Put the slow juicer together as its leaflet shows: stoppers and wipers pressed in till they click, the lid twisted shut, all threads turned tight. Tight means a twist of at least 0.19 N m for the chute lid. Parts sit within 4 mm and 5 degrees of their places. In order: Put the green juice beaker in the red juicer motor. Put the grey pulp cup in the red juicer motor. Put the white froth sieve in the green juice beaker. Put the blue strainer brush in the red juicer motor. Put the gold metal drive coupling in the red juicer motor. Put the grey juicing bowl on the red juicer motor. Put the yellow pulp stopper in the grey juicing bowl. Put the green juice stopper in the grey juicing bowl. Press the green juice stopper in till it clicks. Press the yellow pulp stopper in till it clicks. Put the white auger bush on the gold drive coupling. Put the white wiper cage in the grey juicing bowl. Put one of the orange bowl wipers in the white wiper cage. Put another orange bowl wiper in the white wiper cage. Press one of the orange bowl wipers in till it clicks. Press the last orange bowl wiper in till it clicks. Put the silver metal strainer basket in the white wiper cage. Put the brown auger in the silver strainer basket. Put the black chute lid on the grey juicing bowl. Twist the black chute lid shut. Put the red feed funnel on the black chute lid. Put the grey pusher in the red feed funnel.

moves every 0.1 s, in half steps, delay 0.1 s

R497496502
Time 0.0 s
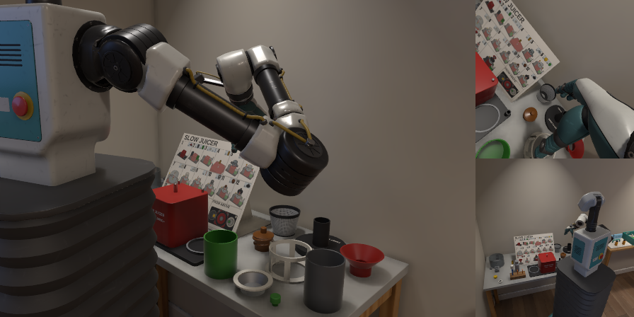C514 R506553510500600500539500592096t515488623i521606624m504606625r487607622l472604602e526542425

hold
Ri501500500r500489501l500498501
R497498500i502500500m501500500r500458494l502476507
Rm502500500r502437467l506446496
Rm502500500r503452448l507440467
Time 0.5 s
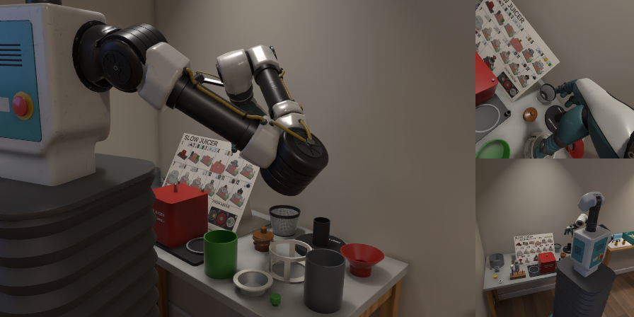C514 R506553510500600500539500592096t515488623i523605624m505606625r487574619l473587608e526542425

Ri501500500l505464455
Rl501491466
Rl500501485
Rr500500498l500501496
Rr500500496l500501498 B500503498
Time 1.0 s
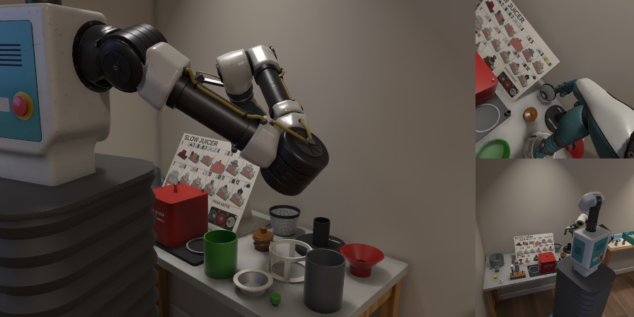C514 R506553510500600500539500592096t515488623i524605624m506606625r490540570l479538561e526542425

Rr500500498 B498511494
Rr500500498 B497522488
R488494504 B495534482
B494543477
Rr500500499 B494550473
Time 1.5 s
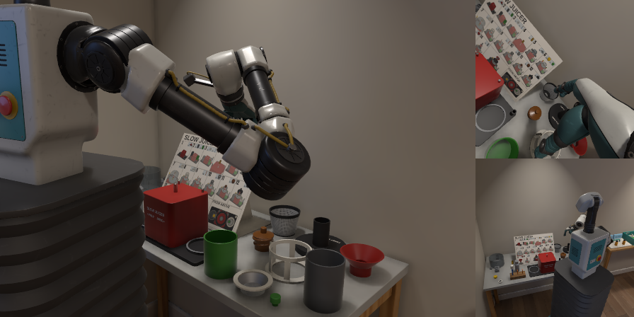C514 R498553509499600500543500590096t515488623i524605624m506606625r490540567l478539560e516543425

B494555470
B493558469
B493558469
B493556470
B494552472
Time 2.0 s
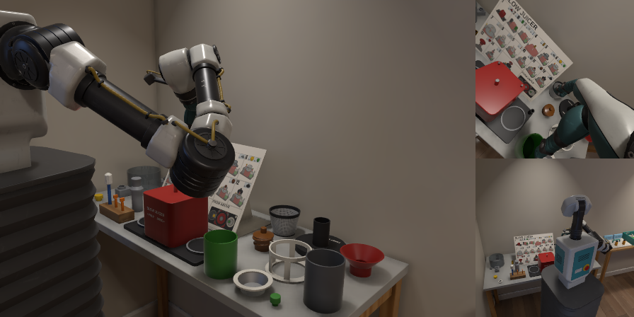C514 R475552509500600500553500585096t515488623i524605624m506606625r490540566l478539560e485542422

B494545476
B495536480
B496525486
B498515492
hold
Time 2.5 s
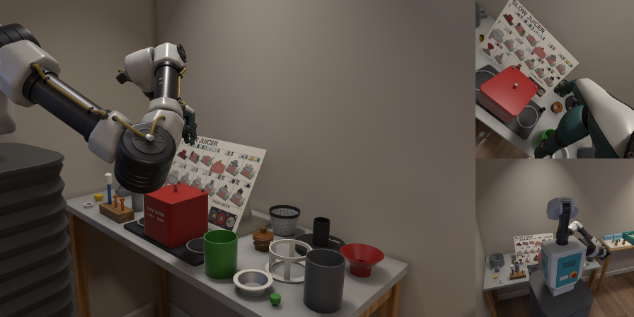C514 R460552510500600500559500581096t515488623i524605624m506606625r490540566l478539560e462541421

hold
hold
hold
hold
R493496505
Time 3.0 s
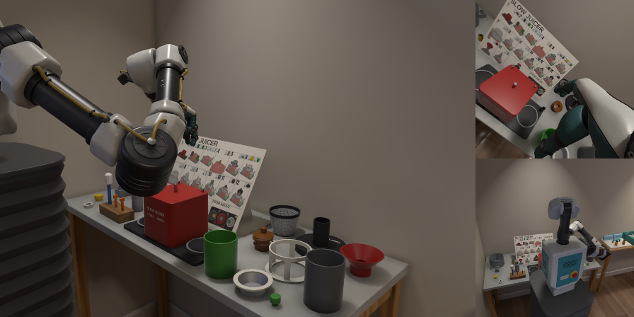C514 R460553509500600500559500580096t515488623i524605624m506606625r490540566l478539560e460542422

hold
R496498502501502501500
R493500505503502505500
R488502508506504508500
R485502511506506511500
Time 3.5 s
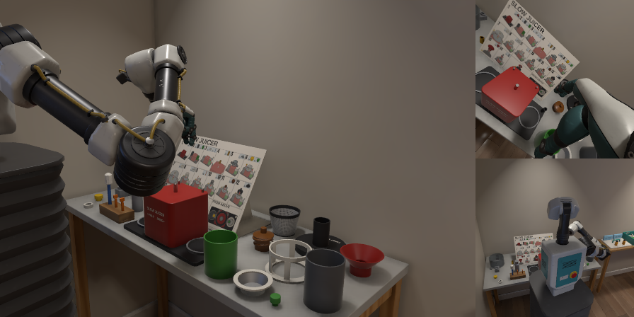C514 R459553510498600502560500580096t515488623i524605624m506606625r490540566l478539560e460542422

R480502514509508514500
R475502516512508516500
R473504516514510520500
R471504517516512525500
R469502520516514527500
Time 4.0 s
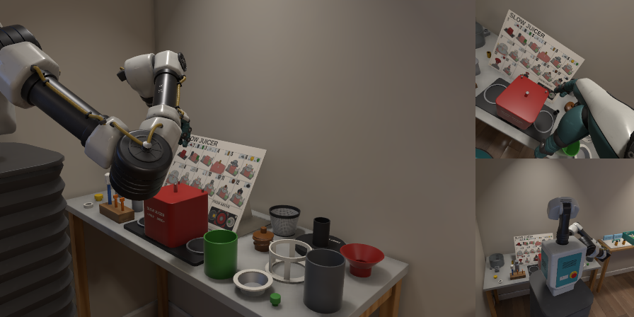C514 R454554514484598512566502575096t515488623i524605624m506606625r490540566l478539560e459544421

R464500522517516532500
R462500522518518537500
R459498522518520540500
R459496522518522543500
R458494524520524547500
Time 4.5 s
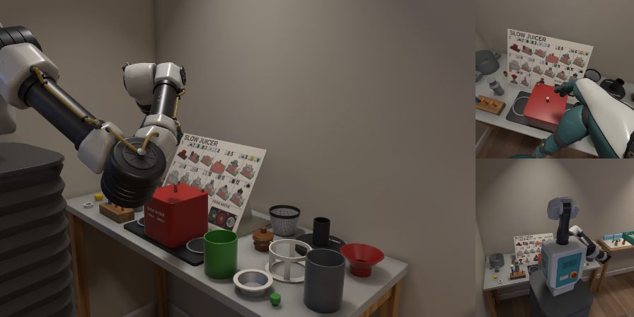C514 R442554520455583534576515563096t515488623i524605624m506606625r490540566l478539560e455547418

R459490522519526551500
R460488521518526556500
R461484519518528561500
R464482519515530564500
R468478517513532570500
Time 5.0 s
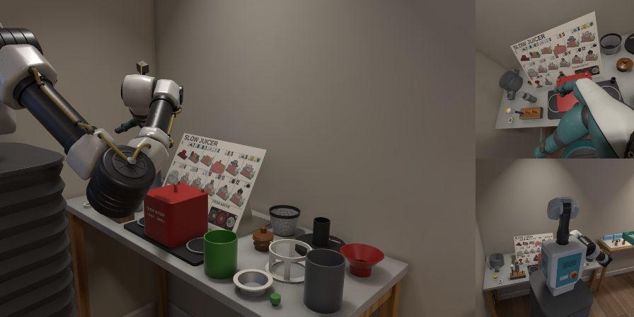C514 R433551526434550556576542551096t515488623i524605624m506606625r490540566l478539560e451549415

R474476517513532573500
R480476514512534577500
R487476512509534580500
R493476507508534582500
R500478506507534586500
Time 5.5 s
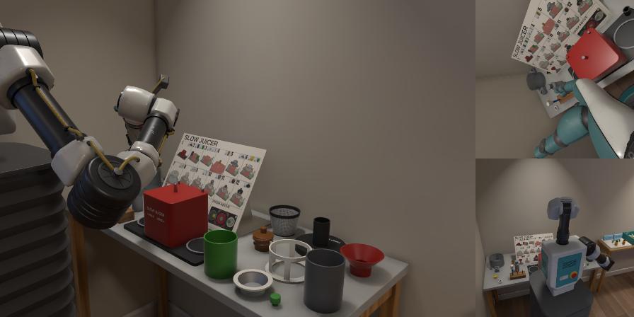C514 R428543530439498579546580538096t515488623i524605624m506606625r490540566l478539560e446553410

R507480504507534589500
R514484502504534592500
R520490499503534593500
R525496496504534595500
R529500491504534595500
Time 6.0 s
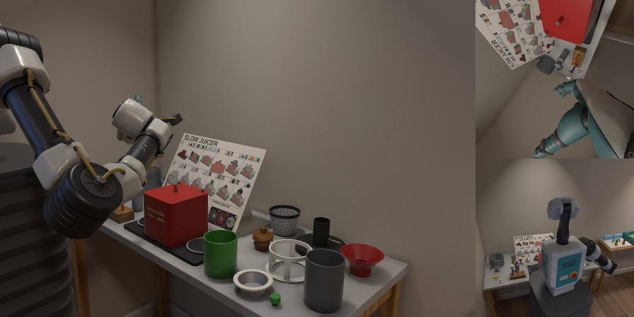C514 R433538530484461591484592536096t515488623i524605624m506606625r490540566l478539560e440554404

R532506488503532596500
R535512485504532597500
R537518482506532596500
R537524479507532594500
R536528478508532593500
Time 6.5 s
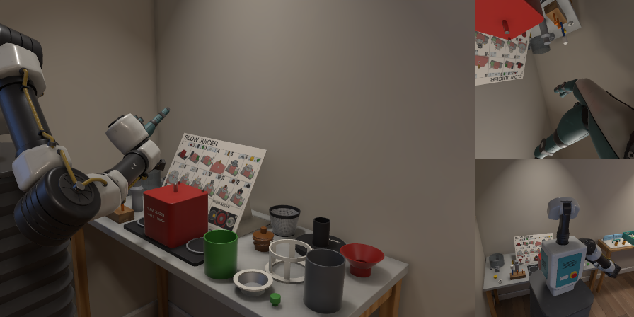C514 R447543524548473584429545555096t515488623i524605624m506606625r490540566l478539560e431554396

R535532475508532590500
R534536471510532589500
R531540468512532586500
R528540469515534583500e466498478
R526542467515534580500e476492479
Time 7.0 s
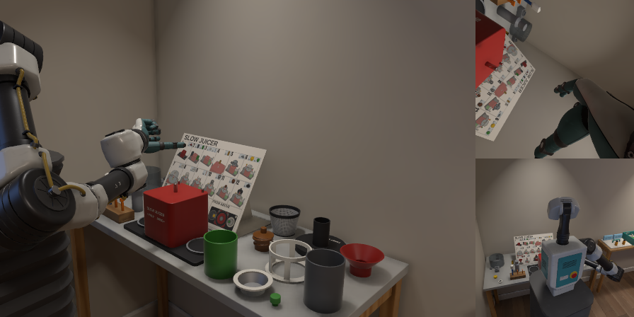C514 R457555515574517565438481576096t515488623i524605624m506606625r490540566l478539560e423553389

R523542465516534576500e479488479
R522544463517536571500e475492480
R519540463517534566500e476490482
R518540462517534563500e478490483
R515538462518534558500e481490483
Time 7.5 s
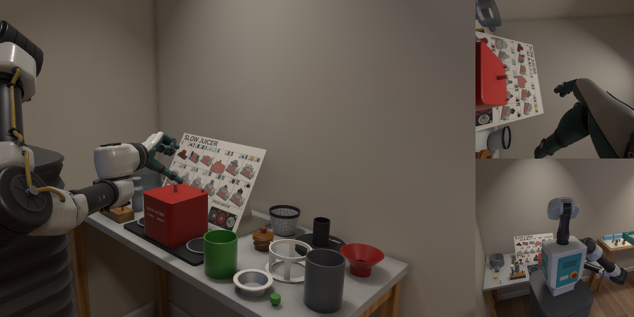C514 R462566505570552549482446582096t515488623i524605624m506606625r490540566l478539560e419551385

R512538462517534553500
R512536462516532549500
R511532464515532543500
R508530467514530539500
R507526468513528533500
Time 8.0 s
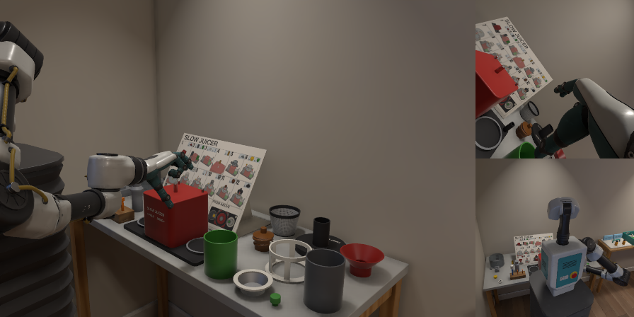C514 R465577494554573541532437571096t515488623i524605624m506606625r490540566l478539560e415547381

R505524470513526530500
R505522473511524526500
R504520477508522524500
R503516481507520519500
R500512484507516517500
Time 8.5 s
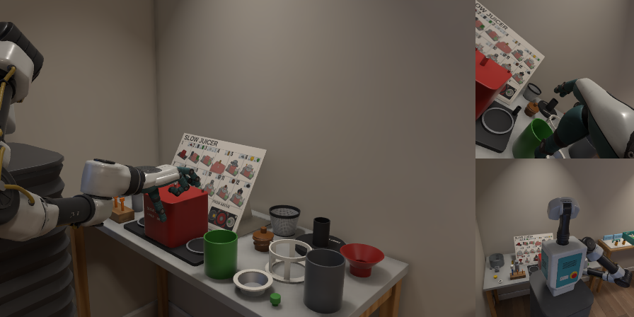C514 R466583486543581539561442554096t515488623i524605624m506606625r490540566l478539560e411545378

R501510487506512511500
R501506493503508508500
R500504497502506504500
R499500501
hold
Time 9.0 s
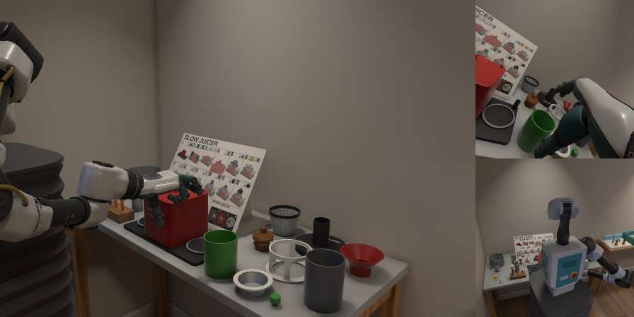C514 R466586482540583539570445546096t515488623i524605624m506606625r490540566l478539560e409545377

hold
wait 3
R499496507
R498496509
hold
hold
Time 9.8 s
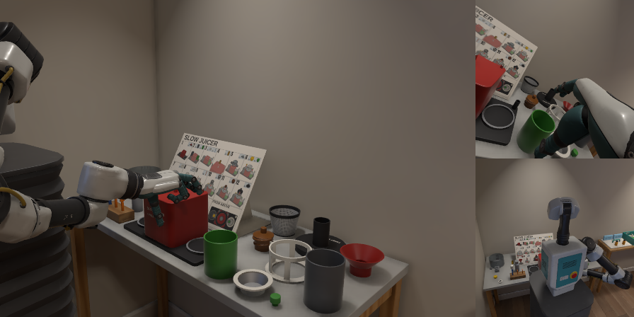C514 R466586483540583539570445546096t515488623i524605624m506606625r490540566l478539560e408546378

hold
R518506510495506506500
R536512516489510512500
R545516521485514516500
R544518523481516521500
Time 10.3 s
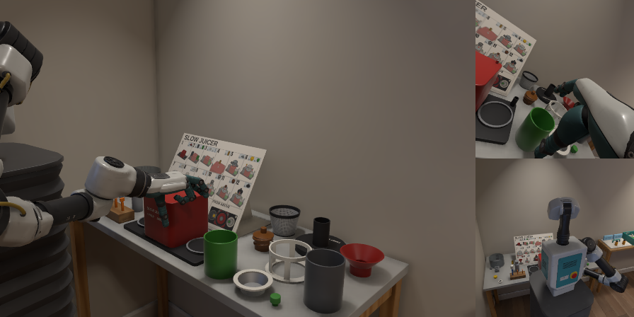C514 R471588484537587533575451545096t515488623i524605624m506606625r490540566l478539560e405553382

R544518523479518524500
R542518522479518527500
R544518520479518527500
R544518520482518527500
R544520520482518527500
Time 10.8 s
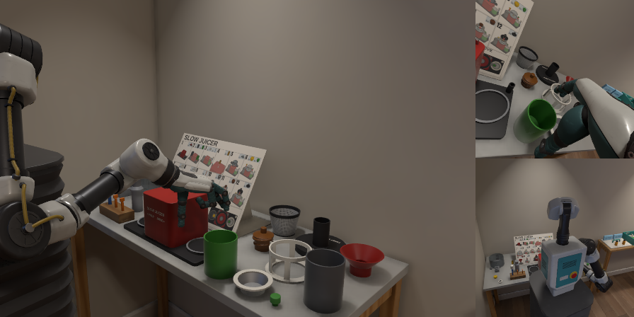C514 R482593488519597513589477538096t515488623i524605624m506606625r490540566l478539560e408569404

R545522519485518526500
R544522517487514523500
R536522513490512518500
R522514509494508510500
hold
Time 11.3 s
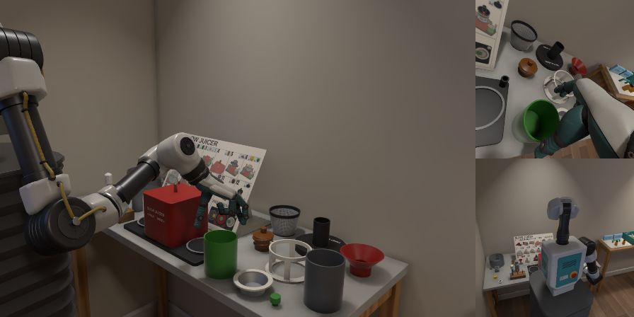C514 R492600492500600500596500528096t515488623i524605624m506606625r490540566l478539560e420574422

hold
hold
hold
hold
R499496499
hold
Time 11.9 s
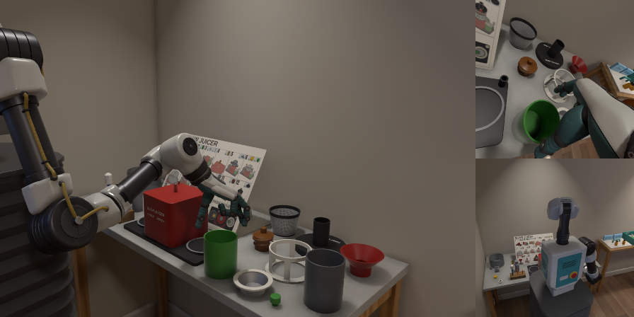C514 R492600492499600500596501527096t515488623i524605624m506606625r490540566l478539560e421574424

R499498499
hold
hold
hold
R499514501
R499530501501498499500
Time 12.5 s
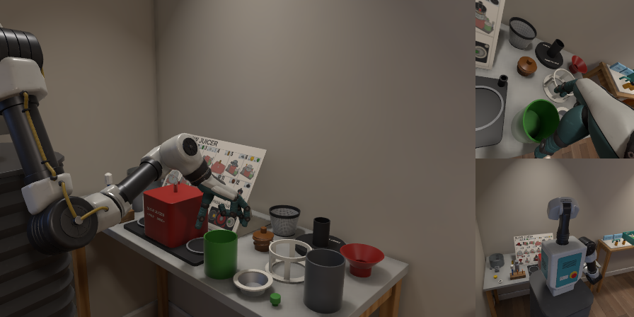C514 R492600491499600500596501527096t515488623i524605624m506606625r490540566l478539560e421574423

R496544502
R497546500
R499540501
R499526501
R499514501
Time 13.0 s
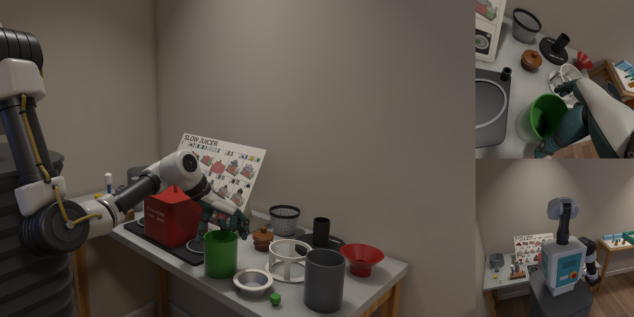C514 R492610491500600500596500528096t515488623i524605624m506606625r490540566l478539560e417575424

hold
hold
Rt500505501i500493501m500494500
Rt500512501i500492501m500488500
Rt500508501i500493500
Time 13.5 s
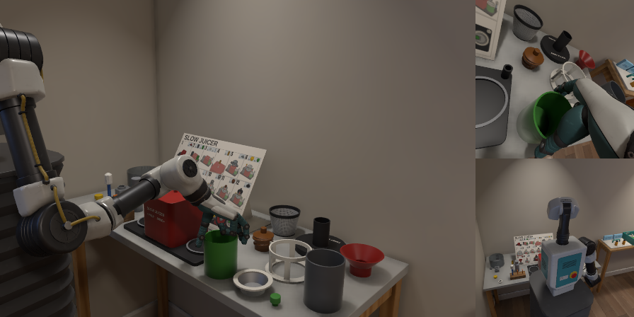C514 R492613491500600500596500528096t515489623i524603625m506605625r490540566l478539560e416576424

Rt500506500i500495500m500495500
Rt500505501i500498501l501500499
Rt500516502i500494501m500494500r500500498l501500498
Rt501526502i499489502m500489500r500500497l501500497
Rt501526500i499487501m500487499r500500497
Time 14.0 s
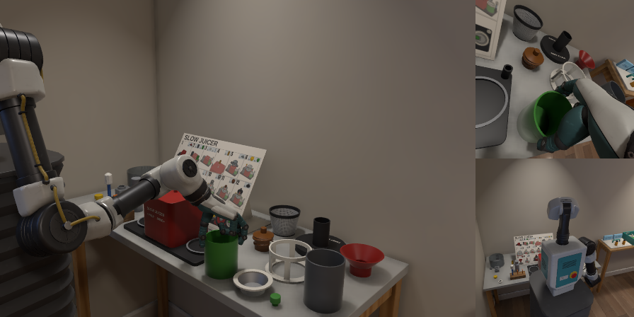C514 R492612491500600500596500528082t515499625i524596626m506596625r490540565l479539559e416576424

Rt501526499i499485501m500486499r500500497l500500497
Rr500500497
Rr500500497l500500498
Rt502525500i499487501m500488500r500500497l501501498
Rt502522501i499489501m500489500l500501498
Rt502519501i499491501m500491500r500501498l500501498
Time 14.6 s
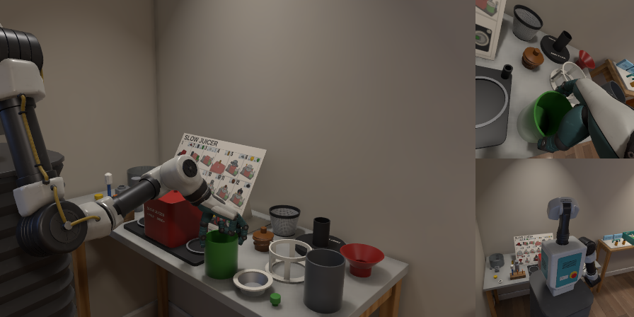C514 R492613491500600500596500528081t515499624i524595626m506595625r491540560l479540554e416576424

Rt501518501m500492500l500501498
Rr499501498
R497486503499498499500t501520501m500491500r499501499
R495464506499492499500
R491450516500484497500t501521501i499490501r500502499l500501499
R483452528503474497500
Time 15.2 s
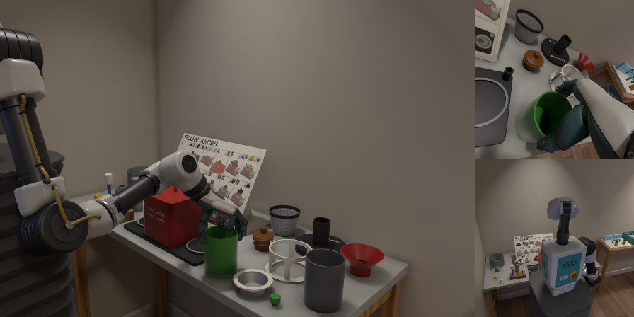C514 R491608492501600500595499531082t515499625i524595626m506595625r490541557l479541552e416575424

R478462537503466497500t501523501i499489501m500489500
R476474543501462496500t501524500
R477482544501462496500t501525500i499488501m500488499
R477488544503464497500t501526500i499487501m500487499
R476492543503464497500
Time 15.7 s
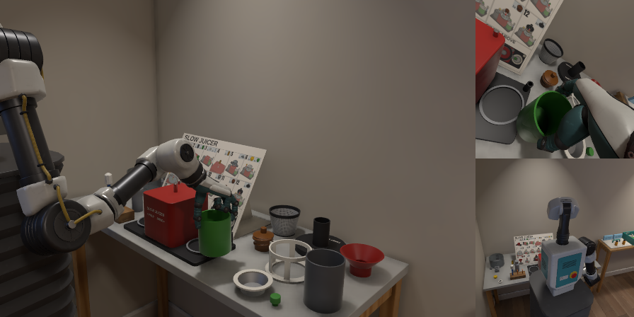C514 R486601502504600502581496558081t515499625i524595626m506595625r490543556l478542551e417576426

R474496541503462497500t501525500m501488499
R474496544503462497500
R474498547503464497500t500524500i499488501
R473500548504468498500
R476500545504472498500t500523500i499489501m500489499
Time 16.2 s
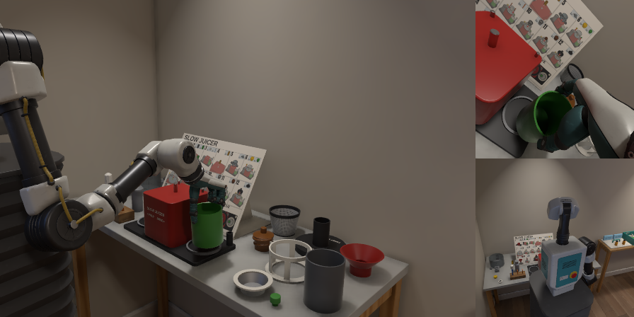C514 R480601513505600505558493581081t515499625i524595626m506595625r490543556l478542551e416577431

R481500534501482499500
R490498518501492499500
Rt501522501m500490500
Rt501521501i499490501
hold
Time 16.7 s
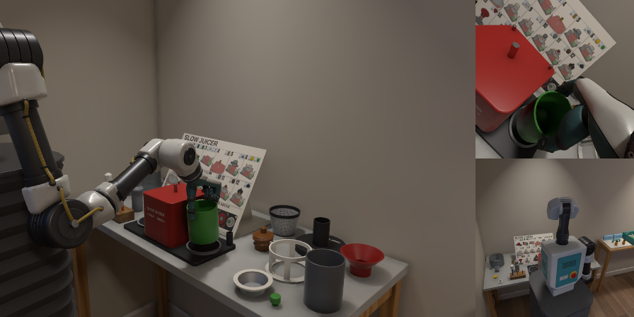C514 R477602519505600508548491587081t515499625i524595626m506595625r490543556l478542551e414578437

Rt501523501i499489501m500489500
Rt502525500i499488501m500488500
R497504500499500501500t502526500i499487501m500487499
R497518503500500503500t502527500
R497526503500500503500
R499522501
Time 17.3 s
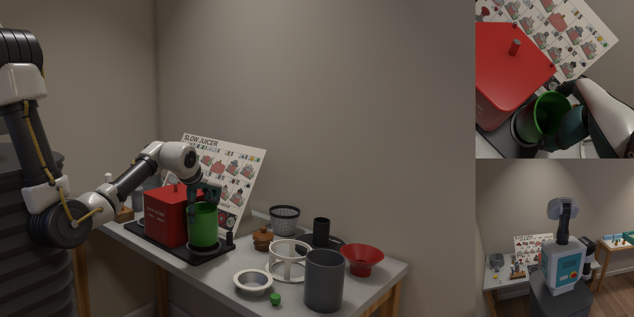C514 R477605519504600508549491587081t515499625i524595626m506595625r490543556l478542551e414579437

R497510500
R496502499
R496498496
R496498496t501526500
R499500499499500501500
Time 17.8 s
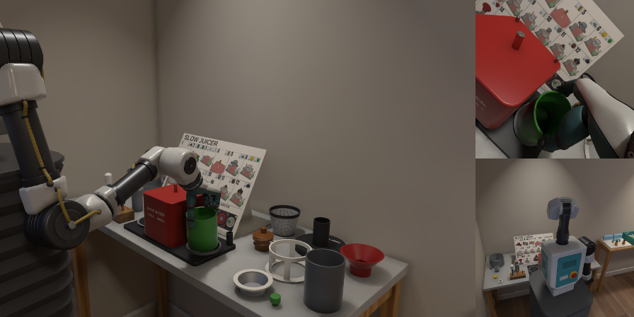C514 R477607518504600507549492587081t515499625i524595626m506595625r490543556l478542551e412579436

R502504504495500503500
R503506508490500505500
R504508511489500506500
R502504510490500505500
R502500507
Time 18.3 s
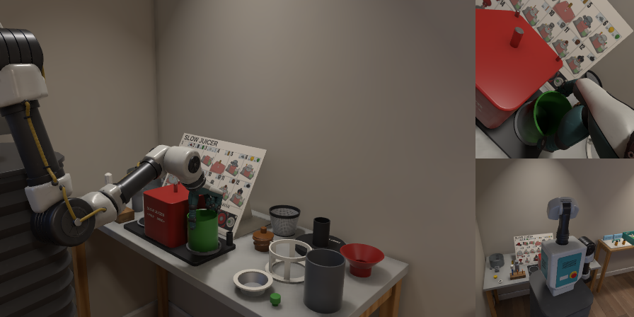C514 R478609520500600502549499587081t515499625i524595626m506595625r490543556l478542551e414579440

hold
R499498501t501525500i498488501m501488500
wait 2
Rt500512501i499494501m500494500
Rt500499500i501500500m500499500
Rt500498500i500502500m500502500
Rt500497500i500504500m500504500
Rt500492499i500509499m500511500r500499502l500499501
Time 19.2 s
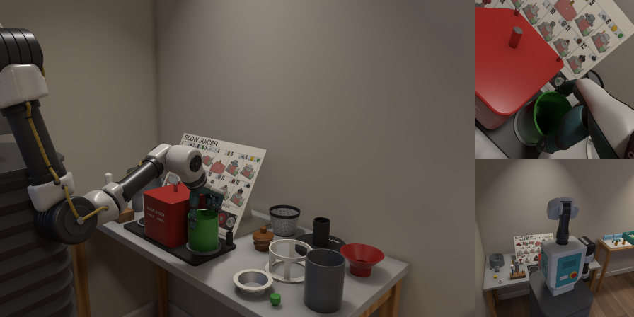C514 R478610520500600500549500587086t515496624i524597625m506597625r490543556l478542551e414579443

Rt500491498m500509500r500497503l501498505
Rt500494499r500498506l500499503
Rr500499504l500498505
Rl500499504
Rr500500502
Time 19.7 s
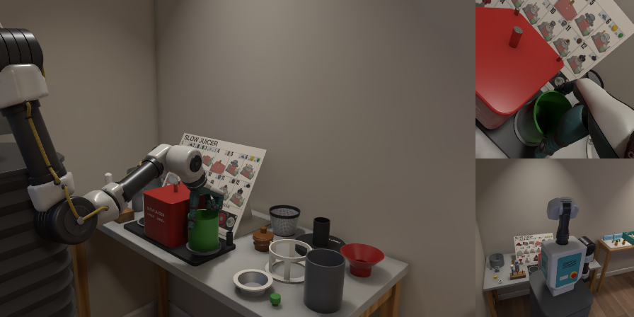C514 R478610520499600500549500587096t515487623i524606624m506606625r490540562l478540556e414579443

Rr500500502
Rr500500502l501500501
Rr500500502
Rr500500502l500500501
hold
R497494500
R497472500
R501448499
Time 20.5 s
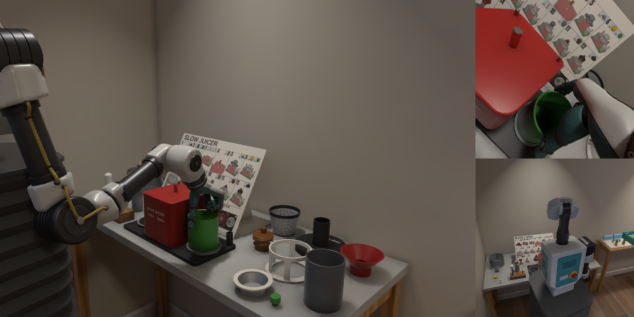C514 R478608520499600500549500587096t515487623i524606624m506606625r490540566l478539559e415579443

R514430491500504500500
R527430476499512501500
R551448454500522500500
R570468439500530500500
R578484433500536500500
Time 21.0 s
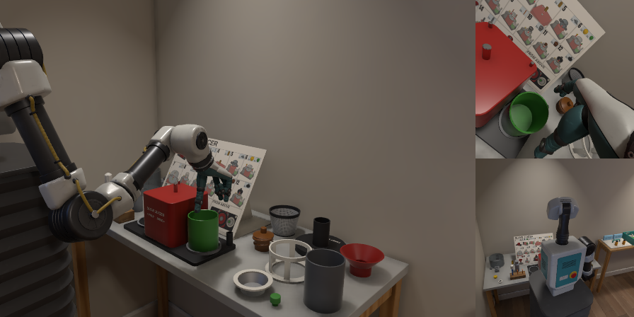C514 R486595514499600500558500582096t515487623i524606624m506606625r490540566l478540559e424575438

R575488436500538500500
R570492439499538499500
R565494445499538499500
R562498445499538499500
R561498447500538500500
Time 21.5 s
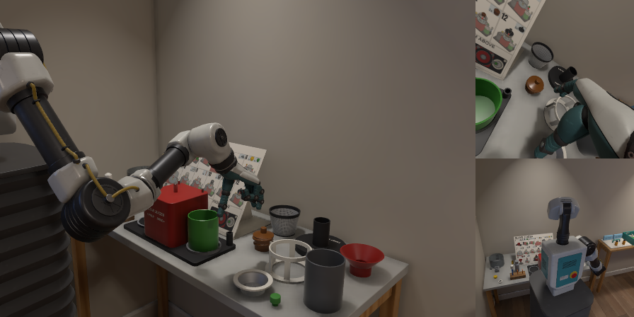C514 R505593498499600500582501558096t515487623i524606624m506606625r490540566l478540559e437565422

R561498447500538500500
R562500448499538499500
R559500448499538499500
R559500448499538499500
R561500447499538499500
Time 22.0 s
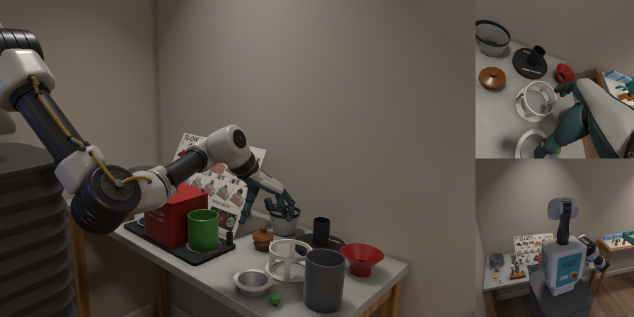C514 R521594484499600500596501527096t515487623i524606624m506606625r490540566l478540559e444558417

R563502447499538499500
R567502442500538500500
R570502439500538500500
R575502436499536499500
R577504434499534499500
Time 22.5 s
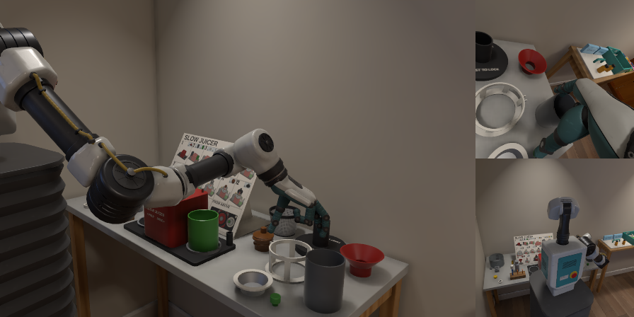C514 R539595468499600500600501493096t515487623i524606624m506606625r490540566l478540559e449554420

R566504444499526499500
R551502454500518497500
R527500476500510497500
R508496491
hold
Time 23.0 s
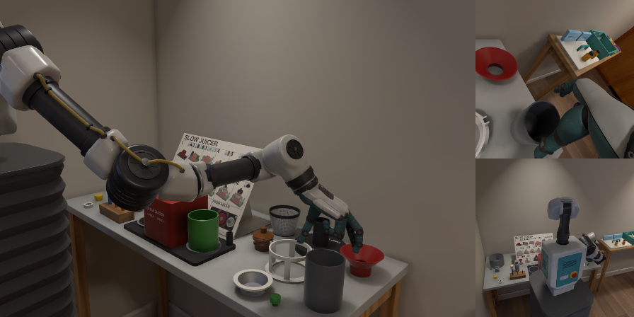C514 R553597457499600501597501475096t515487623i524606624m506606625r490540566l478540559e455551427

hold
hold
hold
R496496499
hold
hold
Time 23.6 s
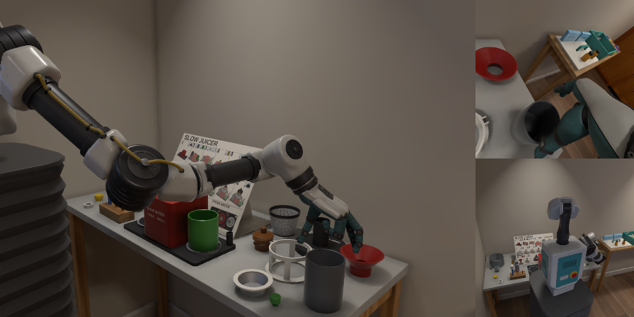C514 R552596457500600500597500476096t515487623i524606624m506606625r490540566l478540559e455551427

hold
R494512500
R493530499
R493544499
R496544502
R496538502
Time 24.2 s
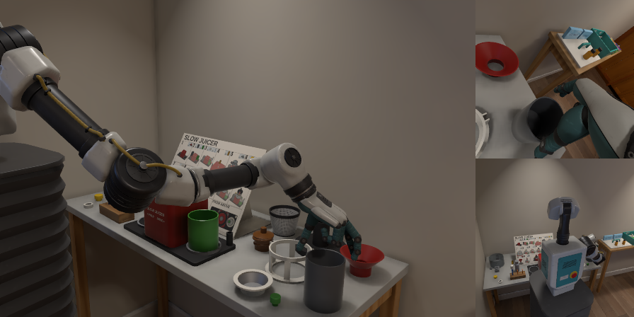C514 R552602457500600500597500476096t515487623i524606624m506606625r490540566l478540559e454553428

R497526500
R497512500
hold
hold
Rt500507502i499495501m500494500
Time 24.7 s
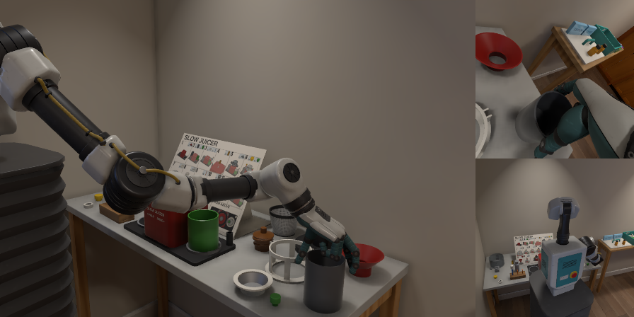C514 R552609457500600500597500476096t515487623i524606624m506606625r490540566l478540559e452555431

Ri499494501m500499500
Rt500510502i500497501m500496500r500500499l501500499
Rt500508502r500501498l501500498
Rt500509502i500494502m500495500r500500497
Ri499490503r500500497l500500498
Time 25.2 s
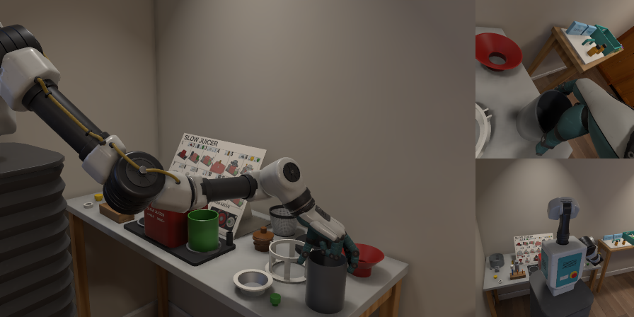C514 R552609457500600500597500476096t515493624i524606624m506601625r490540564l479540558e452555431

Ri499489503r500501498l500500498
Rr500501498
hold
Ri499493502l500500499
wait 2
R497472500
R497448500
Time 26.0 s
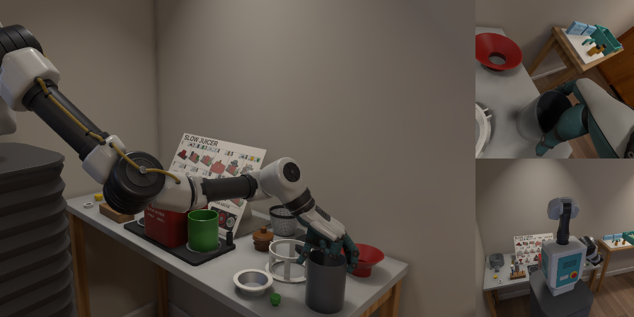C514 R552609457500600500597500476096t515492624i524605625m506600625r490541561l478540555e452555431

R500434500
R497440500t500505501i500499500m500498500
R497458500t500504500i500499500
Rt500505500i500498500m500497500
Rt500495498i500500499m500497500r500499505l500499504
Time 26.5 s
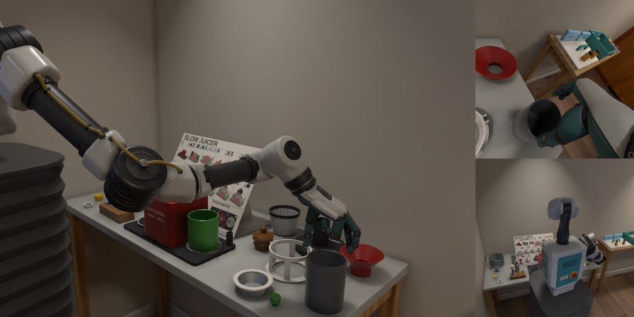C514 R552596457500600500597500476078t515504626i523596627m506597625r490541561l478540555e455551426

Rt500494498
Ri501501499
Rt500501500i500501500m500498500
Rt500513501i500495501m500492500r500501498l501501499
Rt500499500i500498500m501500500r500500501l501500501
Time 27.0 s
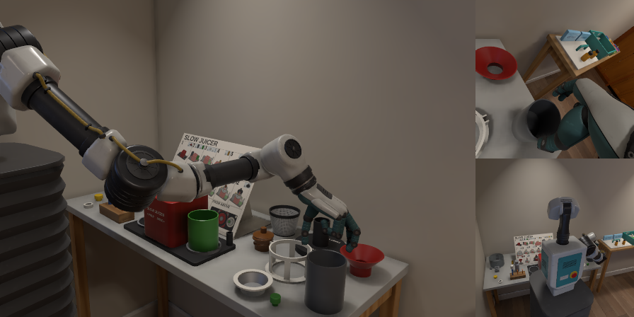C514 R552596457500600500597500476081t515500625i524596626m506594625r490540566l478539559e455551426

Rt500493499i500502499m500505500r500500501
R499496499t500485499i500509499m500512500l500500501
Rt500487498i500510499m500512500
Ri500508498
Rt500496499i500503499m500504500
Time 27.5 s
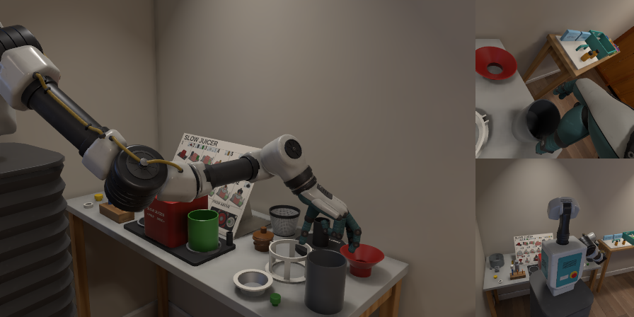C514 R552596457500600500597500476096t515492624i524603625m506602626r490540566l479539560e455551426

hold
hold
hold
R497512497
R500528494499500499500
R498544496
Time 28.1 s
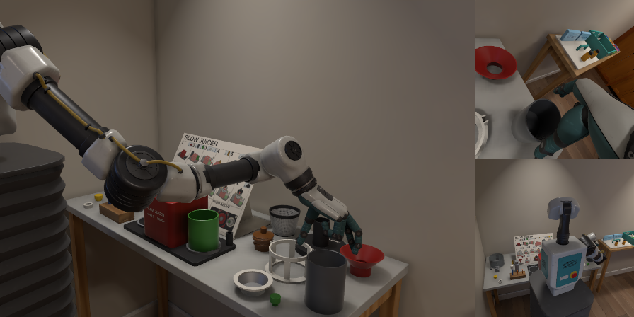C514 R552599456500600500597500476096t515488623i524603625m506606626r490540566l479539560e454552427

R500546500
R497540500
R497526500
R497512500
hold
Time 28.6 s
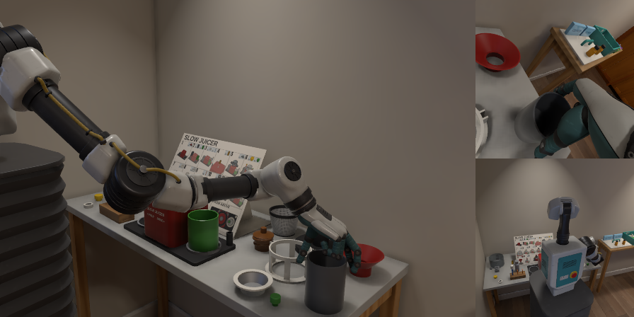C514 R552608456500600500597500476096t515488623i524603625m506606626r490540566l479539560e453555431

Ri500503499
Rt500505502i500501500m500495500
Ri500499501m500499500
Rt500512503i500493502m500494500r500500498l500500499
Rt500520504i500487503m500490501r500500497l500500497
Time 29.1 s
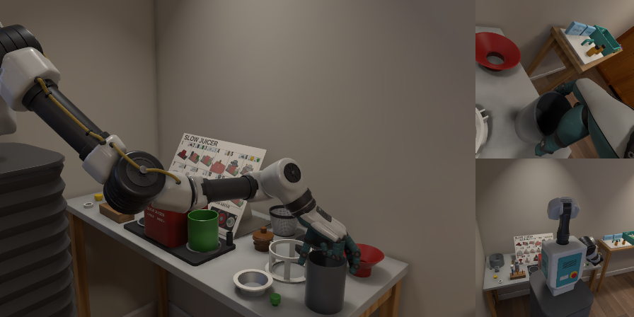C514 R552609456500600500597500476096t515492624i524604625m506603626r490540566l479539560e453555431

Rt500527503i499485502m500486500l501500497
Rt501527503i499486502r500500497
Rt502525503m500495500r500500497l501501497
Rt502524503m500495500
Rt501525503r499500497l500500498
Rl500500498
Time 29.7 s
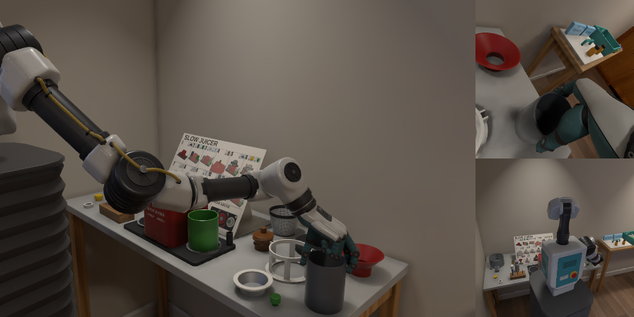C514 R552608456500600500597500476087t515495625i524600626m506594626r491540561l479540555e453555431

Rr500501497l500500498
hold
Rt502526503r500501498l500501498
hold
R497486500
R497462500i498487502r499501499l500501499
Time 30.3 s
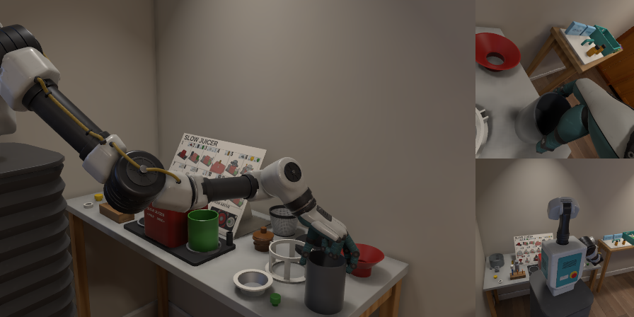C514 R552608456500600500597500476088t515495625i524600626m506594626r490541557l479541551e453555431

R499440499
R497430500
R497446500
R497468500
hold
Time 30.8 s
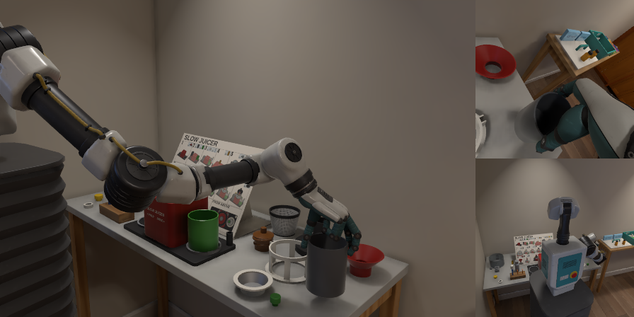C514 R552597456501600499597499476088t515495625i523600626m506594626r490542556l478542551e454551426

hold
hold
R497490500
R497476500e500480503
R497458500e500462506
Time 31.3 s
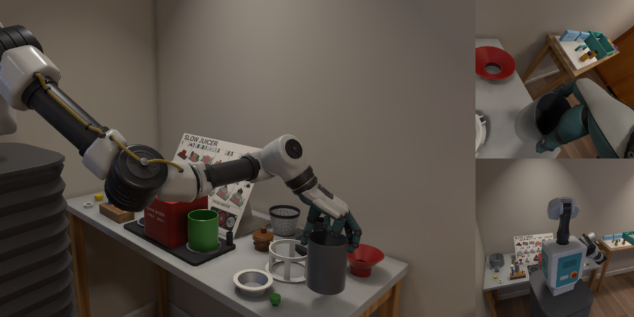C514 R552596456500600500597500476088t515495625i523600626m506594626r490542556l478542551e455551426

R499444501e500450506
R496450502e500454506
R496462499e498460506
R497476500e498472506
R497490500
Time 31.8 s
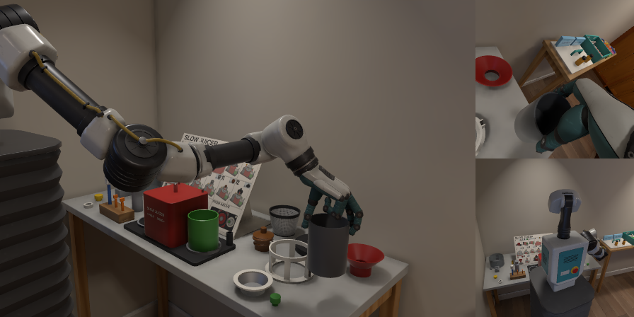C514 R552585456500600500597500476088t515495625i523600626m506594626r490542556l478542551e455541426

hold
hold
hold
hold
B500501502
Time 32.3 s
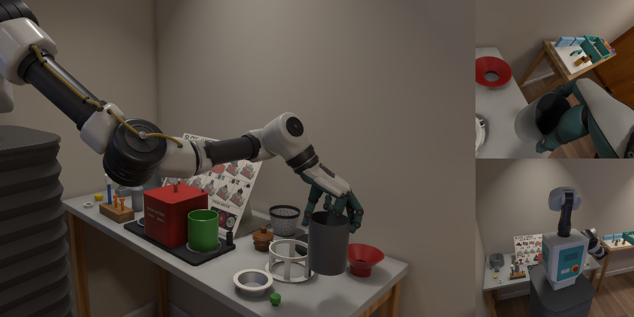C514 R552585456500600500597500476088t515495625i523600626m506594626r490542556l478542551e454539426

B497508511
B491520527
B486532543
B483541553
Rt502524503r500501500 B481544557
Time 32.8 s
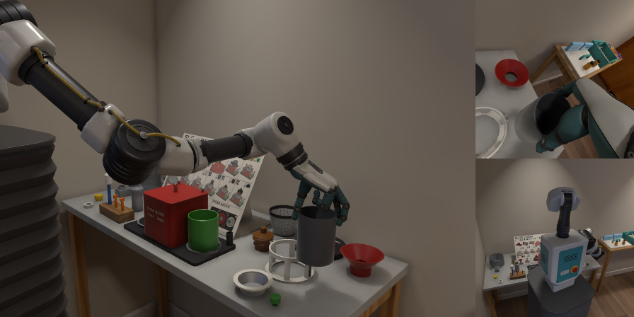C514 R546586472500600500599500483088t515495625i523600626m506594626r490542556l478542551e449539435

B482541555
B485534546
B491522530
B496509513
hold
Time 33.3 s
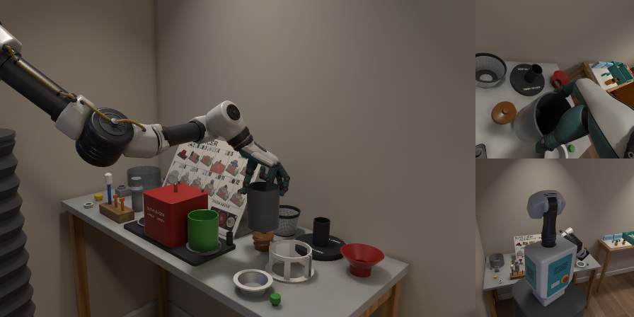C514 R519583510501600499600499501088t516495625i523600626m506594626r490543556l478542550e433539457

hold
hold
hold
hold
hold
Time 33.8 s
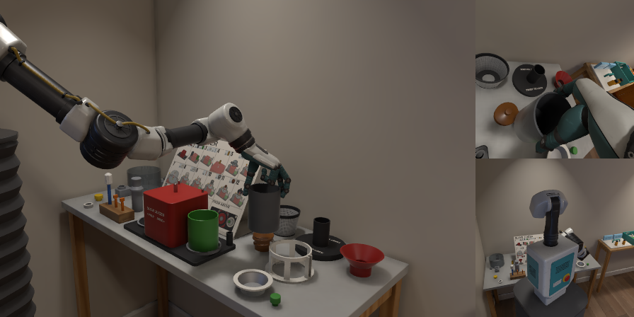C514 R520585511500600500600500501088t516495625i523600626m506594626r490543556l478542550e432539457

hold
Ri499488502
hold
R497496499
R491482504500498500500
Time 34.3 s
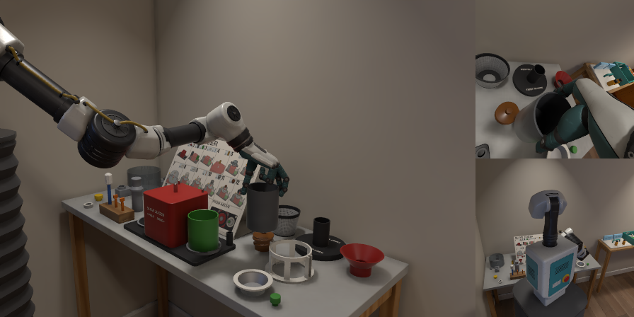C514 R520584511500600500600500501088t516495625i523600626m506594626r490543556l478542550e432539457

R481462508500492500500
R465442519501486497500
R442436532501478497500
R422440542499472498500
R412444549500466500500
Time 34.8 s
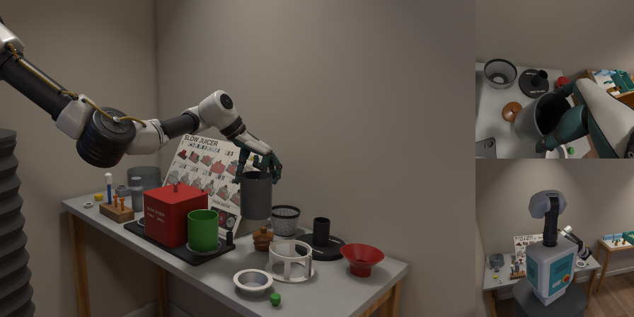C514 R513576515502600500599498510088t516495625i523600626m506594626r490543556l478542550e433537451

R410452553500462500500t500524503
R412460552502462499500
R415468549502462499500
R417470548502462499500
R421474548500462500500
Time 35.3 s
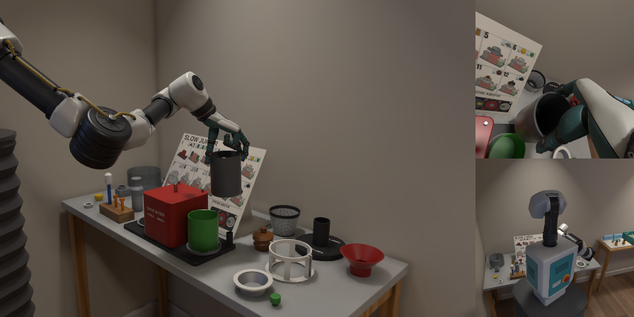C514 R491565527503600501591497541088t515495625i523600626m506594626r490543556l478542550e433537445

R421476548502462499500
R421478548502462499500
R420480546502462499500
R418480547502462499500
R418484547502462499500
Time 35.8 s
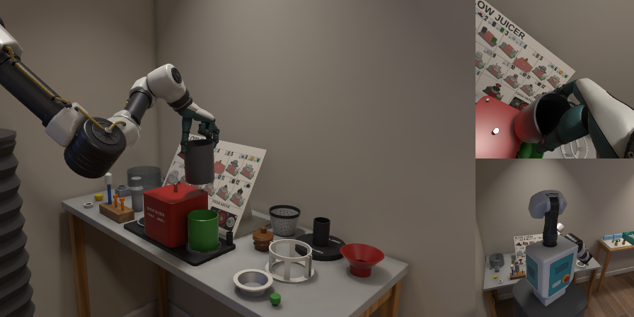C514 R471560539504600503572495569088t515495625i523600626m506594626r490543556l478542550e428543450

R416486551502462499500
R410490553502462499500
R407494555502464499500
R405500556502464499500
R409514554502468499500
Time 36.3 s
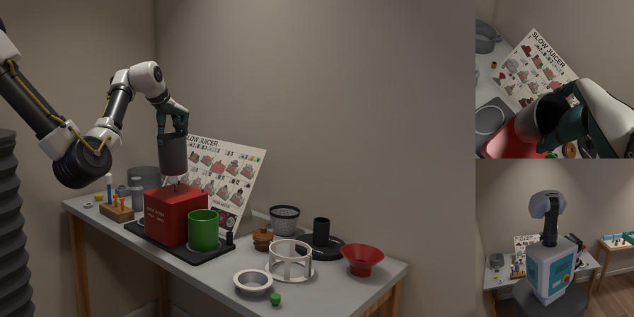C514 R449557552504600505545493589088t515495625i523600626m506594626r490543556l478542550e414555466

R415534549503472501500
R437556535501480502500t502524503i499489502m500494501
R468574517500488500500
R491582504
R498586497
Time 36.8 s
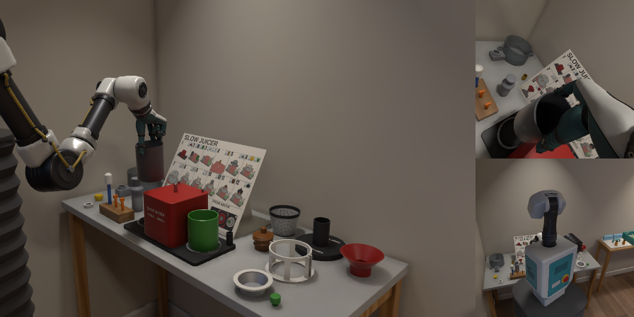C514 R432569563503600507525492597088t515495625i523600626m506594627r490543556l478542550e394563477

R498584497
R497584499
R498578501
R497568499
R497548499
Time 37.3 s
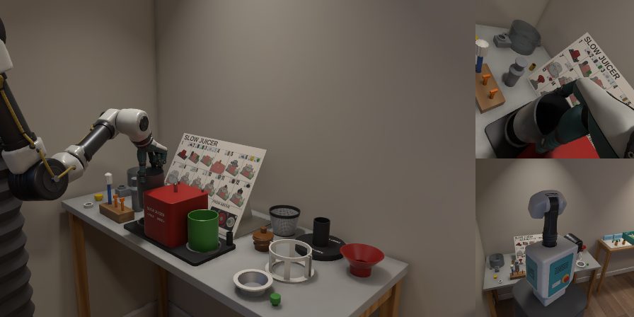C514 R432593563503600507524492597088t515495625i523600626m506594627r490543556l478542550e387567469

R497522499
hold
hold
hold
hold
R497510502501500497500
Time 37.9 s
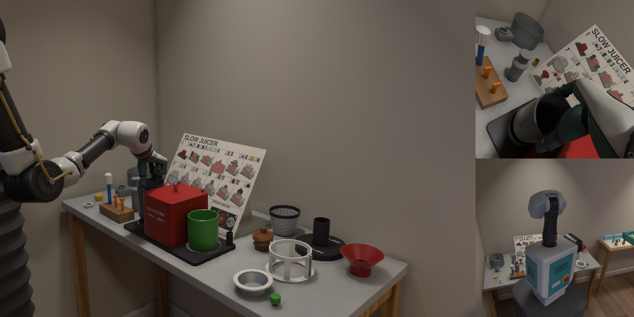C514 R432598563503600507525492597088t515495625i523600626m506594627r490543556l478542550e386567469

R496522505501500494500
R495524503
R498514501
R498506497
R497500495
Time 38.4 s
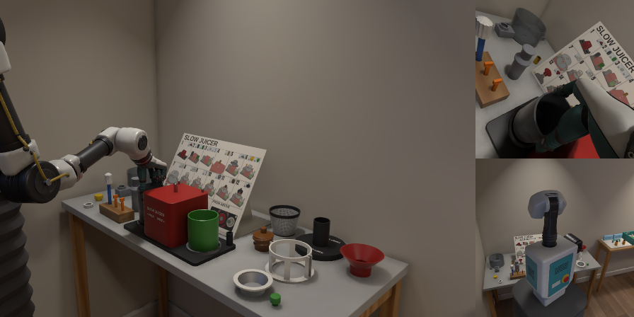C514 R432603564505600508524491597088t515495625i523600626m506594627r490543556l478542550e384567469

R496498493
R497498495
R498500501496500501500
R500502507491500501500
R502504513489500502500
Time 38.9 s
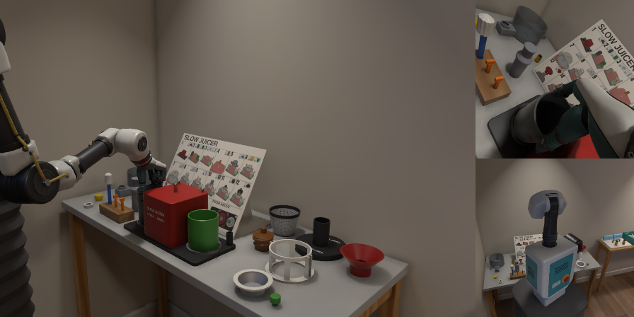C514 R432604563505600506524493597088t515495625i523600626m506594627r490543556l478542550e384567469

R502504513489500502500
R499502510492500503500
R499500506
R499498503
hold
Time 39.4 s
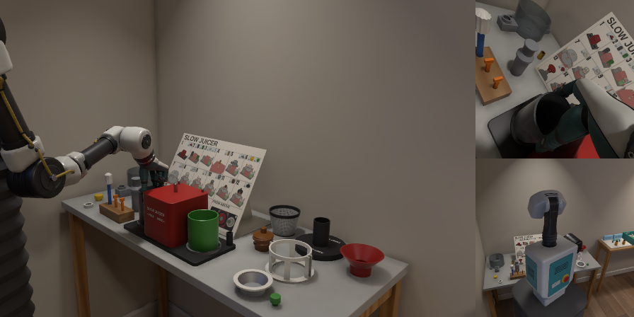C514 R432605565503600499524500597088t515495625i524600626m506594627r490543556l478542550e385566475

hold
Rt500518503i499492502m500496500
R497498499t500506501i500498501m500499500
Rt500499500i500502500m500501500
Rt500497499m500503500
Rm500503500
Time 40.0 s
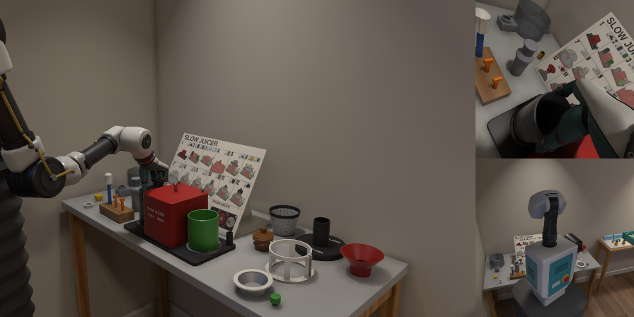C514 R432605566503600499524500597090t515494625i524601626m506596627r490543556l478542550e385566475

Ri500501500
hold
hold
hold
hold
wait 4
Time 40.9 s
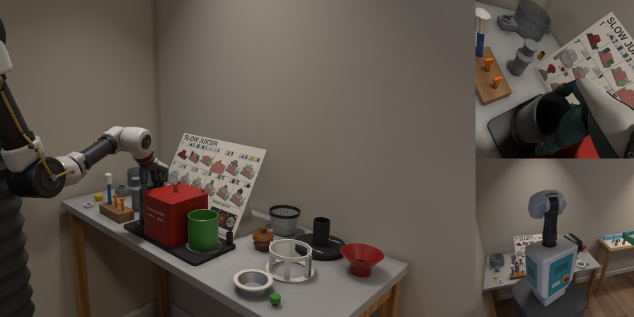C514 R432605565503600499524500597095t515491624i524603625m506598627r490543556l478542550e385566475

Rt500499500m500505500r500499502l500499501
Rt500498499i500502499m500507499r500499504l500499503
Rt500498499l501498506
Rt500498499i500503499m500503499r500499506l500500504
Rl500500502
R497488499t500499500r500499505l500500502
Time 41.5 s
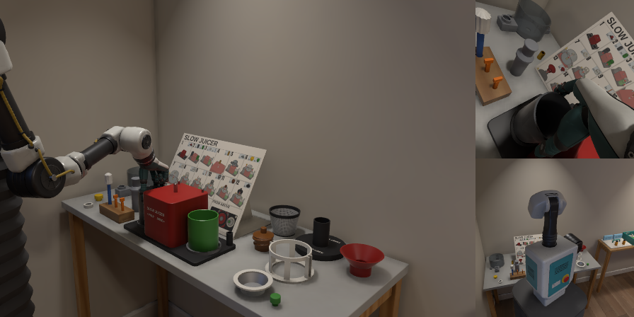C514 R432605565503600499524500597096t515489623i524606624m506606626r490541563l478540556e385566475

R497466499t500499500r500500502
R499442498r500500502
R502426496500502500500l501500502
R512420485500506500500
R532434457498516501500
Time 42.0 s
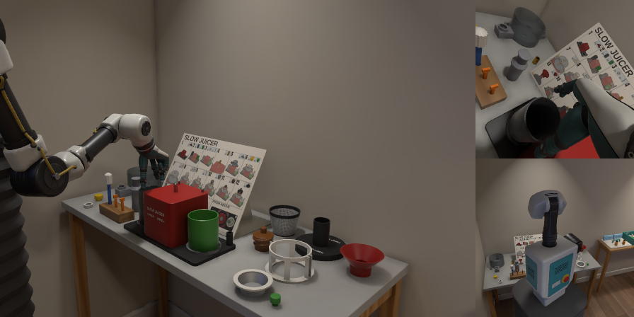C514 R433592564503600500526499596096t515488623i524606624m506606626r490540566l479540559e388565475

R554454433498524501500l500499501
R565476418500528500500
R570486415500530500500
R569496416500534500500
R565500421500536500500
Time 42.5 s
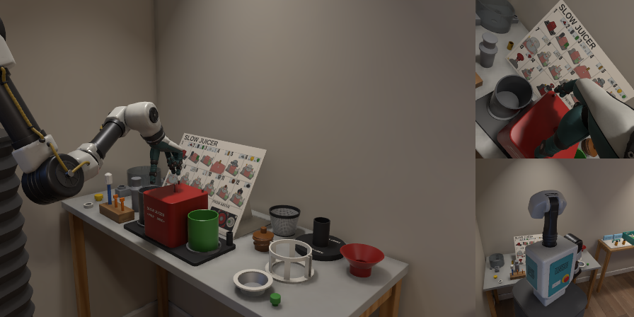C514 R448585547502600499547500588096t515488623i524606624m506606626r490540566l478539560e402562459

R563506422500538500500
R561508426501538502500
R559510430501538502500
R557512431500538500500
R557512431500538500500
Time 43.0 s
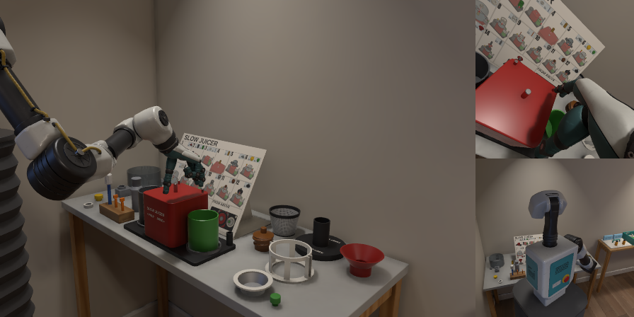C514 R464588527501600499573500568096t515488623i524606624m506606626r490540566l478539560e417550437

R555514435500538500500
R557516433500538500500
R557518433500538500500
R557518433500538500500
R555520432500538500500
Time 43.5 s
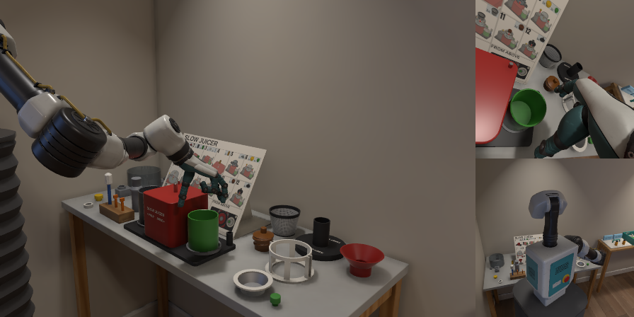C514 R479593509500600499592500540096t515488623i524606624m506606626r490540566l478539560e427535425

R555522432500538500500
R557524431500538500500
R560526428500538500500
R563532425500538500500
R564536423500536500500
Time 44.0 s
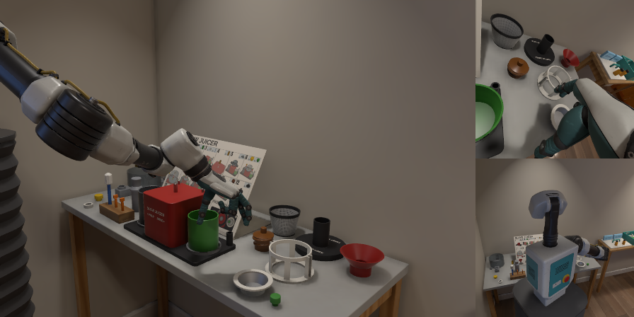C514 R497601489499600500600501504096t515488623i524606624m506606626r490540566l478539560e431526422

R562542427502534499500
R559550430501530497500
R550556438499526498500
R535556455499520498500
R519548475499514498500
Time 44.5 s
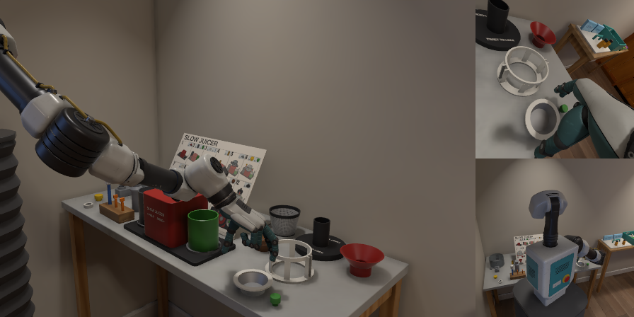C514 R511614472500600501598501478096t515488623i524606624m506606626r490540566l478539560e427537428

R506528491
hold
hold
hold
hold
hold
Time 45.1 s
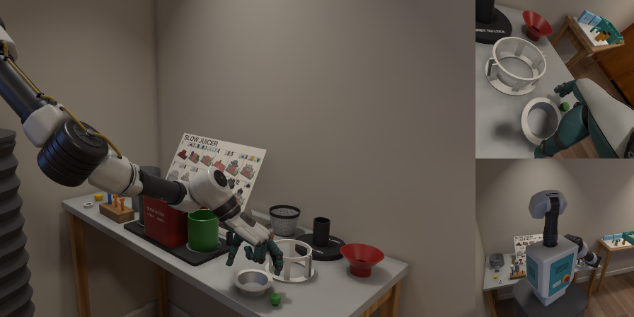C514 R512618470500600500597500476096t515488623i524606624m506606626r490540566l478539560e425541432

R498496504
hold
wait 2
R499514498
R499534498
R497540499
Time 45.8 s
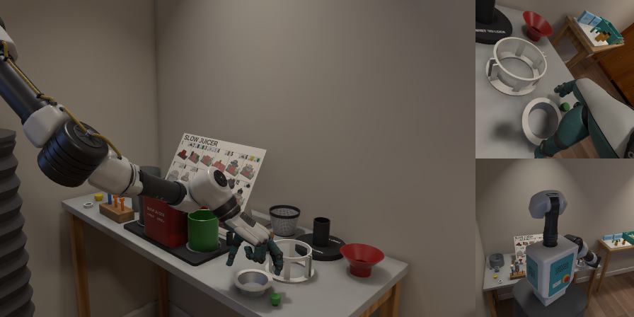C514 R512620470500600500597500476096t515488623i524606624m506606626r490540566l478539560e424544435

R497530502
R497516499498500501500
hold
hold
Rt500510501i500495501m500496499
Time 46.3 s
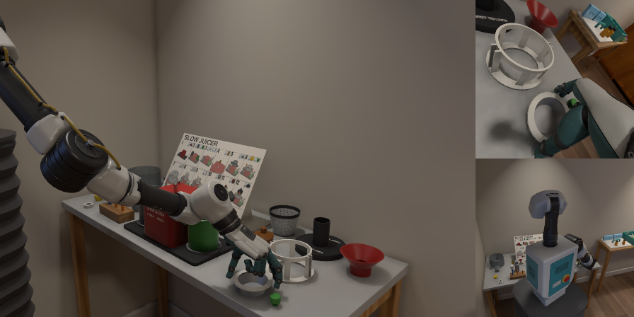C514 R512627470499600500597501476096t515488623i524606624m506606626r490540566l478539560e422547439

hold
Rt500507501i500493501m500496500
Rt500501500i500499500m500494500
Rt500507501i500498500m500498500
Rt500514502i500496501m500497500r500500498l501501498
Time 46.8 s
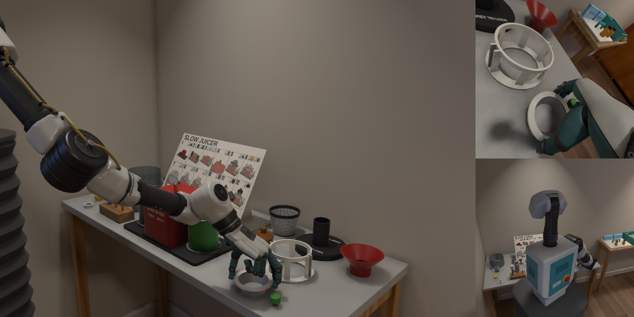C514 R512627470499600500597501476092t515494624i524601625m506601625r490540566l478539560e422547439

Rt500519502i500493502m500495501r500500497
Rt501517502m500493501r500500497l501500497
Rt501515501i499491502m500492501r500500497l501500498
R497496502r500500497l501500498
Rr500500497l500500498
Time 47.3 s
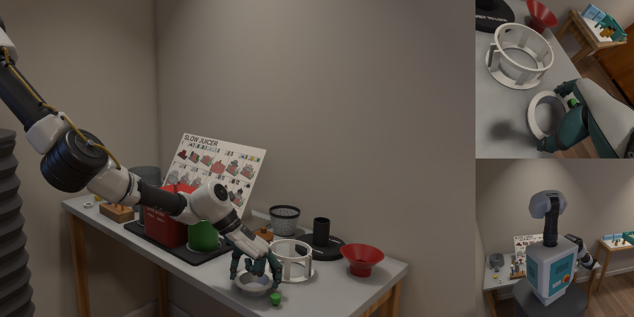C514 R512627470499600500597501476090t515497624i524602625m506602625r490540563l479539557e422546439

hold
Rr500500497l500500498
hold
Rr500501497l500501498
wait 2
R498472501r500501499l500501499
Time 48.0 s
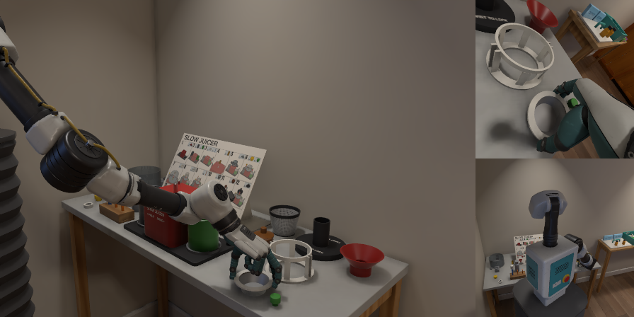C514 R512627470499600500597501476090t515497624i524601625m506601625r490541557l478540552e422547439

R497446502
R492418510
R484406523500496500500r499501499
R472406541500490500500
R461416557500484500500
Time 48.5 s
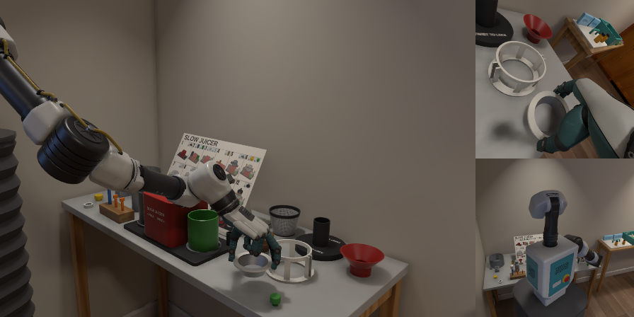C514 R511613472500600500597500476090t515497624i524601625m506601625r490542556l478541551e427537429

R452430568501478502500
R449444575499470503500
R451462571499466503500
R456472563500464500500
R462480554500464500500
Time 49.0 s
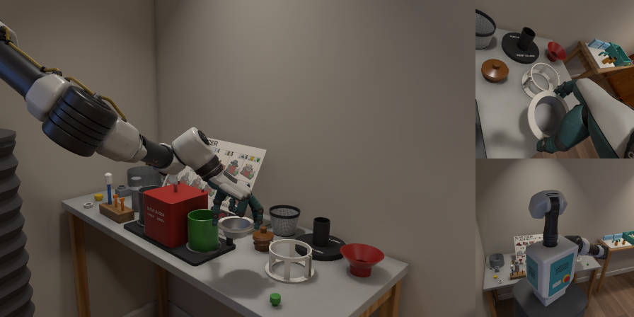C514 R499597490499600500600501501090t515497624i524601625m506601625r489542556l478541551e433524423

R467484551500464500500
R466490549501462502500
R467492548501462502500
R468494546500464500500
R470494544502464499500
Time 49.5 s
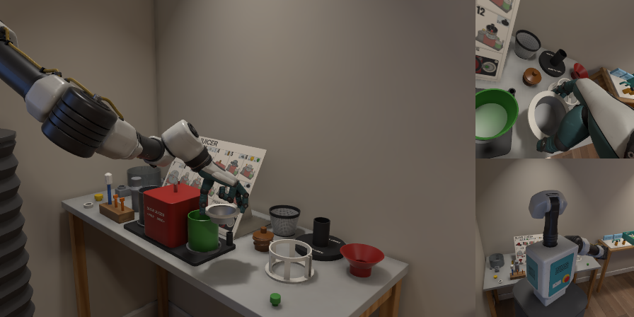C514 R491594502499600499595501530090t515497624i524601625m506601625r489542556l478541551e432526423

R470496544500464500500
R471496546500464500500
R467498548501464502500
R466500547501466502500
R468500543500472500500
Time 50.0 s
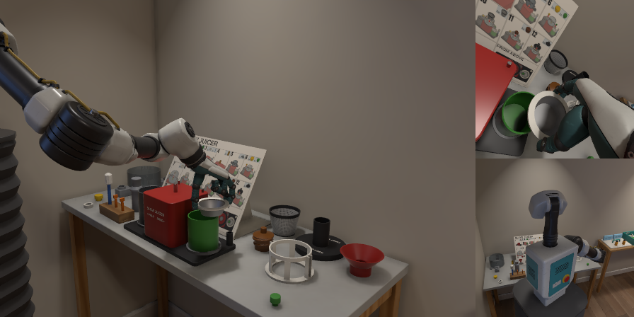C514 R482594515499600500579501562090t515497624i524601625m506601625r489542556l478541551e429534428

R474500537500478500500
R484500523502486499500
hold
hold
hold
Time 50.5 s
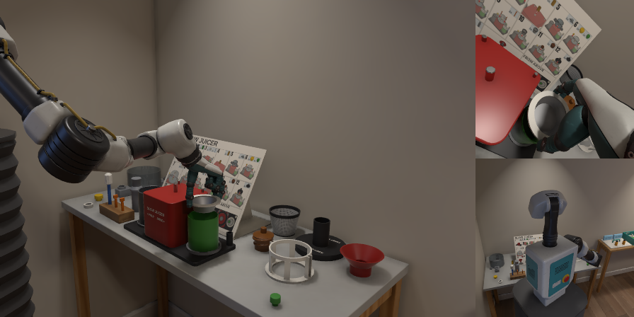C514 R478595521500600500569500572090t515497624i524601625m506601625r489542556l478541551e426539430

hold
R498496501
R498498501
R497510499
R496524498497502499500
R494532499
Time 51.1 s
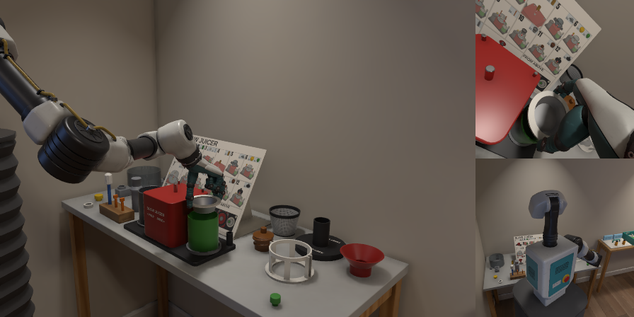C514 R478595521500600500569500572090t515497624i524601625m506601625r489542556l478541551e426540431

R497530499
R498520501
R498512501
R498506501
R497506499
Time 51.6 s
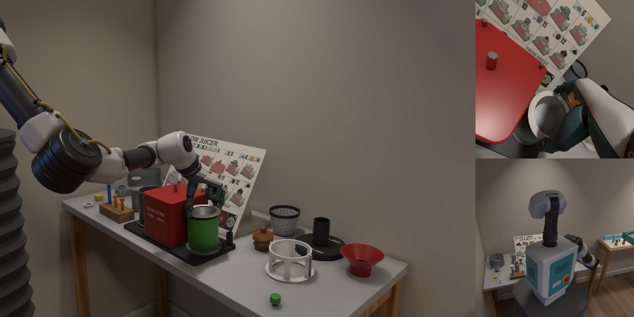C514 R478602520500600499570501571090t515497624i524601625m506601625r489542556l478541551e421545433

R497504499
R498504501
R498502501
R498502501
hold
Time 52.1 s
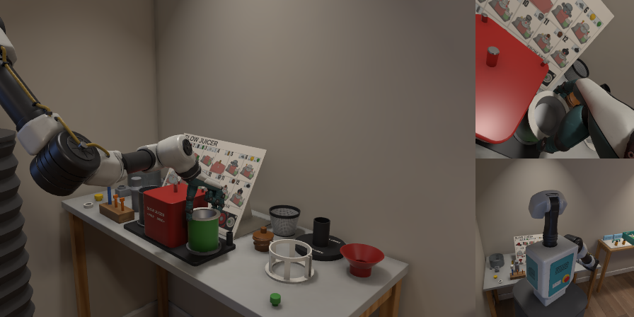C514 R478604520500600499570501571090t515497624i524601625m506601625r489542556l478541551e420547434

hold
Rt502515501i498491502m501493500r500501500
hold
hold
hold
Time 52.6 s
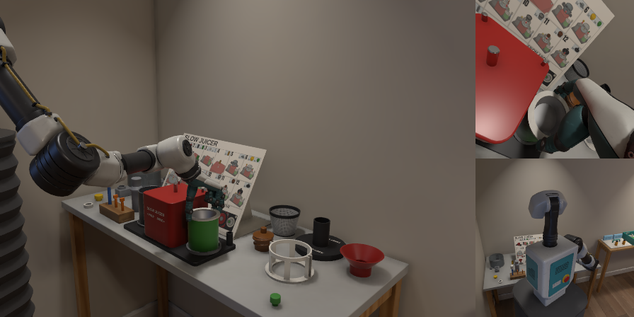C514 R478605520500600499570501571090t516497624i523601625m506601625r490543556l478541551e420547434

hold
R498500501t499516502
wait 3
Rt500512501i500494501m500495500
Rt500504500i500498500m500498500
Rt500499500i500501500m500501500
Rt500497500i500503500m500503500
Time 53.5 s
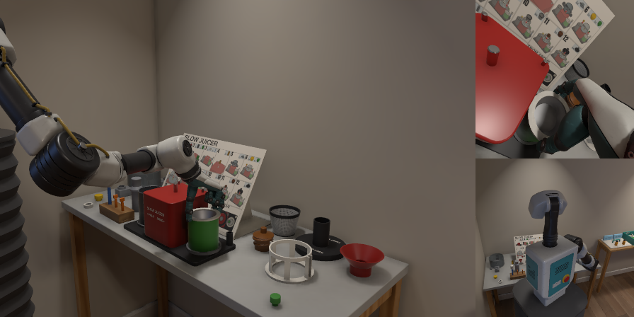C514 R478605520500600499570501571091t515495624i524601625m506601625r490543556l478542551e420547434

Rt500496500i500504499m500505500
Rt500493499r500498503l500499501
R498496501t500495499r500497504l501498505
Rr500498507l500499504
Ri500504499
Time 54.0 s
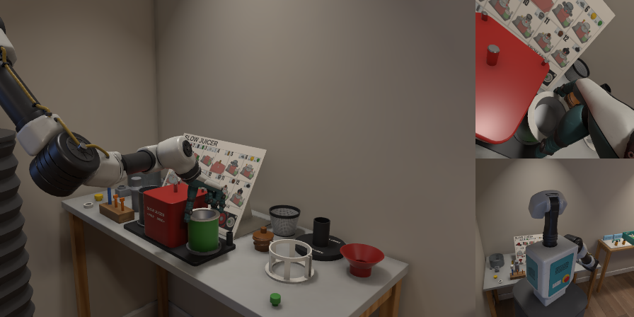C514 R478605520500600499570501571096t515488623i523602625m506606625r490540560l478540554e420547434

Ri501505498r500500504l500500502
Ri500504499
Ri500501500r500500502l501500502
hold
Rl500500502
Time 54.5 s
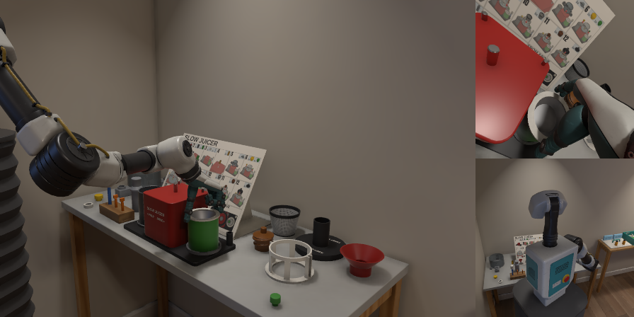C514 R478605520500600499570501571096t515488623i524607624m506606625r490540565l478540558e420547434

R498482501l500500501
R498458501
R488434508500494500500t500512502i500488501m500487501l501499501
R471420522500484500500i500487501
R452420539500472500500t500513501i500489500m500488500
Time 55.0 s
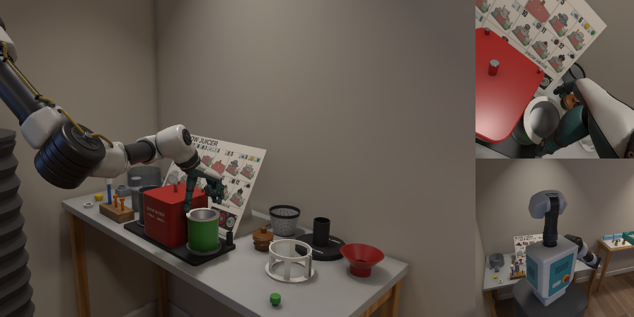C514 R476594522500600499567501575083t515497625i523594626m506596626r490540566l479539560e426540431

R435436553500466500500t500509499i500491499m500489499
R426456562500462500500t500508500i500489500m500488500
R426468562500462500500t500509500i500488500m500488500
R429476559500460500500t500511500i500495500m500495500
R434480556501460502500i500495500m500495500
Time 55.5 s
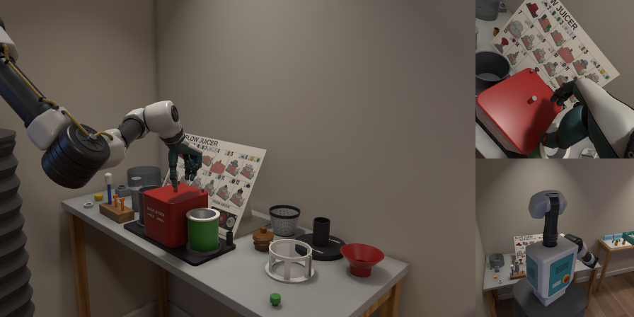C514 R460583535501600499542501591055t515510625i523580626m506580625r490540566l479539560e424544436

R436486552499460503500t500501500
R438488551498462501500t500502500m500497500
R440488550500462500500t500503500i500498500
R440490550500460500500t501509499i500496499m500496499r500500498l500501498
R440492547501460502500t500501500i501500500m500499500r501500500l500501500
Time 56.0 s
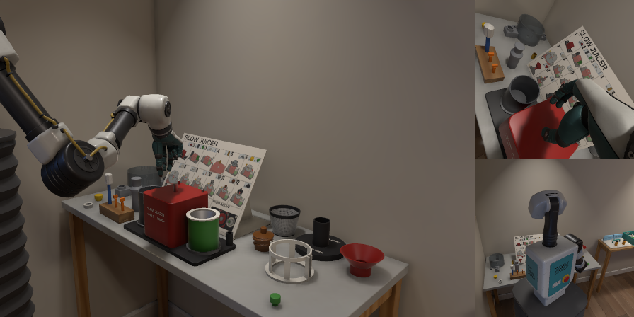C514 R444580548500600499508501600044t515518625i523575625m506576625r490540566l479539560e416555453

R440494547501462502500i500502500m500501500r500500501l500500501
R440494547500462500500r500500501
R440494547500460500500i500501500
R440494547500460500500
R442498546500462500500
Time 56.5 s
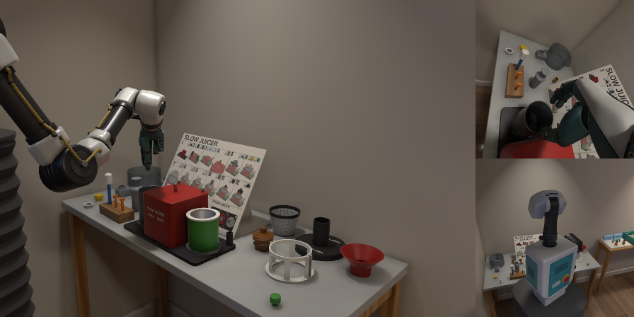C514 R428579562500600499469501595044t515518625i524576625m506576625r490540566l479539560e403560475

R440498547500462500500
R438498548500462500500
R436500552501462502500
R435502553501462502500
R432502553500460500500
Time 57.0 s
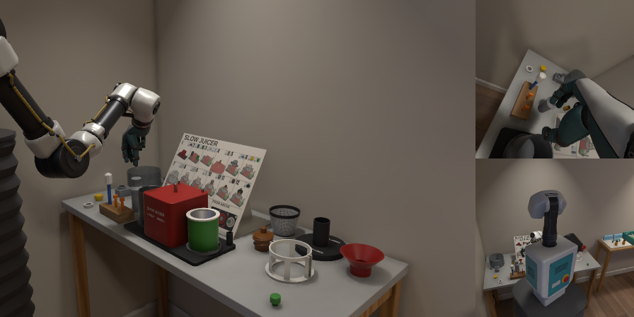C514 R414580574500600499442500581044t515518625i524576625m506576625r490540566l479539560e394559490

R427504556500460500500
R423510561502462499500
R418516564502464499500
R425522557500468500500
R439526546500476500500
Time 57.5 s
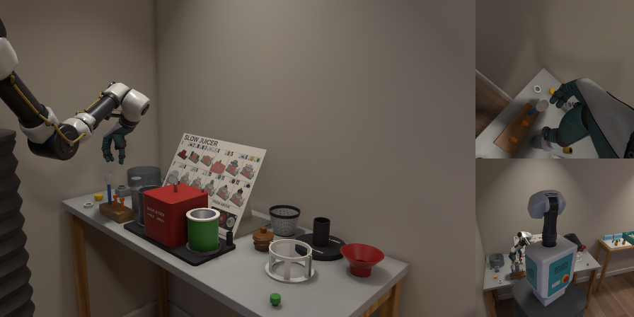C514 R395584589500600499418500557044t515518625i524576625m506576625r490540566l479539560e381551509

R463524527500486500500
R483512511
R496500501
R497496499503500501500
hold
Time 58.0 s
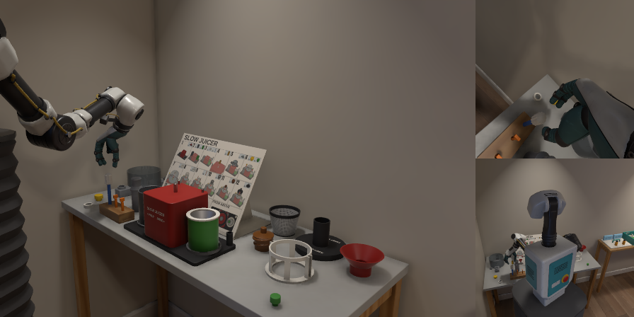C514 R388588594500600499413500549044t515518625i524576625m506576625r490540566l479539560e377546516

hold
R494514494
R493532493
R493546493
R498550497
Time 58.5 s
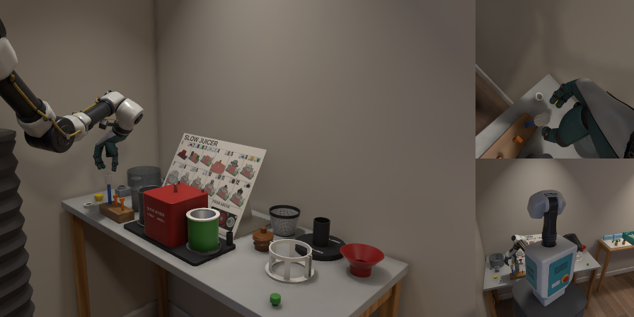C514 R387594594499600500413500549044t515518625i524576625m506576625r490540566l479539560e377547514

R499542498
R499530498
R497512499
hold
R497496499
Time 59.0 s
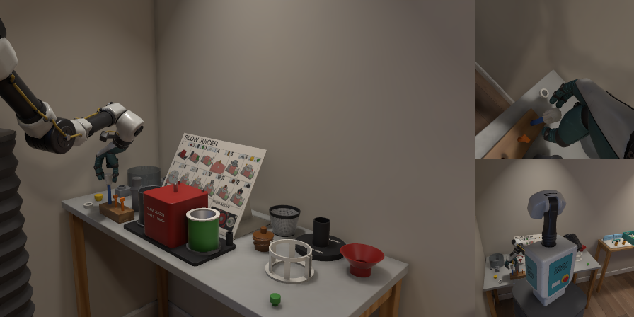C514 R388601594500600500413500549044t515518625i524576625m506576625r490540566l479539560e377548514

Rt500507500i500494500m500494500
Rt500513500i500488500m500488500
Rt500513500i500488500m500488500
Rt500511500i500488500m500488500
Rt500504498i500498499m500498499l500500499
Rt501510497i499497499m500497498r500500498l500500497
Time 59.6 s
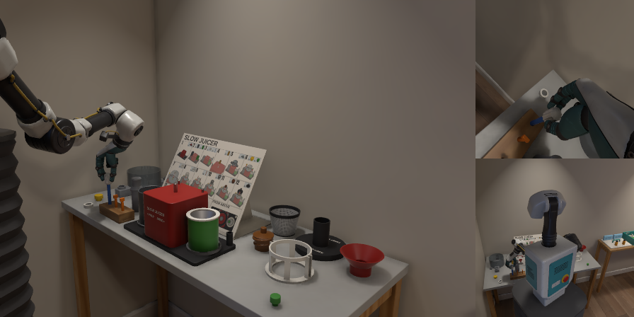C514 R388601594500600500413500549019t515530625i524562626m506563626r490540566l479539560e377548514

Rt502517494i499495498m500495497r500500497l501500497
Rm499493497r500500497
Rt501516495i499491498m499491497r500500497l501501497
Rt501515495i498491497r500500497
Rr500500497l500500498
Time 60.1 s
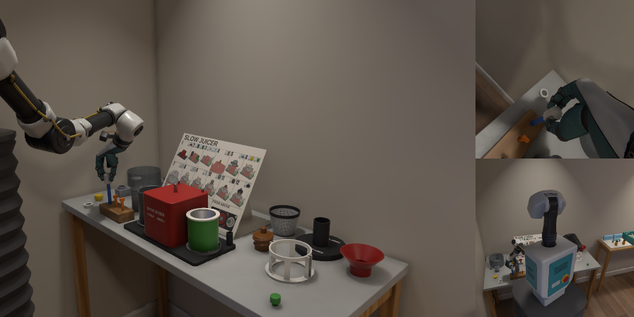C514 R388601594500600500413500549017t515532624i524563625m506564625r490540562l479540556e377548514

Rr500500497l500500498
hold
Ri499493498r500501497l500501498
hold
hold
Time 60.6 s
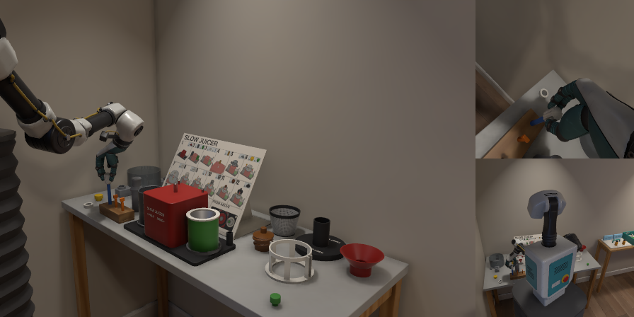C514 R388601594500600500413500549017t515532624i524563625m506564625r490541557l478541552e377548514

Rr500501499l500501499
hold
hold
Rr499501499
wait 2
R498470497
R499442498
R504418502499502498500
R512408507499506498500
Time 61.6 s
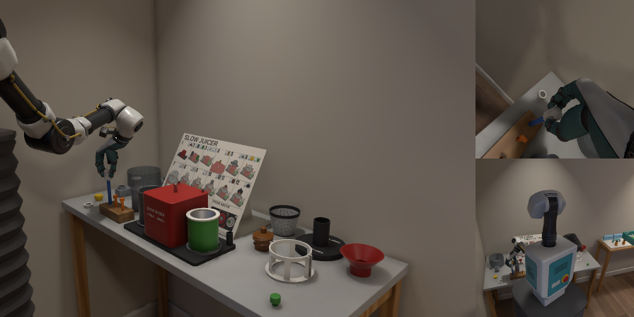C514 R388594593500600500413500549017t515532624i524563625m506564625r490542556l478542551e377547514

R528398506498514501500
R548400499497520502500
R567406489495524503500
R577418478496526505500
R586430467496528505500
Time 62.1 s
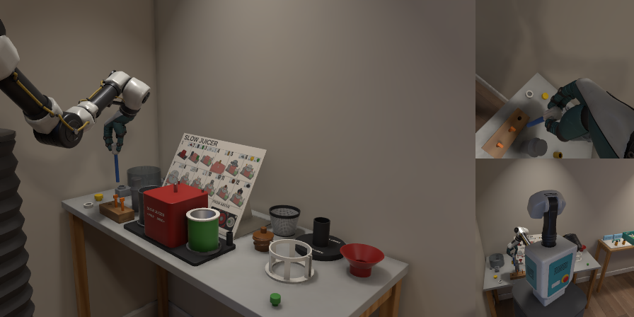C514 R398572594499600498420500560017t515532624i524563625m506564625r490542556l478542551e384544516

R592440461496530505500
R594452457496532505500t500515496i499492498r500501500
R596460453496534505500
R596468450496534505500
R599472446496536505500
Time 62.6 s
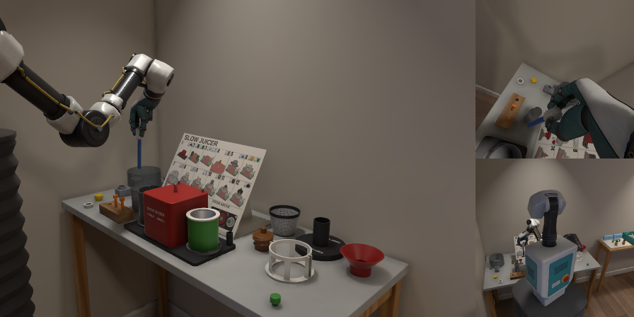C514 R422558584493600496440499580017t514532624i524562625m506564625r490543556l478542551e404543508

R599478443497538507500
R598484442497538507500
R596490438497538507500
R594494440499538506500
R595500437500538507500
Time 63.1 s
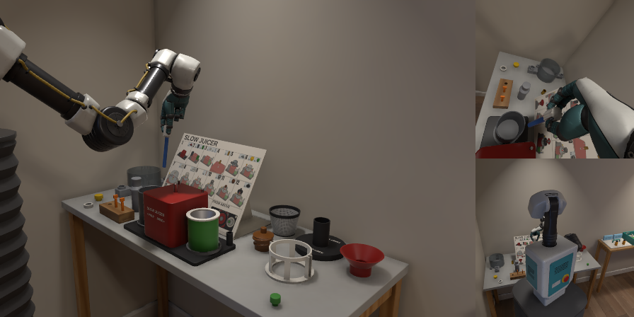C514 R448553569486599496469499595017t514532624i524562625m506564625r490543556l478542551e424540490

R595502437500538507500
R594506435500538507500
R594512432500538507500
R591518432502536506500
R589522431501534504500
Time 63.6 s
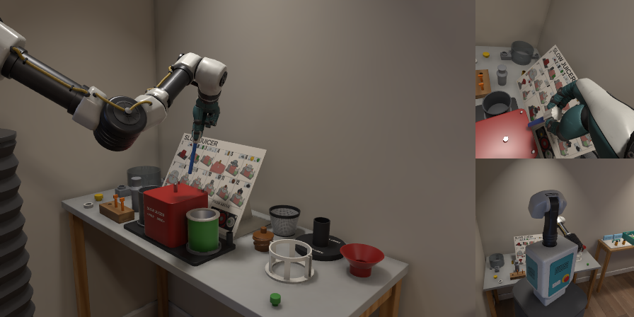C514 R473556553479598502503499600017t514532624i524562625m506564625r490543556l478542551e437532468

R586528428501534504500t502516495
R582534428503532505500
R577544427503530505500
R569552430502528503500
R555564432501526502500
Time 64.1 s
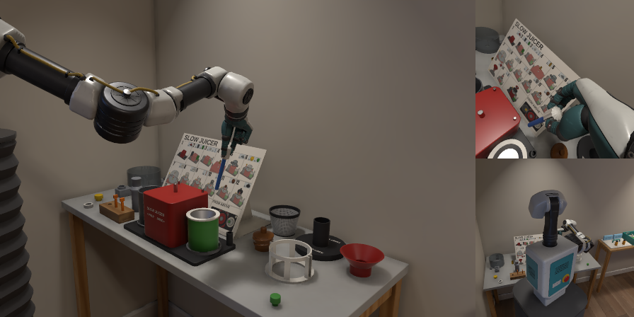C514 R497566533475596511534498594017t514532624i524562625m506564625r490543556l478542551e442524451

R542572436501522502500
R520570451501516502500
R504562466501512502500
R495536482
R494510494500502500500
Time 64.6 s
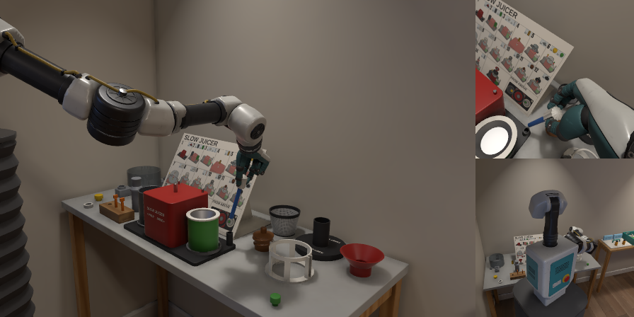C514 R505582521475596516548498587017t514532624i524562625m506564625r490543556l478542551e441525446

R496496501
hold
hold
hold
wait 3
R492508503501500502500
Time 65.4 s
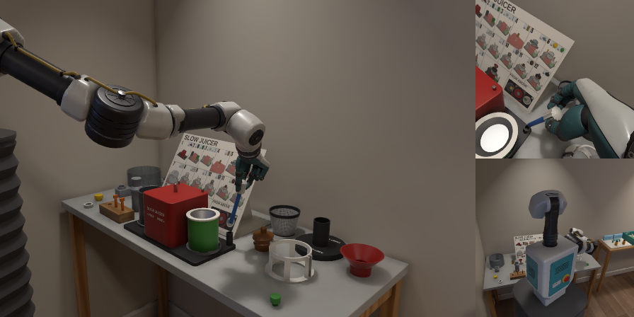C514 R505584520475596517549498587017t514532624i524562625m506564625r490543556l478542551e440526446

R489522505
R491530504499500503500
R495528503
R498520501
R497514499
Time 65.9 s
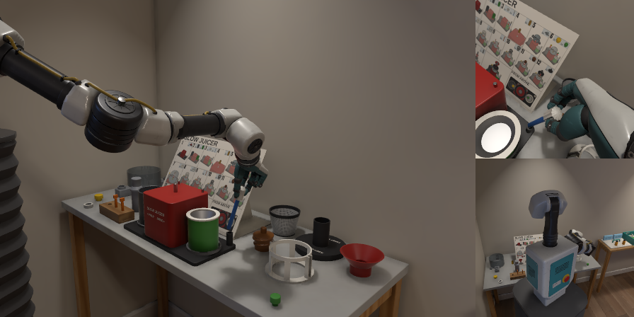C514 R504591521474595517549498587017t514532624i524562625m506564625r490543556l478542551e439530450

R499504498
R499502496
R502498496
R499498498499500498500
R483496507493502486500t503516495i498492497
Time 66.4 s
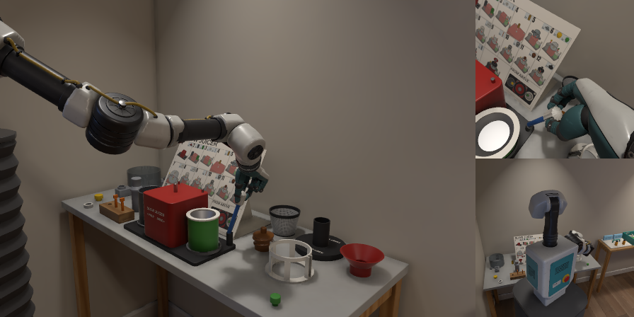C514 R504592521474595517549498587017t514532624i524562625m506564625r490543556l478542551e438530452

R467492515485502474500
R454492521482500469500
R455492523483498468500
R466498518489498476500
R482502509494500487500
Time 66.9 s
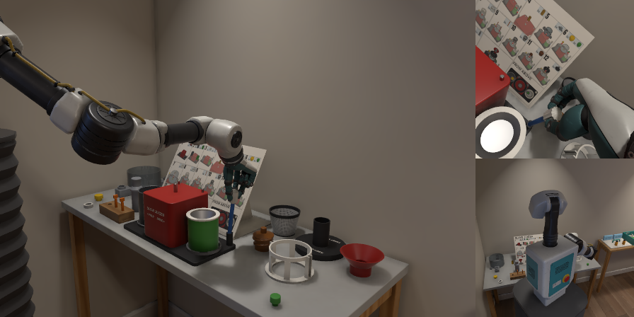C514 R498592524494600505549498587017t515532624i523562625m506563625r490543556l478542551e434534443

R493504504
R498502501
hold
hold
hold
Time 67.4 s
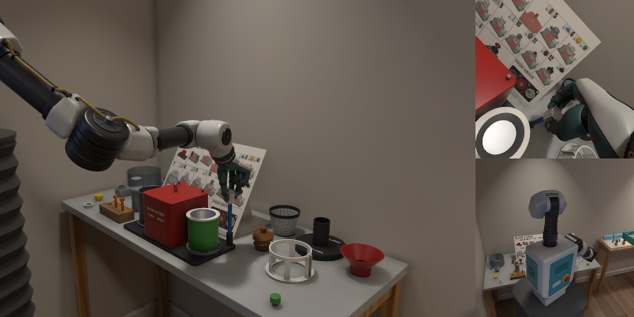C514 R496593525499600503549498587017t515532624i523562625m506563625r490543556l478542551e432537443

R496508501
R496518501
R497526499
R500524500
R498518501t501516495
R497508499t500512496i499494498m500494497
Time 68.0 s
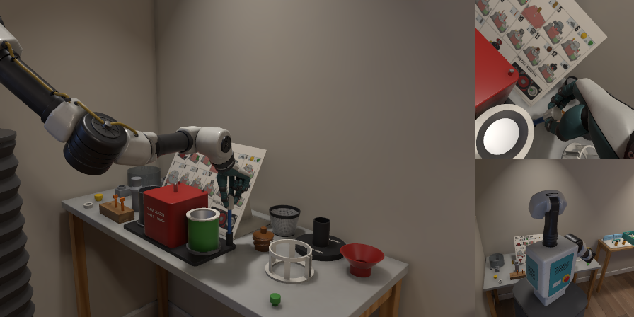C514 R496599525499600503549498587017t515532624i523562625m506563625r490543556l478542551e430540445

R497500499t500504499i500498499m500498499
Rt500499500i500501500m500501500
Rt501497500i500503500m500503500
Rt501495500i500505500m500505500
Rt500488500i500512500m500511500r500499502l501498502
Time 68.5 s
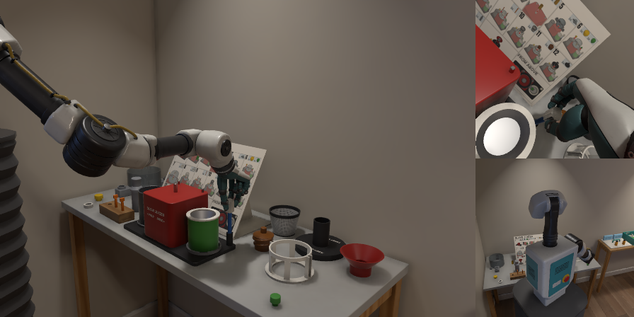C514 R496600525499600503549498587021t515529625i523564625m506565625r490543556l478542551e430540445

Rt500491500i500509500m500508500r500498506l501498503
Ri500505500r500499504l500498506
Rt500499500
Rm501500500r500500502l500500503
Rl501500502
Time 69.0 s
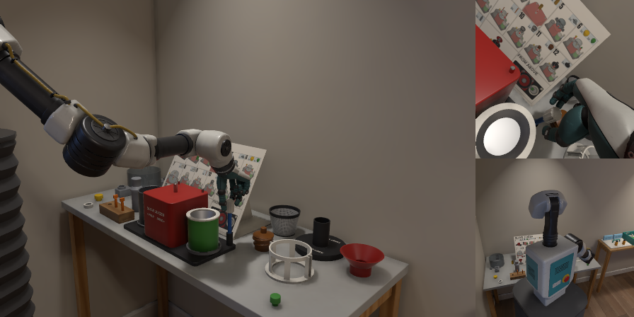C514 R496600525499600503549498587041t515519625i523574625m506575625r490541561l478539557e430540445

Rr500500502
Rr500500502l501500502
Rr500500502l500500501
Rr500500502
hold
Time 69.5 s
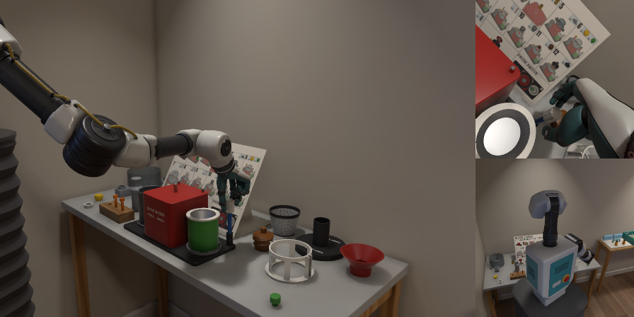C514 R496600525499600503549498587041t515519625i523574625m507575625r490541565l478539560e430540445

R497484499r500499501
R497462499r500499501
R496440501t500504499m500499500
R494422502502500499500t501509499i500497500m500496500r500500498l501500499
R474422508503500498500t500504500i500499500m500499500r500500499l501500500
R442432517505500497500t500497500r500500501
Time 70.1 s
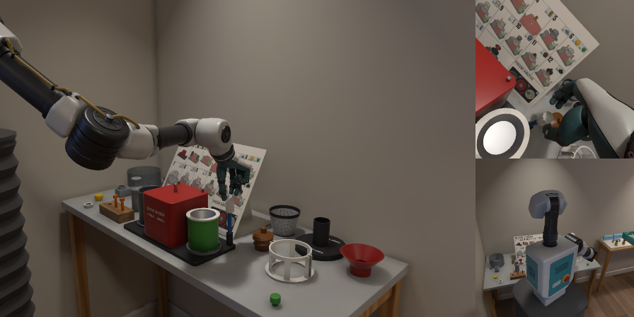C514 R496590525500600503549498587036t515523624i523574625m507573625r490540565l479539559e434534441

R414454526507500496500l500500501
R400470531510500493500
R397484533512500492500
R395492534513500494500
R396498536513500494500
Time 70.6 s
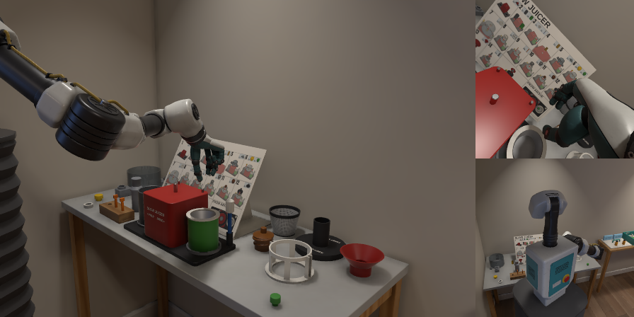C514 R476579532505599510549489587038t515520624i523573625m507573625r490540566l479539560e433530430

R396502536510500493500
R398504534510500493500
R400506533510500493500
R409506529508500494500
R426506526505500497500
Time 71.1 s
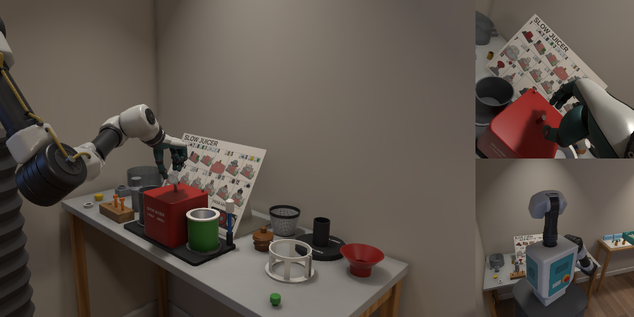C514 R448580542512597521548476584038t515520624i523573625m507573625r490540566l479539560e403559438

R452506518
R478502510
hold
hold
hold
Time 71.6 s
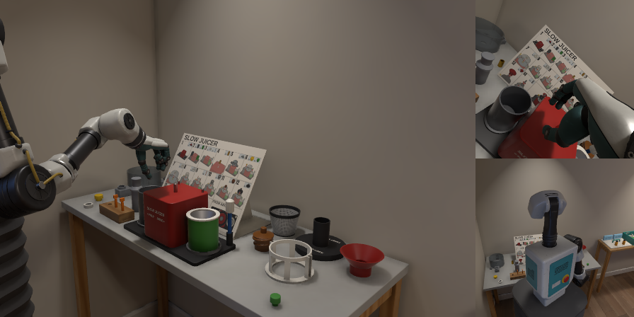C514 R440581545513597522548475584038t515520624i523573625m507573625r490540566l479539560e394564442

hold
R497498502
R497500502
hold
hold
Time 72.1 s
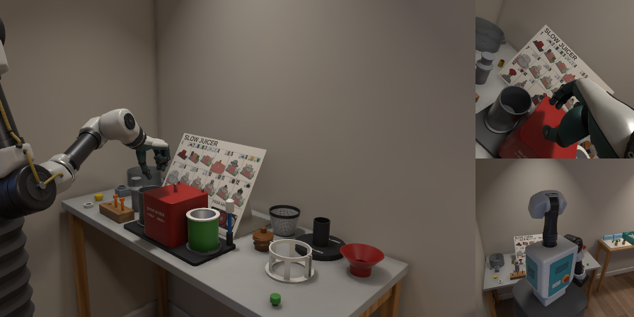C514 R440581545513597522548475584038t515520624i523573625m507573625r490540566l479539560e394564443

hold
B502500504
B509500516
B519501532
R501500509500500500500 B528502548
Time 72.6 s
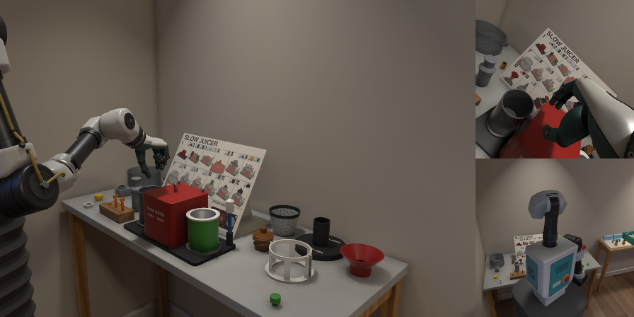C514 R438581549512597523545474585038t515520624i523573625m507573625r490540566l479539560e395564445

R501502513 B534502559
B538503566
B540503569
B538503567
B533502558
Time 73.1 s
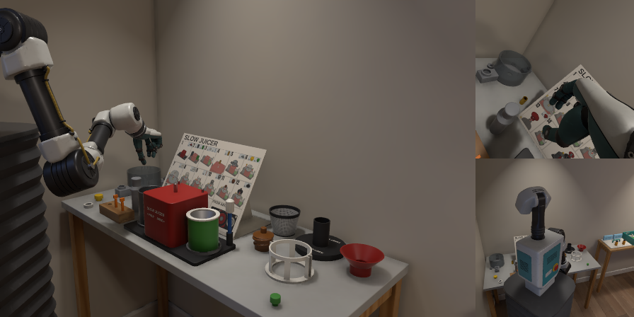C514 R420581598506597525522474594038t515520624i523573625m507573625r490540566l479539560e404564486

B526502547
B518501533
B509501516
hold
hold
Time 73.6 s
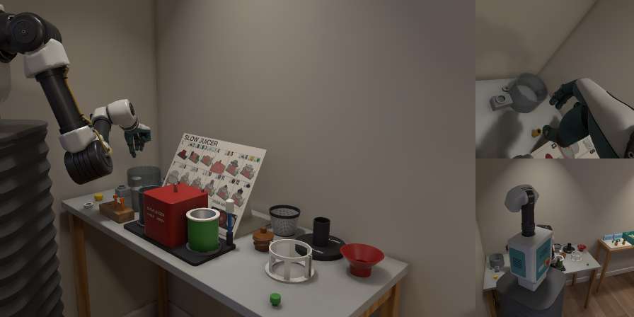C514 R408581615503597525512475596039t515520624i523573625m507573625r490540566l479539560e405564502

hold
hold
hold
hold
hold
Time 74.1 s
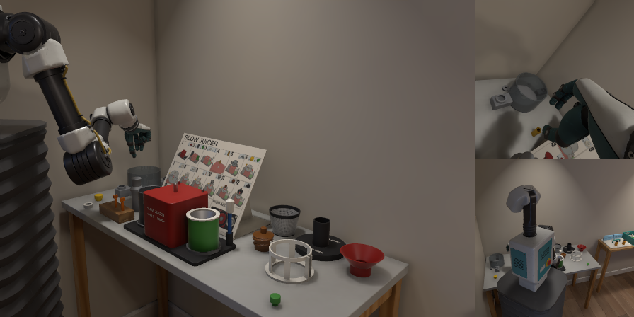C514 R409581614503597526512474596039t515520624i523573625m507573625r490540566l479539560e405564502

hold
hold
R510500510495506495500
R523504524490512490500
R529506533487520486500
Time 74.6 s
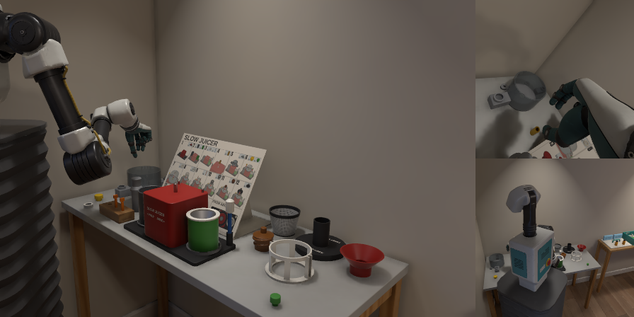C514 R411582616507597522515477596039t515520624i523573625m507573625r490540566l479539560e403565506

R529508535482524483500
R529508533480526482500
R529510531478526482500
R529512531478526482500
R529516531476528482500
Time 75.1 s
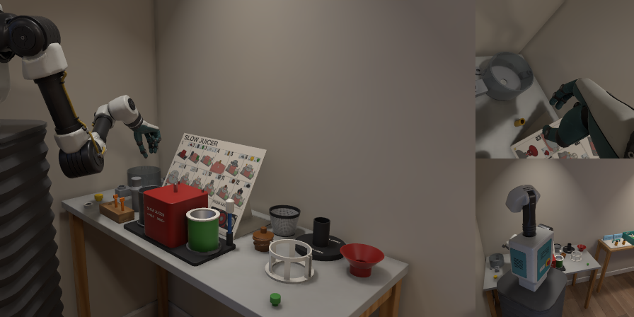C514 R419585623522597504532489594039t515520624i523573625m507573625r490540566l479539560e394566521

R526528529476526484500
R522542526479524488500
R513560516486514493500
R505574505495506497500
R499584496
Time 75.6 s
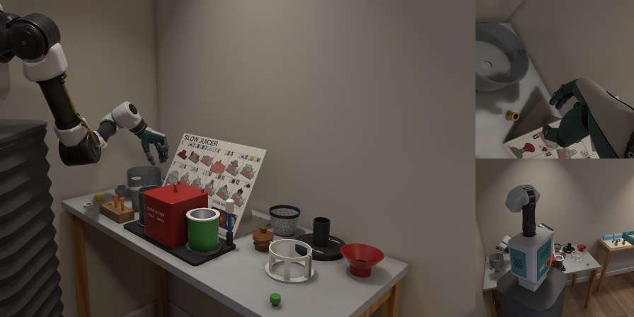C514 R426598629531593482549501587039t515520624i523573625m507573625r490540566l479539560e386563538

R497582496
R497576496
R498564498
R498536498
R498510500
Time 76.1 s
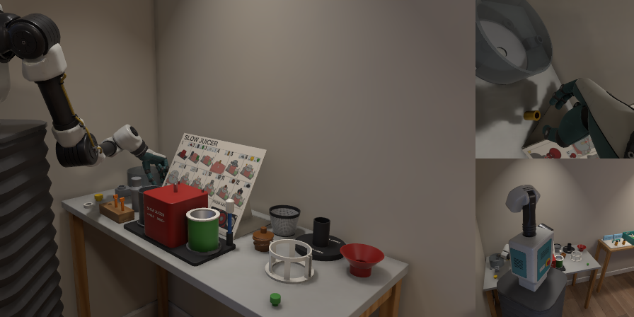C514 R425616628531593482549500587039t515520624i523573625m507573625r490540566l479539560e385564537

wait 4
R500496498
R501494496
hold
hold
hold
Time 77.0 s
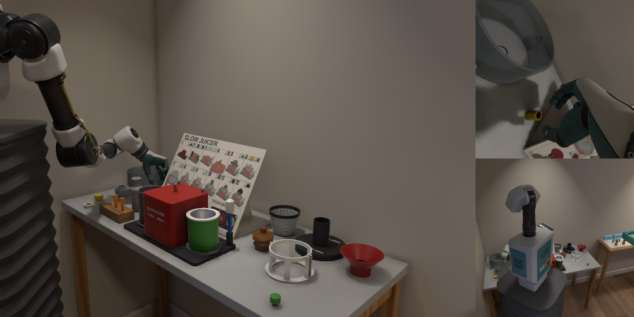C514 R426616628531594483549500587039t515520624i523573625m507573625r490540566l479539560e385564537

R498512500500500498500
R496528503
R496540501
R498540500
R500534498
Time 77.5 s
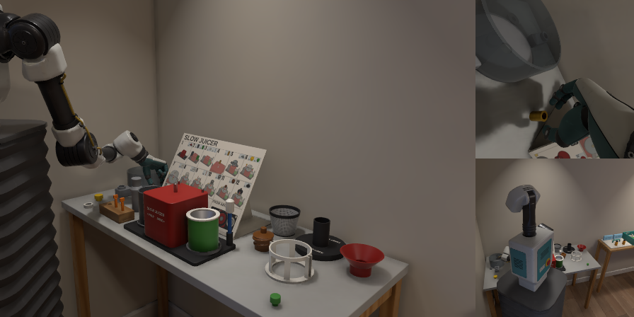C514 R426623628532593482549500587039t515520624i523573625m507573625r490540566l479539560e384563538

R500522498
R498510498
hold
hold
Rt500505500i500495500m500495500
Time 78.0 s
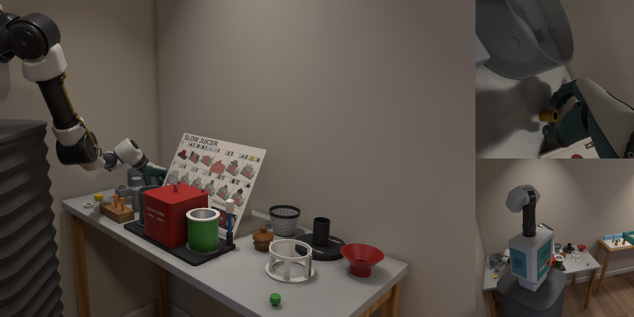C514 R426627629532593483549500587039t515520624i523573625m507573625r490540566l479539560e384563539

Rt500511500i500489500m500489500
Rt500511500i500489500m500488500
Rt500510500i500490500m500493500
Rt500502500i500495500m500495500
Ri500500499m500499499
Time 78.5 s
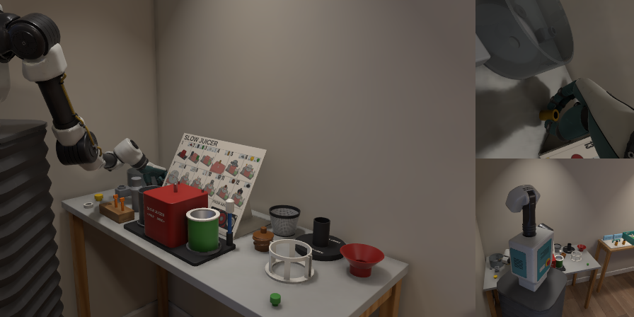C514 R426627629532593483549500587017t515531625i524562626m507562625r490540566l479539560e384563539

Rt501506497i499498498m499497498r500500498l500500498
Rt502513496i499496498m499495497r500500497l501500497
Ri499495499r500500497
Rt501511497i499494498m500494498r500500497l501501497
Ri499493498r500500497
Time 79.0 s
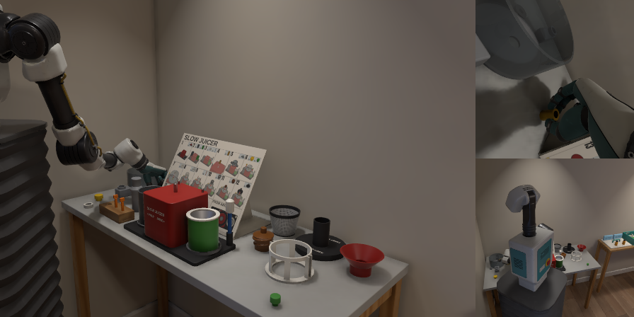C514 R426627629532593483549500587015t516532623i523562625m506561624r490540563l479539557e384563539

Rt500506498i499495498m500496499r500500497l500500498
Ri499495499m500497499r500500497l500500498
Rl500500498
Rt500508498i500496499r500501497l500501498
hold
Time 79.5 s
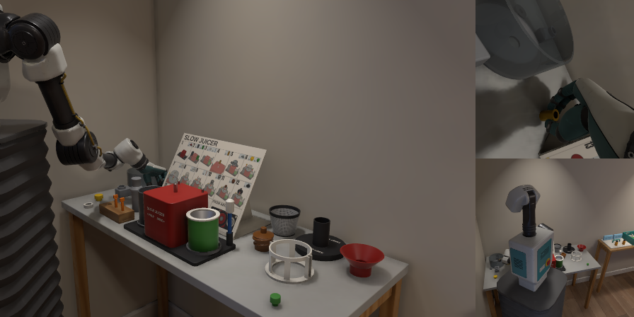C514 R426627629532593483549500587015t515531623i523561625m506560625r490540559l479540553e384563539

hold
R500472498r499501499l500501499
R500444498
R498422500
R498412498i499495499r500501499l500501499
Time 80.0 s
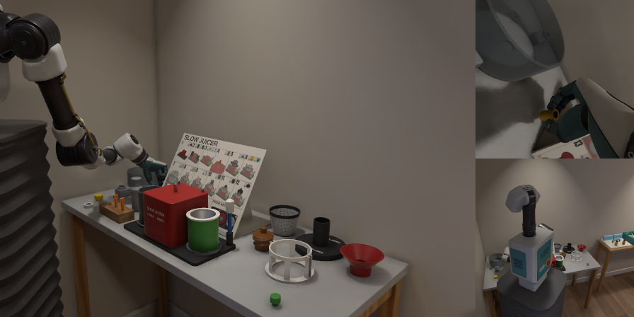C514 R426621628532593483549500587015t515531623i524561625m506560625r490542557l478541552e384563538

R498408498t500510498m500496499
R498408498t501511497i499494498m500495498r500501499
R498408500t501512497i499493498
R498408498i499492498m500493498
R499402496502504498500t501512497
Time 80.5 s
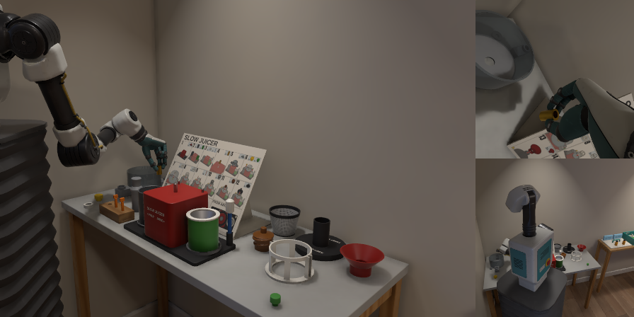C514 R426596628532593483549500587014t515532624i524561625m506560625r490543556l478542551e386563538

R500396492504506497500
R502390481507510496500
R504390471509512496500
R509394453511516496500
R512404438511516496500
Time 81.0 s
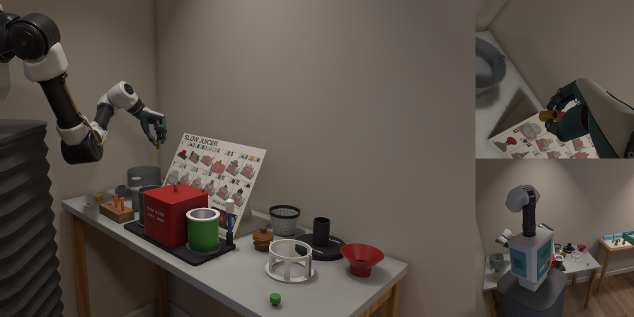C514 R427572624533593486555493583014t515531624i524560625m507559625r490543556l478542551e387562540

R515420422513518493500
R519434411513518493500
R520452398513518493500
R523470391511518492500
R525492389511518492500
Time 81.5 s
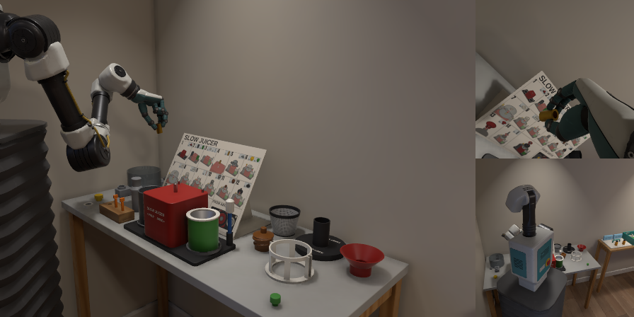C514 R432555603536593492566480572014t515531624i524560625m507559625r490543556l478542551e396564530

R525510391511518492500
R522534398509516492500
R517550411507514493500
R510558439505510495500
R503554467503506495500t502511497i498494498m500495498
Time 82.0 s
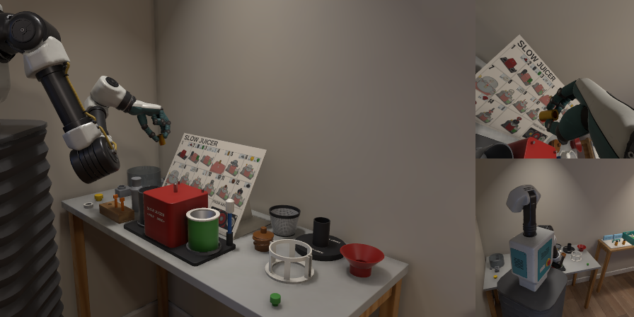C514 R438562577541591495574470561014t515531624i524560625m507559625r490543556l478542551e411561497

R500534488t502509497i498495498m500497498
R498514498
Rt500509497
Rt500509498
hold
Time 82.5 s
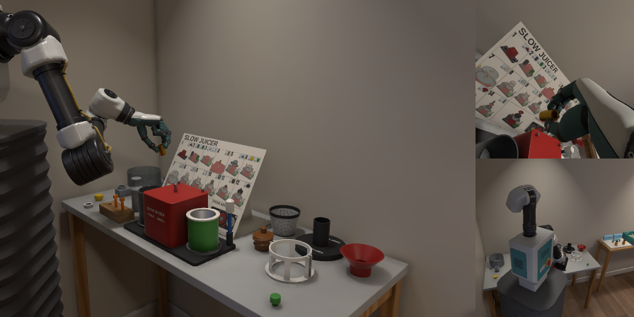C514 R439568574543590495574468559015t516531624i523561625m507560625r490543556l478542551e411559488

hold
R496496503
R495498505
R495498505
hold
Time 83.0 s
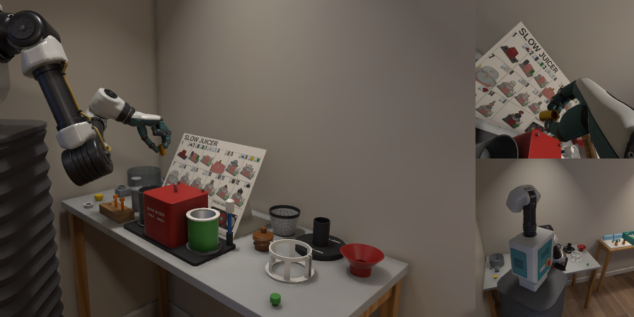C514 R439569574542590495574468559015t516531624i523561625m507560625r490543556l478542551e410560488

hold
hold
B497499497
B488495488
B477491477
B468488469
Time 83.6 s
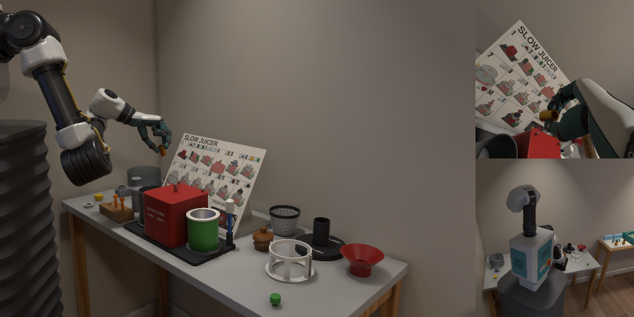C514 R440569572543590494575469558015t516531624i523561625m507560625r490543556l478542551e410560485

B465488466
B468489469
B477492478
B490496491
Rt500511497i499494498
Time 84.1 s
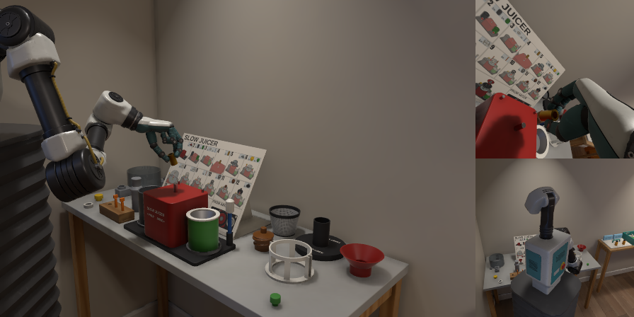C514 R453568541541591491581468549015t516531624i523561625m507560625r490543556l478542551e413560461

Rt500512496i499493498m499496498
Rt500514496m499495498
hold
Ri499492497
Rt501510497
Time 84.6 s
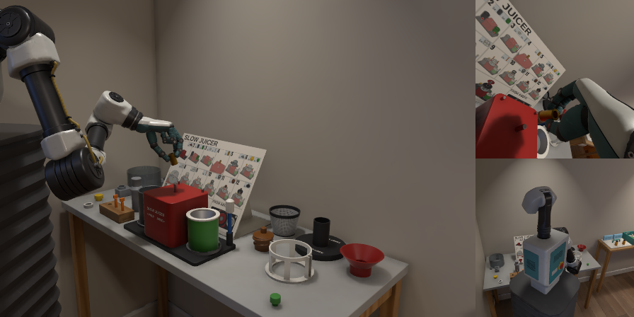C514 R453569543542590489581469549014t515532624i524561625m506560625r490543556l478542551e414560460

Rt501508498i499494498m500496499
hold
hold
hold
R496514499501500502500
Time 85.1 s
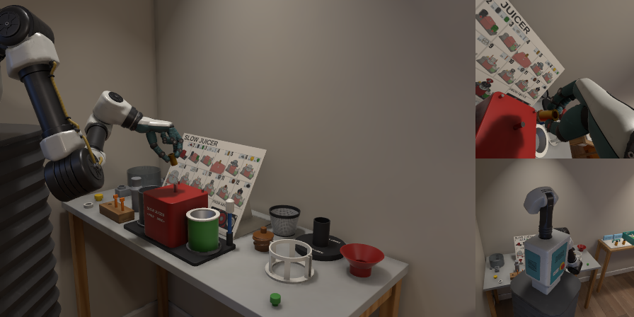C514 R453568542542590490581468549014t515531624i524561625m506560625r490543556l478542551e413560460

R495530497501500504500
R496540499
R496540501
R497542503
R497538503
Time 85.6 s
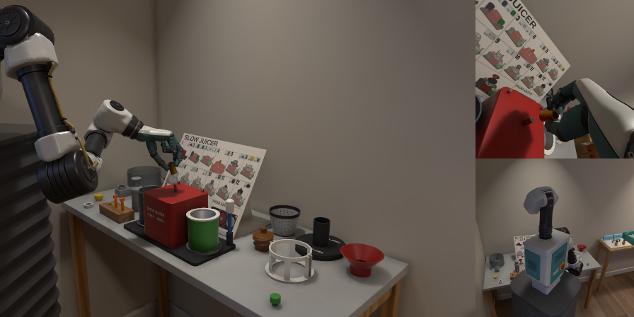C514 R452576542540591490582470549014t515531624i524561625m506560625r490543556l478542551e410560457

R496528501
R498516501
R501508502
R504502505
R502498506
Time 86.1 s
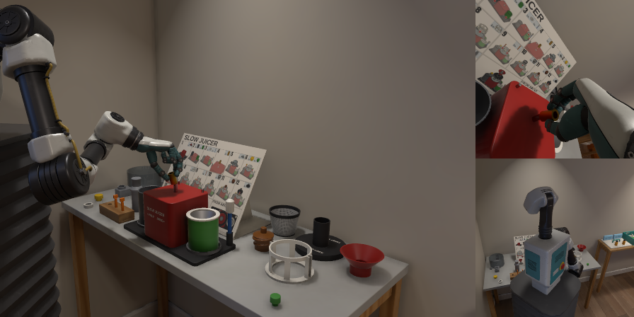C514 R452583542540591490582470549014t515531624i524561625m506560625r490543556l478542551e407561456

R502498506499500503500
R504500507494500513500
R509498509487500523500
R510498511481500532500
R509498509481500532500t501511497i498494498m500495498
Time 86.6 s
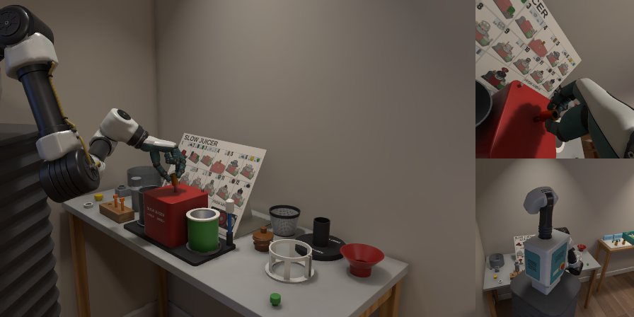C514 R454584543532594486584479550014t515531624i524560625m506560625r490543556l478542551e414559459

R504500505486500522500t501513496i498493498
R499502503491500511500t501514496
hold
Rt501513496
Rm500494497
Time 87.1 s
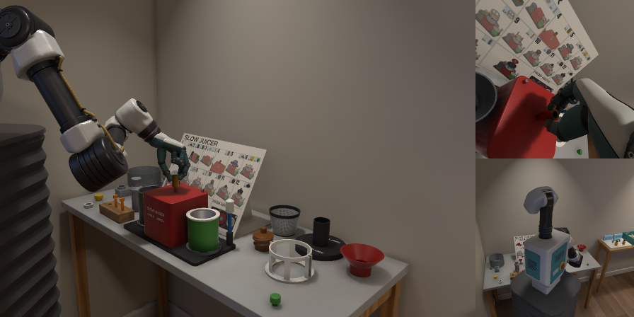C514 R455585543516596476586499551014t515532624i523561625m506560625r490543556l478542551e425555464

hold
hold
hold
R498498501
hold
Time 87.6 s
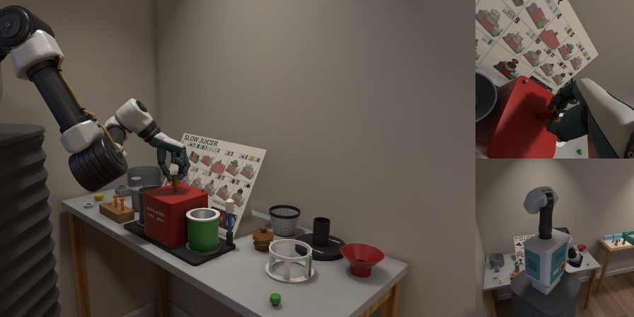C514 R455585543516596476586499551014t515532624i523561625m506560625r490543556l478542551e425555463

R498498501
hold
hold
R498512501
R498526501
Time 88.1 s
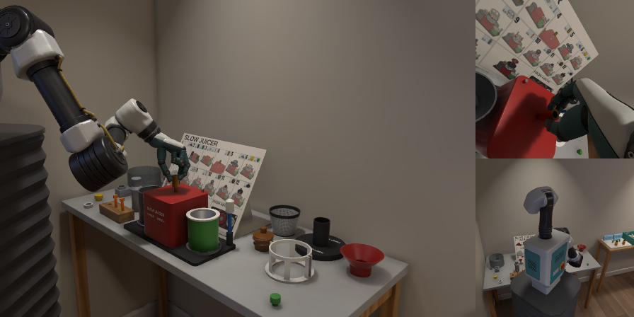C514 R455585543516596476586499551014t515532624i523561625m506560625r490543556l478542551e426554463

R498524501
R496512501t500509497i499494498m500496498
Rt500503499i500498499m500499499
Rt500499500i500501500m500501500
Rt500497500i500503500m500503500
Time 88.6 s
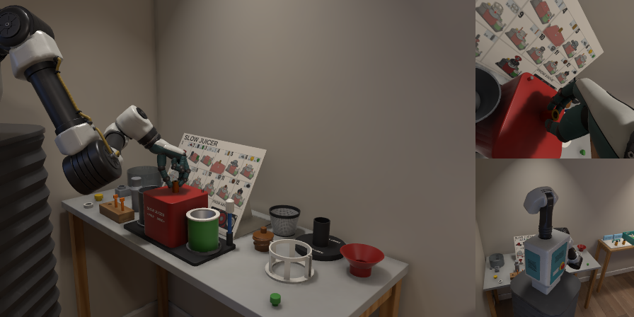C514 R455590543516596476586499551015t515531624i523561625m506560625r490543556l478542551e422556463

Rt500495500i500505500m500505500
Rt500490500i500510500m500512500r500500503l501498503
R499498503t500493500m500509500r500499504l501497504
Rr500498507l500499503
Rr500500504l500499502
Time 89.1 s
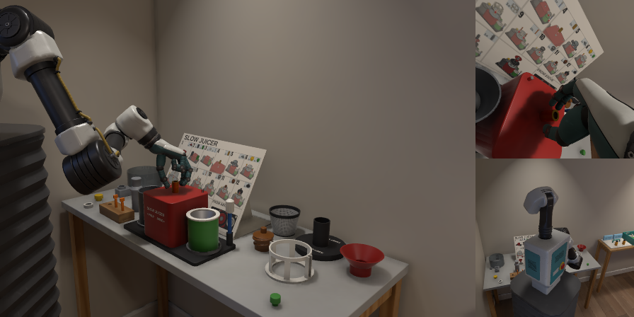C514 R455590543516596476586499551035t515522624i523572625m506572625r490542559l478540554e422556463

Rr500500504l500500502
Rr500500502
Rr500500502l500500502
Rr500500502
Rl501500502
Rr500499501
hold
R496488501l500499501
R496474501
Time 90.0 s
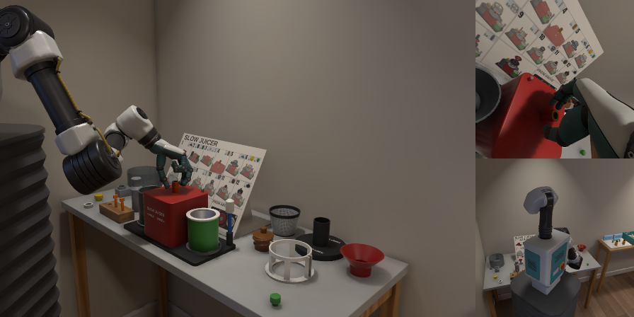C514 R455590543516596476586499551037t515521624i523572625m506572625r490540566l479540559e422556463

R499462503
R499456503
R499464503
R496482501
R496494501
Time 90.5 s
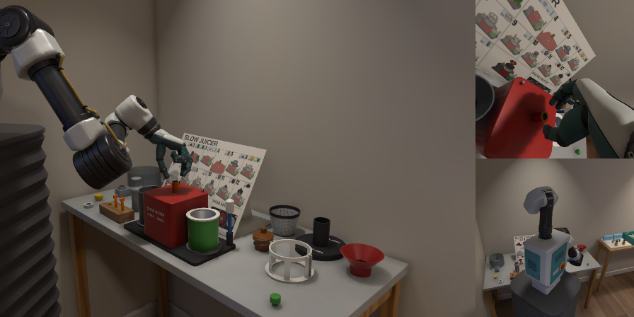C514 R455582543516596476586498551037t515521624i523572625m506572625r490540566l478539559e428553464

hold
hold
Rt500499500i500502500
Rt500492502i500510502m500506501r500499505l501500501
Rt500480502i499521502m500517502r499501525l501498514
Rt500473500i498527499m499527501r497528550l499510538
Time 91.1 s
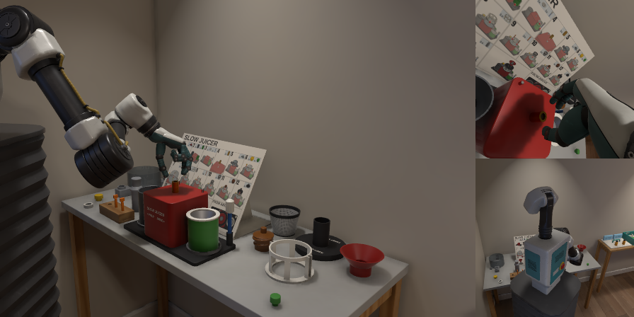C514 R455581543516596476586499551056t515512626i523584628m506580627r490538576l479537564e429552464

Rt500476497i498520497m498526499r497560547l493542546
Ri499511497r499557526l492562527
Rl495549504
Rm500502499r500515498l499525493
Rr500508498l500510495
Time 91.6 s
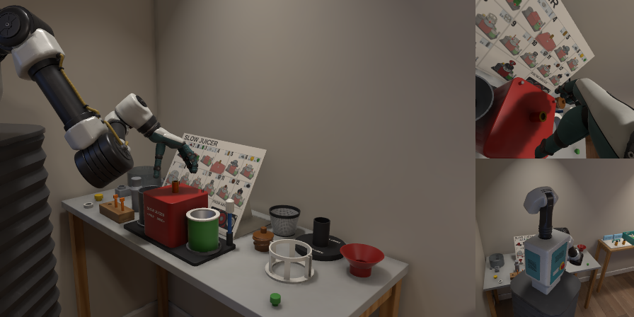C514 R455581543516596476586499551096t515488623i521605624m504606626r488600623l472598606e429552464

R498488501t500511501i500485501m500489500r500491499l501490504
R498468501m500488500r500489500l500490505
R499464503t500514501i500488500m500488500r500489500l500489504
R497478503t500512500i500489500m500488500r500489500l500488501
Rt500512500i500488500m500488500r500489500l500487500
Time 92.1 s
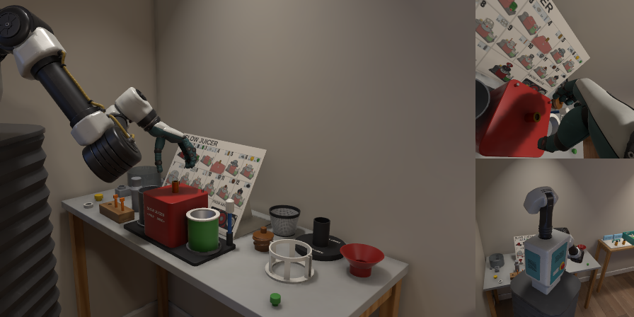C514 R455576543516596476586498551074t515502625i521589625m504592625r488592622l472588609e433549464

Rt500512500i500488500m500488500r500488500l500489500
Rt500511500i500488500m500488500r500488500l500496500
Rt500510500i500495500m500488500r500488500l500495500
Rt500509500i500495500m500495500r500495500
Rt500503500i500497500m500495500r500496500
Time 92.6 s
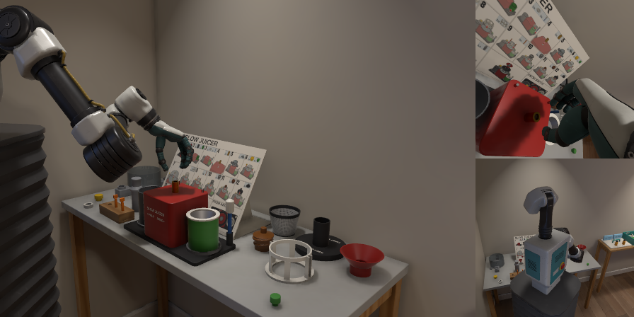C514 R455576543516596476586499551038t515520624i521572626m504572625r488572622l472574609e433549464

Rt500503500
Rt501503499i500497499 B500500502
Rt500501500i500499500 B500500513
Rt500501500 B500501530
Ri500501500 B500501543
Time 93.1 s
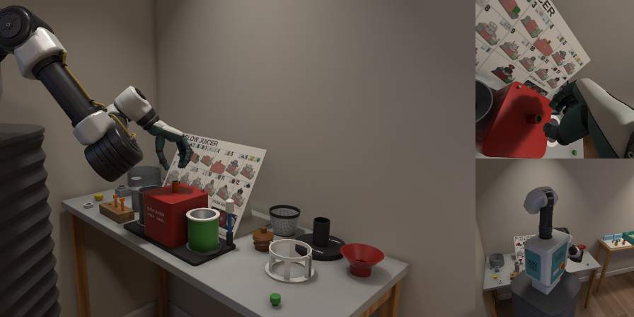C514 R452576548517596477584499555030t515524624i521569625m504569625r488570622l472572609e434549468

B500501546
B500501538
B500501520
hold
hold
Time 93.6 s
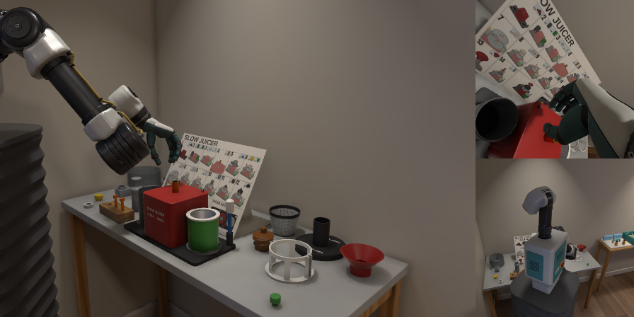C514 R444576560519596478577499564030t515524624i521569625m504569625r488570622l472572609e435549479

hold
hold
hold
R486490523500496500500
R474484545502492500500
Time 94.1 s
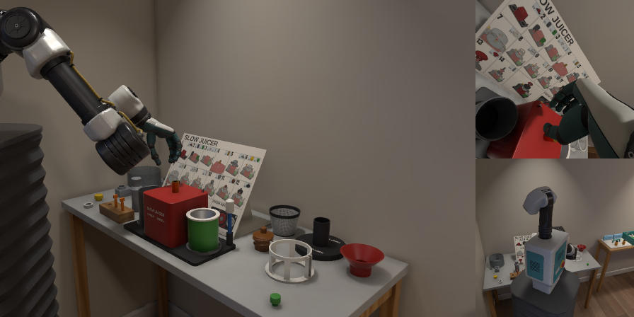C514 R445576560519596478577499564030t515524624i521569625m504569625r488570622l472572609e435549479

R460484572504486501500
R453490588507480503500
R446494597509476503500
R447500599509474503500
R448502597511470504500
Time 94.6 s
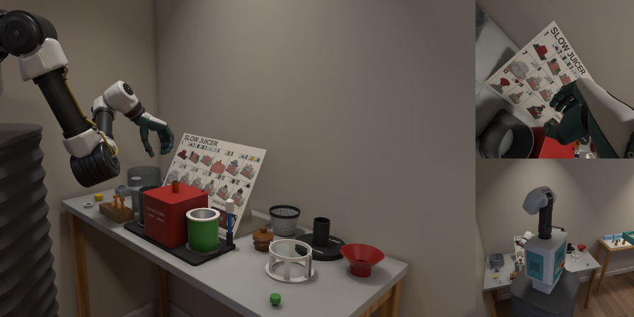C514 R434574581520597486566497575030t515524624i521569625m504569625r488570622l472572609e412563496

R450504596511468506500
R450508594511466506500
R450512594511466506500
R448516595510466508500
R450518594510466510500
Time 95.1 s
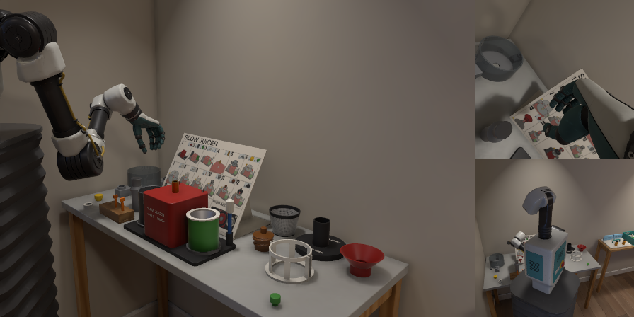C514 R421577606517599500542493590030t515524624i521569625m504569625r488570622l472572609e397565511

R452524594510466510500
R453530592510466508500
R455538587508468509500
R456546583508472509500
R461560576506476509500
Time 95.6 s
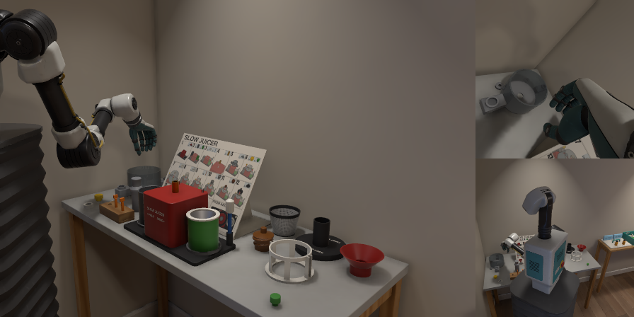C514 R409585631508599510515489598030t515524624i521569625m504569625r488570622l472572609e391561525

R467570563506478509500
R479572542505482507500
R491562520503488506500
R499538504
hold
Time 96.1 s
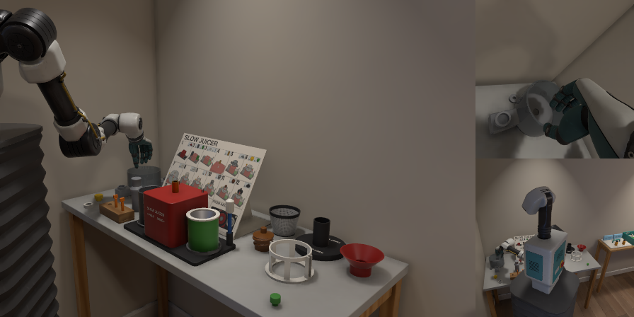C514 R402602644500599513499487599030t515524624i521569625m504569625r488570622l472572609e389556535

hold
hold
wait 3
R499496496
R499496494
hold
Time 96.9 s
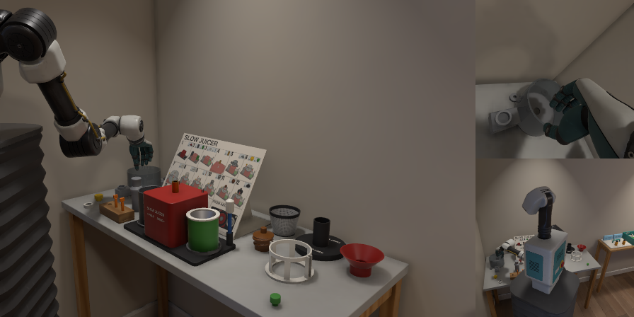C514 R402602644500599514500486599030t515524624i521569625m504569625r488570622l472572609e389556535

hold
hold
R497514496
R495532497
R495548497
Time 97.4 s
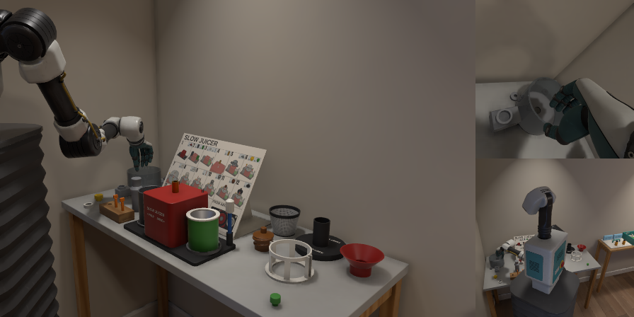C514 R402604643500599513500487599030t515524624i521569625m504569625r488570622l472572609e389556534

R498554498502500498500
R500556498
R498554498
R498540498
R497528496
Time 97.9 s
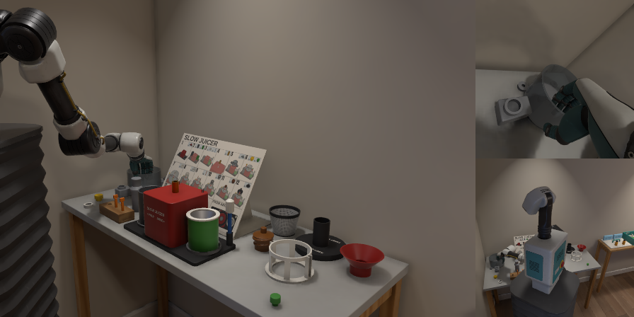C514 R402619643500599514499486599030t515524624i521569625m504569625r488570622l472572609e388555536

R498512498
R498502498
hold
Rt500505500i500496500m500495500r500494500l500495500
hold
Rt500505500i500496500m500495500r500494500l500495500
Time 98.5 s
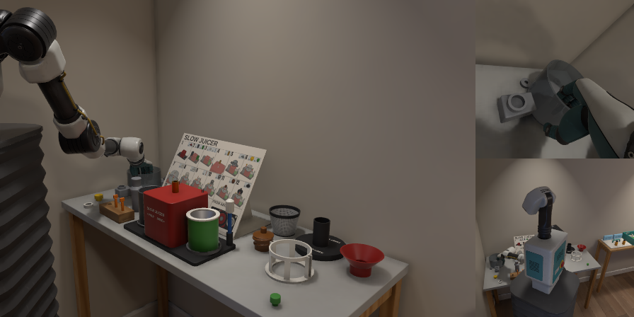C514 R402622643501599514499486599028t515526624i521568625m504568625r488568622l472571609e387554538

Rt500504500i500496500m500495500r500494500l500495500
Rt500504500i500496500m500495500r500494500l500495500
Rt500504500i500496500m500495500r500494500l501500500
Rt500504500i500496500m500495500r500494500l500501500
Rt500504500i500496500m500495500r500494500
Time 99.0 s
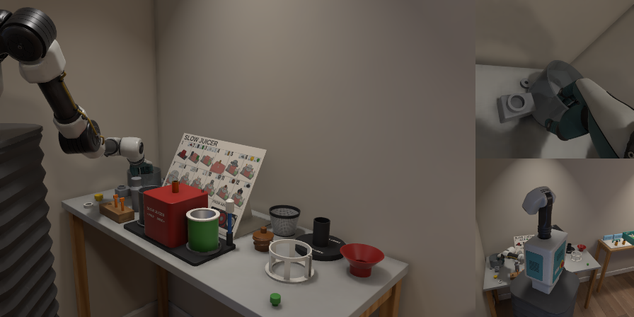C514 R402622643501599514499486599012t515533624i521561625m504558626r488557622l473565609e387554538

Rt500504500i500496500m500495500r500495499
Rt500505500i500495500m500495500r500499499
Rt499500500i500495500
Ri500495500
Rt501511496i499496498m500497498r500498499l500499500
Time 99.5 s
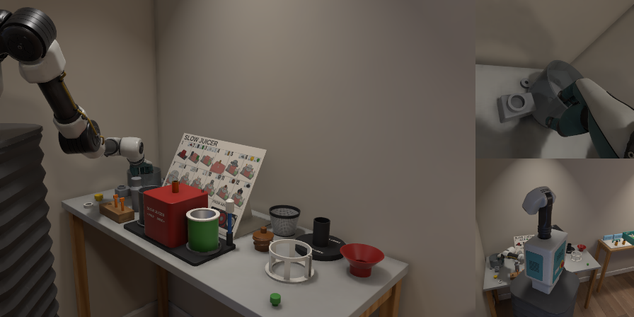C514 R402622643501599514499486599002t515536625i521555625m504552626r487555622l472566609e387554538

Rt504532485i499486493m500492495r501495498l501498500
Rt507547471i498477487m501487492r501493497l501497499
Rt508549465i498474485m501485491r501492496l500496499
Rt508548466
Ri498474484
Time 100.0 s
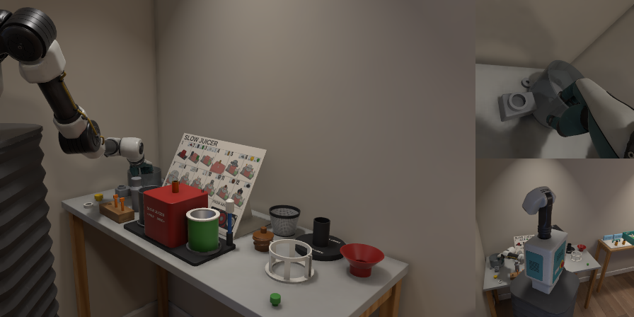C514 R402622643501599514499486599000t515540624i521553625m502551625r487554621l473563609e387554538

Ri499473484m501484491
hold
hold
hold
hold
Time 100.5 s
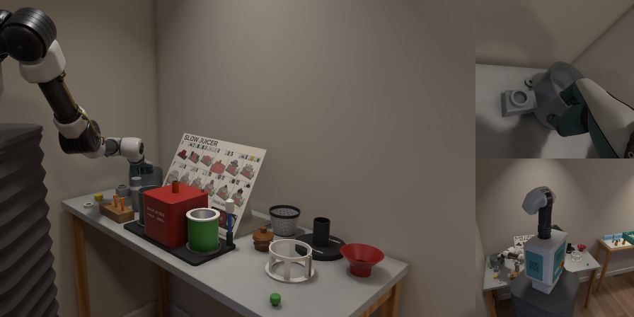C514 R402622643500599514499486599000t516541623i520554625m505551625r488553621l472561608e387554538

R498492498
Rt506546468m501485491r501495498l500499500
R498492500
hold
Rt504541474i499475486m502487492r500496499l500499500
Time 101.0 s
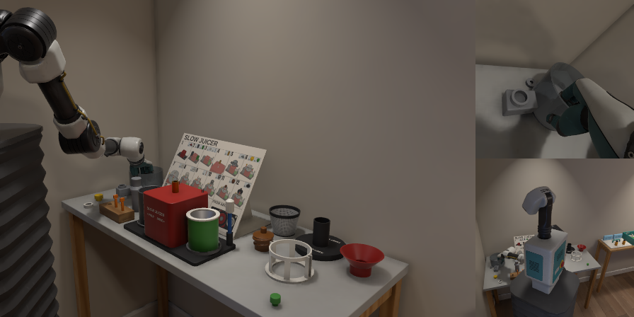C514 R402622643500599514499486599000t516541623i520554625m503550625r488552621l472560608e387554538

Rt503536479i499478488m502489493r500497499
R497480496t502534481i499479489m502489494
R497456496
R495430497504502501500
R493412493512504500500t503538477i498475487m502487493r501496498l500499500
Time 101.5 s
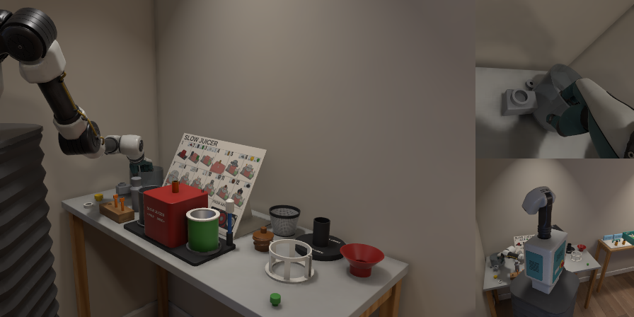C514 R402617643500599514499486599000t516541623i521555625m503550625r487552621l472560609e387556535

R489396486522506498500t504542473i498472485m502486492r501495498
R489390473528508499500t505546468i498470482m502485490l500498500
R493386461530510499500
R499388451530510497500l500498500
R504390444526508495500
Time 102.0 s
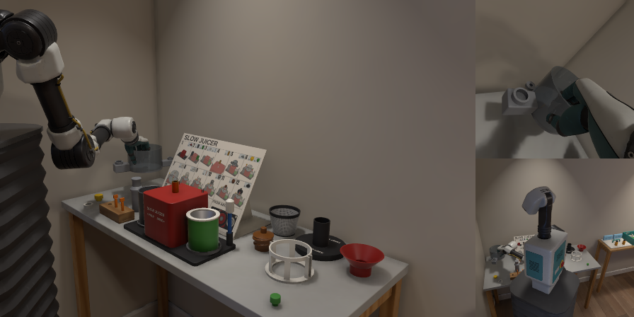C514 R401594639502595530505470595000t517541623i520555625m505550625r488551621l472559609e387563522

R508396440522508496500
R511400437518508497500t504545468m500486491l501498500
R512404433515506495500
R514402430513506496500
R514406428509506496500
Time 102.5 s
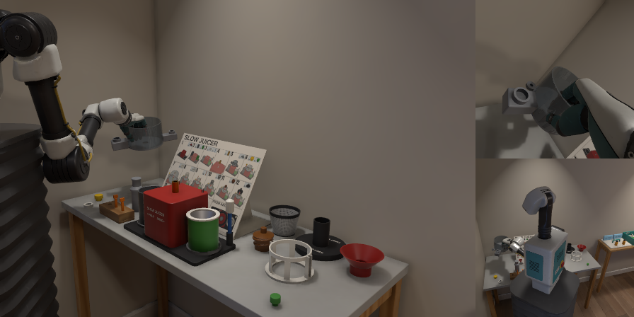C514 R403569624508588546511453588000t517541623i520555625m505550625r488551621l473557609e389567507

R511406427504506499500
R509408423498508502500t503545469l500498499
R509422425495512509500
R510442429491518516500
R513466435489524520500
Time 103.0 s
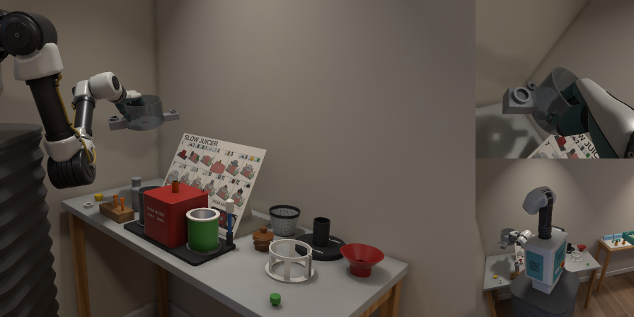C514 R407548605509588547518452586000t517541623i520555625m504550625r488551621l473556609e396568501

R517488446489530520500
R518506454489532518500
R521516458491534516500
R523524457492534512500
R525528457494536509500
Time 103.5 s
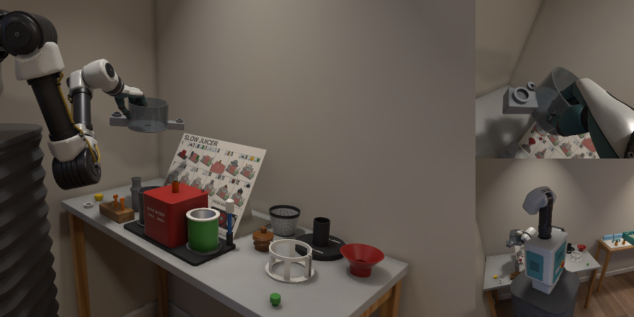C514 R411546590504593536548467581000t517541623i520555625m504550625r488551621l473556608e399567498

R526532455493536507500
R528534454493536505500
R530536450494538503500t502545469i498469481r500497499l499499500
R531536448496538499500
R530538442493538497500
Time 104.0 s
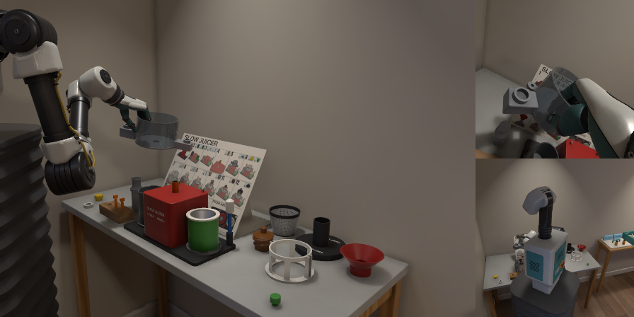C514 R419556578507596529573476563000t517541623i520555625m504550625r488551621l473556608e398568488

R532536439495536493500
R533536435494536489500
R532536431494536487500t502544470l500497499
R530532430493534483500
R528528428494532479500
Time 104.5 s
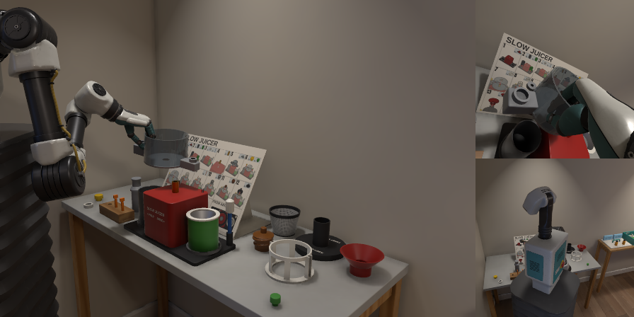C514 R429567562520596519589474538000t517541623i521555625m504550625r487551621l473556609e398566474

R524524431494526479500
R522518439495522481500
R515510457495514485500
hold
R499498496499502496500t501544470m501487492
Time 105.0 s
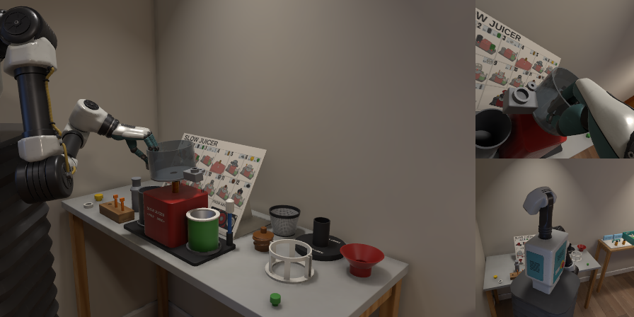C514 R436573545537592509590462519000t517541623i521555625m504550625r487550621l473556608e397563460

hold
R496494503499500496500
R496494503
hold
hold
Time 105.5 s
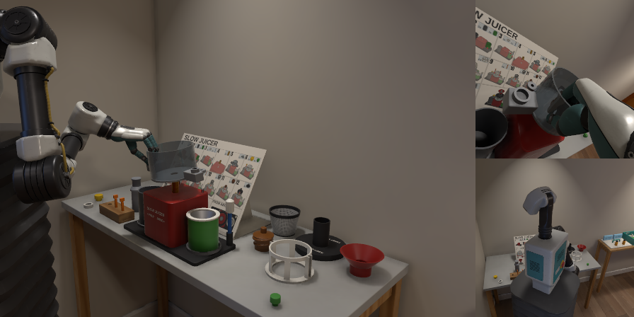C514 R436573544539592508590460519000t517541623i521555625m503550624r487550621l473556608e396562459

hold
R496496503t500544470m502486492r501497499l499498500
R497498505
hold
Rl500496499
hold
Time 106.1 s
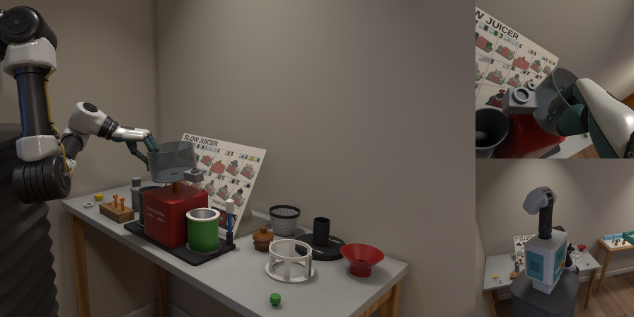C514 R436574545539592508590460519000t516541623i521555625m504549625r488550621l472556609e396563460

hold
R493510497499496496500
R491522494497490496500
R491522494
R496512499500496498500
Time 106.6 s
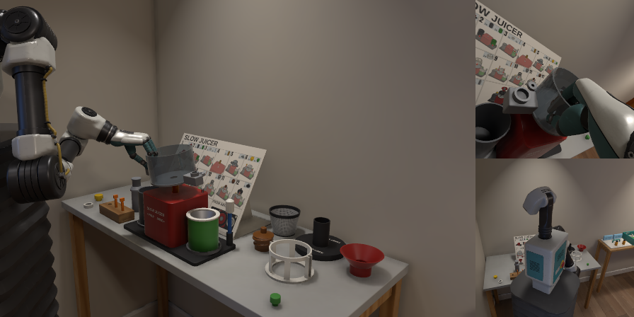C514 R435577544539592509589460523000t517541623i521555625m504549625r488550621l473555609e395562457

R500504502
R505500505
R507498505
R505498503
R505494503499500504500
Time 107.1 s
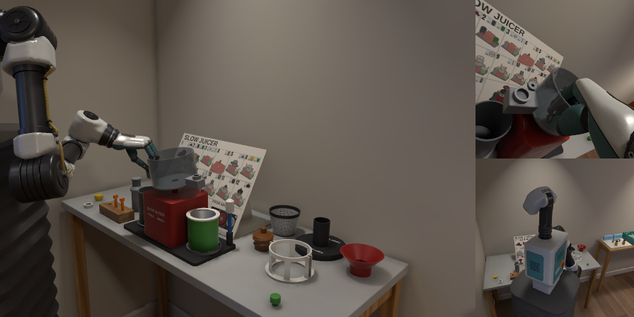C514 R437579544539592509588460524000t517541623i521555625m504549625r488550621l473555609e397561455

R505490503496500511500m501487492r500498500l500496499
R507486503495500515500
R507486503495500515500
R503492504496500511500
R496500503r500497499l501496499
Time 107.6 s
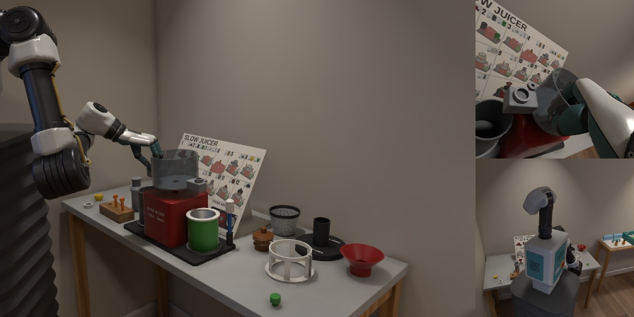C514 R438578544527596506593472525000t517541623i521555625m505549625r488550622l472554609e410558458

R494504501
R494504501
R498502500
hold
R498496502
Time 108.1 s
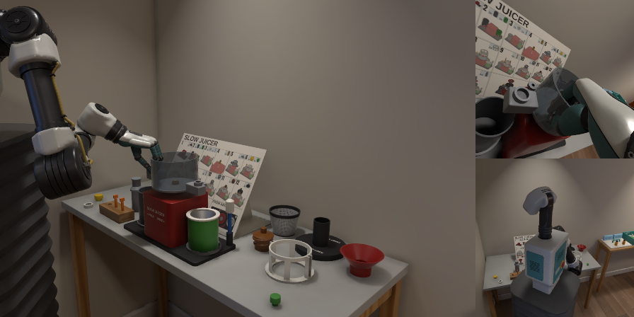C514 R438580544527596506593473525000t517541623i521555625m505549625r487549622l473554609e408558458

hold
hold
hold
R496500501500498500500
R498506500500496502500
R498506500
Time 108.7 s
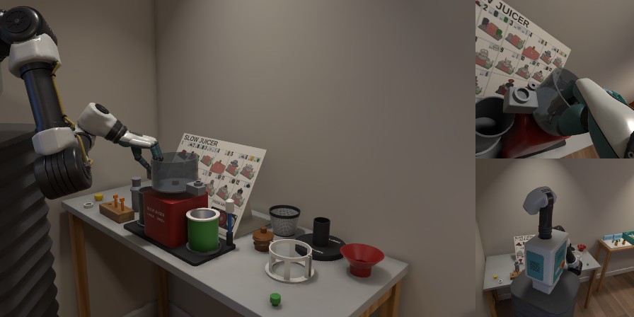C514 R438580544526596506593473525000t517541623i521555625m505549625r487549622l473554609e409558457

R498504502m500488493r501496499l500495498
R496504503
R496504503
R496504501m498489493
R498506500
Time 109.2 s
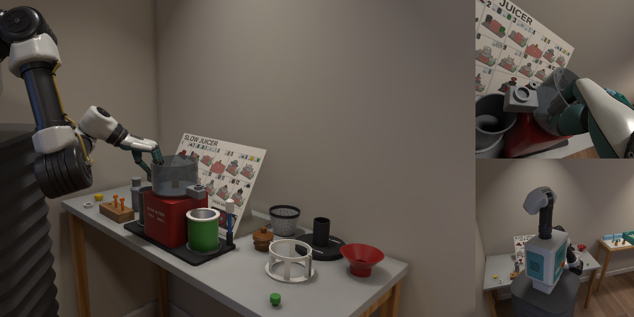C514 R438583544525597506593474527000t517541623i521555625m507549625r488548622l473553608e409557456

R498508502m497490494l501496499
R498508502
hold
Rm503488492l501495498
hold
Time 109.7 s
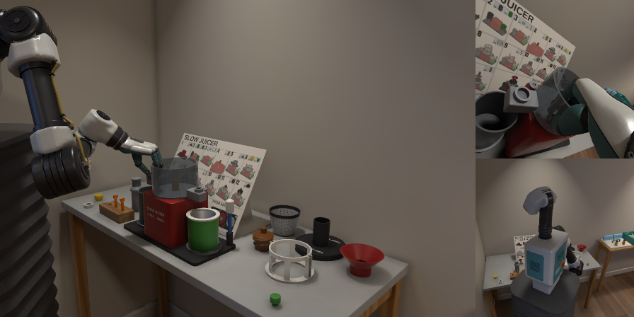C514 R438585544525597506593474527000t517541623i521555625m502549625r488548622l473553609e408557456

hold
Rm500489494
R498500500500500500500t497525488i499483492m499494497r500498499l501498499
Rt499500500i500499500m499500500r500499500l500501500
R498500502500502500500t500498500i500502500m500502500r500502500l499502500
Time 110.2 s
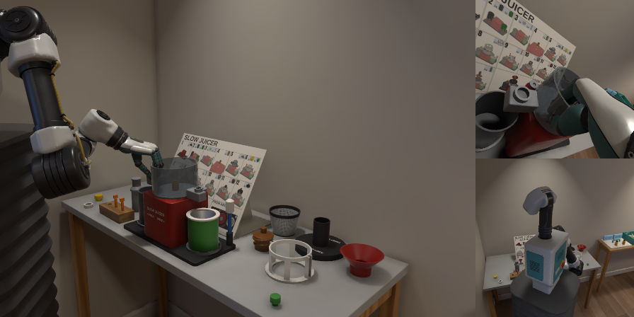C514 R438585544525597506593474527000t517540623i521555625m505549625r487548622l473553609e409557455

Rt499497500i499504500m500504500r500505500l499503500
Rt499491500i500510500m501512500r500515499l498513500
Rt498486500i500514499m500516500r501517499l499516500
Rt498490500i500508499r500512499l500510500
Rt499496500i500502500r500506500l500505500
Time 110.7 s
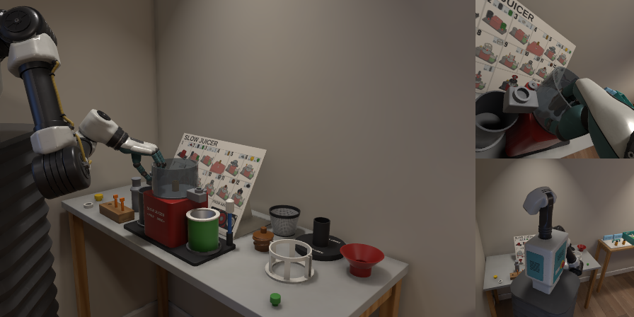C514 R438585544525597506593475527019t516530624i521565625m505561625r488562622l472566609e409557456

Rl500501500
Rm499500500
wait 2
R496480501
R496458501
R498436502
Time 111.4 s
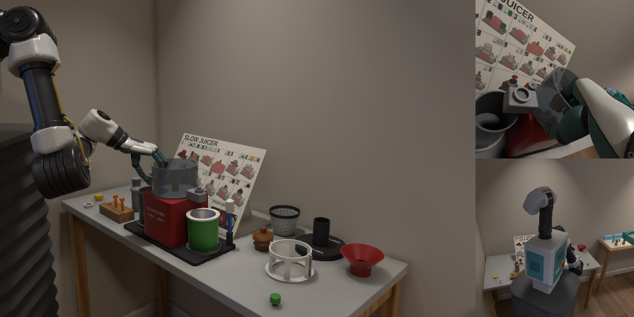C514 R438584544525597506593474527027t515526624i521567625m504567625r488568621l472570609e409557456

R498428502
R496434503
R496448503
R496468503
hold
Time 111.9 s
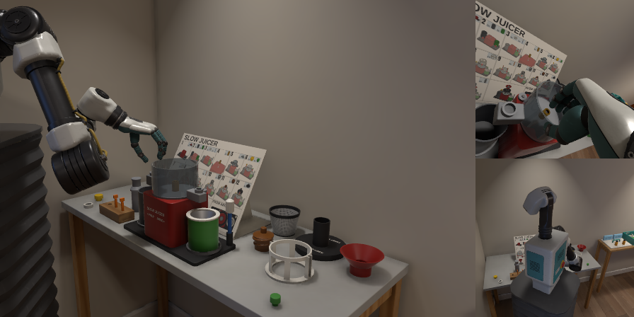C514 R438569544525597506593475527027t515526624i521567625m504567625r488568621l472570609e418555461

hold
hold
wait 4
Rt500499501i500502501
Rt499491502i501511502m500506501r500495498l500499500
Rt499478502i501522502m501519503r501479485l503486495
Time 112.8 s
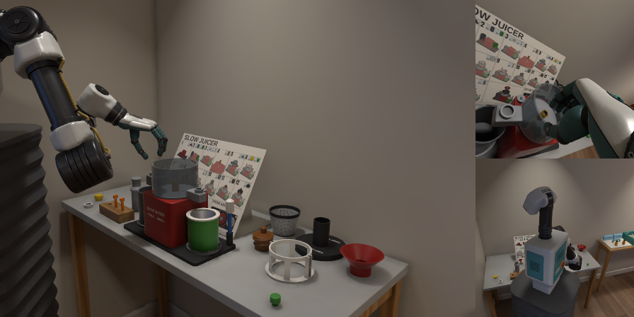C514 R438567544525597506593474527029t515525625i521569626m504567625r488568621l472570609e419555462

Rt500469499i502531498m502531501r502474467l507471479
Rt501472497i502523498m502531499r502480453l506472462
Ri501515497l503487462
Rr500500482l500498475
Rl500500492
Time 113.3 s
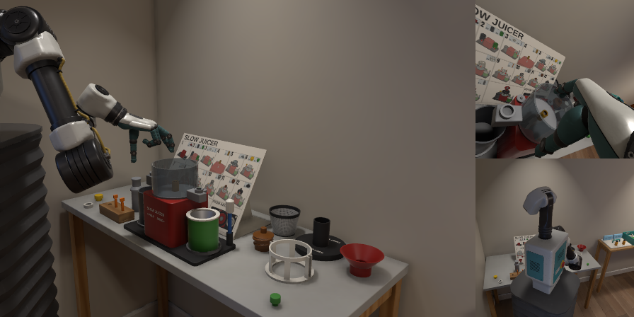C514 R438567544525597506593474527096t515489623i523605624m506606626r490539569l479539564e419555462

Rr500501497l501500498
R493496518500496500500t500511501i500485501m500488500l500501497
R489494543498488500500l500501497
R477498567498480502500t500514501i500488500m500489500
R462506584499470504500t500512500i500489500m500489500
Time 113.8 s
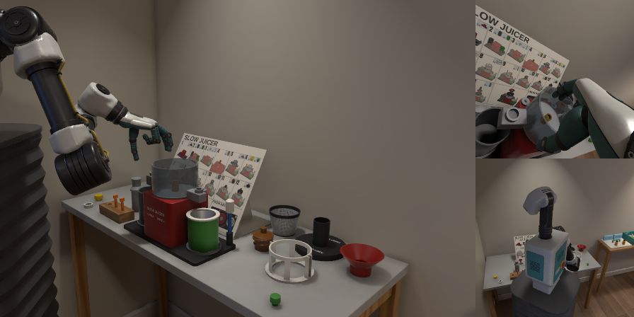C514 R436567551524597507591475534077t515500625i523590625m506594626r490540567l479539560e414560468

R451512588499464504500t500512500i500489500m500489500
R448514584499462504500t500510500i500496500m500489500
R450516574499462504500t500504500i500497500m500495500
R453518567499460504500t500503500m500496500
R454518563499460504500t500511498i500492499m500494498r500500498l500500499
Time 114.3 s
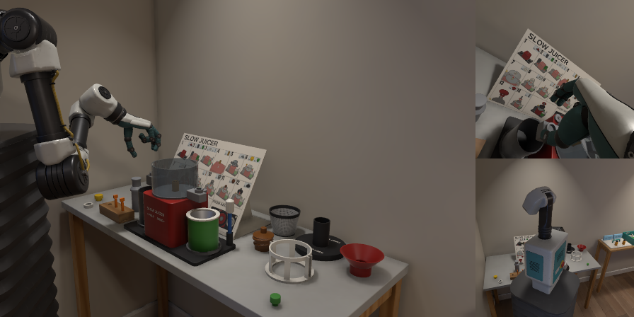C514 R425571570517598511578480559054t515513625i523581626m506581626r490540566l479539560e398567480

R456518559499460504500t500501500i500499500m500499500r500500499l501500500
R455520557498460502500
R457518554498460502500r500500501
R457518552496460503500
R456518550496462503500
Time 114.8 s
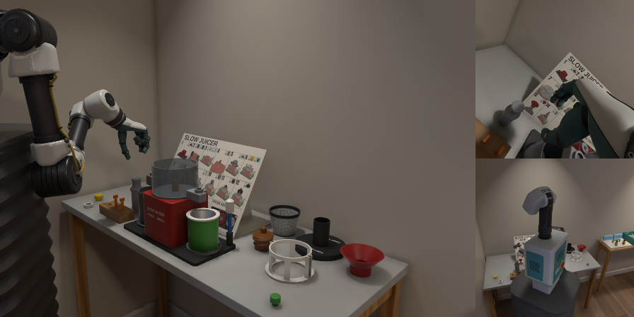C514 R414576585510599514552483584050t515515625i523579626m506580626r490540566l479539560e392569487

R458520550496462503500
R458522550496460503500
R458522548496460503500
R457522546496462503500
R456522549496462503500
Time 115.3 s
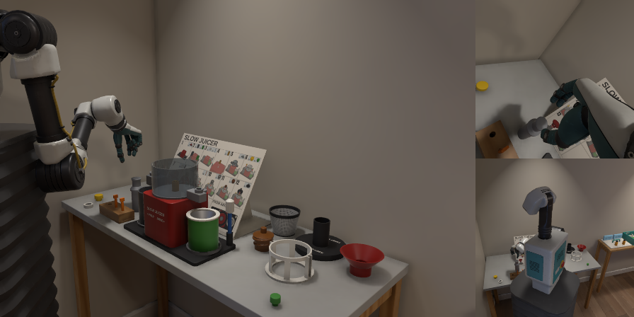C514 R403582598503599512521488597051t515514625i523579626m506580626r490540566l479539560e390569495

R456522549496462501500
R455524547496460501500
R455524547496460501500
R455526545496462501500
R453528545496462501500
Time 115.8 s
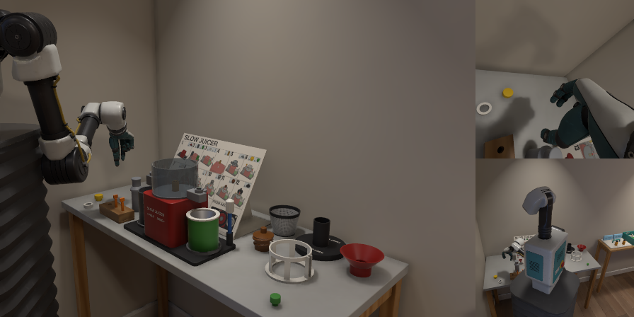C514 R391590612499600508483492598051t515514625i523579626m506580626r490540566l479539560e388567510

R449532546496462499500
R449536546496462499500
R445540546496460499500
R445546544498460498500
R442556541498462498500
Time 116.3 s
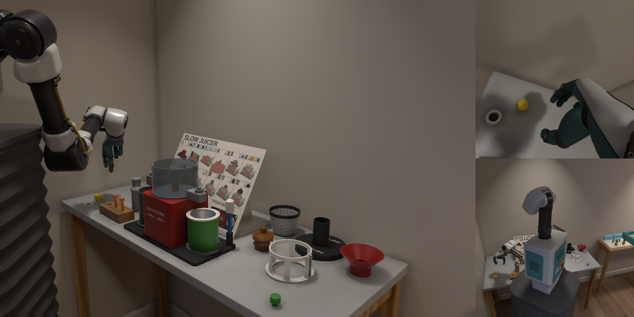C514 R379599622498600503453497588051t515514625i523579626m506580626r490540566l479539560e383563522

R439568533498462498500
R446570518497466496500
R461566499499474496500
R478548488500484498500
R492522489
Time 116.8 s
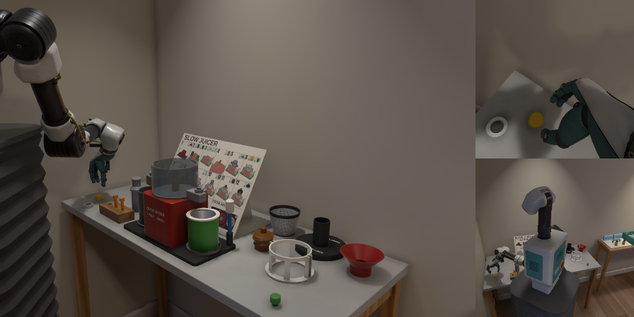C514 R367618627500600500429500570051t515514625i523579626m506580626r490540566l479539560e377556535

hold
hold
hold
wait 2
R499496496
R499496494
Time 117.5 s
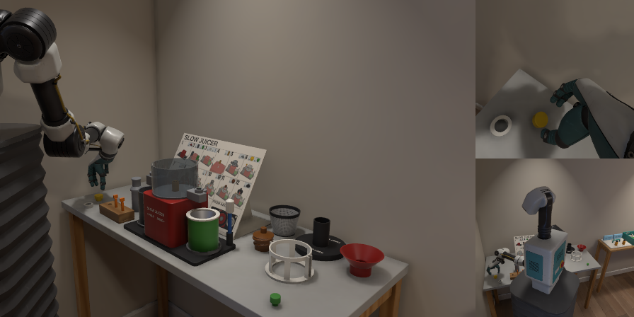C514 R367619627500600500429500570051t515514625i523579626m506580626r490540566l479539560e377556535

hold
R499496496
hold
hold
R498512498
R495526497
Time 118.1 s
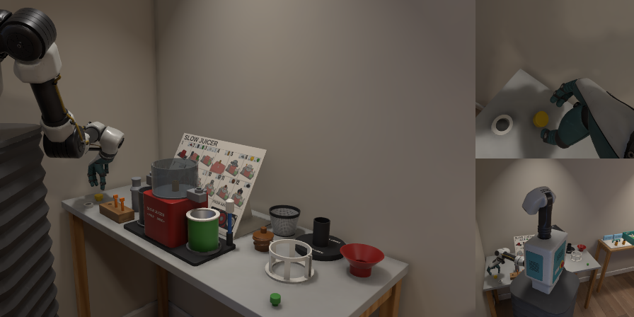C514 R367619626500600500429500570051t515514625i523579626m506580626r490540566l479539560e378557534

R495536497
R496538499
R498532498
R500520498
R500508498
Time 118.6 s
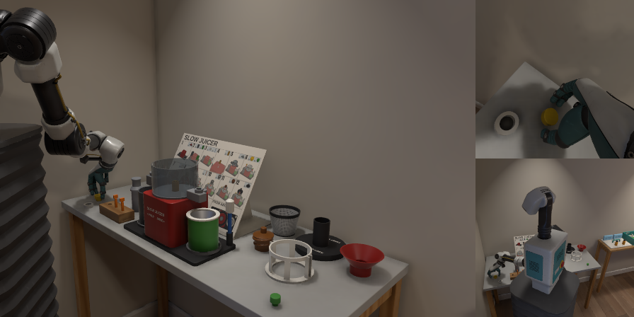C514 R366628626500600500429500570051t515514625i523579626m506580626r490540566l479539560e377555536

hold
R497498496500498500500
Rt500507500i500494500m500493500
Rt500513500i500488500m500487500
Rt500513500i500488500m500487500
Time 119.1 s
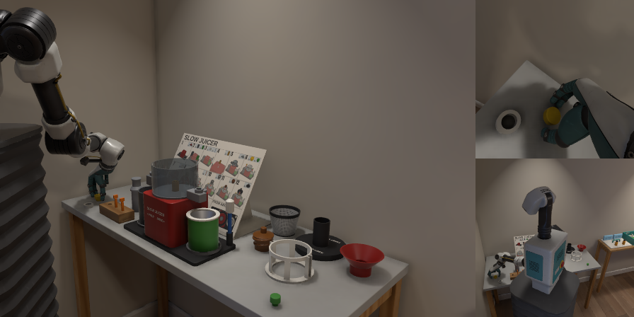C514 R366629626500600500428500569038t515520625i523573626m506573626r490540566l479539560e378555537

Rt500502499i500498499m500498499
Rt500506498i500497499m500497498r500501498l500500499
Rt500511497i500495499m500495498r500500497l500500497
Rt501514497i500493499m500493498r500500497
Rt501512497r500500497l501500497
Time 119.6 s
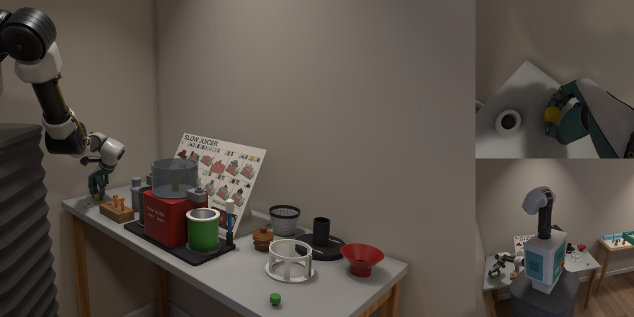C514 R366629626500600500428500569026t515527624i524567625m506568625r490540564l479539558e378555537

Rt501513497i499494498m500493498r500500497
Rt501510498r500500497l501501498
Rt500508498i499496499m500495498r500500497l500500498
Rl500500498
Rm500495499r500501497l500500498
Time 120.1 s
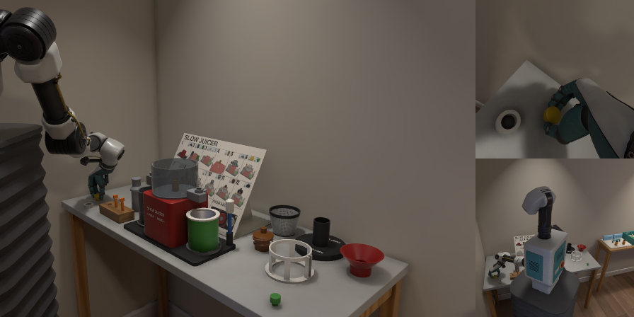C514 R366629626500600500428500569026t515526624i524567625m506567625r490540560l479540554e378555537

Rt501509498l500501498
hold
hold
R498472500502502500500t500509498r500501499l500501499
R500446498502504502500
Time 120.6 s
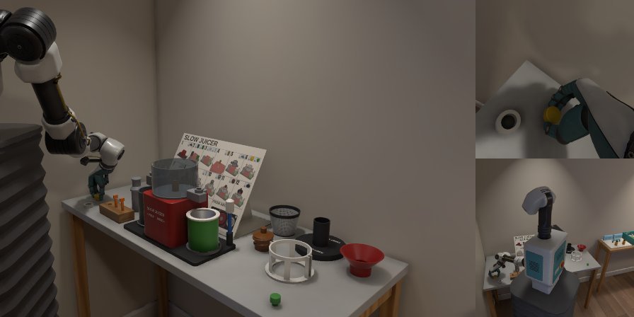C514 R366629626500600500428500569026t516527624i524567625m506567625r490541557l478541552e378555537

R500420498505508503500
R499406496505512507500t500510498m500495498r499502499
R499396496508516509500t500511498i499495499m500494498
R499392496510518508500t501513497i499494499
R499392496512520510500m500493498
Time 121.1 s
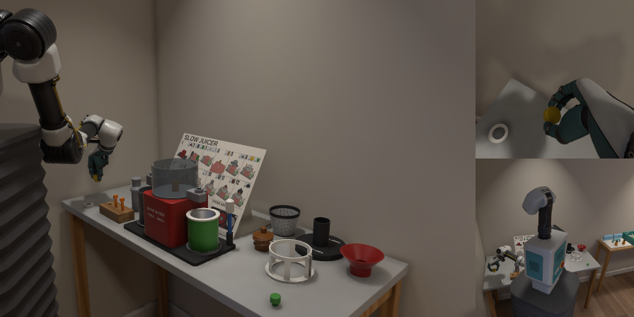C514 R367607626495600506436492576026t516527624i523567625m506567625r490543556l478542551e378560529

R499394496512520510500
R499396496510518508500
R498398498509516506500m500493497
R498412498507512505500t500511498i499495499m500494498
R498432498505508503500t500509498i500496499m500495498
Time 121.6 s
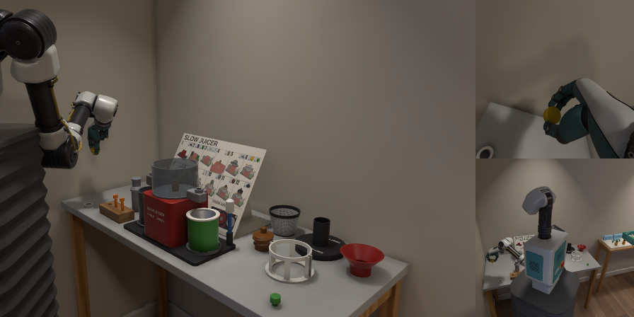C514 R366580626489598517450480584025t516527624i523567625m506567625r490543556l478542551e376562524

R500460498502504502500m500496498
hold
Ri499496499
hold
hold
B499500497
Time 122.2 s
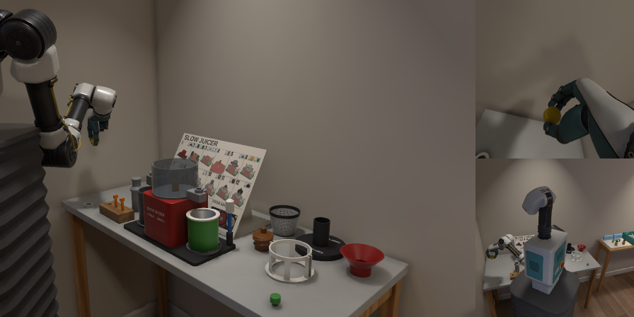C514 R367574626489598518452478585026t516526624i524567625m506567625r490543556l478542551e375561525

B495499486
B490498471
B486497457
B482497444
B479497436
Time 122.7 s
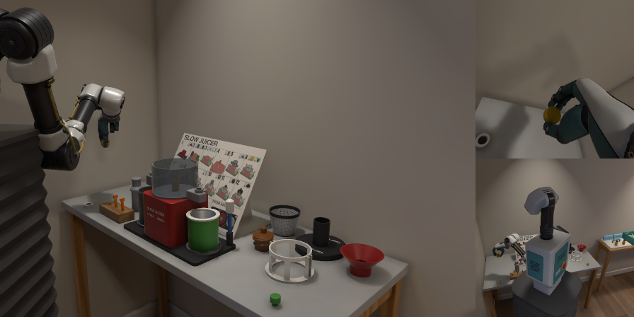C514 R381574618491598519461479590026t516526624i524567625m506567625r490543556l478542551e379562518

B477497430
B476496428
B477496429
B478497433
B481498443
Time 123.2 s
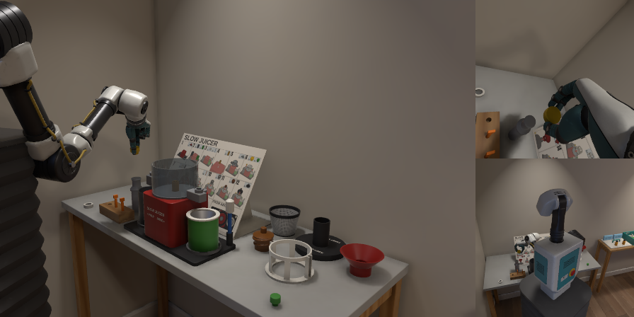C514 R416574589496598521486478597026t516526624i524567625m506567625r490543556l478542551e387561494

B484498454
B489498467
B495499482
hold
hold
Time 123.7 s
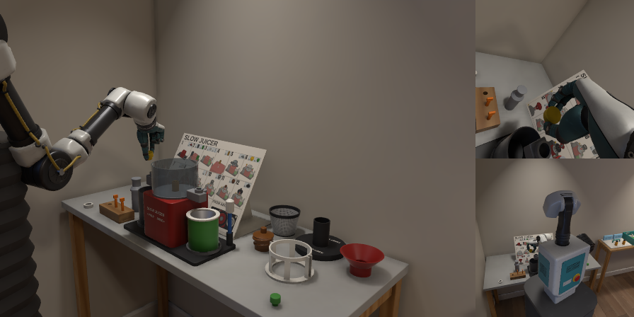C514 R429574571499598522498478598026t516526624i524567625m506567625r490543556l478542551e389561479

hold
hold
hold
hold
hold
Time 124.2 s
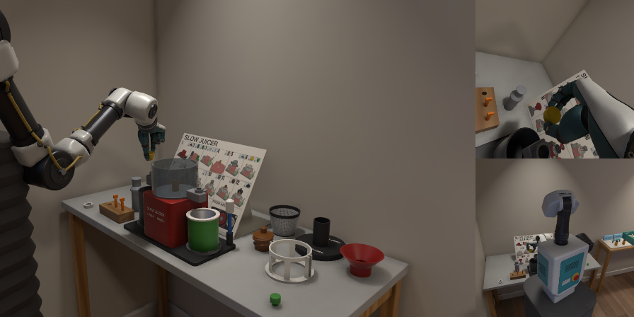C514 R429574572499598522498478598026t516526624i524567625m506567625r490543556l478542551e389561479

hold
hold
R510500477
R523504454
R530510441498500501500
R528510445500500503500
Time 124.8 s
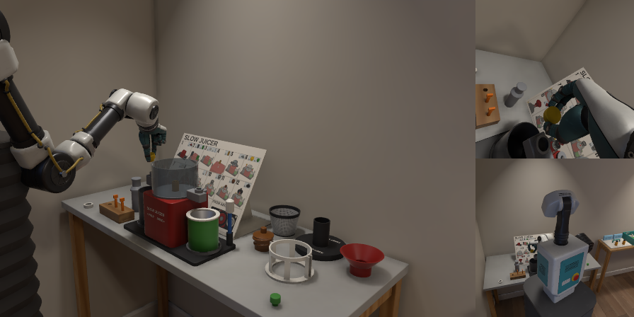C514 R431575568499598521498479598026t516526624i524567625m506567625r490543556l478542551e392563475

R517506466
R504502489
R496498501
R496498501
hold
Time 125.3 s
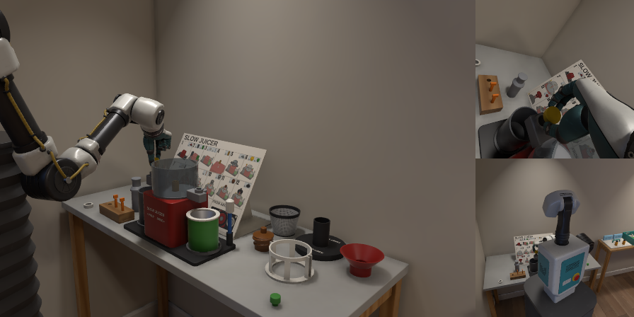C514 R436577560497598521498479598026t516526624i524567625m506567625r490543556l478542551e397564466

R500504500
R500514503
R497520502
R497518502
R497510500
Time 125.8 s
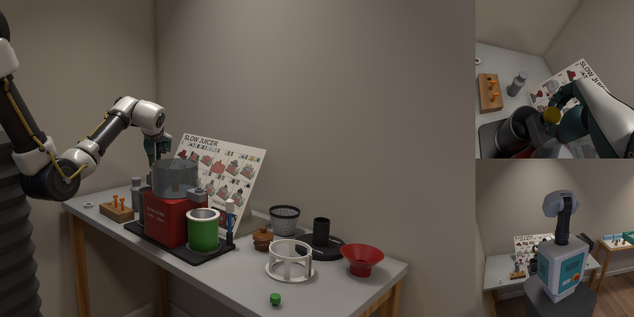C514 R436580561497598521498479598026t516526624i524567625m506567625r490543556l478542551e397565466

R496504495
R497500492m500496500
R498498494
R499498498494500499500
R498500504484500500500
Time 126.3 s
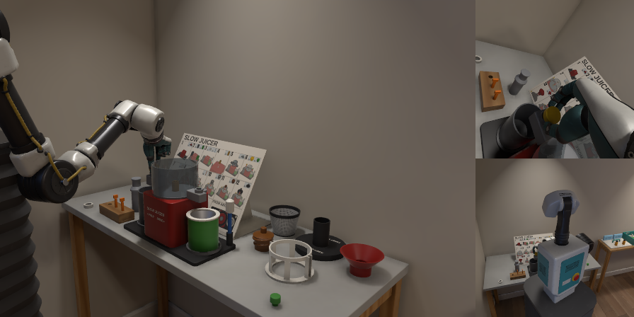C514 R435582560497598521498479598026t516527624i524567625m506568626r490543556l478542551e397565465

R496502508476500499500
R497504510473500498500
R497502510477500500500
R498500507486500498500
R497500502494500499500
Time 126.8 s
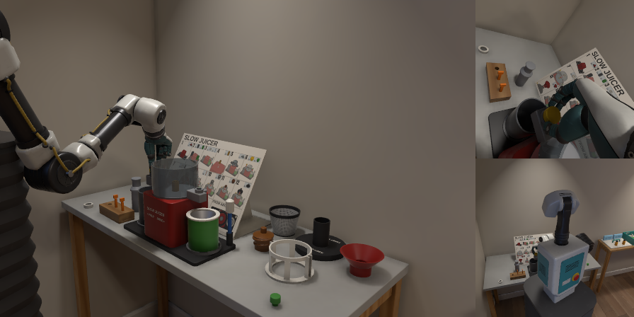C514 R436583561498600503498497600026t516527624i524567625m506568626r490543556l478542551e396562475

R497498500
hold
hold
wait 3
R497500500
hold
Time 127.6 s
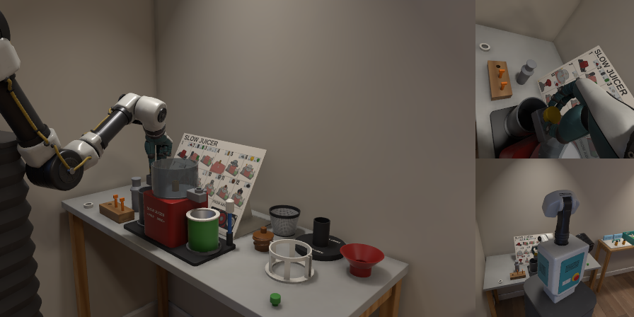C514 R436583561498600501498499600026t516527624i524567625m506568626r490543556l478542551e395561477

Ri499495499m500495498
Rt500511497i499494498m500494497
Rt501513496
Rt500507498i500497499m500497499
Rt500500501i500500501m500500501
Rt500498501i500503501m500502501
Rt500496500i500505500m500504500
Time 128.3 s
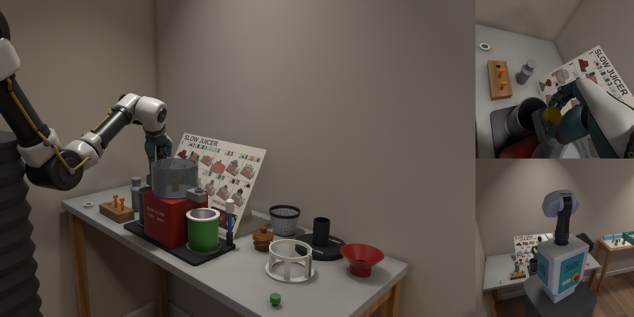C514 R435583561498600501498499600027t515526624i524567625m506568626r490543556l478542551e395561477

Rt500491499i500510499m500510499r500499502l500499501
Ri500507500r501497503l500499503
Rt500495500m500505500r500499505
Rr500499503l501499505
Rm500499500r500500502
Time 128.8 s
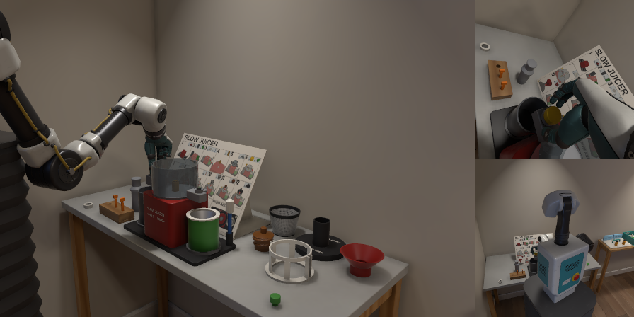C514 R435584561498600501498499600046t515517624i524577625m506578625r490541559l478541553e395561477

Rr500500502l500500503
Rr500500502l500500502
Rr500500502
Rr500500502
R497492500r500500502l501500501
R497470500r500500502
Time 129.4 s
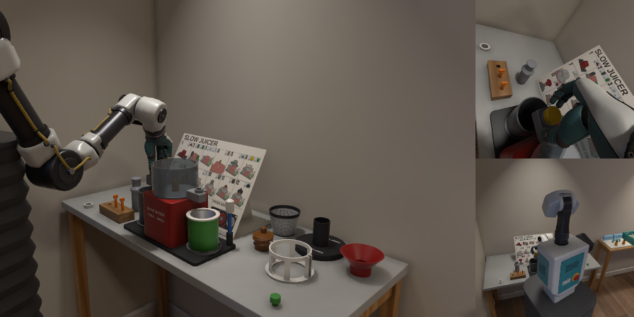C514 R435584561498600501498499600046t515516624i524577626m506577625r490541564l478540558e395561477

R497444500t500501500i500499500r500499502l501499501
R500422500500502500500t500506499i500497499m500498499r500499500l500499500
R506414498499504498500t500501500i500499500m501500500r500500501
R534416488499510498500t500505500i500497500m500497500r500501500
R563428476500518500500t500499500i500501500m500500501r500500501
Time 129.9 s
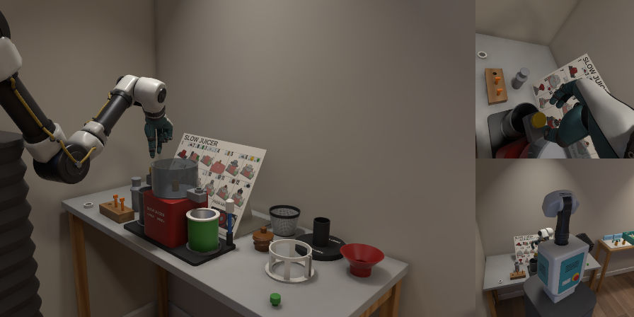C514 R437568561499600501500499600042t515519624i524575625m506576625r490540566l479539559e398559481

R583454453500524500500i500501500
R587474436500528500500
R586490425500530500500
R582498420500534500500
R578506418500536500500
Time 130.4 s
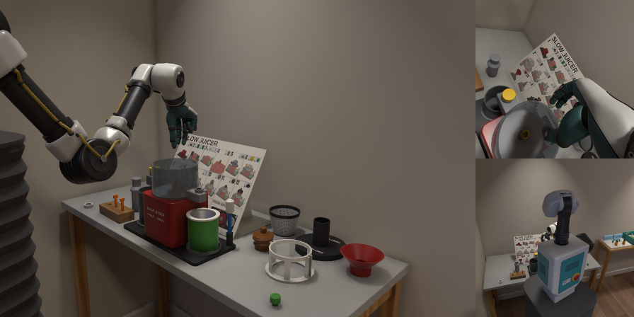C514 R459560547499600501524499597042t515519624i524575625m506576626r490540566l479539559e417555470

R575512418500538500500
R571516422499538498500
R567518424499540498500
R567520424499540498500
R563522425500538500500
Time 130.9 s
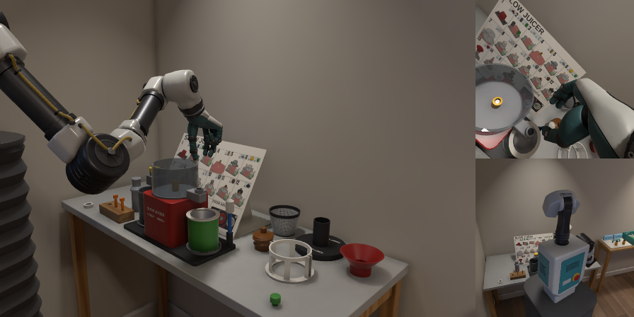C514 R478564526499600501555500583042t515519624i524575625m506576626r490540566l479539559e432549442

R561526426500540500500
R559528426500540500500
R557528427499540498500
R556530428499540498500
R556534428499540498500
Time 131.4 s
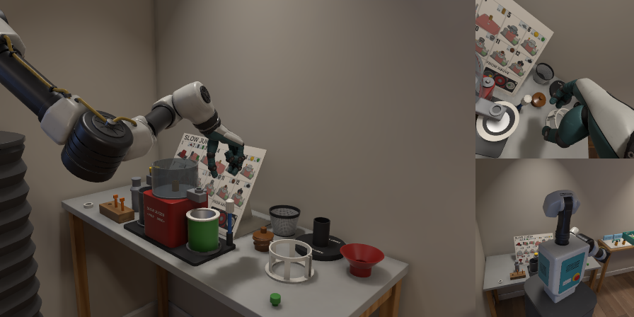C514 R494572507500600501581500559042t515519624i524575625m506576626r490540566l479539559e440535420

R556534428500538500500
R554536427500538500500
R555542424499540498500
R553546422499540498500
R551550422500540500500
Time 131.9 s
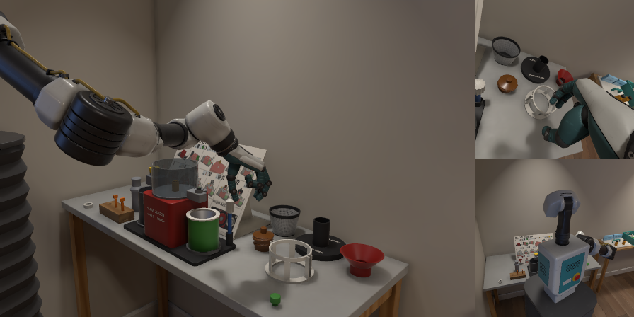C514 R509582488500600501596500528042t515519624i524575625m506576626r490540566l479539559e443526411

R551554419500538500500
R547560420497538500500
R542568421497536500500
R535574424499532498500
R526582429500530500500
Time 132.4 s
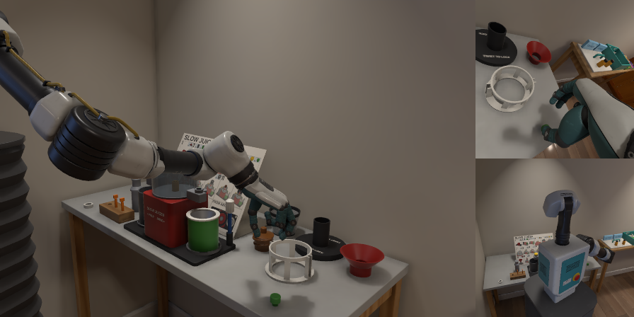C514 R522599467500600500600500495042t515519624i524575625m506576626r490540566l479539559e439532412

R514584440500526500500
R499578457499520498500
R492564473499514498500
R491536489499508498500
hold
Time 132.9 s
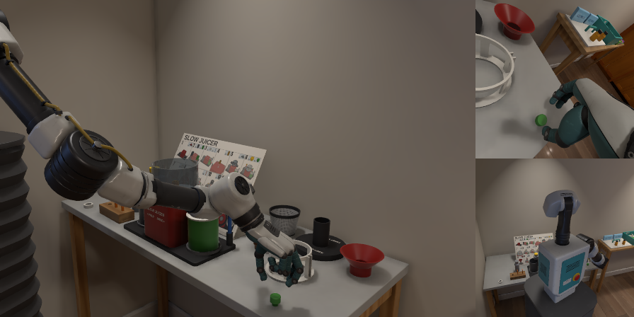C514 R524618454500600500597500476042t515519624i524575625m506576626r490540566l479539559e433544421

hold
R497496500
hold
R500508500
R501530502
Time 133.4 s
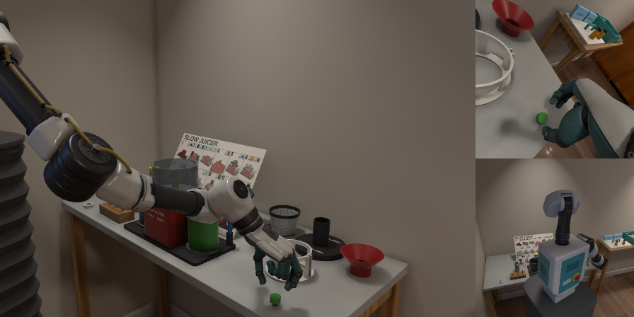C514 R524619454500600500597500476042t515519624i524575625m506576626r490540566l479539559e432545422

R501544502
R500544503
R497528502
R496512501
R497500500
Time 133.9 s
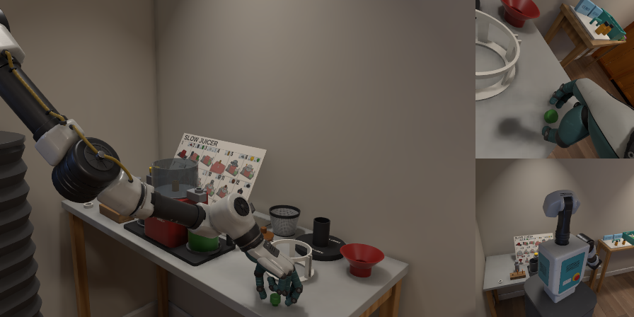C514 R524629454500600500597500476042t515519624i524575625m506576626r490540566l479539559e431549431

hold
Rt500511500i500488500m500487499
hold
Rt500511501i500487500m500487500
Rt500505500i500494500m500495500
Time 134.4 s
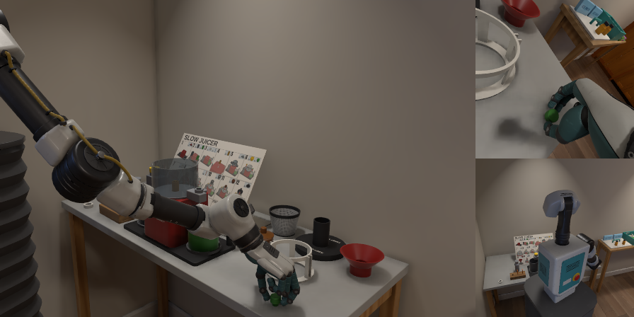C514 R524629454500600500597500476022t515528624i524565625m506564625r490540566l479539559e431549432

Rt500500499i500499500m500500499
Rt500506498i499498499m500498498r500500498l500501499
Rt501512497i499496498m500495498r500500497l501500497
Rt501513496i499495498m500494498r500500497l501501497
Rt501514496i499493498m499492498r500500497
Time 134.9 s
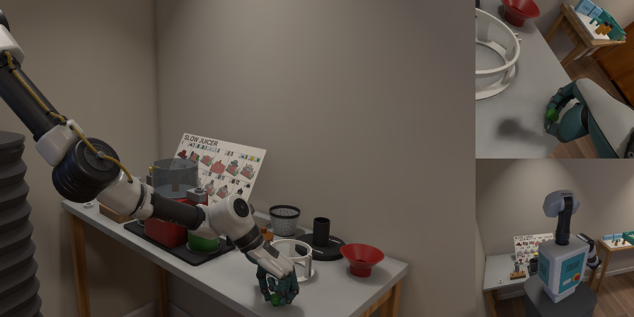C514 R524629454500600500597500476018t515530624i524562625m506563625r490540564l479539557e431549432

Ri499492498r500500497l500500498
Rr500500497l500500498
Rr500500497l500500498
hold
Rm500493497r500501497l500501498
hold
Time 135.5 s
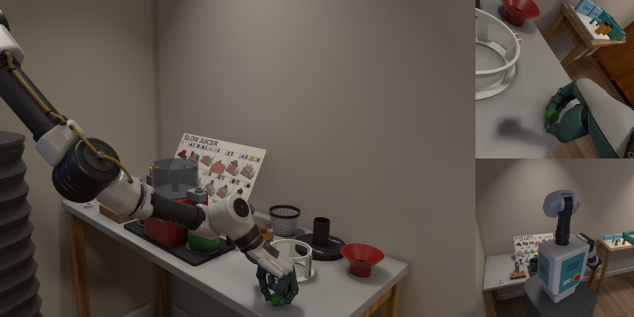C514 R524629454500600500597500476017t515530624i524561625m506562626r490540559l479540554e431549432

hold
Rr499501499l500501499
hold
R498494501
R498492501r500501499
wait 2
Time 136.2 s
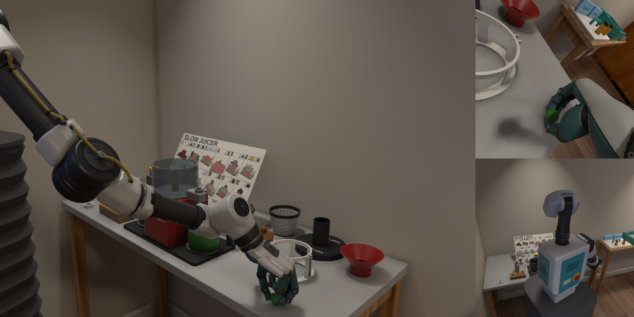C514 R525629454500600500597500476017t515530624i524561625m506562625r490542556l478542551e431549432

hold
R497470502502498499500
R494442505500496497500
R485416517499490496500
R472406532499484496500
R460406549498480494500
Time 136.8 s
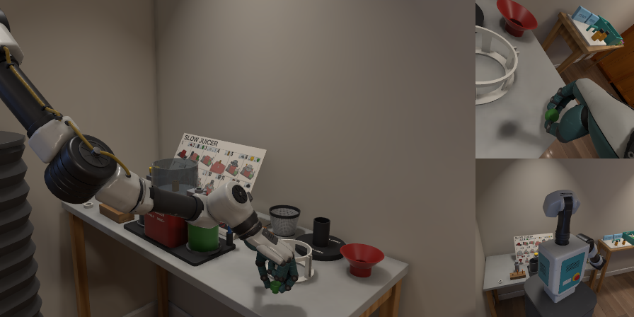C514 R524619456502600500598498479017t515530624i524561625m506562625r490542556l478542551e431545421

R450414562499476493500
R444424572499474493500
R441430577498472491500i499498499m500491496r500501499
R438436579500472490500
R436442581501470489500
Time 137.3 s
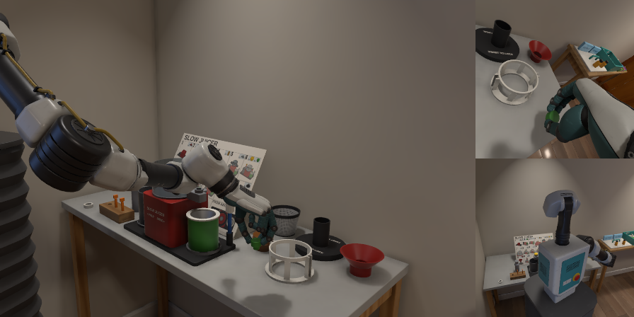C514 R512598471509600500600491500015t516531624i523557624m506563626r490542556l478542551e434535408

R437448582503468490500
R436452584503468490500t499512497m500490496
R434456585503470490500
R432458589503472490500
R432462589503472490500
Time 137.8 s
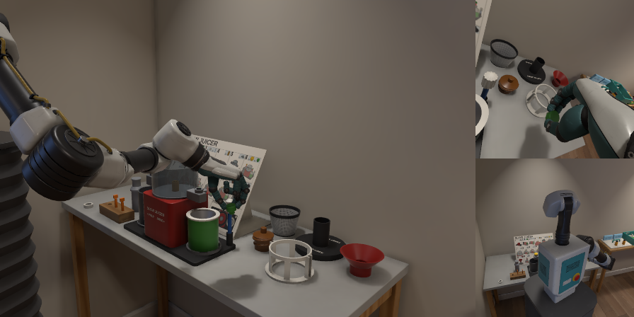C514 R496586492518598505595481526015t516531624i523558624m506563626r490543556l478542551e429541410

R432466589504474492500
R434470588504476492500t498512496i500499500
R436476586505480493500
R444486575503484495500
R456496557502488496500
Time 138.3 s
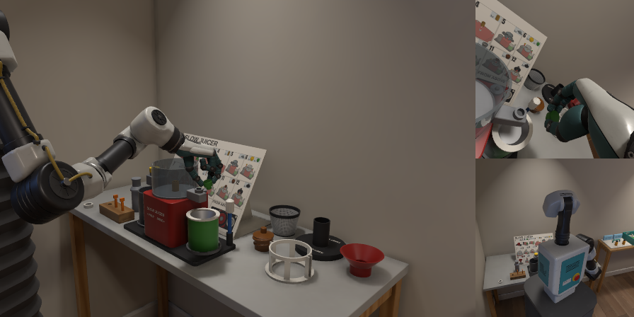C514 R479578515524596512585473545015t516531624i523558624m506563626r490543556l478542551e412560429

R476500531
R490500510t498511497m500489495
hold
hold
hold
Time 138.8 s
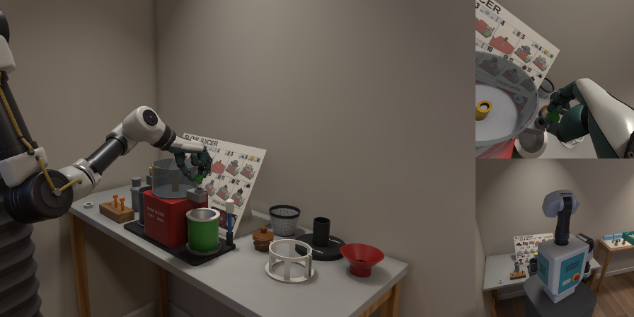C514 R474578523525596514582471549015t515531624i523558624m506563626r490543556l478542551e404565438

hold
hold
R498498501t498512496i500501500
R498500501
hold
hold
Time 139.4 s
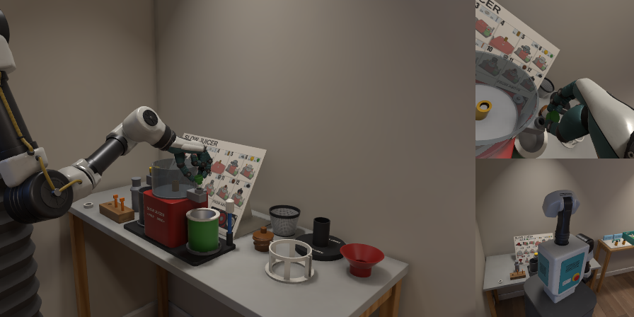C514 R474578523525596515582471549016t515531624i523559624m506563626r490543556l478542551e404565438

hold
R496486501502500499500
R494478502503500495500
R492486503507500487500
R491502505511500481500
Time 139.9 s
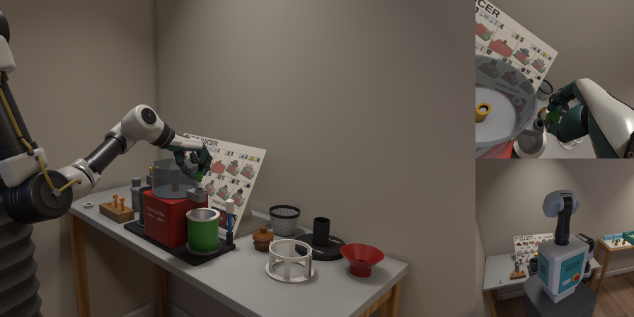C514 R473576523527595516582469549016t515531624i523559624m506563626r490543556l478542551e404565437

R492510503511500481500
R494508502509500485500
R496504501505500491500
hold
hold
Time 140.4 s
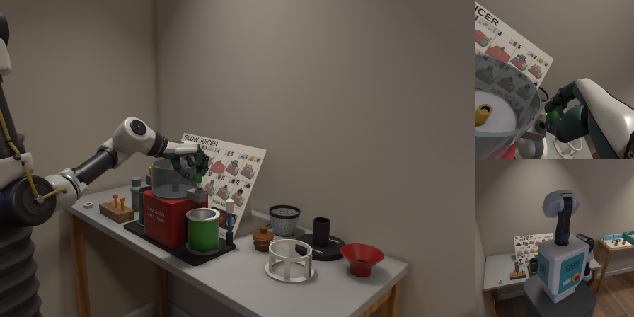C514 R472577524539589523577455546016t515531624i523559624m506563626r490543556l478542551e397567434

Rm500488494
hold
R500504503501500502500
R502516506
R502522506501498502500
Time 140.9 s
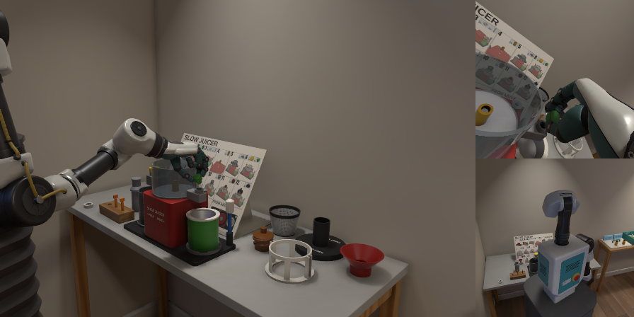C514 R473579524538590523577456546016t515530624i523559624m507563625r490543556l478542551e397567434

R501518504
R497512500
R493504498
R493500498
R493500498
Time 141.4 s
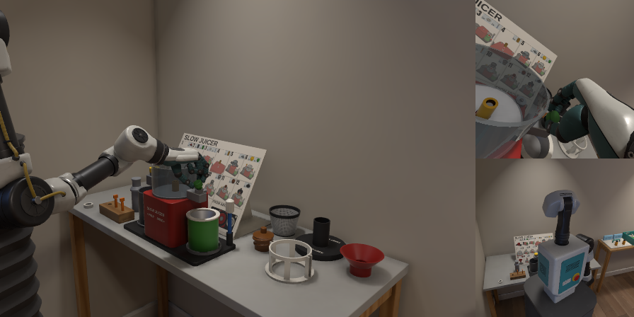C514 R472582524537590524577456546016t515530624i523559624m507563625r490543556l478542551e396567434

R497498500495502507500
R505498503488502517500
R509498508484500525500
R510500510481498530500
R507500509485498527500t500512497i499496499m499490496
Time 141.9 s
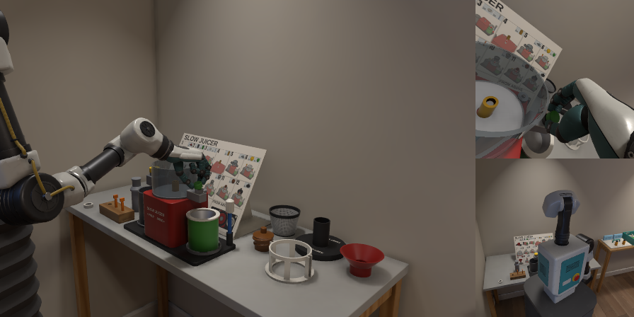C514 R473583524525595516582470549016t515530624i523559624m507563625r490543556l478542551e400566437

R505500506490500516500
R501502502495500507500
hold
hold
Rt500509498i500498500m500492497
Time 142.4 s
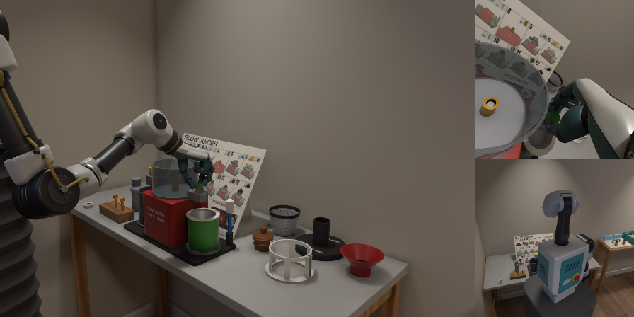C514 R474584525515598510584482551015t515530624i523557624m506563625r490543556l478542551e406565442

Rt500503499i500499500m500497499
Rt500499500i500501500m500501500
Rt500497500i500503500m500503500
Rt500495500i500505500m500505500
Rt500489500i500516500m500511499r500498504l500499502
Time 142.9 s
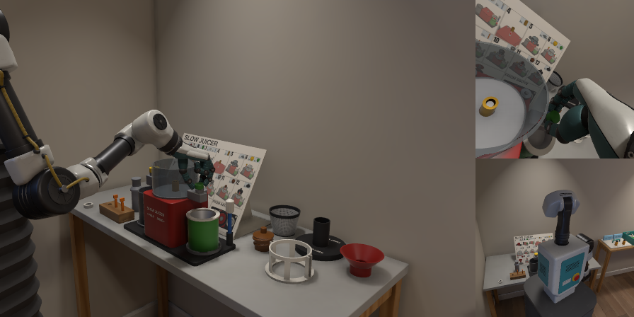C514 R474584525515598510584482551020t515528624i523560625m507566625r490543556l478542551e406565442

Rt500492501i500514501m500508500r500499504l501498505
Rt500496500i500509500r500498507l500499504
hold
Ri501500500r500500503l500500502
Rr500500502
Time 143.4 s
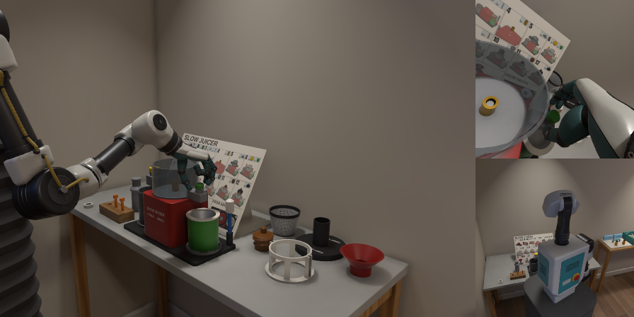C514 R474584525515598510584482551040t515520624i523574625m507575625r490540563l478540556e406565442

Rr500500502
Rr500500502l500500502
hold
Rr500500501
Rl501499501
R498484501
R498458501
R498444501500496500500t500504500i500495500m500495500
R499448498498488501500
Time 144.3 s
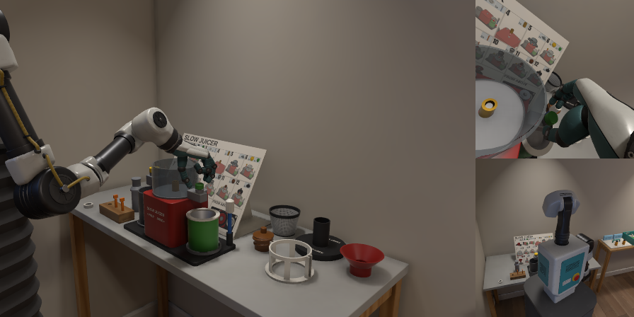C514 R474581525515598510584482551040t515520624i524574625m507575625r490540566l479539559e407564442

R502466499497476502500t500504500i500495500m500495500
R502482499498468504500t500503500i500495500m500495500
R502492499498462504500t500503500i500495500m500495500
R500494497497462502500t500503500i500495500m500495500
R500496497497462502500t500503500i500495500m500495500
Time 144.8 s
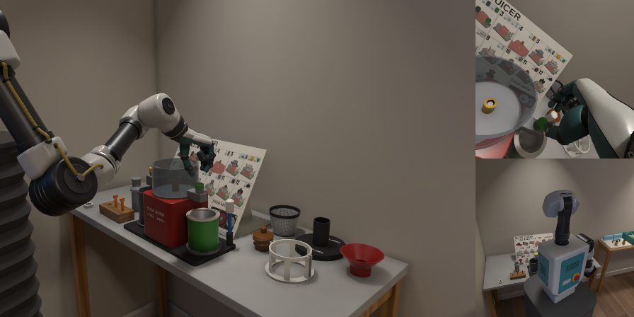C514 R475574525510599511572485568026t515525624i524566625m507566625r490540566l479539559e419558435

R500496497497462502500t500504500i500495500m500495500
R502496499497462502500t500504500i500495500m500495500
R502496499497462502500t500504500i500495500m500495500
R502498499497462502500t500504500
R502498499496462501500t500504500
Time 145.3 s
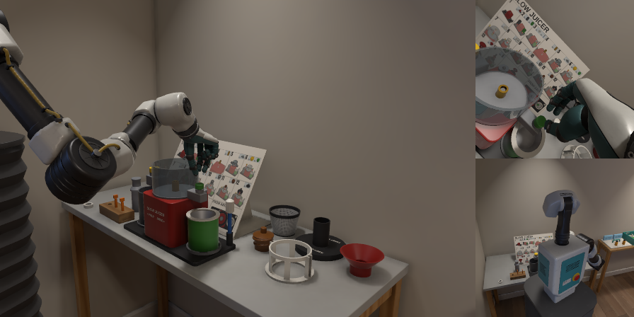C514 R475574524504599510542489590012t515531624i524557625m507558625r490540566l479539559e434544424

R500498500496460501500t500504500
R501498502496460501500t500504500
R501496502496462501500t500503499i499498499m500498499
R500496500496462501500t500502500i499500500m500499500
R502496499496462501500t500504499i499498499m500498499r500500499
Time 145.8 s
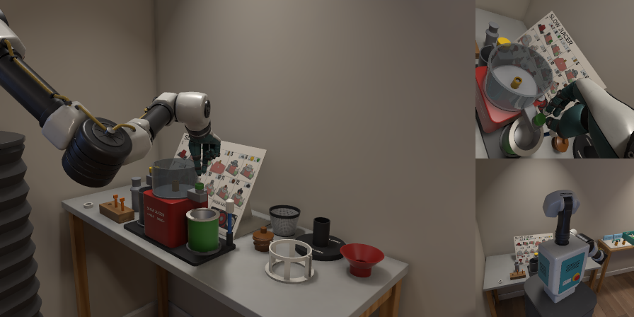C514 R476574523501600507512493599005t515536624i524555625m507556625r490540566l479539559e439538425

R502498499496462501500t501508497i499496498m499496498r500500497l500500498
R500498500494462499500t500499500i501501500m500501500r499500500l501500500
R499498498496462498500r500500501l500500501
R500496497496462498500t499496502
R502496499496462498500i500501501
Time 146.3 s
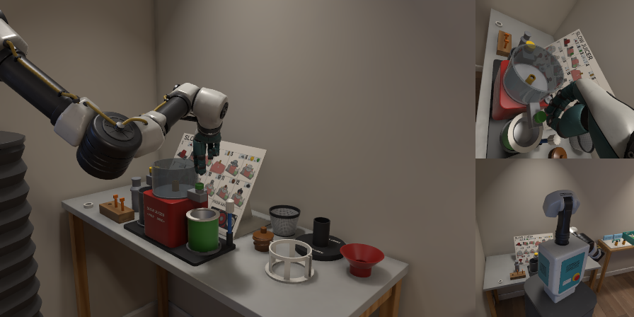C514 R476574523499600503478497597002t515539623i524555625m506555625r490540565l479539559e442537432

R500496500496466498500
R499498498497472500500
R499498498497480500500
hold
hold
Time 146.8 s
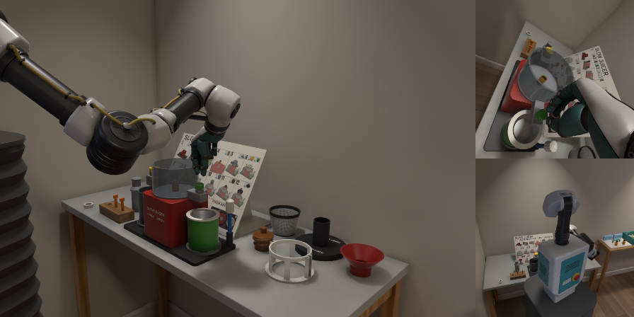C514 R477574522500600500451500587004t515537624i524556626m506556625r490540566l478539560e443538441

hold
hold
R497496500
hold
R499496498
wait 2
R497496500
hold
R496498501
R491512502
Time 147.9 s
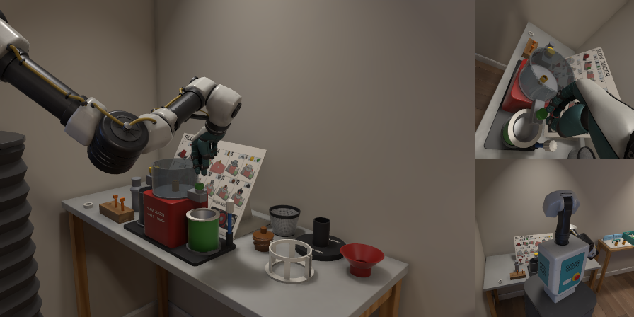C514 R477574522500600500452500587004t515537624i524556626m506556625r490540566l478539560e443538441

R485528504
R487530506
R489524506
R494516505
R494514502
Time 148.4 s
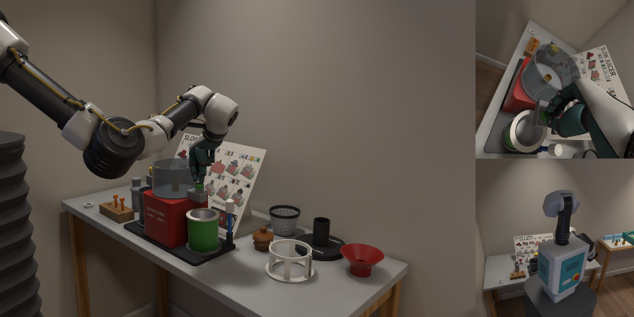C514 R475580523500600500452500587004t515537624i524556626m506556625r490540566l478539560e440542443

R494514502
R496518501m500501501
R496524501
R494528502i500502500
R494532502m500504502
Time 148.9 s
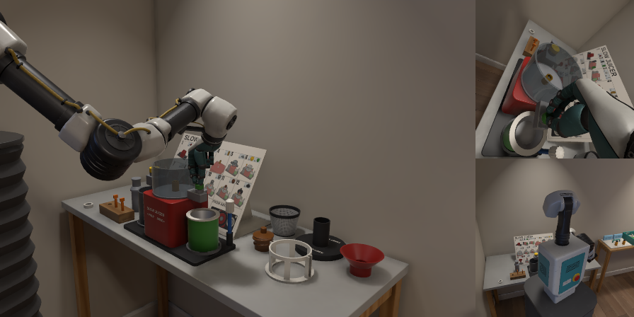C514 R475581524500600502452499588003t515537624i523555625m506554624r490540566l478539560e439542443

R494534502i501503501
R496534501t501502500m500505503
Ri501504502m501507503
Ri501505502
Rt501503499m501509503
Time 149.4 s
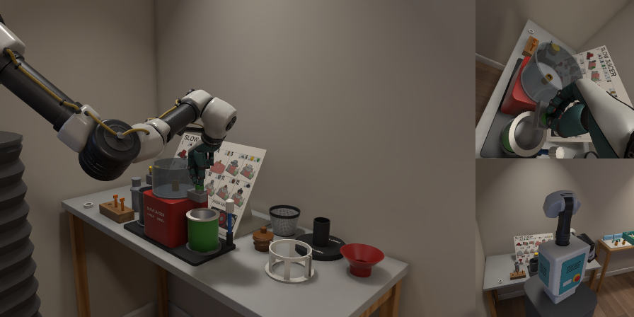C514 R475582524500600502452498588003t515536625i523554624m506552624r490540566l478539560e439542444

Ri501506502
Rm501510503
Rt501504500i501507503m501511504
R496520498t501504499m501512504
R499496496i501507503
R503468495497500500500i501507502m501511503
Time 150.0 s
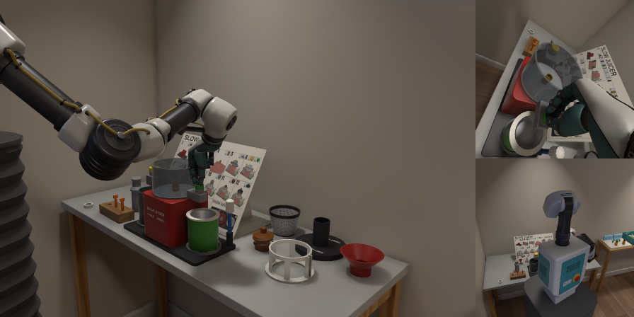C514 R475581524500600501452499588003t515538624i524557626m506556624r490540566l478539560e439542444

R506440495499504498500i500499500m501509504
R504434499499514498500t499498501i499496499m500497500
R500450513499528498500m499493498
R495470527500536500500i500498499m499493498
R495482529500538500500t500499500i500499499m500496498
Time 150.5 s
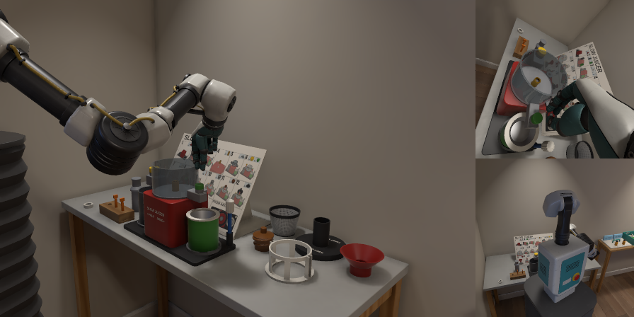C514 R476570526500600500467500594005t515538625i524557626m506558626r490540566l478539560e442539441

R496486531500538500500m500498499
R497488528500540500500
R495488527502540499500
R496488524502538499500
R496488524500538500500
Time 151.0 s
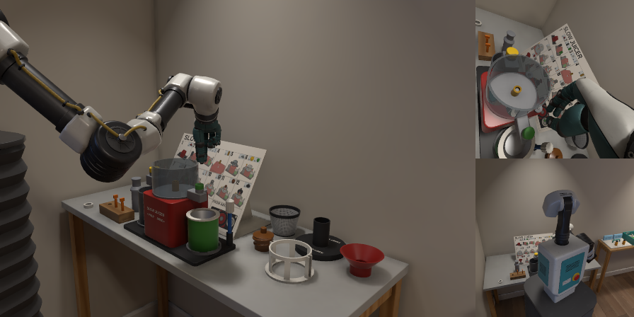C514 R476567532500600500498500600005t515537624i524556625m506557625r490540566l478539560e439543443

R497488525500540500500
R497488525499540498500
R495488527499540498500
R495488529500538500500
R496490531500538500500
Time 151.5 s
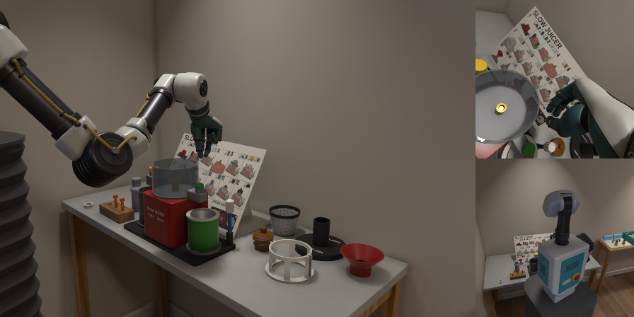C514 R476565539500600500533500594005t515537624i524556625m506557625r490540566l478539560e431550454

R496488531499534498500
R495488529499528498500
R495490522500520500500
R496494511
hold
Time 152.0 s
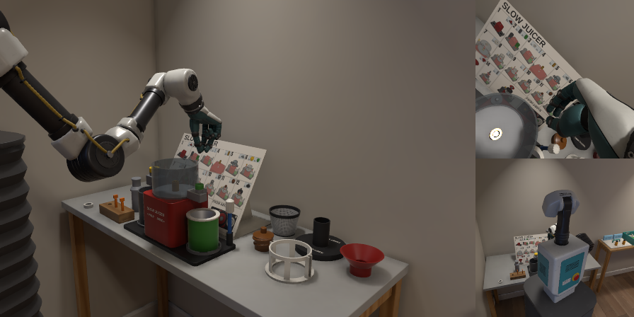C514 R475563546499600500556500583005t515537624i524556625m506557625r490540566l478539560e422553468

R499496498
hold
B500501501
B504508510
B509520527
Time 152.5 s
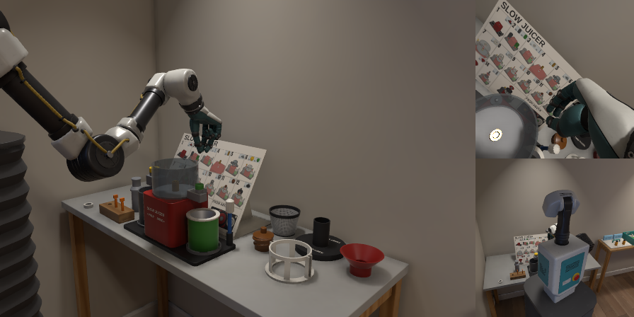C514 R475563546499600500555500583005t515537624i524556625m506557625r490540566l478539560e422553469

R492496506499500498500 B515533544
B518543556
B520548562
B520547560
B517539550
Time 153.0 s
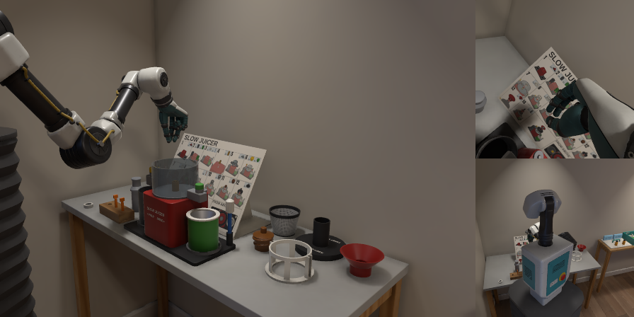C514 R436563592500600499537500593005t515537624i524556625m506557625r490540566l478539560e400553505

B512527536
B505512518
hold
hold
hold
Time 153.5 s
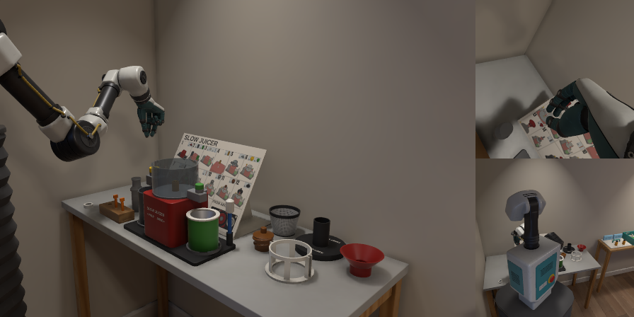C514 R423563603500600500531500595005t515537624i524556625m506557625r490540566l479539560e394553514

hold
hold
hold
hold
hold
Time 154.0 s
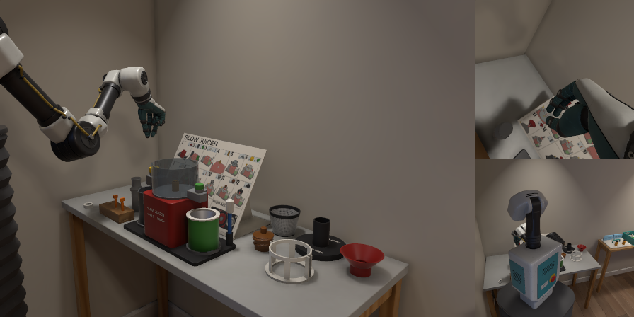C514 R423563604500600500531500595005t515537624i524556625m506557625r490540566l479539560e393553515

hold
hold
R499500483500508500500
R503502466500518500500
R508506451500530500500
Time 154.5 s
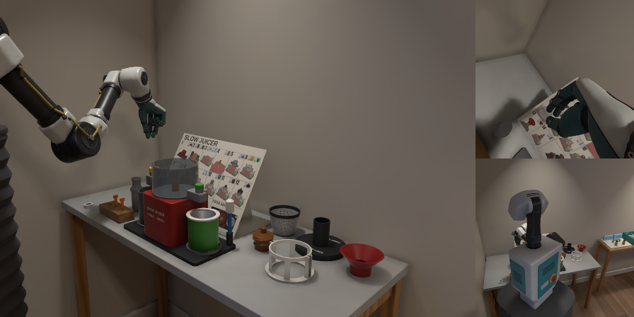C514 R424564602500600500534500594005t515537624i524556625m506557625r490540566l479539560e393553514

R511506448500536500500
R509506449500538500500
R509506453500538500500
R507506458499540498500
R507506460499540498500
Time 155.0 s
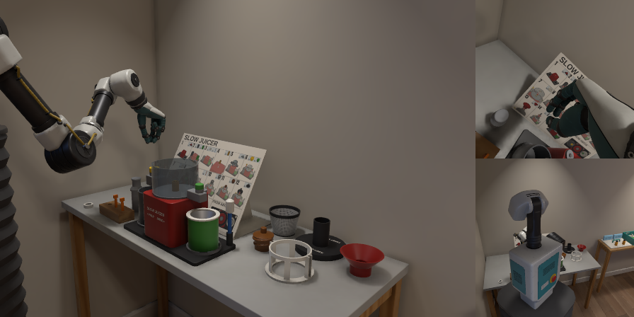C514 R427566589500600500562500578005t515537624i524556625m506557625r490540566l479539560e394557504

R507504460500540500500
R507506460498538501500
R507506460498538501500
R507506460500538500500
R507504458499540498500
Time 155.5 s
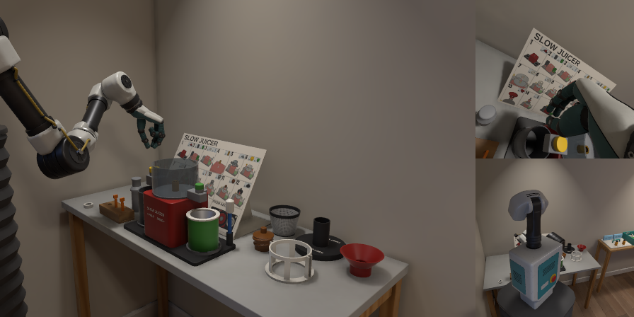C514 R430568579499600500585500552005t515537624i524556625m506557625r490540566l479539560e391560500

R508506456499540498500
R509508453500540500500
R511508452498538501500
R509510453498532501500
R509510459500524500500
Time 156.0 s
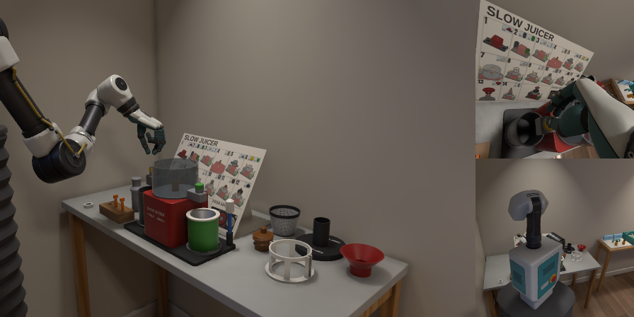C514 R432571567500600500598500520005t515537624i524556625m506557625r490540566l479539560e390561495

R505506474500514500500
hold
hold
hold
hold
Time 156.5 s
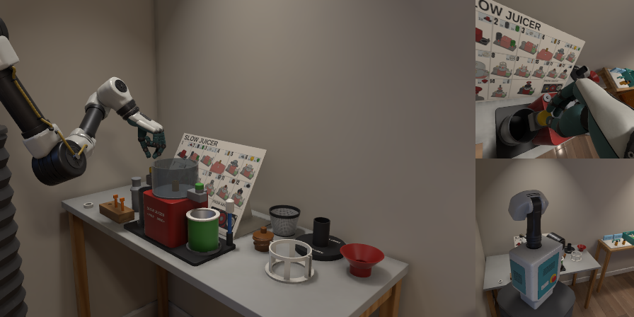C514 R434572563500600500599500511005t515537624i524556625m506557625r490540566l479539560e392561491

hold
R498498501
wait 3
R501514497499500498500
R506528493
R505530491
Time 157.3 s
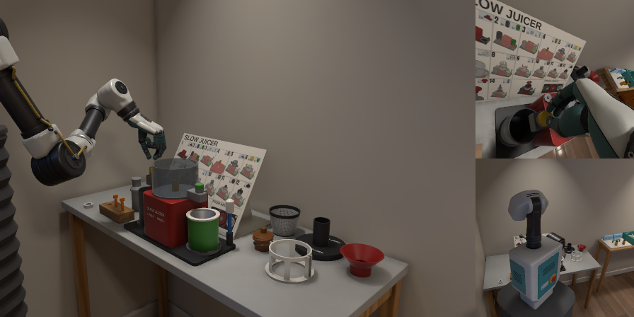C514 R434575563500600500599500511005t515537624i524556625m506557625r490540566l479539560e391562491

R504522494
R503518497
R501516497
R499514498
R501520497
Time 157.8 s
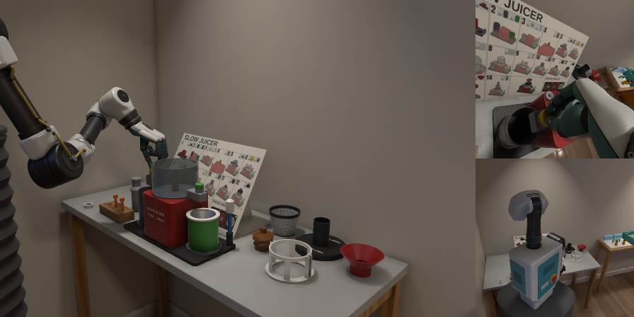C514 R435579562501600501599499511005t515537624i524556625m506556625r490540566l479539560e392562487

R502526495
R503528492
R503528492t499503499
R503530492t498504499i501502501m500503502
Rt497504499i501503501m500504502
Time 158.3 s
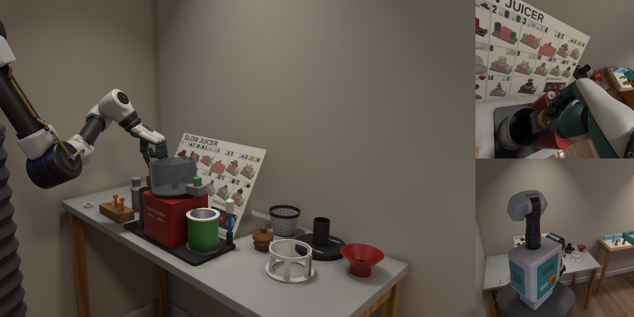C514 R436580562501600502599499512005t517535625i523554624m506554624r490540566l479539560e392562486

Rt497505499m500505503
Rt497506499i501504502
Rt496506499m500506503
Rt496507499i501505502
Rt496507498m500507503
Ri501506502m500507504
Rt495507498
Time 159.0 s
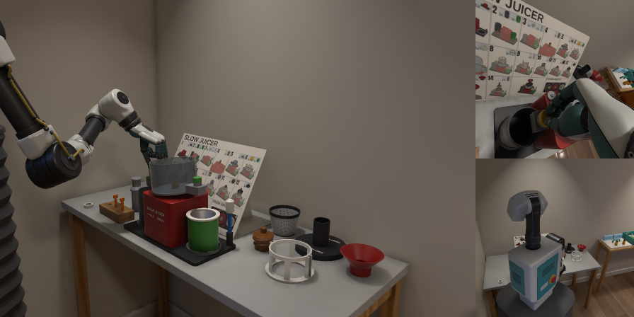C514 R435580562501600502599499512004t517535625i523554625m506554624r490540566l479539560e392562486

Rt496506498i501507502m501508504
R501518493t497505498i501508502m501509504
R497492497m501510504
R485470506496498502500t500489500i502520501m500522503
R472454520498494501500t502473501i502533498m500534500
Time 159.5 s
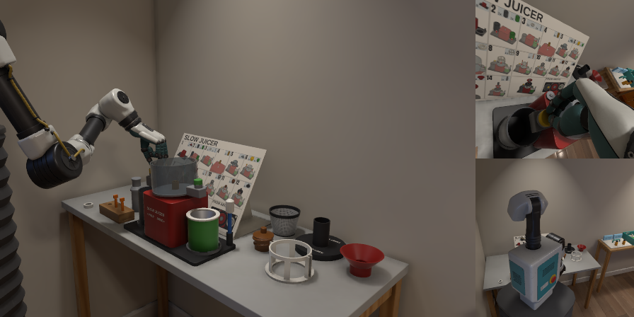C514 R436580561501600500599499511000t512542623i524556626m506557625r490540566l479539560e392562486

R452462531500484500500t503474501i499520498m499519498
R438492538500472500500i498507499m500505498
R432518539500464500500t501493500i499497500m500496499
R439524536500460500500i500497501
R446524533500460500500
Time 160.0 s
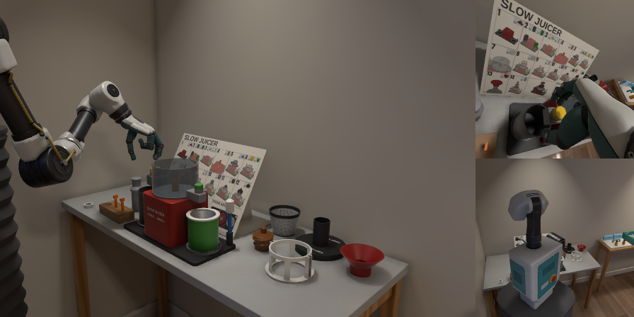C514 R424576569500600500596500529053t515514624i524582625m506582625r490540566l479539560e380565494

R450522531500460500500
R451522529500460500500
R453520528500460500500
R455520527503460501500
R457520526503462501500
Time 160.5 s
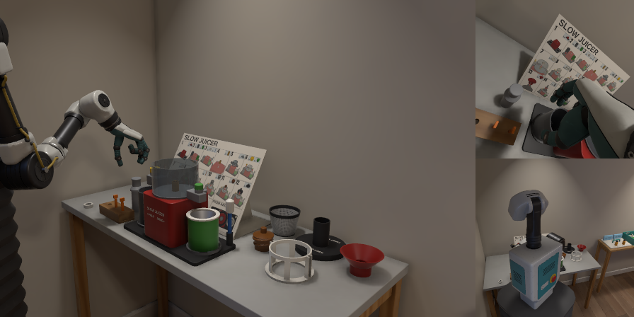C514 R412582577501600499579500561053t515513624i524580626m506581625r490540566l479539560e368568494

R458520524500462500500
R460518523500460500500
R460518523500460500500
R460518525500460500500
R460518525500460500500
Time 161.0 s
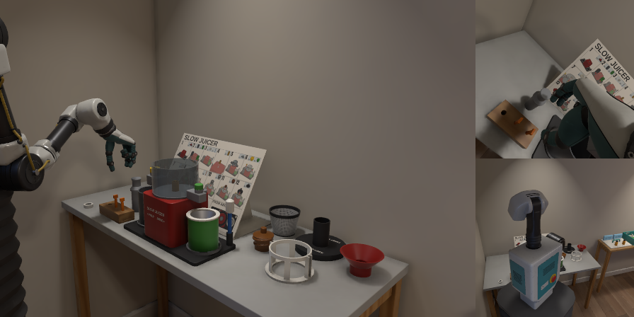C514 R401588584501600500553500585053t515513624i524580626m506581625r490540566l479539560e363568493

R460518523501460502500
R462520522501462502500
R462520522500462500500
R462520522500460500500
R462520522500460500500
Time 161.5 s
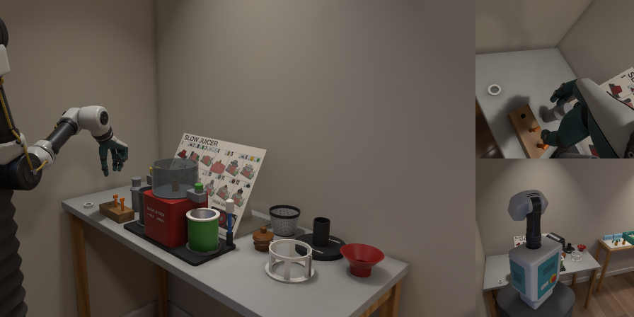C514 R392594590501600499521500598053t515513624i524580626m506581625r490540566l479539560e361568495

R462522524500460500500
R460522525501462502500
R460524523501462502500
R460524523502460499500
R458526524500460500500
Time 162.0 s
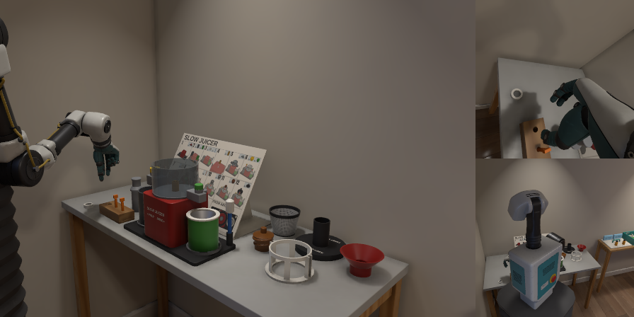C514 R382600596500600499485501599053t515513624i524580626m506581625r490540566l479539560e361567500

R459528526500460500500
R459532526500460500500
R459534526500462500500
R454540525501462502500
R454548525501462502500
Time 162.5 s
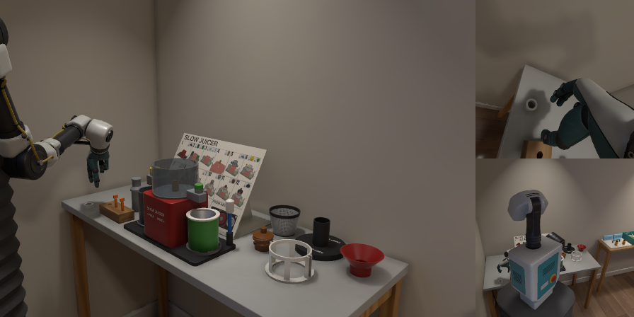C514 R372609603501600499451501587053t515513624i524580626m506581625r490540566l479539560e360564509

R462552522500464500500
R472552516502470499500
R482540509502480499500
R490520502
R496502500500498500500
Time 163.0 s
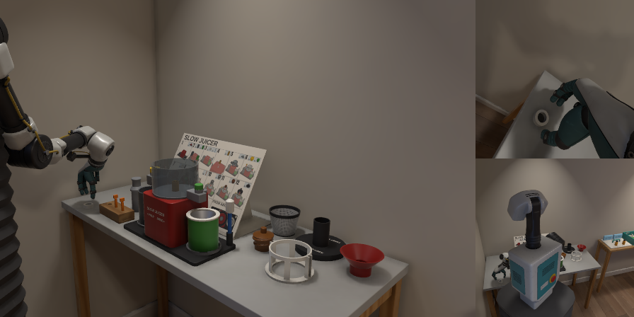C514 R363622608500600500429500570053t515513624i524580626m506581625r490540566l479539560e359560519

hold
hold
hold
hold
R499516498
R497534497
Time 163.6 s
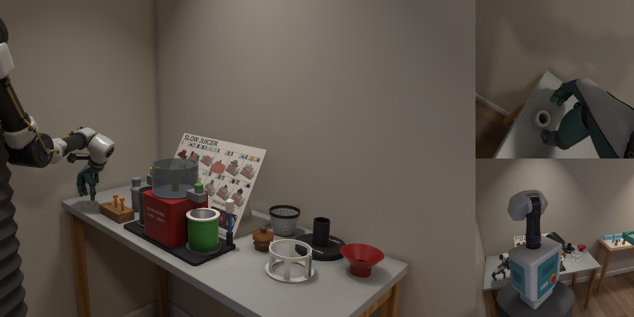C514 R363622608500600500428500570053t515513624i524580626m506581625r490540566l479539560e359560519

R497538497
R497530499
R497516499
hold
hold
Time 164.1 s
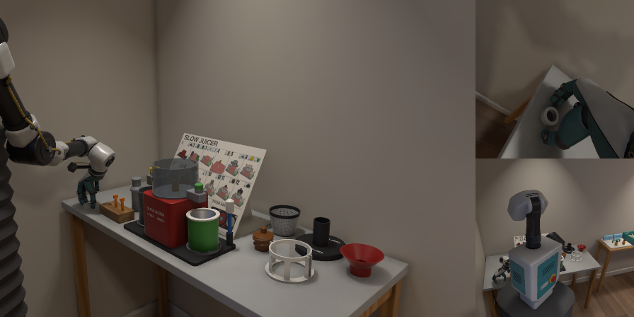C514 R363631608500600499428501570053t515513624i524580626m506581625r490540566l479539560e360559521

Rt500506500i500494500m500494500
Rt500512500i500488500m500488500
Rt500511500i500488500m500488500
Rt500510500i500494500m500490500
Rt500502500i500495500m500495500
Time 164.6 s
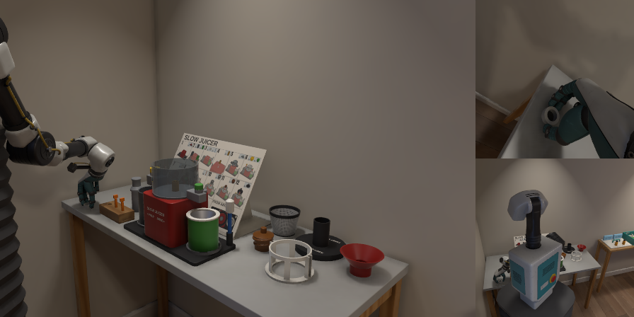C514 R363631608500600500428500570031t515523624i524569626m506569625r490540566l479539560e360559521

Ri500497499m500500499
R499498498t501506498i499495498m500498498r500500498l500500498
Rt501512497i499495498m500496498r500500497l501500497
Rt501512497r500500497
Rt501512498i499493499m500495499r500500497l501501497
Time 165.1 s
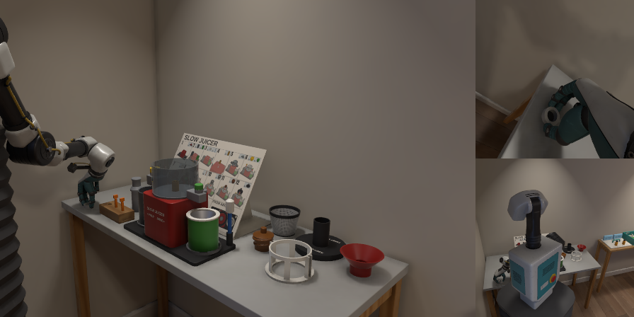C514 R363631608500600500428500570028t515524624i524567625m506568624r490540564l479539558e360559521

Rr500500497
Rr500500497l500500498
Rr500500497l500500498
hold
Rr500501497l500501498
hold
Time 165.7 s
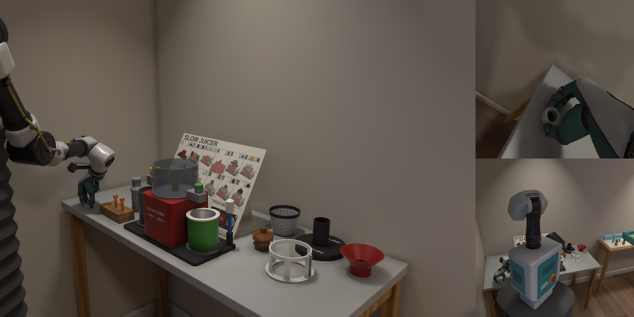C514 R363631608500600500428500570028t515525624i524567626m507567625r490540559l479540554e360559521

hold
R499472498503502501500r499501499l500501499
R501444497503504501500
R506416493503508503500t501509498i499495499r500501499l500501499
R513402490504512505500t501511497i499494498r500502499
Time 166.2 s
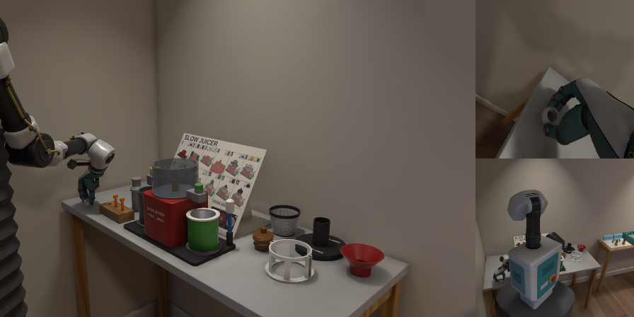C514 R363626608500600501429499571028t515525624i524567626m507567625r490542557l478541552e360560519

R524394486507516506500
R533392480509518505500
R540394475509522505500
R543398474509524507500
R550402473509524507500
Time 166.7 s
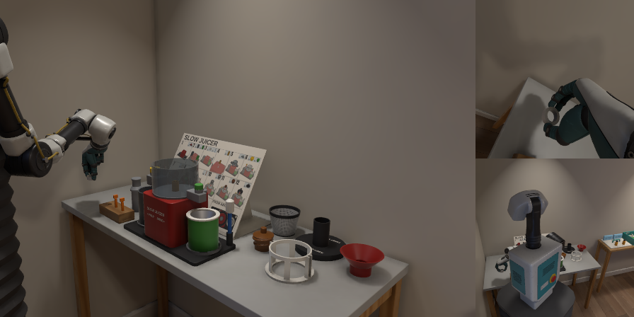C514 R370600604496600508441491580028t515525624i523567625m507567625r490543556l478542551e363564509

R553406472509522505500
R556406468510522504500
R558408468510522504500
R560414467509520505500
R562418468508516503500
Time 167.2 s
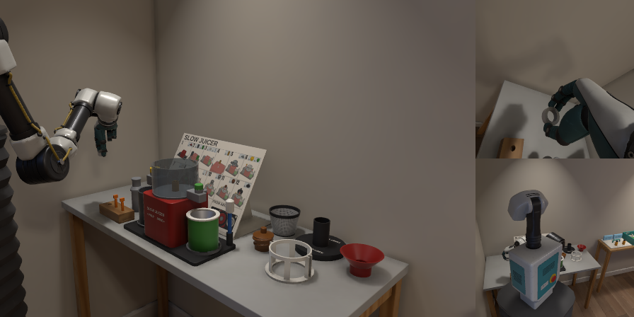C514 R384576597494598518459481589028t515525624i523567625m507567625r490543556l478542551e380564498

R553432472507512501500
R540448477504508500500
R521470487
hold
R496496502
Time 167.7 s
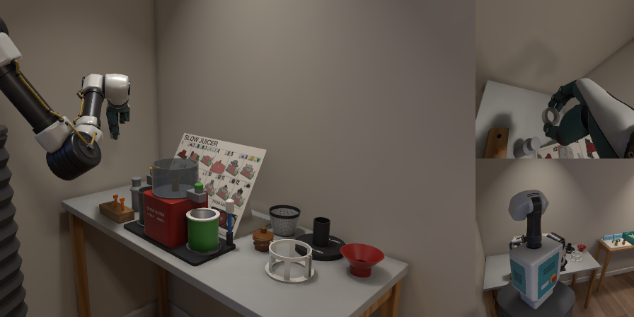C514 R397560591495597524468476592028t515525624i523567625m507567625r490543556l478542551e403556487

hold
hold
hold
B498497501
R498498501 B495493502
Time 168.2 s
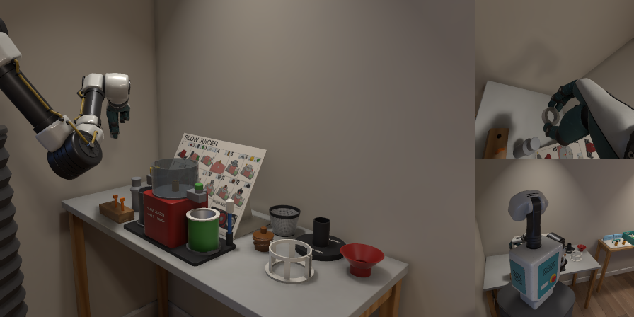C514 R397560591495597523468476592028t515525624i523567625m507567625r490543556l478542551e403555487

B493489504
B491486505
B489483506
B486480507
B484476508
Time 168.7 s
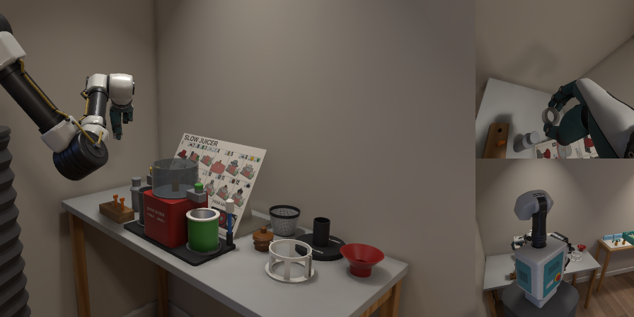C514 R401560587494597523467476591028t515525624i523567625m507567625r490543556l478542551e409555484

B482473509
B481471510
B480469511
B479467512
B477465512
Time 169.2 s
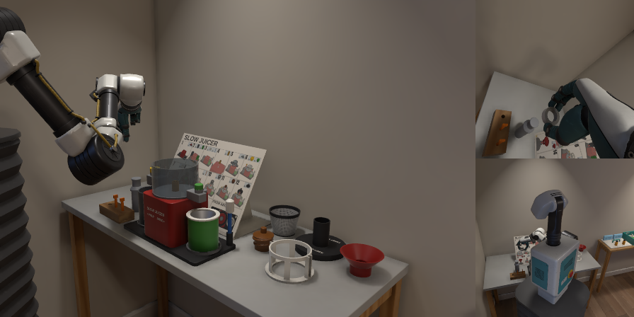C514 R410560578494597523464476590028t515525624i523567625m507567625r490543556l478542551e421555475

B476464512
B476463513
B475462513
B475462513
B475462513
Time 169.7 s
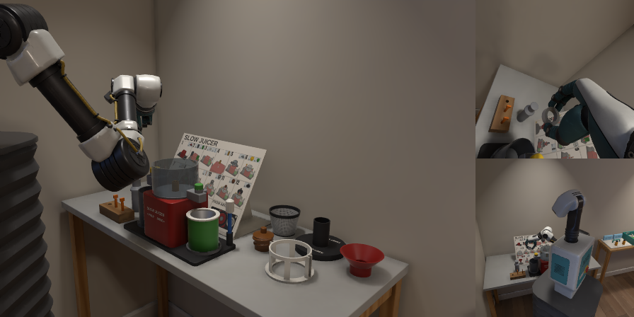C514 R423560567492597523459476588028t515525624i523567625m507567625r490543556l478542551e439555465

B475462513
B475462513
B476464513
B477465512
B478467511
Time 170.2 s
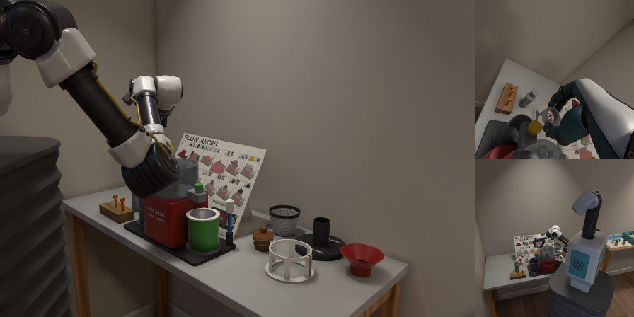C514 R437560555491597522455476586028t515525624i523567625m507567625r490543556l478542551e457556454

B480468511
B481471510
B483474509
B484477508
B486479507
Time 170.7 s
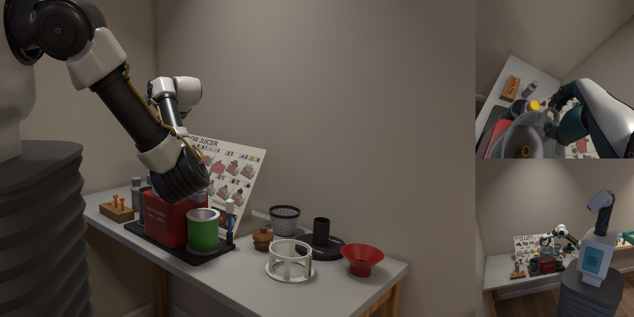C514 R449560546490597522452476584028t515525624i523567625m507567625r490543556l478542551e475556446

B488482506
B491486505
B493490504
B495493503
Rt502512497i500495499m499494498 B498496501
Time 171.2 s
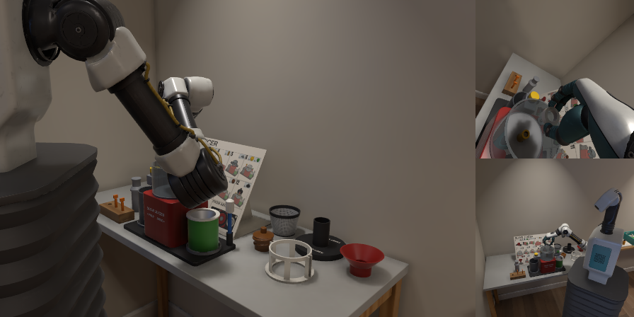C514 R455560542490597522450476583028t515525624i523567625m507567625r490543556l478542551e481556443

hold
hold
hold
hold
hold
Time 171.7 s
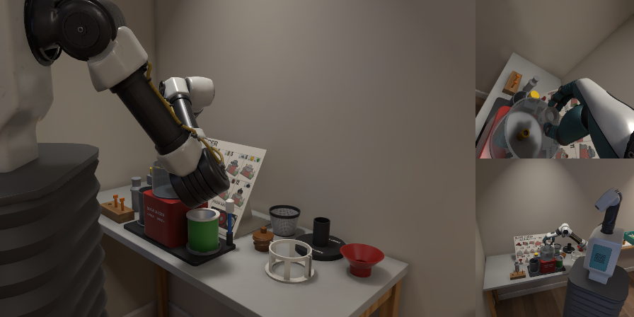C514 R455560542490597522450476583028t515525624i524567625m506567625r490543556l478542551e482556442

R500518498
R498540498
R498564498498500500500
R498576500t500511498i499494499
R500572500498500500500
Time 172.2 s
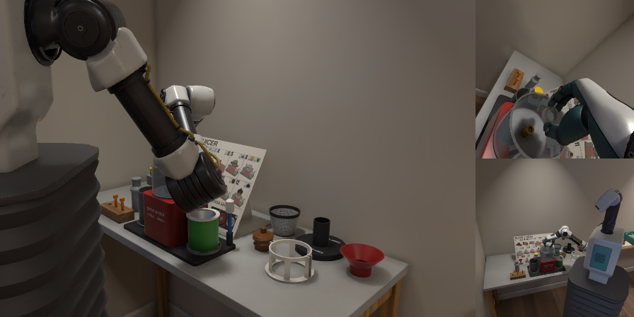C514 R455568542490597521450476583028t515525624i524567625m506567625r490543556l478542551e480558440

R500556498
R500530498
hold
R498498500500500500500
hold
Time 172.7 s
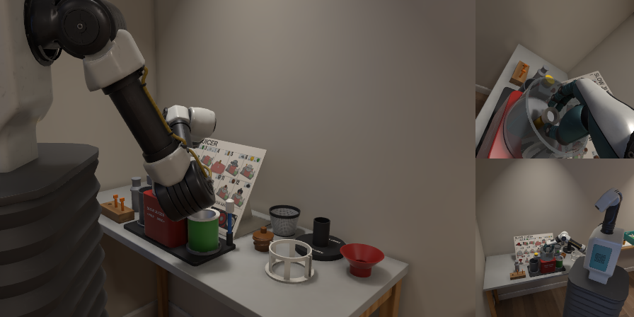C514 R456580542489597520450477583028t515525624i524567626m506567625r490543556l478542551e476560436

hold
R497508496498500500500
R499518494498500502500
R499520496498500502500
R500514500
R496506503
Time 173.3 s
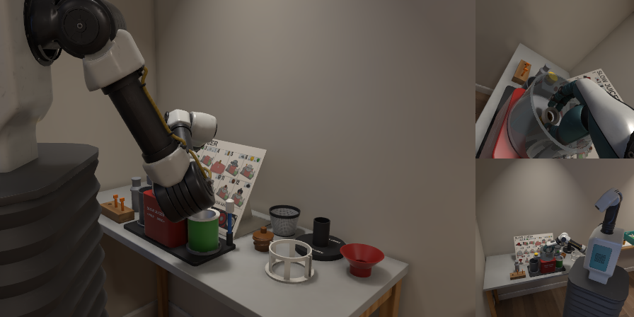C514 R456584541488597519450477584028t515525624i524567626m506567625r490543556l478542551e476561435

R494502503
R495498505
R495498505498500498500
R495500505491500494500
R493502505482500489500
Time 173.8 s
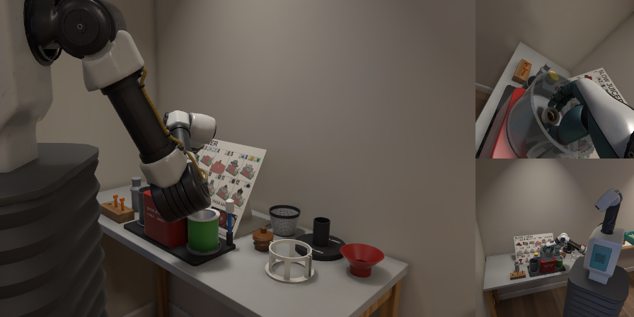C514 R455585542489598518450479584028t515525624i524567626m506567625r490543556l478542551e474561437

R493502507477500486500
R495502507475500484500
R496502503482500489500
R498502500491500494500
hold
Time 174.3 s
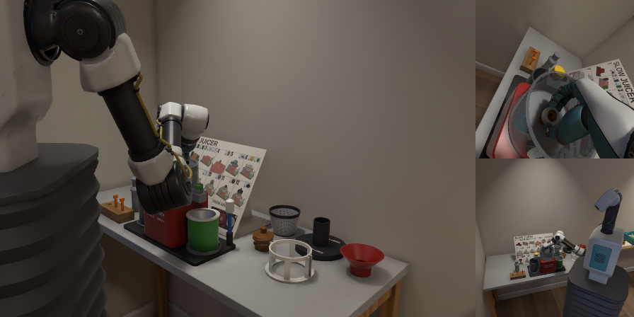C514 R455587543499600500449499586028t515525624i524567626m506567625r490543556l478542551e464563448

hold
hold
R498498498
hold
hold
R498514498
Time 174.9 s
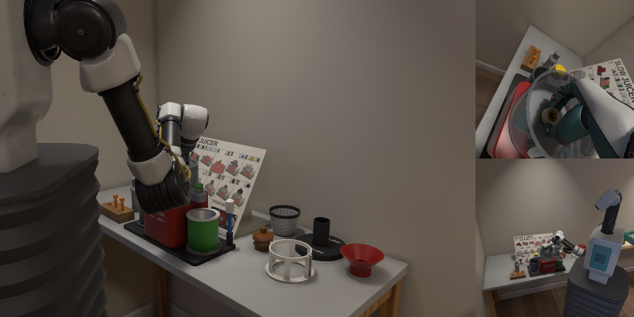C514 R455587543500600500449500586028t515525624i524567626m506567625r490543556l478542551e463563448

R498528498
R498524498
R498510498t501509498i499495499m500496499
R498502498t500503500i500498500m500499500
Rt500499500i500501500m500501500
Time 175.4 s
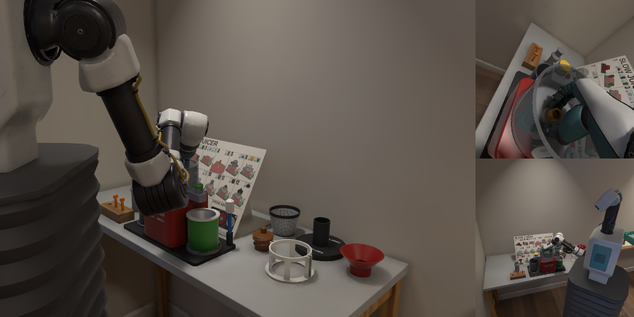C514 R455592543500600500449500586028t515525624i524567626m506567625r490543556l478542551e462563447

Rt500497500i500503500m500503500
Rt500495500i500505500m500505500
Rt500495500i500507500m500505500r500498504l501498502
Rt500498500r500499503l500499503
Ri500502499r500498506l500498506
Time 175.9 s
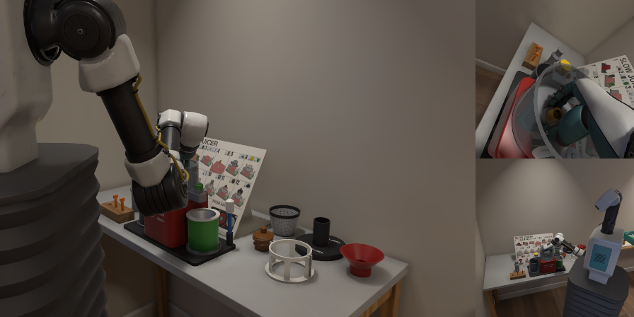C514 R455592543500600500449500586039t514519624i524572626m506573625r490543557l478541552e462564447

Rr500499504l500500504
Rt501500500r500500504l500500502
Rr500500502l501500502
Rr500500502
Rr500500502
Rr500500502l500500501
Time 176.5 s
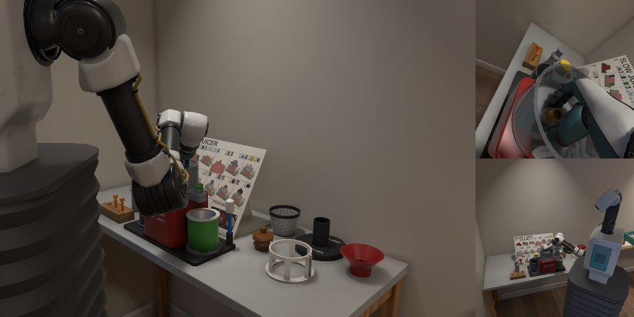C514 R455592543500600500449500586041t515519624i524574625m506574625r490541565l479540558e462564447

R498482500r500499501
R498458500r500499501l500499501
R498434500
R498418498
R509414503498506500500t500505500i500496500m500495500
R524414510498516500500
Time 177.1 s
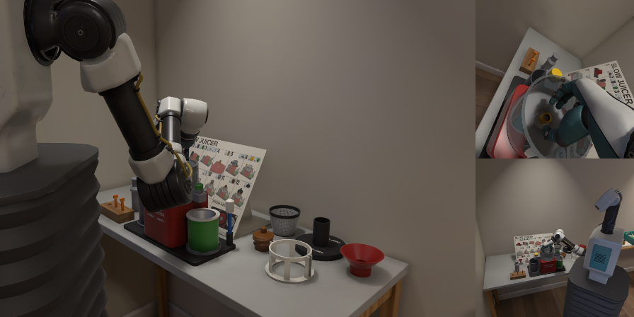C514 R455581543500600500449500586041t515519624i524574625m506574625r490540566l478539560e464562450

R543426511500526500500t500505500i500496500m501495500
R557444502500534500500t500504500i500496500m501497500
R565464490500538500500t499500500i500499500m501500500
R568478482500540500500t500504499i499499500m500498499r500500499
R563488476500538500500t500502500i500498500m499499500r500501500
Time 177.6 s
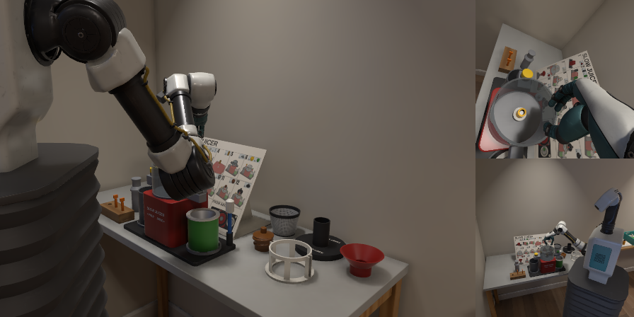C514 R467565544499600500471500596028t515525624i524568625m507568625r490540566l478539560e477556452

R559496475500538498500t500504500i500499500m499498500r500500499
R555500476500538498500t500507498i500497499m500496499r500500497l501501498
R551504477500538500500t500501500i500499500m500499500r500499500l501500500
R548506475500538500500t500497501m500502501r500500501
R546506473500538500500i500501501l500500501
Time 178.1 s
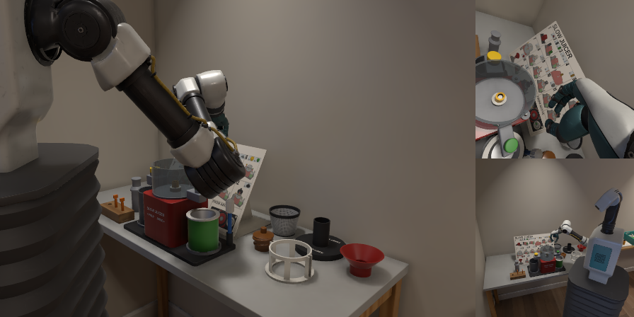C514 R482564538499600500505500600019t515531623i524566624m506564624r490540564l479539558e491550442

R546506473500538498500m500501500
R546510473500540498500
R542512476498538500500
R540512476498538500500
R540512474500538498500
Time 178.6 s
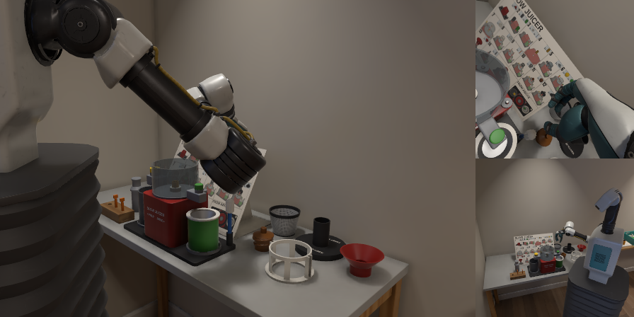C514 R495567531499600500538500592025t515527625i524567625m506567625r490540566l479539560e499544433

R540514474500538498500
R538514475500538500500
R538516475500540500500
R538516475500540500500
R536518473498538500500
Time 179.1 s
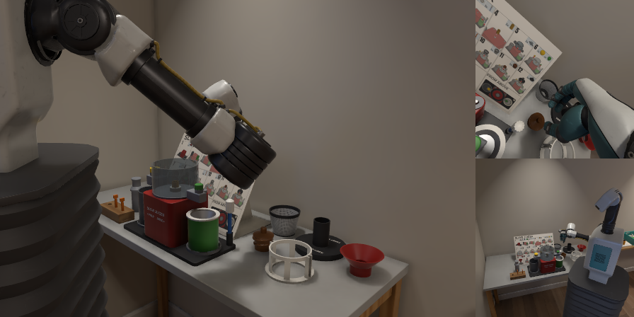C514 R506571525500600500567500574025t515527625i524567625m506567625r490540566l479539560e503540428

R536518473498538498500
R536518473500538498500
R536520473500538500500
R535522471500538500500
R535524471500538498500
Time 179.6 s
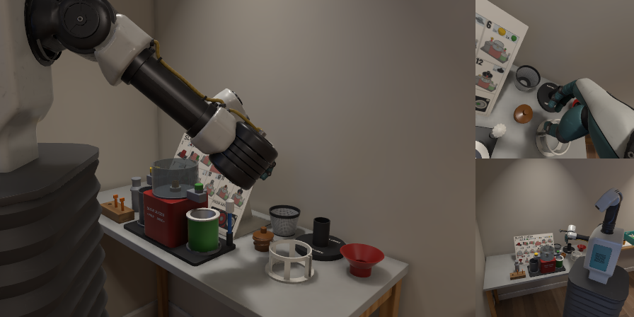C514 R516577518499600500588500547025t515527625i524567625m506567625r490540566l479539560e503540426

R533526472498538498500
R533528472498538500500
R533528470500538500500
R535532467500538500500
R533534468500538498500
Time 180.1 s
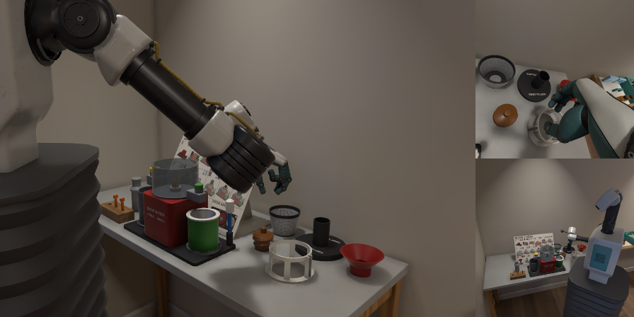C514 R525584510499600500599501514025t515527625i524567625m506567625r490540566l479539560e502541425

R532540464500538498500
R528544462500538500500
R525550461500538500500
R519560460498538500500
R511562461498534500500
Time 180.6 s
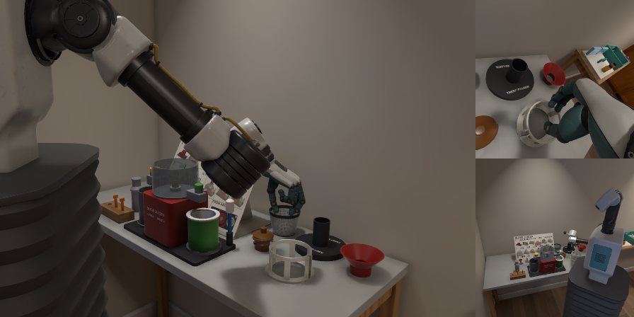C514 R534596501500600500598501480025t515527625i524567625m506567625r490540566l479539560e499544424

R502558467500528498500
R498542478500518498500
R496520491500508500500
hold
hold
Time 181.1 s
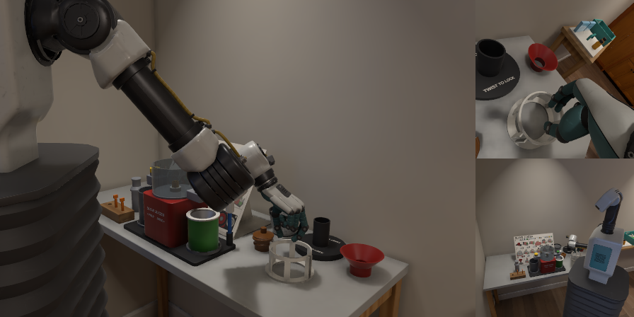C514 R535609493500600500592500460025t515527625i524567625m506567625r490540566l479539560e493550425

hold
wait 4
R502518500500502498500
R504544499
R500564500
R500568500
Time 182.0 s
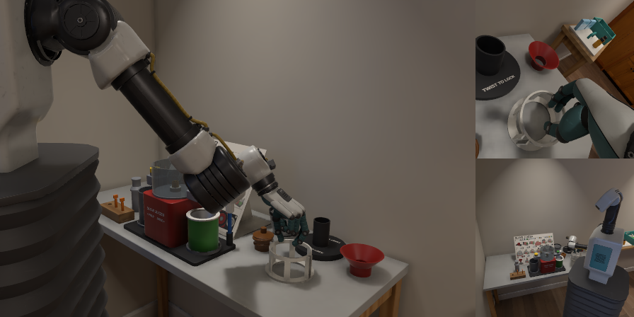C514 R536613493500600500591500459025t515527625i524567625m506567625r490540566l479539560e490552426

R498558500
R498542500t500494500i500505500m500506500
R498520500t500482500i500517500m500517500
Rt500479500i500521500m500521500
Rt500481499m500519500
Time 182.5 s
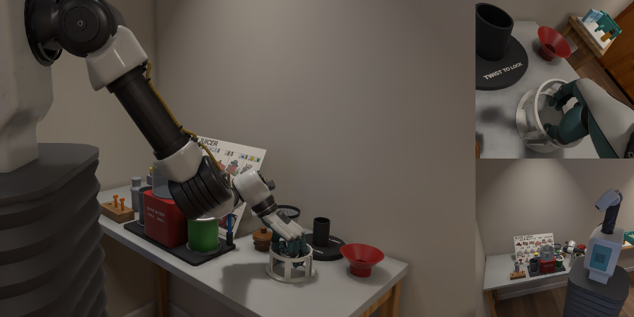C514 R536626494500600499591500459036t515522625i524574626m506572625r490540566l479539560e483557431

Rt501477499m500522500
Rt501474498m500525499
Rt502470498m500528498
Rt503468497m500530497
Rt503465495m499533495
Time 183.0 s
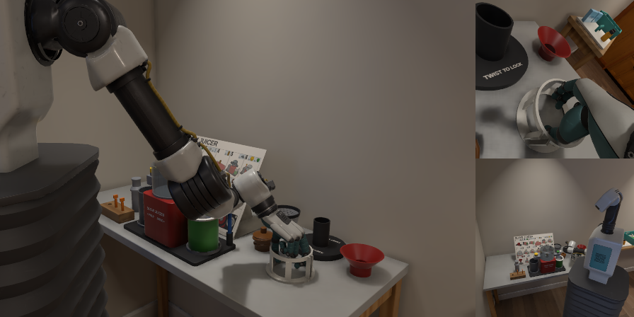C514 R536626493500600500591500459047t513520625i524589626m506574626r490540566l479539560e483557431

Rt504463494m499535494
Rt504461493m499536493
Rt505462494
Rt507464494
Rt508466494
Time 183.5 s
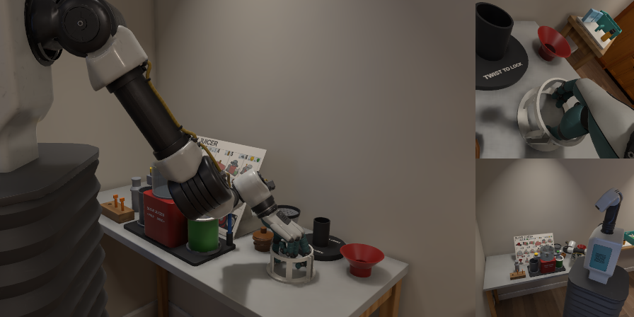C514 R536626493500600500591500459048t514520626i524589626m506577626r490540566l479539560e483557431

Rt508467495
Rt507469495m498535493
Rt506469496
Rt505468496
Rt503466497
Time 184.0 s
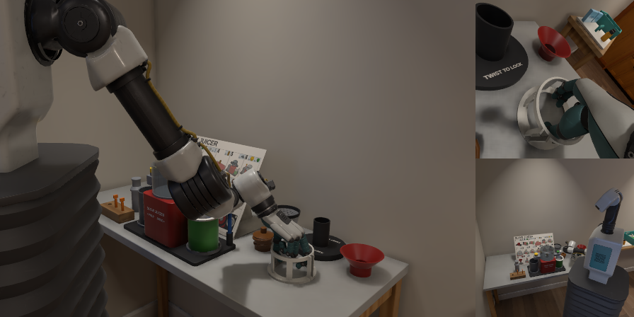C514 R536626494500600500591500459043t517526624i524589626m506578626r490540566l479539560e483557431

R498498498m498533494
Rt503464497
Rt503464497
hold
R498484502t502463498
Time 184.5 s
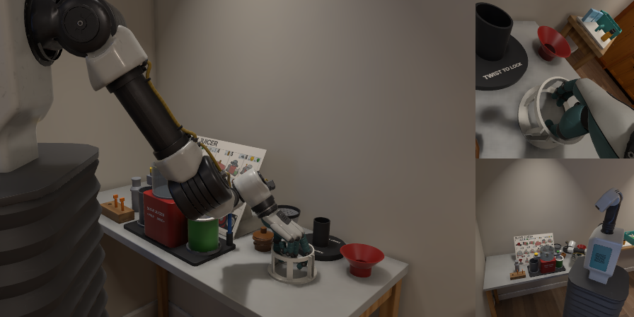C514 R536626493500600500591500459041t516530622i524589626m506581626r490540566l479539560e483557431

R499458506
R501430516m499531493
R498410525500498498500
R490398534500494498500t502463498
R479396542500490498500
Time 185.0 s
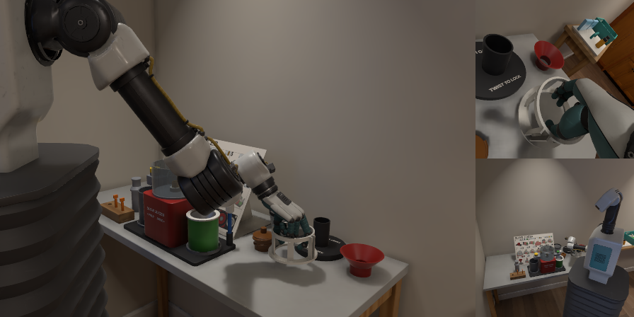C514 R536612497501600500592499460040t515530622i524589626m506580626r490540566l479539560e488554430

R468398548500486498500
R458404550500478498500
R452410549500470498500
R449424546500466498500
R451436541500464500500
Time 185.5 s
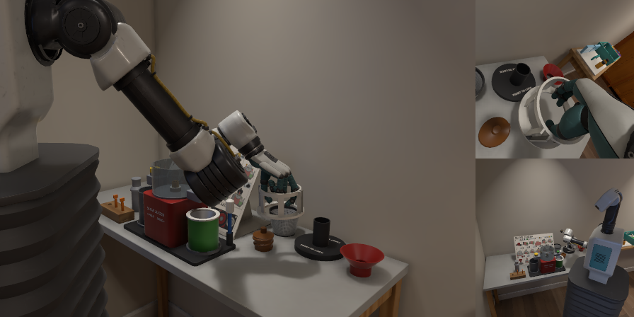C514 R527588509503600500598497478040t515530622i524589626m506581626r490540566l479539560e490551434

R454448537500462500500
R457456532500462500500
R460462528500462500500
R462464525502462500500m500532494
R464468525502462500500
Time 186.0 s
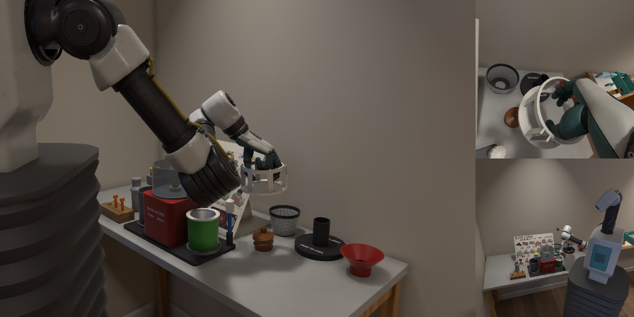C514 R516576518503600501599497512040t515530622i524589626m506581626r490540566l479539560e487553438

R465472523500462500500
R465474523500462500500m499531493
R467476520500462500500
R467476520502462500500
R469478518502462500500
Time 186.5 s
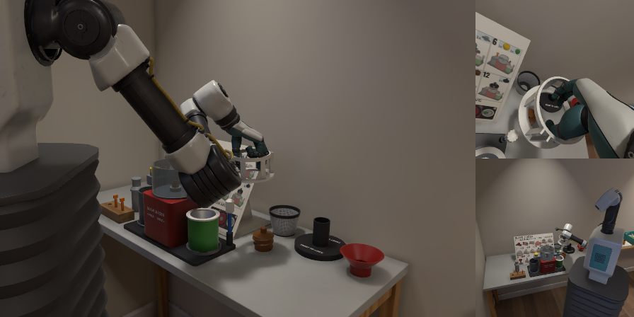C514 R508570524502600502590497544041t515530622i524589626m506581626r490540566l479539560e487553437

R469480518500462500500
R471482518500462500500m498531493
R471482518500462500500
R470482516500462500500
R470482516500462500500
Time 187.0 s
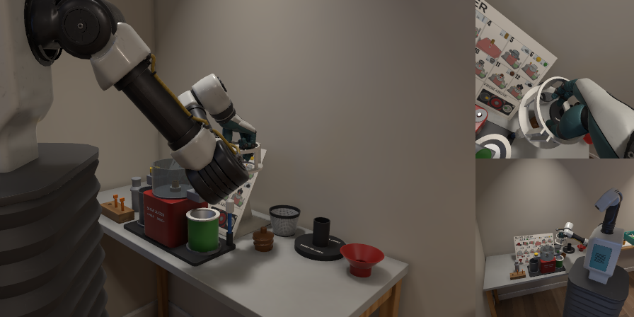C514 R500565529502600503567497574040t515530622i524589626m506581626r490540566l479539560e492550436

R470482516502460500500
R470484516502460500500
R470484516500462500500
R470486516500464500500
R472486515500462502500
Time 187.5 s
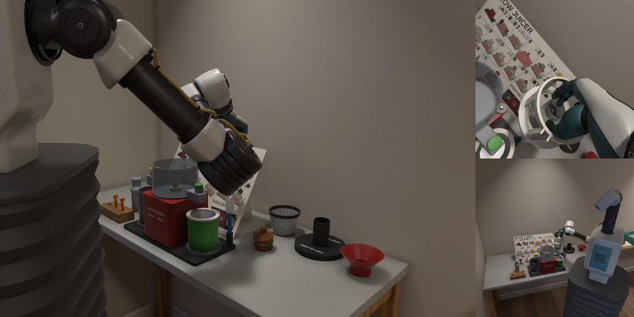C514 R494562533501600503540497591040t515530622i524589626m506581626r490540566l479539560e497546435

R470486514500462502500
R472486513500462500500
R470488514502462500500
R470488516500462500500m499531493
R470488514500462500500
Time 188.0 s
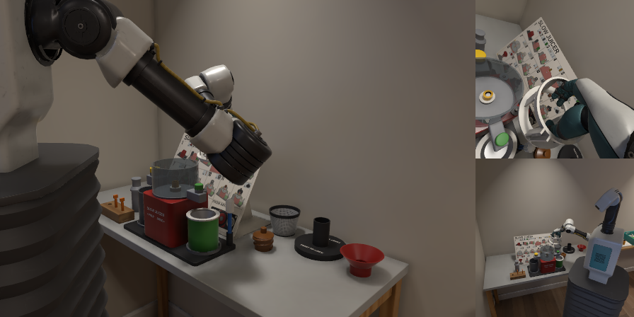C514 R487560536500600504507497600040t515530622i524589626m506581626r490540566l479539560e501541436

R470490514500462502500
R470490514500462500500
R470490514500462500500
R468490512500462500500
R468492512500462500500m500532494
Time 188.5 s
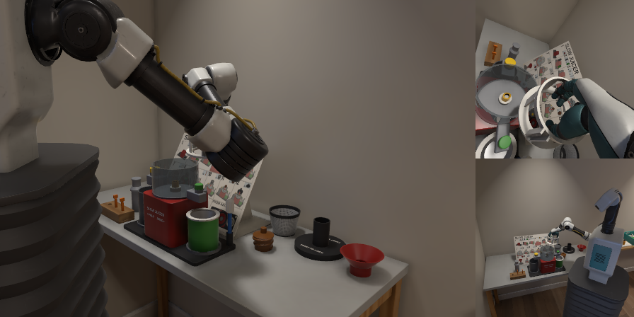C514 R480558540498600503473497596040t515530622i524589626m506580625r490540566l479539560e500541442

R468492512500462500500
R467494510500462502500
R467494510500462502500
R467496508500462500500
R463498509500462500500m499531493
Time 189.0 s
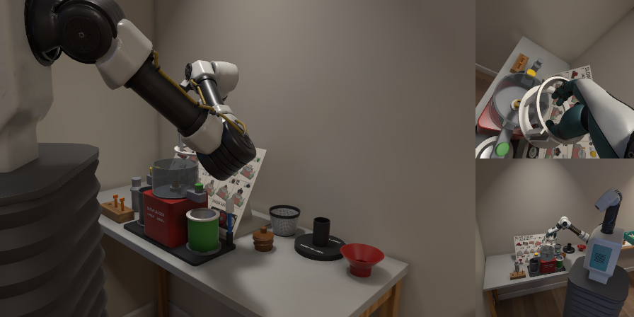C514 R472557542497600502442497582041t515530622i524589626m507581626r490540566l479539560e495543450

R463502507500462500500
R462504503500462500500
R463508499500462500500m498531494
R464514494500464500500
R470516491500468500500
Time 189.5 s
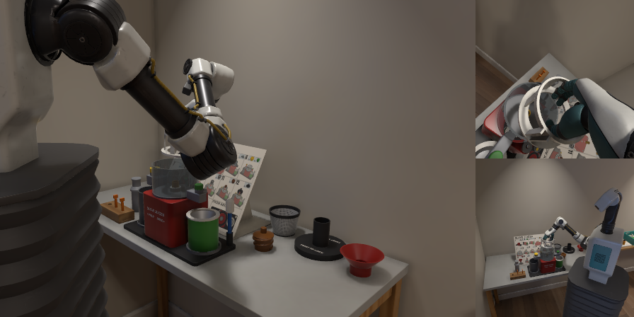C514 R463559544497600501418497557041t515530622i524589625m506581626r490540566l479539560e485546460

R477518488500472500500
R486512488500480500500
R493504493m499530493
hold
R498496498
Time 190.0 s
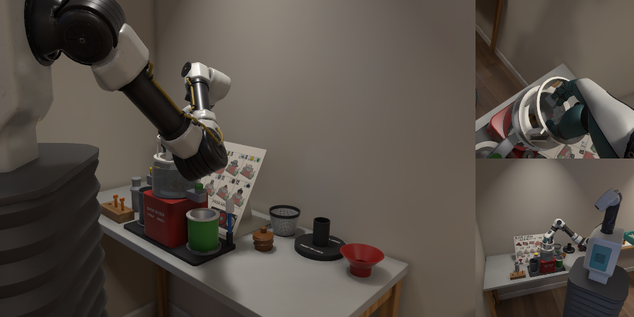C514 R459563542497600500409497542041t515530622i524589626m506581626r490540566l479539560e481548462

hold
hold
hold
R497496496
hold
R497496496
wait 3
R493502497502500500500
R491508496504500499500
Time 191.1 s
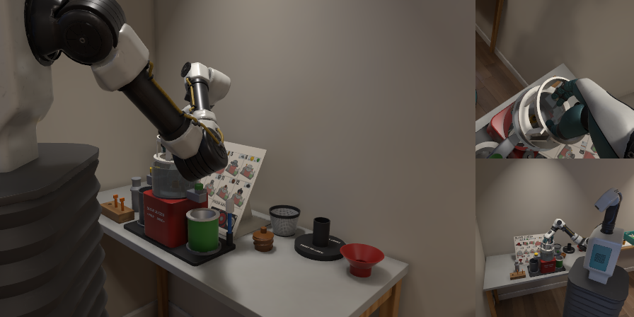C514 R459563541497600500409497542041t515530622i524589626m506581626r490540566l479539560e481548462

R491512496
R495510497
R500506498
R502502498
R504498497m500531493
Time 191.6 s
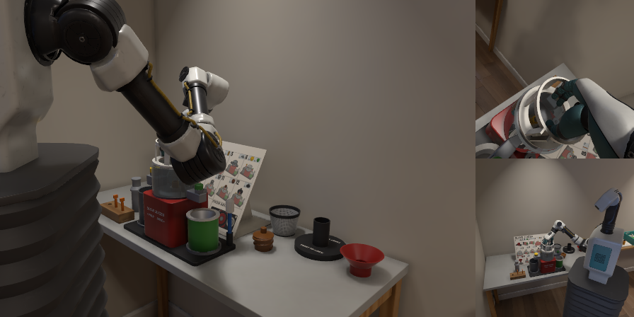C514 R458566541497600501409496542041t515530622i524589626m506581626r490540566l479539560e480550460

R503498495
R500500498500500498500
R496504499499500494500m499531494
R494508499497500492500m499531494
R492508499497500492500
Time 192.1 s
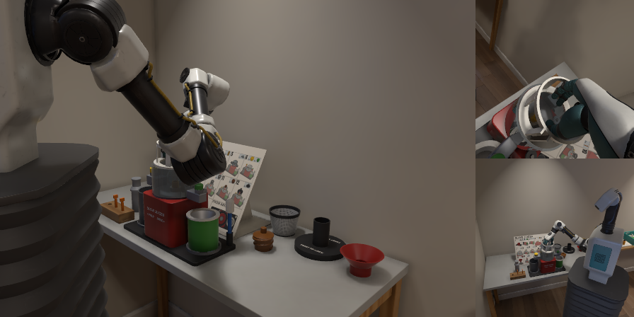C514 R458567541498600501409498542040t515530622i524589626m507581626r490540566l479539560e479550460

R494504501
R496500501m498531493
R498498500500500498500
hold
R496496499
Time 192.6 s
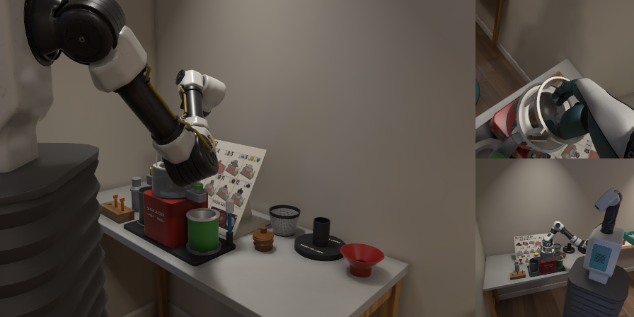C514 R458569541502600499409502542040t515530622i524589626m506581626r490540566l479539560e476552462

hold
hold
hold
R499518496
R500542498
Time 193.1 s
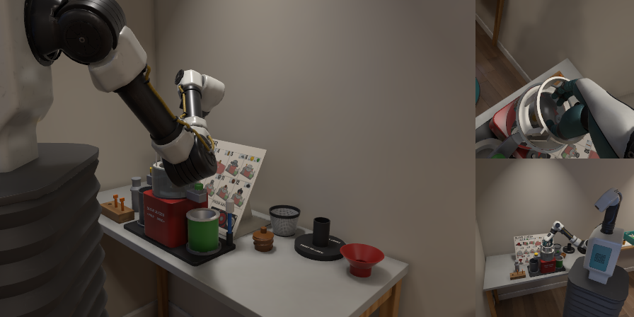C514 R458570541502600499409503542040t515530622i524589625m506581626r490540566l479539560e475552462

R498556498
R498554498
R498552498
R498548498
R498534498
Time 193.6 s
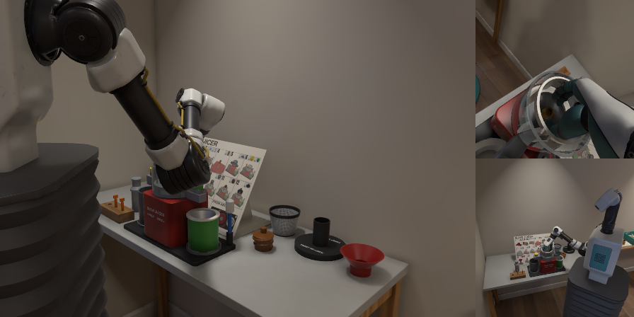C514 R458584541502600499409503542040t515530622i524589626m506581626r490540566l479539560e472555459

R498514498t501474501i500495500m500514498
R496500499t501478502m500505499
R494496499t501480502i500491500m500499500
R494496501t501486501i500495500m501500500
R494498501t501493500i500495500m500499500
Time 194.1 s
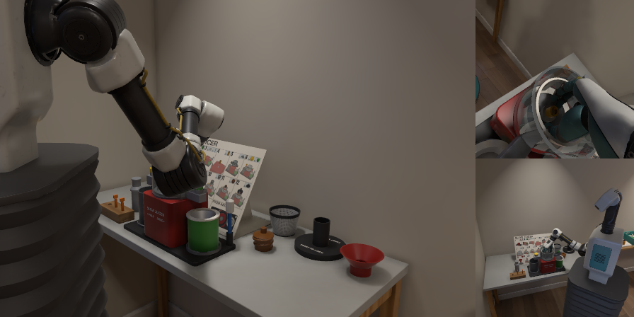C514 R457587541502600499409502542039t514524624i524581626m506574625r490540566l479539560e470556458

Rt501496500i500495500
R494500499i500495500
Rt500501500i500498500m500500499
Rt501514497i499494499m500492498r500500498l500500498
R496496501t502525493i499489498m500488497r500500497
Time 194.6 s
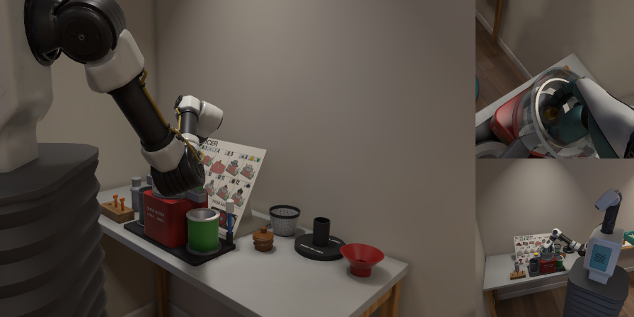C514 R456588542502600499409502542035t515524624i524575626m506571624r490540566l479539559e469557458

Rt502526491i499488497m499487496r500500497l501500497
Rt499487503i501500501m500504502r500500502l500500502
Rt498482504i501504502m500505502r500500502l500500502
Rt498480504m501506502r500500502
Rt500493501m500502500r500500501
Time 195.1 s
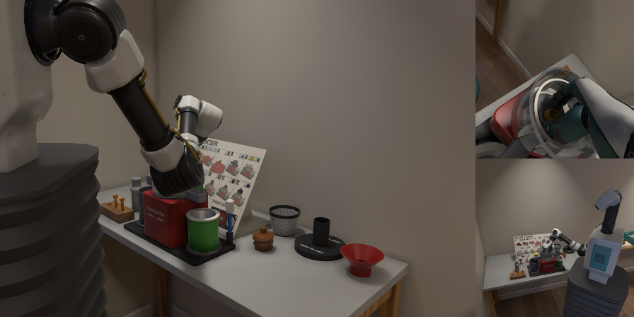C514 R456588542502600499409503542031t515524624i524570626m506570625r490540565l479539559e469557459

Rt500501500
Rt500504499
hold
R498498500
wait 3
R498476498
R498454498
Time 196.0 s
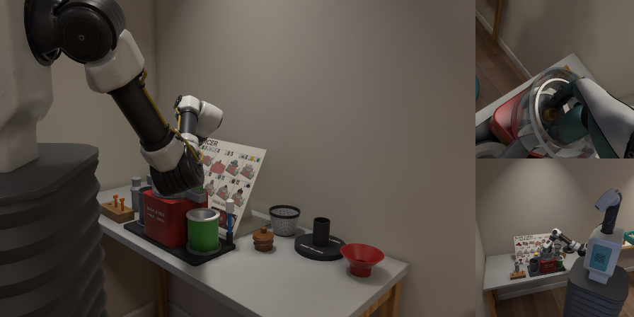C514 R456588542502600499409502542032t515523624i524571626m506570625r490540566l479539559e469557459

R498432500
R500422498
R500424498
R498440498
R498464498
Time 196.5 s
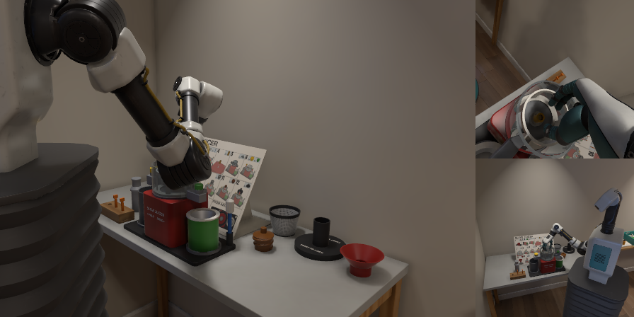C514 R456573542502600499409503542033t515523624i524571626m506571625r490540566l479539559e473553462

hold
hold
hold
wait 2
R498496498t500496501i499505501m500496498
Rt500486502i497517502m499483487
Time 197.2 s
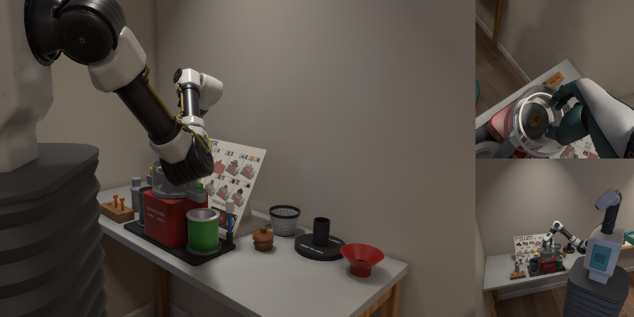C514 R456569542502600499409503542034t515522624i523572626m506570625r490540566l479539559e474552463

Rt500474501i495526500m499475469
Rt501471498i494524498m500479461
Rt501479496i495517496m501492470
Rt500490497m501499482
Rm501500492
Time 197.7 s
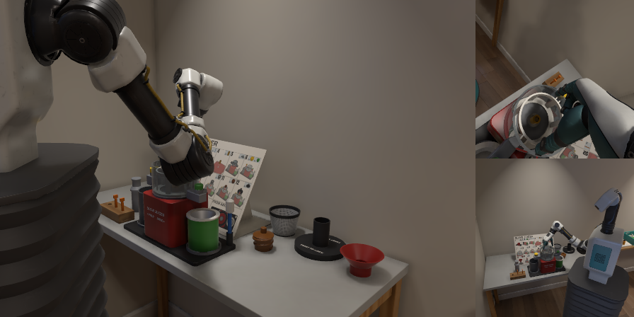C514 R456568542502600499409503542069t515490624i516603625m506544581r490540566l479539559e474552464

Rm500500496
Ri499501500
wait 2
R505490505500508500500t500513502i500488502
R512482510500518500500t500518502
R519480517500528500500i500485501
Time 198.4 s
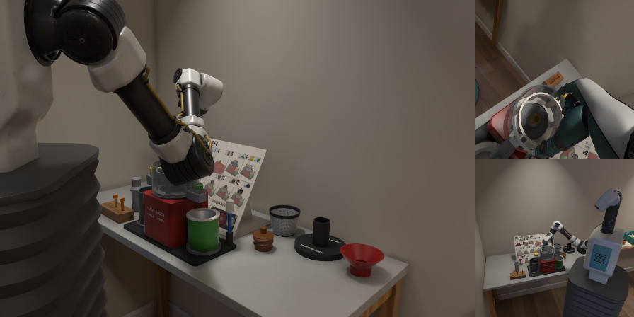C514 R457568543502600499410502544067t515491623i515602625m506544575r490540566l479539559e474552464

R524482518500534500500t500511500i500489500
R524486520502538502500t500511500i500489500
R522488518502538502500t500512500i500489500
R519488517502538500500t500511500i500489500
R519488515500538500500t500509500i500489500
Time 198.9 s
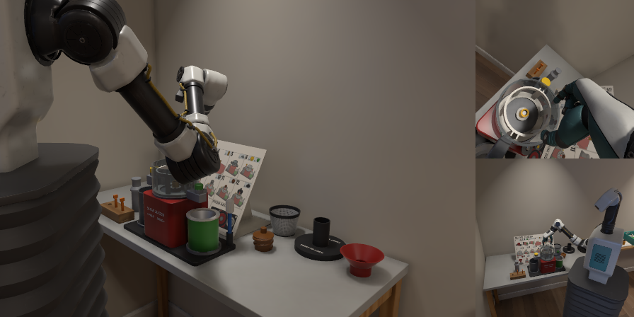C514 R463565548501600499427501568034t515514625i515581626m506544575r490540566l479539559e477550463

R517490515500538500500t500502500i500494500
R519492517502538500500t500503500i500496500
R517492515502538500500t501506499i501492499m500500499
R517490515500538500500t501501499i500498499m500500499
R517490515500538498500t500500499i499501500m500499500
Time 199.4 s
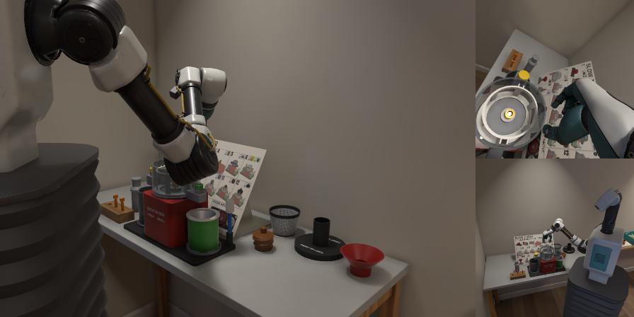C514 R468563552500600499454501589019t515523625i516569626m506544574r490540566l479539559e476551462

R519490517502538498500t500499500m500500501
R519492517502538500500
R522490518502536500500
R524490520502536500500
R524490520500536500500
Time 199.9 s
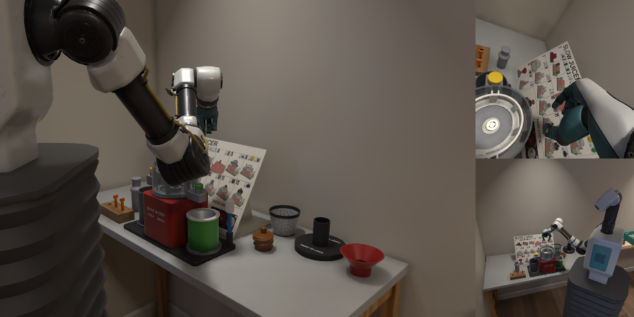C514 R474561557500600500486500599019t515524624i515570626m506544575r490540566l479539559e471552465

R522492518500532498500
R519490517500524498500
R510494510500514498500
hold
R499496496502500500500
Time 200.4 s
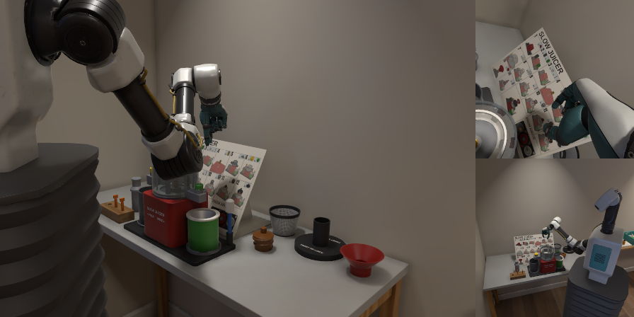C514 R479560562500600499511501599019t515524624i515570626m506544575r490540566l479539559e467551470

hold
hold
hold
B502503505
B506510518
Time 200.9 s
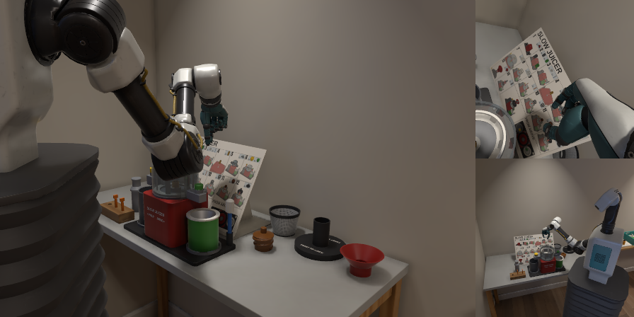C514 R480560562500600500511500599019t515524624i515570626m506544575r490540566l479539559e467551469

R494496501 B512521535
B518531551
B521536560
B522538563
B520535557
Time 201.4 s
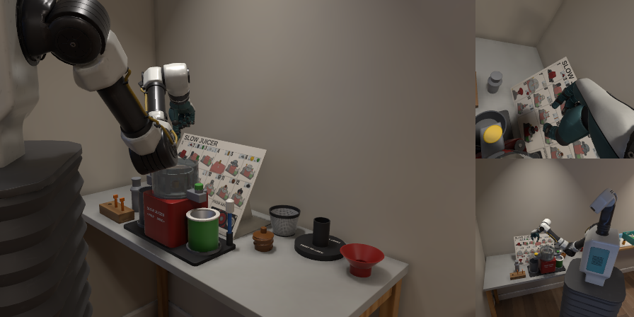C514 R446560579500600501497499600019t515524624i515570626m506544575r490540566l479539559e446551486

B515527545
B509517529
hold
hold
hold
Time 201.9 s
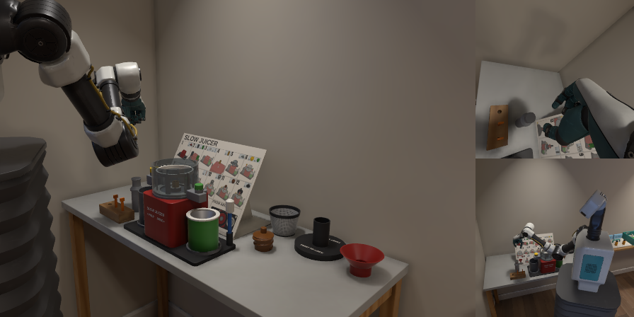C514 R410560591501600500482500598019t515524624i515570626m506544575r490540566l479539559e426551498

hold
hold
hold
hold
hold
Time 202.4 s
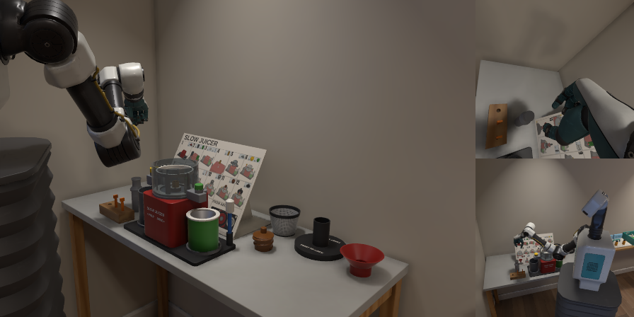C514 R411560591500600500483500598019t515524624i515570626m506544575r490540566l479539559e425551499

hold
hold
R495516491500508500500
R487538485500518500500
R484552478500528500500
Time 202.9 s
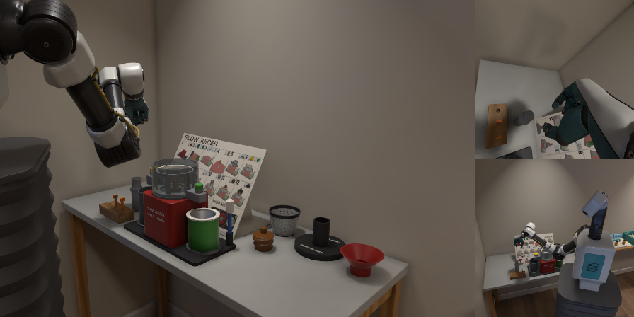C514 R412561590500600500485500599019t515524624i515570626m506544575r490540566l479539559e425552498

R486554478500534500500
R488554479500536500500
R488552479500538498500
R488550481500538498500
R488548483500538500500
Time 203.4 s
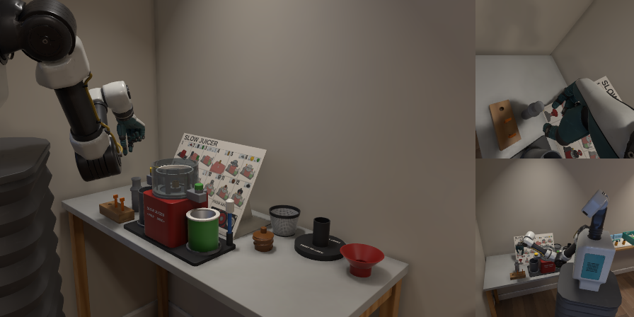C514 R408576585500600500514500599019t515524624i515570626m506544575r490540566l479539559e415559489

R490546483500538500500
R490546483500538500500
R490548483500538500500
R490550483500538498500
R490554483500538498500
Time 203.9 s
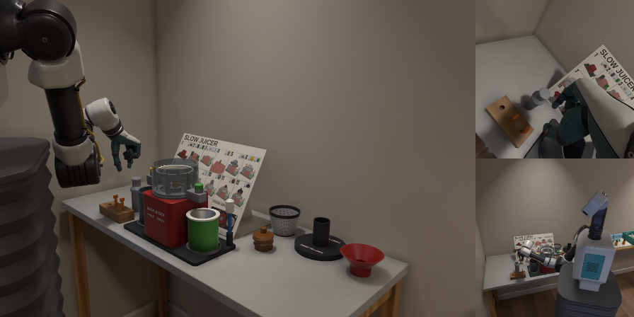C514 R406590581500600500549500587019t515524624i515570626m506544575r490540566l479539559e404562482

R490558483500536500500
R491556485500530500500
R493548487500524500500
R495528491
hold
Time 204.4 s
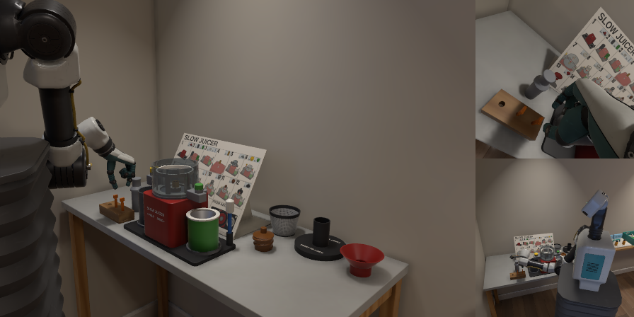C514 R404604578500600500570500571019t515524624i515570626m506544575r490540566l479539559e399562481

R498498498
hold
hold
R500516500502502500500
R500536500
R500542500
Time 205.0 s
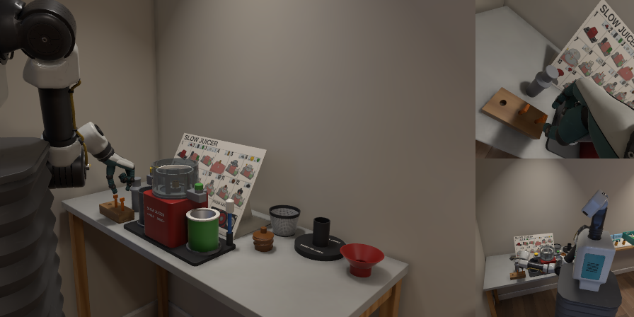C514 R404608578500600500572500570019t515524624i515570626m506544575r490540566l479539559e399562481

R500532500
R500516498
hold
hold
Rt499505500i500493500
Rt500512500i501487500
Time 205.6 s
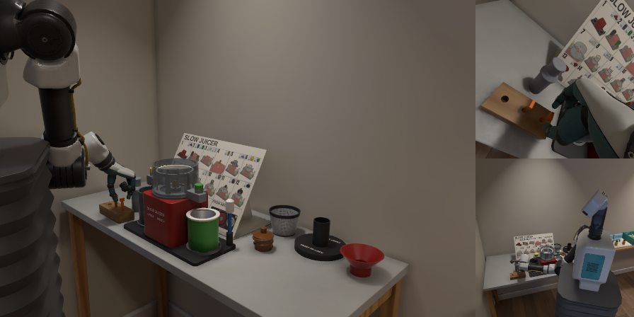C514 R404614578500600500572500570018t515524624i515570626m506544575r490540566l479539559e399562481

Ri501491500
Rt500503500i501494499
Ri501495499
Rt500506498i501490497m500500498r500500499l500500499
Rt502513496i502487496m500500497r500500497l501500497
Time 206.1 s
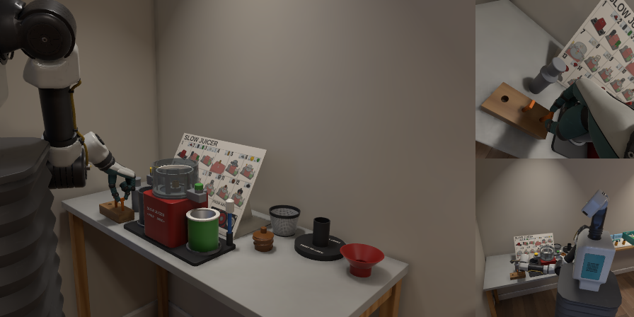C514 R404614578500600500572500570006t515531625i516560626m506544575r490540566l479539559e399562481

Rt502515495i502487495m500500497
Rt502515495i502486495m500500497r500500497l501501497
Rm500500497r500500497
Rm500500497r500500497l500500498
Rm500500497r500500497l500500498
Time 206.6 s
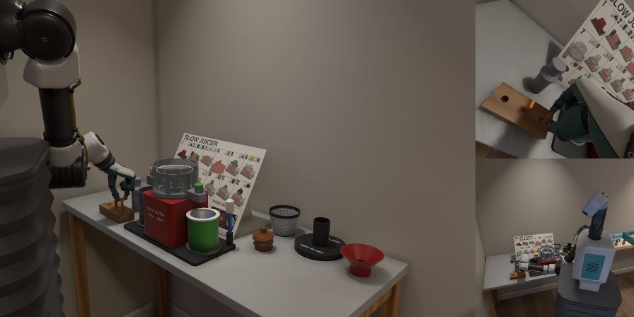C514 R404614578500600500572500570004t515533624i516558625m506544570r490540561l479540555e399562481

hold
Rm500500497r500501497l500501498
hold
Rm500500497l500501498
Rm500500497r499501499
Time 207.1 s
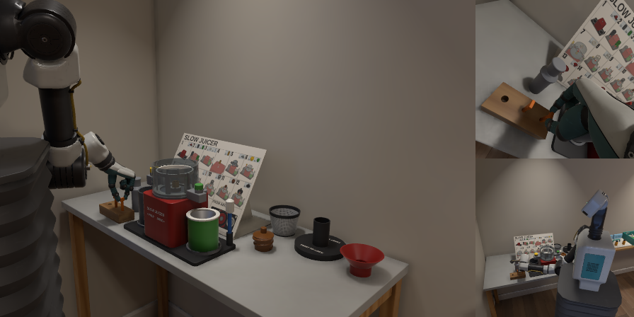C514 R404614578500600500572500570004t515533624i516558625m506544565r491541557l479541552e399562481

hold
R498484498
R498462498m500501499r500502499l500501500
R498438498
R500422496500500498500
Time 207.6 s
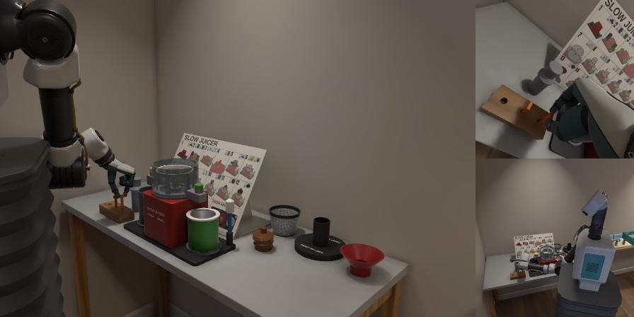C514 R404609578500600501572500570004t515533624i516558625m506545563r490542556l478542551e399562480

R505410492502500496500
R514402483507500493500
R525398474509498491500
R534402465511498489500
R542408460511500487500
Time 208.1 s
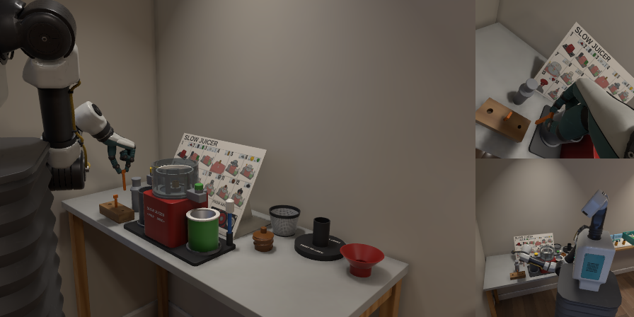C514 R409583574506600507571491570004t515533624i516558625m506545563r490543556l478542551e400563478

R547414455511500487500
R551418453511498487500
R553422451514498485500
R558426448514500485500
R560430444511500487500
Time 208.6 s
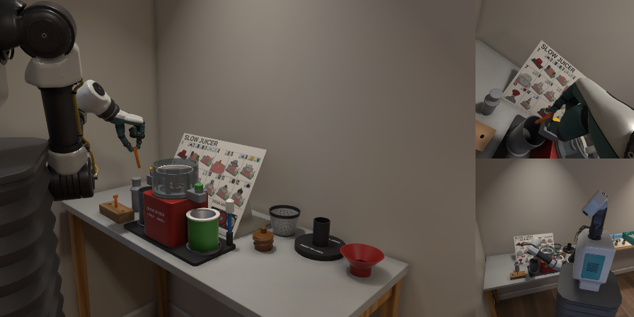C514 R423563562517597518568475569004t515533624i516558625m506545563r490543556l478542551e409567471

R562436442511498489500
R564442440509498489500
R555466449507500493500
R540496466505500494500
R520514482
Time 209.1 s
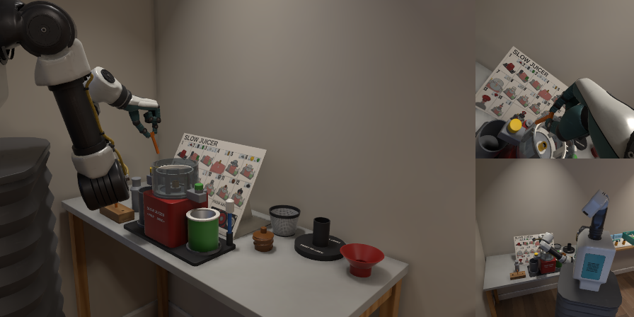C514 R438552550524594526565465567004t515533624i516558625m506545563r490543556l478542551e427567464

R505510492
hold
hold
hold
hold
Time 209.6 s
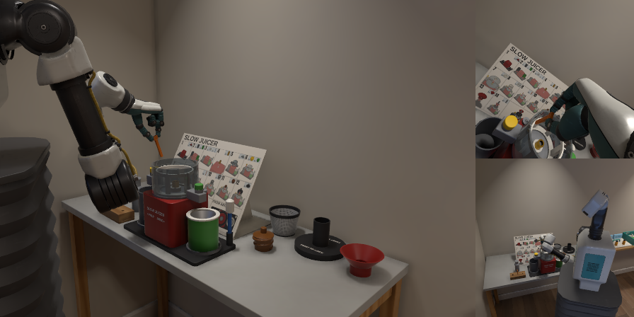C514 R439554548525593526565464567004t515533624i516558625m506545563r490543556l478542551e433566459

hold
R498498500
R498498502
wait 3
R500508504502500500500
R501520508504498500500
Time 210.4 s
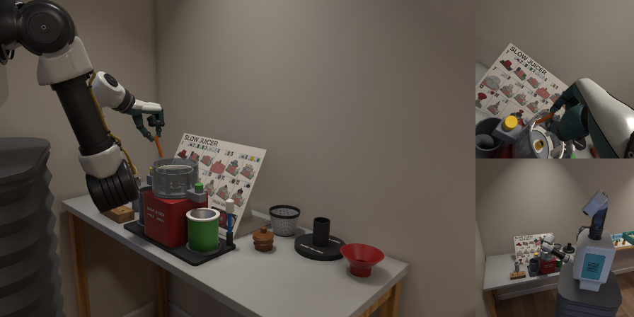C514 R440554549525593526565464567004t515533624i516558625m506545563r490543556l478542551e434566459

R499526506
R498524502
R496518500
R494514499
R494508499
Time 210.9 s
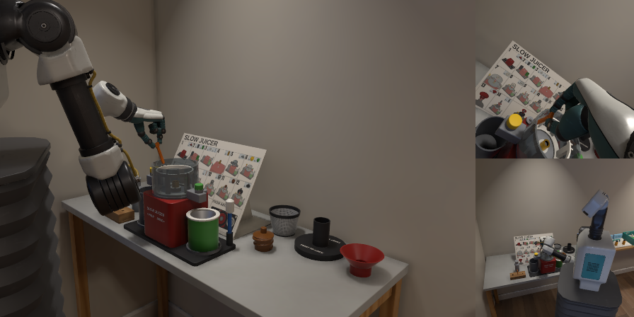C514 R440560550524593528564463567004t515533624i516558625m506545563r490543556l478542551e435566455

R492504495
R493500493
R492498495498500500500
R501496506489500511500
R513494515480500522500
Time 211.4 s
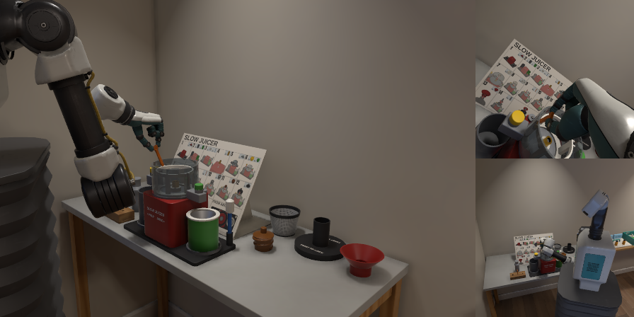C514 R439562549525593527564463567004t515533624i516558625m506545563r490543556l478542551e433567454

R520494522473500525500
R520498520471500525500
R516502516476500522500
R511504511482500516500
R504510504
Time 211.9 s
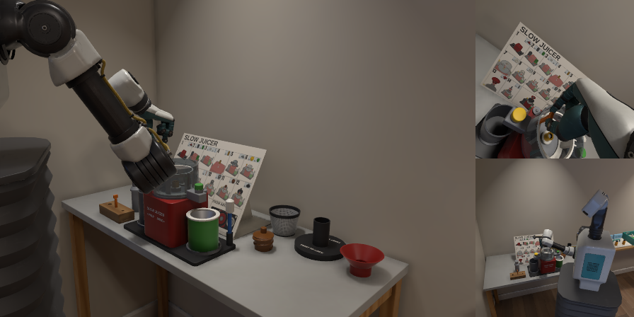C514 R443563553504600506569493572004t515533624i516558626m506545563r490543556l478542551e457553469

R500512502
R498510500
hold
hold
hold
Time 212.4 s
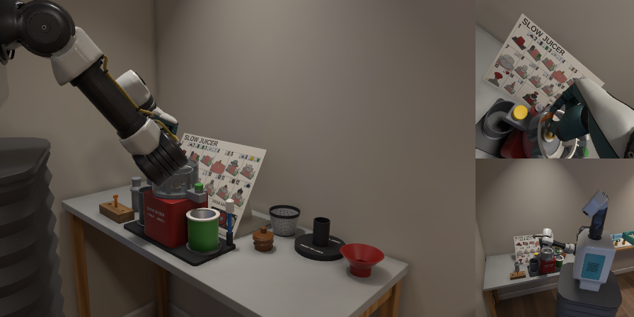C514 R444565553501600504569496572004t515533624i516558626m506545563r490543556l478542551e458552468

R498518502
R498536500
R498534500
R498516500t501510497i502489496
Rt500503499i500496499
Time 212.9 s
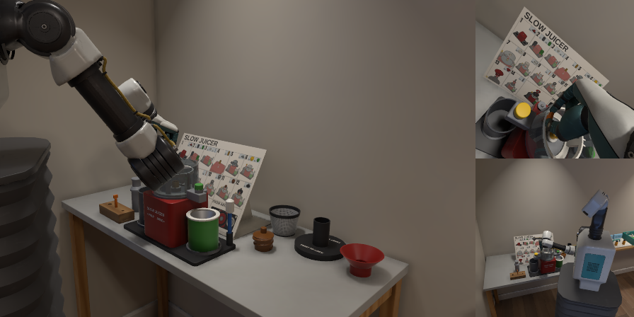C514 R444571554501600504569496572004t515533624i516558626m506545563r490543556l478542551e456554465

Rt500499500i500501500
Rt500496500i499503500
Rt500495500i499505499
Rt500493501i499507500m500499505r500498504l501498503
Rt500492501m500499504r500499504l500499503
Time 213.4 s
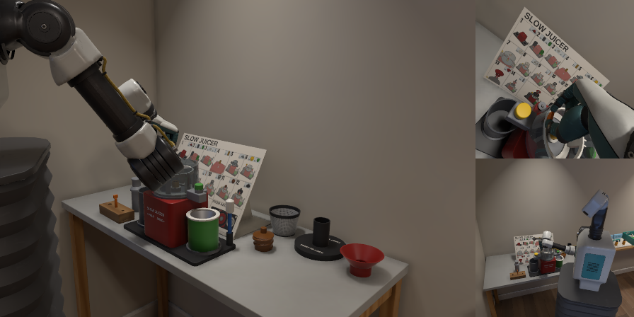C514 R444571554501600504569496572010t515530623i515564625m506545564r490542557l478542552e456554465

Rt500492501i500502500m500499507r500498507l500499504
Rt500492502m500500504l500499502
Rt500493502m500501504r500500503l500500502
Rt500493501m500500502r500500502l500500502
Rm500500502r500500502
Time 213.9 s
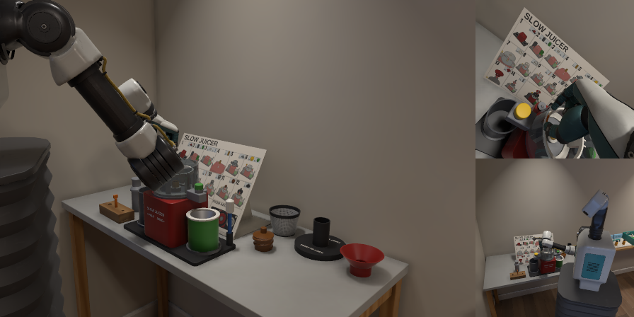C514 R444571554501600504569496572015t515526624i515567625m507544571r490541564l478540556e456554465

Rm500500502l500500502
Rt500495501m500500502r500500501
hold
Rt500496501m500500502l501499502
R496490500t500491501i500504500
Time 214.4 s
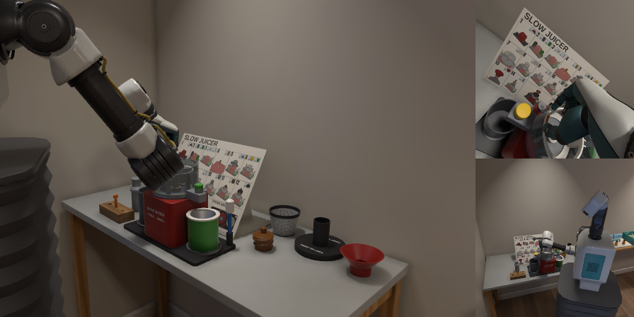C514 R444571554501600504569496572017t515524624i515567625m507544573r490540566l478540558e456554465

R496468500l501499501
R483464510t500497500
R459488526t500505499
R438514540498502500500t500507499
R425532547
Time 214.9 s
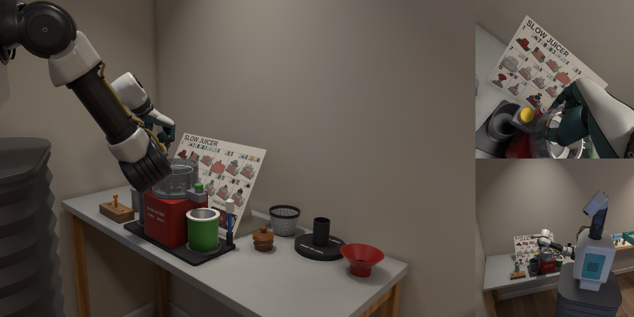C514 R440567557501600504569497572023t515520625i515571625m507544575r490540566l479539560e449557470

R420542550498500500500
R422552550
R427554549500502500500
R427558547
R425558547500502502500
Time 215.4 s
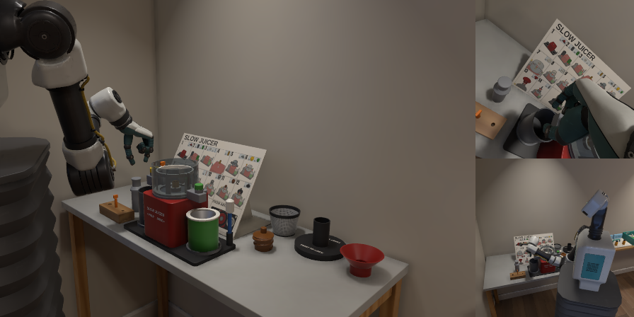C514 R420580570501600501570498571020t515523624i515571625m507544575r490540566l479539560e415564478

R425560547
R429560545500502502500
R433562543
R438562540
R449556529500500500500
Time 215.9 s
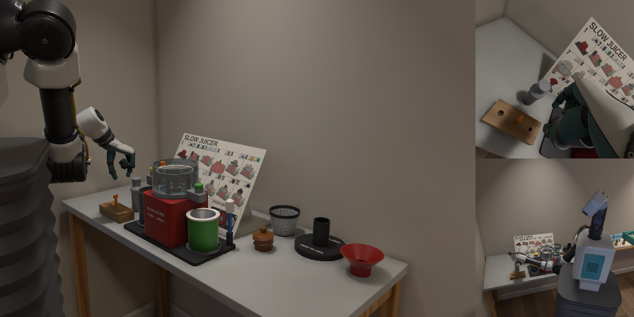C514 R402597582500600500571500570020t515523624i515571625m507544575r490540566l479539560e398560485

R464546518
R483526508
hold
R500496498
hold
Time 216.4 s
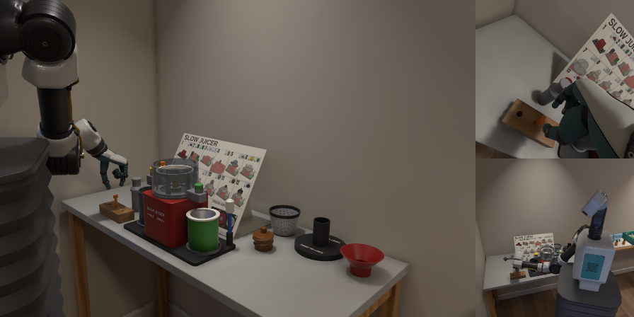C514 R396605586500600500571500570020t515523624i515571625m507544575r490540566l479539560e393557489

hold
hold
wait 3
R500516496
R501536494
R501544494
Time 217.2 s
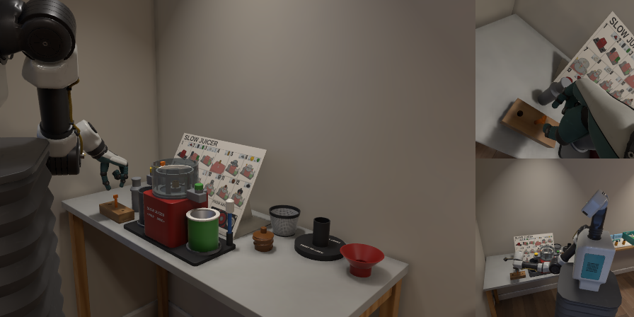C514 R396607586500600500571500570020t515523624i515571625m507544575r490540566l479539560e393557489

R498534498500500500500
R498516498
R498502498
hold
Rt500505500i500494500
Rt500511500i501488500
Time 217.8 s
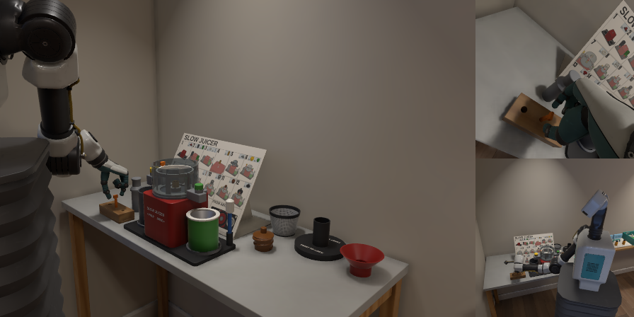C514 R396614586500600500571500570019t515523624i515570625m507544575r490540566l479539560e393557489

Rt500511500i501488500
Rt500502499i500497499
Rt501506498i501493498m500500498r500500499l500500499
Rt501512496i502488496m500500497r500500497l500500497
Rt501514496i502487496m500500497
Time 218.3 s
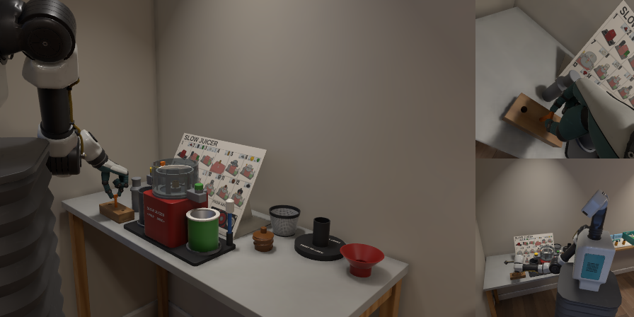C514 R396614586500600500571500570005t515532624i516559625m507544573r490540565l479539559e393557489

Rm500500497r500500497l501500497
Rm500500497r500500497
Rm500500497r500500497l501501498
Rm500500497r500500497l500500498
hold
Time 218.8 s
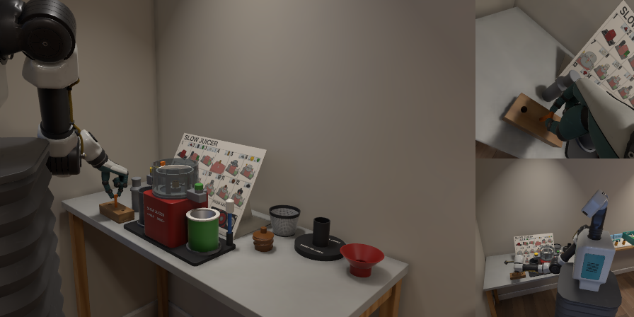C514 R396614586500600500571500570004t515533624i516559625m507544568r490540559l479540554e393557489

Rm500500497r500501497l500500498
hold
Rm500500497l500501498
hold
R500484498t502513496m500501498r499501499l500501499
R500462498
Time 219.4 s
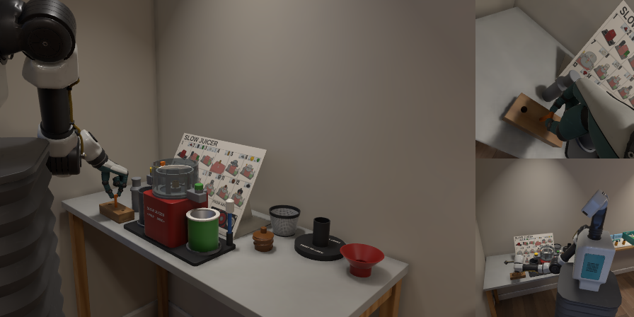C514 R396614586500600500571500570004t515533624i516559625m507544564r491541557l479540552e393557489

R500440498
R498424496500502498500r500502499l500501499
R503410494504504496500
R511400491507508493500
R520398484509510489500
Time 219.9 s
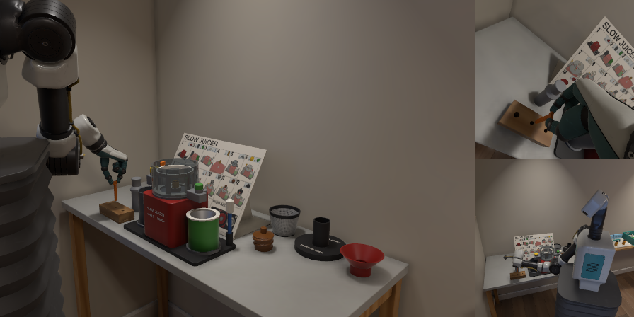C514 R397596585502600502572497569004t515533624i516559625m507545563r490543556l478542551e392557488

R528398479512512485500
R537402474512514483500
R541406472512514483500
R547410469512514483500
R552412467512514483500
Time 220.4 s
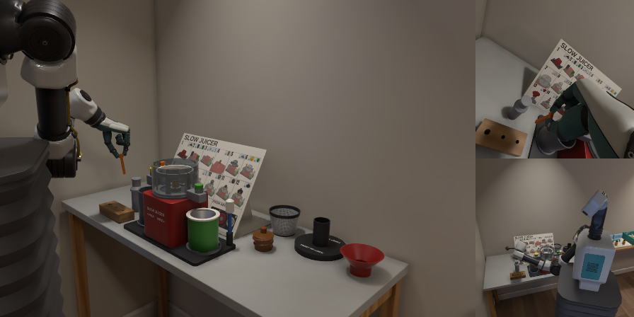C514 R406571580515598511578481559004t515533624i516559625m507545563r490544556l478542550e392558486

R554416465512514483500
R556420465510514485500
R552432467507510487500
R545444472505508490500
R528462481503504494500
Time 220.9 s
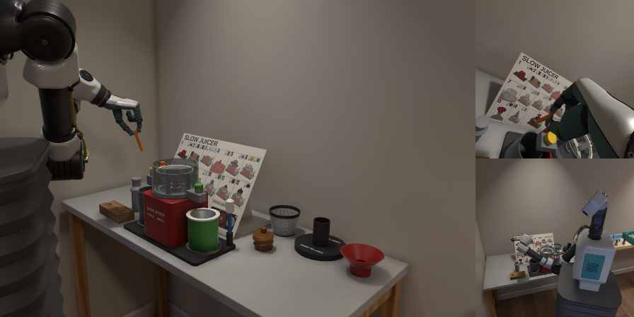C514 R419553573528594517581467549004t515533624i516559625m507545563r490544556l478542550e397559486

R513480491
hold
hold
hold
B499499501
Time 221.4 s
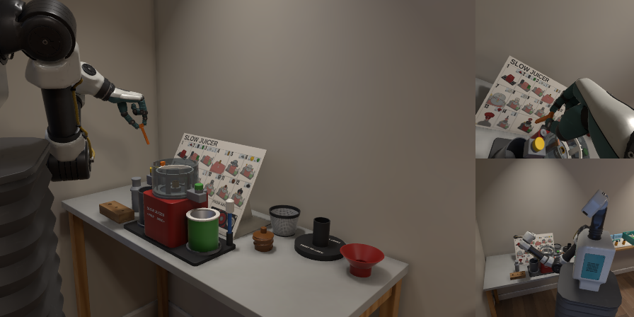C514 R424549571531594518581465547004t515533624i516559625m507545563r490544556l478542550e399559487

B495497502
B489494505
B483491508
B478487511
B473484513
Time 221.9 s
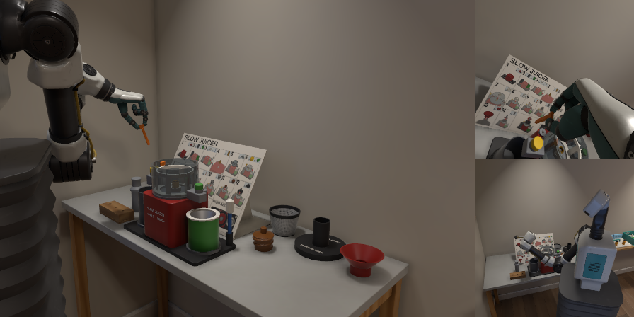C514 R425549569531594518580465548004t515533624i516559625m507545563r490544556l478542550e402559484

B468481515
B464479517
B461477519
B459475521
B457474522
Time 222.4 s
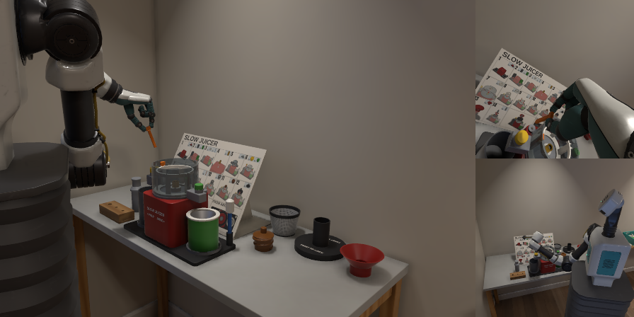C514 R433549558529594520577465553004t515533624i516559625m507545563r490544556l478542550e415559472

B454472523
B453472523
R499496496 B454472523
B454472522
B456473521
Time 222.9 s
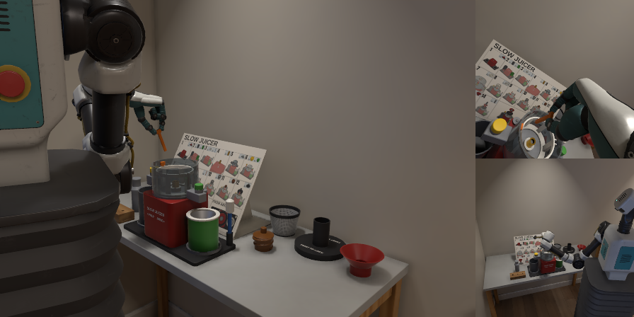C514 R443549545527594522572465559004t515533624i516559625m507545563r490544556l478542550e433559458

B458475521
B461477520
B463478518
B467480516
B472483514
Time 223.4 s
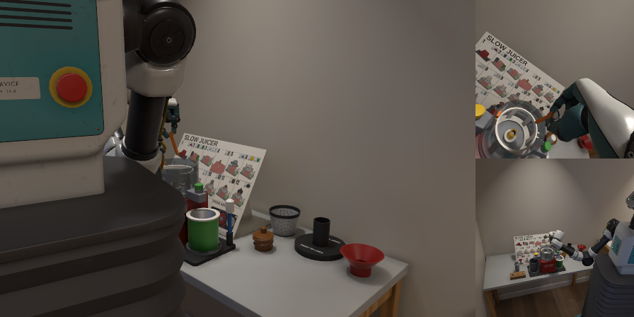C514 R454549533526594525567465565004t515533624i516559625m507545563r490544556l478542550e450559446

B476486512
B481489509
B487493506
B493496503
hold
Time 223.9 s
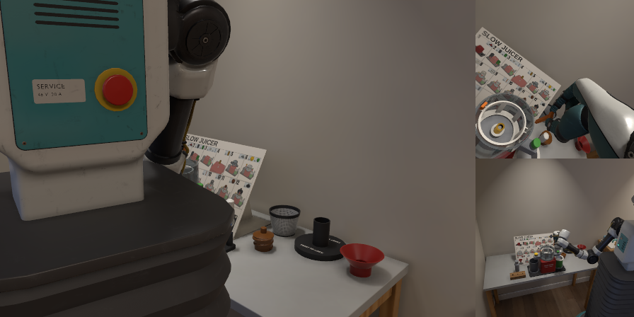C514 R461549527524594526565465567004t515533624i516559625m507545563r490544556l478542550e460559440

hold
hold
hold
hold
hold
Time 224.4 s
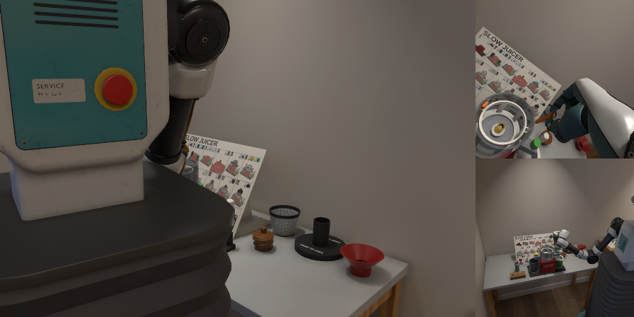C514 R461549528525594525565465567004t515533624i516559625m507545563r490544556l478542550e461559440

hold
hold
hold
R504512501501498498500
R509528506503496499500
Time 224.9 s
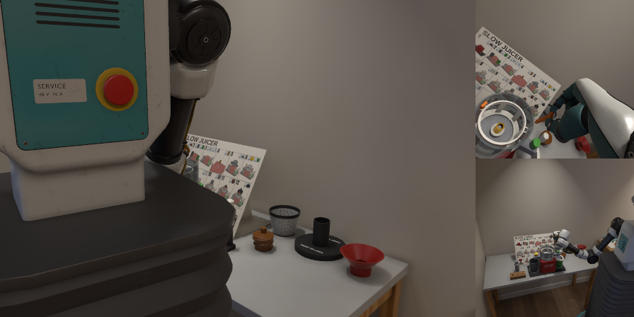C514 R461549528525593526565464567004t515533624i516559625m507545563r490544556l478542550e461559440

R507536503503496499500
R503534499
R500532496
R500526496
R500520496
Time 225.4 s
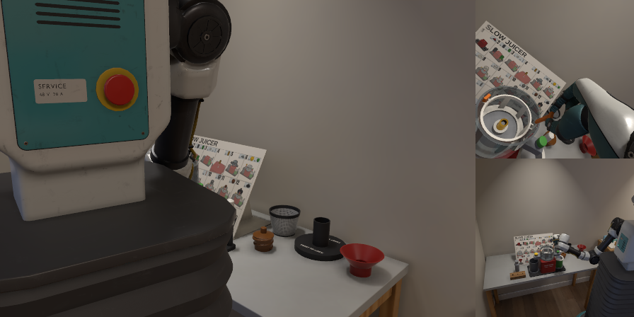C514 R462559529525593527563463568004t515533624i516559625m507545563r490544556l478542550e465562436

R500512496
R498506495
R494502493
R493500491
R494498493497500501500
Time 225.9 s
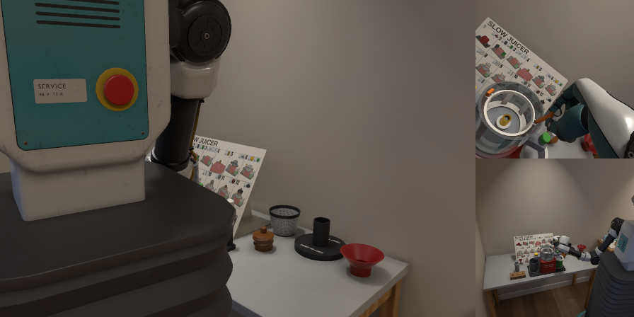C514 R462562528525593527563463568004t515533624i516559625m507545563r490544556l478542550e465563434

R503494503489500511500
R514492514478500522500
R520494521473500526500
R520496521471500525500
R514500519477500521500
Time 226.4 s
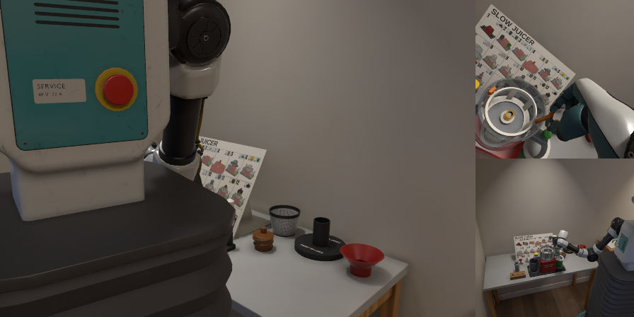C514 R464562530511599512567483572004t515533624i516559625m507545563r490544556l478542550e469560442

R510504513483500515500
R504510506491500507500
R501510503
R500508500
hold
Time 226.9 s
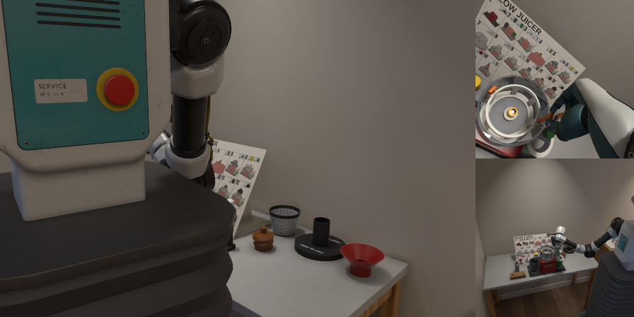C514 R466565533502600502568498574004t515533624i516559625m507545563r490544556l478542550e475557450

hold
R499496497
hold
R497508497
R498528495
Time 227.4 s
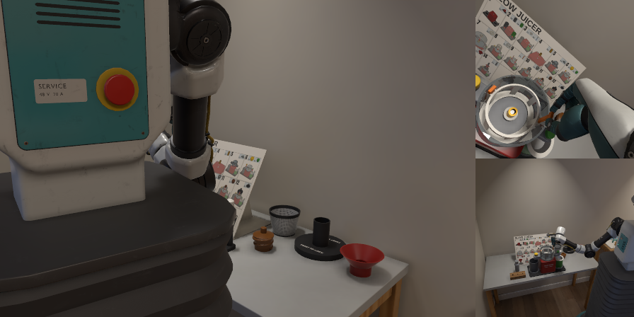C514 R466565533502600502568497574004t515533624i516559625m507545563r490544556l478542550e475557450

R498536495
R498524495
R499506497t501506498i501494498
Rt500499500i500499500
Rt500498500i500502500
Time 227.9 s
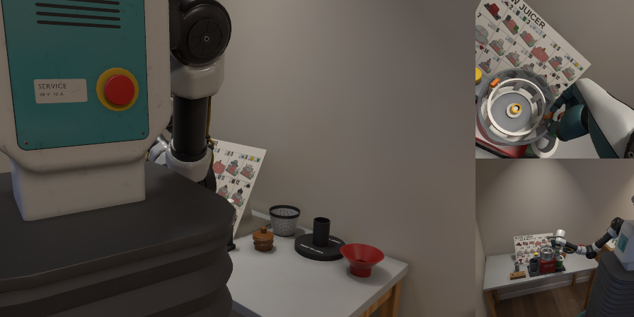C514 R465571533502600502568497574005t515533624i516559625m507545563r490544556l478542550e476559447

Rt500496500i500504500
hold
hold
hold
R499498497
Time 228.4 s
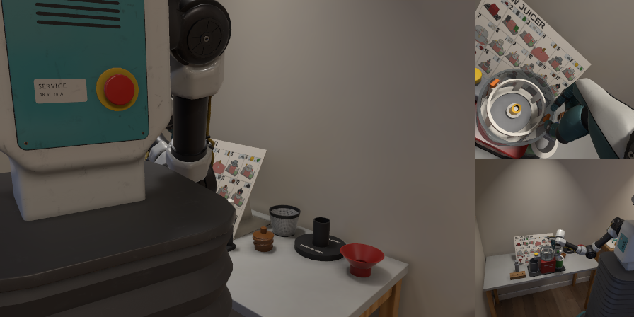C514 R465571533502600502568497574011t516529624i516564625m507545563r490544556l478542550e476559447

Rt499498500
hold
hold
hold
Rt499498501
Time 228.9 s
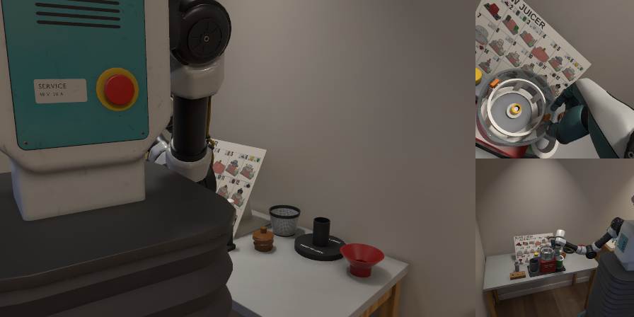C514 R465572533502600502568497574011t516529623i516564625m507545563r490544556l478542550e476559447

hold
R500490496
R500480496
R500476496t499498500
R499484497t499500500i500502500m500499504r500499502l500499501
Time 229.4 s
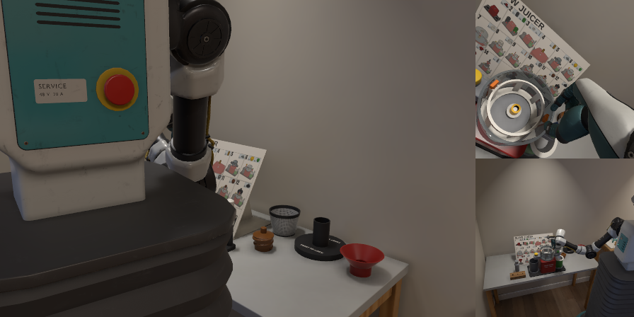C514 R465569533502600502568497574013t515527624i516564625m507545563r490544556l478542550e476558447

Rt500501500i499502500m500498507r500498506l501498505
Ri499502500m499498508r500498504l500498504
Rm499500505r500498506l501499505
Rm500501503r500499505l501499504
Ri500501500m500500502r500500501l500500501
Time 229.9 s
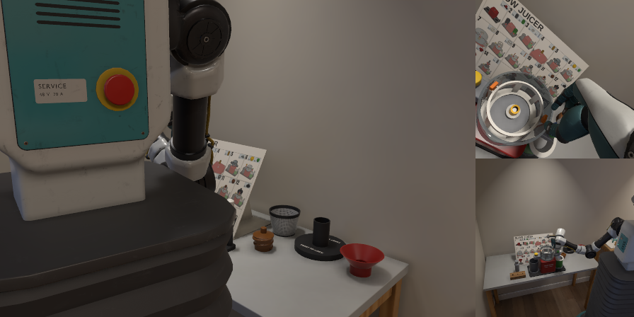C514 R465569533502600502568497574012t515528624i515566625m506543572r490540563l479539556e475558448

Rt515506500i500511501m500499507r500501500
Rt539523492i501538497m498509532r500499515l500499505
Rt548541477i504557485m496553551r496522549l497506530
Rt533554462i508559473m498597528r492573551l487539546
Rt502555456i508533481m500595493r492603512l476573526
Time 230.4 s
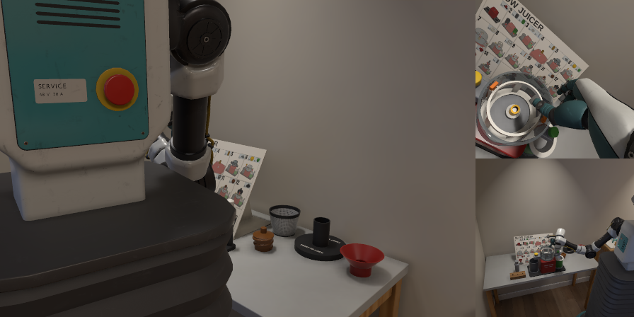C514 R465569533502600502568497574022t562558610i518616618m503575622r488549602l481542579e475558448

Rt490535471i507513489m502555476r497578483l483571498
Rt493513488i504505494m501511492r501524488l496538487
Rt500498502i499494506m500492506r501501499l501511492
Rt498484511i491462524m499454520r501475515l502497502
Rt487472514i490430527m500413500r503433511l507466513
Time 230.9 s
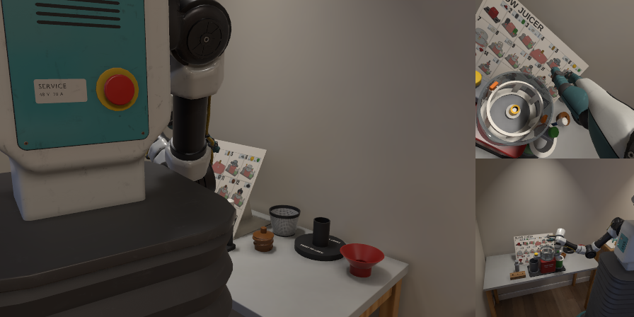C514 R465569533502600502568497574025t561599577i524635606m504641613r483636606l458616591e475558448

Rt475461507i495423513m502414466r506410476l515431497
Rt468461496i500450500m503448454r506433451l516434468
Rt477473493m502485471r503474455l505463459
Rt487485495i500496499l505492473
Rt494496497i500499500m500499494r500500493l503499490
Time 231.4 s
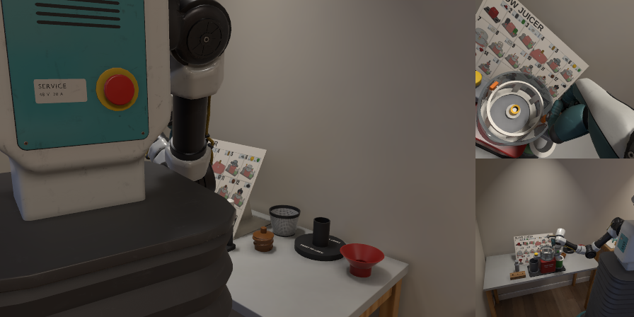C514 R465569533502600502568497574000t525546584i517551625m506544579r490540569l476539563e475558448

R498496499t498498498i500497499
R488494508504494500500t498499499
R475494520508486497500t499499498
R466496525510480496500t498500498m500500499
R463496528515476495500
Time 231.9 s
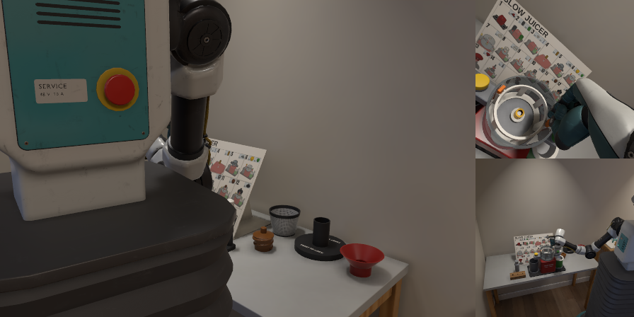C514 R462568536503600505563494578000t522544581i517548625m506543575r490540567l478538560e474558448

R463496528517472494500
R466496527517472494500
R468496526519472497500
R468498526519472497500
R468498526518472498500
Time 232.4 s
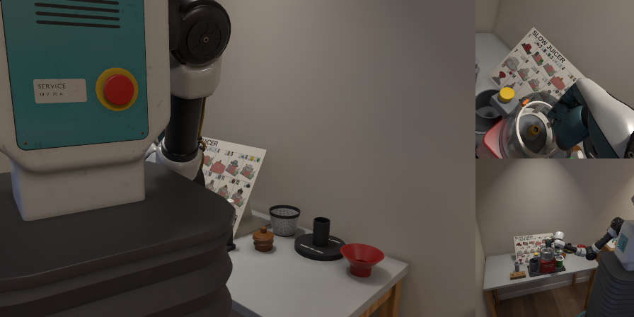C514 R453568544505598521542479588000t521545580i517548624m506543574r490540567l478538560e470559446

R466496527518472498500
R467496528515478500500
R471496525513482501500
R481496514
R492496503
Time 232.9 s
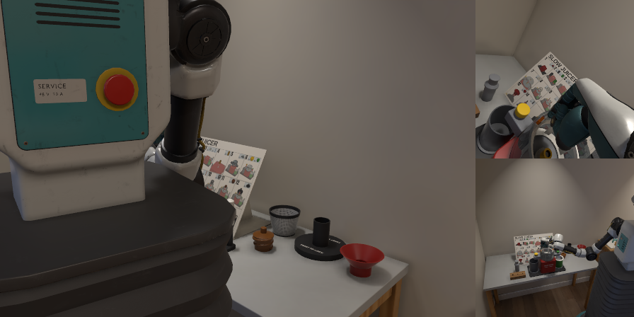C514 R445568552500594533523468592000t521545580i517548624m506543574r490540567l478538560e470559445

hold
hold
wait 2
R501508496
R501518496502498501500
R501520496
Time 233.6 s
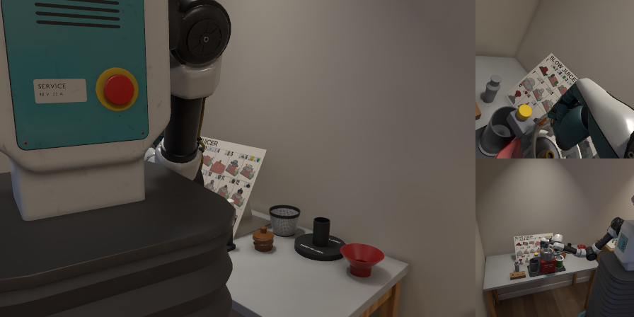C514 R445570552500594533523467592000t521545580i517548624m506543574r490540567l478538560e470559445

R499512497
R499510497
R496508499
R496510499
R499514497i500499500
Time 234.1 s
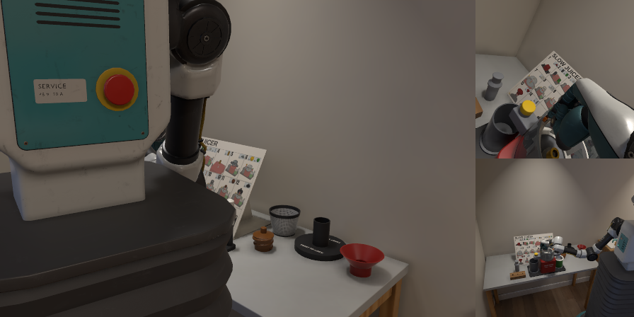C514 R445573553499594535523466591000t521545580i517548624m506543574r490540567l478538560e471560443

R499520497
R499524497
R499526497
R499528497i500499500
Ri500499500
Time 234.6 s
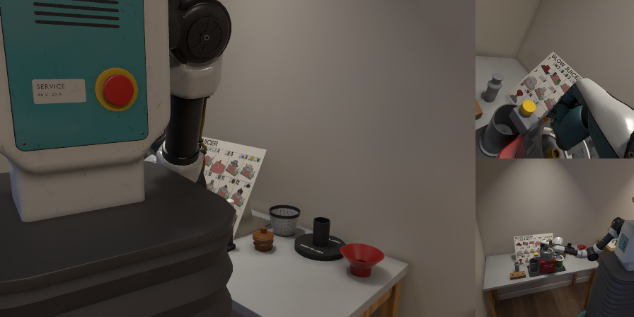C514 R445574552499593536523465591000t521544580i517548625m506543574r490540567l478538560e471560443

hold
hold
R500506500i500499500
R501484496494502500500
R513470484496508499500i500499500
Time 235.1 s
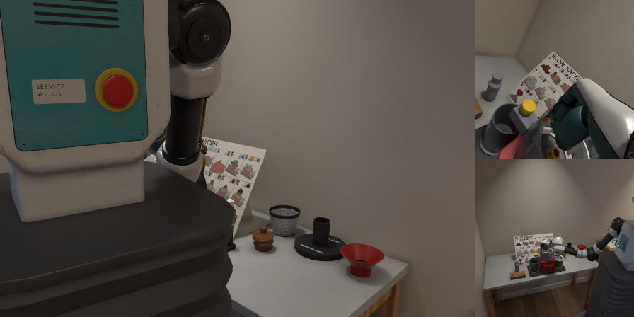C514 R445574552499594535523466591000t521544580i517548625m506543574r490540567l478538560e471560443

R527462470498518499500
R537474456500526500500
R538484453500532500500
R537494455500536500500
R538494459500536500500
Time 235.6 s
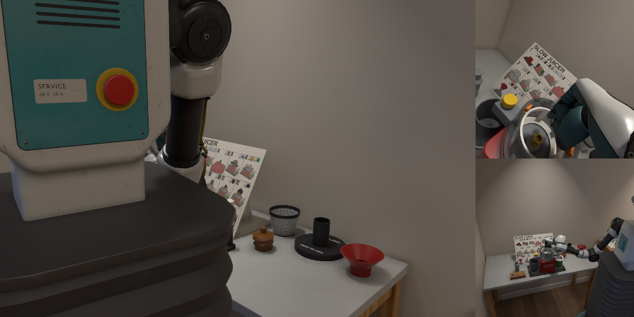C514 R453568544506594533541467585000t521544580i517547624m506543574r490540567l478538560e472562440

R538496459500536500500
R540496458498534499500
R538496459498528499500
R534496464500522500500
R520496478501512498500
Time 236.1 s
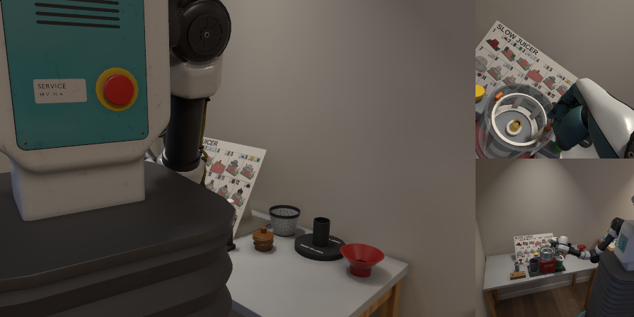C514 R464568534514594530563468570000t521544580i517547624m506543574r490540567l478538560e472563436

R506496491
hold
hold
hold
R499508497500502500500
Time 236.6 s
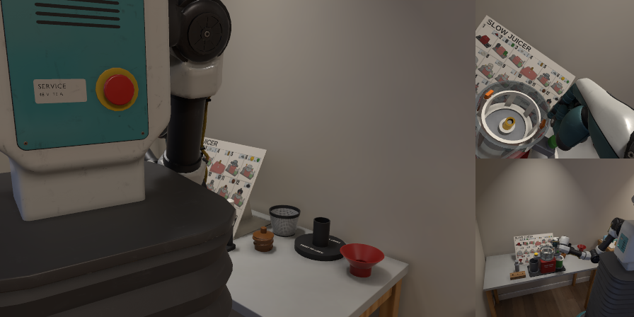C514 R465568532516594530565467568000t521544580i517547624m506543574r490540567l478538560e473564435

R496518499
R496520499498500499500
R498514499
R499510497500500500500
R501510496
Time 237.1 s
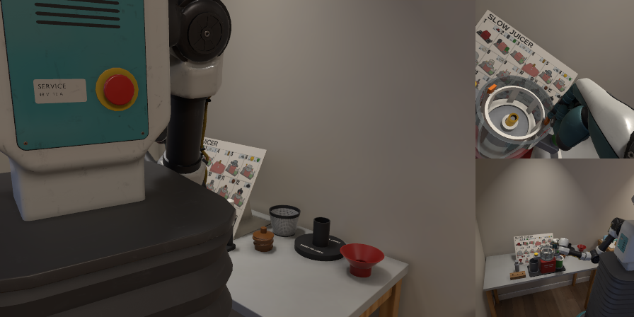C514 R465572532517594529566467568000t521544580i517547624m506543574r490540567l478538560e473564434

R501512496
R500514496
R500520496i500501500
R499526497i500501500
R498526499i500502501
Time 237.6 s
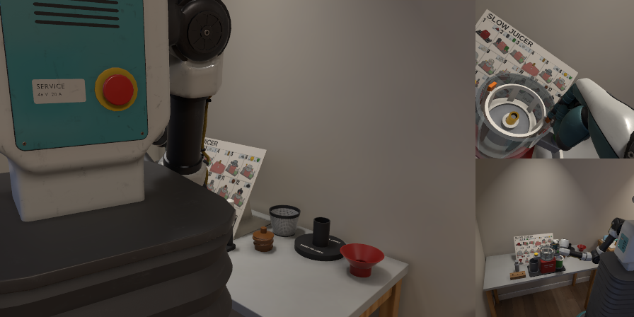C514 R465574532517594531566466567000t521544580i517547624m506543574r490540567l478538560e474565433

R498528499
hold
hold
hold
R500504500i499500500
R500478500
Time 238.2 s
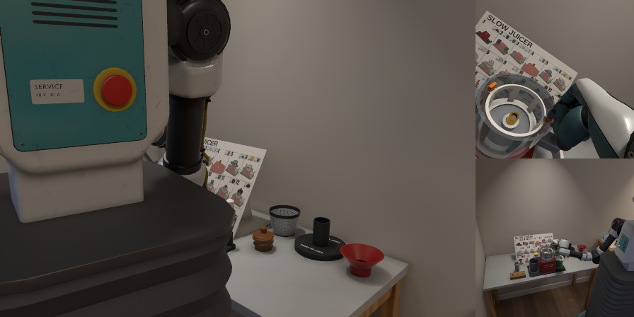C514 R465574532517593532566465567000t521544580i517549625m506543574r490540567l478538560e474565433

R499452502
R498436499i500499500
R498454495
R498480495
hold
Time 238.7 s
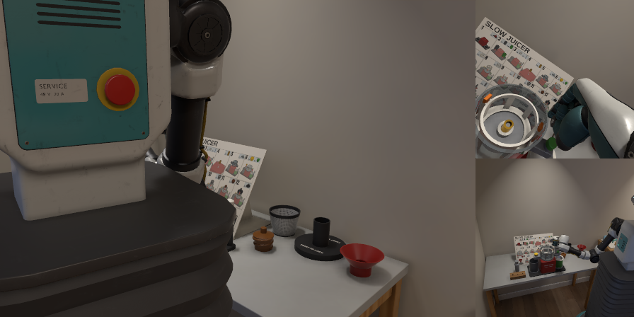C514 R465565532516594529566467568000t521544580i517548625m506543574r490540567l478538560e472563436

hold
hold
Rt500500502i500503501m500500501
Rt499498517i499517504m500501511
Rt497481538i500538504m499514534
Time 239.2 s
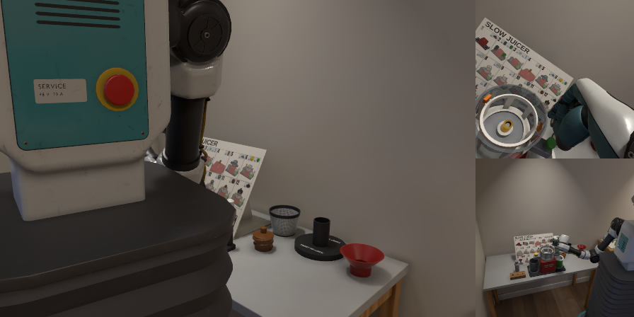C514 R465565532517594529566467568000t521544581i517549625m506543574r490540567l478538560e472563436

Rt495453539i504545500m499544546l501501500
Rt496449523i506537496m501557535
R499496497i506522495m502545514
Rt499484498m501523502
Ri502506498
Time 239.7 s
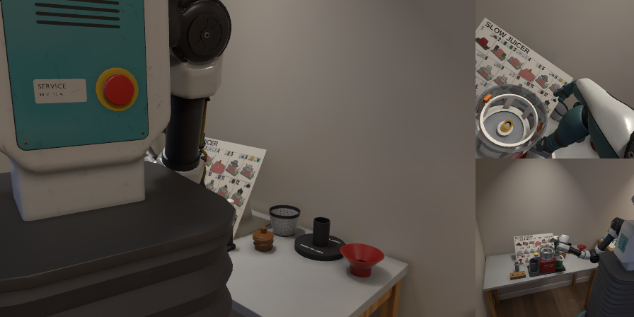C514 R465565532517594529566467568095t515491624i522601626m506601626r490540567l478539560e472563436

hold
hold
R509486482497500501500m500501499
R525478469494500504500
R558484474491498505500
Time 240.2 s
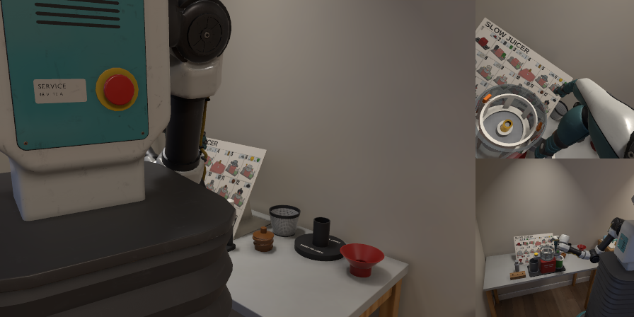C514 R466564531516594528566468568096t515488623i524603625m506606626r490540567l478539560e473563436

R586500489489498506500
R602512504484498507500
R604520514484496509500
R601526521484492509500
R598532524484490509500
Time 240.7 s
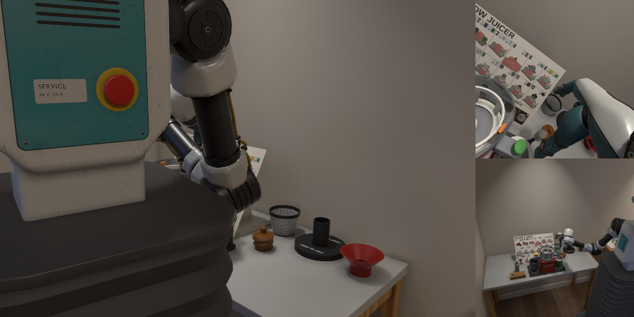C514 R487565529510598518566480572096t515488623i524603625m506607625r490540567l478539560e502560440

R593534526484488507500
R591538530485486505500
R590542534487484506500
R585544534490480504500
R584548538492476503500
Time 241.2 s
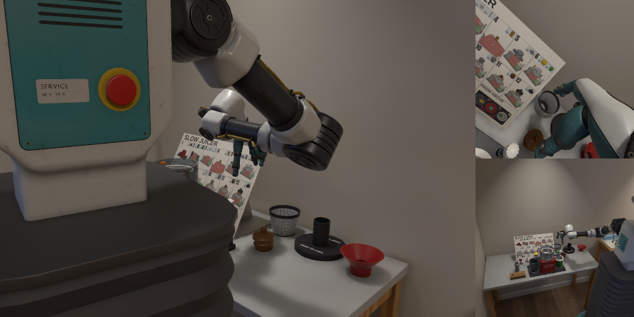C514 R511576536503600505558494581096t515488623i524603625m506607625r490540567l478539560e539533444

R581552541495474502500
R576558541497474501500
R571564543497474501500
R560568543500474500500
R549572545500476500500
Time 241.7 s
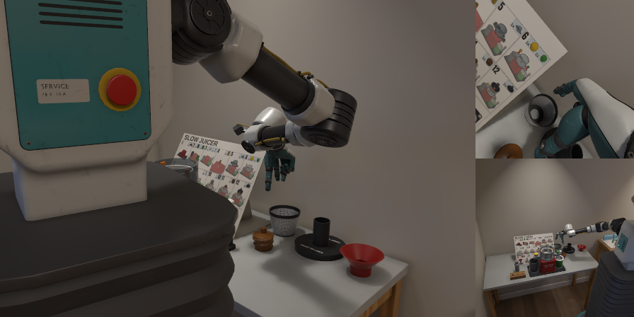C514 R532591547500600500539500592096t515488623i524603625m506607625r490540567l478539560e543527446

R530568538501482498500
R512556529501486498500
R500532515
R494512504
hold
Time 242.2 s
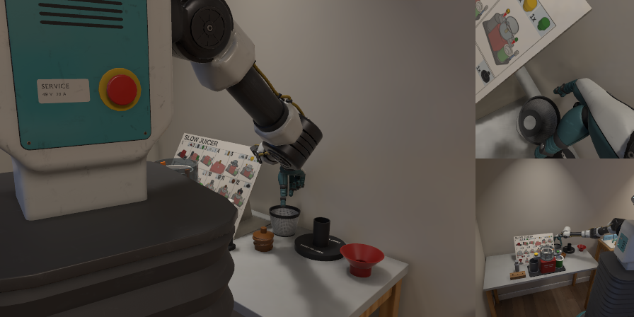C514 R541606556500600499525501597096t515488623i524603625m506607625r490540567l478539560e527538453

hold
hold
hold
hold
R497496497
hold
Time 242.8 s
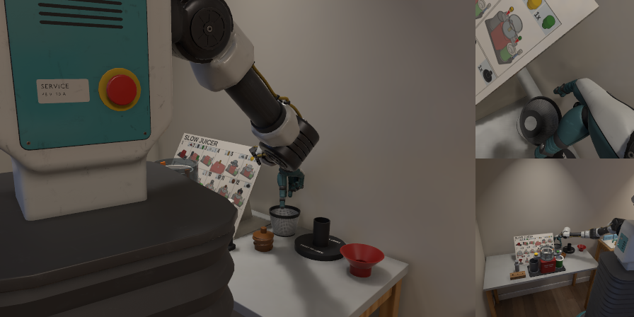C514 R540606556500600500525500597096t515488623i524603625m506607625r490540567l478539560e527539453

hold
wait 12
R498516499500498500500
R500534500
R496540499502498501500
R496532499
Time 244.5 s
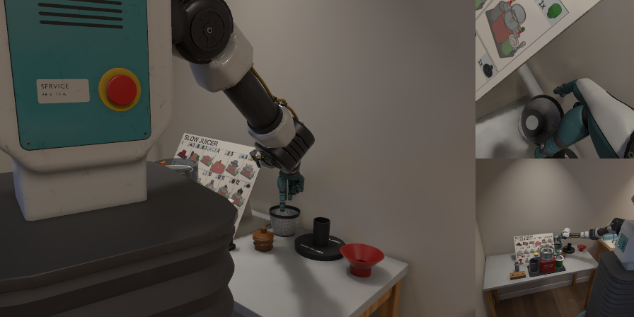C514 R541610556500600499524501597096t515488623i524603625m506607625r490540567l478539560e524540455

R497516497
R497502497
hold
Rt500508501i500496500m500494500
Ri500496500
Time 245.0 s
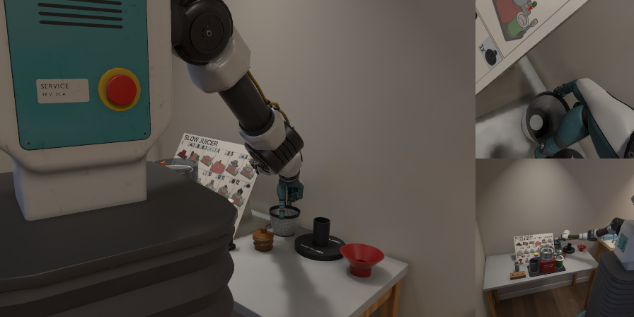C514 R540615556500600500524500597096t515488623i524603625m506606625r490540567l478539560e520541456

Rt500504501i500502499m500494500
Rt500508502i500501499m500499500
R499496497t501512503i500499501m500498501r500501498l501500498
Rt501517503i500496501m500496501r500500497l501500497
Rm500495501r500500497
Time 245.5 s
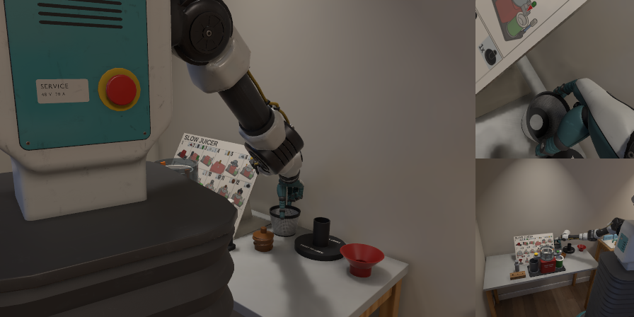C514 R540615556500600500524500597096t515492624i524603625m506602625r490540565l479539558e519541457

Ri499493502m500493501r500500497l501500497
Rt500512502r500500497
Ri499492502r500500497l500500498
Rr500500497l500500498
hold
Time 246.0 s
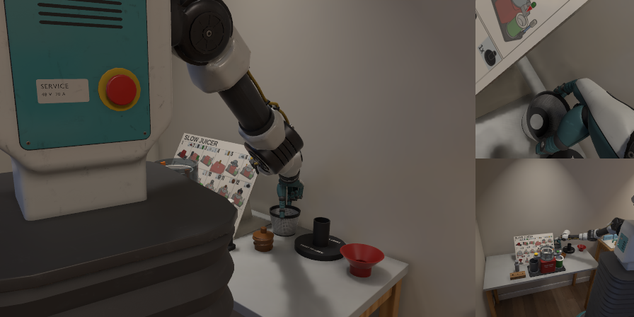C514 R540615556500600500524500597095t515493624i524603625m506602625r490540561l479539555e519541457

Rr500501497l500501498
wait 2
Rr500501499l500501498
hold
R500494496
Rr500501499l500501500
hold
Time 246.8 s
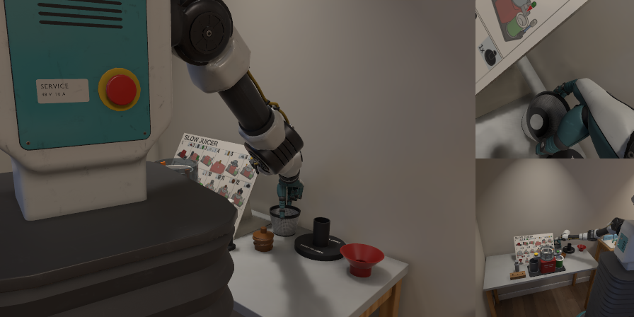C514 R540615556500600500524500597095t515492624i524602625m506602626r490541557l478541551e520541456

hold
R501472496499502497500
R505450493495504496500
R513438488487508490500
R519438480479514487500
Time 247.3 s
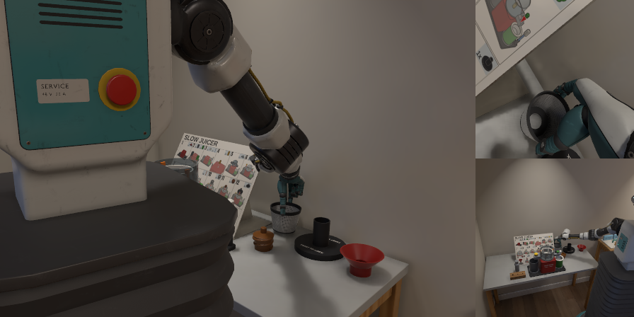C514 R541611556501600499525501597095t515492624i524602625m506602626r490542556l478542551e523540455

R522430477474520483500
R523420475475522481500
R517408474477524482500
R508396473478528485500
R491388473480528490500
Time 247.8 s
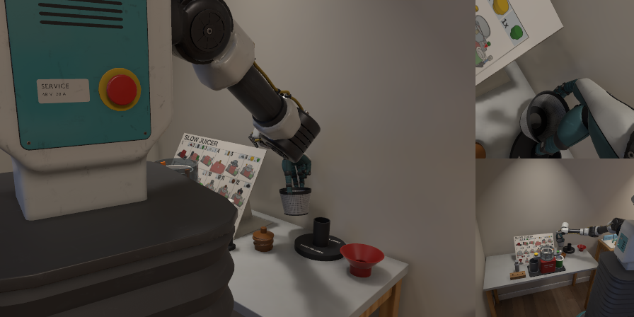C514 R547593550513597478542515590095t515492624i524602625m506602626r490542556l478542551e528534457

R476388473484524496500
R458394477488516502500
R439402480491510507500
R422414486495502513500
R409424490498494516500
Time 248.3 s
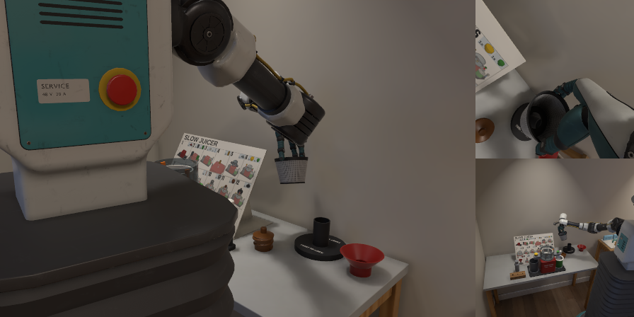C514 R540567544510593464558524578095t515492624i524602625m506602626r490542556l478542551e530526461

R401438495502488518500
R396448497504484521500
R390454499508480523500
R390460501511478522500
R387466502513476520500
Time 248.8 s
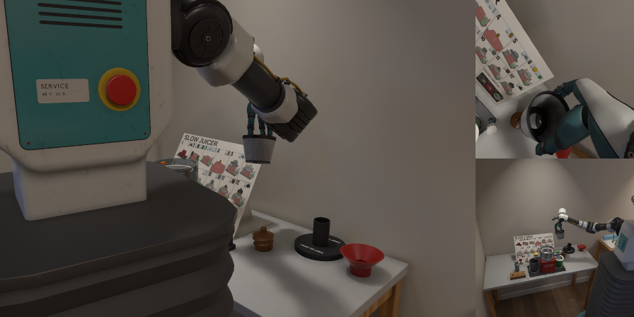C514 R512551543498595468542530586095t515492624i524602625m506602626r490542556l478542551e525527465

R389468503513478520500
R388468505516478519500t499513502i500492502m501494500r499501499
R391468504518480520500
R389468503520480519500
R392468502523484518500
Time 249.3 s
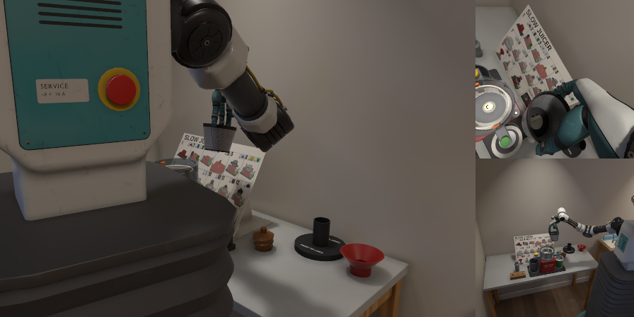C514 R485544545487597479522523595095t514492624i524602625m507602625r490543556l478542551e514533467

R390470501526486517500
R390472499525490512500
R400492497525500501500
R415512492521508491500t502513502i498493502m500494500
R453538483508514480500
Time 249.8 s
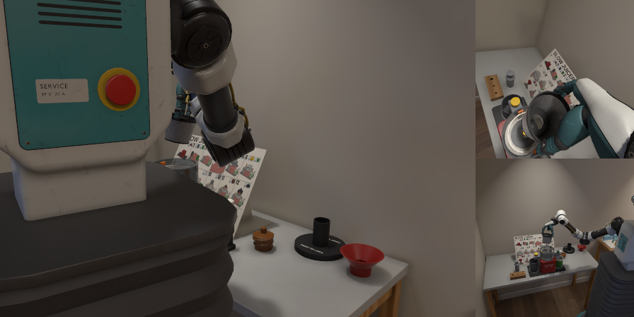C514 R458539546479598499511504599095t514492624i524602625m507602625r489543556l478542551e492543467

R491550479498516473500
R517550479493516476500
R522538483491512479500
R513520488494506487500
hold
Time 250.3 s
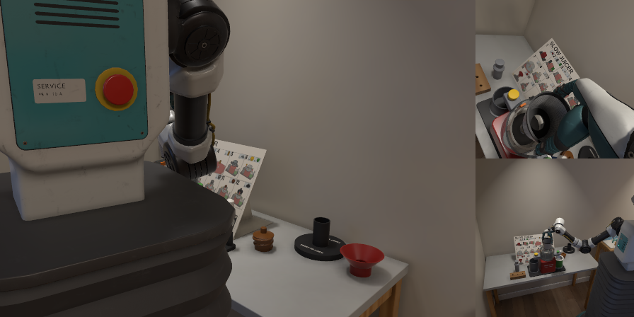C514 R455550543497600500523501597095t515492624i524602626m506601625r489543556l478542551e475550460

hold
hold
R499494497
R498508499501500503500
R497530501504502506500
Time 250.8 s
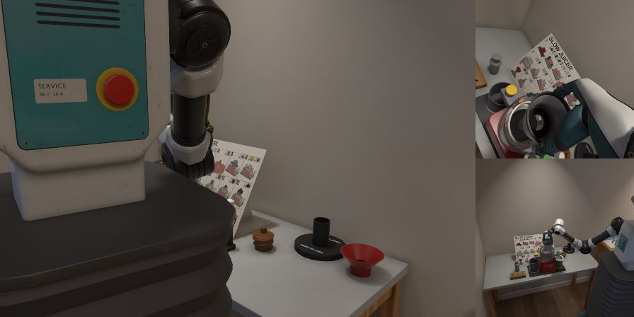C514 R455552542500600499524501597095t515492624i524602626m506601625r489543556l478542551e474550459

R496548499506502507500
R496554499
R499554497
R499554497
R499544497
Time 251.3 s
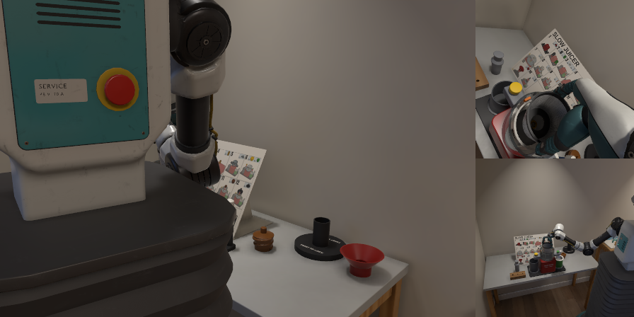C514 R455564543496600502524499597095t515492624i524602626m506601625r489543556l478542551e478555454

R499528497
R499514497
R499506497t499513503i499492502
R500502496
hold
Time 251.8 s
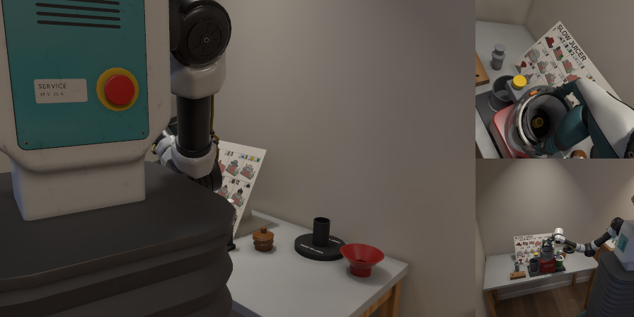C514 R455572543496600502525499597095t515492624i524602626m506601625r489543556l478542551e479557451

hold
hold
R499498497
R501502498t501513503m500495501
R501504498
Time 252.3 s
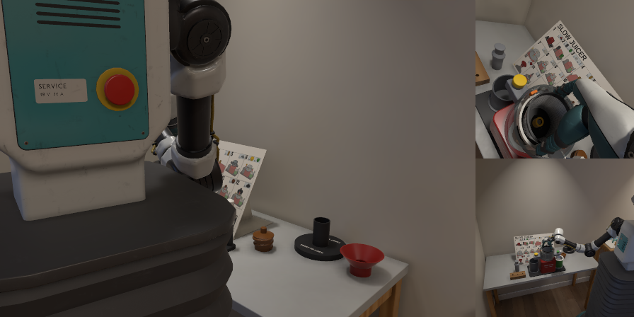C514 R455572543496600502524499597095t514491624i524602626m506601625r489543556l478542551e479557450

R499502497t501510502i500495501m500496500
Rt500503501i500498501m500499500
Rt500499500i500501500m500501500
Rt500497499i500502499m500503500
Rt500497499m500505500r500500501
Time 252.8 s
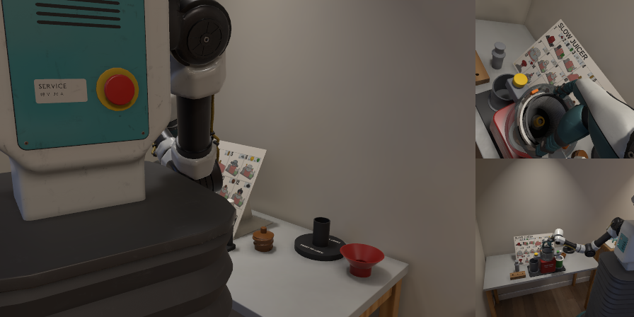C514 R455573543496600502524499597096t514491624i524602626m506602625r489543556l478542551e479557450

Rm500504500r500499502l500500503
Ri500504499
Rr500500502l500500501
Rt501497499r500500502l500499501
hold
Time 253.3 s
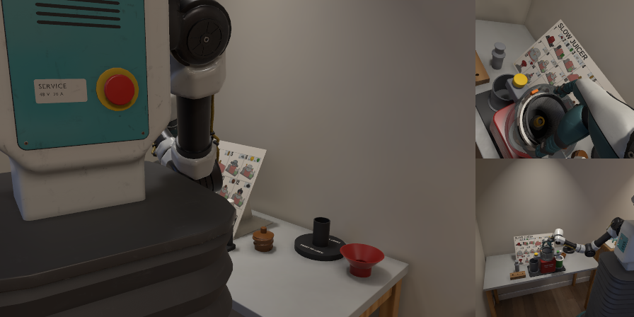C514 R455573543496600502525499597096t514490623i524603625m506605626r490542558l477542553e479557450

Rr500499502
Rt501496499l501500501
Rm500502499
Rl501499501
Rt500495498
hold
Rm500503500
Rt501494498
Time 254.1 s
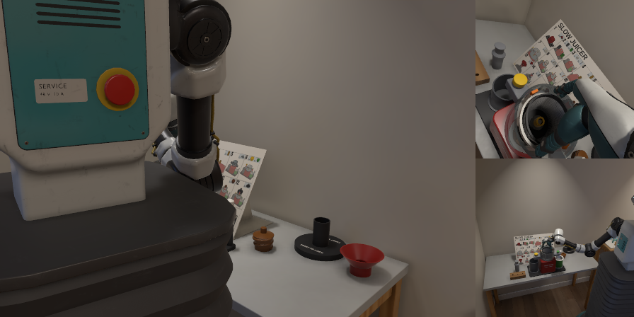C514 R455573543496600502524499597096t515490624i524604625m506605625r490541561l478540555e479557450

hold
Rt501493498
Rm500504499
Rt501492497
hold
hold
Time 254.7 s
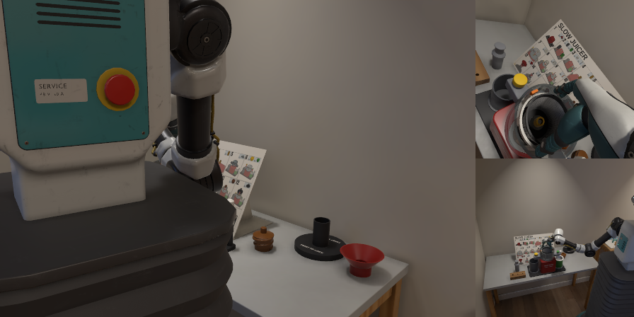C514 R455573543496600502524499597096t515489624i524604625m506605625r490541561l478540555e479557450

Rt501492497m500505499
Rt501491497
hold
Rm500506499
Rt501490496
hold
R501484496t501512501i500488501m500489500r500499505l501499504
R504458495500502500500
R524442493500508500500t500513501i500490499m500488500
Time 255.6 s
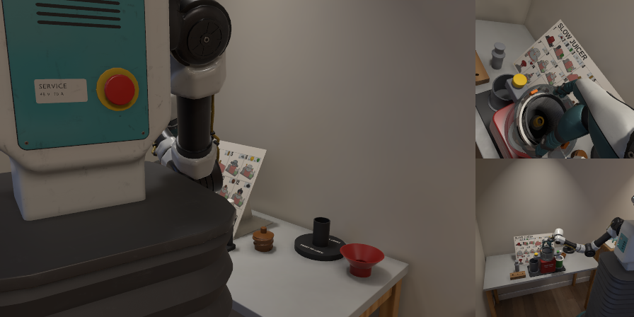C514 R455572543496600502525499597090t515493624i524596626m506600625r490540564l479539558e479557450

R559448482500514500500i500492499m500488500l500500501
R589474475500520500500i500490500m500488500
R605500473499524497500t500503498i500488500m500488500
R605522473499528497500t500508499i500488500m500488500
R604534472498532499500t500511500i500495500m500493500
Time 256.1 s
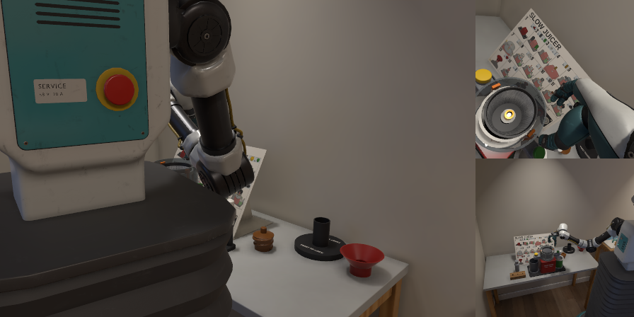C514 R474566538497600502540499592059t515506624i524579625m506580625r490540566l479539559e495555451

R597542472498534499500t500512500i500495500m500495500
R595546473499534497500t500501500i500498500m500499500
R591554476499534497500t500503499i500495499m500496499r500500499l500500499
R591560476499534497500t500504500i500499500m500498500r500500501l501500500
R586566478498534499500r500500501
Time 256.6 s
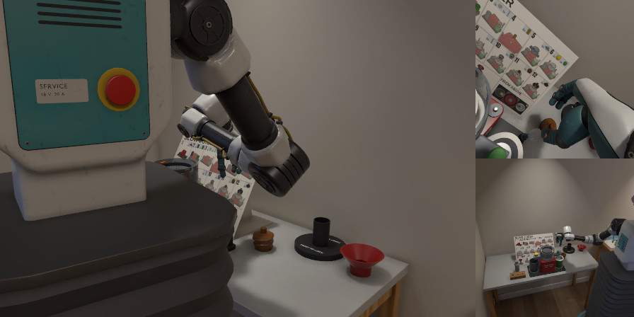C514 R499578532499600502565500576041t515516624i524572625m506573625r490540565l478539559e521549444

R584572479498534499500t500500501l500500501
R574580482498530499500t500504500i500497500m500498500r500500499l500500499
R562586484498526499500t500502500i500499500m500501500r501500500l499500500
R546584486498520499500i500501500m500501500r501500500l501500500
R527574491501514498500m500501500r500500501
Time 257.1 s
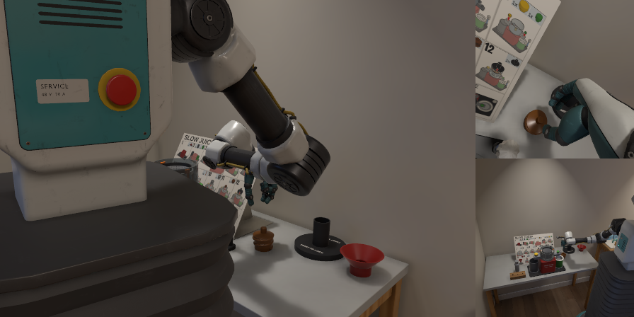C514 R519599527499600500583501556036t515521625i524571625m506572625r490540566l478539559e530547438

R513552494501510498500i500501500r499500500
R503524497
R498502499
hold
hold
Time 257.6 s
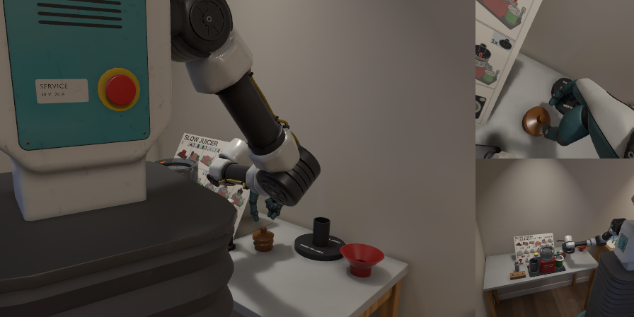C514 R522609526500600500586500551037t515521625i524572625m506573625r490540566l479539560e525551436

hold
hold
R497496501
R499498502
R499498502
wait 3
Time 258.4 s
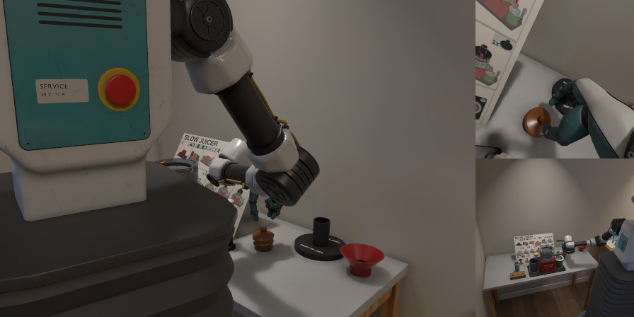C514 R522609527500600500586500551037t515521625i524572625m506573625r490540566l479539560e525551436

R498518499
R498540499
R499546497
R498536499
R500520500
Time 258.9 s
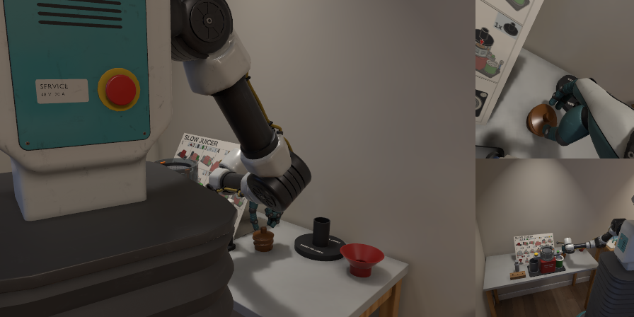C514 R522616527500600500586500551037t515521625i524572625m506573625r490540566l479539560e521554436

hold
hold
Rt500506500i500494500m500494500
Rt500513500i500488500m500488500
Rt500512500i500488500m500488500
Rt500502499i500498499m500499499
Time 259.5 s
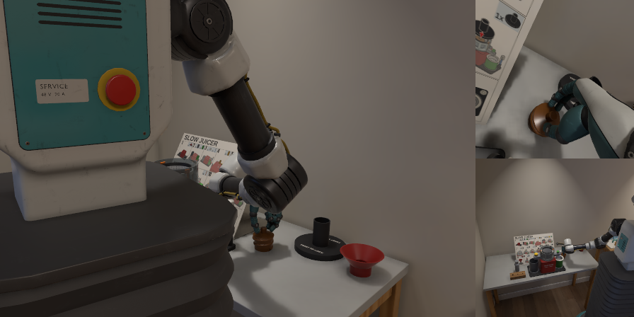C514 R522618527500600500586500551025t515527625i524566626m506567626r490540566l479539560e519555436

Rt500505498i499498499m500499499r500500499l500500499
Rt501513496i499494498m500494498r500500497l500500497
Rt501517495i499491498m500491497
Rr500500497l501500497
Rm499493497r500500497
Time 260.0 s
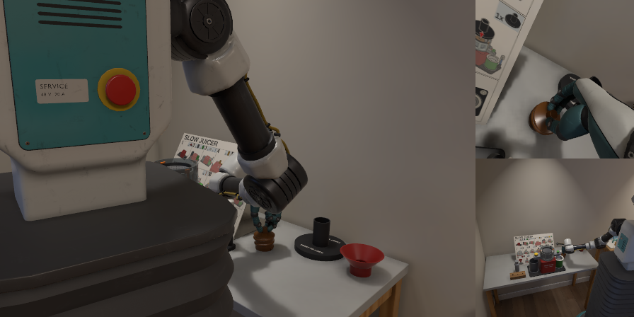C514 R522618527500600500586500551010t516535623i523560625m507560625r490540564l479539557e519555436

Rl501501498
Rr500500497l500500498
Rl500500498
Rr500501497l500500498
hold
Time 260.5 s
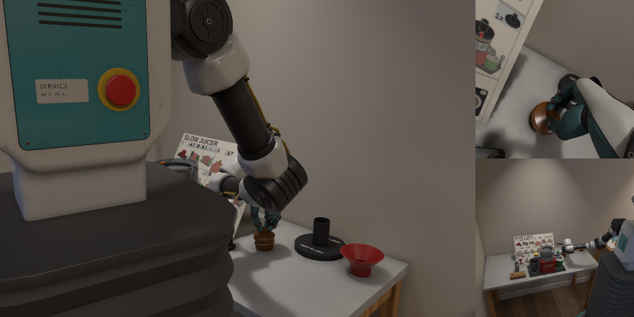C514 R522618527500600500586500551010t515535624i524559625m506560625r490540560l479539554e519555436

hold
R496468499501500498500r500501498l500501499
R496436499501500496500
R491406501504498495500
R486394499505496493500t501514495i499492497m500493497r500502499l500501499
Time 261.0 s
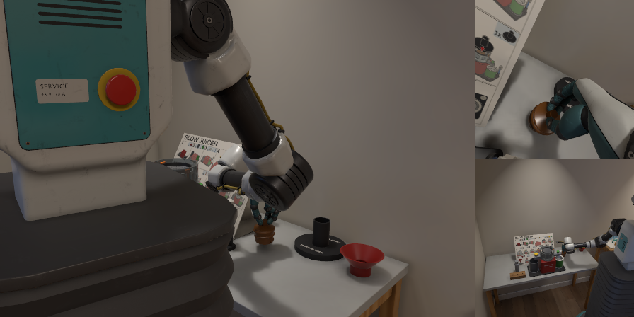C514 R522610527502600501586498551010t515535623i524559625m506560625r490541557l478541552e522553436

R476384501506494490500
R469384503504490489500
R459386505506484490500
R450390508506480490500
R441400509506472490500
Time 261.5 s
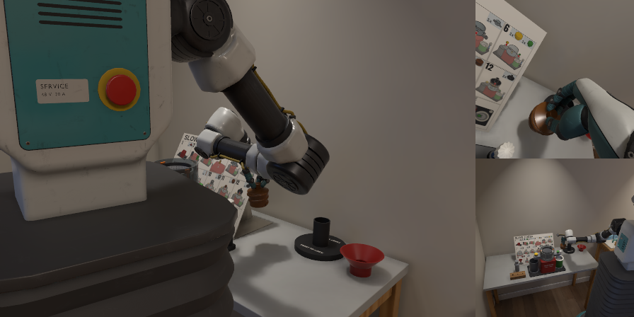C514 R515582528510599508580488559009t515536623i524558624m506560625r490543556l478542551e530546439

R432408509506466491500
R429422511505462493500
R431434511506462496500
R435448511505462498500
R438456510503460497500
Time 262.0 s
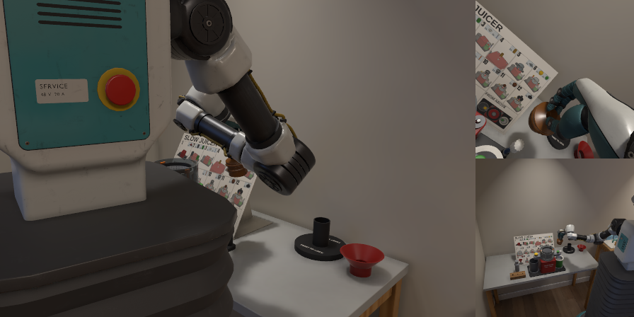C514 R498562531512598516558480579009t515536623i524558624m506560625r490543556l478542551e524548443

R436464509503460499500
R436468509503460499500
R438472510503460499500
R441476509503460499500
R438480510502460501500
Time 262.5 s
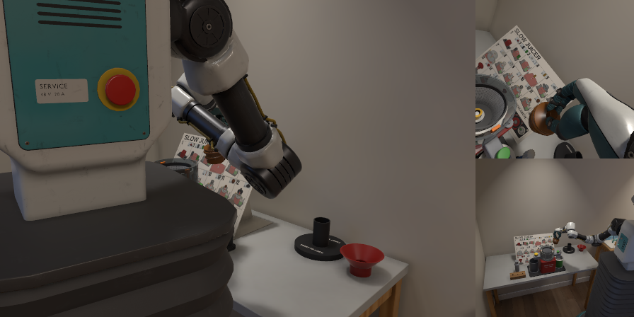C514 R483554535507597521526478594009t515536623i524558624m506560625r490543556l478542551e518551445

R438484510502460501500
R435488511502460501500
R434492510502462501500
R431498511502462501500
R431508511500462500500
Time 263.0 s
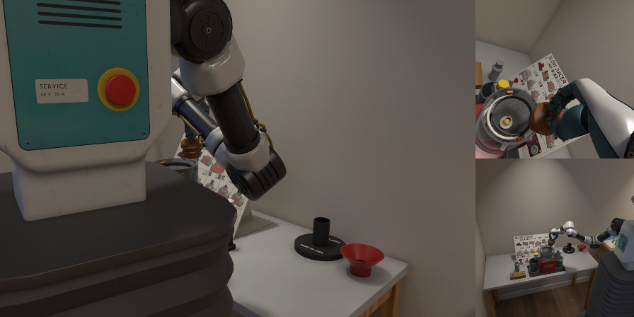C514 R464552538498597523489476597009t515536623i524558624m506560625r490543556l478542551e508554448

R445524508500470500500
R465534506499480502500
R485526500
hold
R500496496502500501500
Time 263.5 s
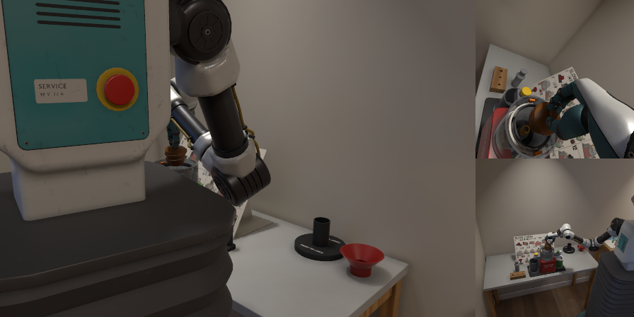C514 R456558540494597522474477594009t515536623i524558624m506560625r490543556l478542551e503556447

hold
hold
R498512495498500499500
R497528490
R497538490498498499500
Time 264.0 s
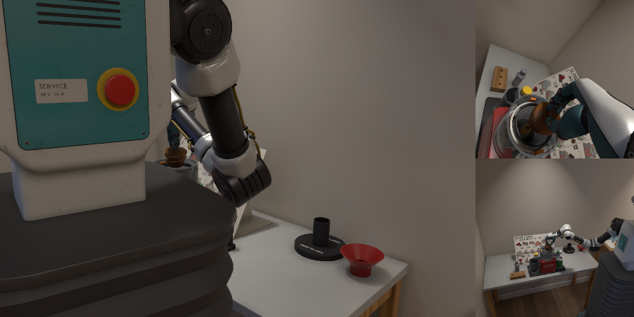C514 R456562539494597522473478594009t515536623i524558624m506560625r490543556l478542551e503557445

R498538495
R499538497500500500500
R501536498
R499526497
R498516499
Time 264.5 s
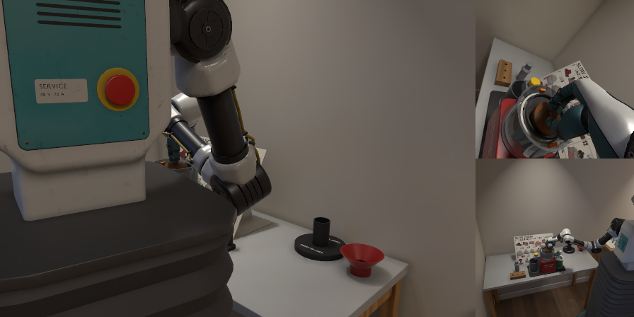C514 R456572539494598521473478594009t515536623i524558624m506560625r490543556l478542551e502559441

R497506501
R497500503
R496496505
R498496506498500499500
R496496509490500498500
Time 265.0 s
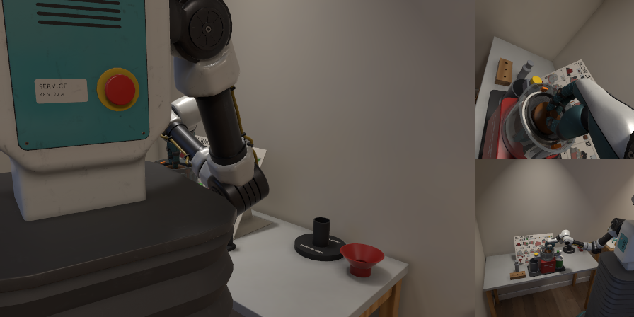C514 R456573540494598521473478594009t515536623i524559624m506560625r490543556l478542551e501560441

R495498513483500495500
R494498515479500494500
R494500510479500494500
R496500505484500496500
R498502499491500496500
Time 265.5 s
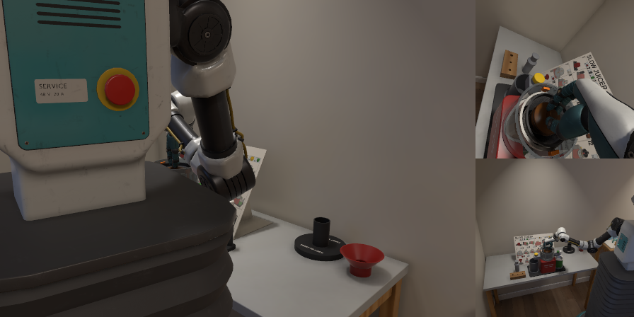C514 R455574542498600505472495596009t515536623i524559624m506560625r490543556l478542551e495557449

hold
hold
hold
R499496497t502514496i497492498m500492497
hold
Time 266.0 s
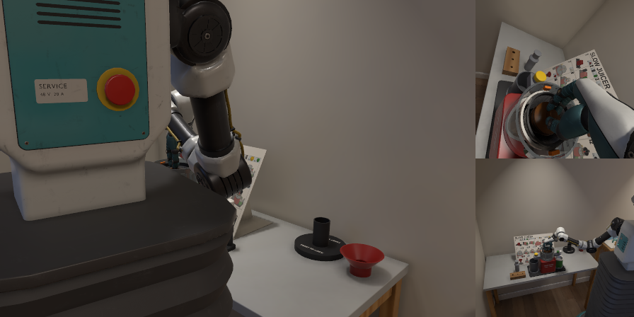C514 R455575542500600503472497596009t516536623i524559625m506560625r490543556l478542551e493556450

hold
hold
R500496496
hold
hold
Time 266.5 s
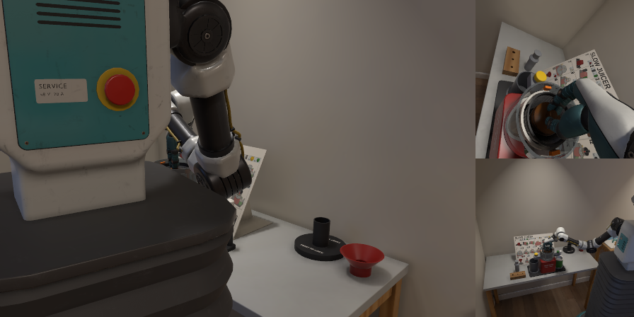C514 R455575542500600503472497596009t516535624i523559625m506560625r490543556l478542551e493556450

hold
R499500497
R499504497
R500506496t500514495
R500504496t500511496i499494497m500495497
Rt500504499i500498499m500498499
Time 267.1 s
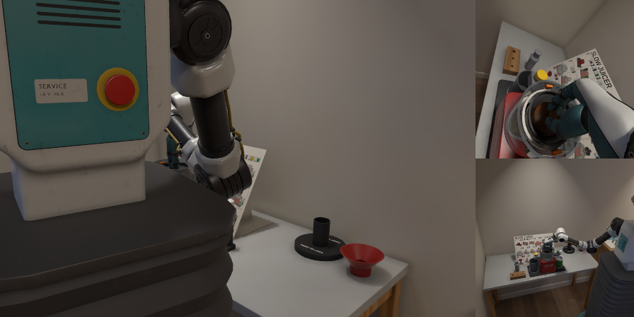C514 R455576542500600503472497596009t516535624i523559625m506560625r490543556l478542551e493557449

Rt500499500i500501500m500501500
R499498497t500497500i500503500m500503500
Rt500495500i499505500m500505500
Rt500486500i500513500m500513500r500498504l500499504
Rt500489500i500511500m500510500r500499504l500499503
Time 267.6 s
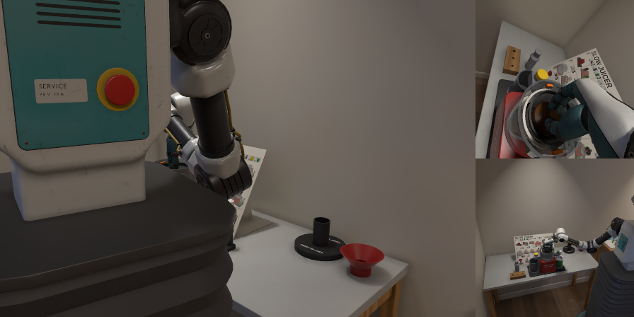C514 R455577542500600503472497596019t516531624i523564625m506565625r490543556l478541551e494557449

Rt499493500i501506500m500505500r500498507l501498506
Rl501500503
Rr499500503l500500503
Rr500500502l500500502
Rr500500502
hold
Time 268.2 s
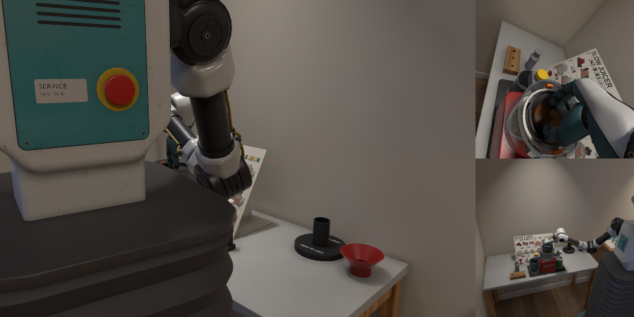C514 R455577542500600503472497596037t515521624i524573625m506573625r490540565l478540558e494557449

Rr500500501l501500501
hold
Rm501500500l500499501
R499482497
R499458497
R508442497500504500500t500487500i500512500m500513500
R524442494500514500500t500486500i500514500m500514500
R542458491500524500500
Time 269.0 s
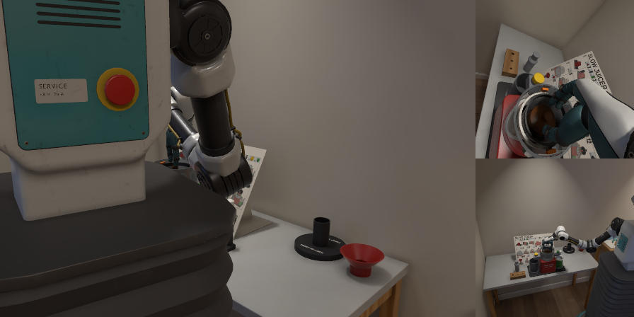C514 R456570542500600503473497596043t515518624i524576625m507576625r490540566l478539560e494555451

R558480489500532500500i500504500
R565498487500536500500
R563506488500538500500
R558506489500538500500
R556508490500538500500
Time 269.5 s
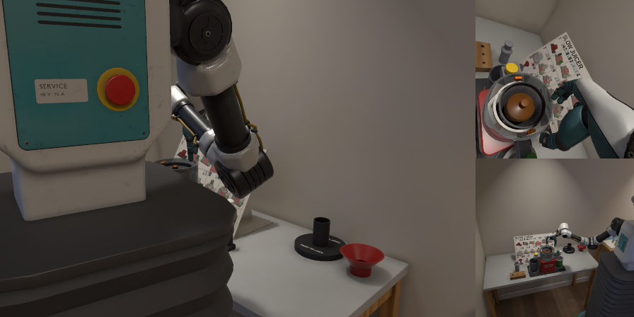C514 R470566540500600503501497600065t515507624i524586625m507586625r490540566l478539560e505553451

R553508491500538500500
R553508491498538499500
R554510489498538499500
R553510491501538498500
R553510491501538498500
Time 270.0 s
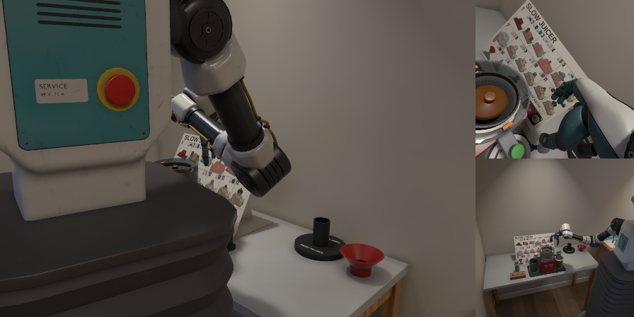C514 R484569538500600502534498594065t515507624i524586625m507586625r490540566l478539560e513551448

R556510490500538500500
R556512490498538499500
R558514489498538499500
R560514490500538500500
R565516489500538500500
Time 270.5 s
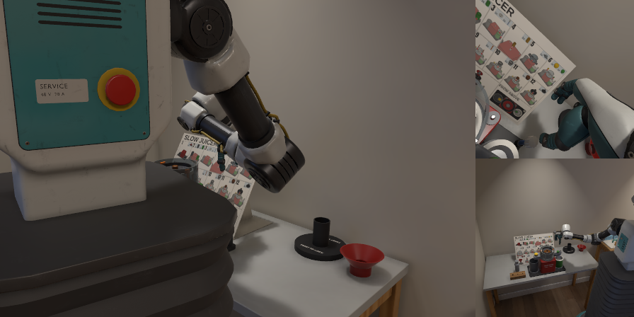C514 R499573536501600502564498577065t515507624i524586625m507586625r490540566l478539560e520548447

R569518489500538500500
R576520487498540499500
R583522486498538499500
R592528485500536500500
R599532483499532502500
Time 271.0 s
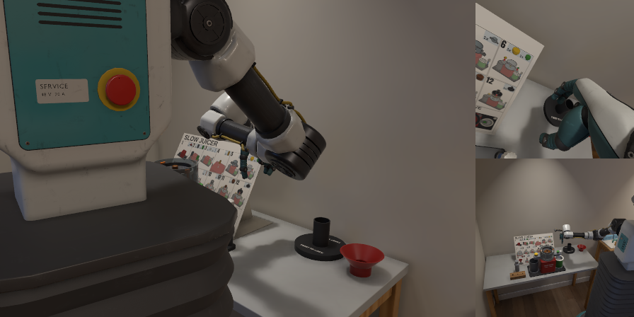C514 R518579533501600501586498550065t515507624i524586625m507586625r490540566l478539560e531540447

R604534483499526502500
R604536483500520500500
R602540482500516500500
R599542483500510500500
R597546485500506500500
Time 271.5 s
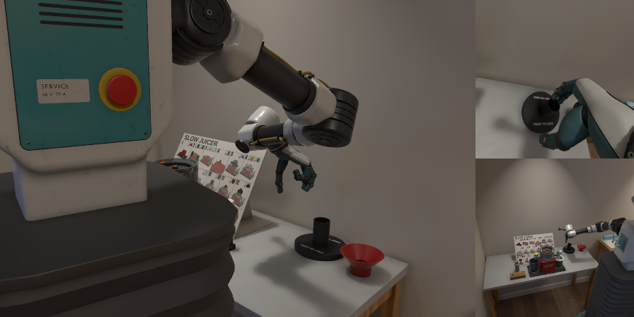C514 R545589529500600500595500530065t515507624i524586625m507586625r490540566l478539560e546524445

R581548487
R558550489500502500500
R531538493
R510518496
hold
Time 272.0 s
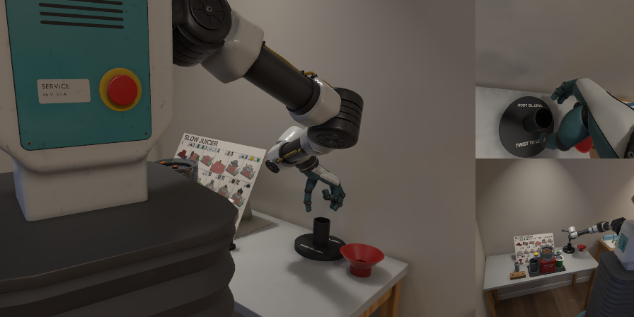C514 R564602526499600500596501527065t515507624i524586625m507586625r490540566l478539560e546526442

hold
hold
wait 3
R496494499
hold
R498494499
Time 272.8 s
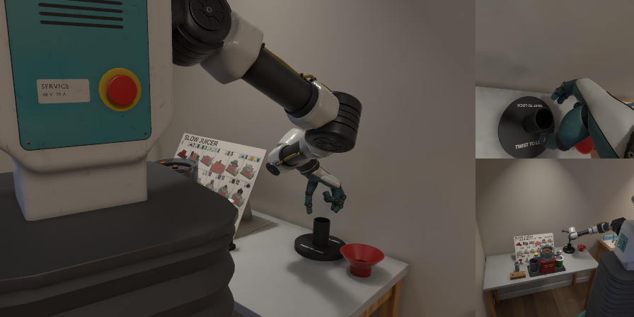C514 R564602526500600500596500527065t515507624i524586625m507586625r490540566l478539560e546527441

hold
R498496499
R498500499
R501512498
R501528498
R501542498
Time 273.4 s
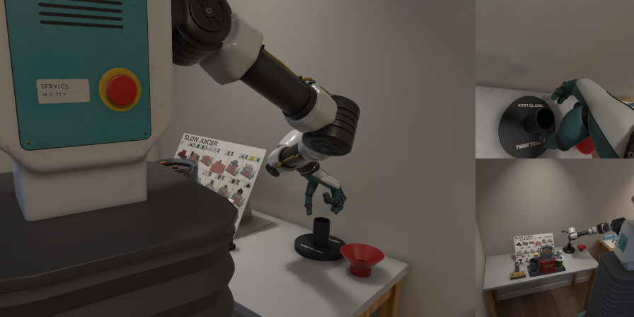C514 R564604526500600500596500527065t515507624i524586625m507586625r490540566l478539560e545528441

R498546499
R498540499
R496526499
R497512497
hold
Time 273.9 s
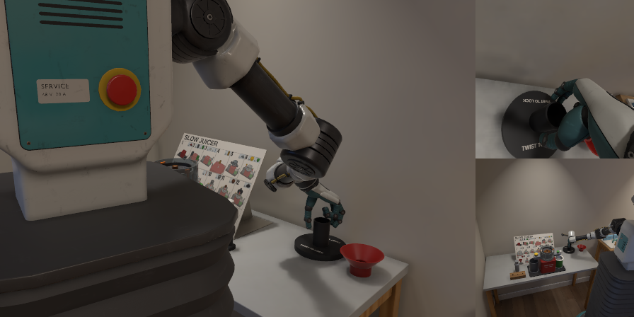C514 R564615526500600500596500527065t515507624i524586625m507586625r490540566l478539560e536540441

hold
Rt500507500i500494500m500494500
R498496499t500513500i500488500m500488500
Rt500513500i500488500m500488500
Rt500501500i500499500m499500500
Rt501506499i500499499m499499499r500500499l501501499
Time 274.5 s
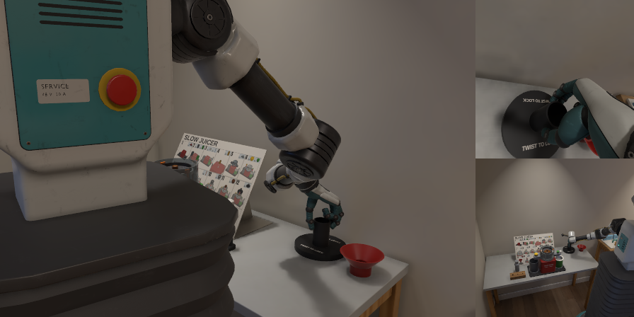C514 R564615526500600500596500527044t515517624i524576625m507576625r490540566l478539560e536540442

Rt501517497i499493499m500493498r500500497l501500497
Rt502528493i499486498m500486497l501500497
Rm500487497r500500497
Rt502527493i498485497m500485496r500500497l501500497
Ri498485497
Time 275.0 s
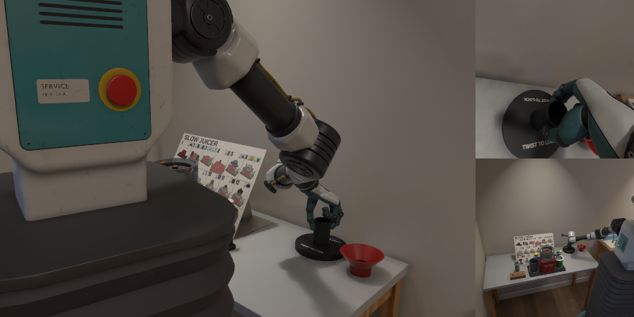C514 R564615526500600500596500527041t515520624i524575625m506576625r490540562l479539557e536540442

Rr500500497l500500498
Rt502528492r500500497l500500498
hold
hold
R498472499500498500500r499501498l500501499
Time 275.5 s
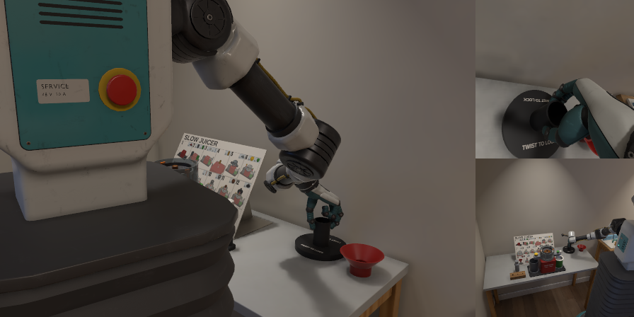C514 R564615526500600500596500527041t515520624i524575625m506575625r491540558l479539553e536540442

R495448502497494497500
R490434509493486491500
R480434512487480484500t503528492r500502499l500501499
R473430515484474481500
R465424516482472480500
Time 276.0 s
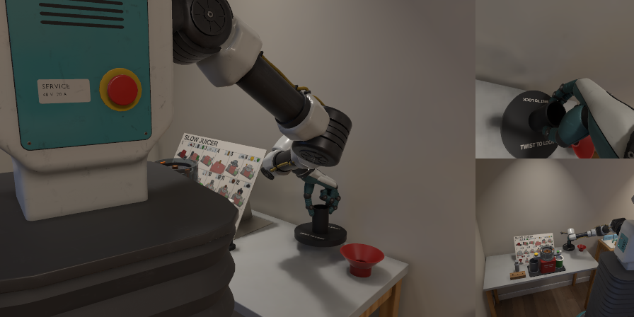C514 R562603528508600494592495538041t515520624i524575625m506575625r490542556l478541551e541534442

R455420516481472482500
R442412516481470484500
R431410511482470486500
R422410508482472491500
R415416503484474496500
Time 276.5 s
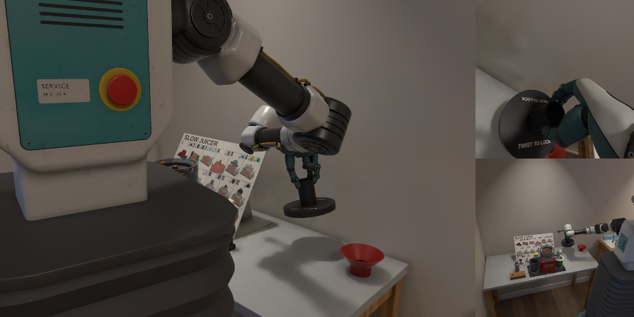C514 R549582532525595483578490562041t515520624i524575625m506575625r490542556l478541551e542529446

R412420499487474501500
R408424493488472504500
R407428491491472507500
R403434489491472512500
R402438487494472515500
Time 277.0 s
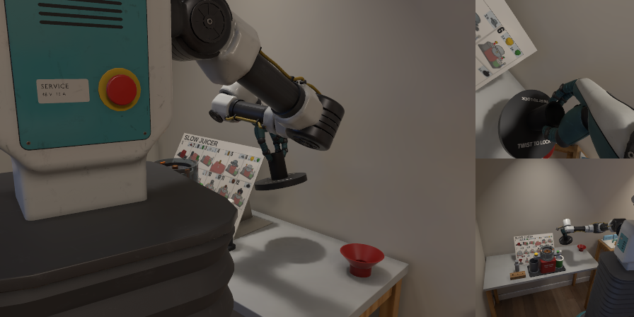C514 R526563531528594480561499579041t515520624i524575625m506575625r490542556l478541551e539528451

R398440485496470516500
R399444483500468517500
R401448484501466520500
R405452484503466520500
R410458483503468520500
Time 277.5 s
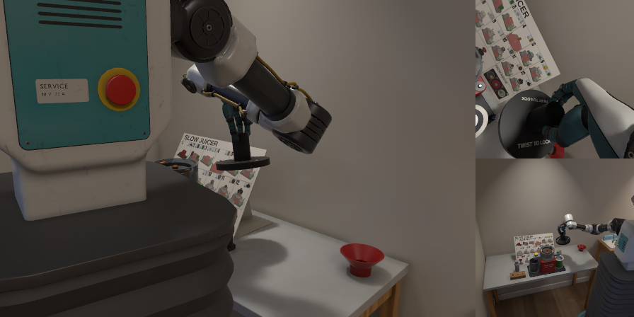C514 R498548527517598486533508594041t515520624i524575625m506575625r490542556l478541551e532531456

R412460484505468519500
R413464487505466519500
R416466488507466520500
R420470490507468520500
R424472491508466518500
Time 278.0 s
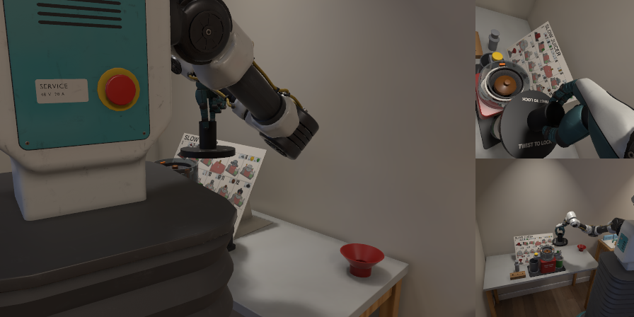C514 R479541524505600494505506600041t515520624i524575625m506575625r490542556l478541551e527534458

R427478495506466517500
R430480498507466516500
R436486503506464513500
R443490508506464511500
R451496515505462509500
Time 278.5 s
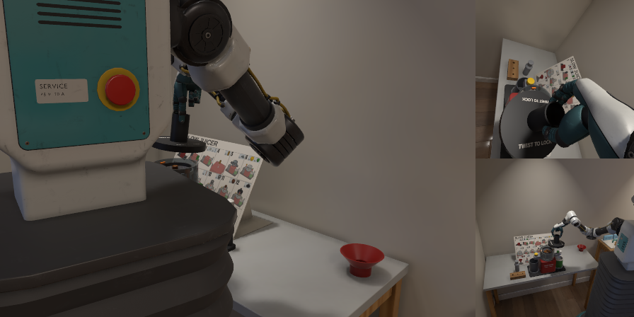C514 R462537524493600499474499596041t515520624i524575625m506575625r490542556l478541551e520538459

R458502520505462504500
R468510526504462500500
R475514531505462498500
R487518533504462495500
R493520534504462495500
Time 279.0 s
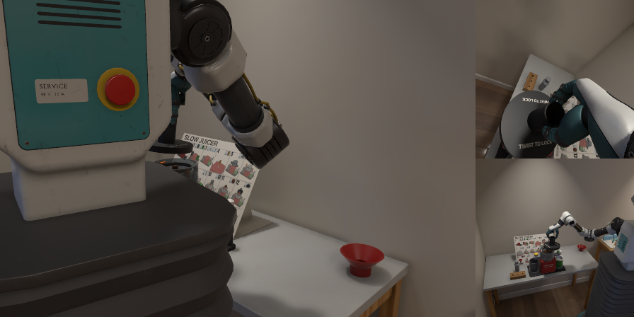C514 R453540532493600499440496580041t515520624i524575625m506575625r490542556l478541551e512540463

R501520535504462495500
R504520534503462493500
R507518531503464493500
R507518526502466494500
R507522520503474497500
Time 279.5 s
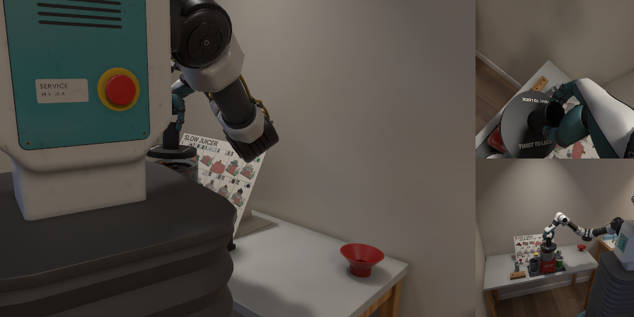C514 R454546540498600499419499558041t515520624i524575625m506575625r490542556l478541551e508538466

R506524513503482499500
R503514503503490499500
R501502498
Rt504528492l500501500
hold
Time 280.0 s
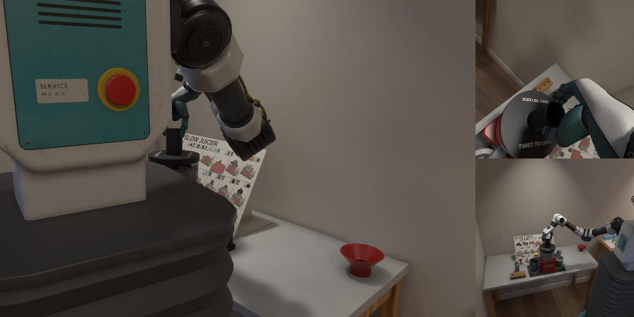C514 R455551543499600501413499548041t515520624i524575625m506575625r490542556l478541551e506537467

hold
hold
hold
R501496496
hold
hold
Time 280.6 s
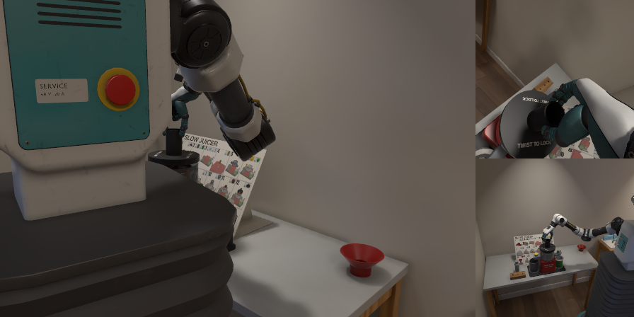C514 R455551543499600501413499549041t517520624i524575625m506575625r490542556l478542551e507537467

hold
R498502495503500497500
R495508496506500496500t501528492m499487497
R495508496
R499506497
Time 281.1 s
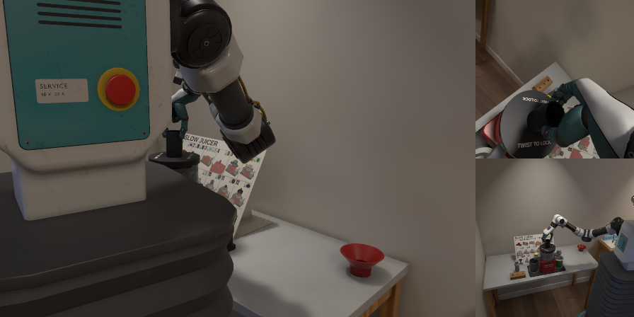C514 R455552543501600503413499549040t516520624i524575625m506575625r490542556l478542551e506538467

R500504496
R500504496
R499502497
R499502497
R499500497
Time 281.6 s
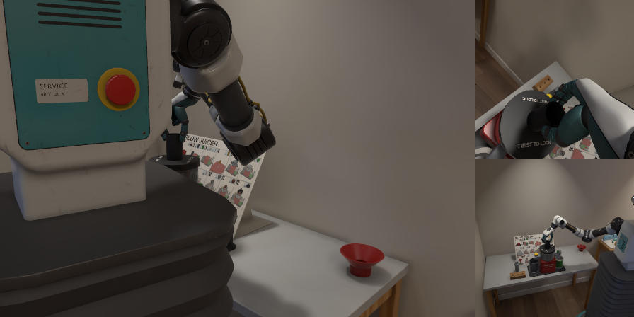C514 R455554543501600503413499549040t516520624i524575625m505575625r490542556l478542551e506539466

R500500496
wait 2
R499496497
hold
Rt500528492m501487496
R499496497498500499500
R497498497493500501500
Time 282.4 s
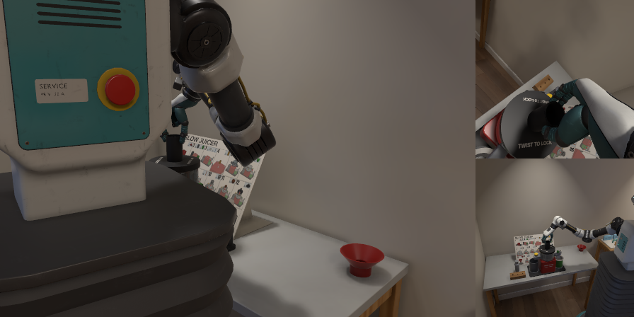C514 R455555543501600503413499549040t516520624i524575625m505575625r490542556l478542551e506540465

R496498499493516501500
R497498497496546500500
R497498497498568499500
R499498497500578500500
R499498497500580500500t505529492
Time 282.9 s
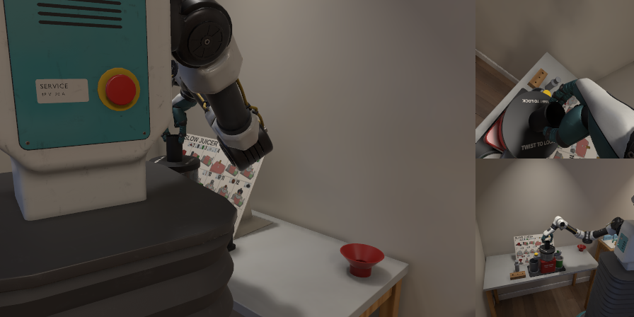C514 R455555543500600499429500570040t513519624i524574625m506575625r490542556l478542551e504543463

R499498497501580498500
R499496497499580497500
R499496497499578497500
R499496497499578497500
R499496497501578498500
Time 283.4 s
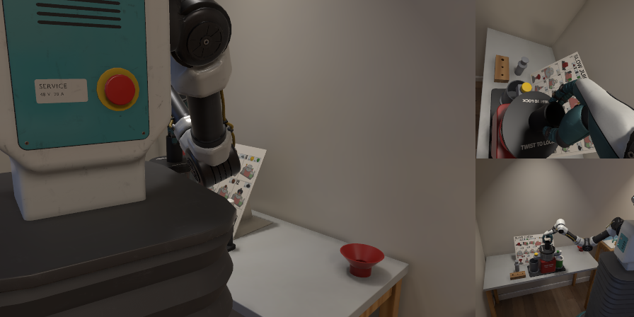C514 R455556543500600500491500600040t514519624i524574625m506575625r490542556l478542551e485551458

R499496497501580498500
R499496497498580499500
R499496497498578499500
R499496497498578499500
R500494496501562498500
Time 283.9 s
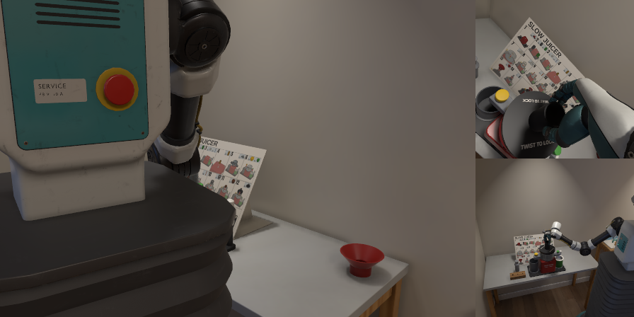C514 R455556543500600500557501582040t514519624i524574625m506575625r490542556l478542551e466549459

R500494496501534498500t505529492
hold
hold
Rt503522495i498489498m500490497
Rt500508499i499496499m500497499
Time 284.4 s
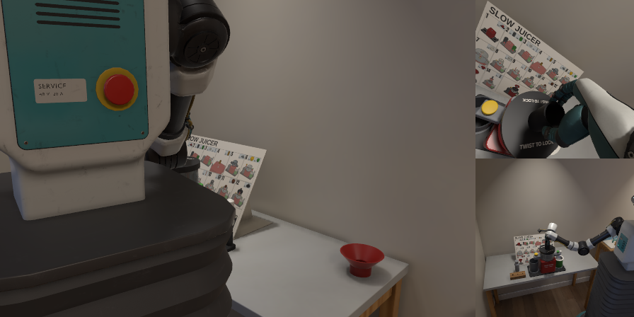C514 R455556543501600500578500563041t515519624i524574625m506575625r490542556l478542551e460545461

Rt499499500i500501500m500501500
Rt499497500i500503500m500503500
Rt500495500i500505500m500505500
Rt500489500i500510500m500511500r500500503l501498502
Rt500492500i500507500m500507500r500499504l500499502
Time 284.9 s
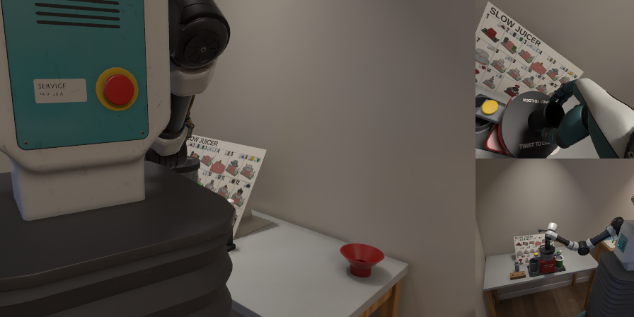C514 R455555543500600500578500563051t515514625i524579625m506580625r490542556l478542551e460545461

Rt500496500m500503500r500498507l501498505
R499498497500494500500t500501500i499500500m500499500l500500504
R499498497499462502500t500501500r500500503l500500502
R499498497499428502500r500500502l500500502
R501496496500410500500r500500502
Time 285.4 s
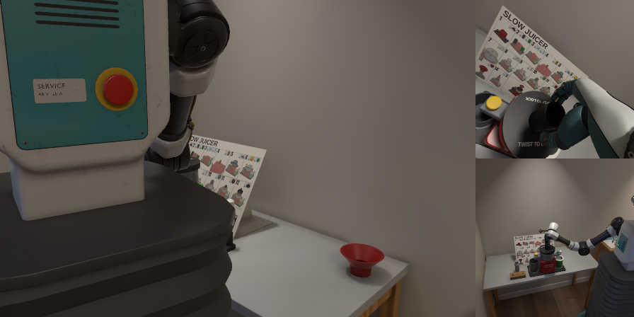C514 R455556543500600499560501580061t515509625i523585625m506585625r490541564l478540557e465548459

R501494496502404501500
R500496496502404501500r500500501l500500501
R499496497502404501500
R497496497500406500500l501500501
R499496497499406502500
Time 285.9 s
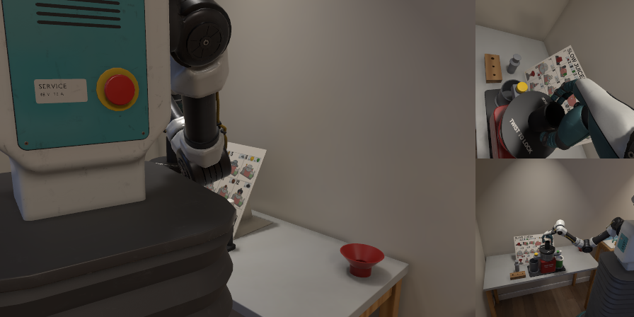C514 R455556543501600500488500599061t515509625i523585625m506585625r490541566l478540558e483552458

R499496497499406502500
R499494497499412502500l500499501
R499496497499442502500
R499496497
hold
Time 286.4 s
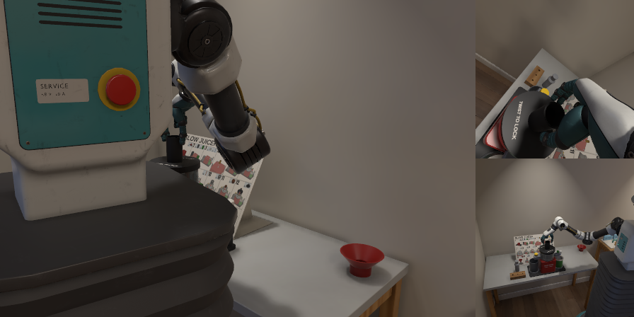C514 R455556543501600500428501569061t515509625i523585625m506585625r490541566l479539560e503543463

Rt500506500i500494500m500494500
Rt500512500i500488500m500488500
Rt500511500i500488500m500488500
Rt500502500i500499500m500499500
Rt501511498i500496499m500495498r500500498l500501498
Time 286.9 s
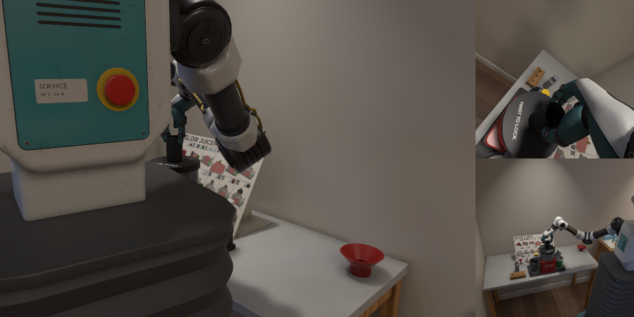C514 R455556543500600500428500570044t515517625i524575626m506576626r490541566l479539560e504543463

Rt502523495i499491498m500490497r500500497l501500497
Rt502527493i499487497m499487496r500500497l501501497
R499498497r500500497l501501497
R498498499500504500500t502528492i498485497m499484496r500500497
R498498499500530500500r500500497l500500498
R498500499500558500500r500500497l500500498
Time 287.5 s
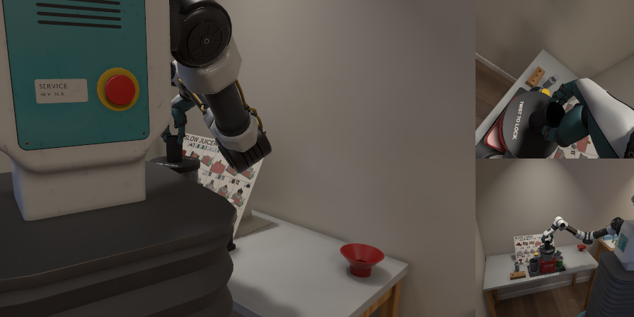C514 R455556543500600499429500570041t515519624i524574625m506575625r490541561l479540555e504543463

R499500497500572500500
R499498497501576498500r500501497l500501498
R499498497501576498500
R499498497501576498500
R499498497500576500500t501528492r499501499l500501499
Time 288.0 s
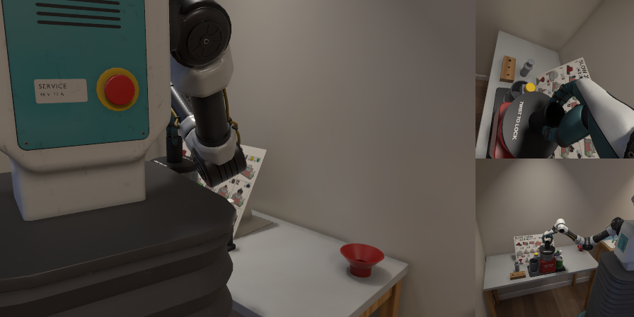C514 R455556543500600500481500598041t515519624i524574625m505575625r490541557l479541552e489551458

R501498496498576499500
R501498496499576497500
R501498496499576497500
R501496496499576497500t507528493m500484495r500501499
R502496494501572498500
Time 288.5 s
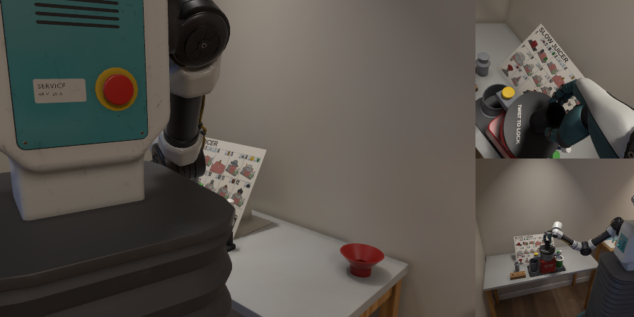C514 R454556543499600500552501586040t509520624i524573625m506576626r490542556l478542551e465549459

R503496493501548498500t512528493
hold
Rt517528493m498482494
Rt518528493
Rt519528493
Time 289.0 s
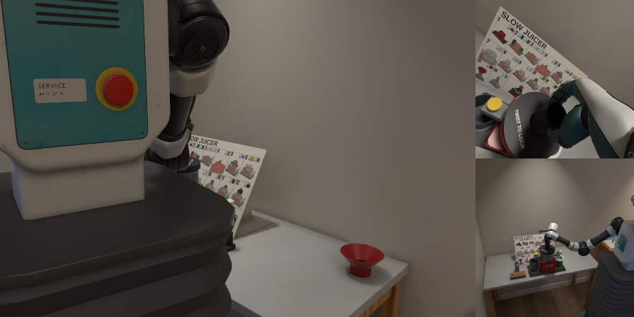C514 R454556543500600501572499569039t506520623i525572625m508576625r490543556l478542551e461547460

hold
Rt510514498i498493499m499491498
Rt499500500i500499500m500499500
Rt499498500i500502500m500502500
Rt499496500i499504500m500504500
Rt502489500i499510500m500509500r500499502l500499501
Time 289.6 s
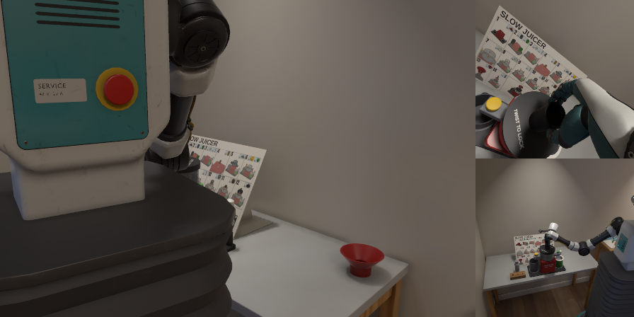C514 R455556543500600500573499569044t506518624i526576625m508579626r490543556l478542551e461547460

Rt505490500i498510499m499509499r500497503l500500503
Rt507494501i499507500m499503500r500498506l500499503
Rt506499501i499501500m499499500r500499504l501497504
Rm499498500l501498505
Rt502501500r500500502
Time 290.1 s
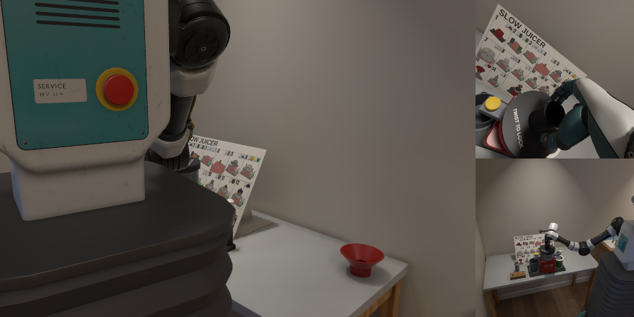C514 R455556543500600500573500568062t513508625i524585625m507585626r490540561l478539556e461546460

Rr500500502
Rr500500502l500500502
Rr500500502
R499492497r500500502
R499472497r500500502
R503450497t500505500i500494500m500494500
R523446485t500512500i500488500m500488500
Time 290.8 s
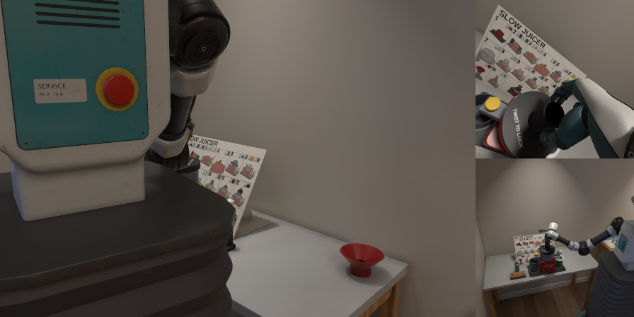C514 R455553543500600500573500568060t515509624i524584625m506584625r490540566l478539560e461545461

R544462470503502497500i500488500m500488500
R569494456507504494500t500510500i500489500m500489500
R585520450508504490500t500503500i500495500m500495500
R593536445509504488500t500503500i500497500m500496500
R591540446510504487500t500501500m500499500
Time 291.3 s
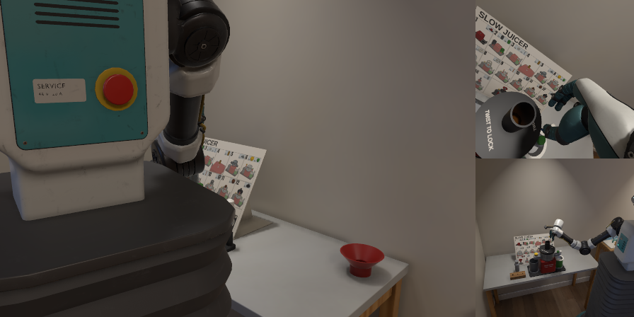C514 R468549536504600504574494567032t515522625i524569625m506569625r490540566l478539560e472551458

R589544445510504485500t501507498i499496499m500496498r500500499l501500499
R586544446512504485500t500503500i500499500m500499500r500501500l501500500
R587546444512506485500t501509498i499496499m500496499r500500499l500500499
R586548446513506484500t501517496i499492498m500492498r500500497l500500497
R586550446513506484500t500498501i500502501m500502501r500500501l500500501
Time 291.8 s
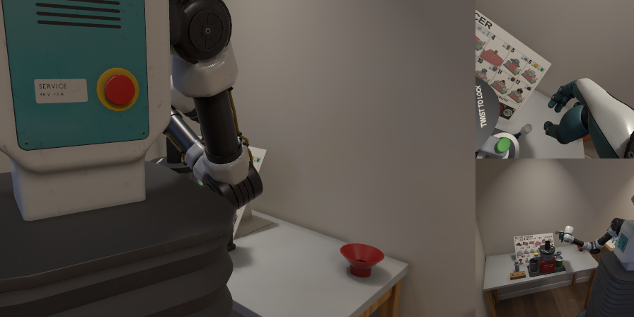C514 R492561522516598514575479562023t515528624i523566625m506566625r490540566l479539559e502559441

R586550446514506482500t499492502i501505501l500500501
R585550448514506482500r500500502
R583552449514506482500m500502500
R583552449512506481500
R583552449512506481500
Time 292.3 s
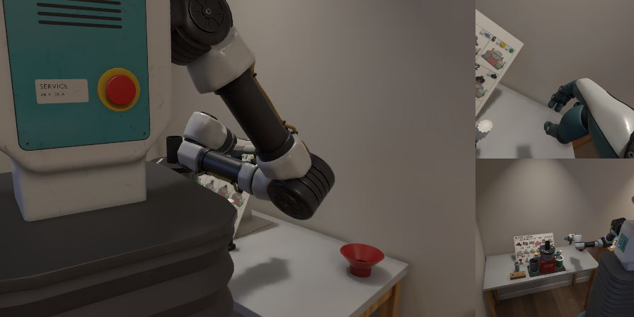C514 R515575509532592524573460555026t515527624i524567625m506567626r490540566l478539559e531552422

R585554450511506483500
R582556451511506483500
R582556451511506483500
R582558451511506483500
R581558453510506485500
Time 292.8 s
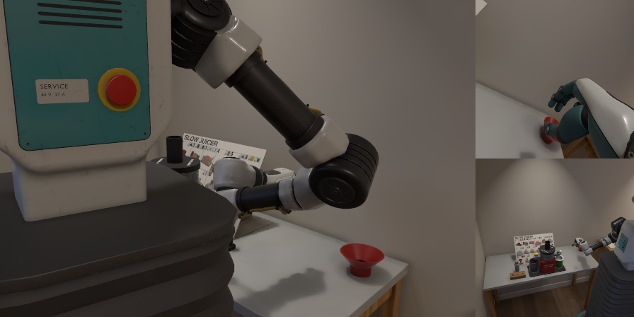C514 R538589496547582531568443546026t515527624i524567625m506568625r490540566l478539559e545542408

R581560453510506487500
R579560454507504488500
R573562456507504488500
R556558466506502491500
R539550477502502494500
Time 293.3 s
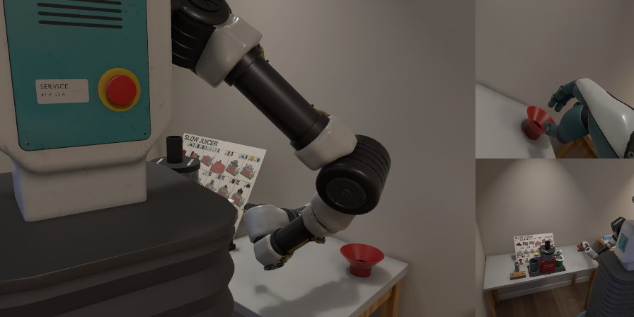C514 R560605484558573536562432538026t515527624i524567625m506568625r490540566l478539559e545541399

R520528488
R504508495501500498500
hold
hold
R497496501
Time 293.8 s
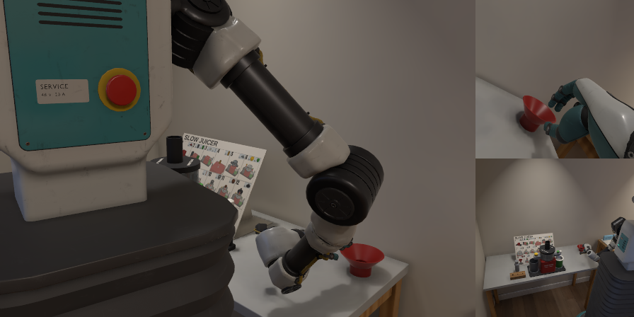C514 R566612481560571537561429537026t515527624i524567625m506568625r490540566l478539559e541544397

hold
hold
R496496505
hold
hold
R497498501
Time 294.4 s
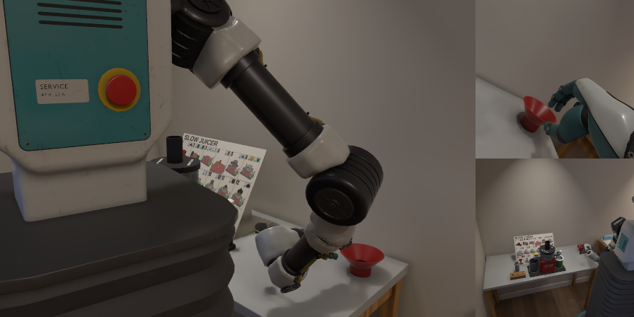C514 R566612482560571536561429537026t515527624i524567625m506568625r490540566l478539559e541544398

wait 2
R508508507
R518520514500502500500
R525530519
R528532517
R523526513
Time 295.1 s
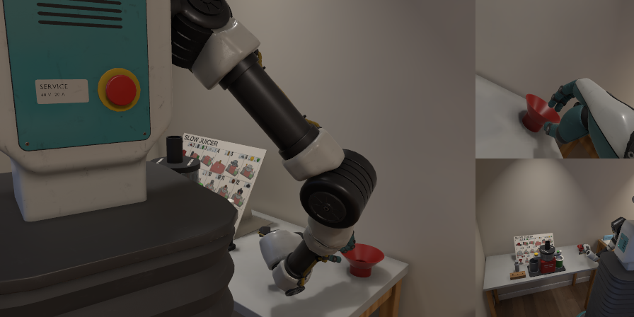C514 R569616484561571536561429536026t515527624i524567625m506568625r490540566l478539559e539547400

R515516510
R506506507
hold
hold
Rt500506500i500496500m500495500
hold
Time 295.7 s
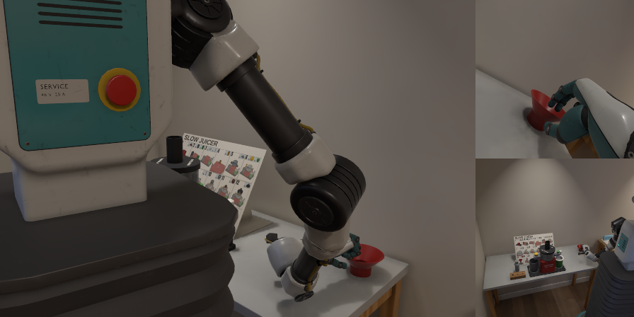C514 R573621486561571536561429536026t515527624i524567625m506568625r490540566l478539559e537549403

Rt500505500i500496500m500495500
Rt500504500i500496500m500495500
Rt500504500i500496500m500495500
Rt500504500i500495500m500495500
Rt500504500i500495500m500495500
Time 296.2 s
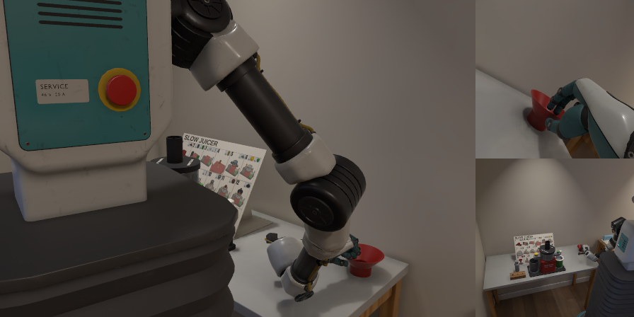C514 R573621486561571536561430536011t515534624i524561625m506559625r490540566l478539559e537549403

Rt500504500i500495500m500495500
Rt500504500i500495500m500495500
Rt500505500i500495500m500496500
Rt500503499i499499500m500498499
Rt501509496i499497498m499496497r500500498l500500499
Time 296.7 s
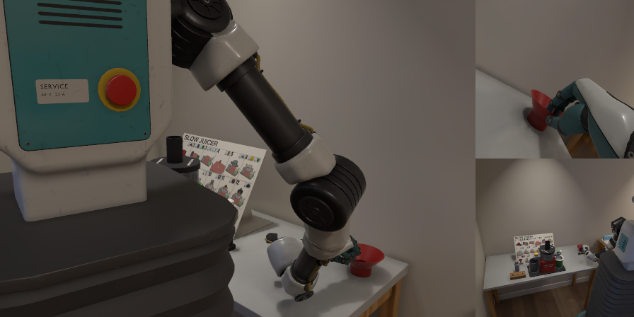C514 R573621486561571536561429536000t515539625i524554626m506553626r490540566l478539559e537549403

Rt502515494i498494497m499493496r500500497l501500497
Rt502517494i498493497m499492496r500500497
Rr500500497l501501497
Rm500492496r500500497
Ri499492497r500500497l500500498
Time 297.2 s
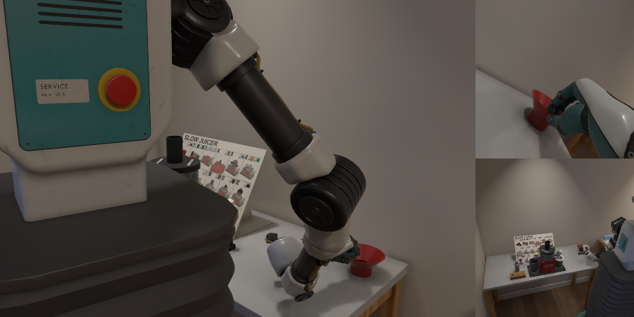C514 R573621486561571536561429536000t515541624i523554625m506553625r490540563l479539556e537549403

Rt501515494r500500497l500500498
hold
Ri498493497r500501497l500501498
R497484501
R496460500501498498500
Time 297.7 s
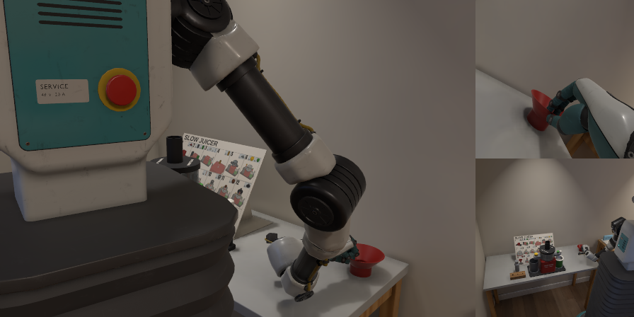C514 R573621486561571536561429536000t515541624i524553625m507553625r490540558l479540553e537549403

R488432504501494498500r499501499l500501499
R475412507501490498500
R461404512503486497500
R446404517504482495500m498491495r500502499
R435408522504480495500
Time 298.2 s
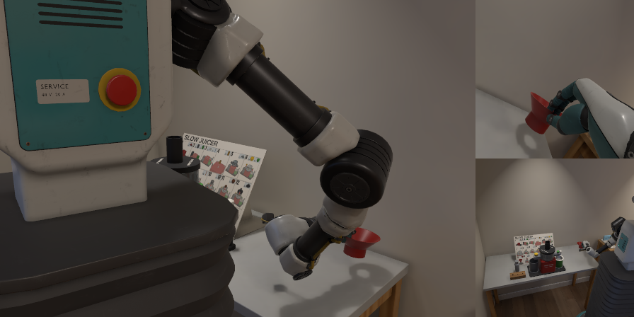C514 R569604488559570541558428539000t515541624i523554625m507553625r490542557l478542552e548537402

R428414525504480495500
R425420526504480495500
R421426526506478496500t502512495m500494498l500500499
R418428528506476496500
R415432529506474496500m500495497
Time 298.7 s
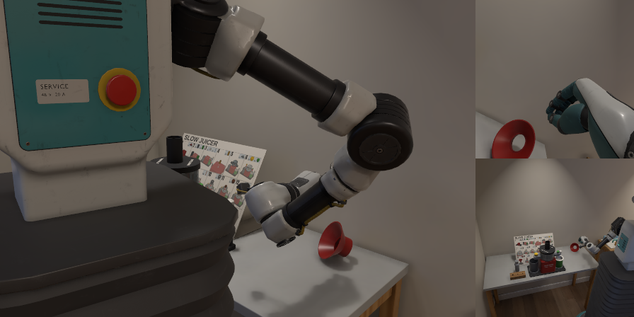C514 R551583494553566553547425546000t515545623i523552624m505550624r490543556l478542551e556525408

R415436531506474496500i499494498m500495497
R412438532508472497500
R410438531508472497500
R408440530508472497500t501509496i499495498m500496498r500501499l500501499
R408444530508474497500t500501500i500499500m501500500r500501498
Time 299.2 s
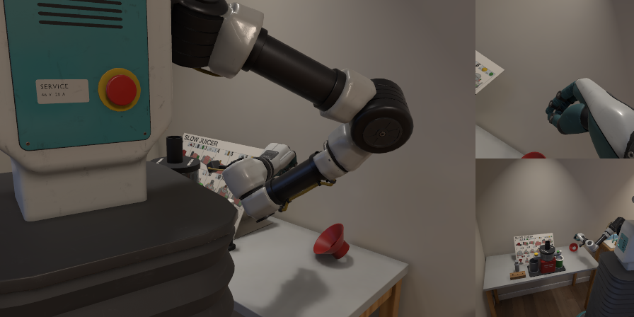C514 R528567503540561568533421552000t515545623i523552625m505549624r490543556l478542551e558520416

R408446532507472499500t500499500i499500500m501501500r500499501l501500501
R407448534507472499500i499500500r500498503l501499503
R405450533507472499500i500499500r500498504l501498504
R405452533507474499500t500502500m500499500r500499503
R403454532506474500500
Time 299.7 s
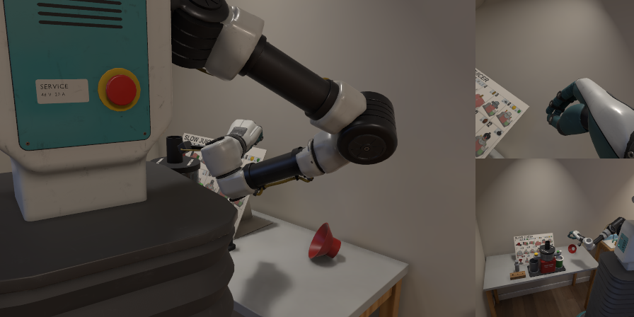C514 R505553511524556579519417553000t516542623i523553625m506551624r490542558l478541553e554527419

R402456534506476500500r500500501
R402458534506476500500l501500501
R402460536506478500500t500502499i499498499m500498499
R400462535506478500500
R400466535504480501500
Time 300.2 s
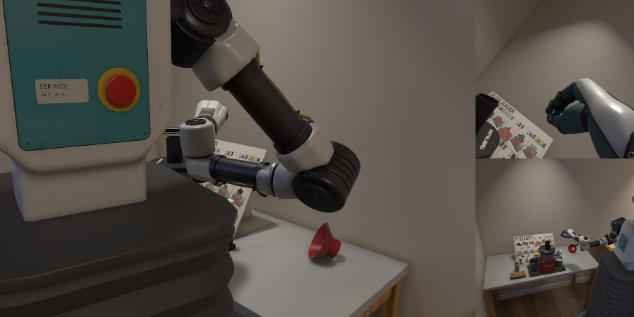C514 R478541521506551586507414550000t516543624i523552625m506551625r490542560l479540555e530554417

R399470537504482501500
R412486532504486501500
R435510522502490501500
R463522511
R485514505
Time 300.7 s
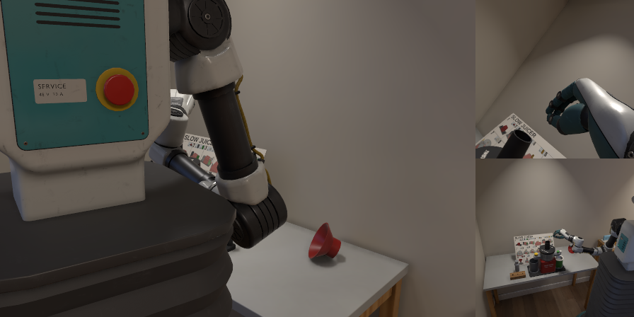C514 R458537528496548587502412548000t516542624i523552625m507550625r490542560l479540555e506565418

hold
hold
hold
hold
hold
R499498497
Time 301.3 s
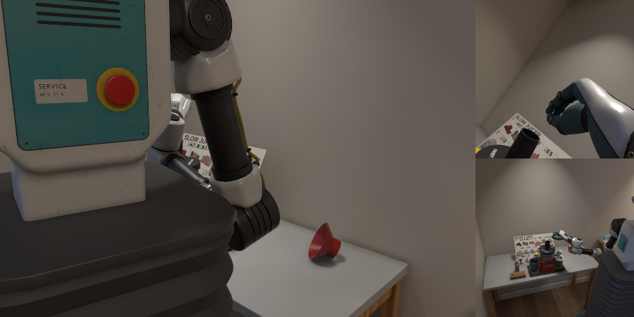C514 R456539529495548587502413549000t516542624i523552625m507550625r490542560l479540555e505566418

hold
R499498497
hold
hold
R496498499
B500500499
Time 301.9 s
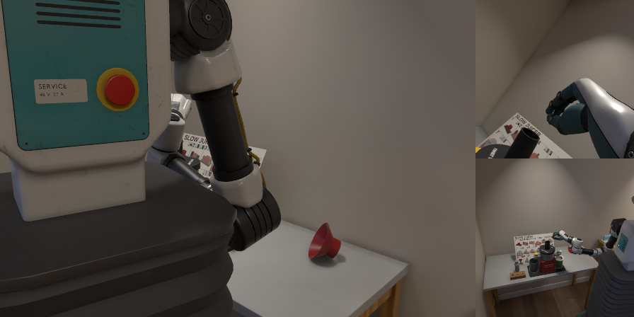C514 R456539529495549587502413549000t516542624i523552625m507550625r490542560l479540555e505566418

B498498489
B496495473
B494493461
B493494461
B495496473
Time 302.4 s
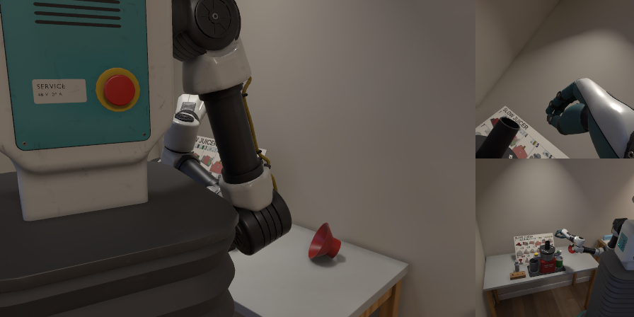C514 R471539528502549587506413548000t516542624i523552625m507550625r490542560l479540555e510566413

B498497486
B498496482
B496495468
B494493460
B495493465
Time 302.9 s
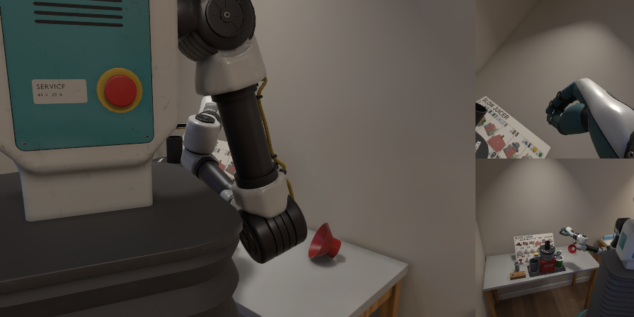C514 R488539524511549587510413548000t516542624i523552625m507550625r490542560l479540555e515566406

B497496480
B498497486
B497496477
B496493464
B496492460
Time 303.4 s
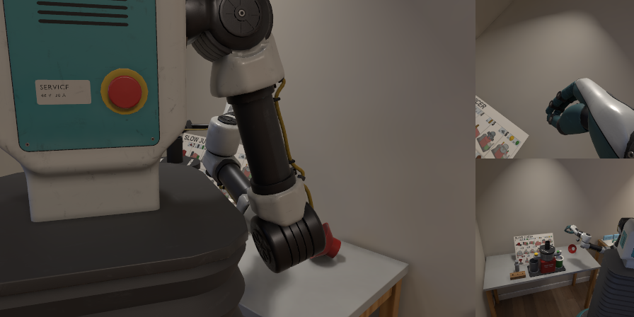C514 R505539519519549585515413546000t516542624i523552625m507550625r490542560l479540555e521566399

B497494470
hold
hold
hold
hold
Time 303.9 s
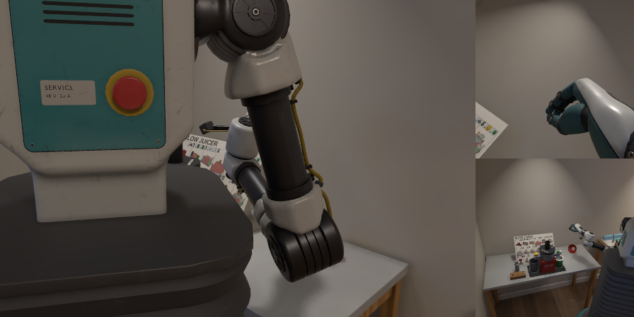C514 R518539514525548584518413545000t516542624i523552625m507550625r490542560l479540555e525566393

hold
hold
hold
hold
hold
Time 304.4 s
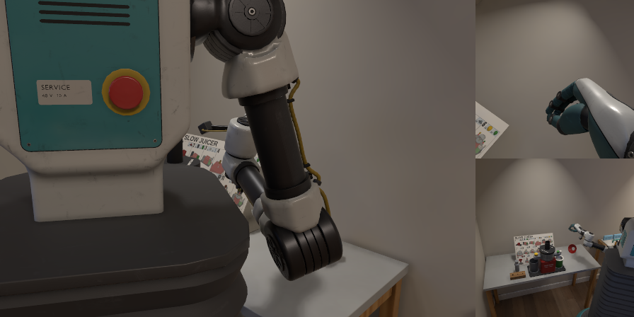C514 R518539514525549584518413545000t516542624i523552625m507550625r490542560l479540555e526566393

R506506500492500502500
R516516501482502503500t499500500i500501500m500501500r500499501l500500501
R526524501472502505500t499492501i501508501m500509501r500499503l500500502
R528526499466500507500t499485501i501514501m501516501r500498504l500500503
R528526499462500507500t500485500i500514500m500515500
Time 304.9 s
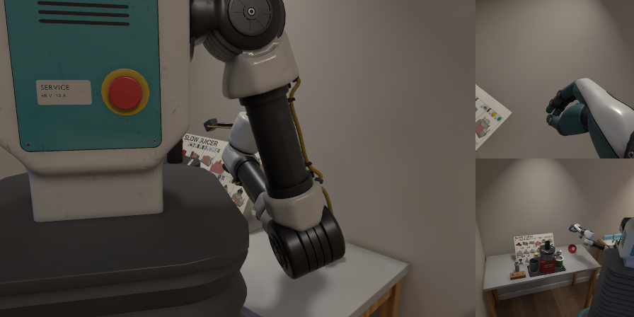C514 R522544514524561576521421557004t515538624i524557626m507556625r490541562l479540556e527565394

R526526501462500505500t500490500r500500502l500500502
R524526501460498505500r500500502
R524526501460496507500i500501500l500499501
R524526501462494507500r500500501
R526526503462494505500l500499501
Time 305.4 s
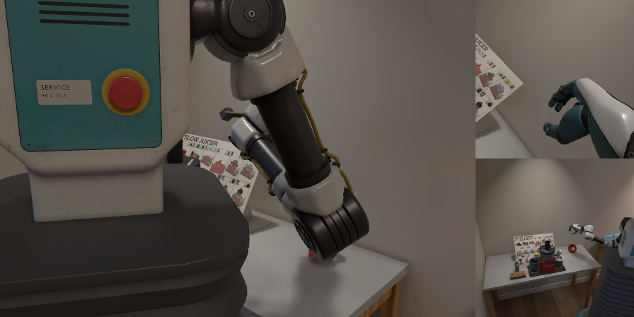C514 R529552513518584551523446581029t515525624i524569625m507568625r490540566l478540559e537560400

R526526503462492503500
R524524503462488503500
R524526501462484503500
R524526501466484501500
R524528501466480499500
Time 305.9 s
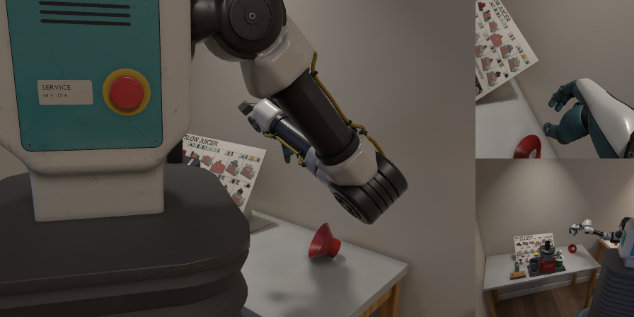C514 R536560513512597521515477596029t515525624i524569625m507568625r490540566l478539560e554548408

R522528503468478499500
R522528503470474497500
R522528501474472497500
R522528501476470495500
R520526501480468493500
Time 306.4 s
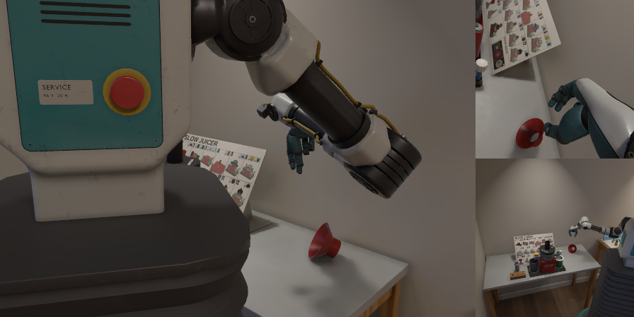C514 R543569512512599498493503600029t515525624i524569625m507568625r490540566l478539560e561539414

R518526499482466493500
R518526499484466493500
R520526499486464494500
R518526497488464494500
R518526497490462494500
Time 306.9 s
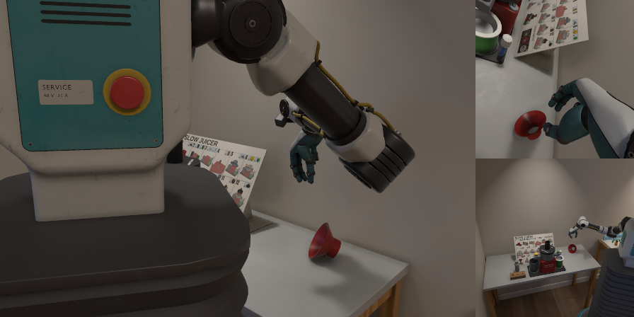C514 R549576512520597488464519591029t515525624i524569625m507568625r490540566l478539560e560538418

R516524497492462494500
R516524497494462494500
R516524497496462494500
R516524495496460494500
R516524495496460496500
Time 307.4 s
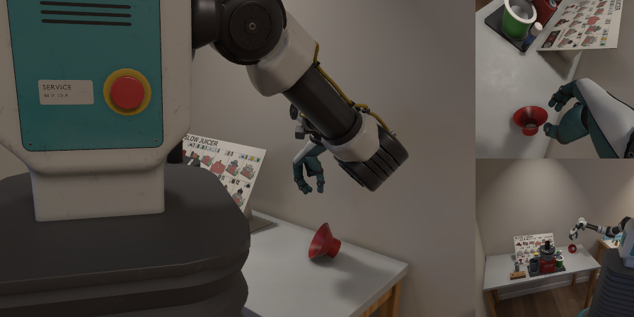C514 R554583511529595490437527573029t515525624i524569625m507568625r490540566l478539560e558538421

R516524495498462496500
R516526495500462498500
R516528495500460498500
R516528495500460498500
R516528495500460498500
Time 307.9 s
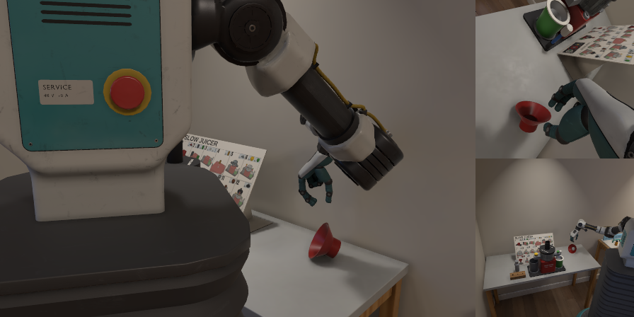C514 R559591511533594500416530546029t515525624i524569625m507568625r490540566l478539560e557538423

R516530495500464498500
R512528496500468498500
R508524496500474500500
R502514496500486500500
hold
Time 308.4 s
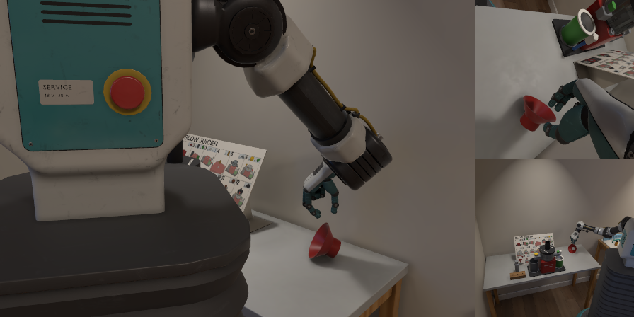C514 R562599510533594509407530521029t515525624i524569625m507568625r490540566l478539560e553540426

hold
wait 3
R500494498
hold
hold
hold
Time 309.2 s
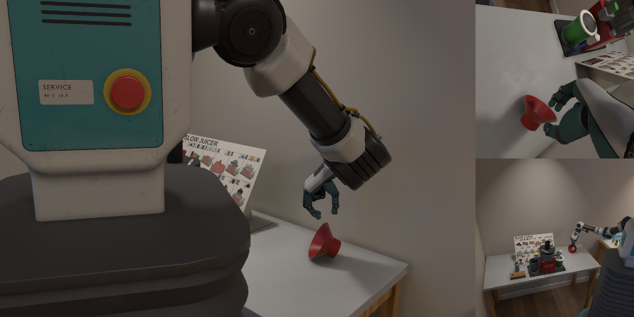C514 R563599510533594510407530520029t515525624i524569625m507568625r490540566l478539560e553540426

R502514498
R504534500
R510546502
R514548504
R514540504
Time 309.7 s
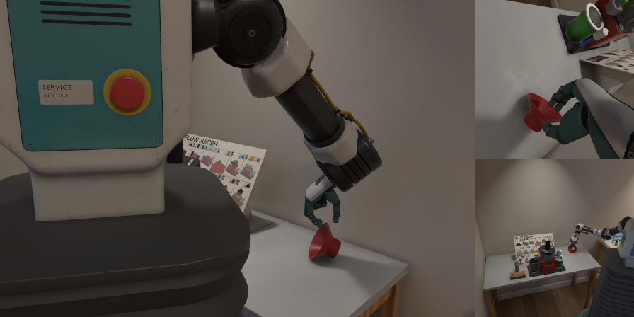C514 R564606511533594509407530520029t515525624i524569625m507568625r490540566l478539560e550541428

R508530502
R504512500
hold
hold
Rt500506500i500495500m500496501
hold
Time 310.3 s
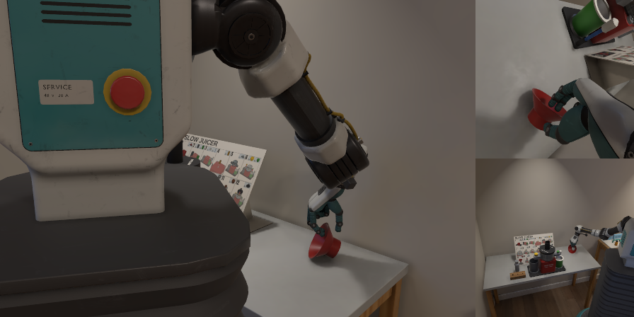C514 R566612511533594510407530520029t515525624i524569625m507568625r490540566l478539560e546541433

Rt500505500i500495500m500495500
Rt500505500i500495500m500494500
Rt500505500i500495500m500494500
Rt500505500i500495500m500494500
Rt500505500i500495500m500494500
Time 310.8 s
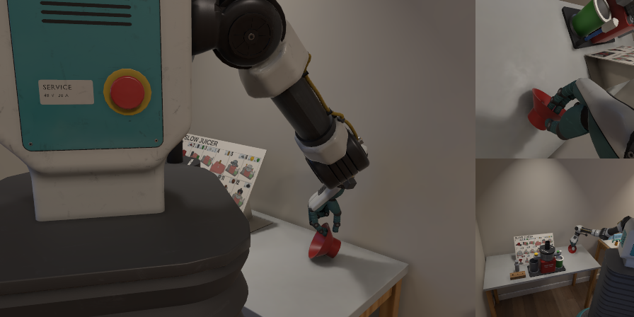C514 R566612511533594510407530520012t515533625i524560626m507560626r490540566l478539560e546541433

Rt500505500i500495500m500494500
Rt500505500i500494500m500494500
Rt500505500i500494500
Rt500506498i499497499m499497498l501500499
Rt501513494i498496497m499495496r500500497l501500498
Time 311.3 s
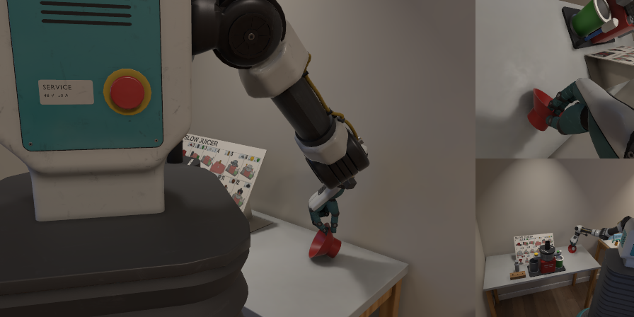C514 R566612511533594510407530520000t515538626i524553627m507552627r490540566l478539560e546541433

Rt502518492i498494496m499492495l501500497
Rr500500497
Rt502517494i498492497m499491496r500500497l501500497
Ri498491497r500500497
Rr500500497l500500498
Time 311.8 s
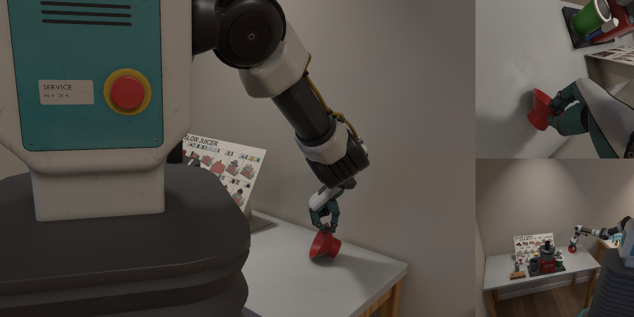C514 R566612511533594510407530520000t515541624i523554625m506553625r490540562l479539556e546541433

Rr500500497l500500498
R498482496
R498458496r500501498l500501498
R496430498500500504500
R488406500500502510500
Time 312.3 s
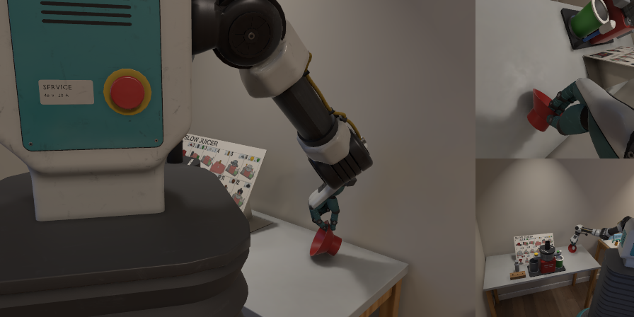C514 R566609511533594510407531520000t515540624i523553626m506552626r491540558l479539553e548541431

R476394503501502518500r499501499l500501499
R464394507503504522500
R452398510503506526500
R440404512503506530500r500502499l500501499
R432412514505506532500
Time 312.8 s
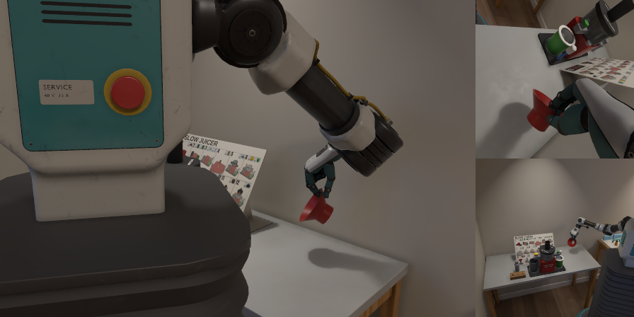C514 R559585513519598511404516524000t515540624i523553626m506552626r490541557l478541551e559532428

R425416516505506534500
R421424518505506534500
R417430519507506536500
R413434519509508536500
R413440517509508536500
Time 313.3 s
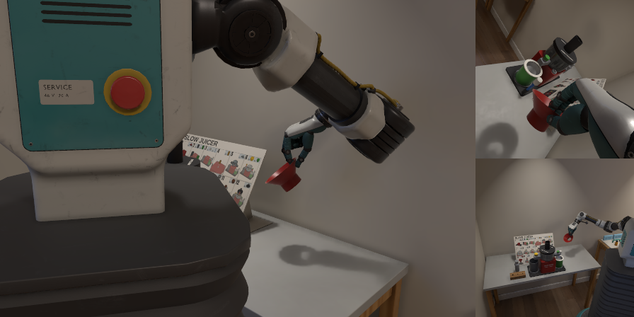C514 R539565518490598515405486529000t515541624i523553626m506552626r490543556l478542551e562527428

R409444517511508536500
R407448519511506538500
R407452519511506536500
R403454521513506536500
R401458521513508534500
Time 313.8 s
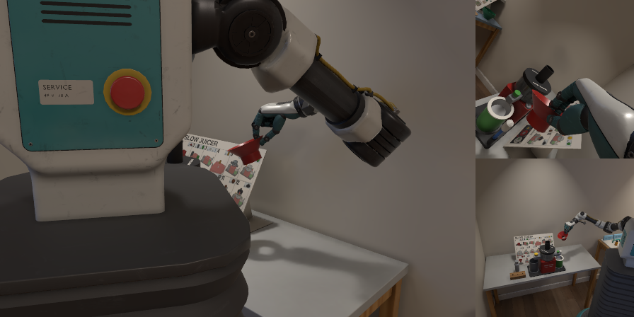C514 R515551524461589524417455532000t515541624i523553626m506552626r490543556l478542551e561530428

R399460521513508532500
R397464521513506530500
R395468521513506528500
R395474521511506526500
R395478521511506524500
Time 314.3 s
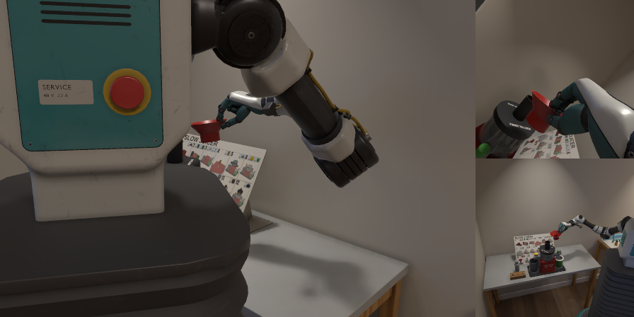C514 R488541530440571536435430530000t515541624i523553626m506552626r490543556l478542551e547541431

R405492519509504520500
R423506516508502514500
R452512508504502508500
R478506501
hold
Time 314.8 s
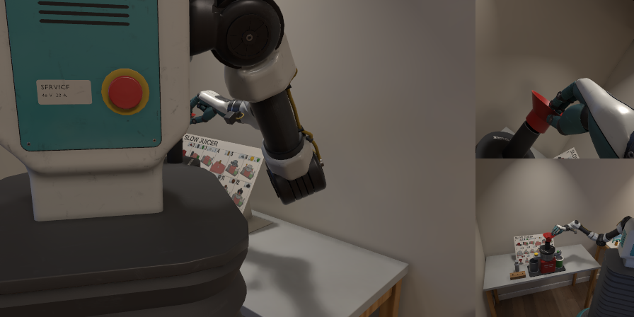C514 R467540535431558542448419527000t515541624i523553626m506552626r490543556l478542551e528551435

Rt501516494i498491496
hold
R498498496502500502500
R502506496508500510500
R508514496513502516500
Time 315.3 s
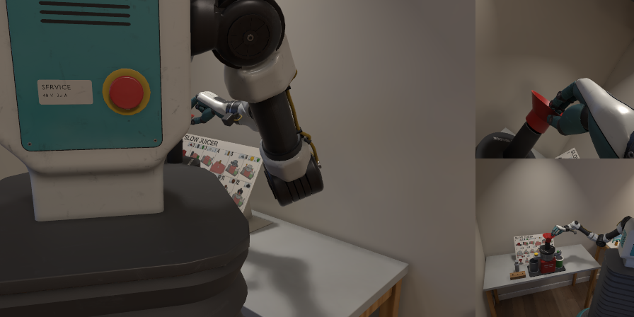C514 R466540535431558543449418526000t515541624i523553625m506552626r490543556l478542551e527552434

R508516496512502512500
R502512496
R496506498
R492500500
R492498502
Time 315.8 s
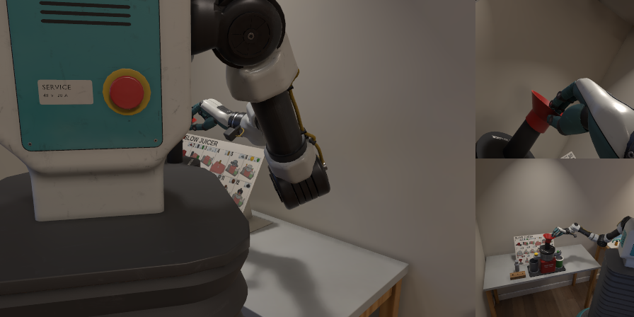C514 R468544535427549547455413521000t515541624i523553625m506552626r490543556l478542551e529552432

R492498500
R492496500496500496500
R492494500492500490500
R492494500491500484500
R492496502493500484500
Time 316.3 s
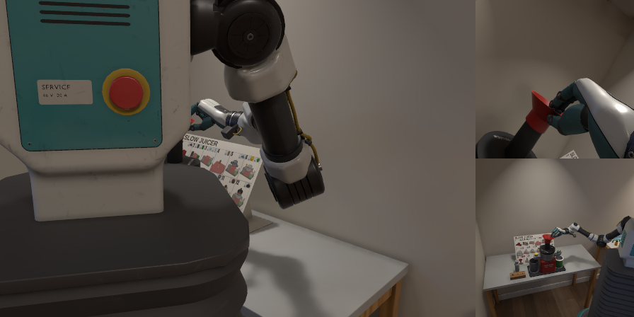C514 R466544536428553546453415523000t515541624i523553625m506552626r490543556l478542551e527552433

R496500500494500490500
R498504498496500494500
R500508496
R498510496
hold
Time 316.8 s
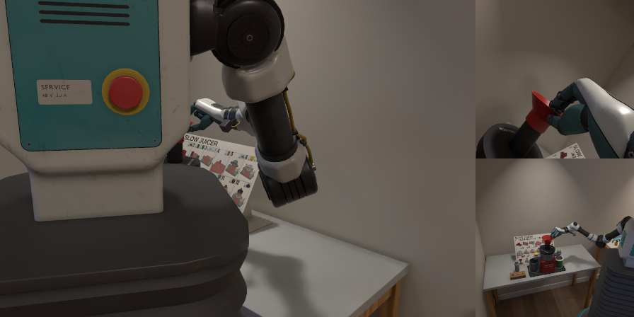C514 R466546536433561543445421527000t515541624i523553625m506552626r490543556l478542551e525552434

R498500498
hold
hold
Rt500512495i499493497m500492496
Rt500504499i500498499m500497499
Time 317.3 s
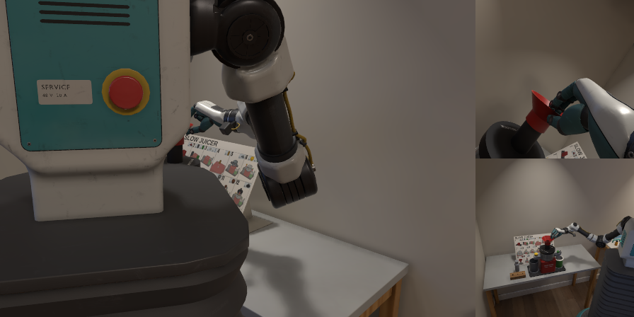C514 R466547536433561543445421527000t515541624i523553625m506552626r490543556l478542551e524553434

Rt500499500i500501500m500501500
Rt500497500i500503500m500503500
Rt500496500i500505500m500505500
Rt500487500i500513500m499514500r500500503l500498504
Rt500490500i500510500m500511499r500499504l500499503
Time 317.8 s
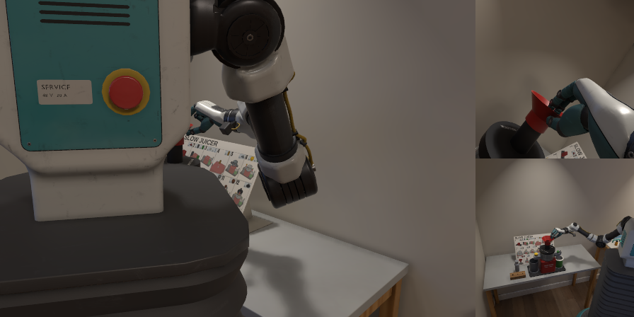C514 R466547536433561543445421527004t514537624i523556625m506556626r490543556l478542551e525553434

Rr500498507l501498505
Rl501499503
Rt501500500r500501503
Rr500500502l500500502
Rr500500502
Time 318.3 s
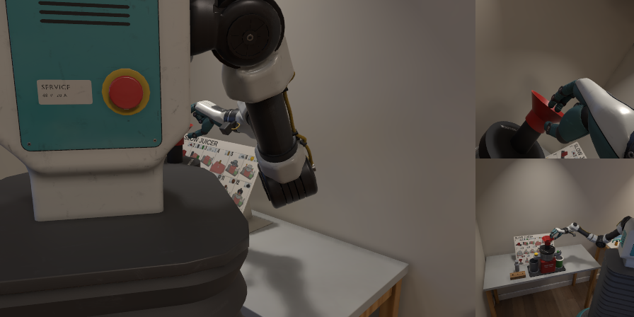C514 R466547536433561543445421527025t515527624i524566625m506567625r490541564l479539556e525553434

Rl500500502
Rr500499501l500500502
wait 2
R510486488
R523474481t500494500i500506500m500506500
R531460475t500486500i500514500m500514500
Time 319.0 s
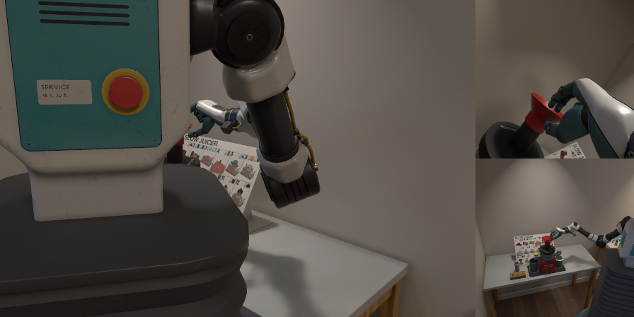C514 R467546535433561543445421527025t515527624i524567625m506567625r490540566l478539559e526553434

R531450477
R518436485
R504426492
R496428498
R496446498
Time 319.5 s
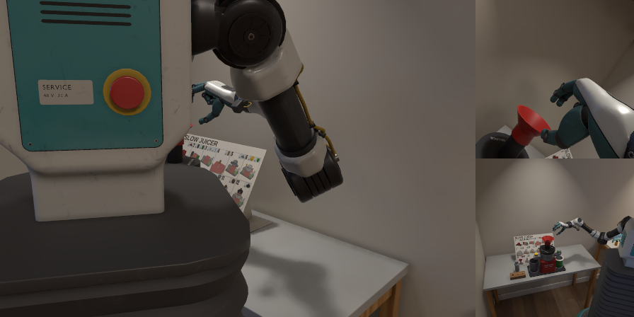C514 R473531532433561543445421527052t515514624i524580625m506580625r490540566l478539559e535549433

R496468498
hold
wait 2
R498496498
B501501499
B505505495
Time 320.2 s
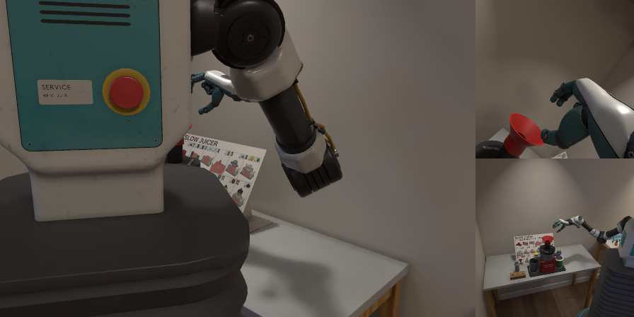C514 R472526532433561543445421527052t515513624i524580625m506580625r490540566l478539559e535547435

B512513488
B522523479
B531532471
B537538465
B542543460
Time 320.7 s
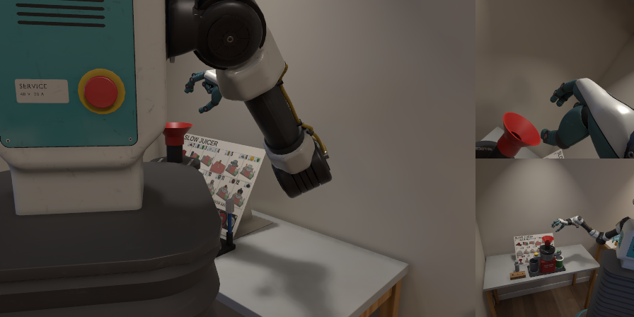C514 R472526536436560547447421530052t515513624i524580625m506580625r490540566l478539559e527547437

B544545458
B544544458
B541541460
B537538464
B531531470
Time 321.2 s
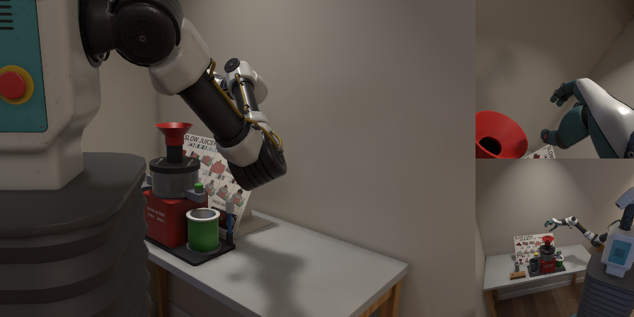C514 R467526551444561556452421538052t515513624i524580625m506580625r490540566l478539559e509547443

B523523478
B514514487
B505507495
B504508494
B509518486
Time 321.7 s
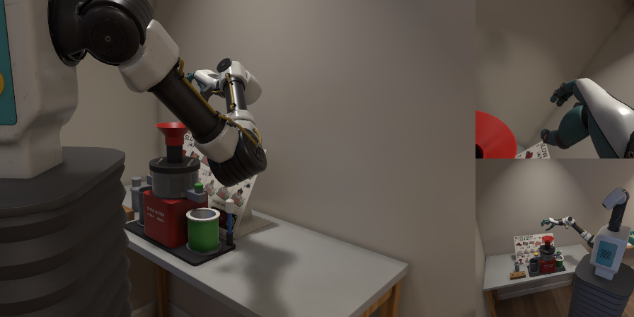C514 R466526558448561560455421542052t515513624i524580625m506580625r490540566l478539559e502547446

B516530477
B521540470
B526549464
B530554460
B531556458
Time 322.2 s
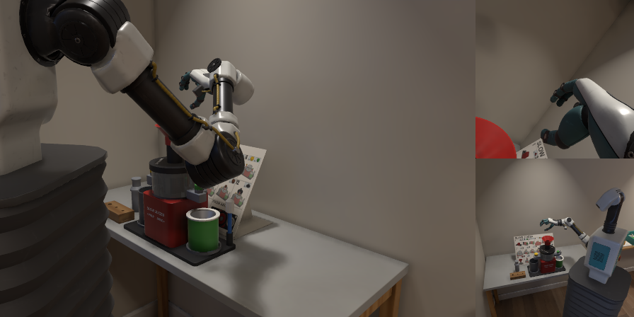C514 R463526562453561564459421545052t515513624i524580625m506580625r490540566l478539559e486548449

B530553459
B528550461
B525545465
B519536472
B514526480
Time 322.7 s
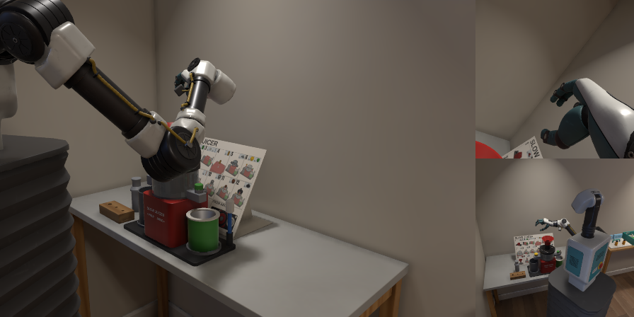C514 R458526571464561571467421551052t515513624i524580625m506580625r490540566l478539559e462547455

B508514489
B503507495
B501510493
B504523485
B508536475
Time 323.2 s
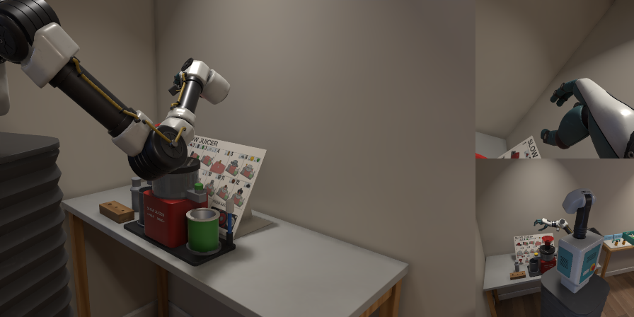C514 R458526571467561572469421552052t515513624i524580625m506580625r490540566l478539559e458547456

B510548468
B512555464
B514560460
B515562458
B514560459
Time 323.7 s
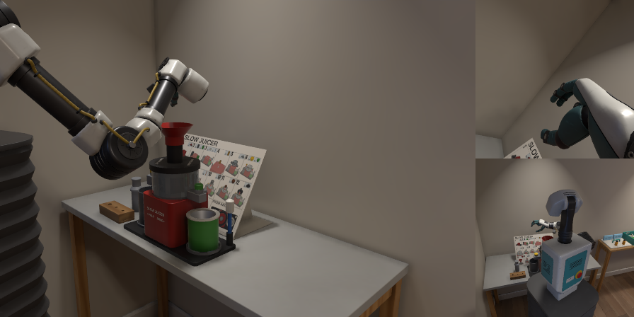C514 R447526574477561576476421556052t515513624i524580625m506580625r490540566l478539559e430547460

B512555462
B510547467
B508539473
B506527481
B503514491
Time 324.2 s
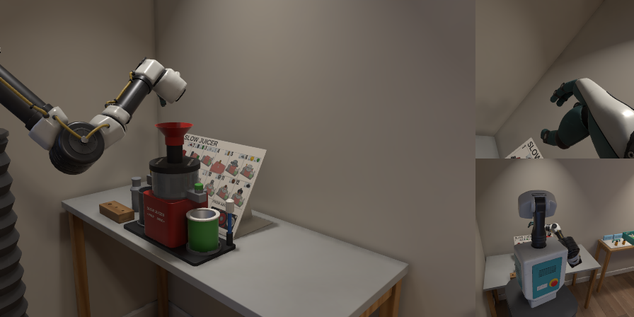C514 R440526577486561578483421559052t515513624i524580625m506580625r490540566l478539559e413547464

hold
hold
hold
hold
hold
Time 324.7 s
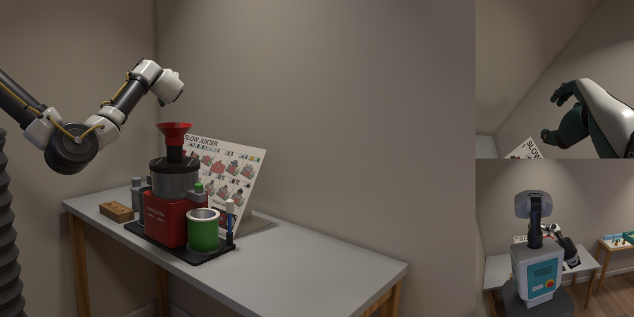C514 R441526576487561579484421559052t515513624i524580625m506580625r490540566l478539559e410547465

hold
hold
hold
hold
hold
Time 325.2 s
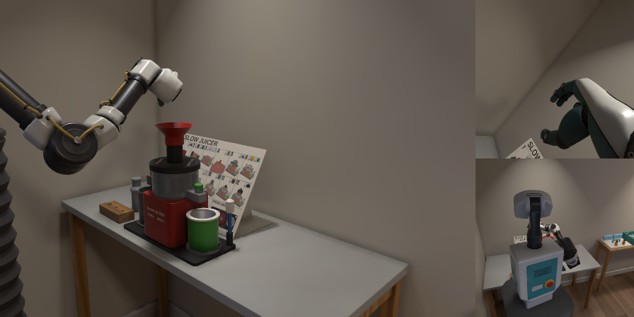C514 R440526577487561578484421559052t515513624i524580625m506580625r490540566l478539559e410547465

R485512510496498499500
R471532522489496497500
R457552533482494496500
R451566539474492495500
R450570541470490494500
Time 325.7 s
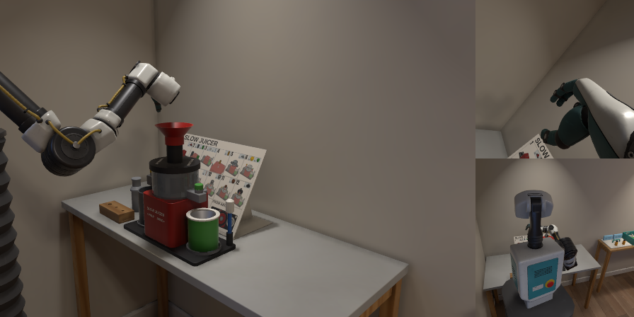C514 R435533581486566574481425564052t515513624i524580625m506580625r490540566l478539559e405550471

R453568538466490492500
R457564533467490491500
R461564532467490491500
R462562531466490489500
R462562531466488489500
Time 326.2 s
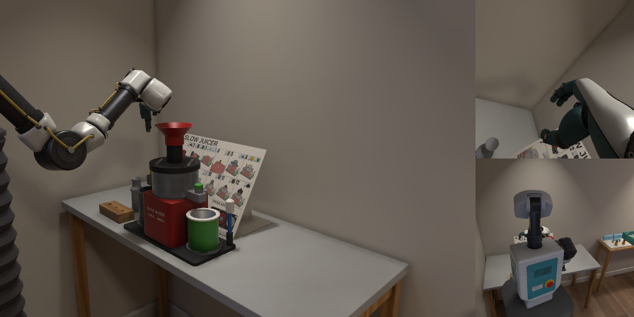C514 R424552589485585551471447580052t515513624i524580625m506580625r490540566l478539559e393553491

R464564529467488488500
R467566529469490487500
R467570526469490487500
R467576526469490487500
R469584523471490486500
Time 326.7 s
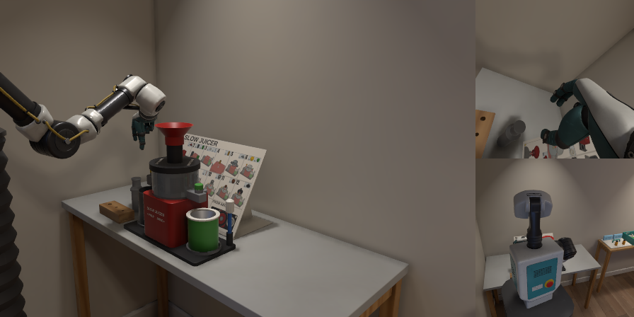C514 R416571596491597523458476588052t515513624i524580625m506580625r490540566l478539559e382549508

R474586522474490486500
R482578513479492488500
R487558507486496492500
R493532502493498496500
hold
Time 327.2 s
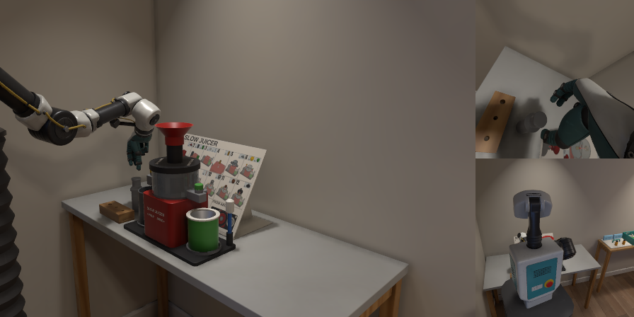C514 R411593600499600500450500587052t515513624i524580625m506580625r490540566l478539559e377542518

hold
hold
R497498500
hold
hold
hold
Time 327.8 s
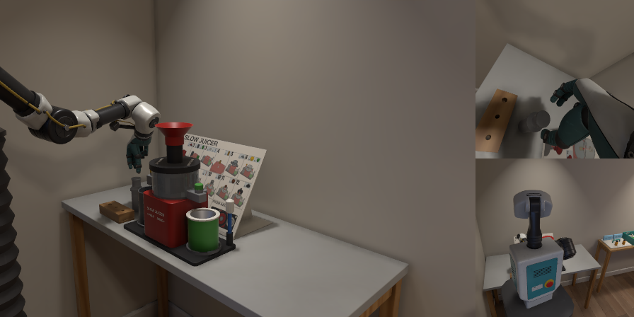C514 R411593600500600500450500587052t515513624i524580625m506580625r490540566l478539559e378542518

R497512500
R497530500500498500500
R499544499
R499546499
R496538499
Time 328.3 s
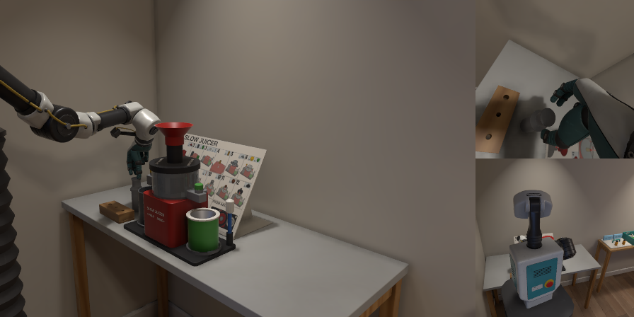C514 R411600600500600500449500586052t515513624i524580625m506580625r490540566l478539559e379541518

R496526499
hold
R497502500
hold
Rt500507500i500494500m500494500
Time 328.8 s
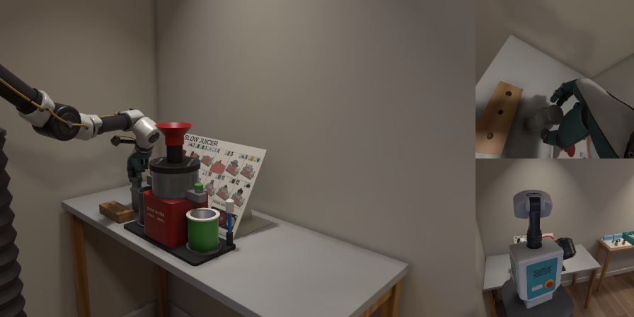C514 R411606600500600500449500586052t515513624i524580625m506580625r490540566l478539559e379540519

Rt500513500i500488500m500488500
Rt500512500i500488500m500488500
Rt500511500i500489500m500489500
Rt500503499i500498499m500498499
Rt501509498i499496499m500497499r500501498l501500498
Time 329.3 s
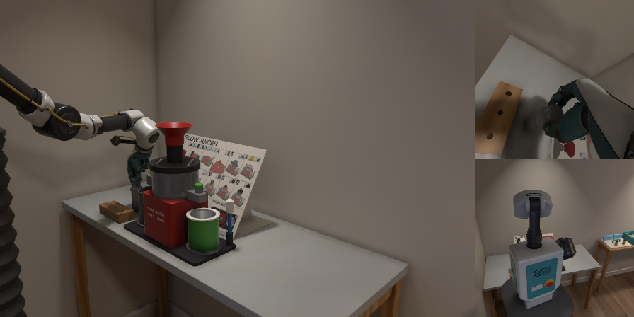C514 R411606600500600500449500586026t515526625i524566626m506567625r490540566l478539559e379540519

Rt501516495i499494498m500494497r500500497
Rr500500497l501501497
Rt501515496i499491498m500492497r500500497
Rt501514496r500500497l500500498
Rr500500497l500500498
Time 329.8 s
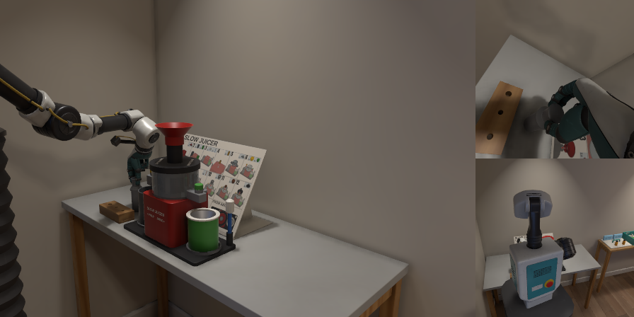C514 R411606600500600500449500586023t515529624i524566625m506567625r490540562l479540556e379540519

Rr500500497l500500498
hold
Rr500501497l500501498
hold
hold
R499468499r499501499l500501498
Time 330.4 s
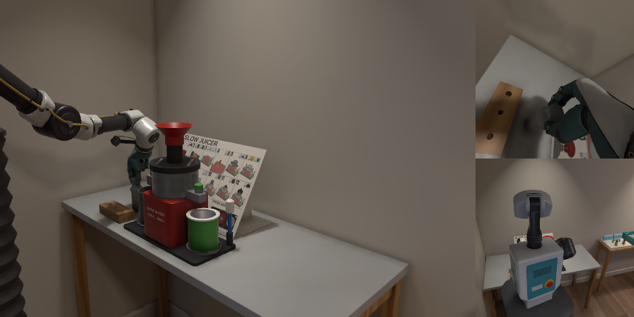C514 R411606600500600500449500586023t515529624i524566625m507567625r490541557l479541553e379540519

R499436499
R500410497503502500500
R498400493503504503500r500502499
R503390489503504503500
R505384489501504501500
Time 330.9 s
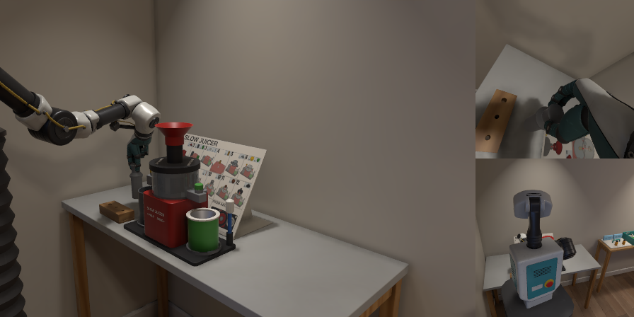C514 R411590599499600501451498587023t515529624i524566625m507567625r490542556l478542551e377543517

R510382484501506501500
R514384480503506503500
R516384474506506503500
R519384468506506503500
R522390463503508503500
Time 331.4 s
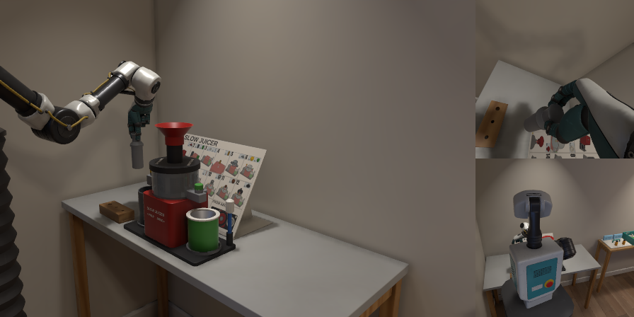C514 R414561595498600505455495589023t515529624i524566625m507567625r490543556l478542551e380541517

R527392460503508503500
R531396453503508503500
R536400445504508504500
R541406440506508503500
R547414434506506503500
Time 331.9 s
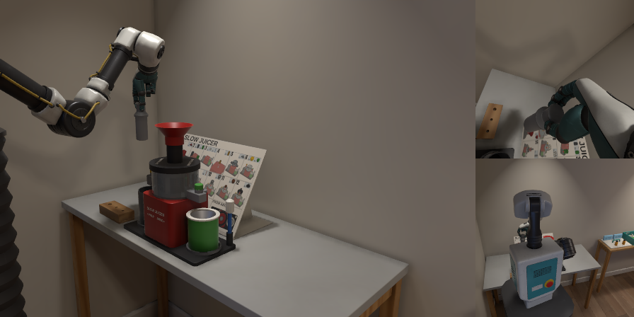C514 R422534584496600509462490592023t515529624i524566625m507567625r490543556l478542551e393537514

R551422427504506501500
R553430421503506503500
R555440417503508503500
R559450412504508501500
R562466410504506501500
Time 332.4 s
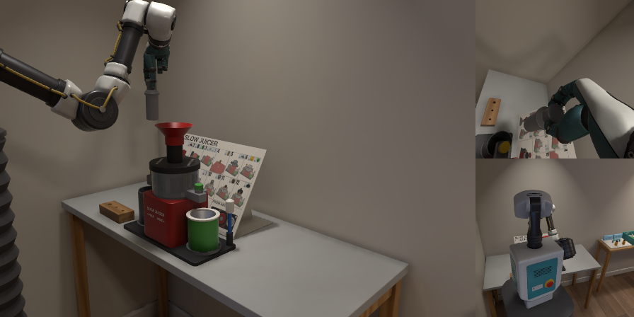C514 R436516565495599513468486594023t515529624i524566625m507567625r490543556l478542551e413530498

R564478407504504501500
R563498408503504503500
R559516415503504503500
R541536440
R519544468503502500500t502514496
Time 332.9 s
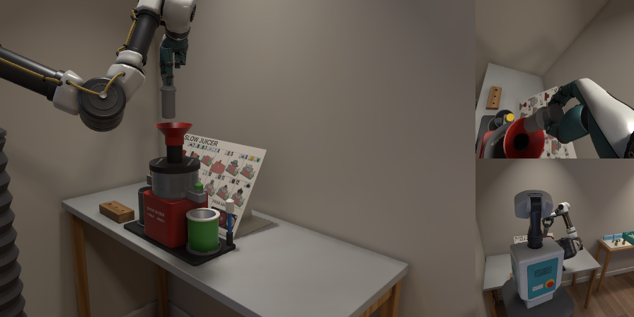C514 R453513542494598517472482594023t515529624i524566625m507567625r490543556l478542551e428522466

R504532490
hold
hold
hold
hold
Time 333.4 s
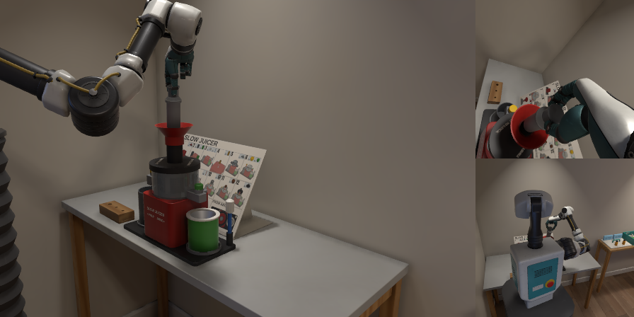C514 R456520538494598518473481594023t515528624i524566625m507567625r490543556l478542551e428522456

R500512503497500500500
R500526506496500502500
R497526506
R497514503
R497506497
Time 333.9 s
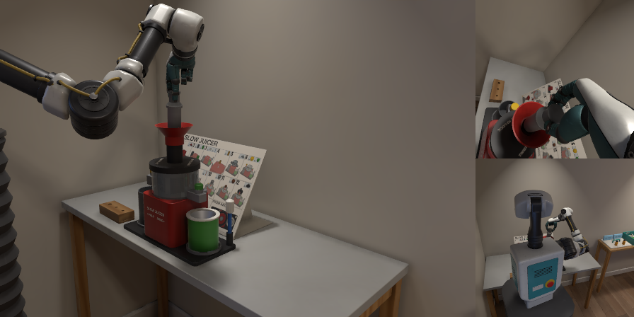C514 R456525539493598516473483595023t515528624i524566625m507567625r490543556l478542551e426525457

R497500494
R498498493
R498498496499500499500
R494498506491500497500
R492500517486500495500
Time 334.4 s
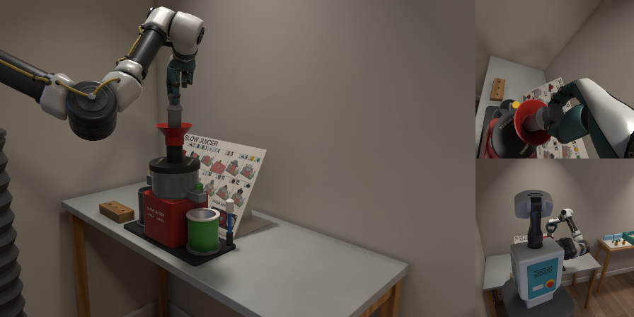C514 R457526538494599516473483595023t516528624i524566625m507567625r490543556l478542551e427525456

R491502524481500493500
R491504524480500495500
R492504517484500496500
R495504509
R496504502
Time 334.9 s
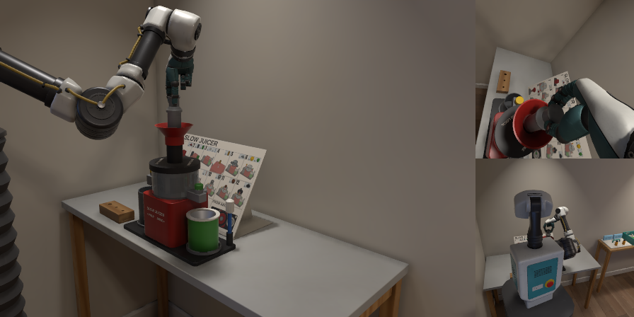C514 R456527542497600502473497596023t516528624i524566625m507566624r490543556l478542551e424528473

R496502499
hold
hold
hold
hold
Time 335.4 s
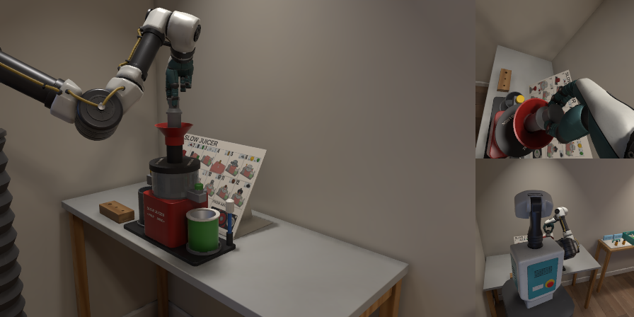C514 R455528542498600501473498596023t516528624i524566625m507566624r490543556l478542551e423529474

hold
R496496499
hold
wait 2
R497516500
R497536500
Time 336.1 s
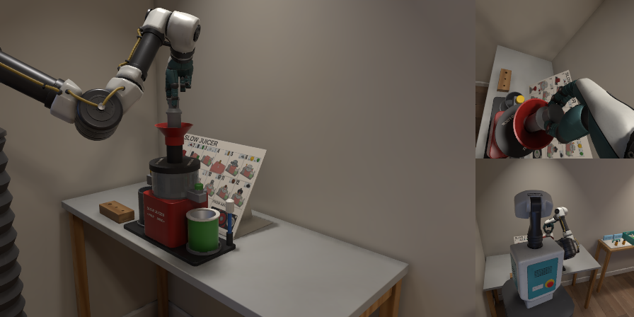C514 R455529542498600501473498596023t516528624i524566625m507566624r490543556l478542551e423529474

R496546499
R496546499
R496546499
R497544500
R496530502
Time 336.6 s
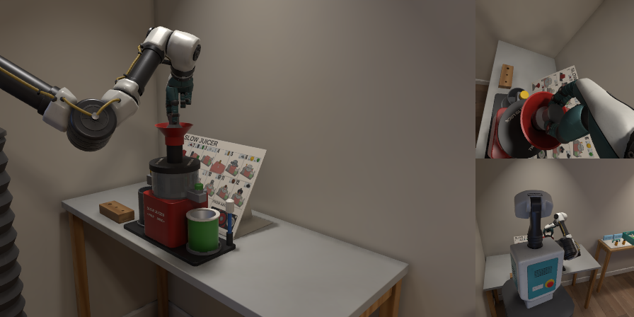C514 R455541542498600501473498596023t516528624i524566625m507566624r490543556l478542551e420534470

R497512500t501511497i499494498m499495499
R497500500t500504499i500498499m500498499
Rt500499500i500501500m500501500
Rt500497500i500503500m501503500
Rt500495500i500505500m500505500
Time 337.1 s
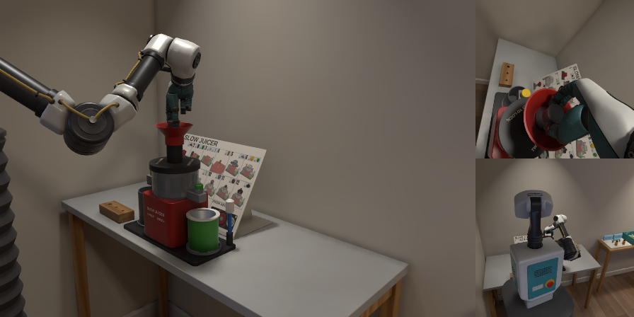C514 R455545542498600501473498596026t515527624i524567625m506568625r490543556l478542551e419536469

Rt500486500i500514500m500514500r500498504l500498504
Rt500488500i500511500m500510500l500499503
Rr500498507l501498505
Rt500498500r500499504l501499503
Rr500500504
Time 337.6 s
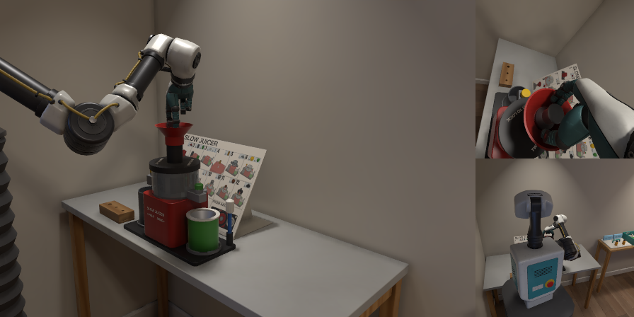C514 R455545542498600501473498596052t515513624i524580625m507580625r490541562l478540555e419536469

Rr500500502l500500502
Rr500500502
Rr500500502l500500502
Rl500500502
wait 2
R497472500
R499446499t500494500i500506500m500506500l501500500
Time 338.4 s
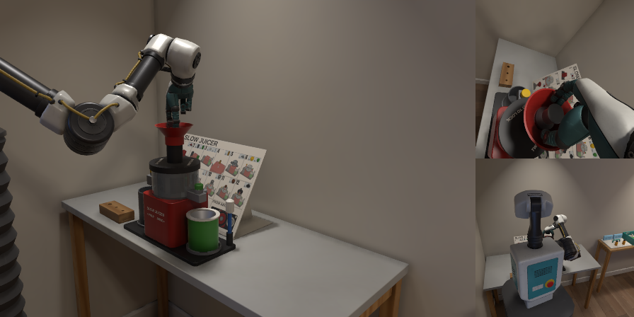C514 R455545542498600501473498596052t515513624i524580625m507580625r490541566l478539559e419536469

R501426493t500482500i500518500m500518500
R508426483t500482500i500517500m500518500
R532448455
R554476430
R565496412i500501500
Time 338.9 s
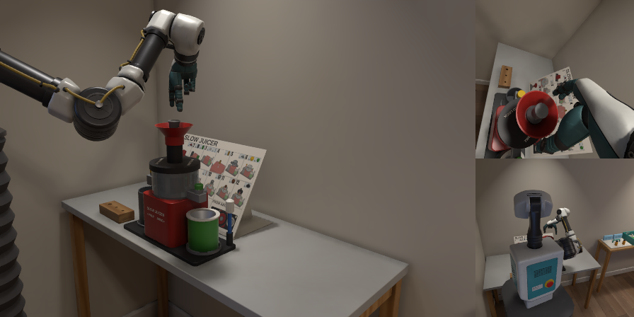C514 R460530536498600501473498596090t515495624i524599625m507599625r490541566l479539559e424528468

R566502411
R566506414
R560510419
R551510432
R538508448
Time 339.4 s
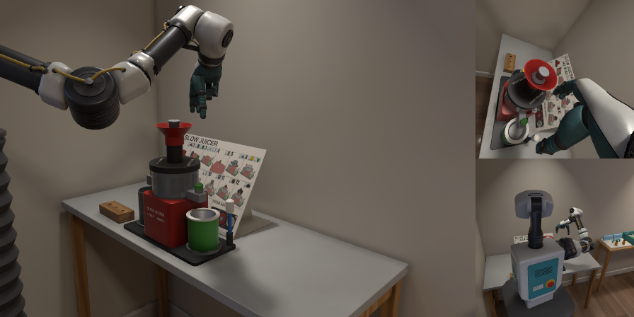C514 R479532513498600502473498596091t515494624i524599625m507599625r490541566l479539559e429516448

R519504471
R505500489
hold
hold
hold
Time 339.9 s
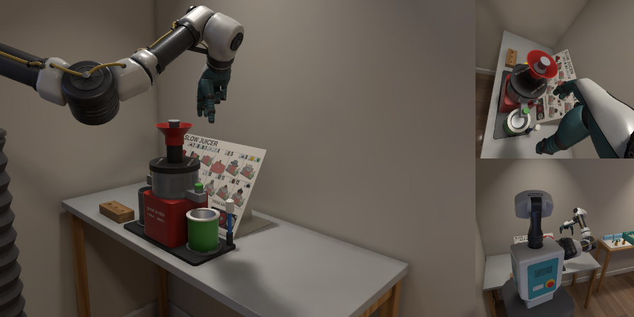C514 R482533509498600501473498596091t515494624i524599625m507599625r490541566l479539559e430515447

hold
hold
hold
hold
hold
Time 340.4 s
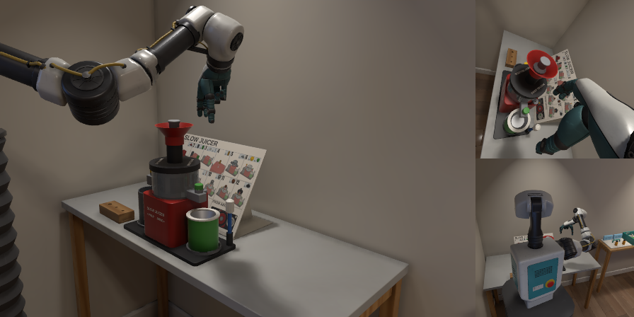C514 R482533509498600501473498596091t515494624i524599625m507599625r490541566l479539559e430515447

hold
hold
hold
hold
hold
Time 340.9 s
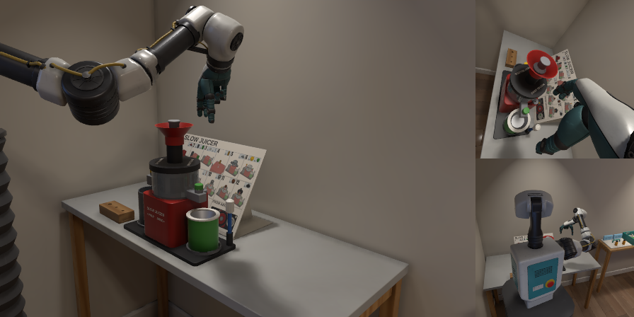C514 R482533509498600501473498596091t515494624i524599625m507599625r490541566l479539559e430515447

done
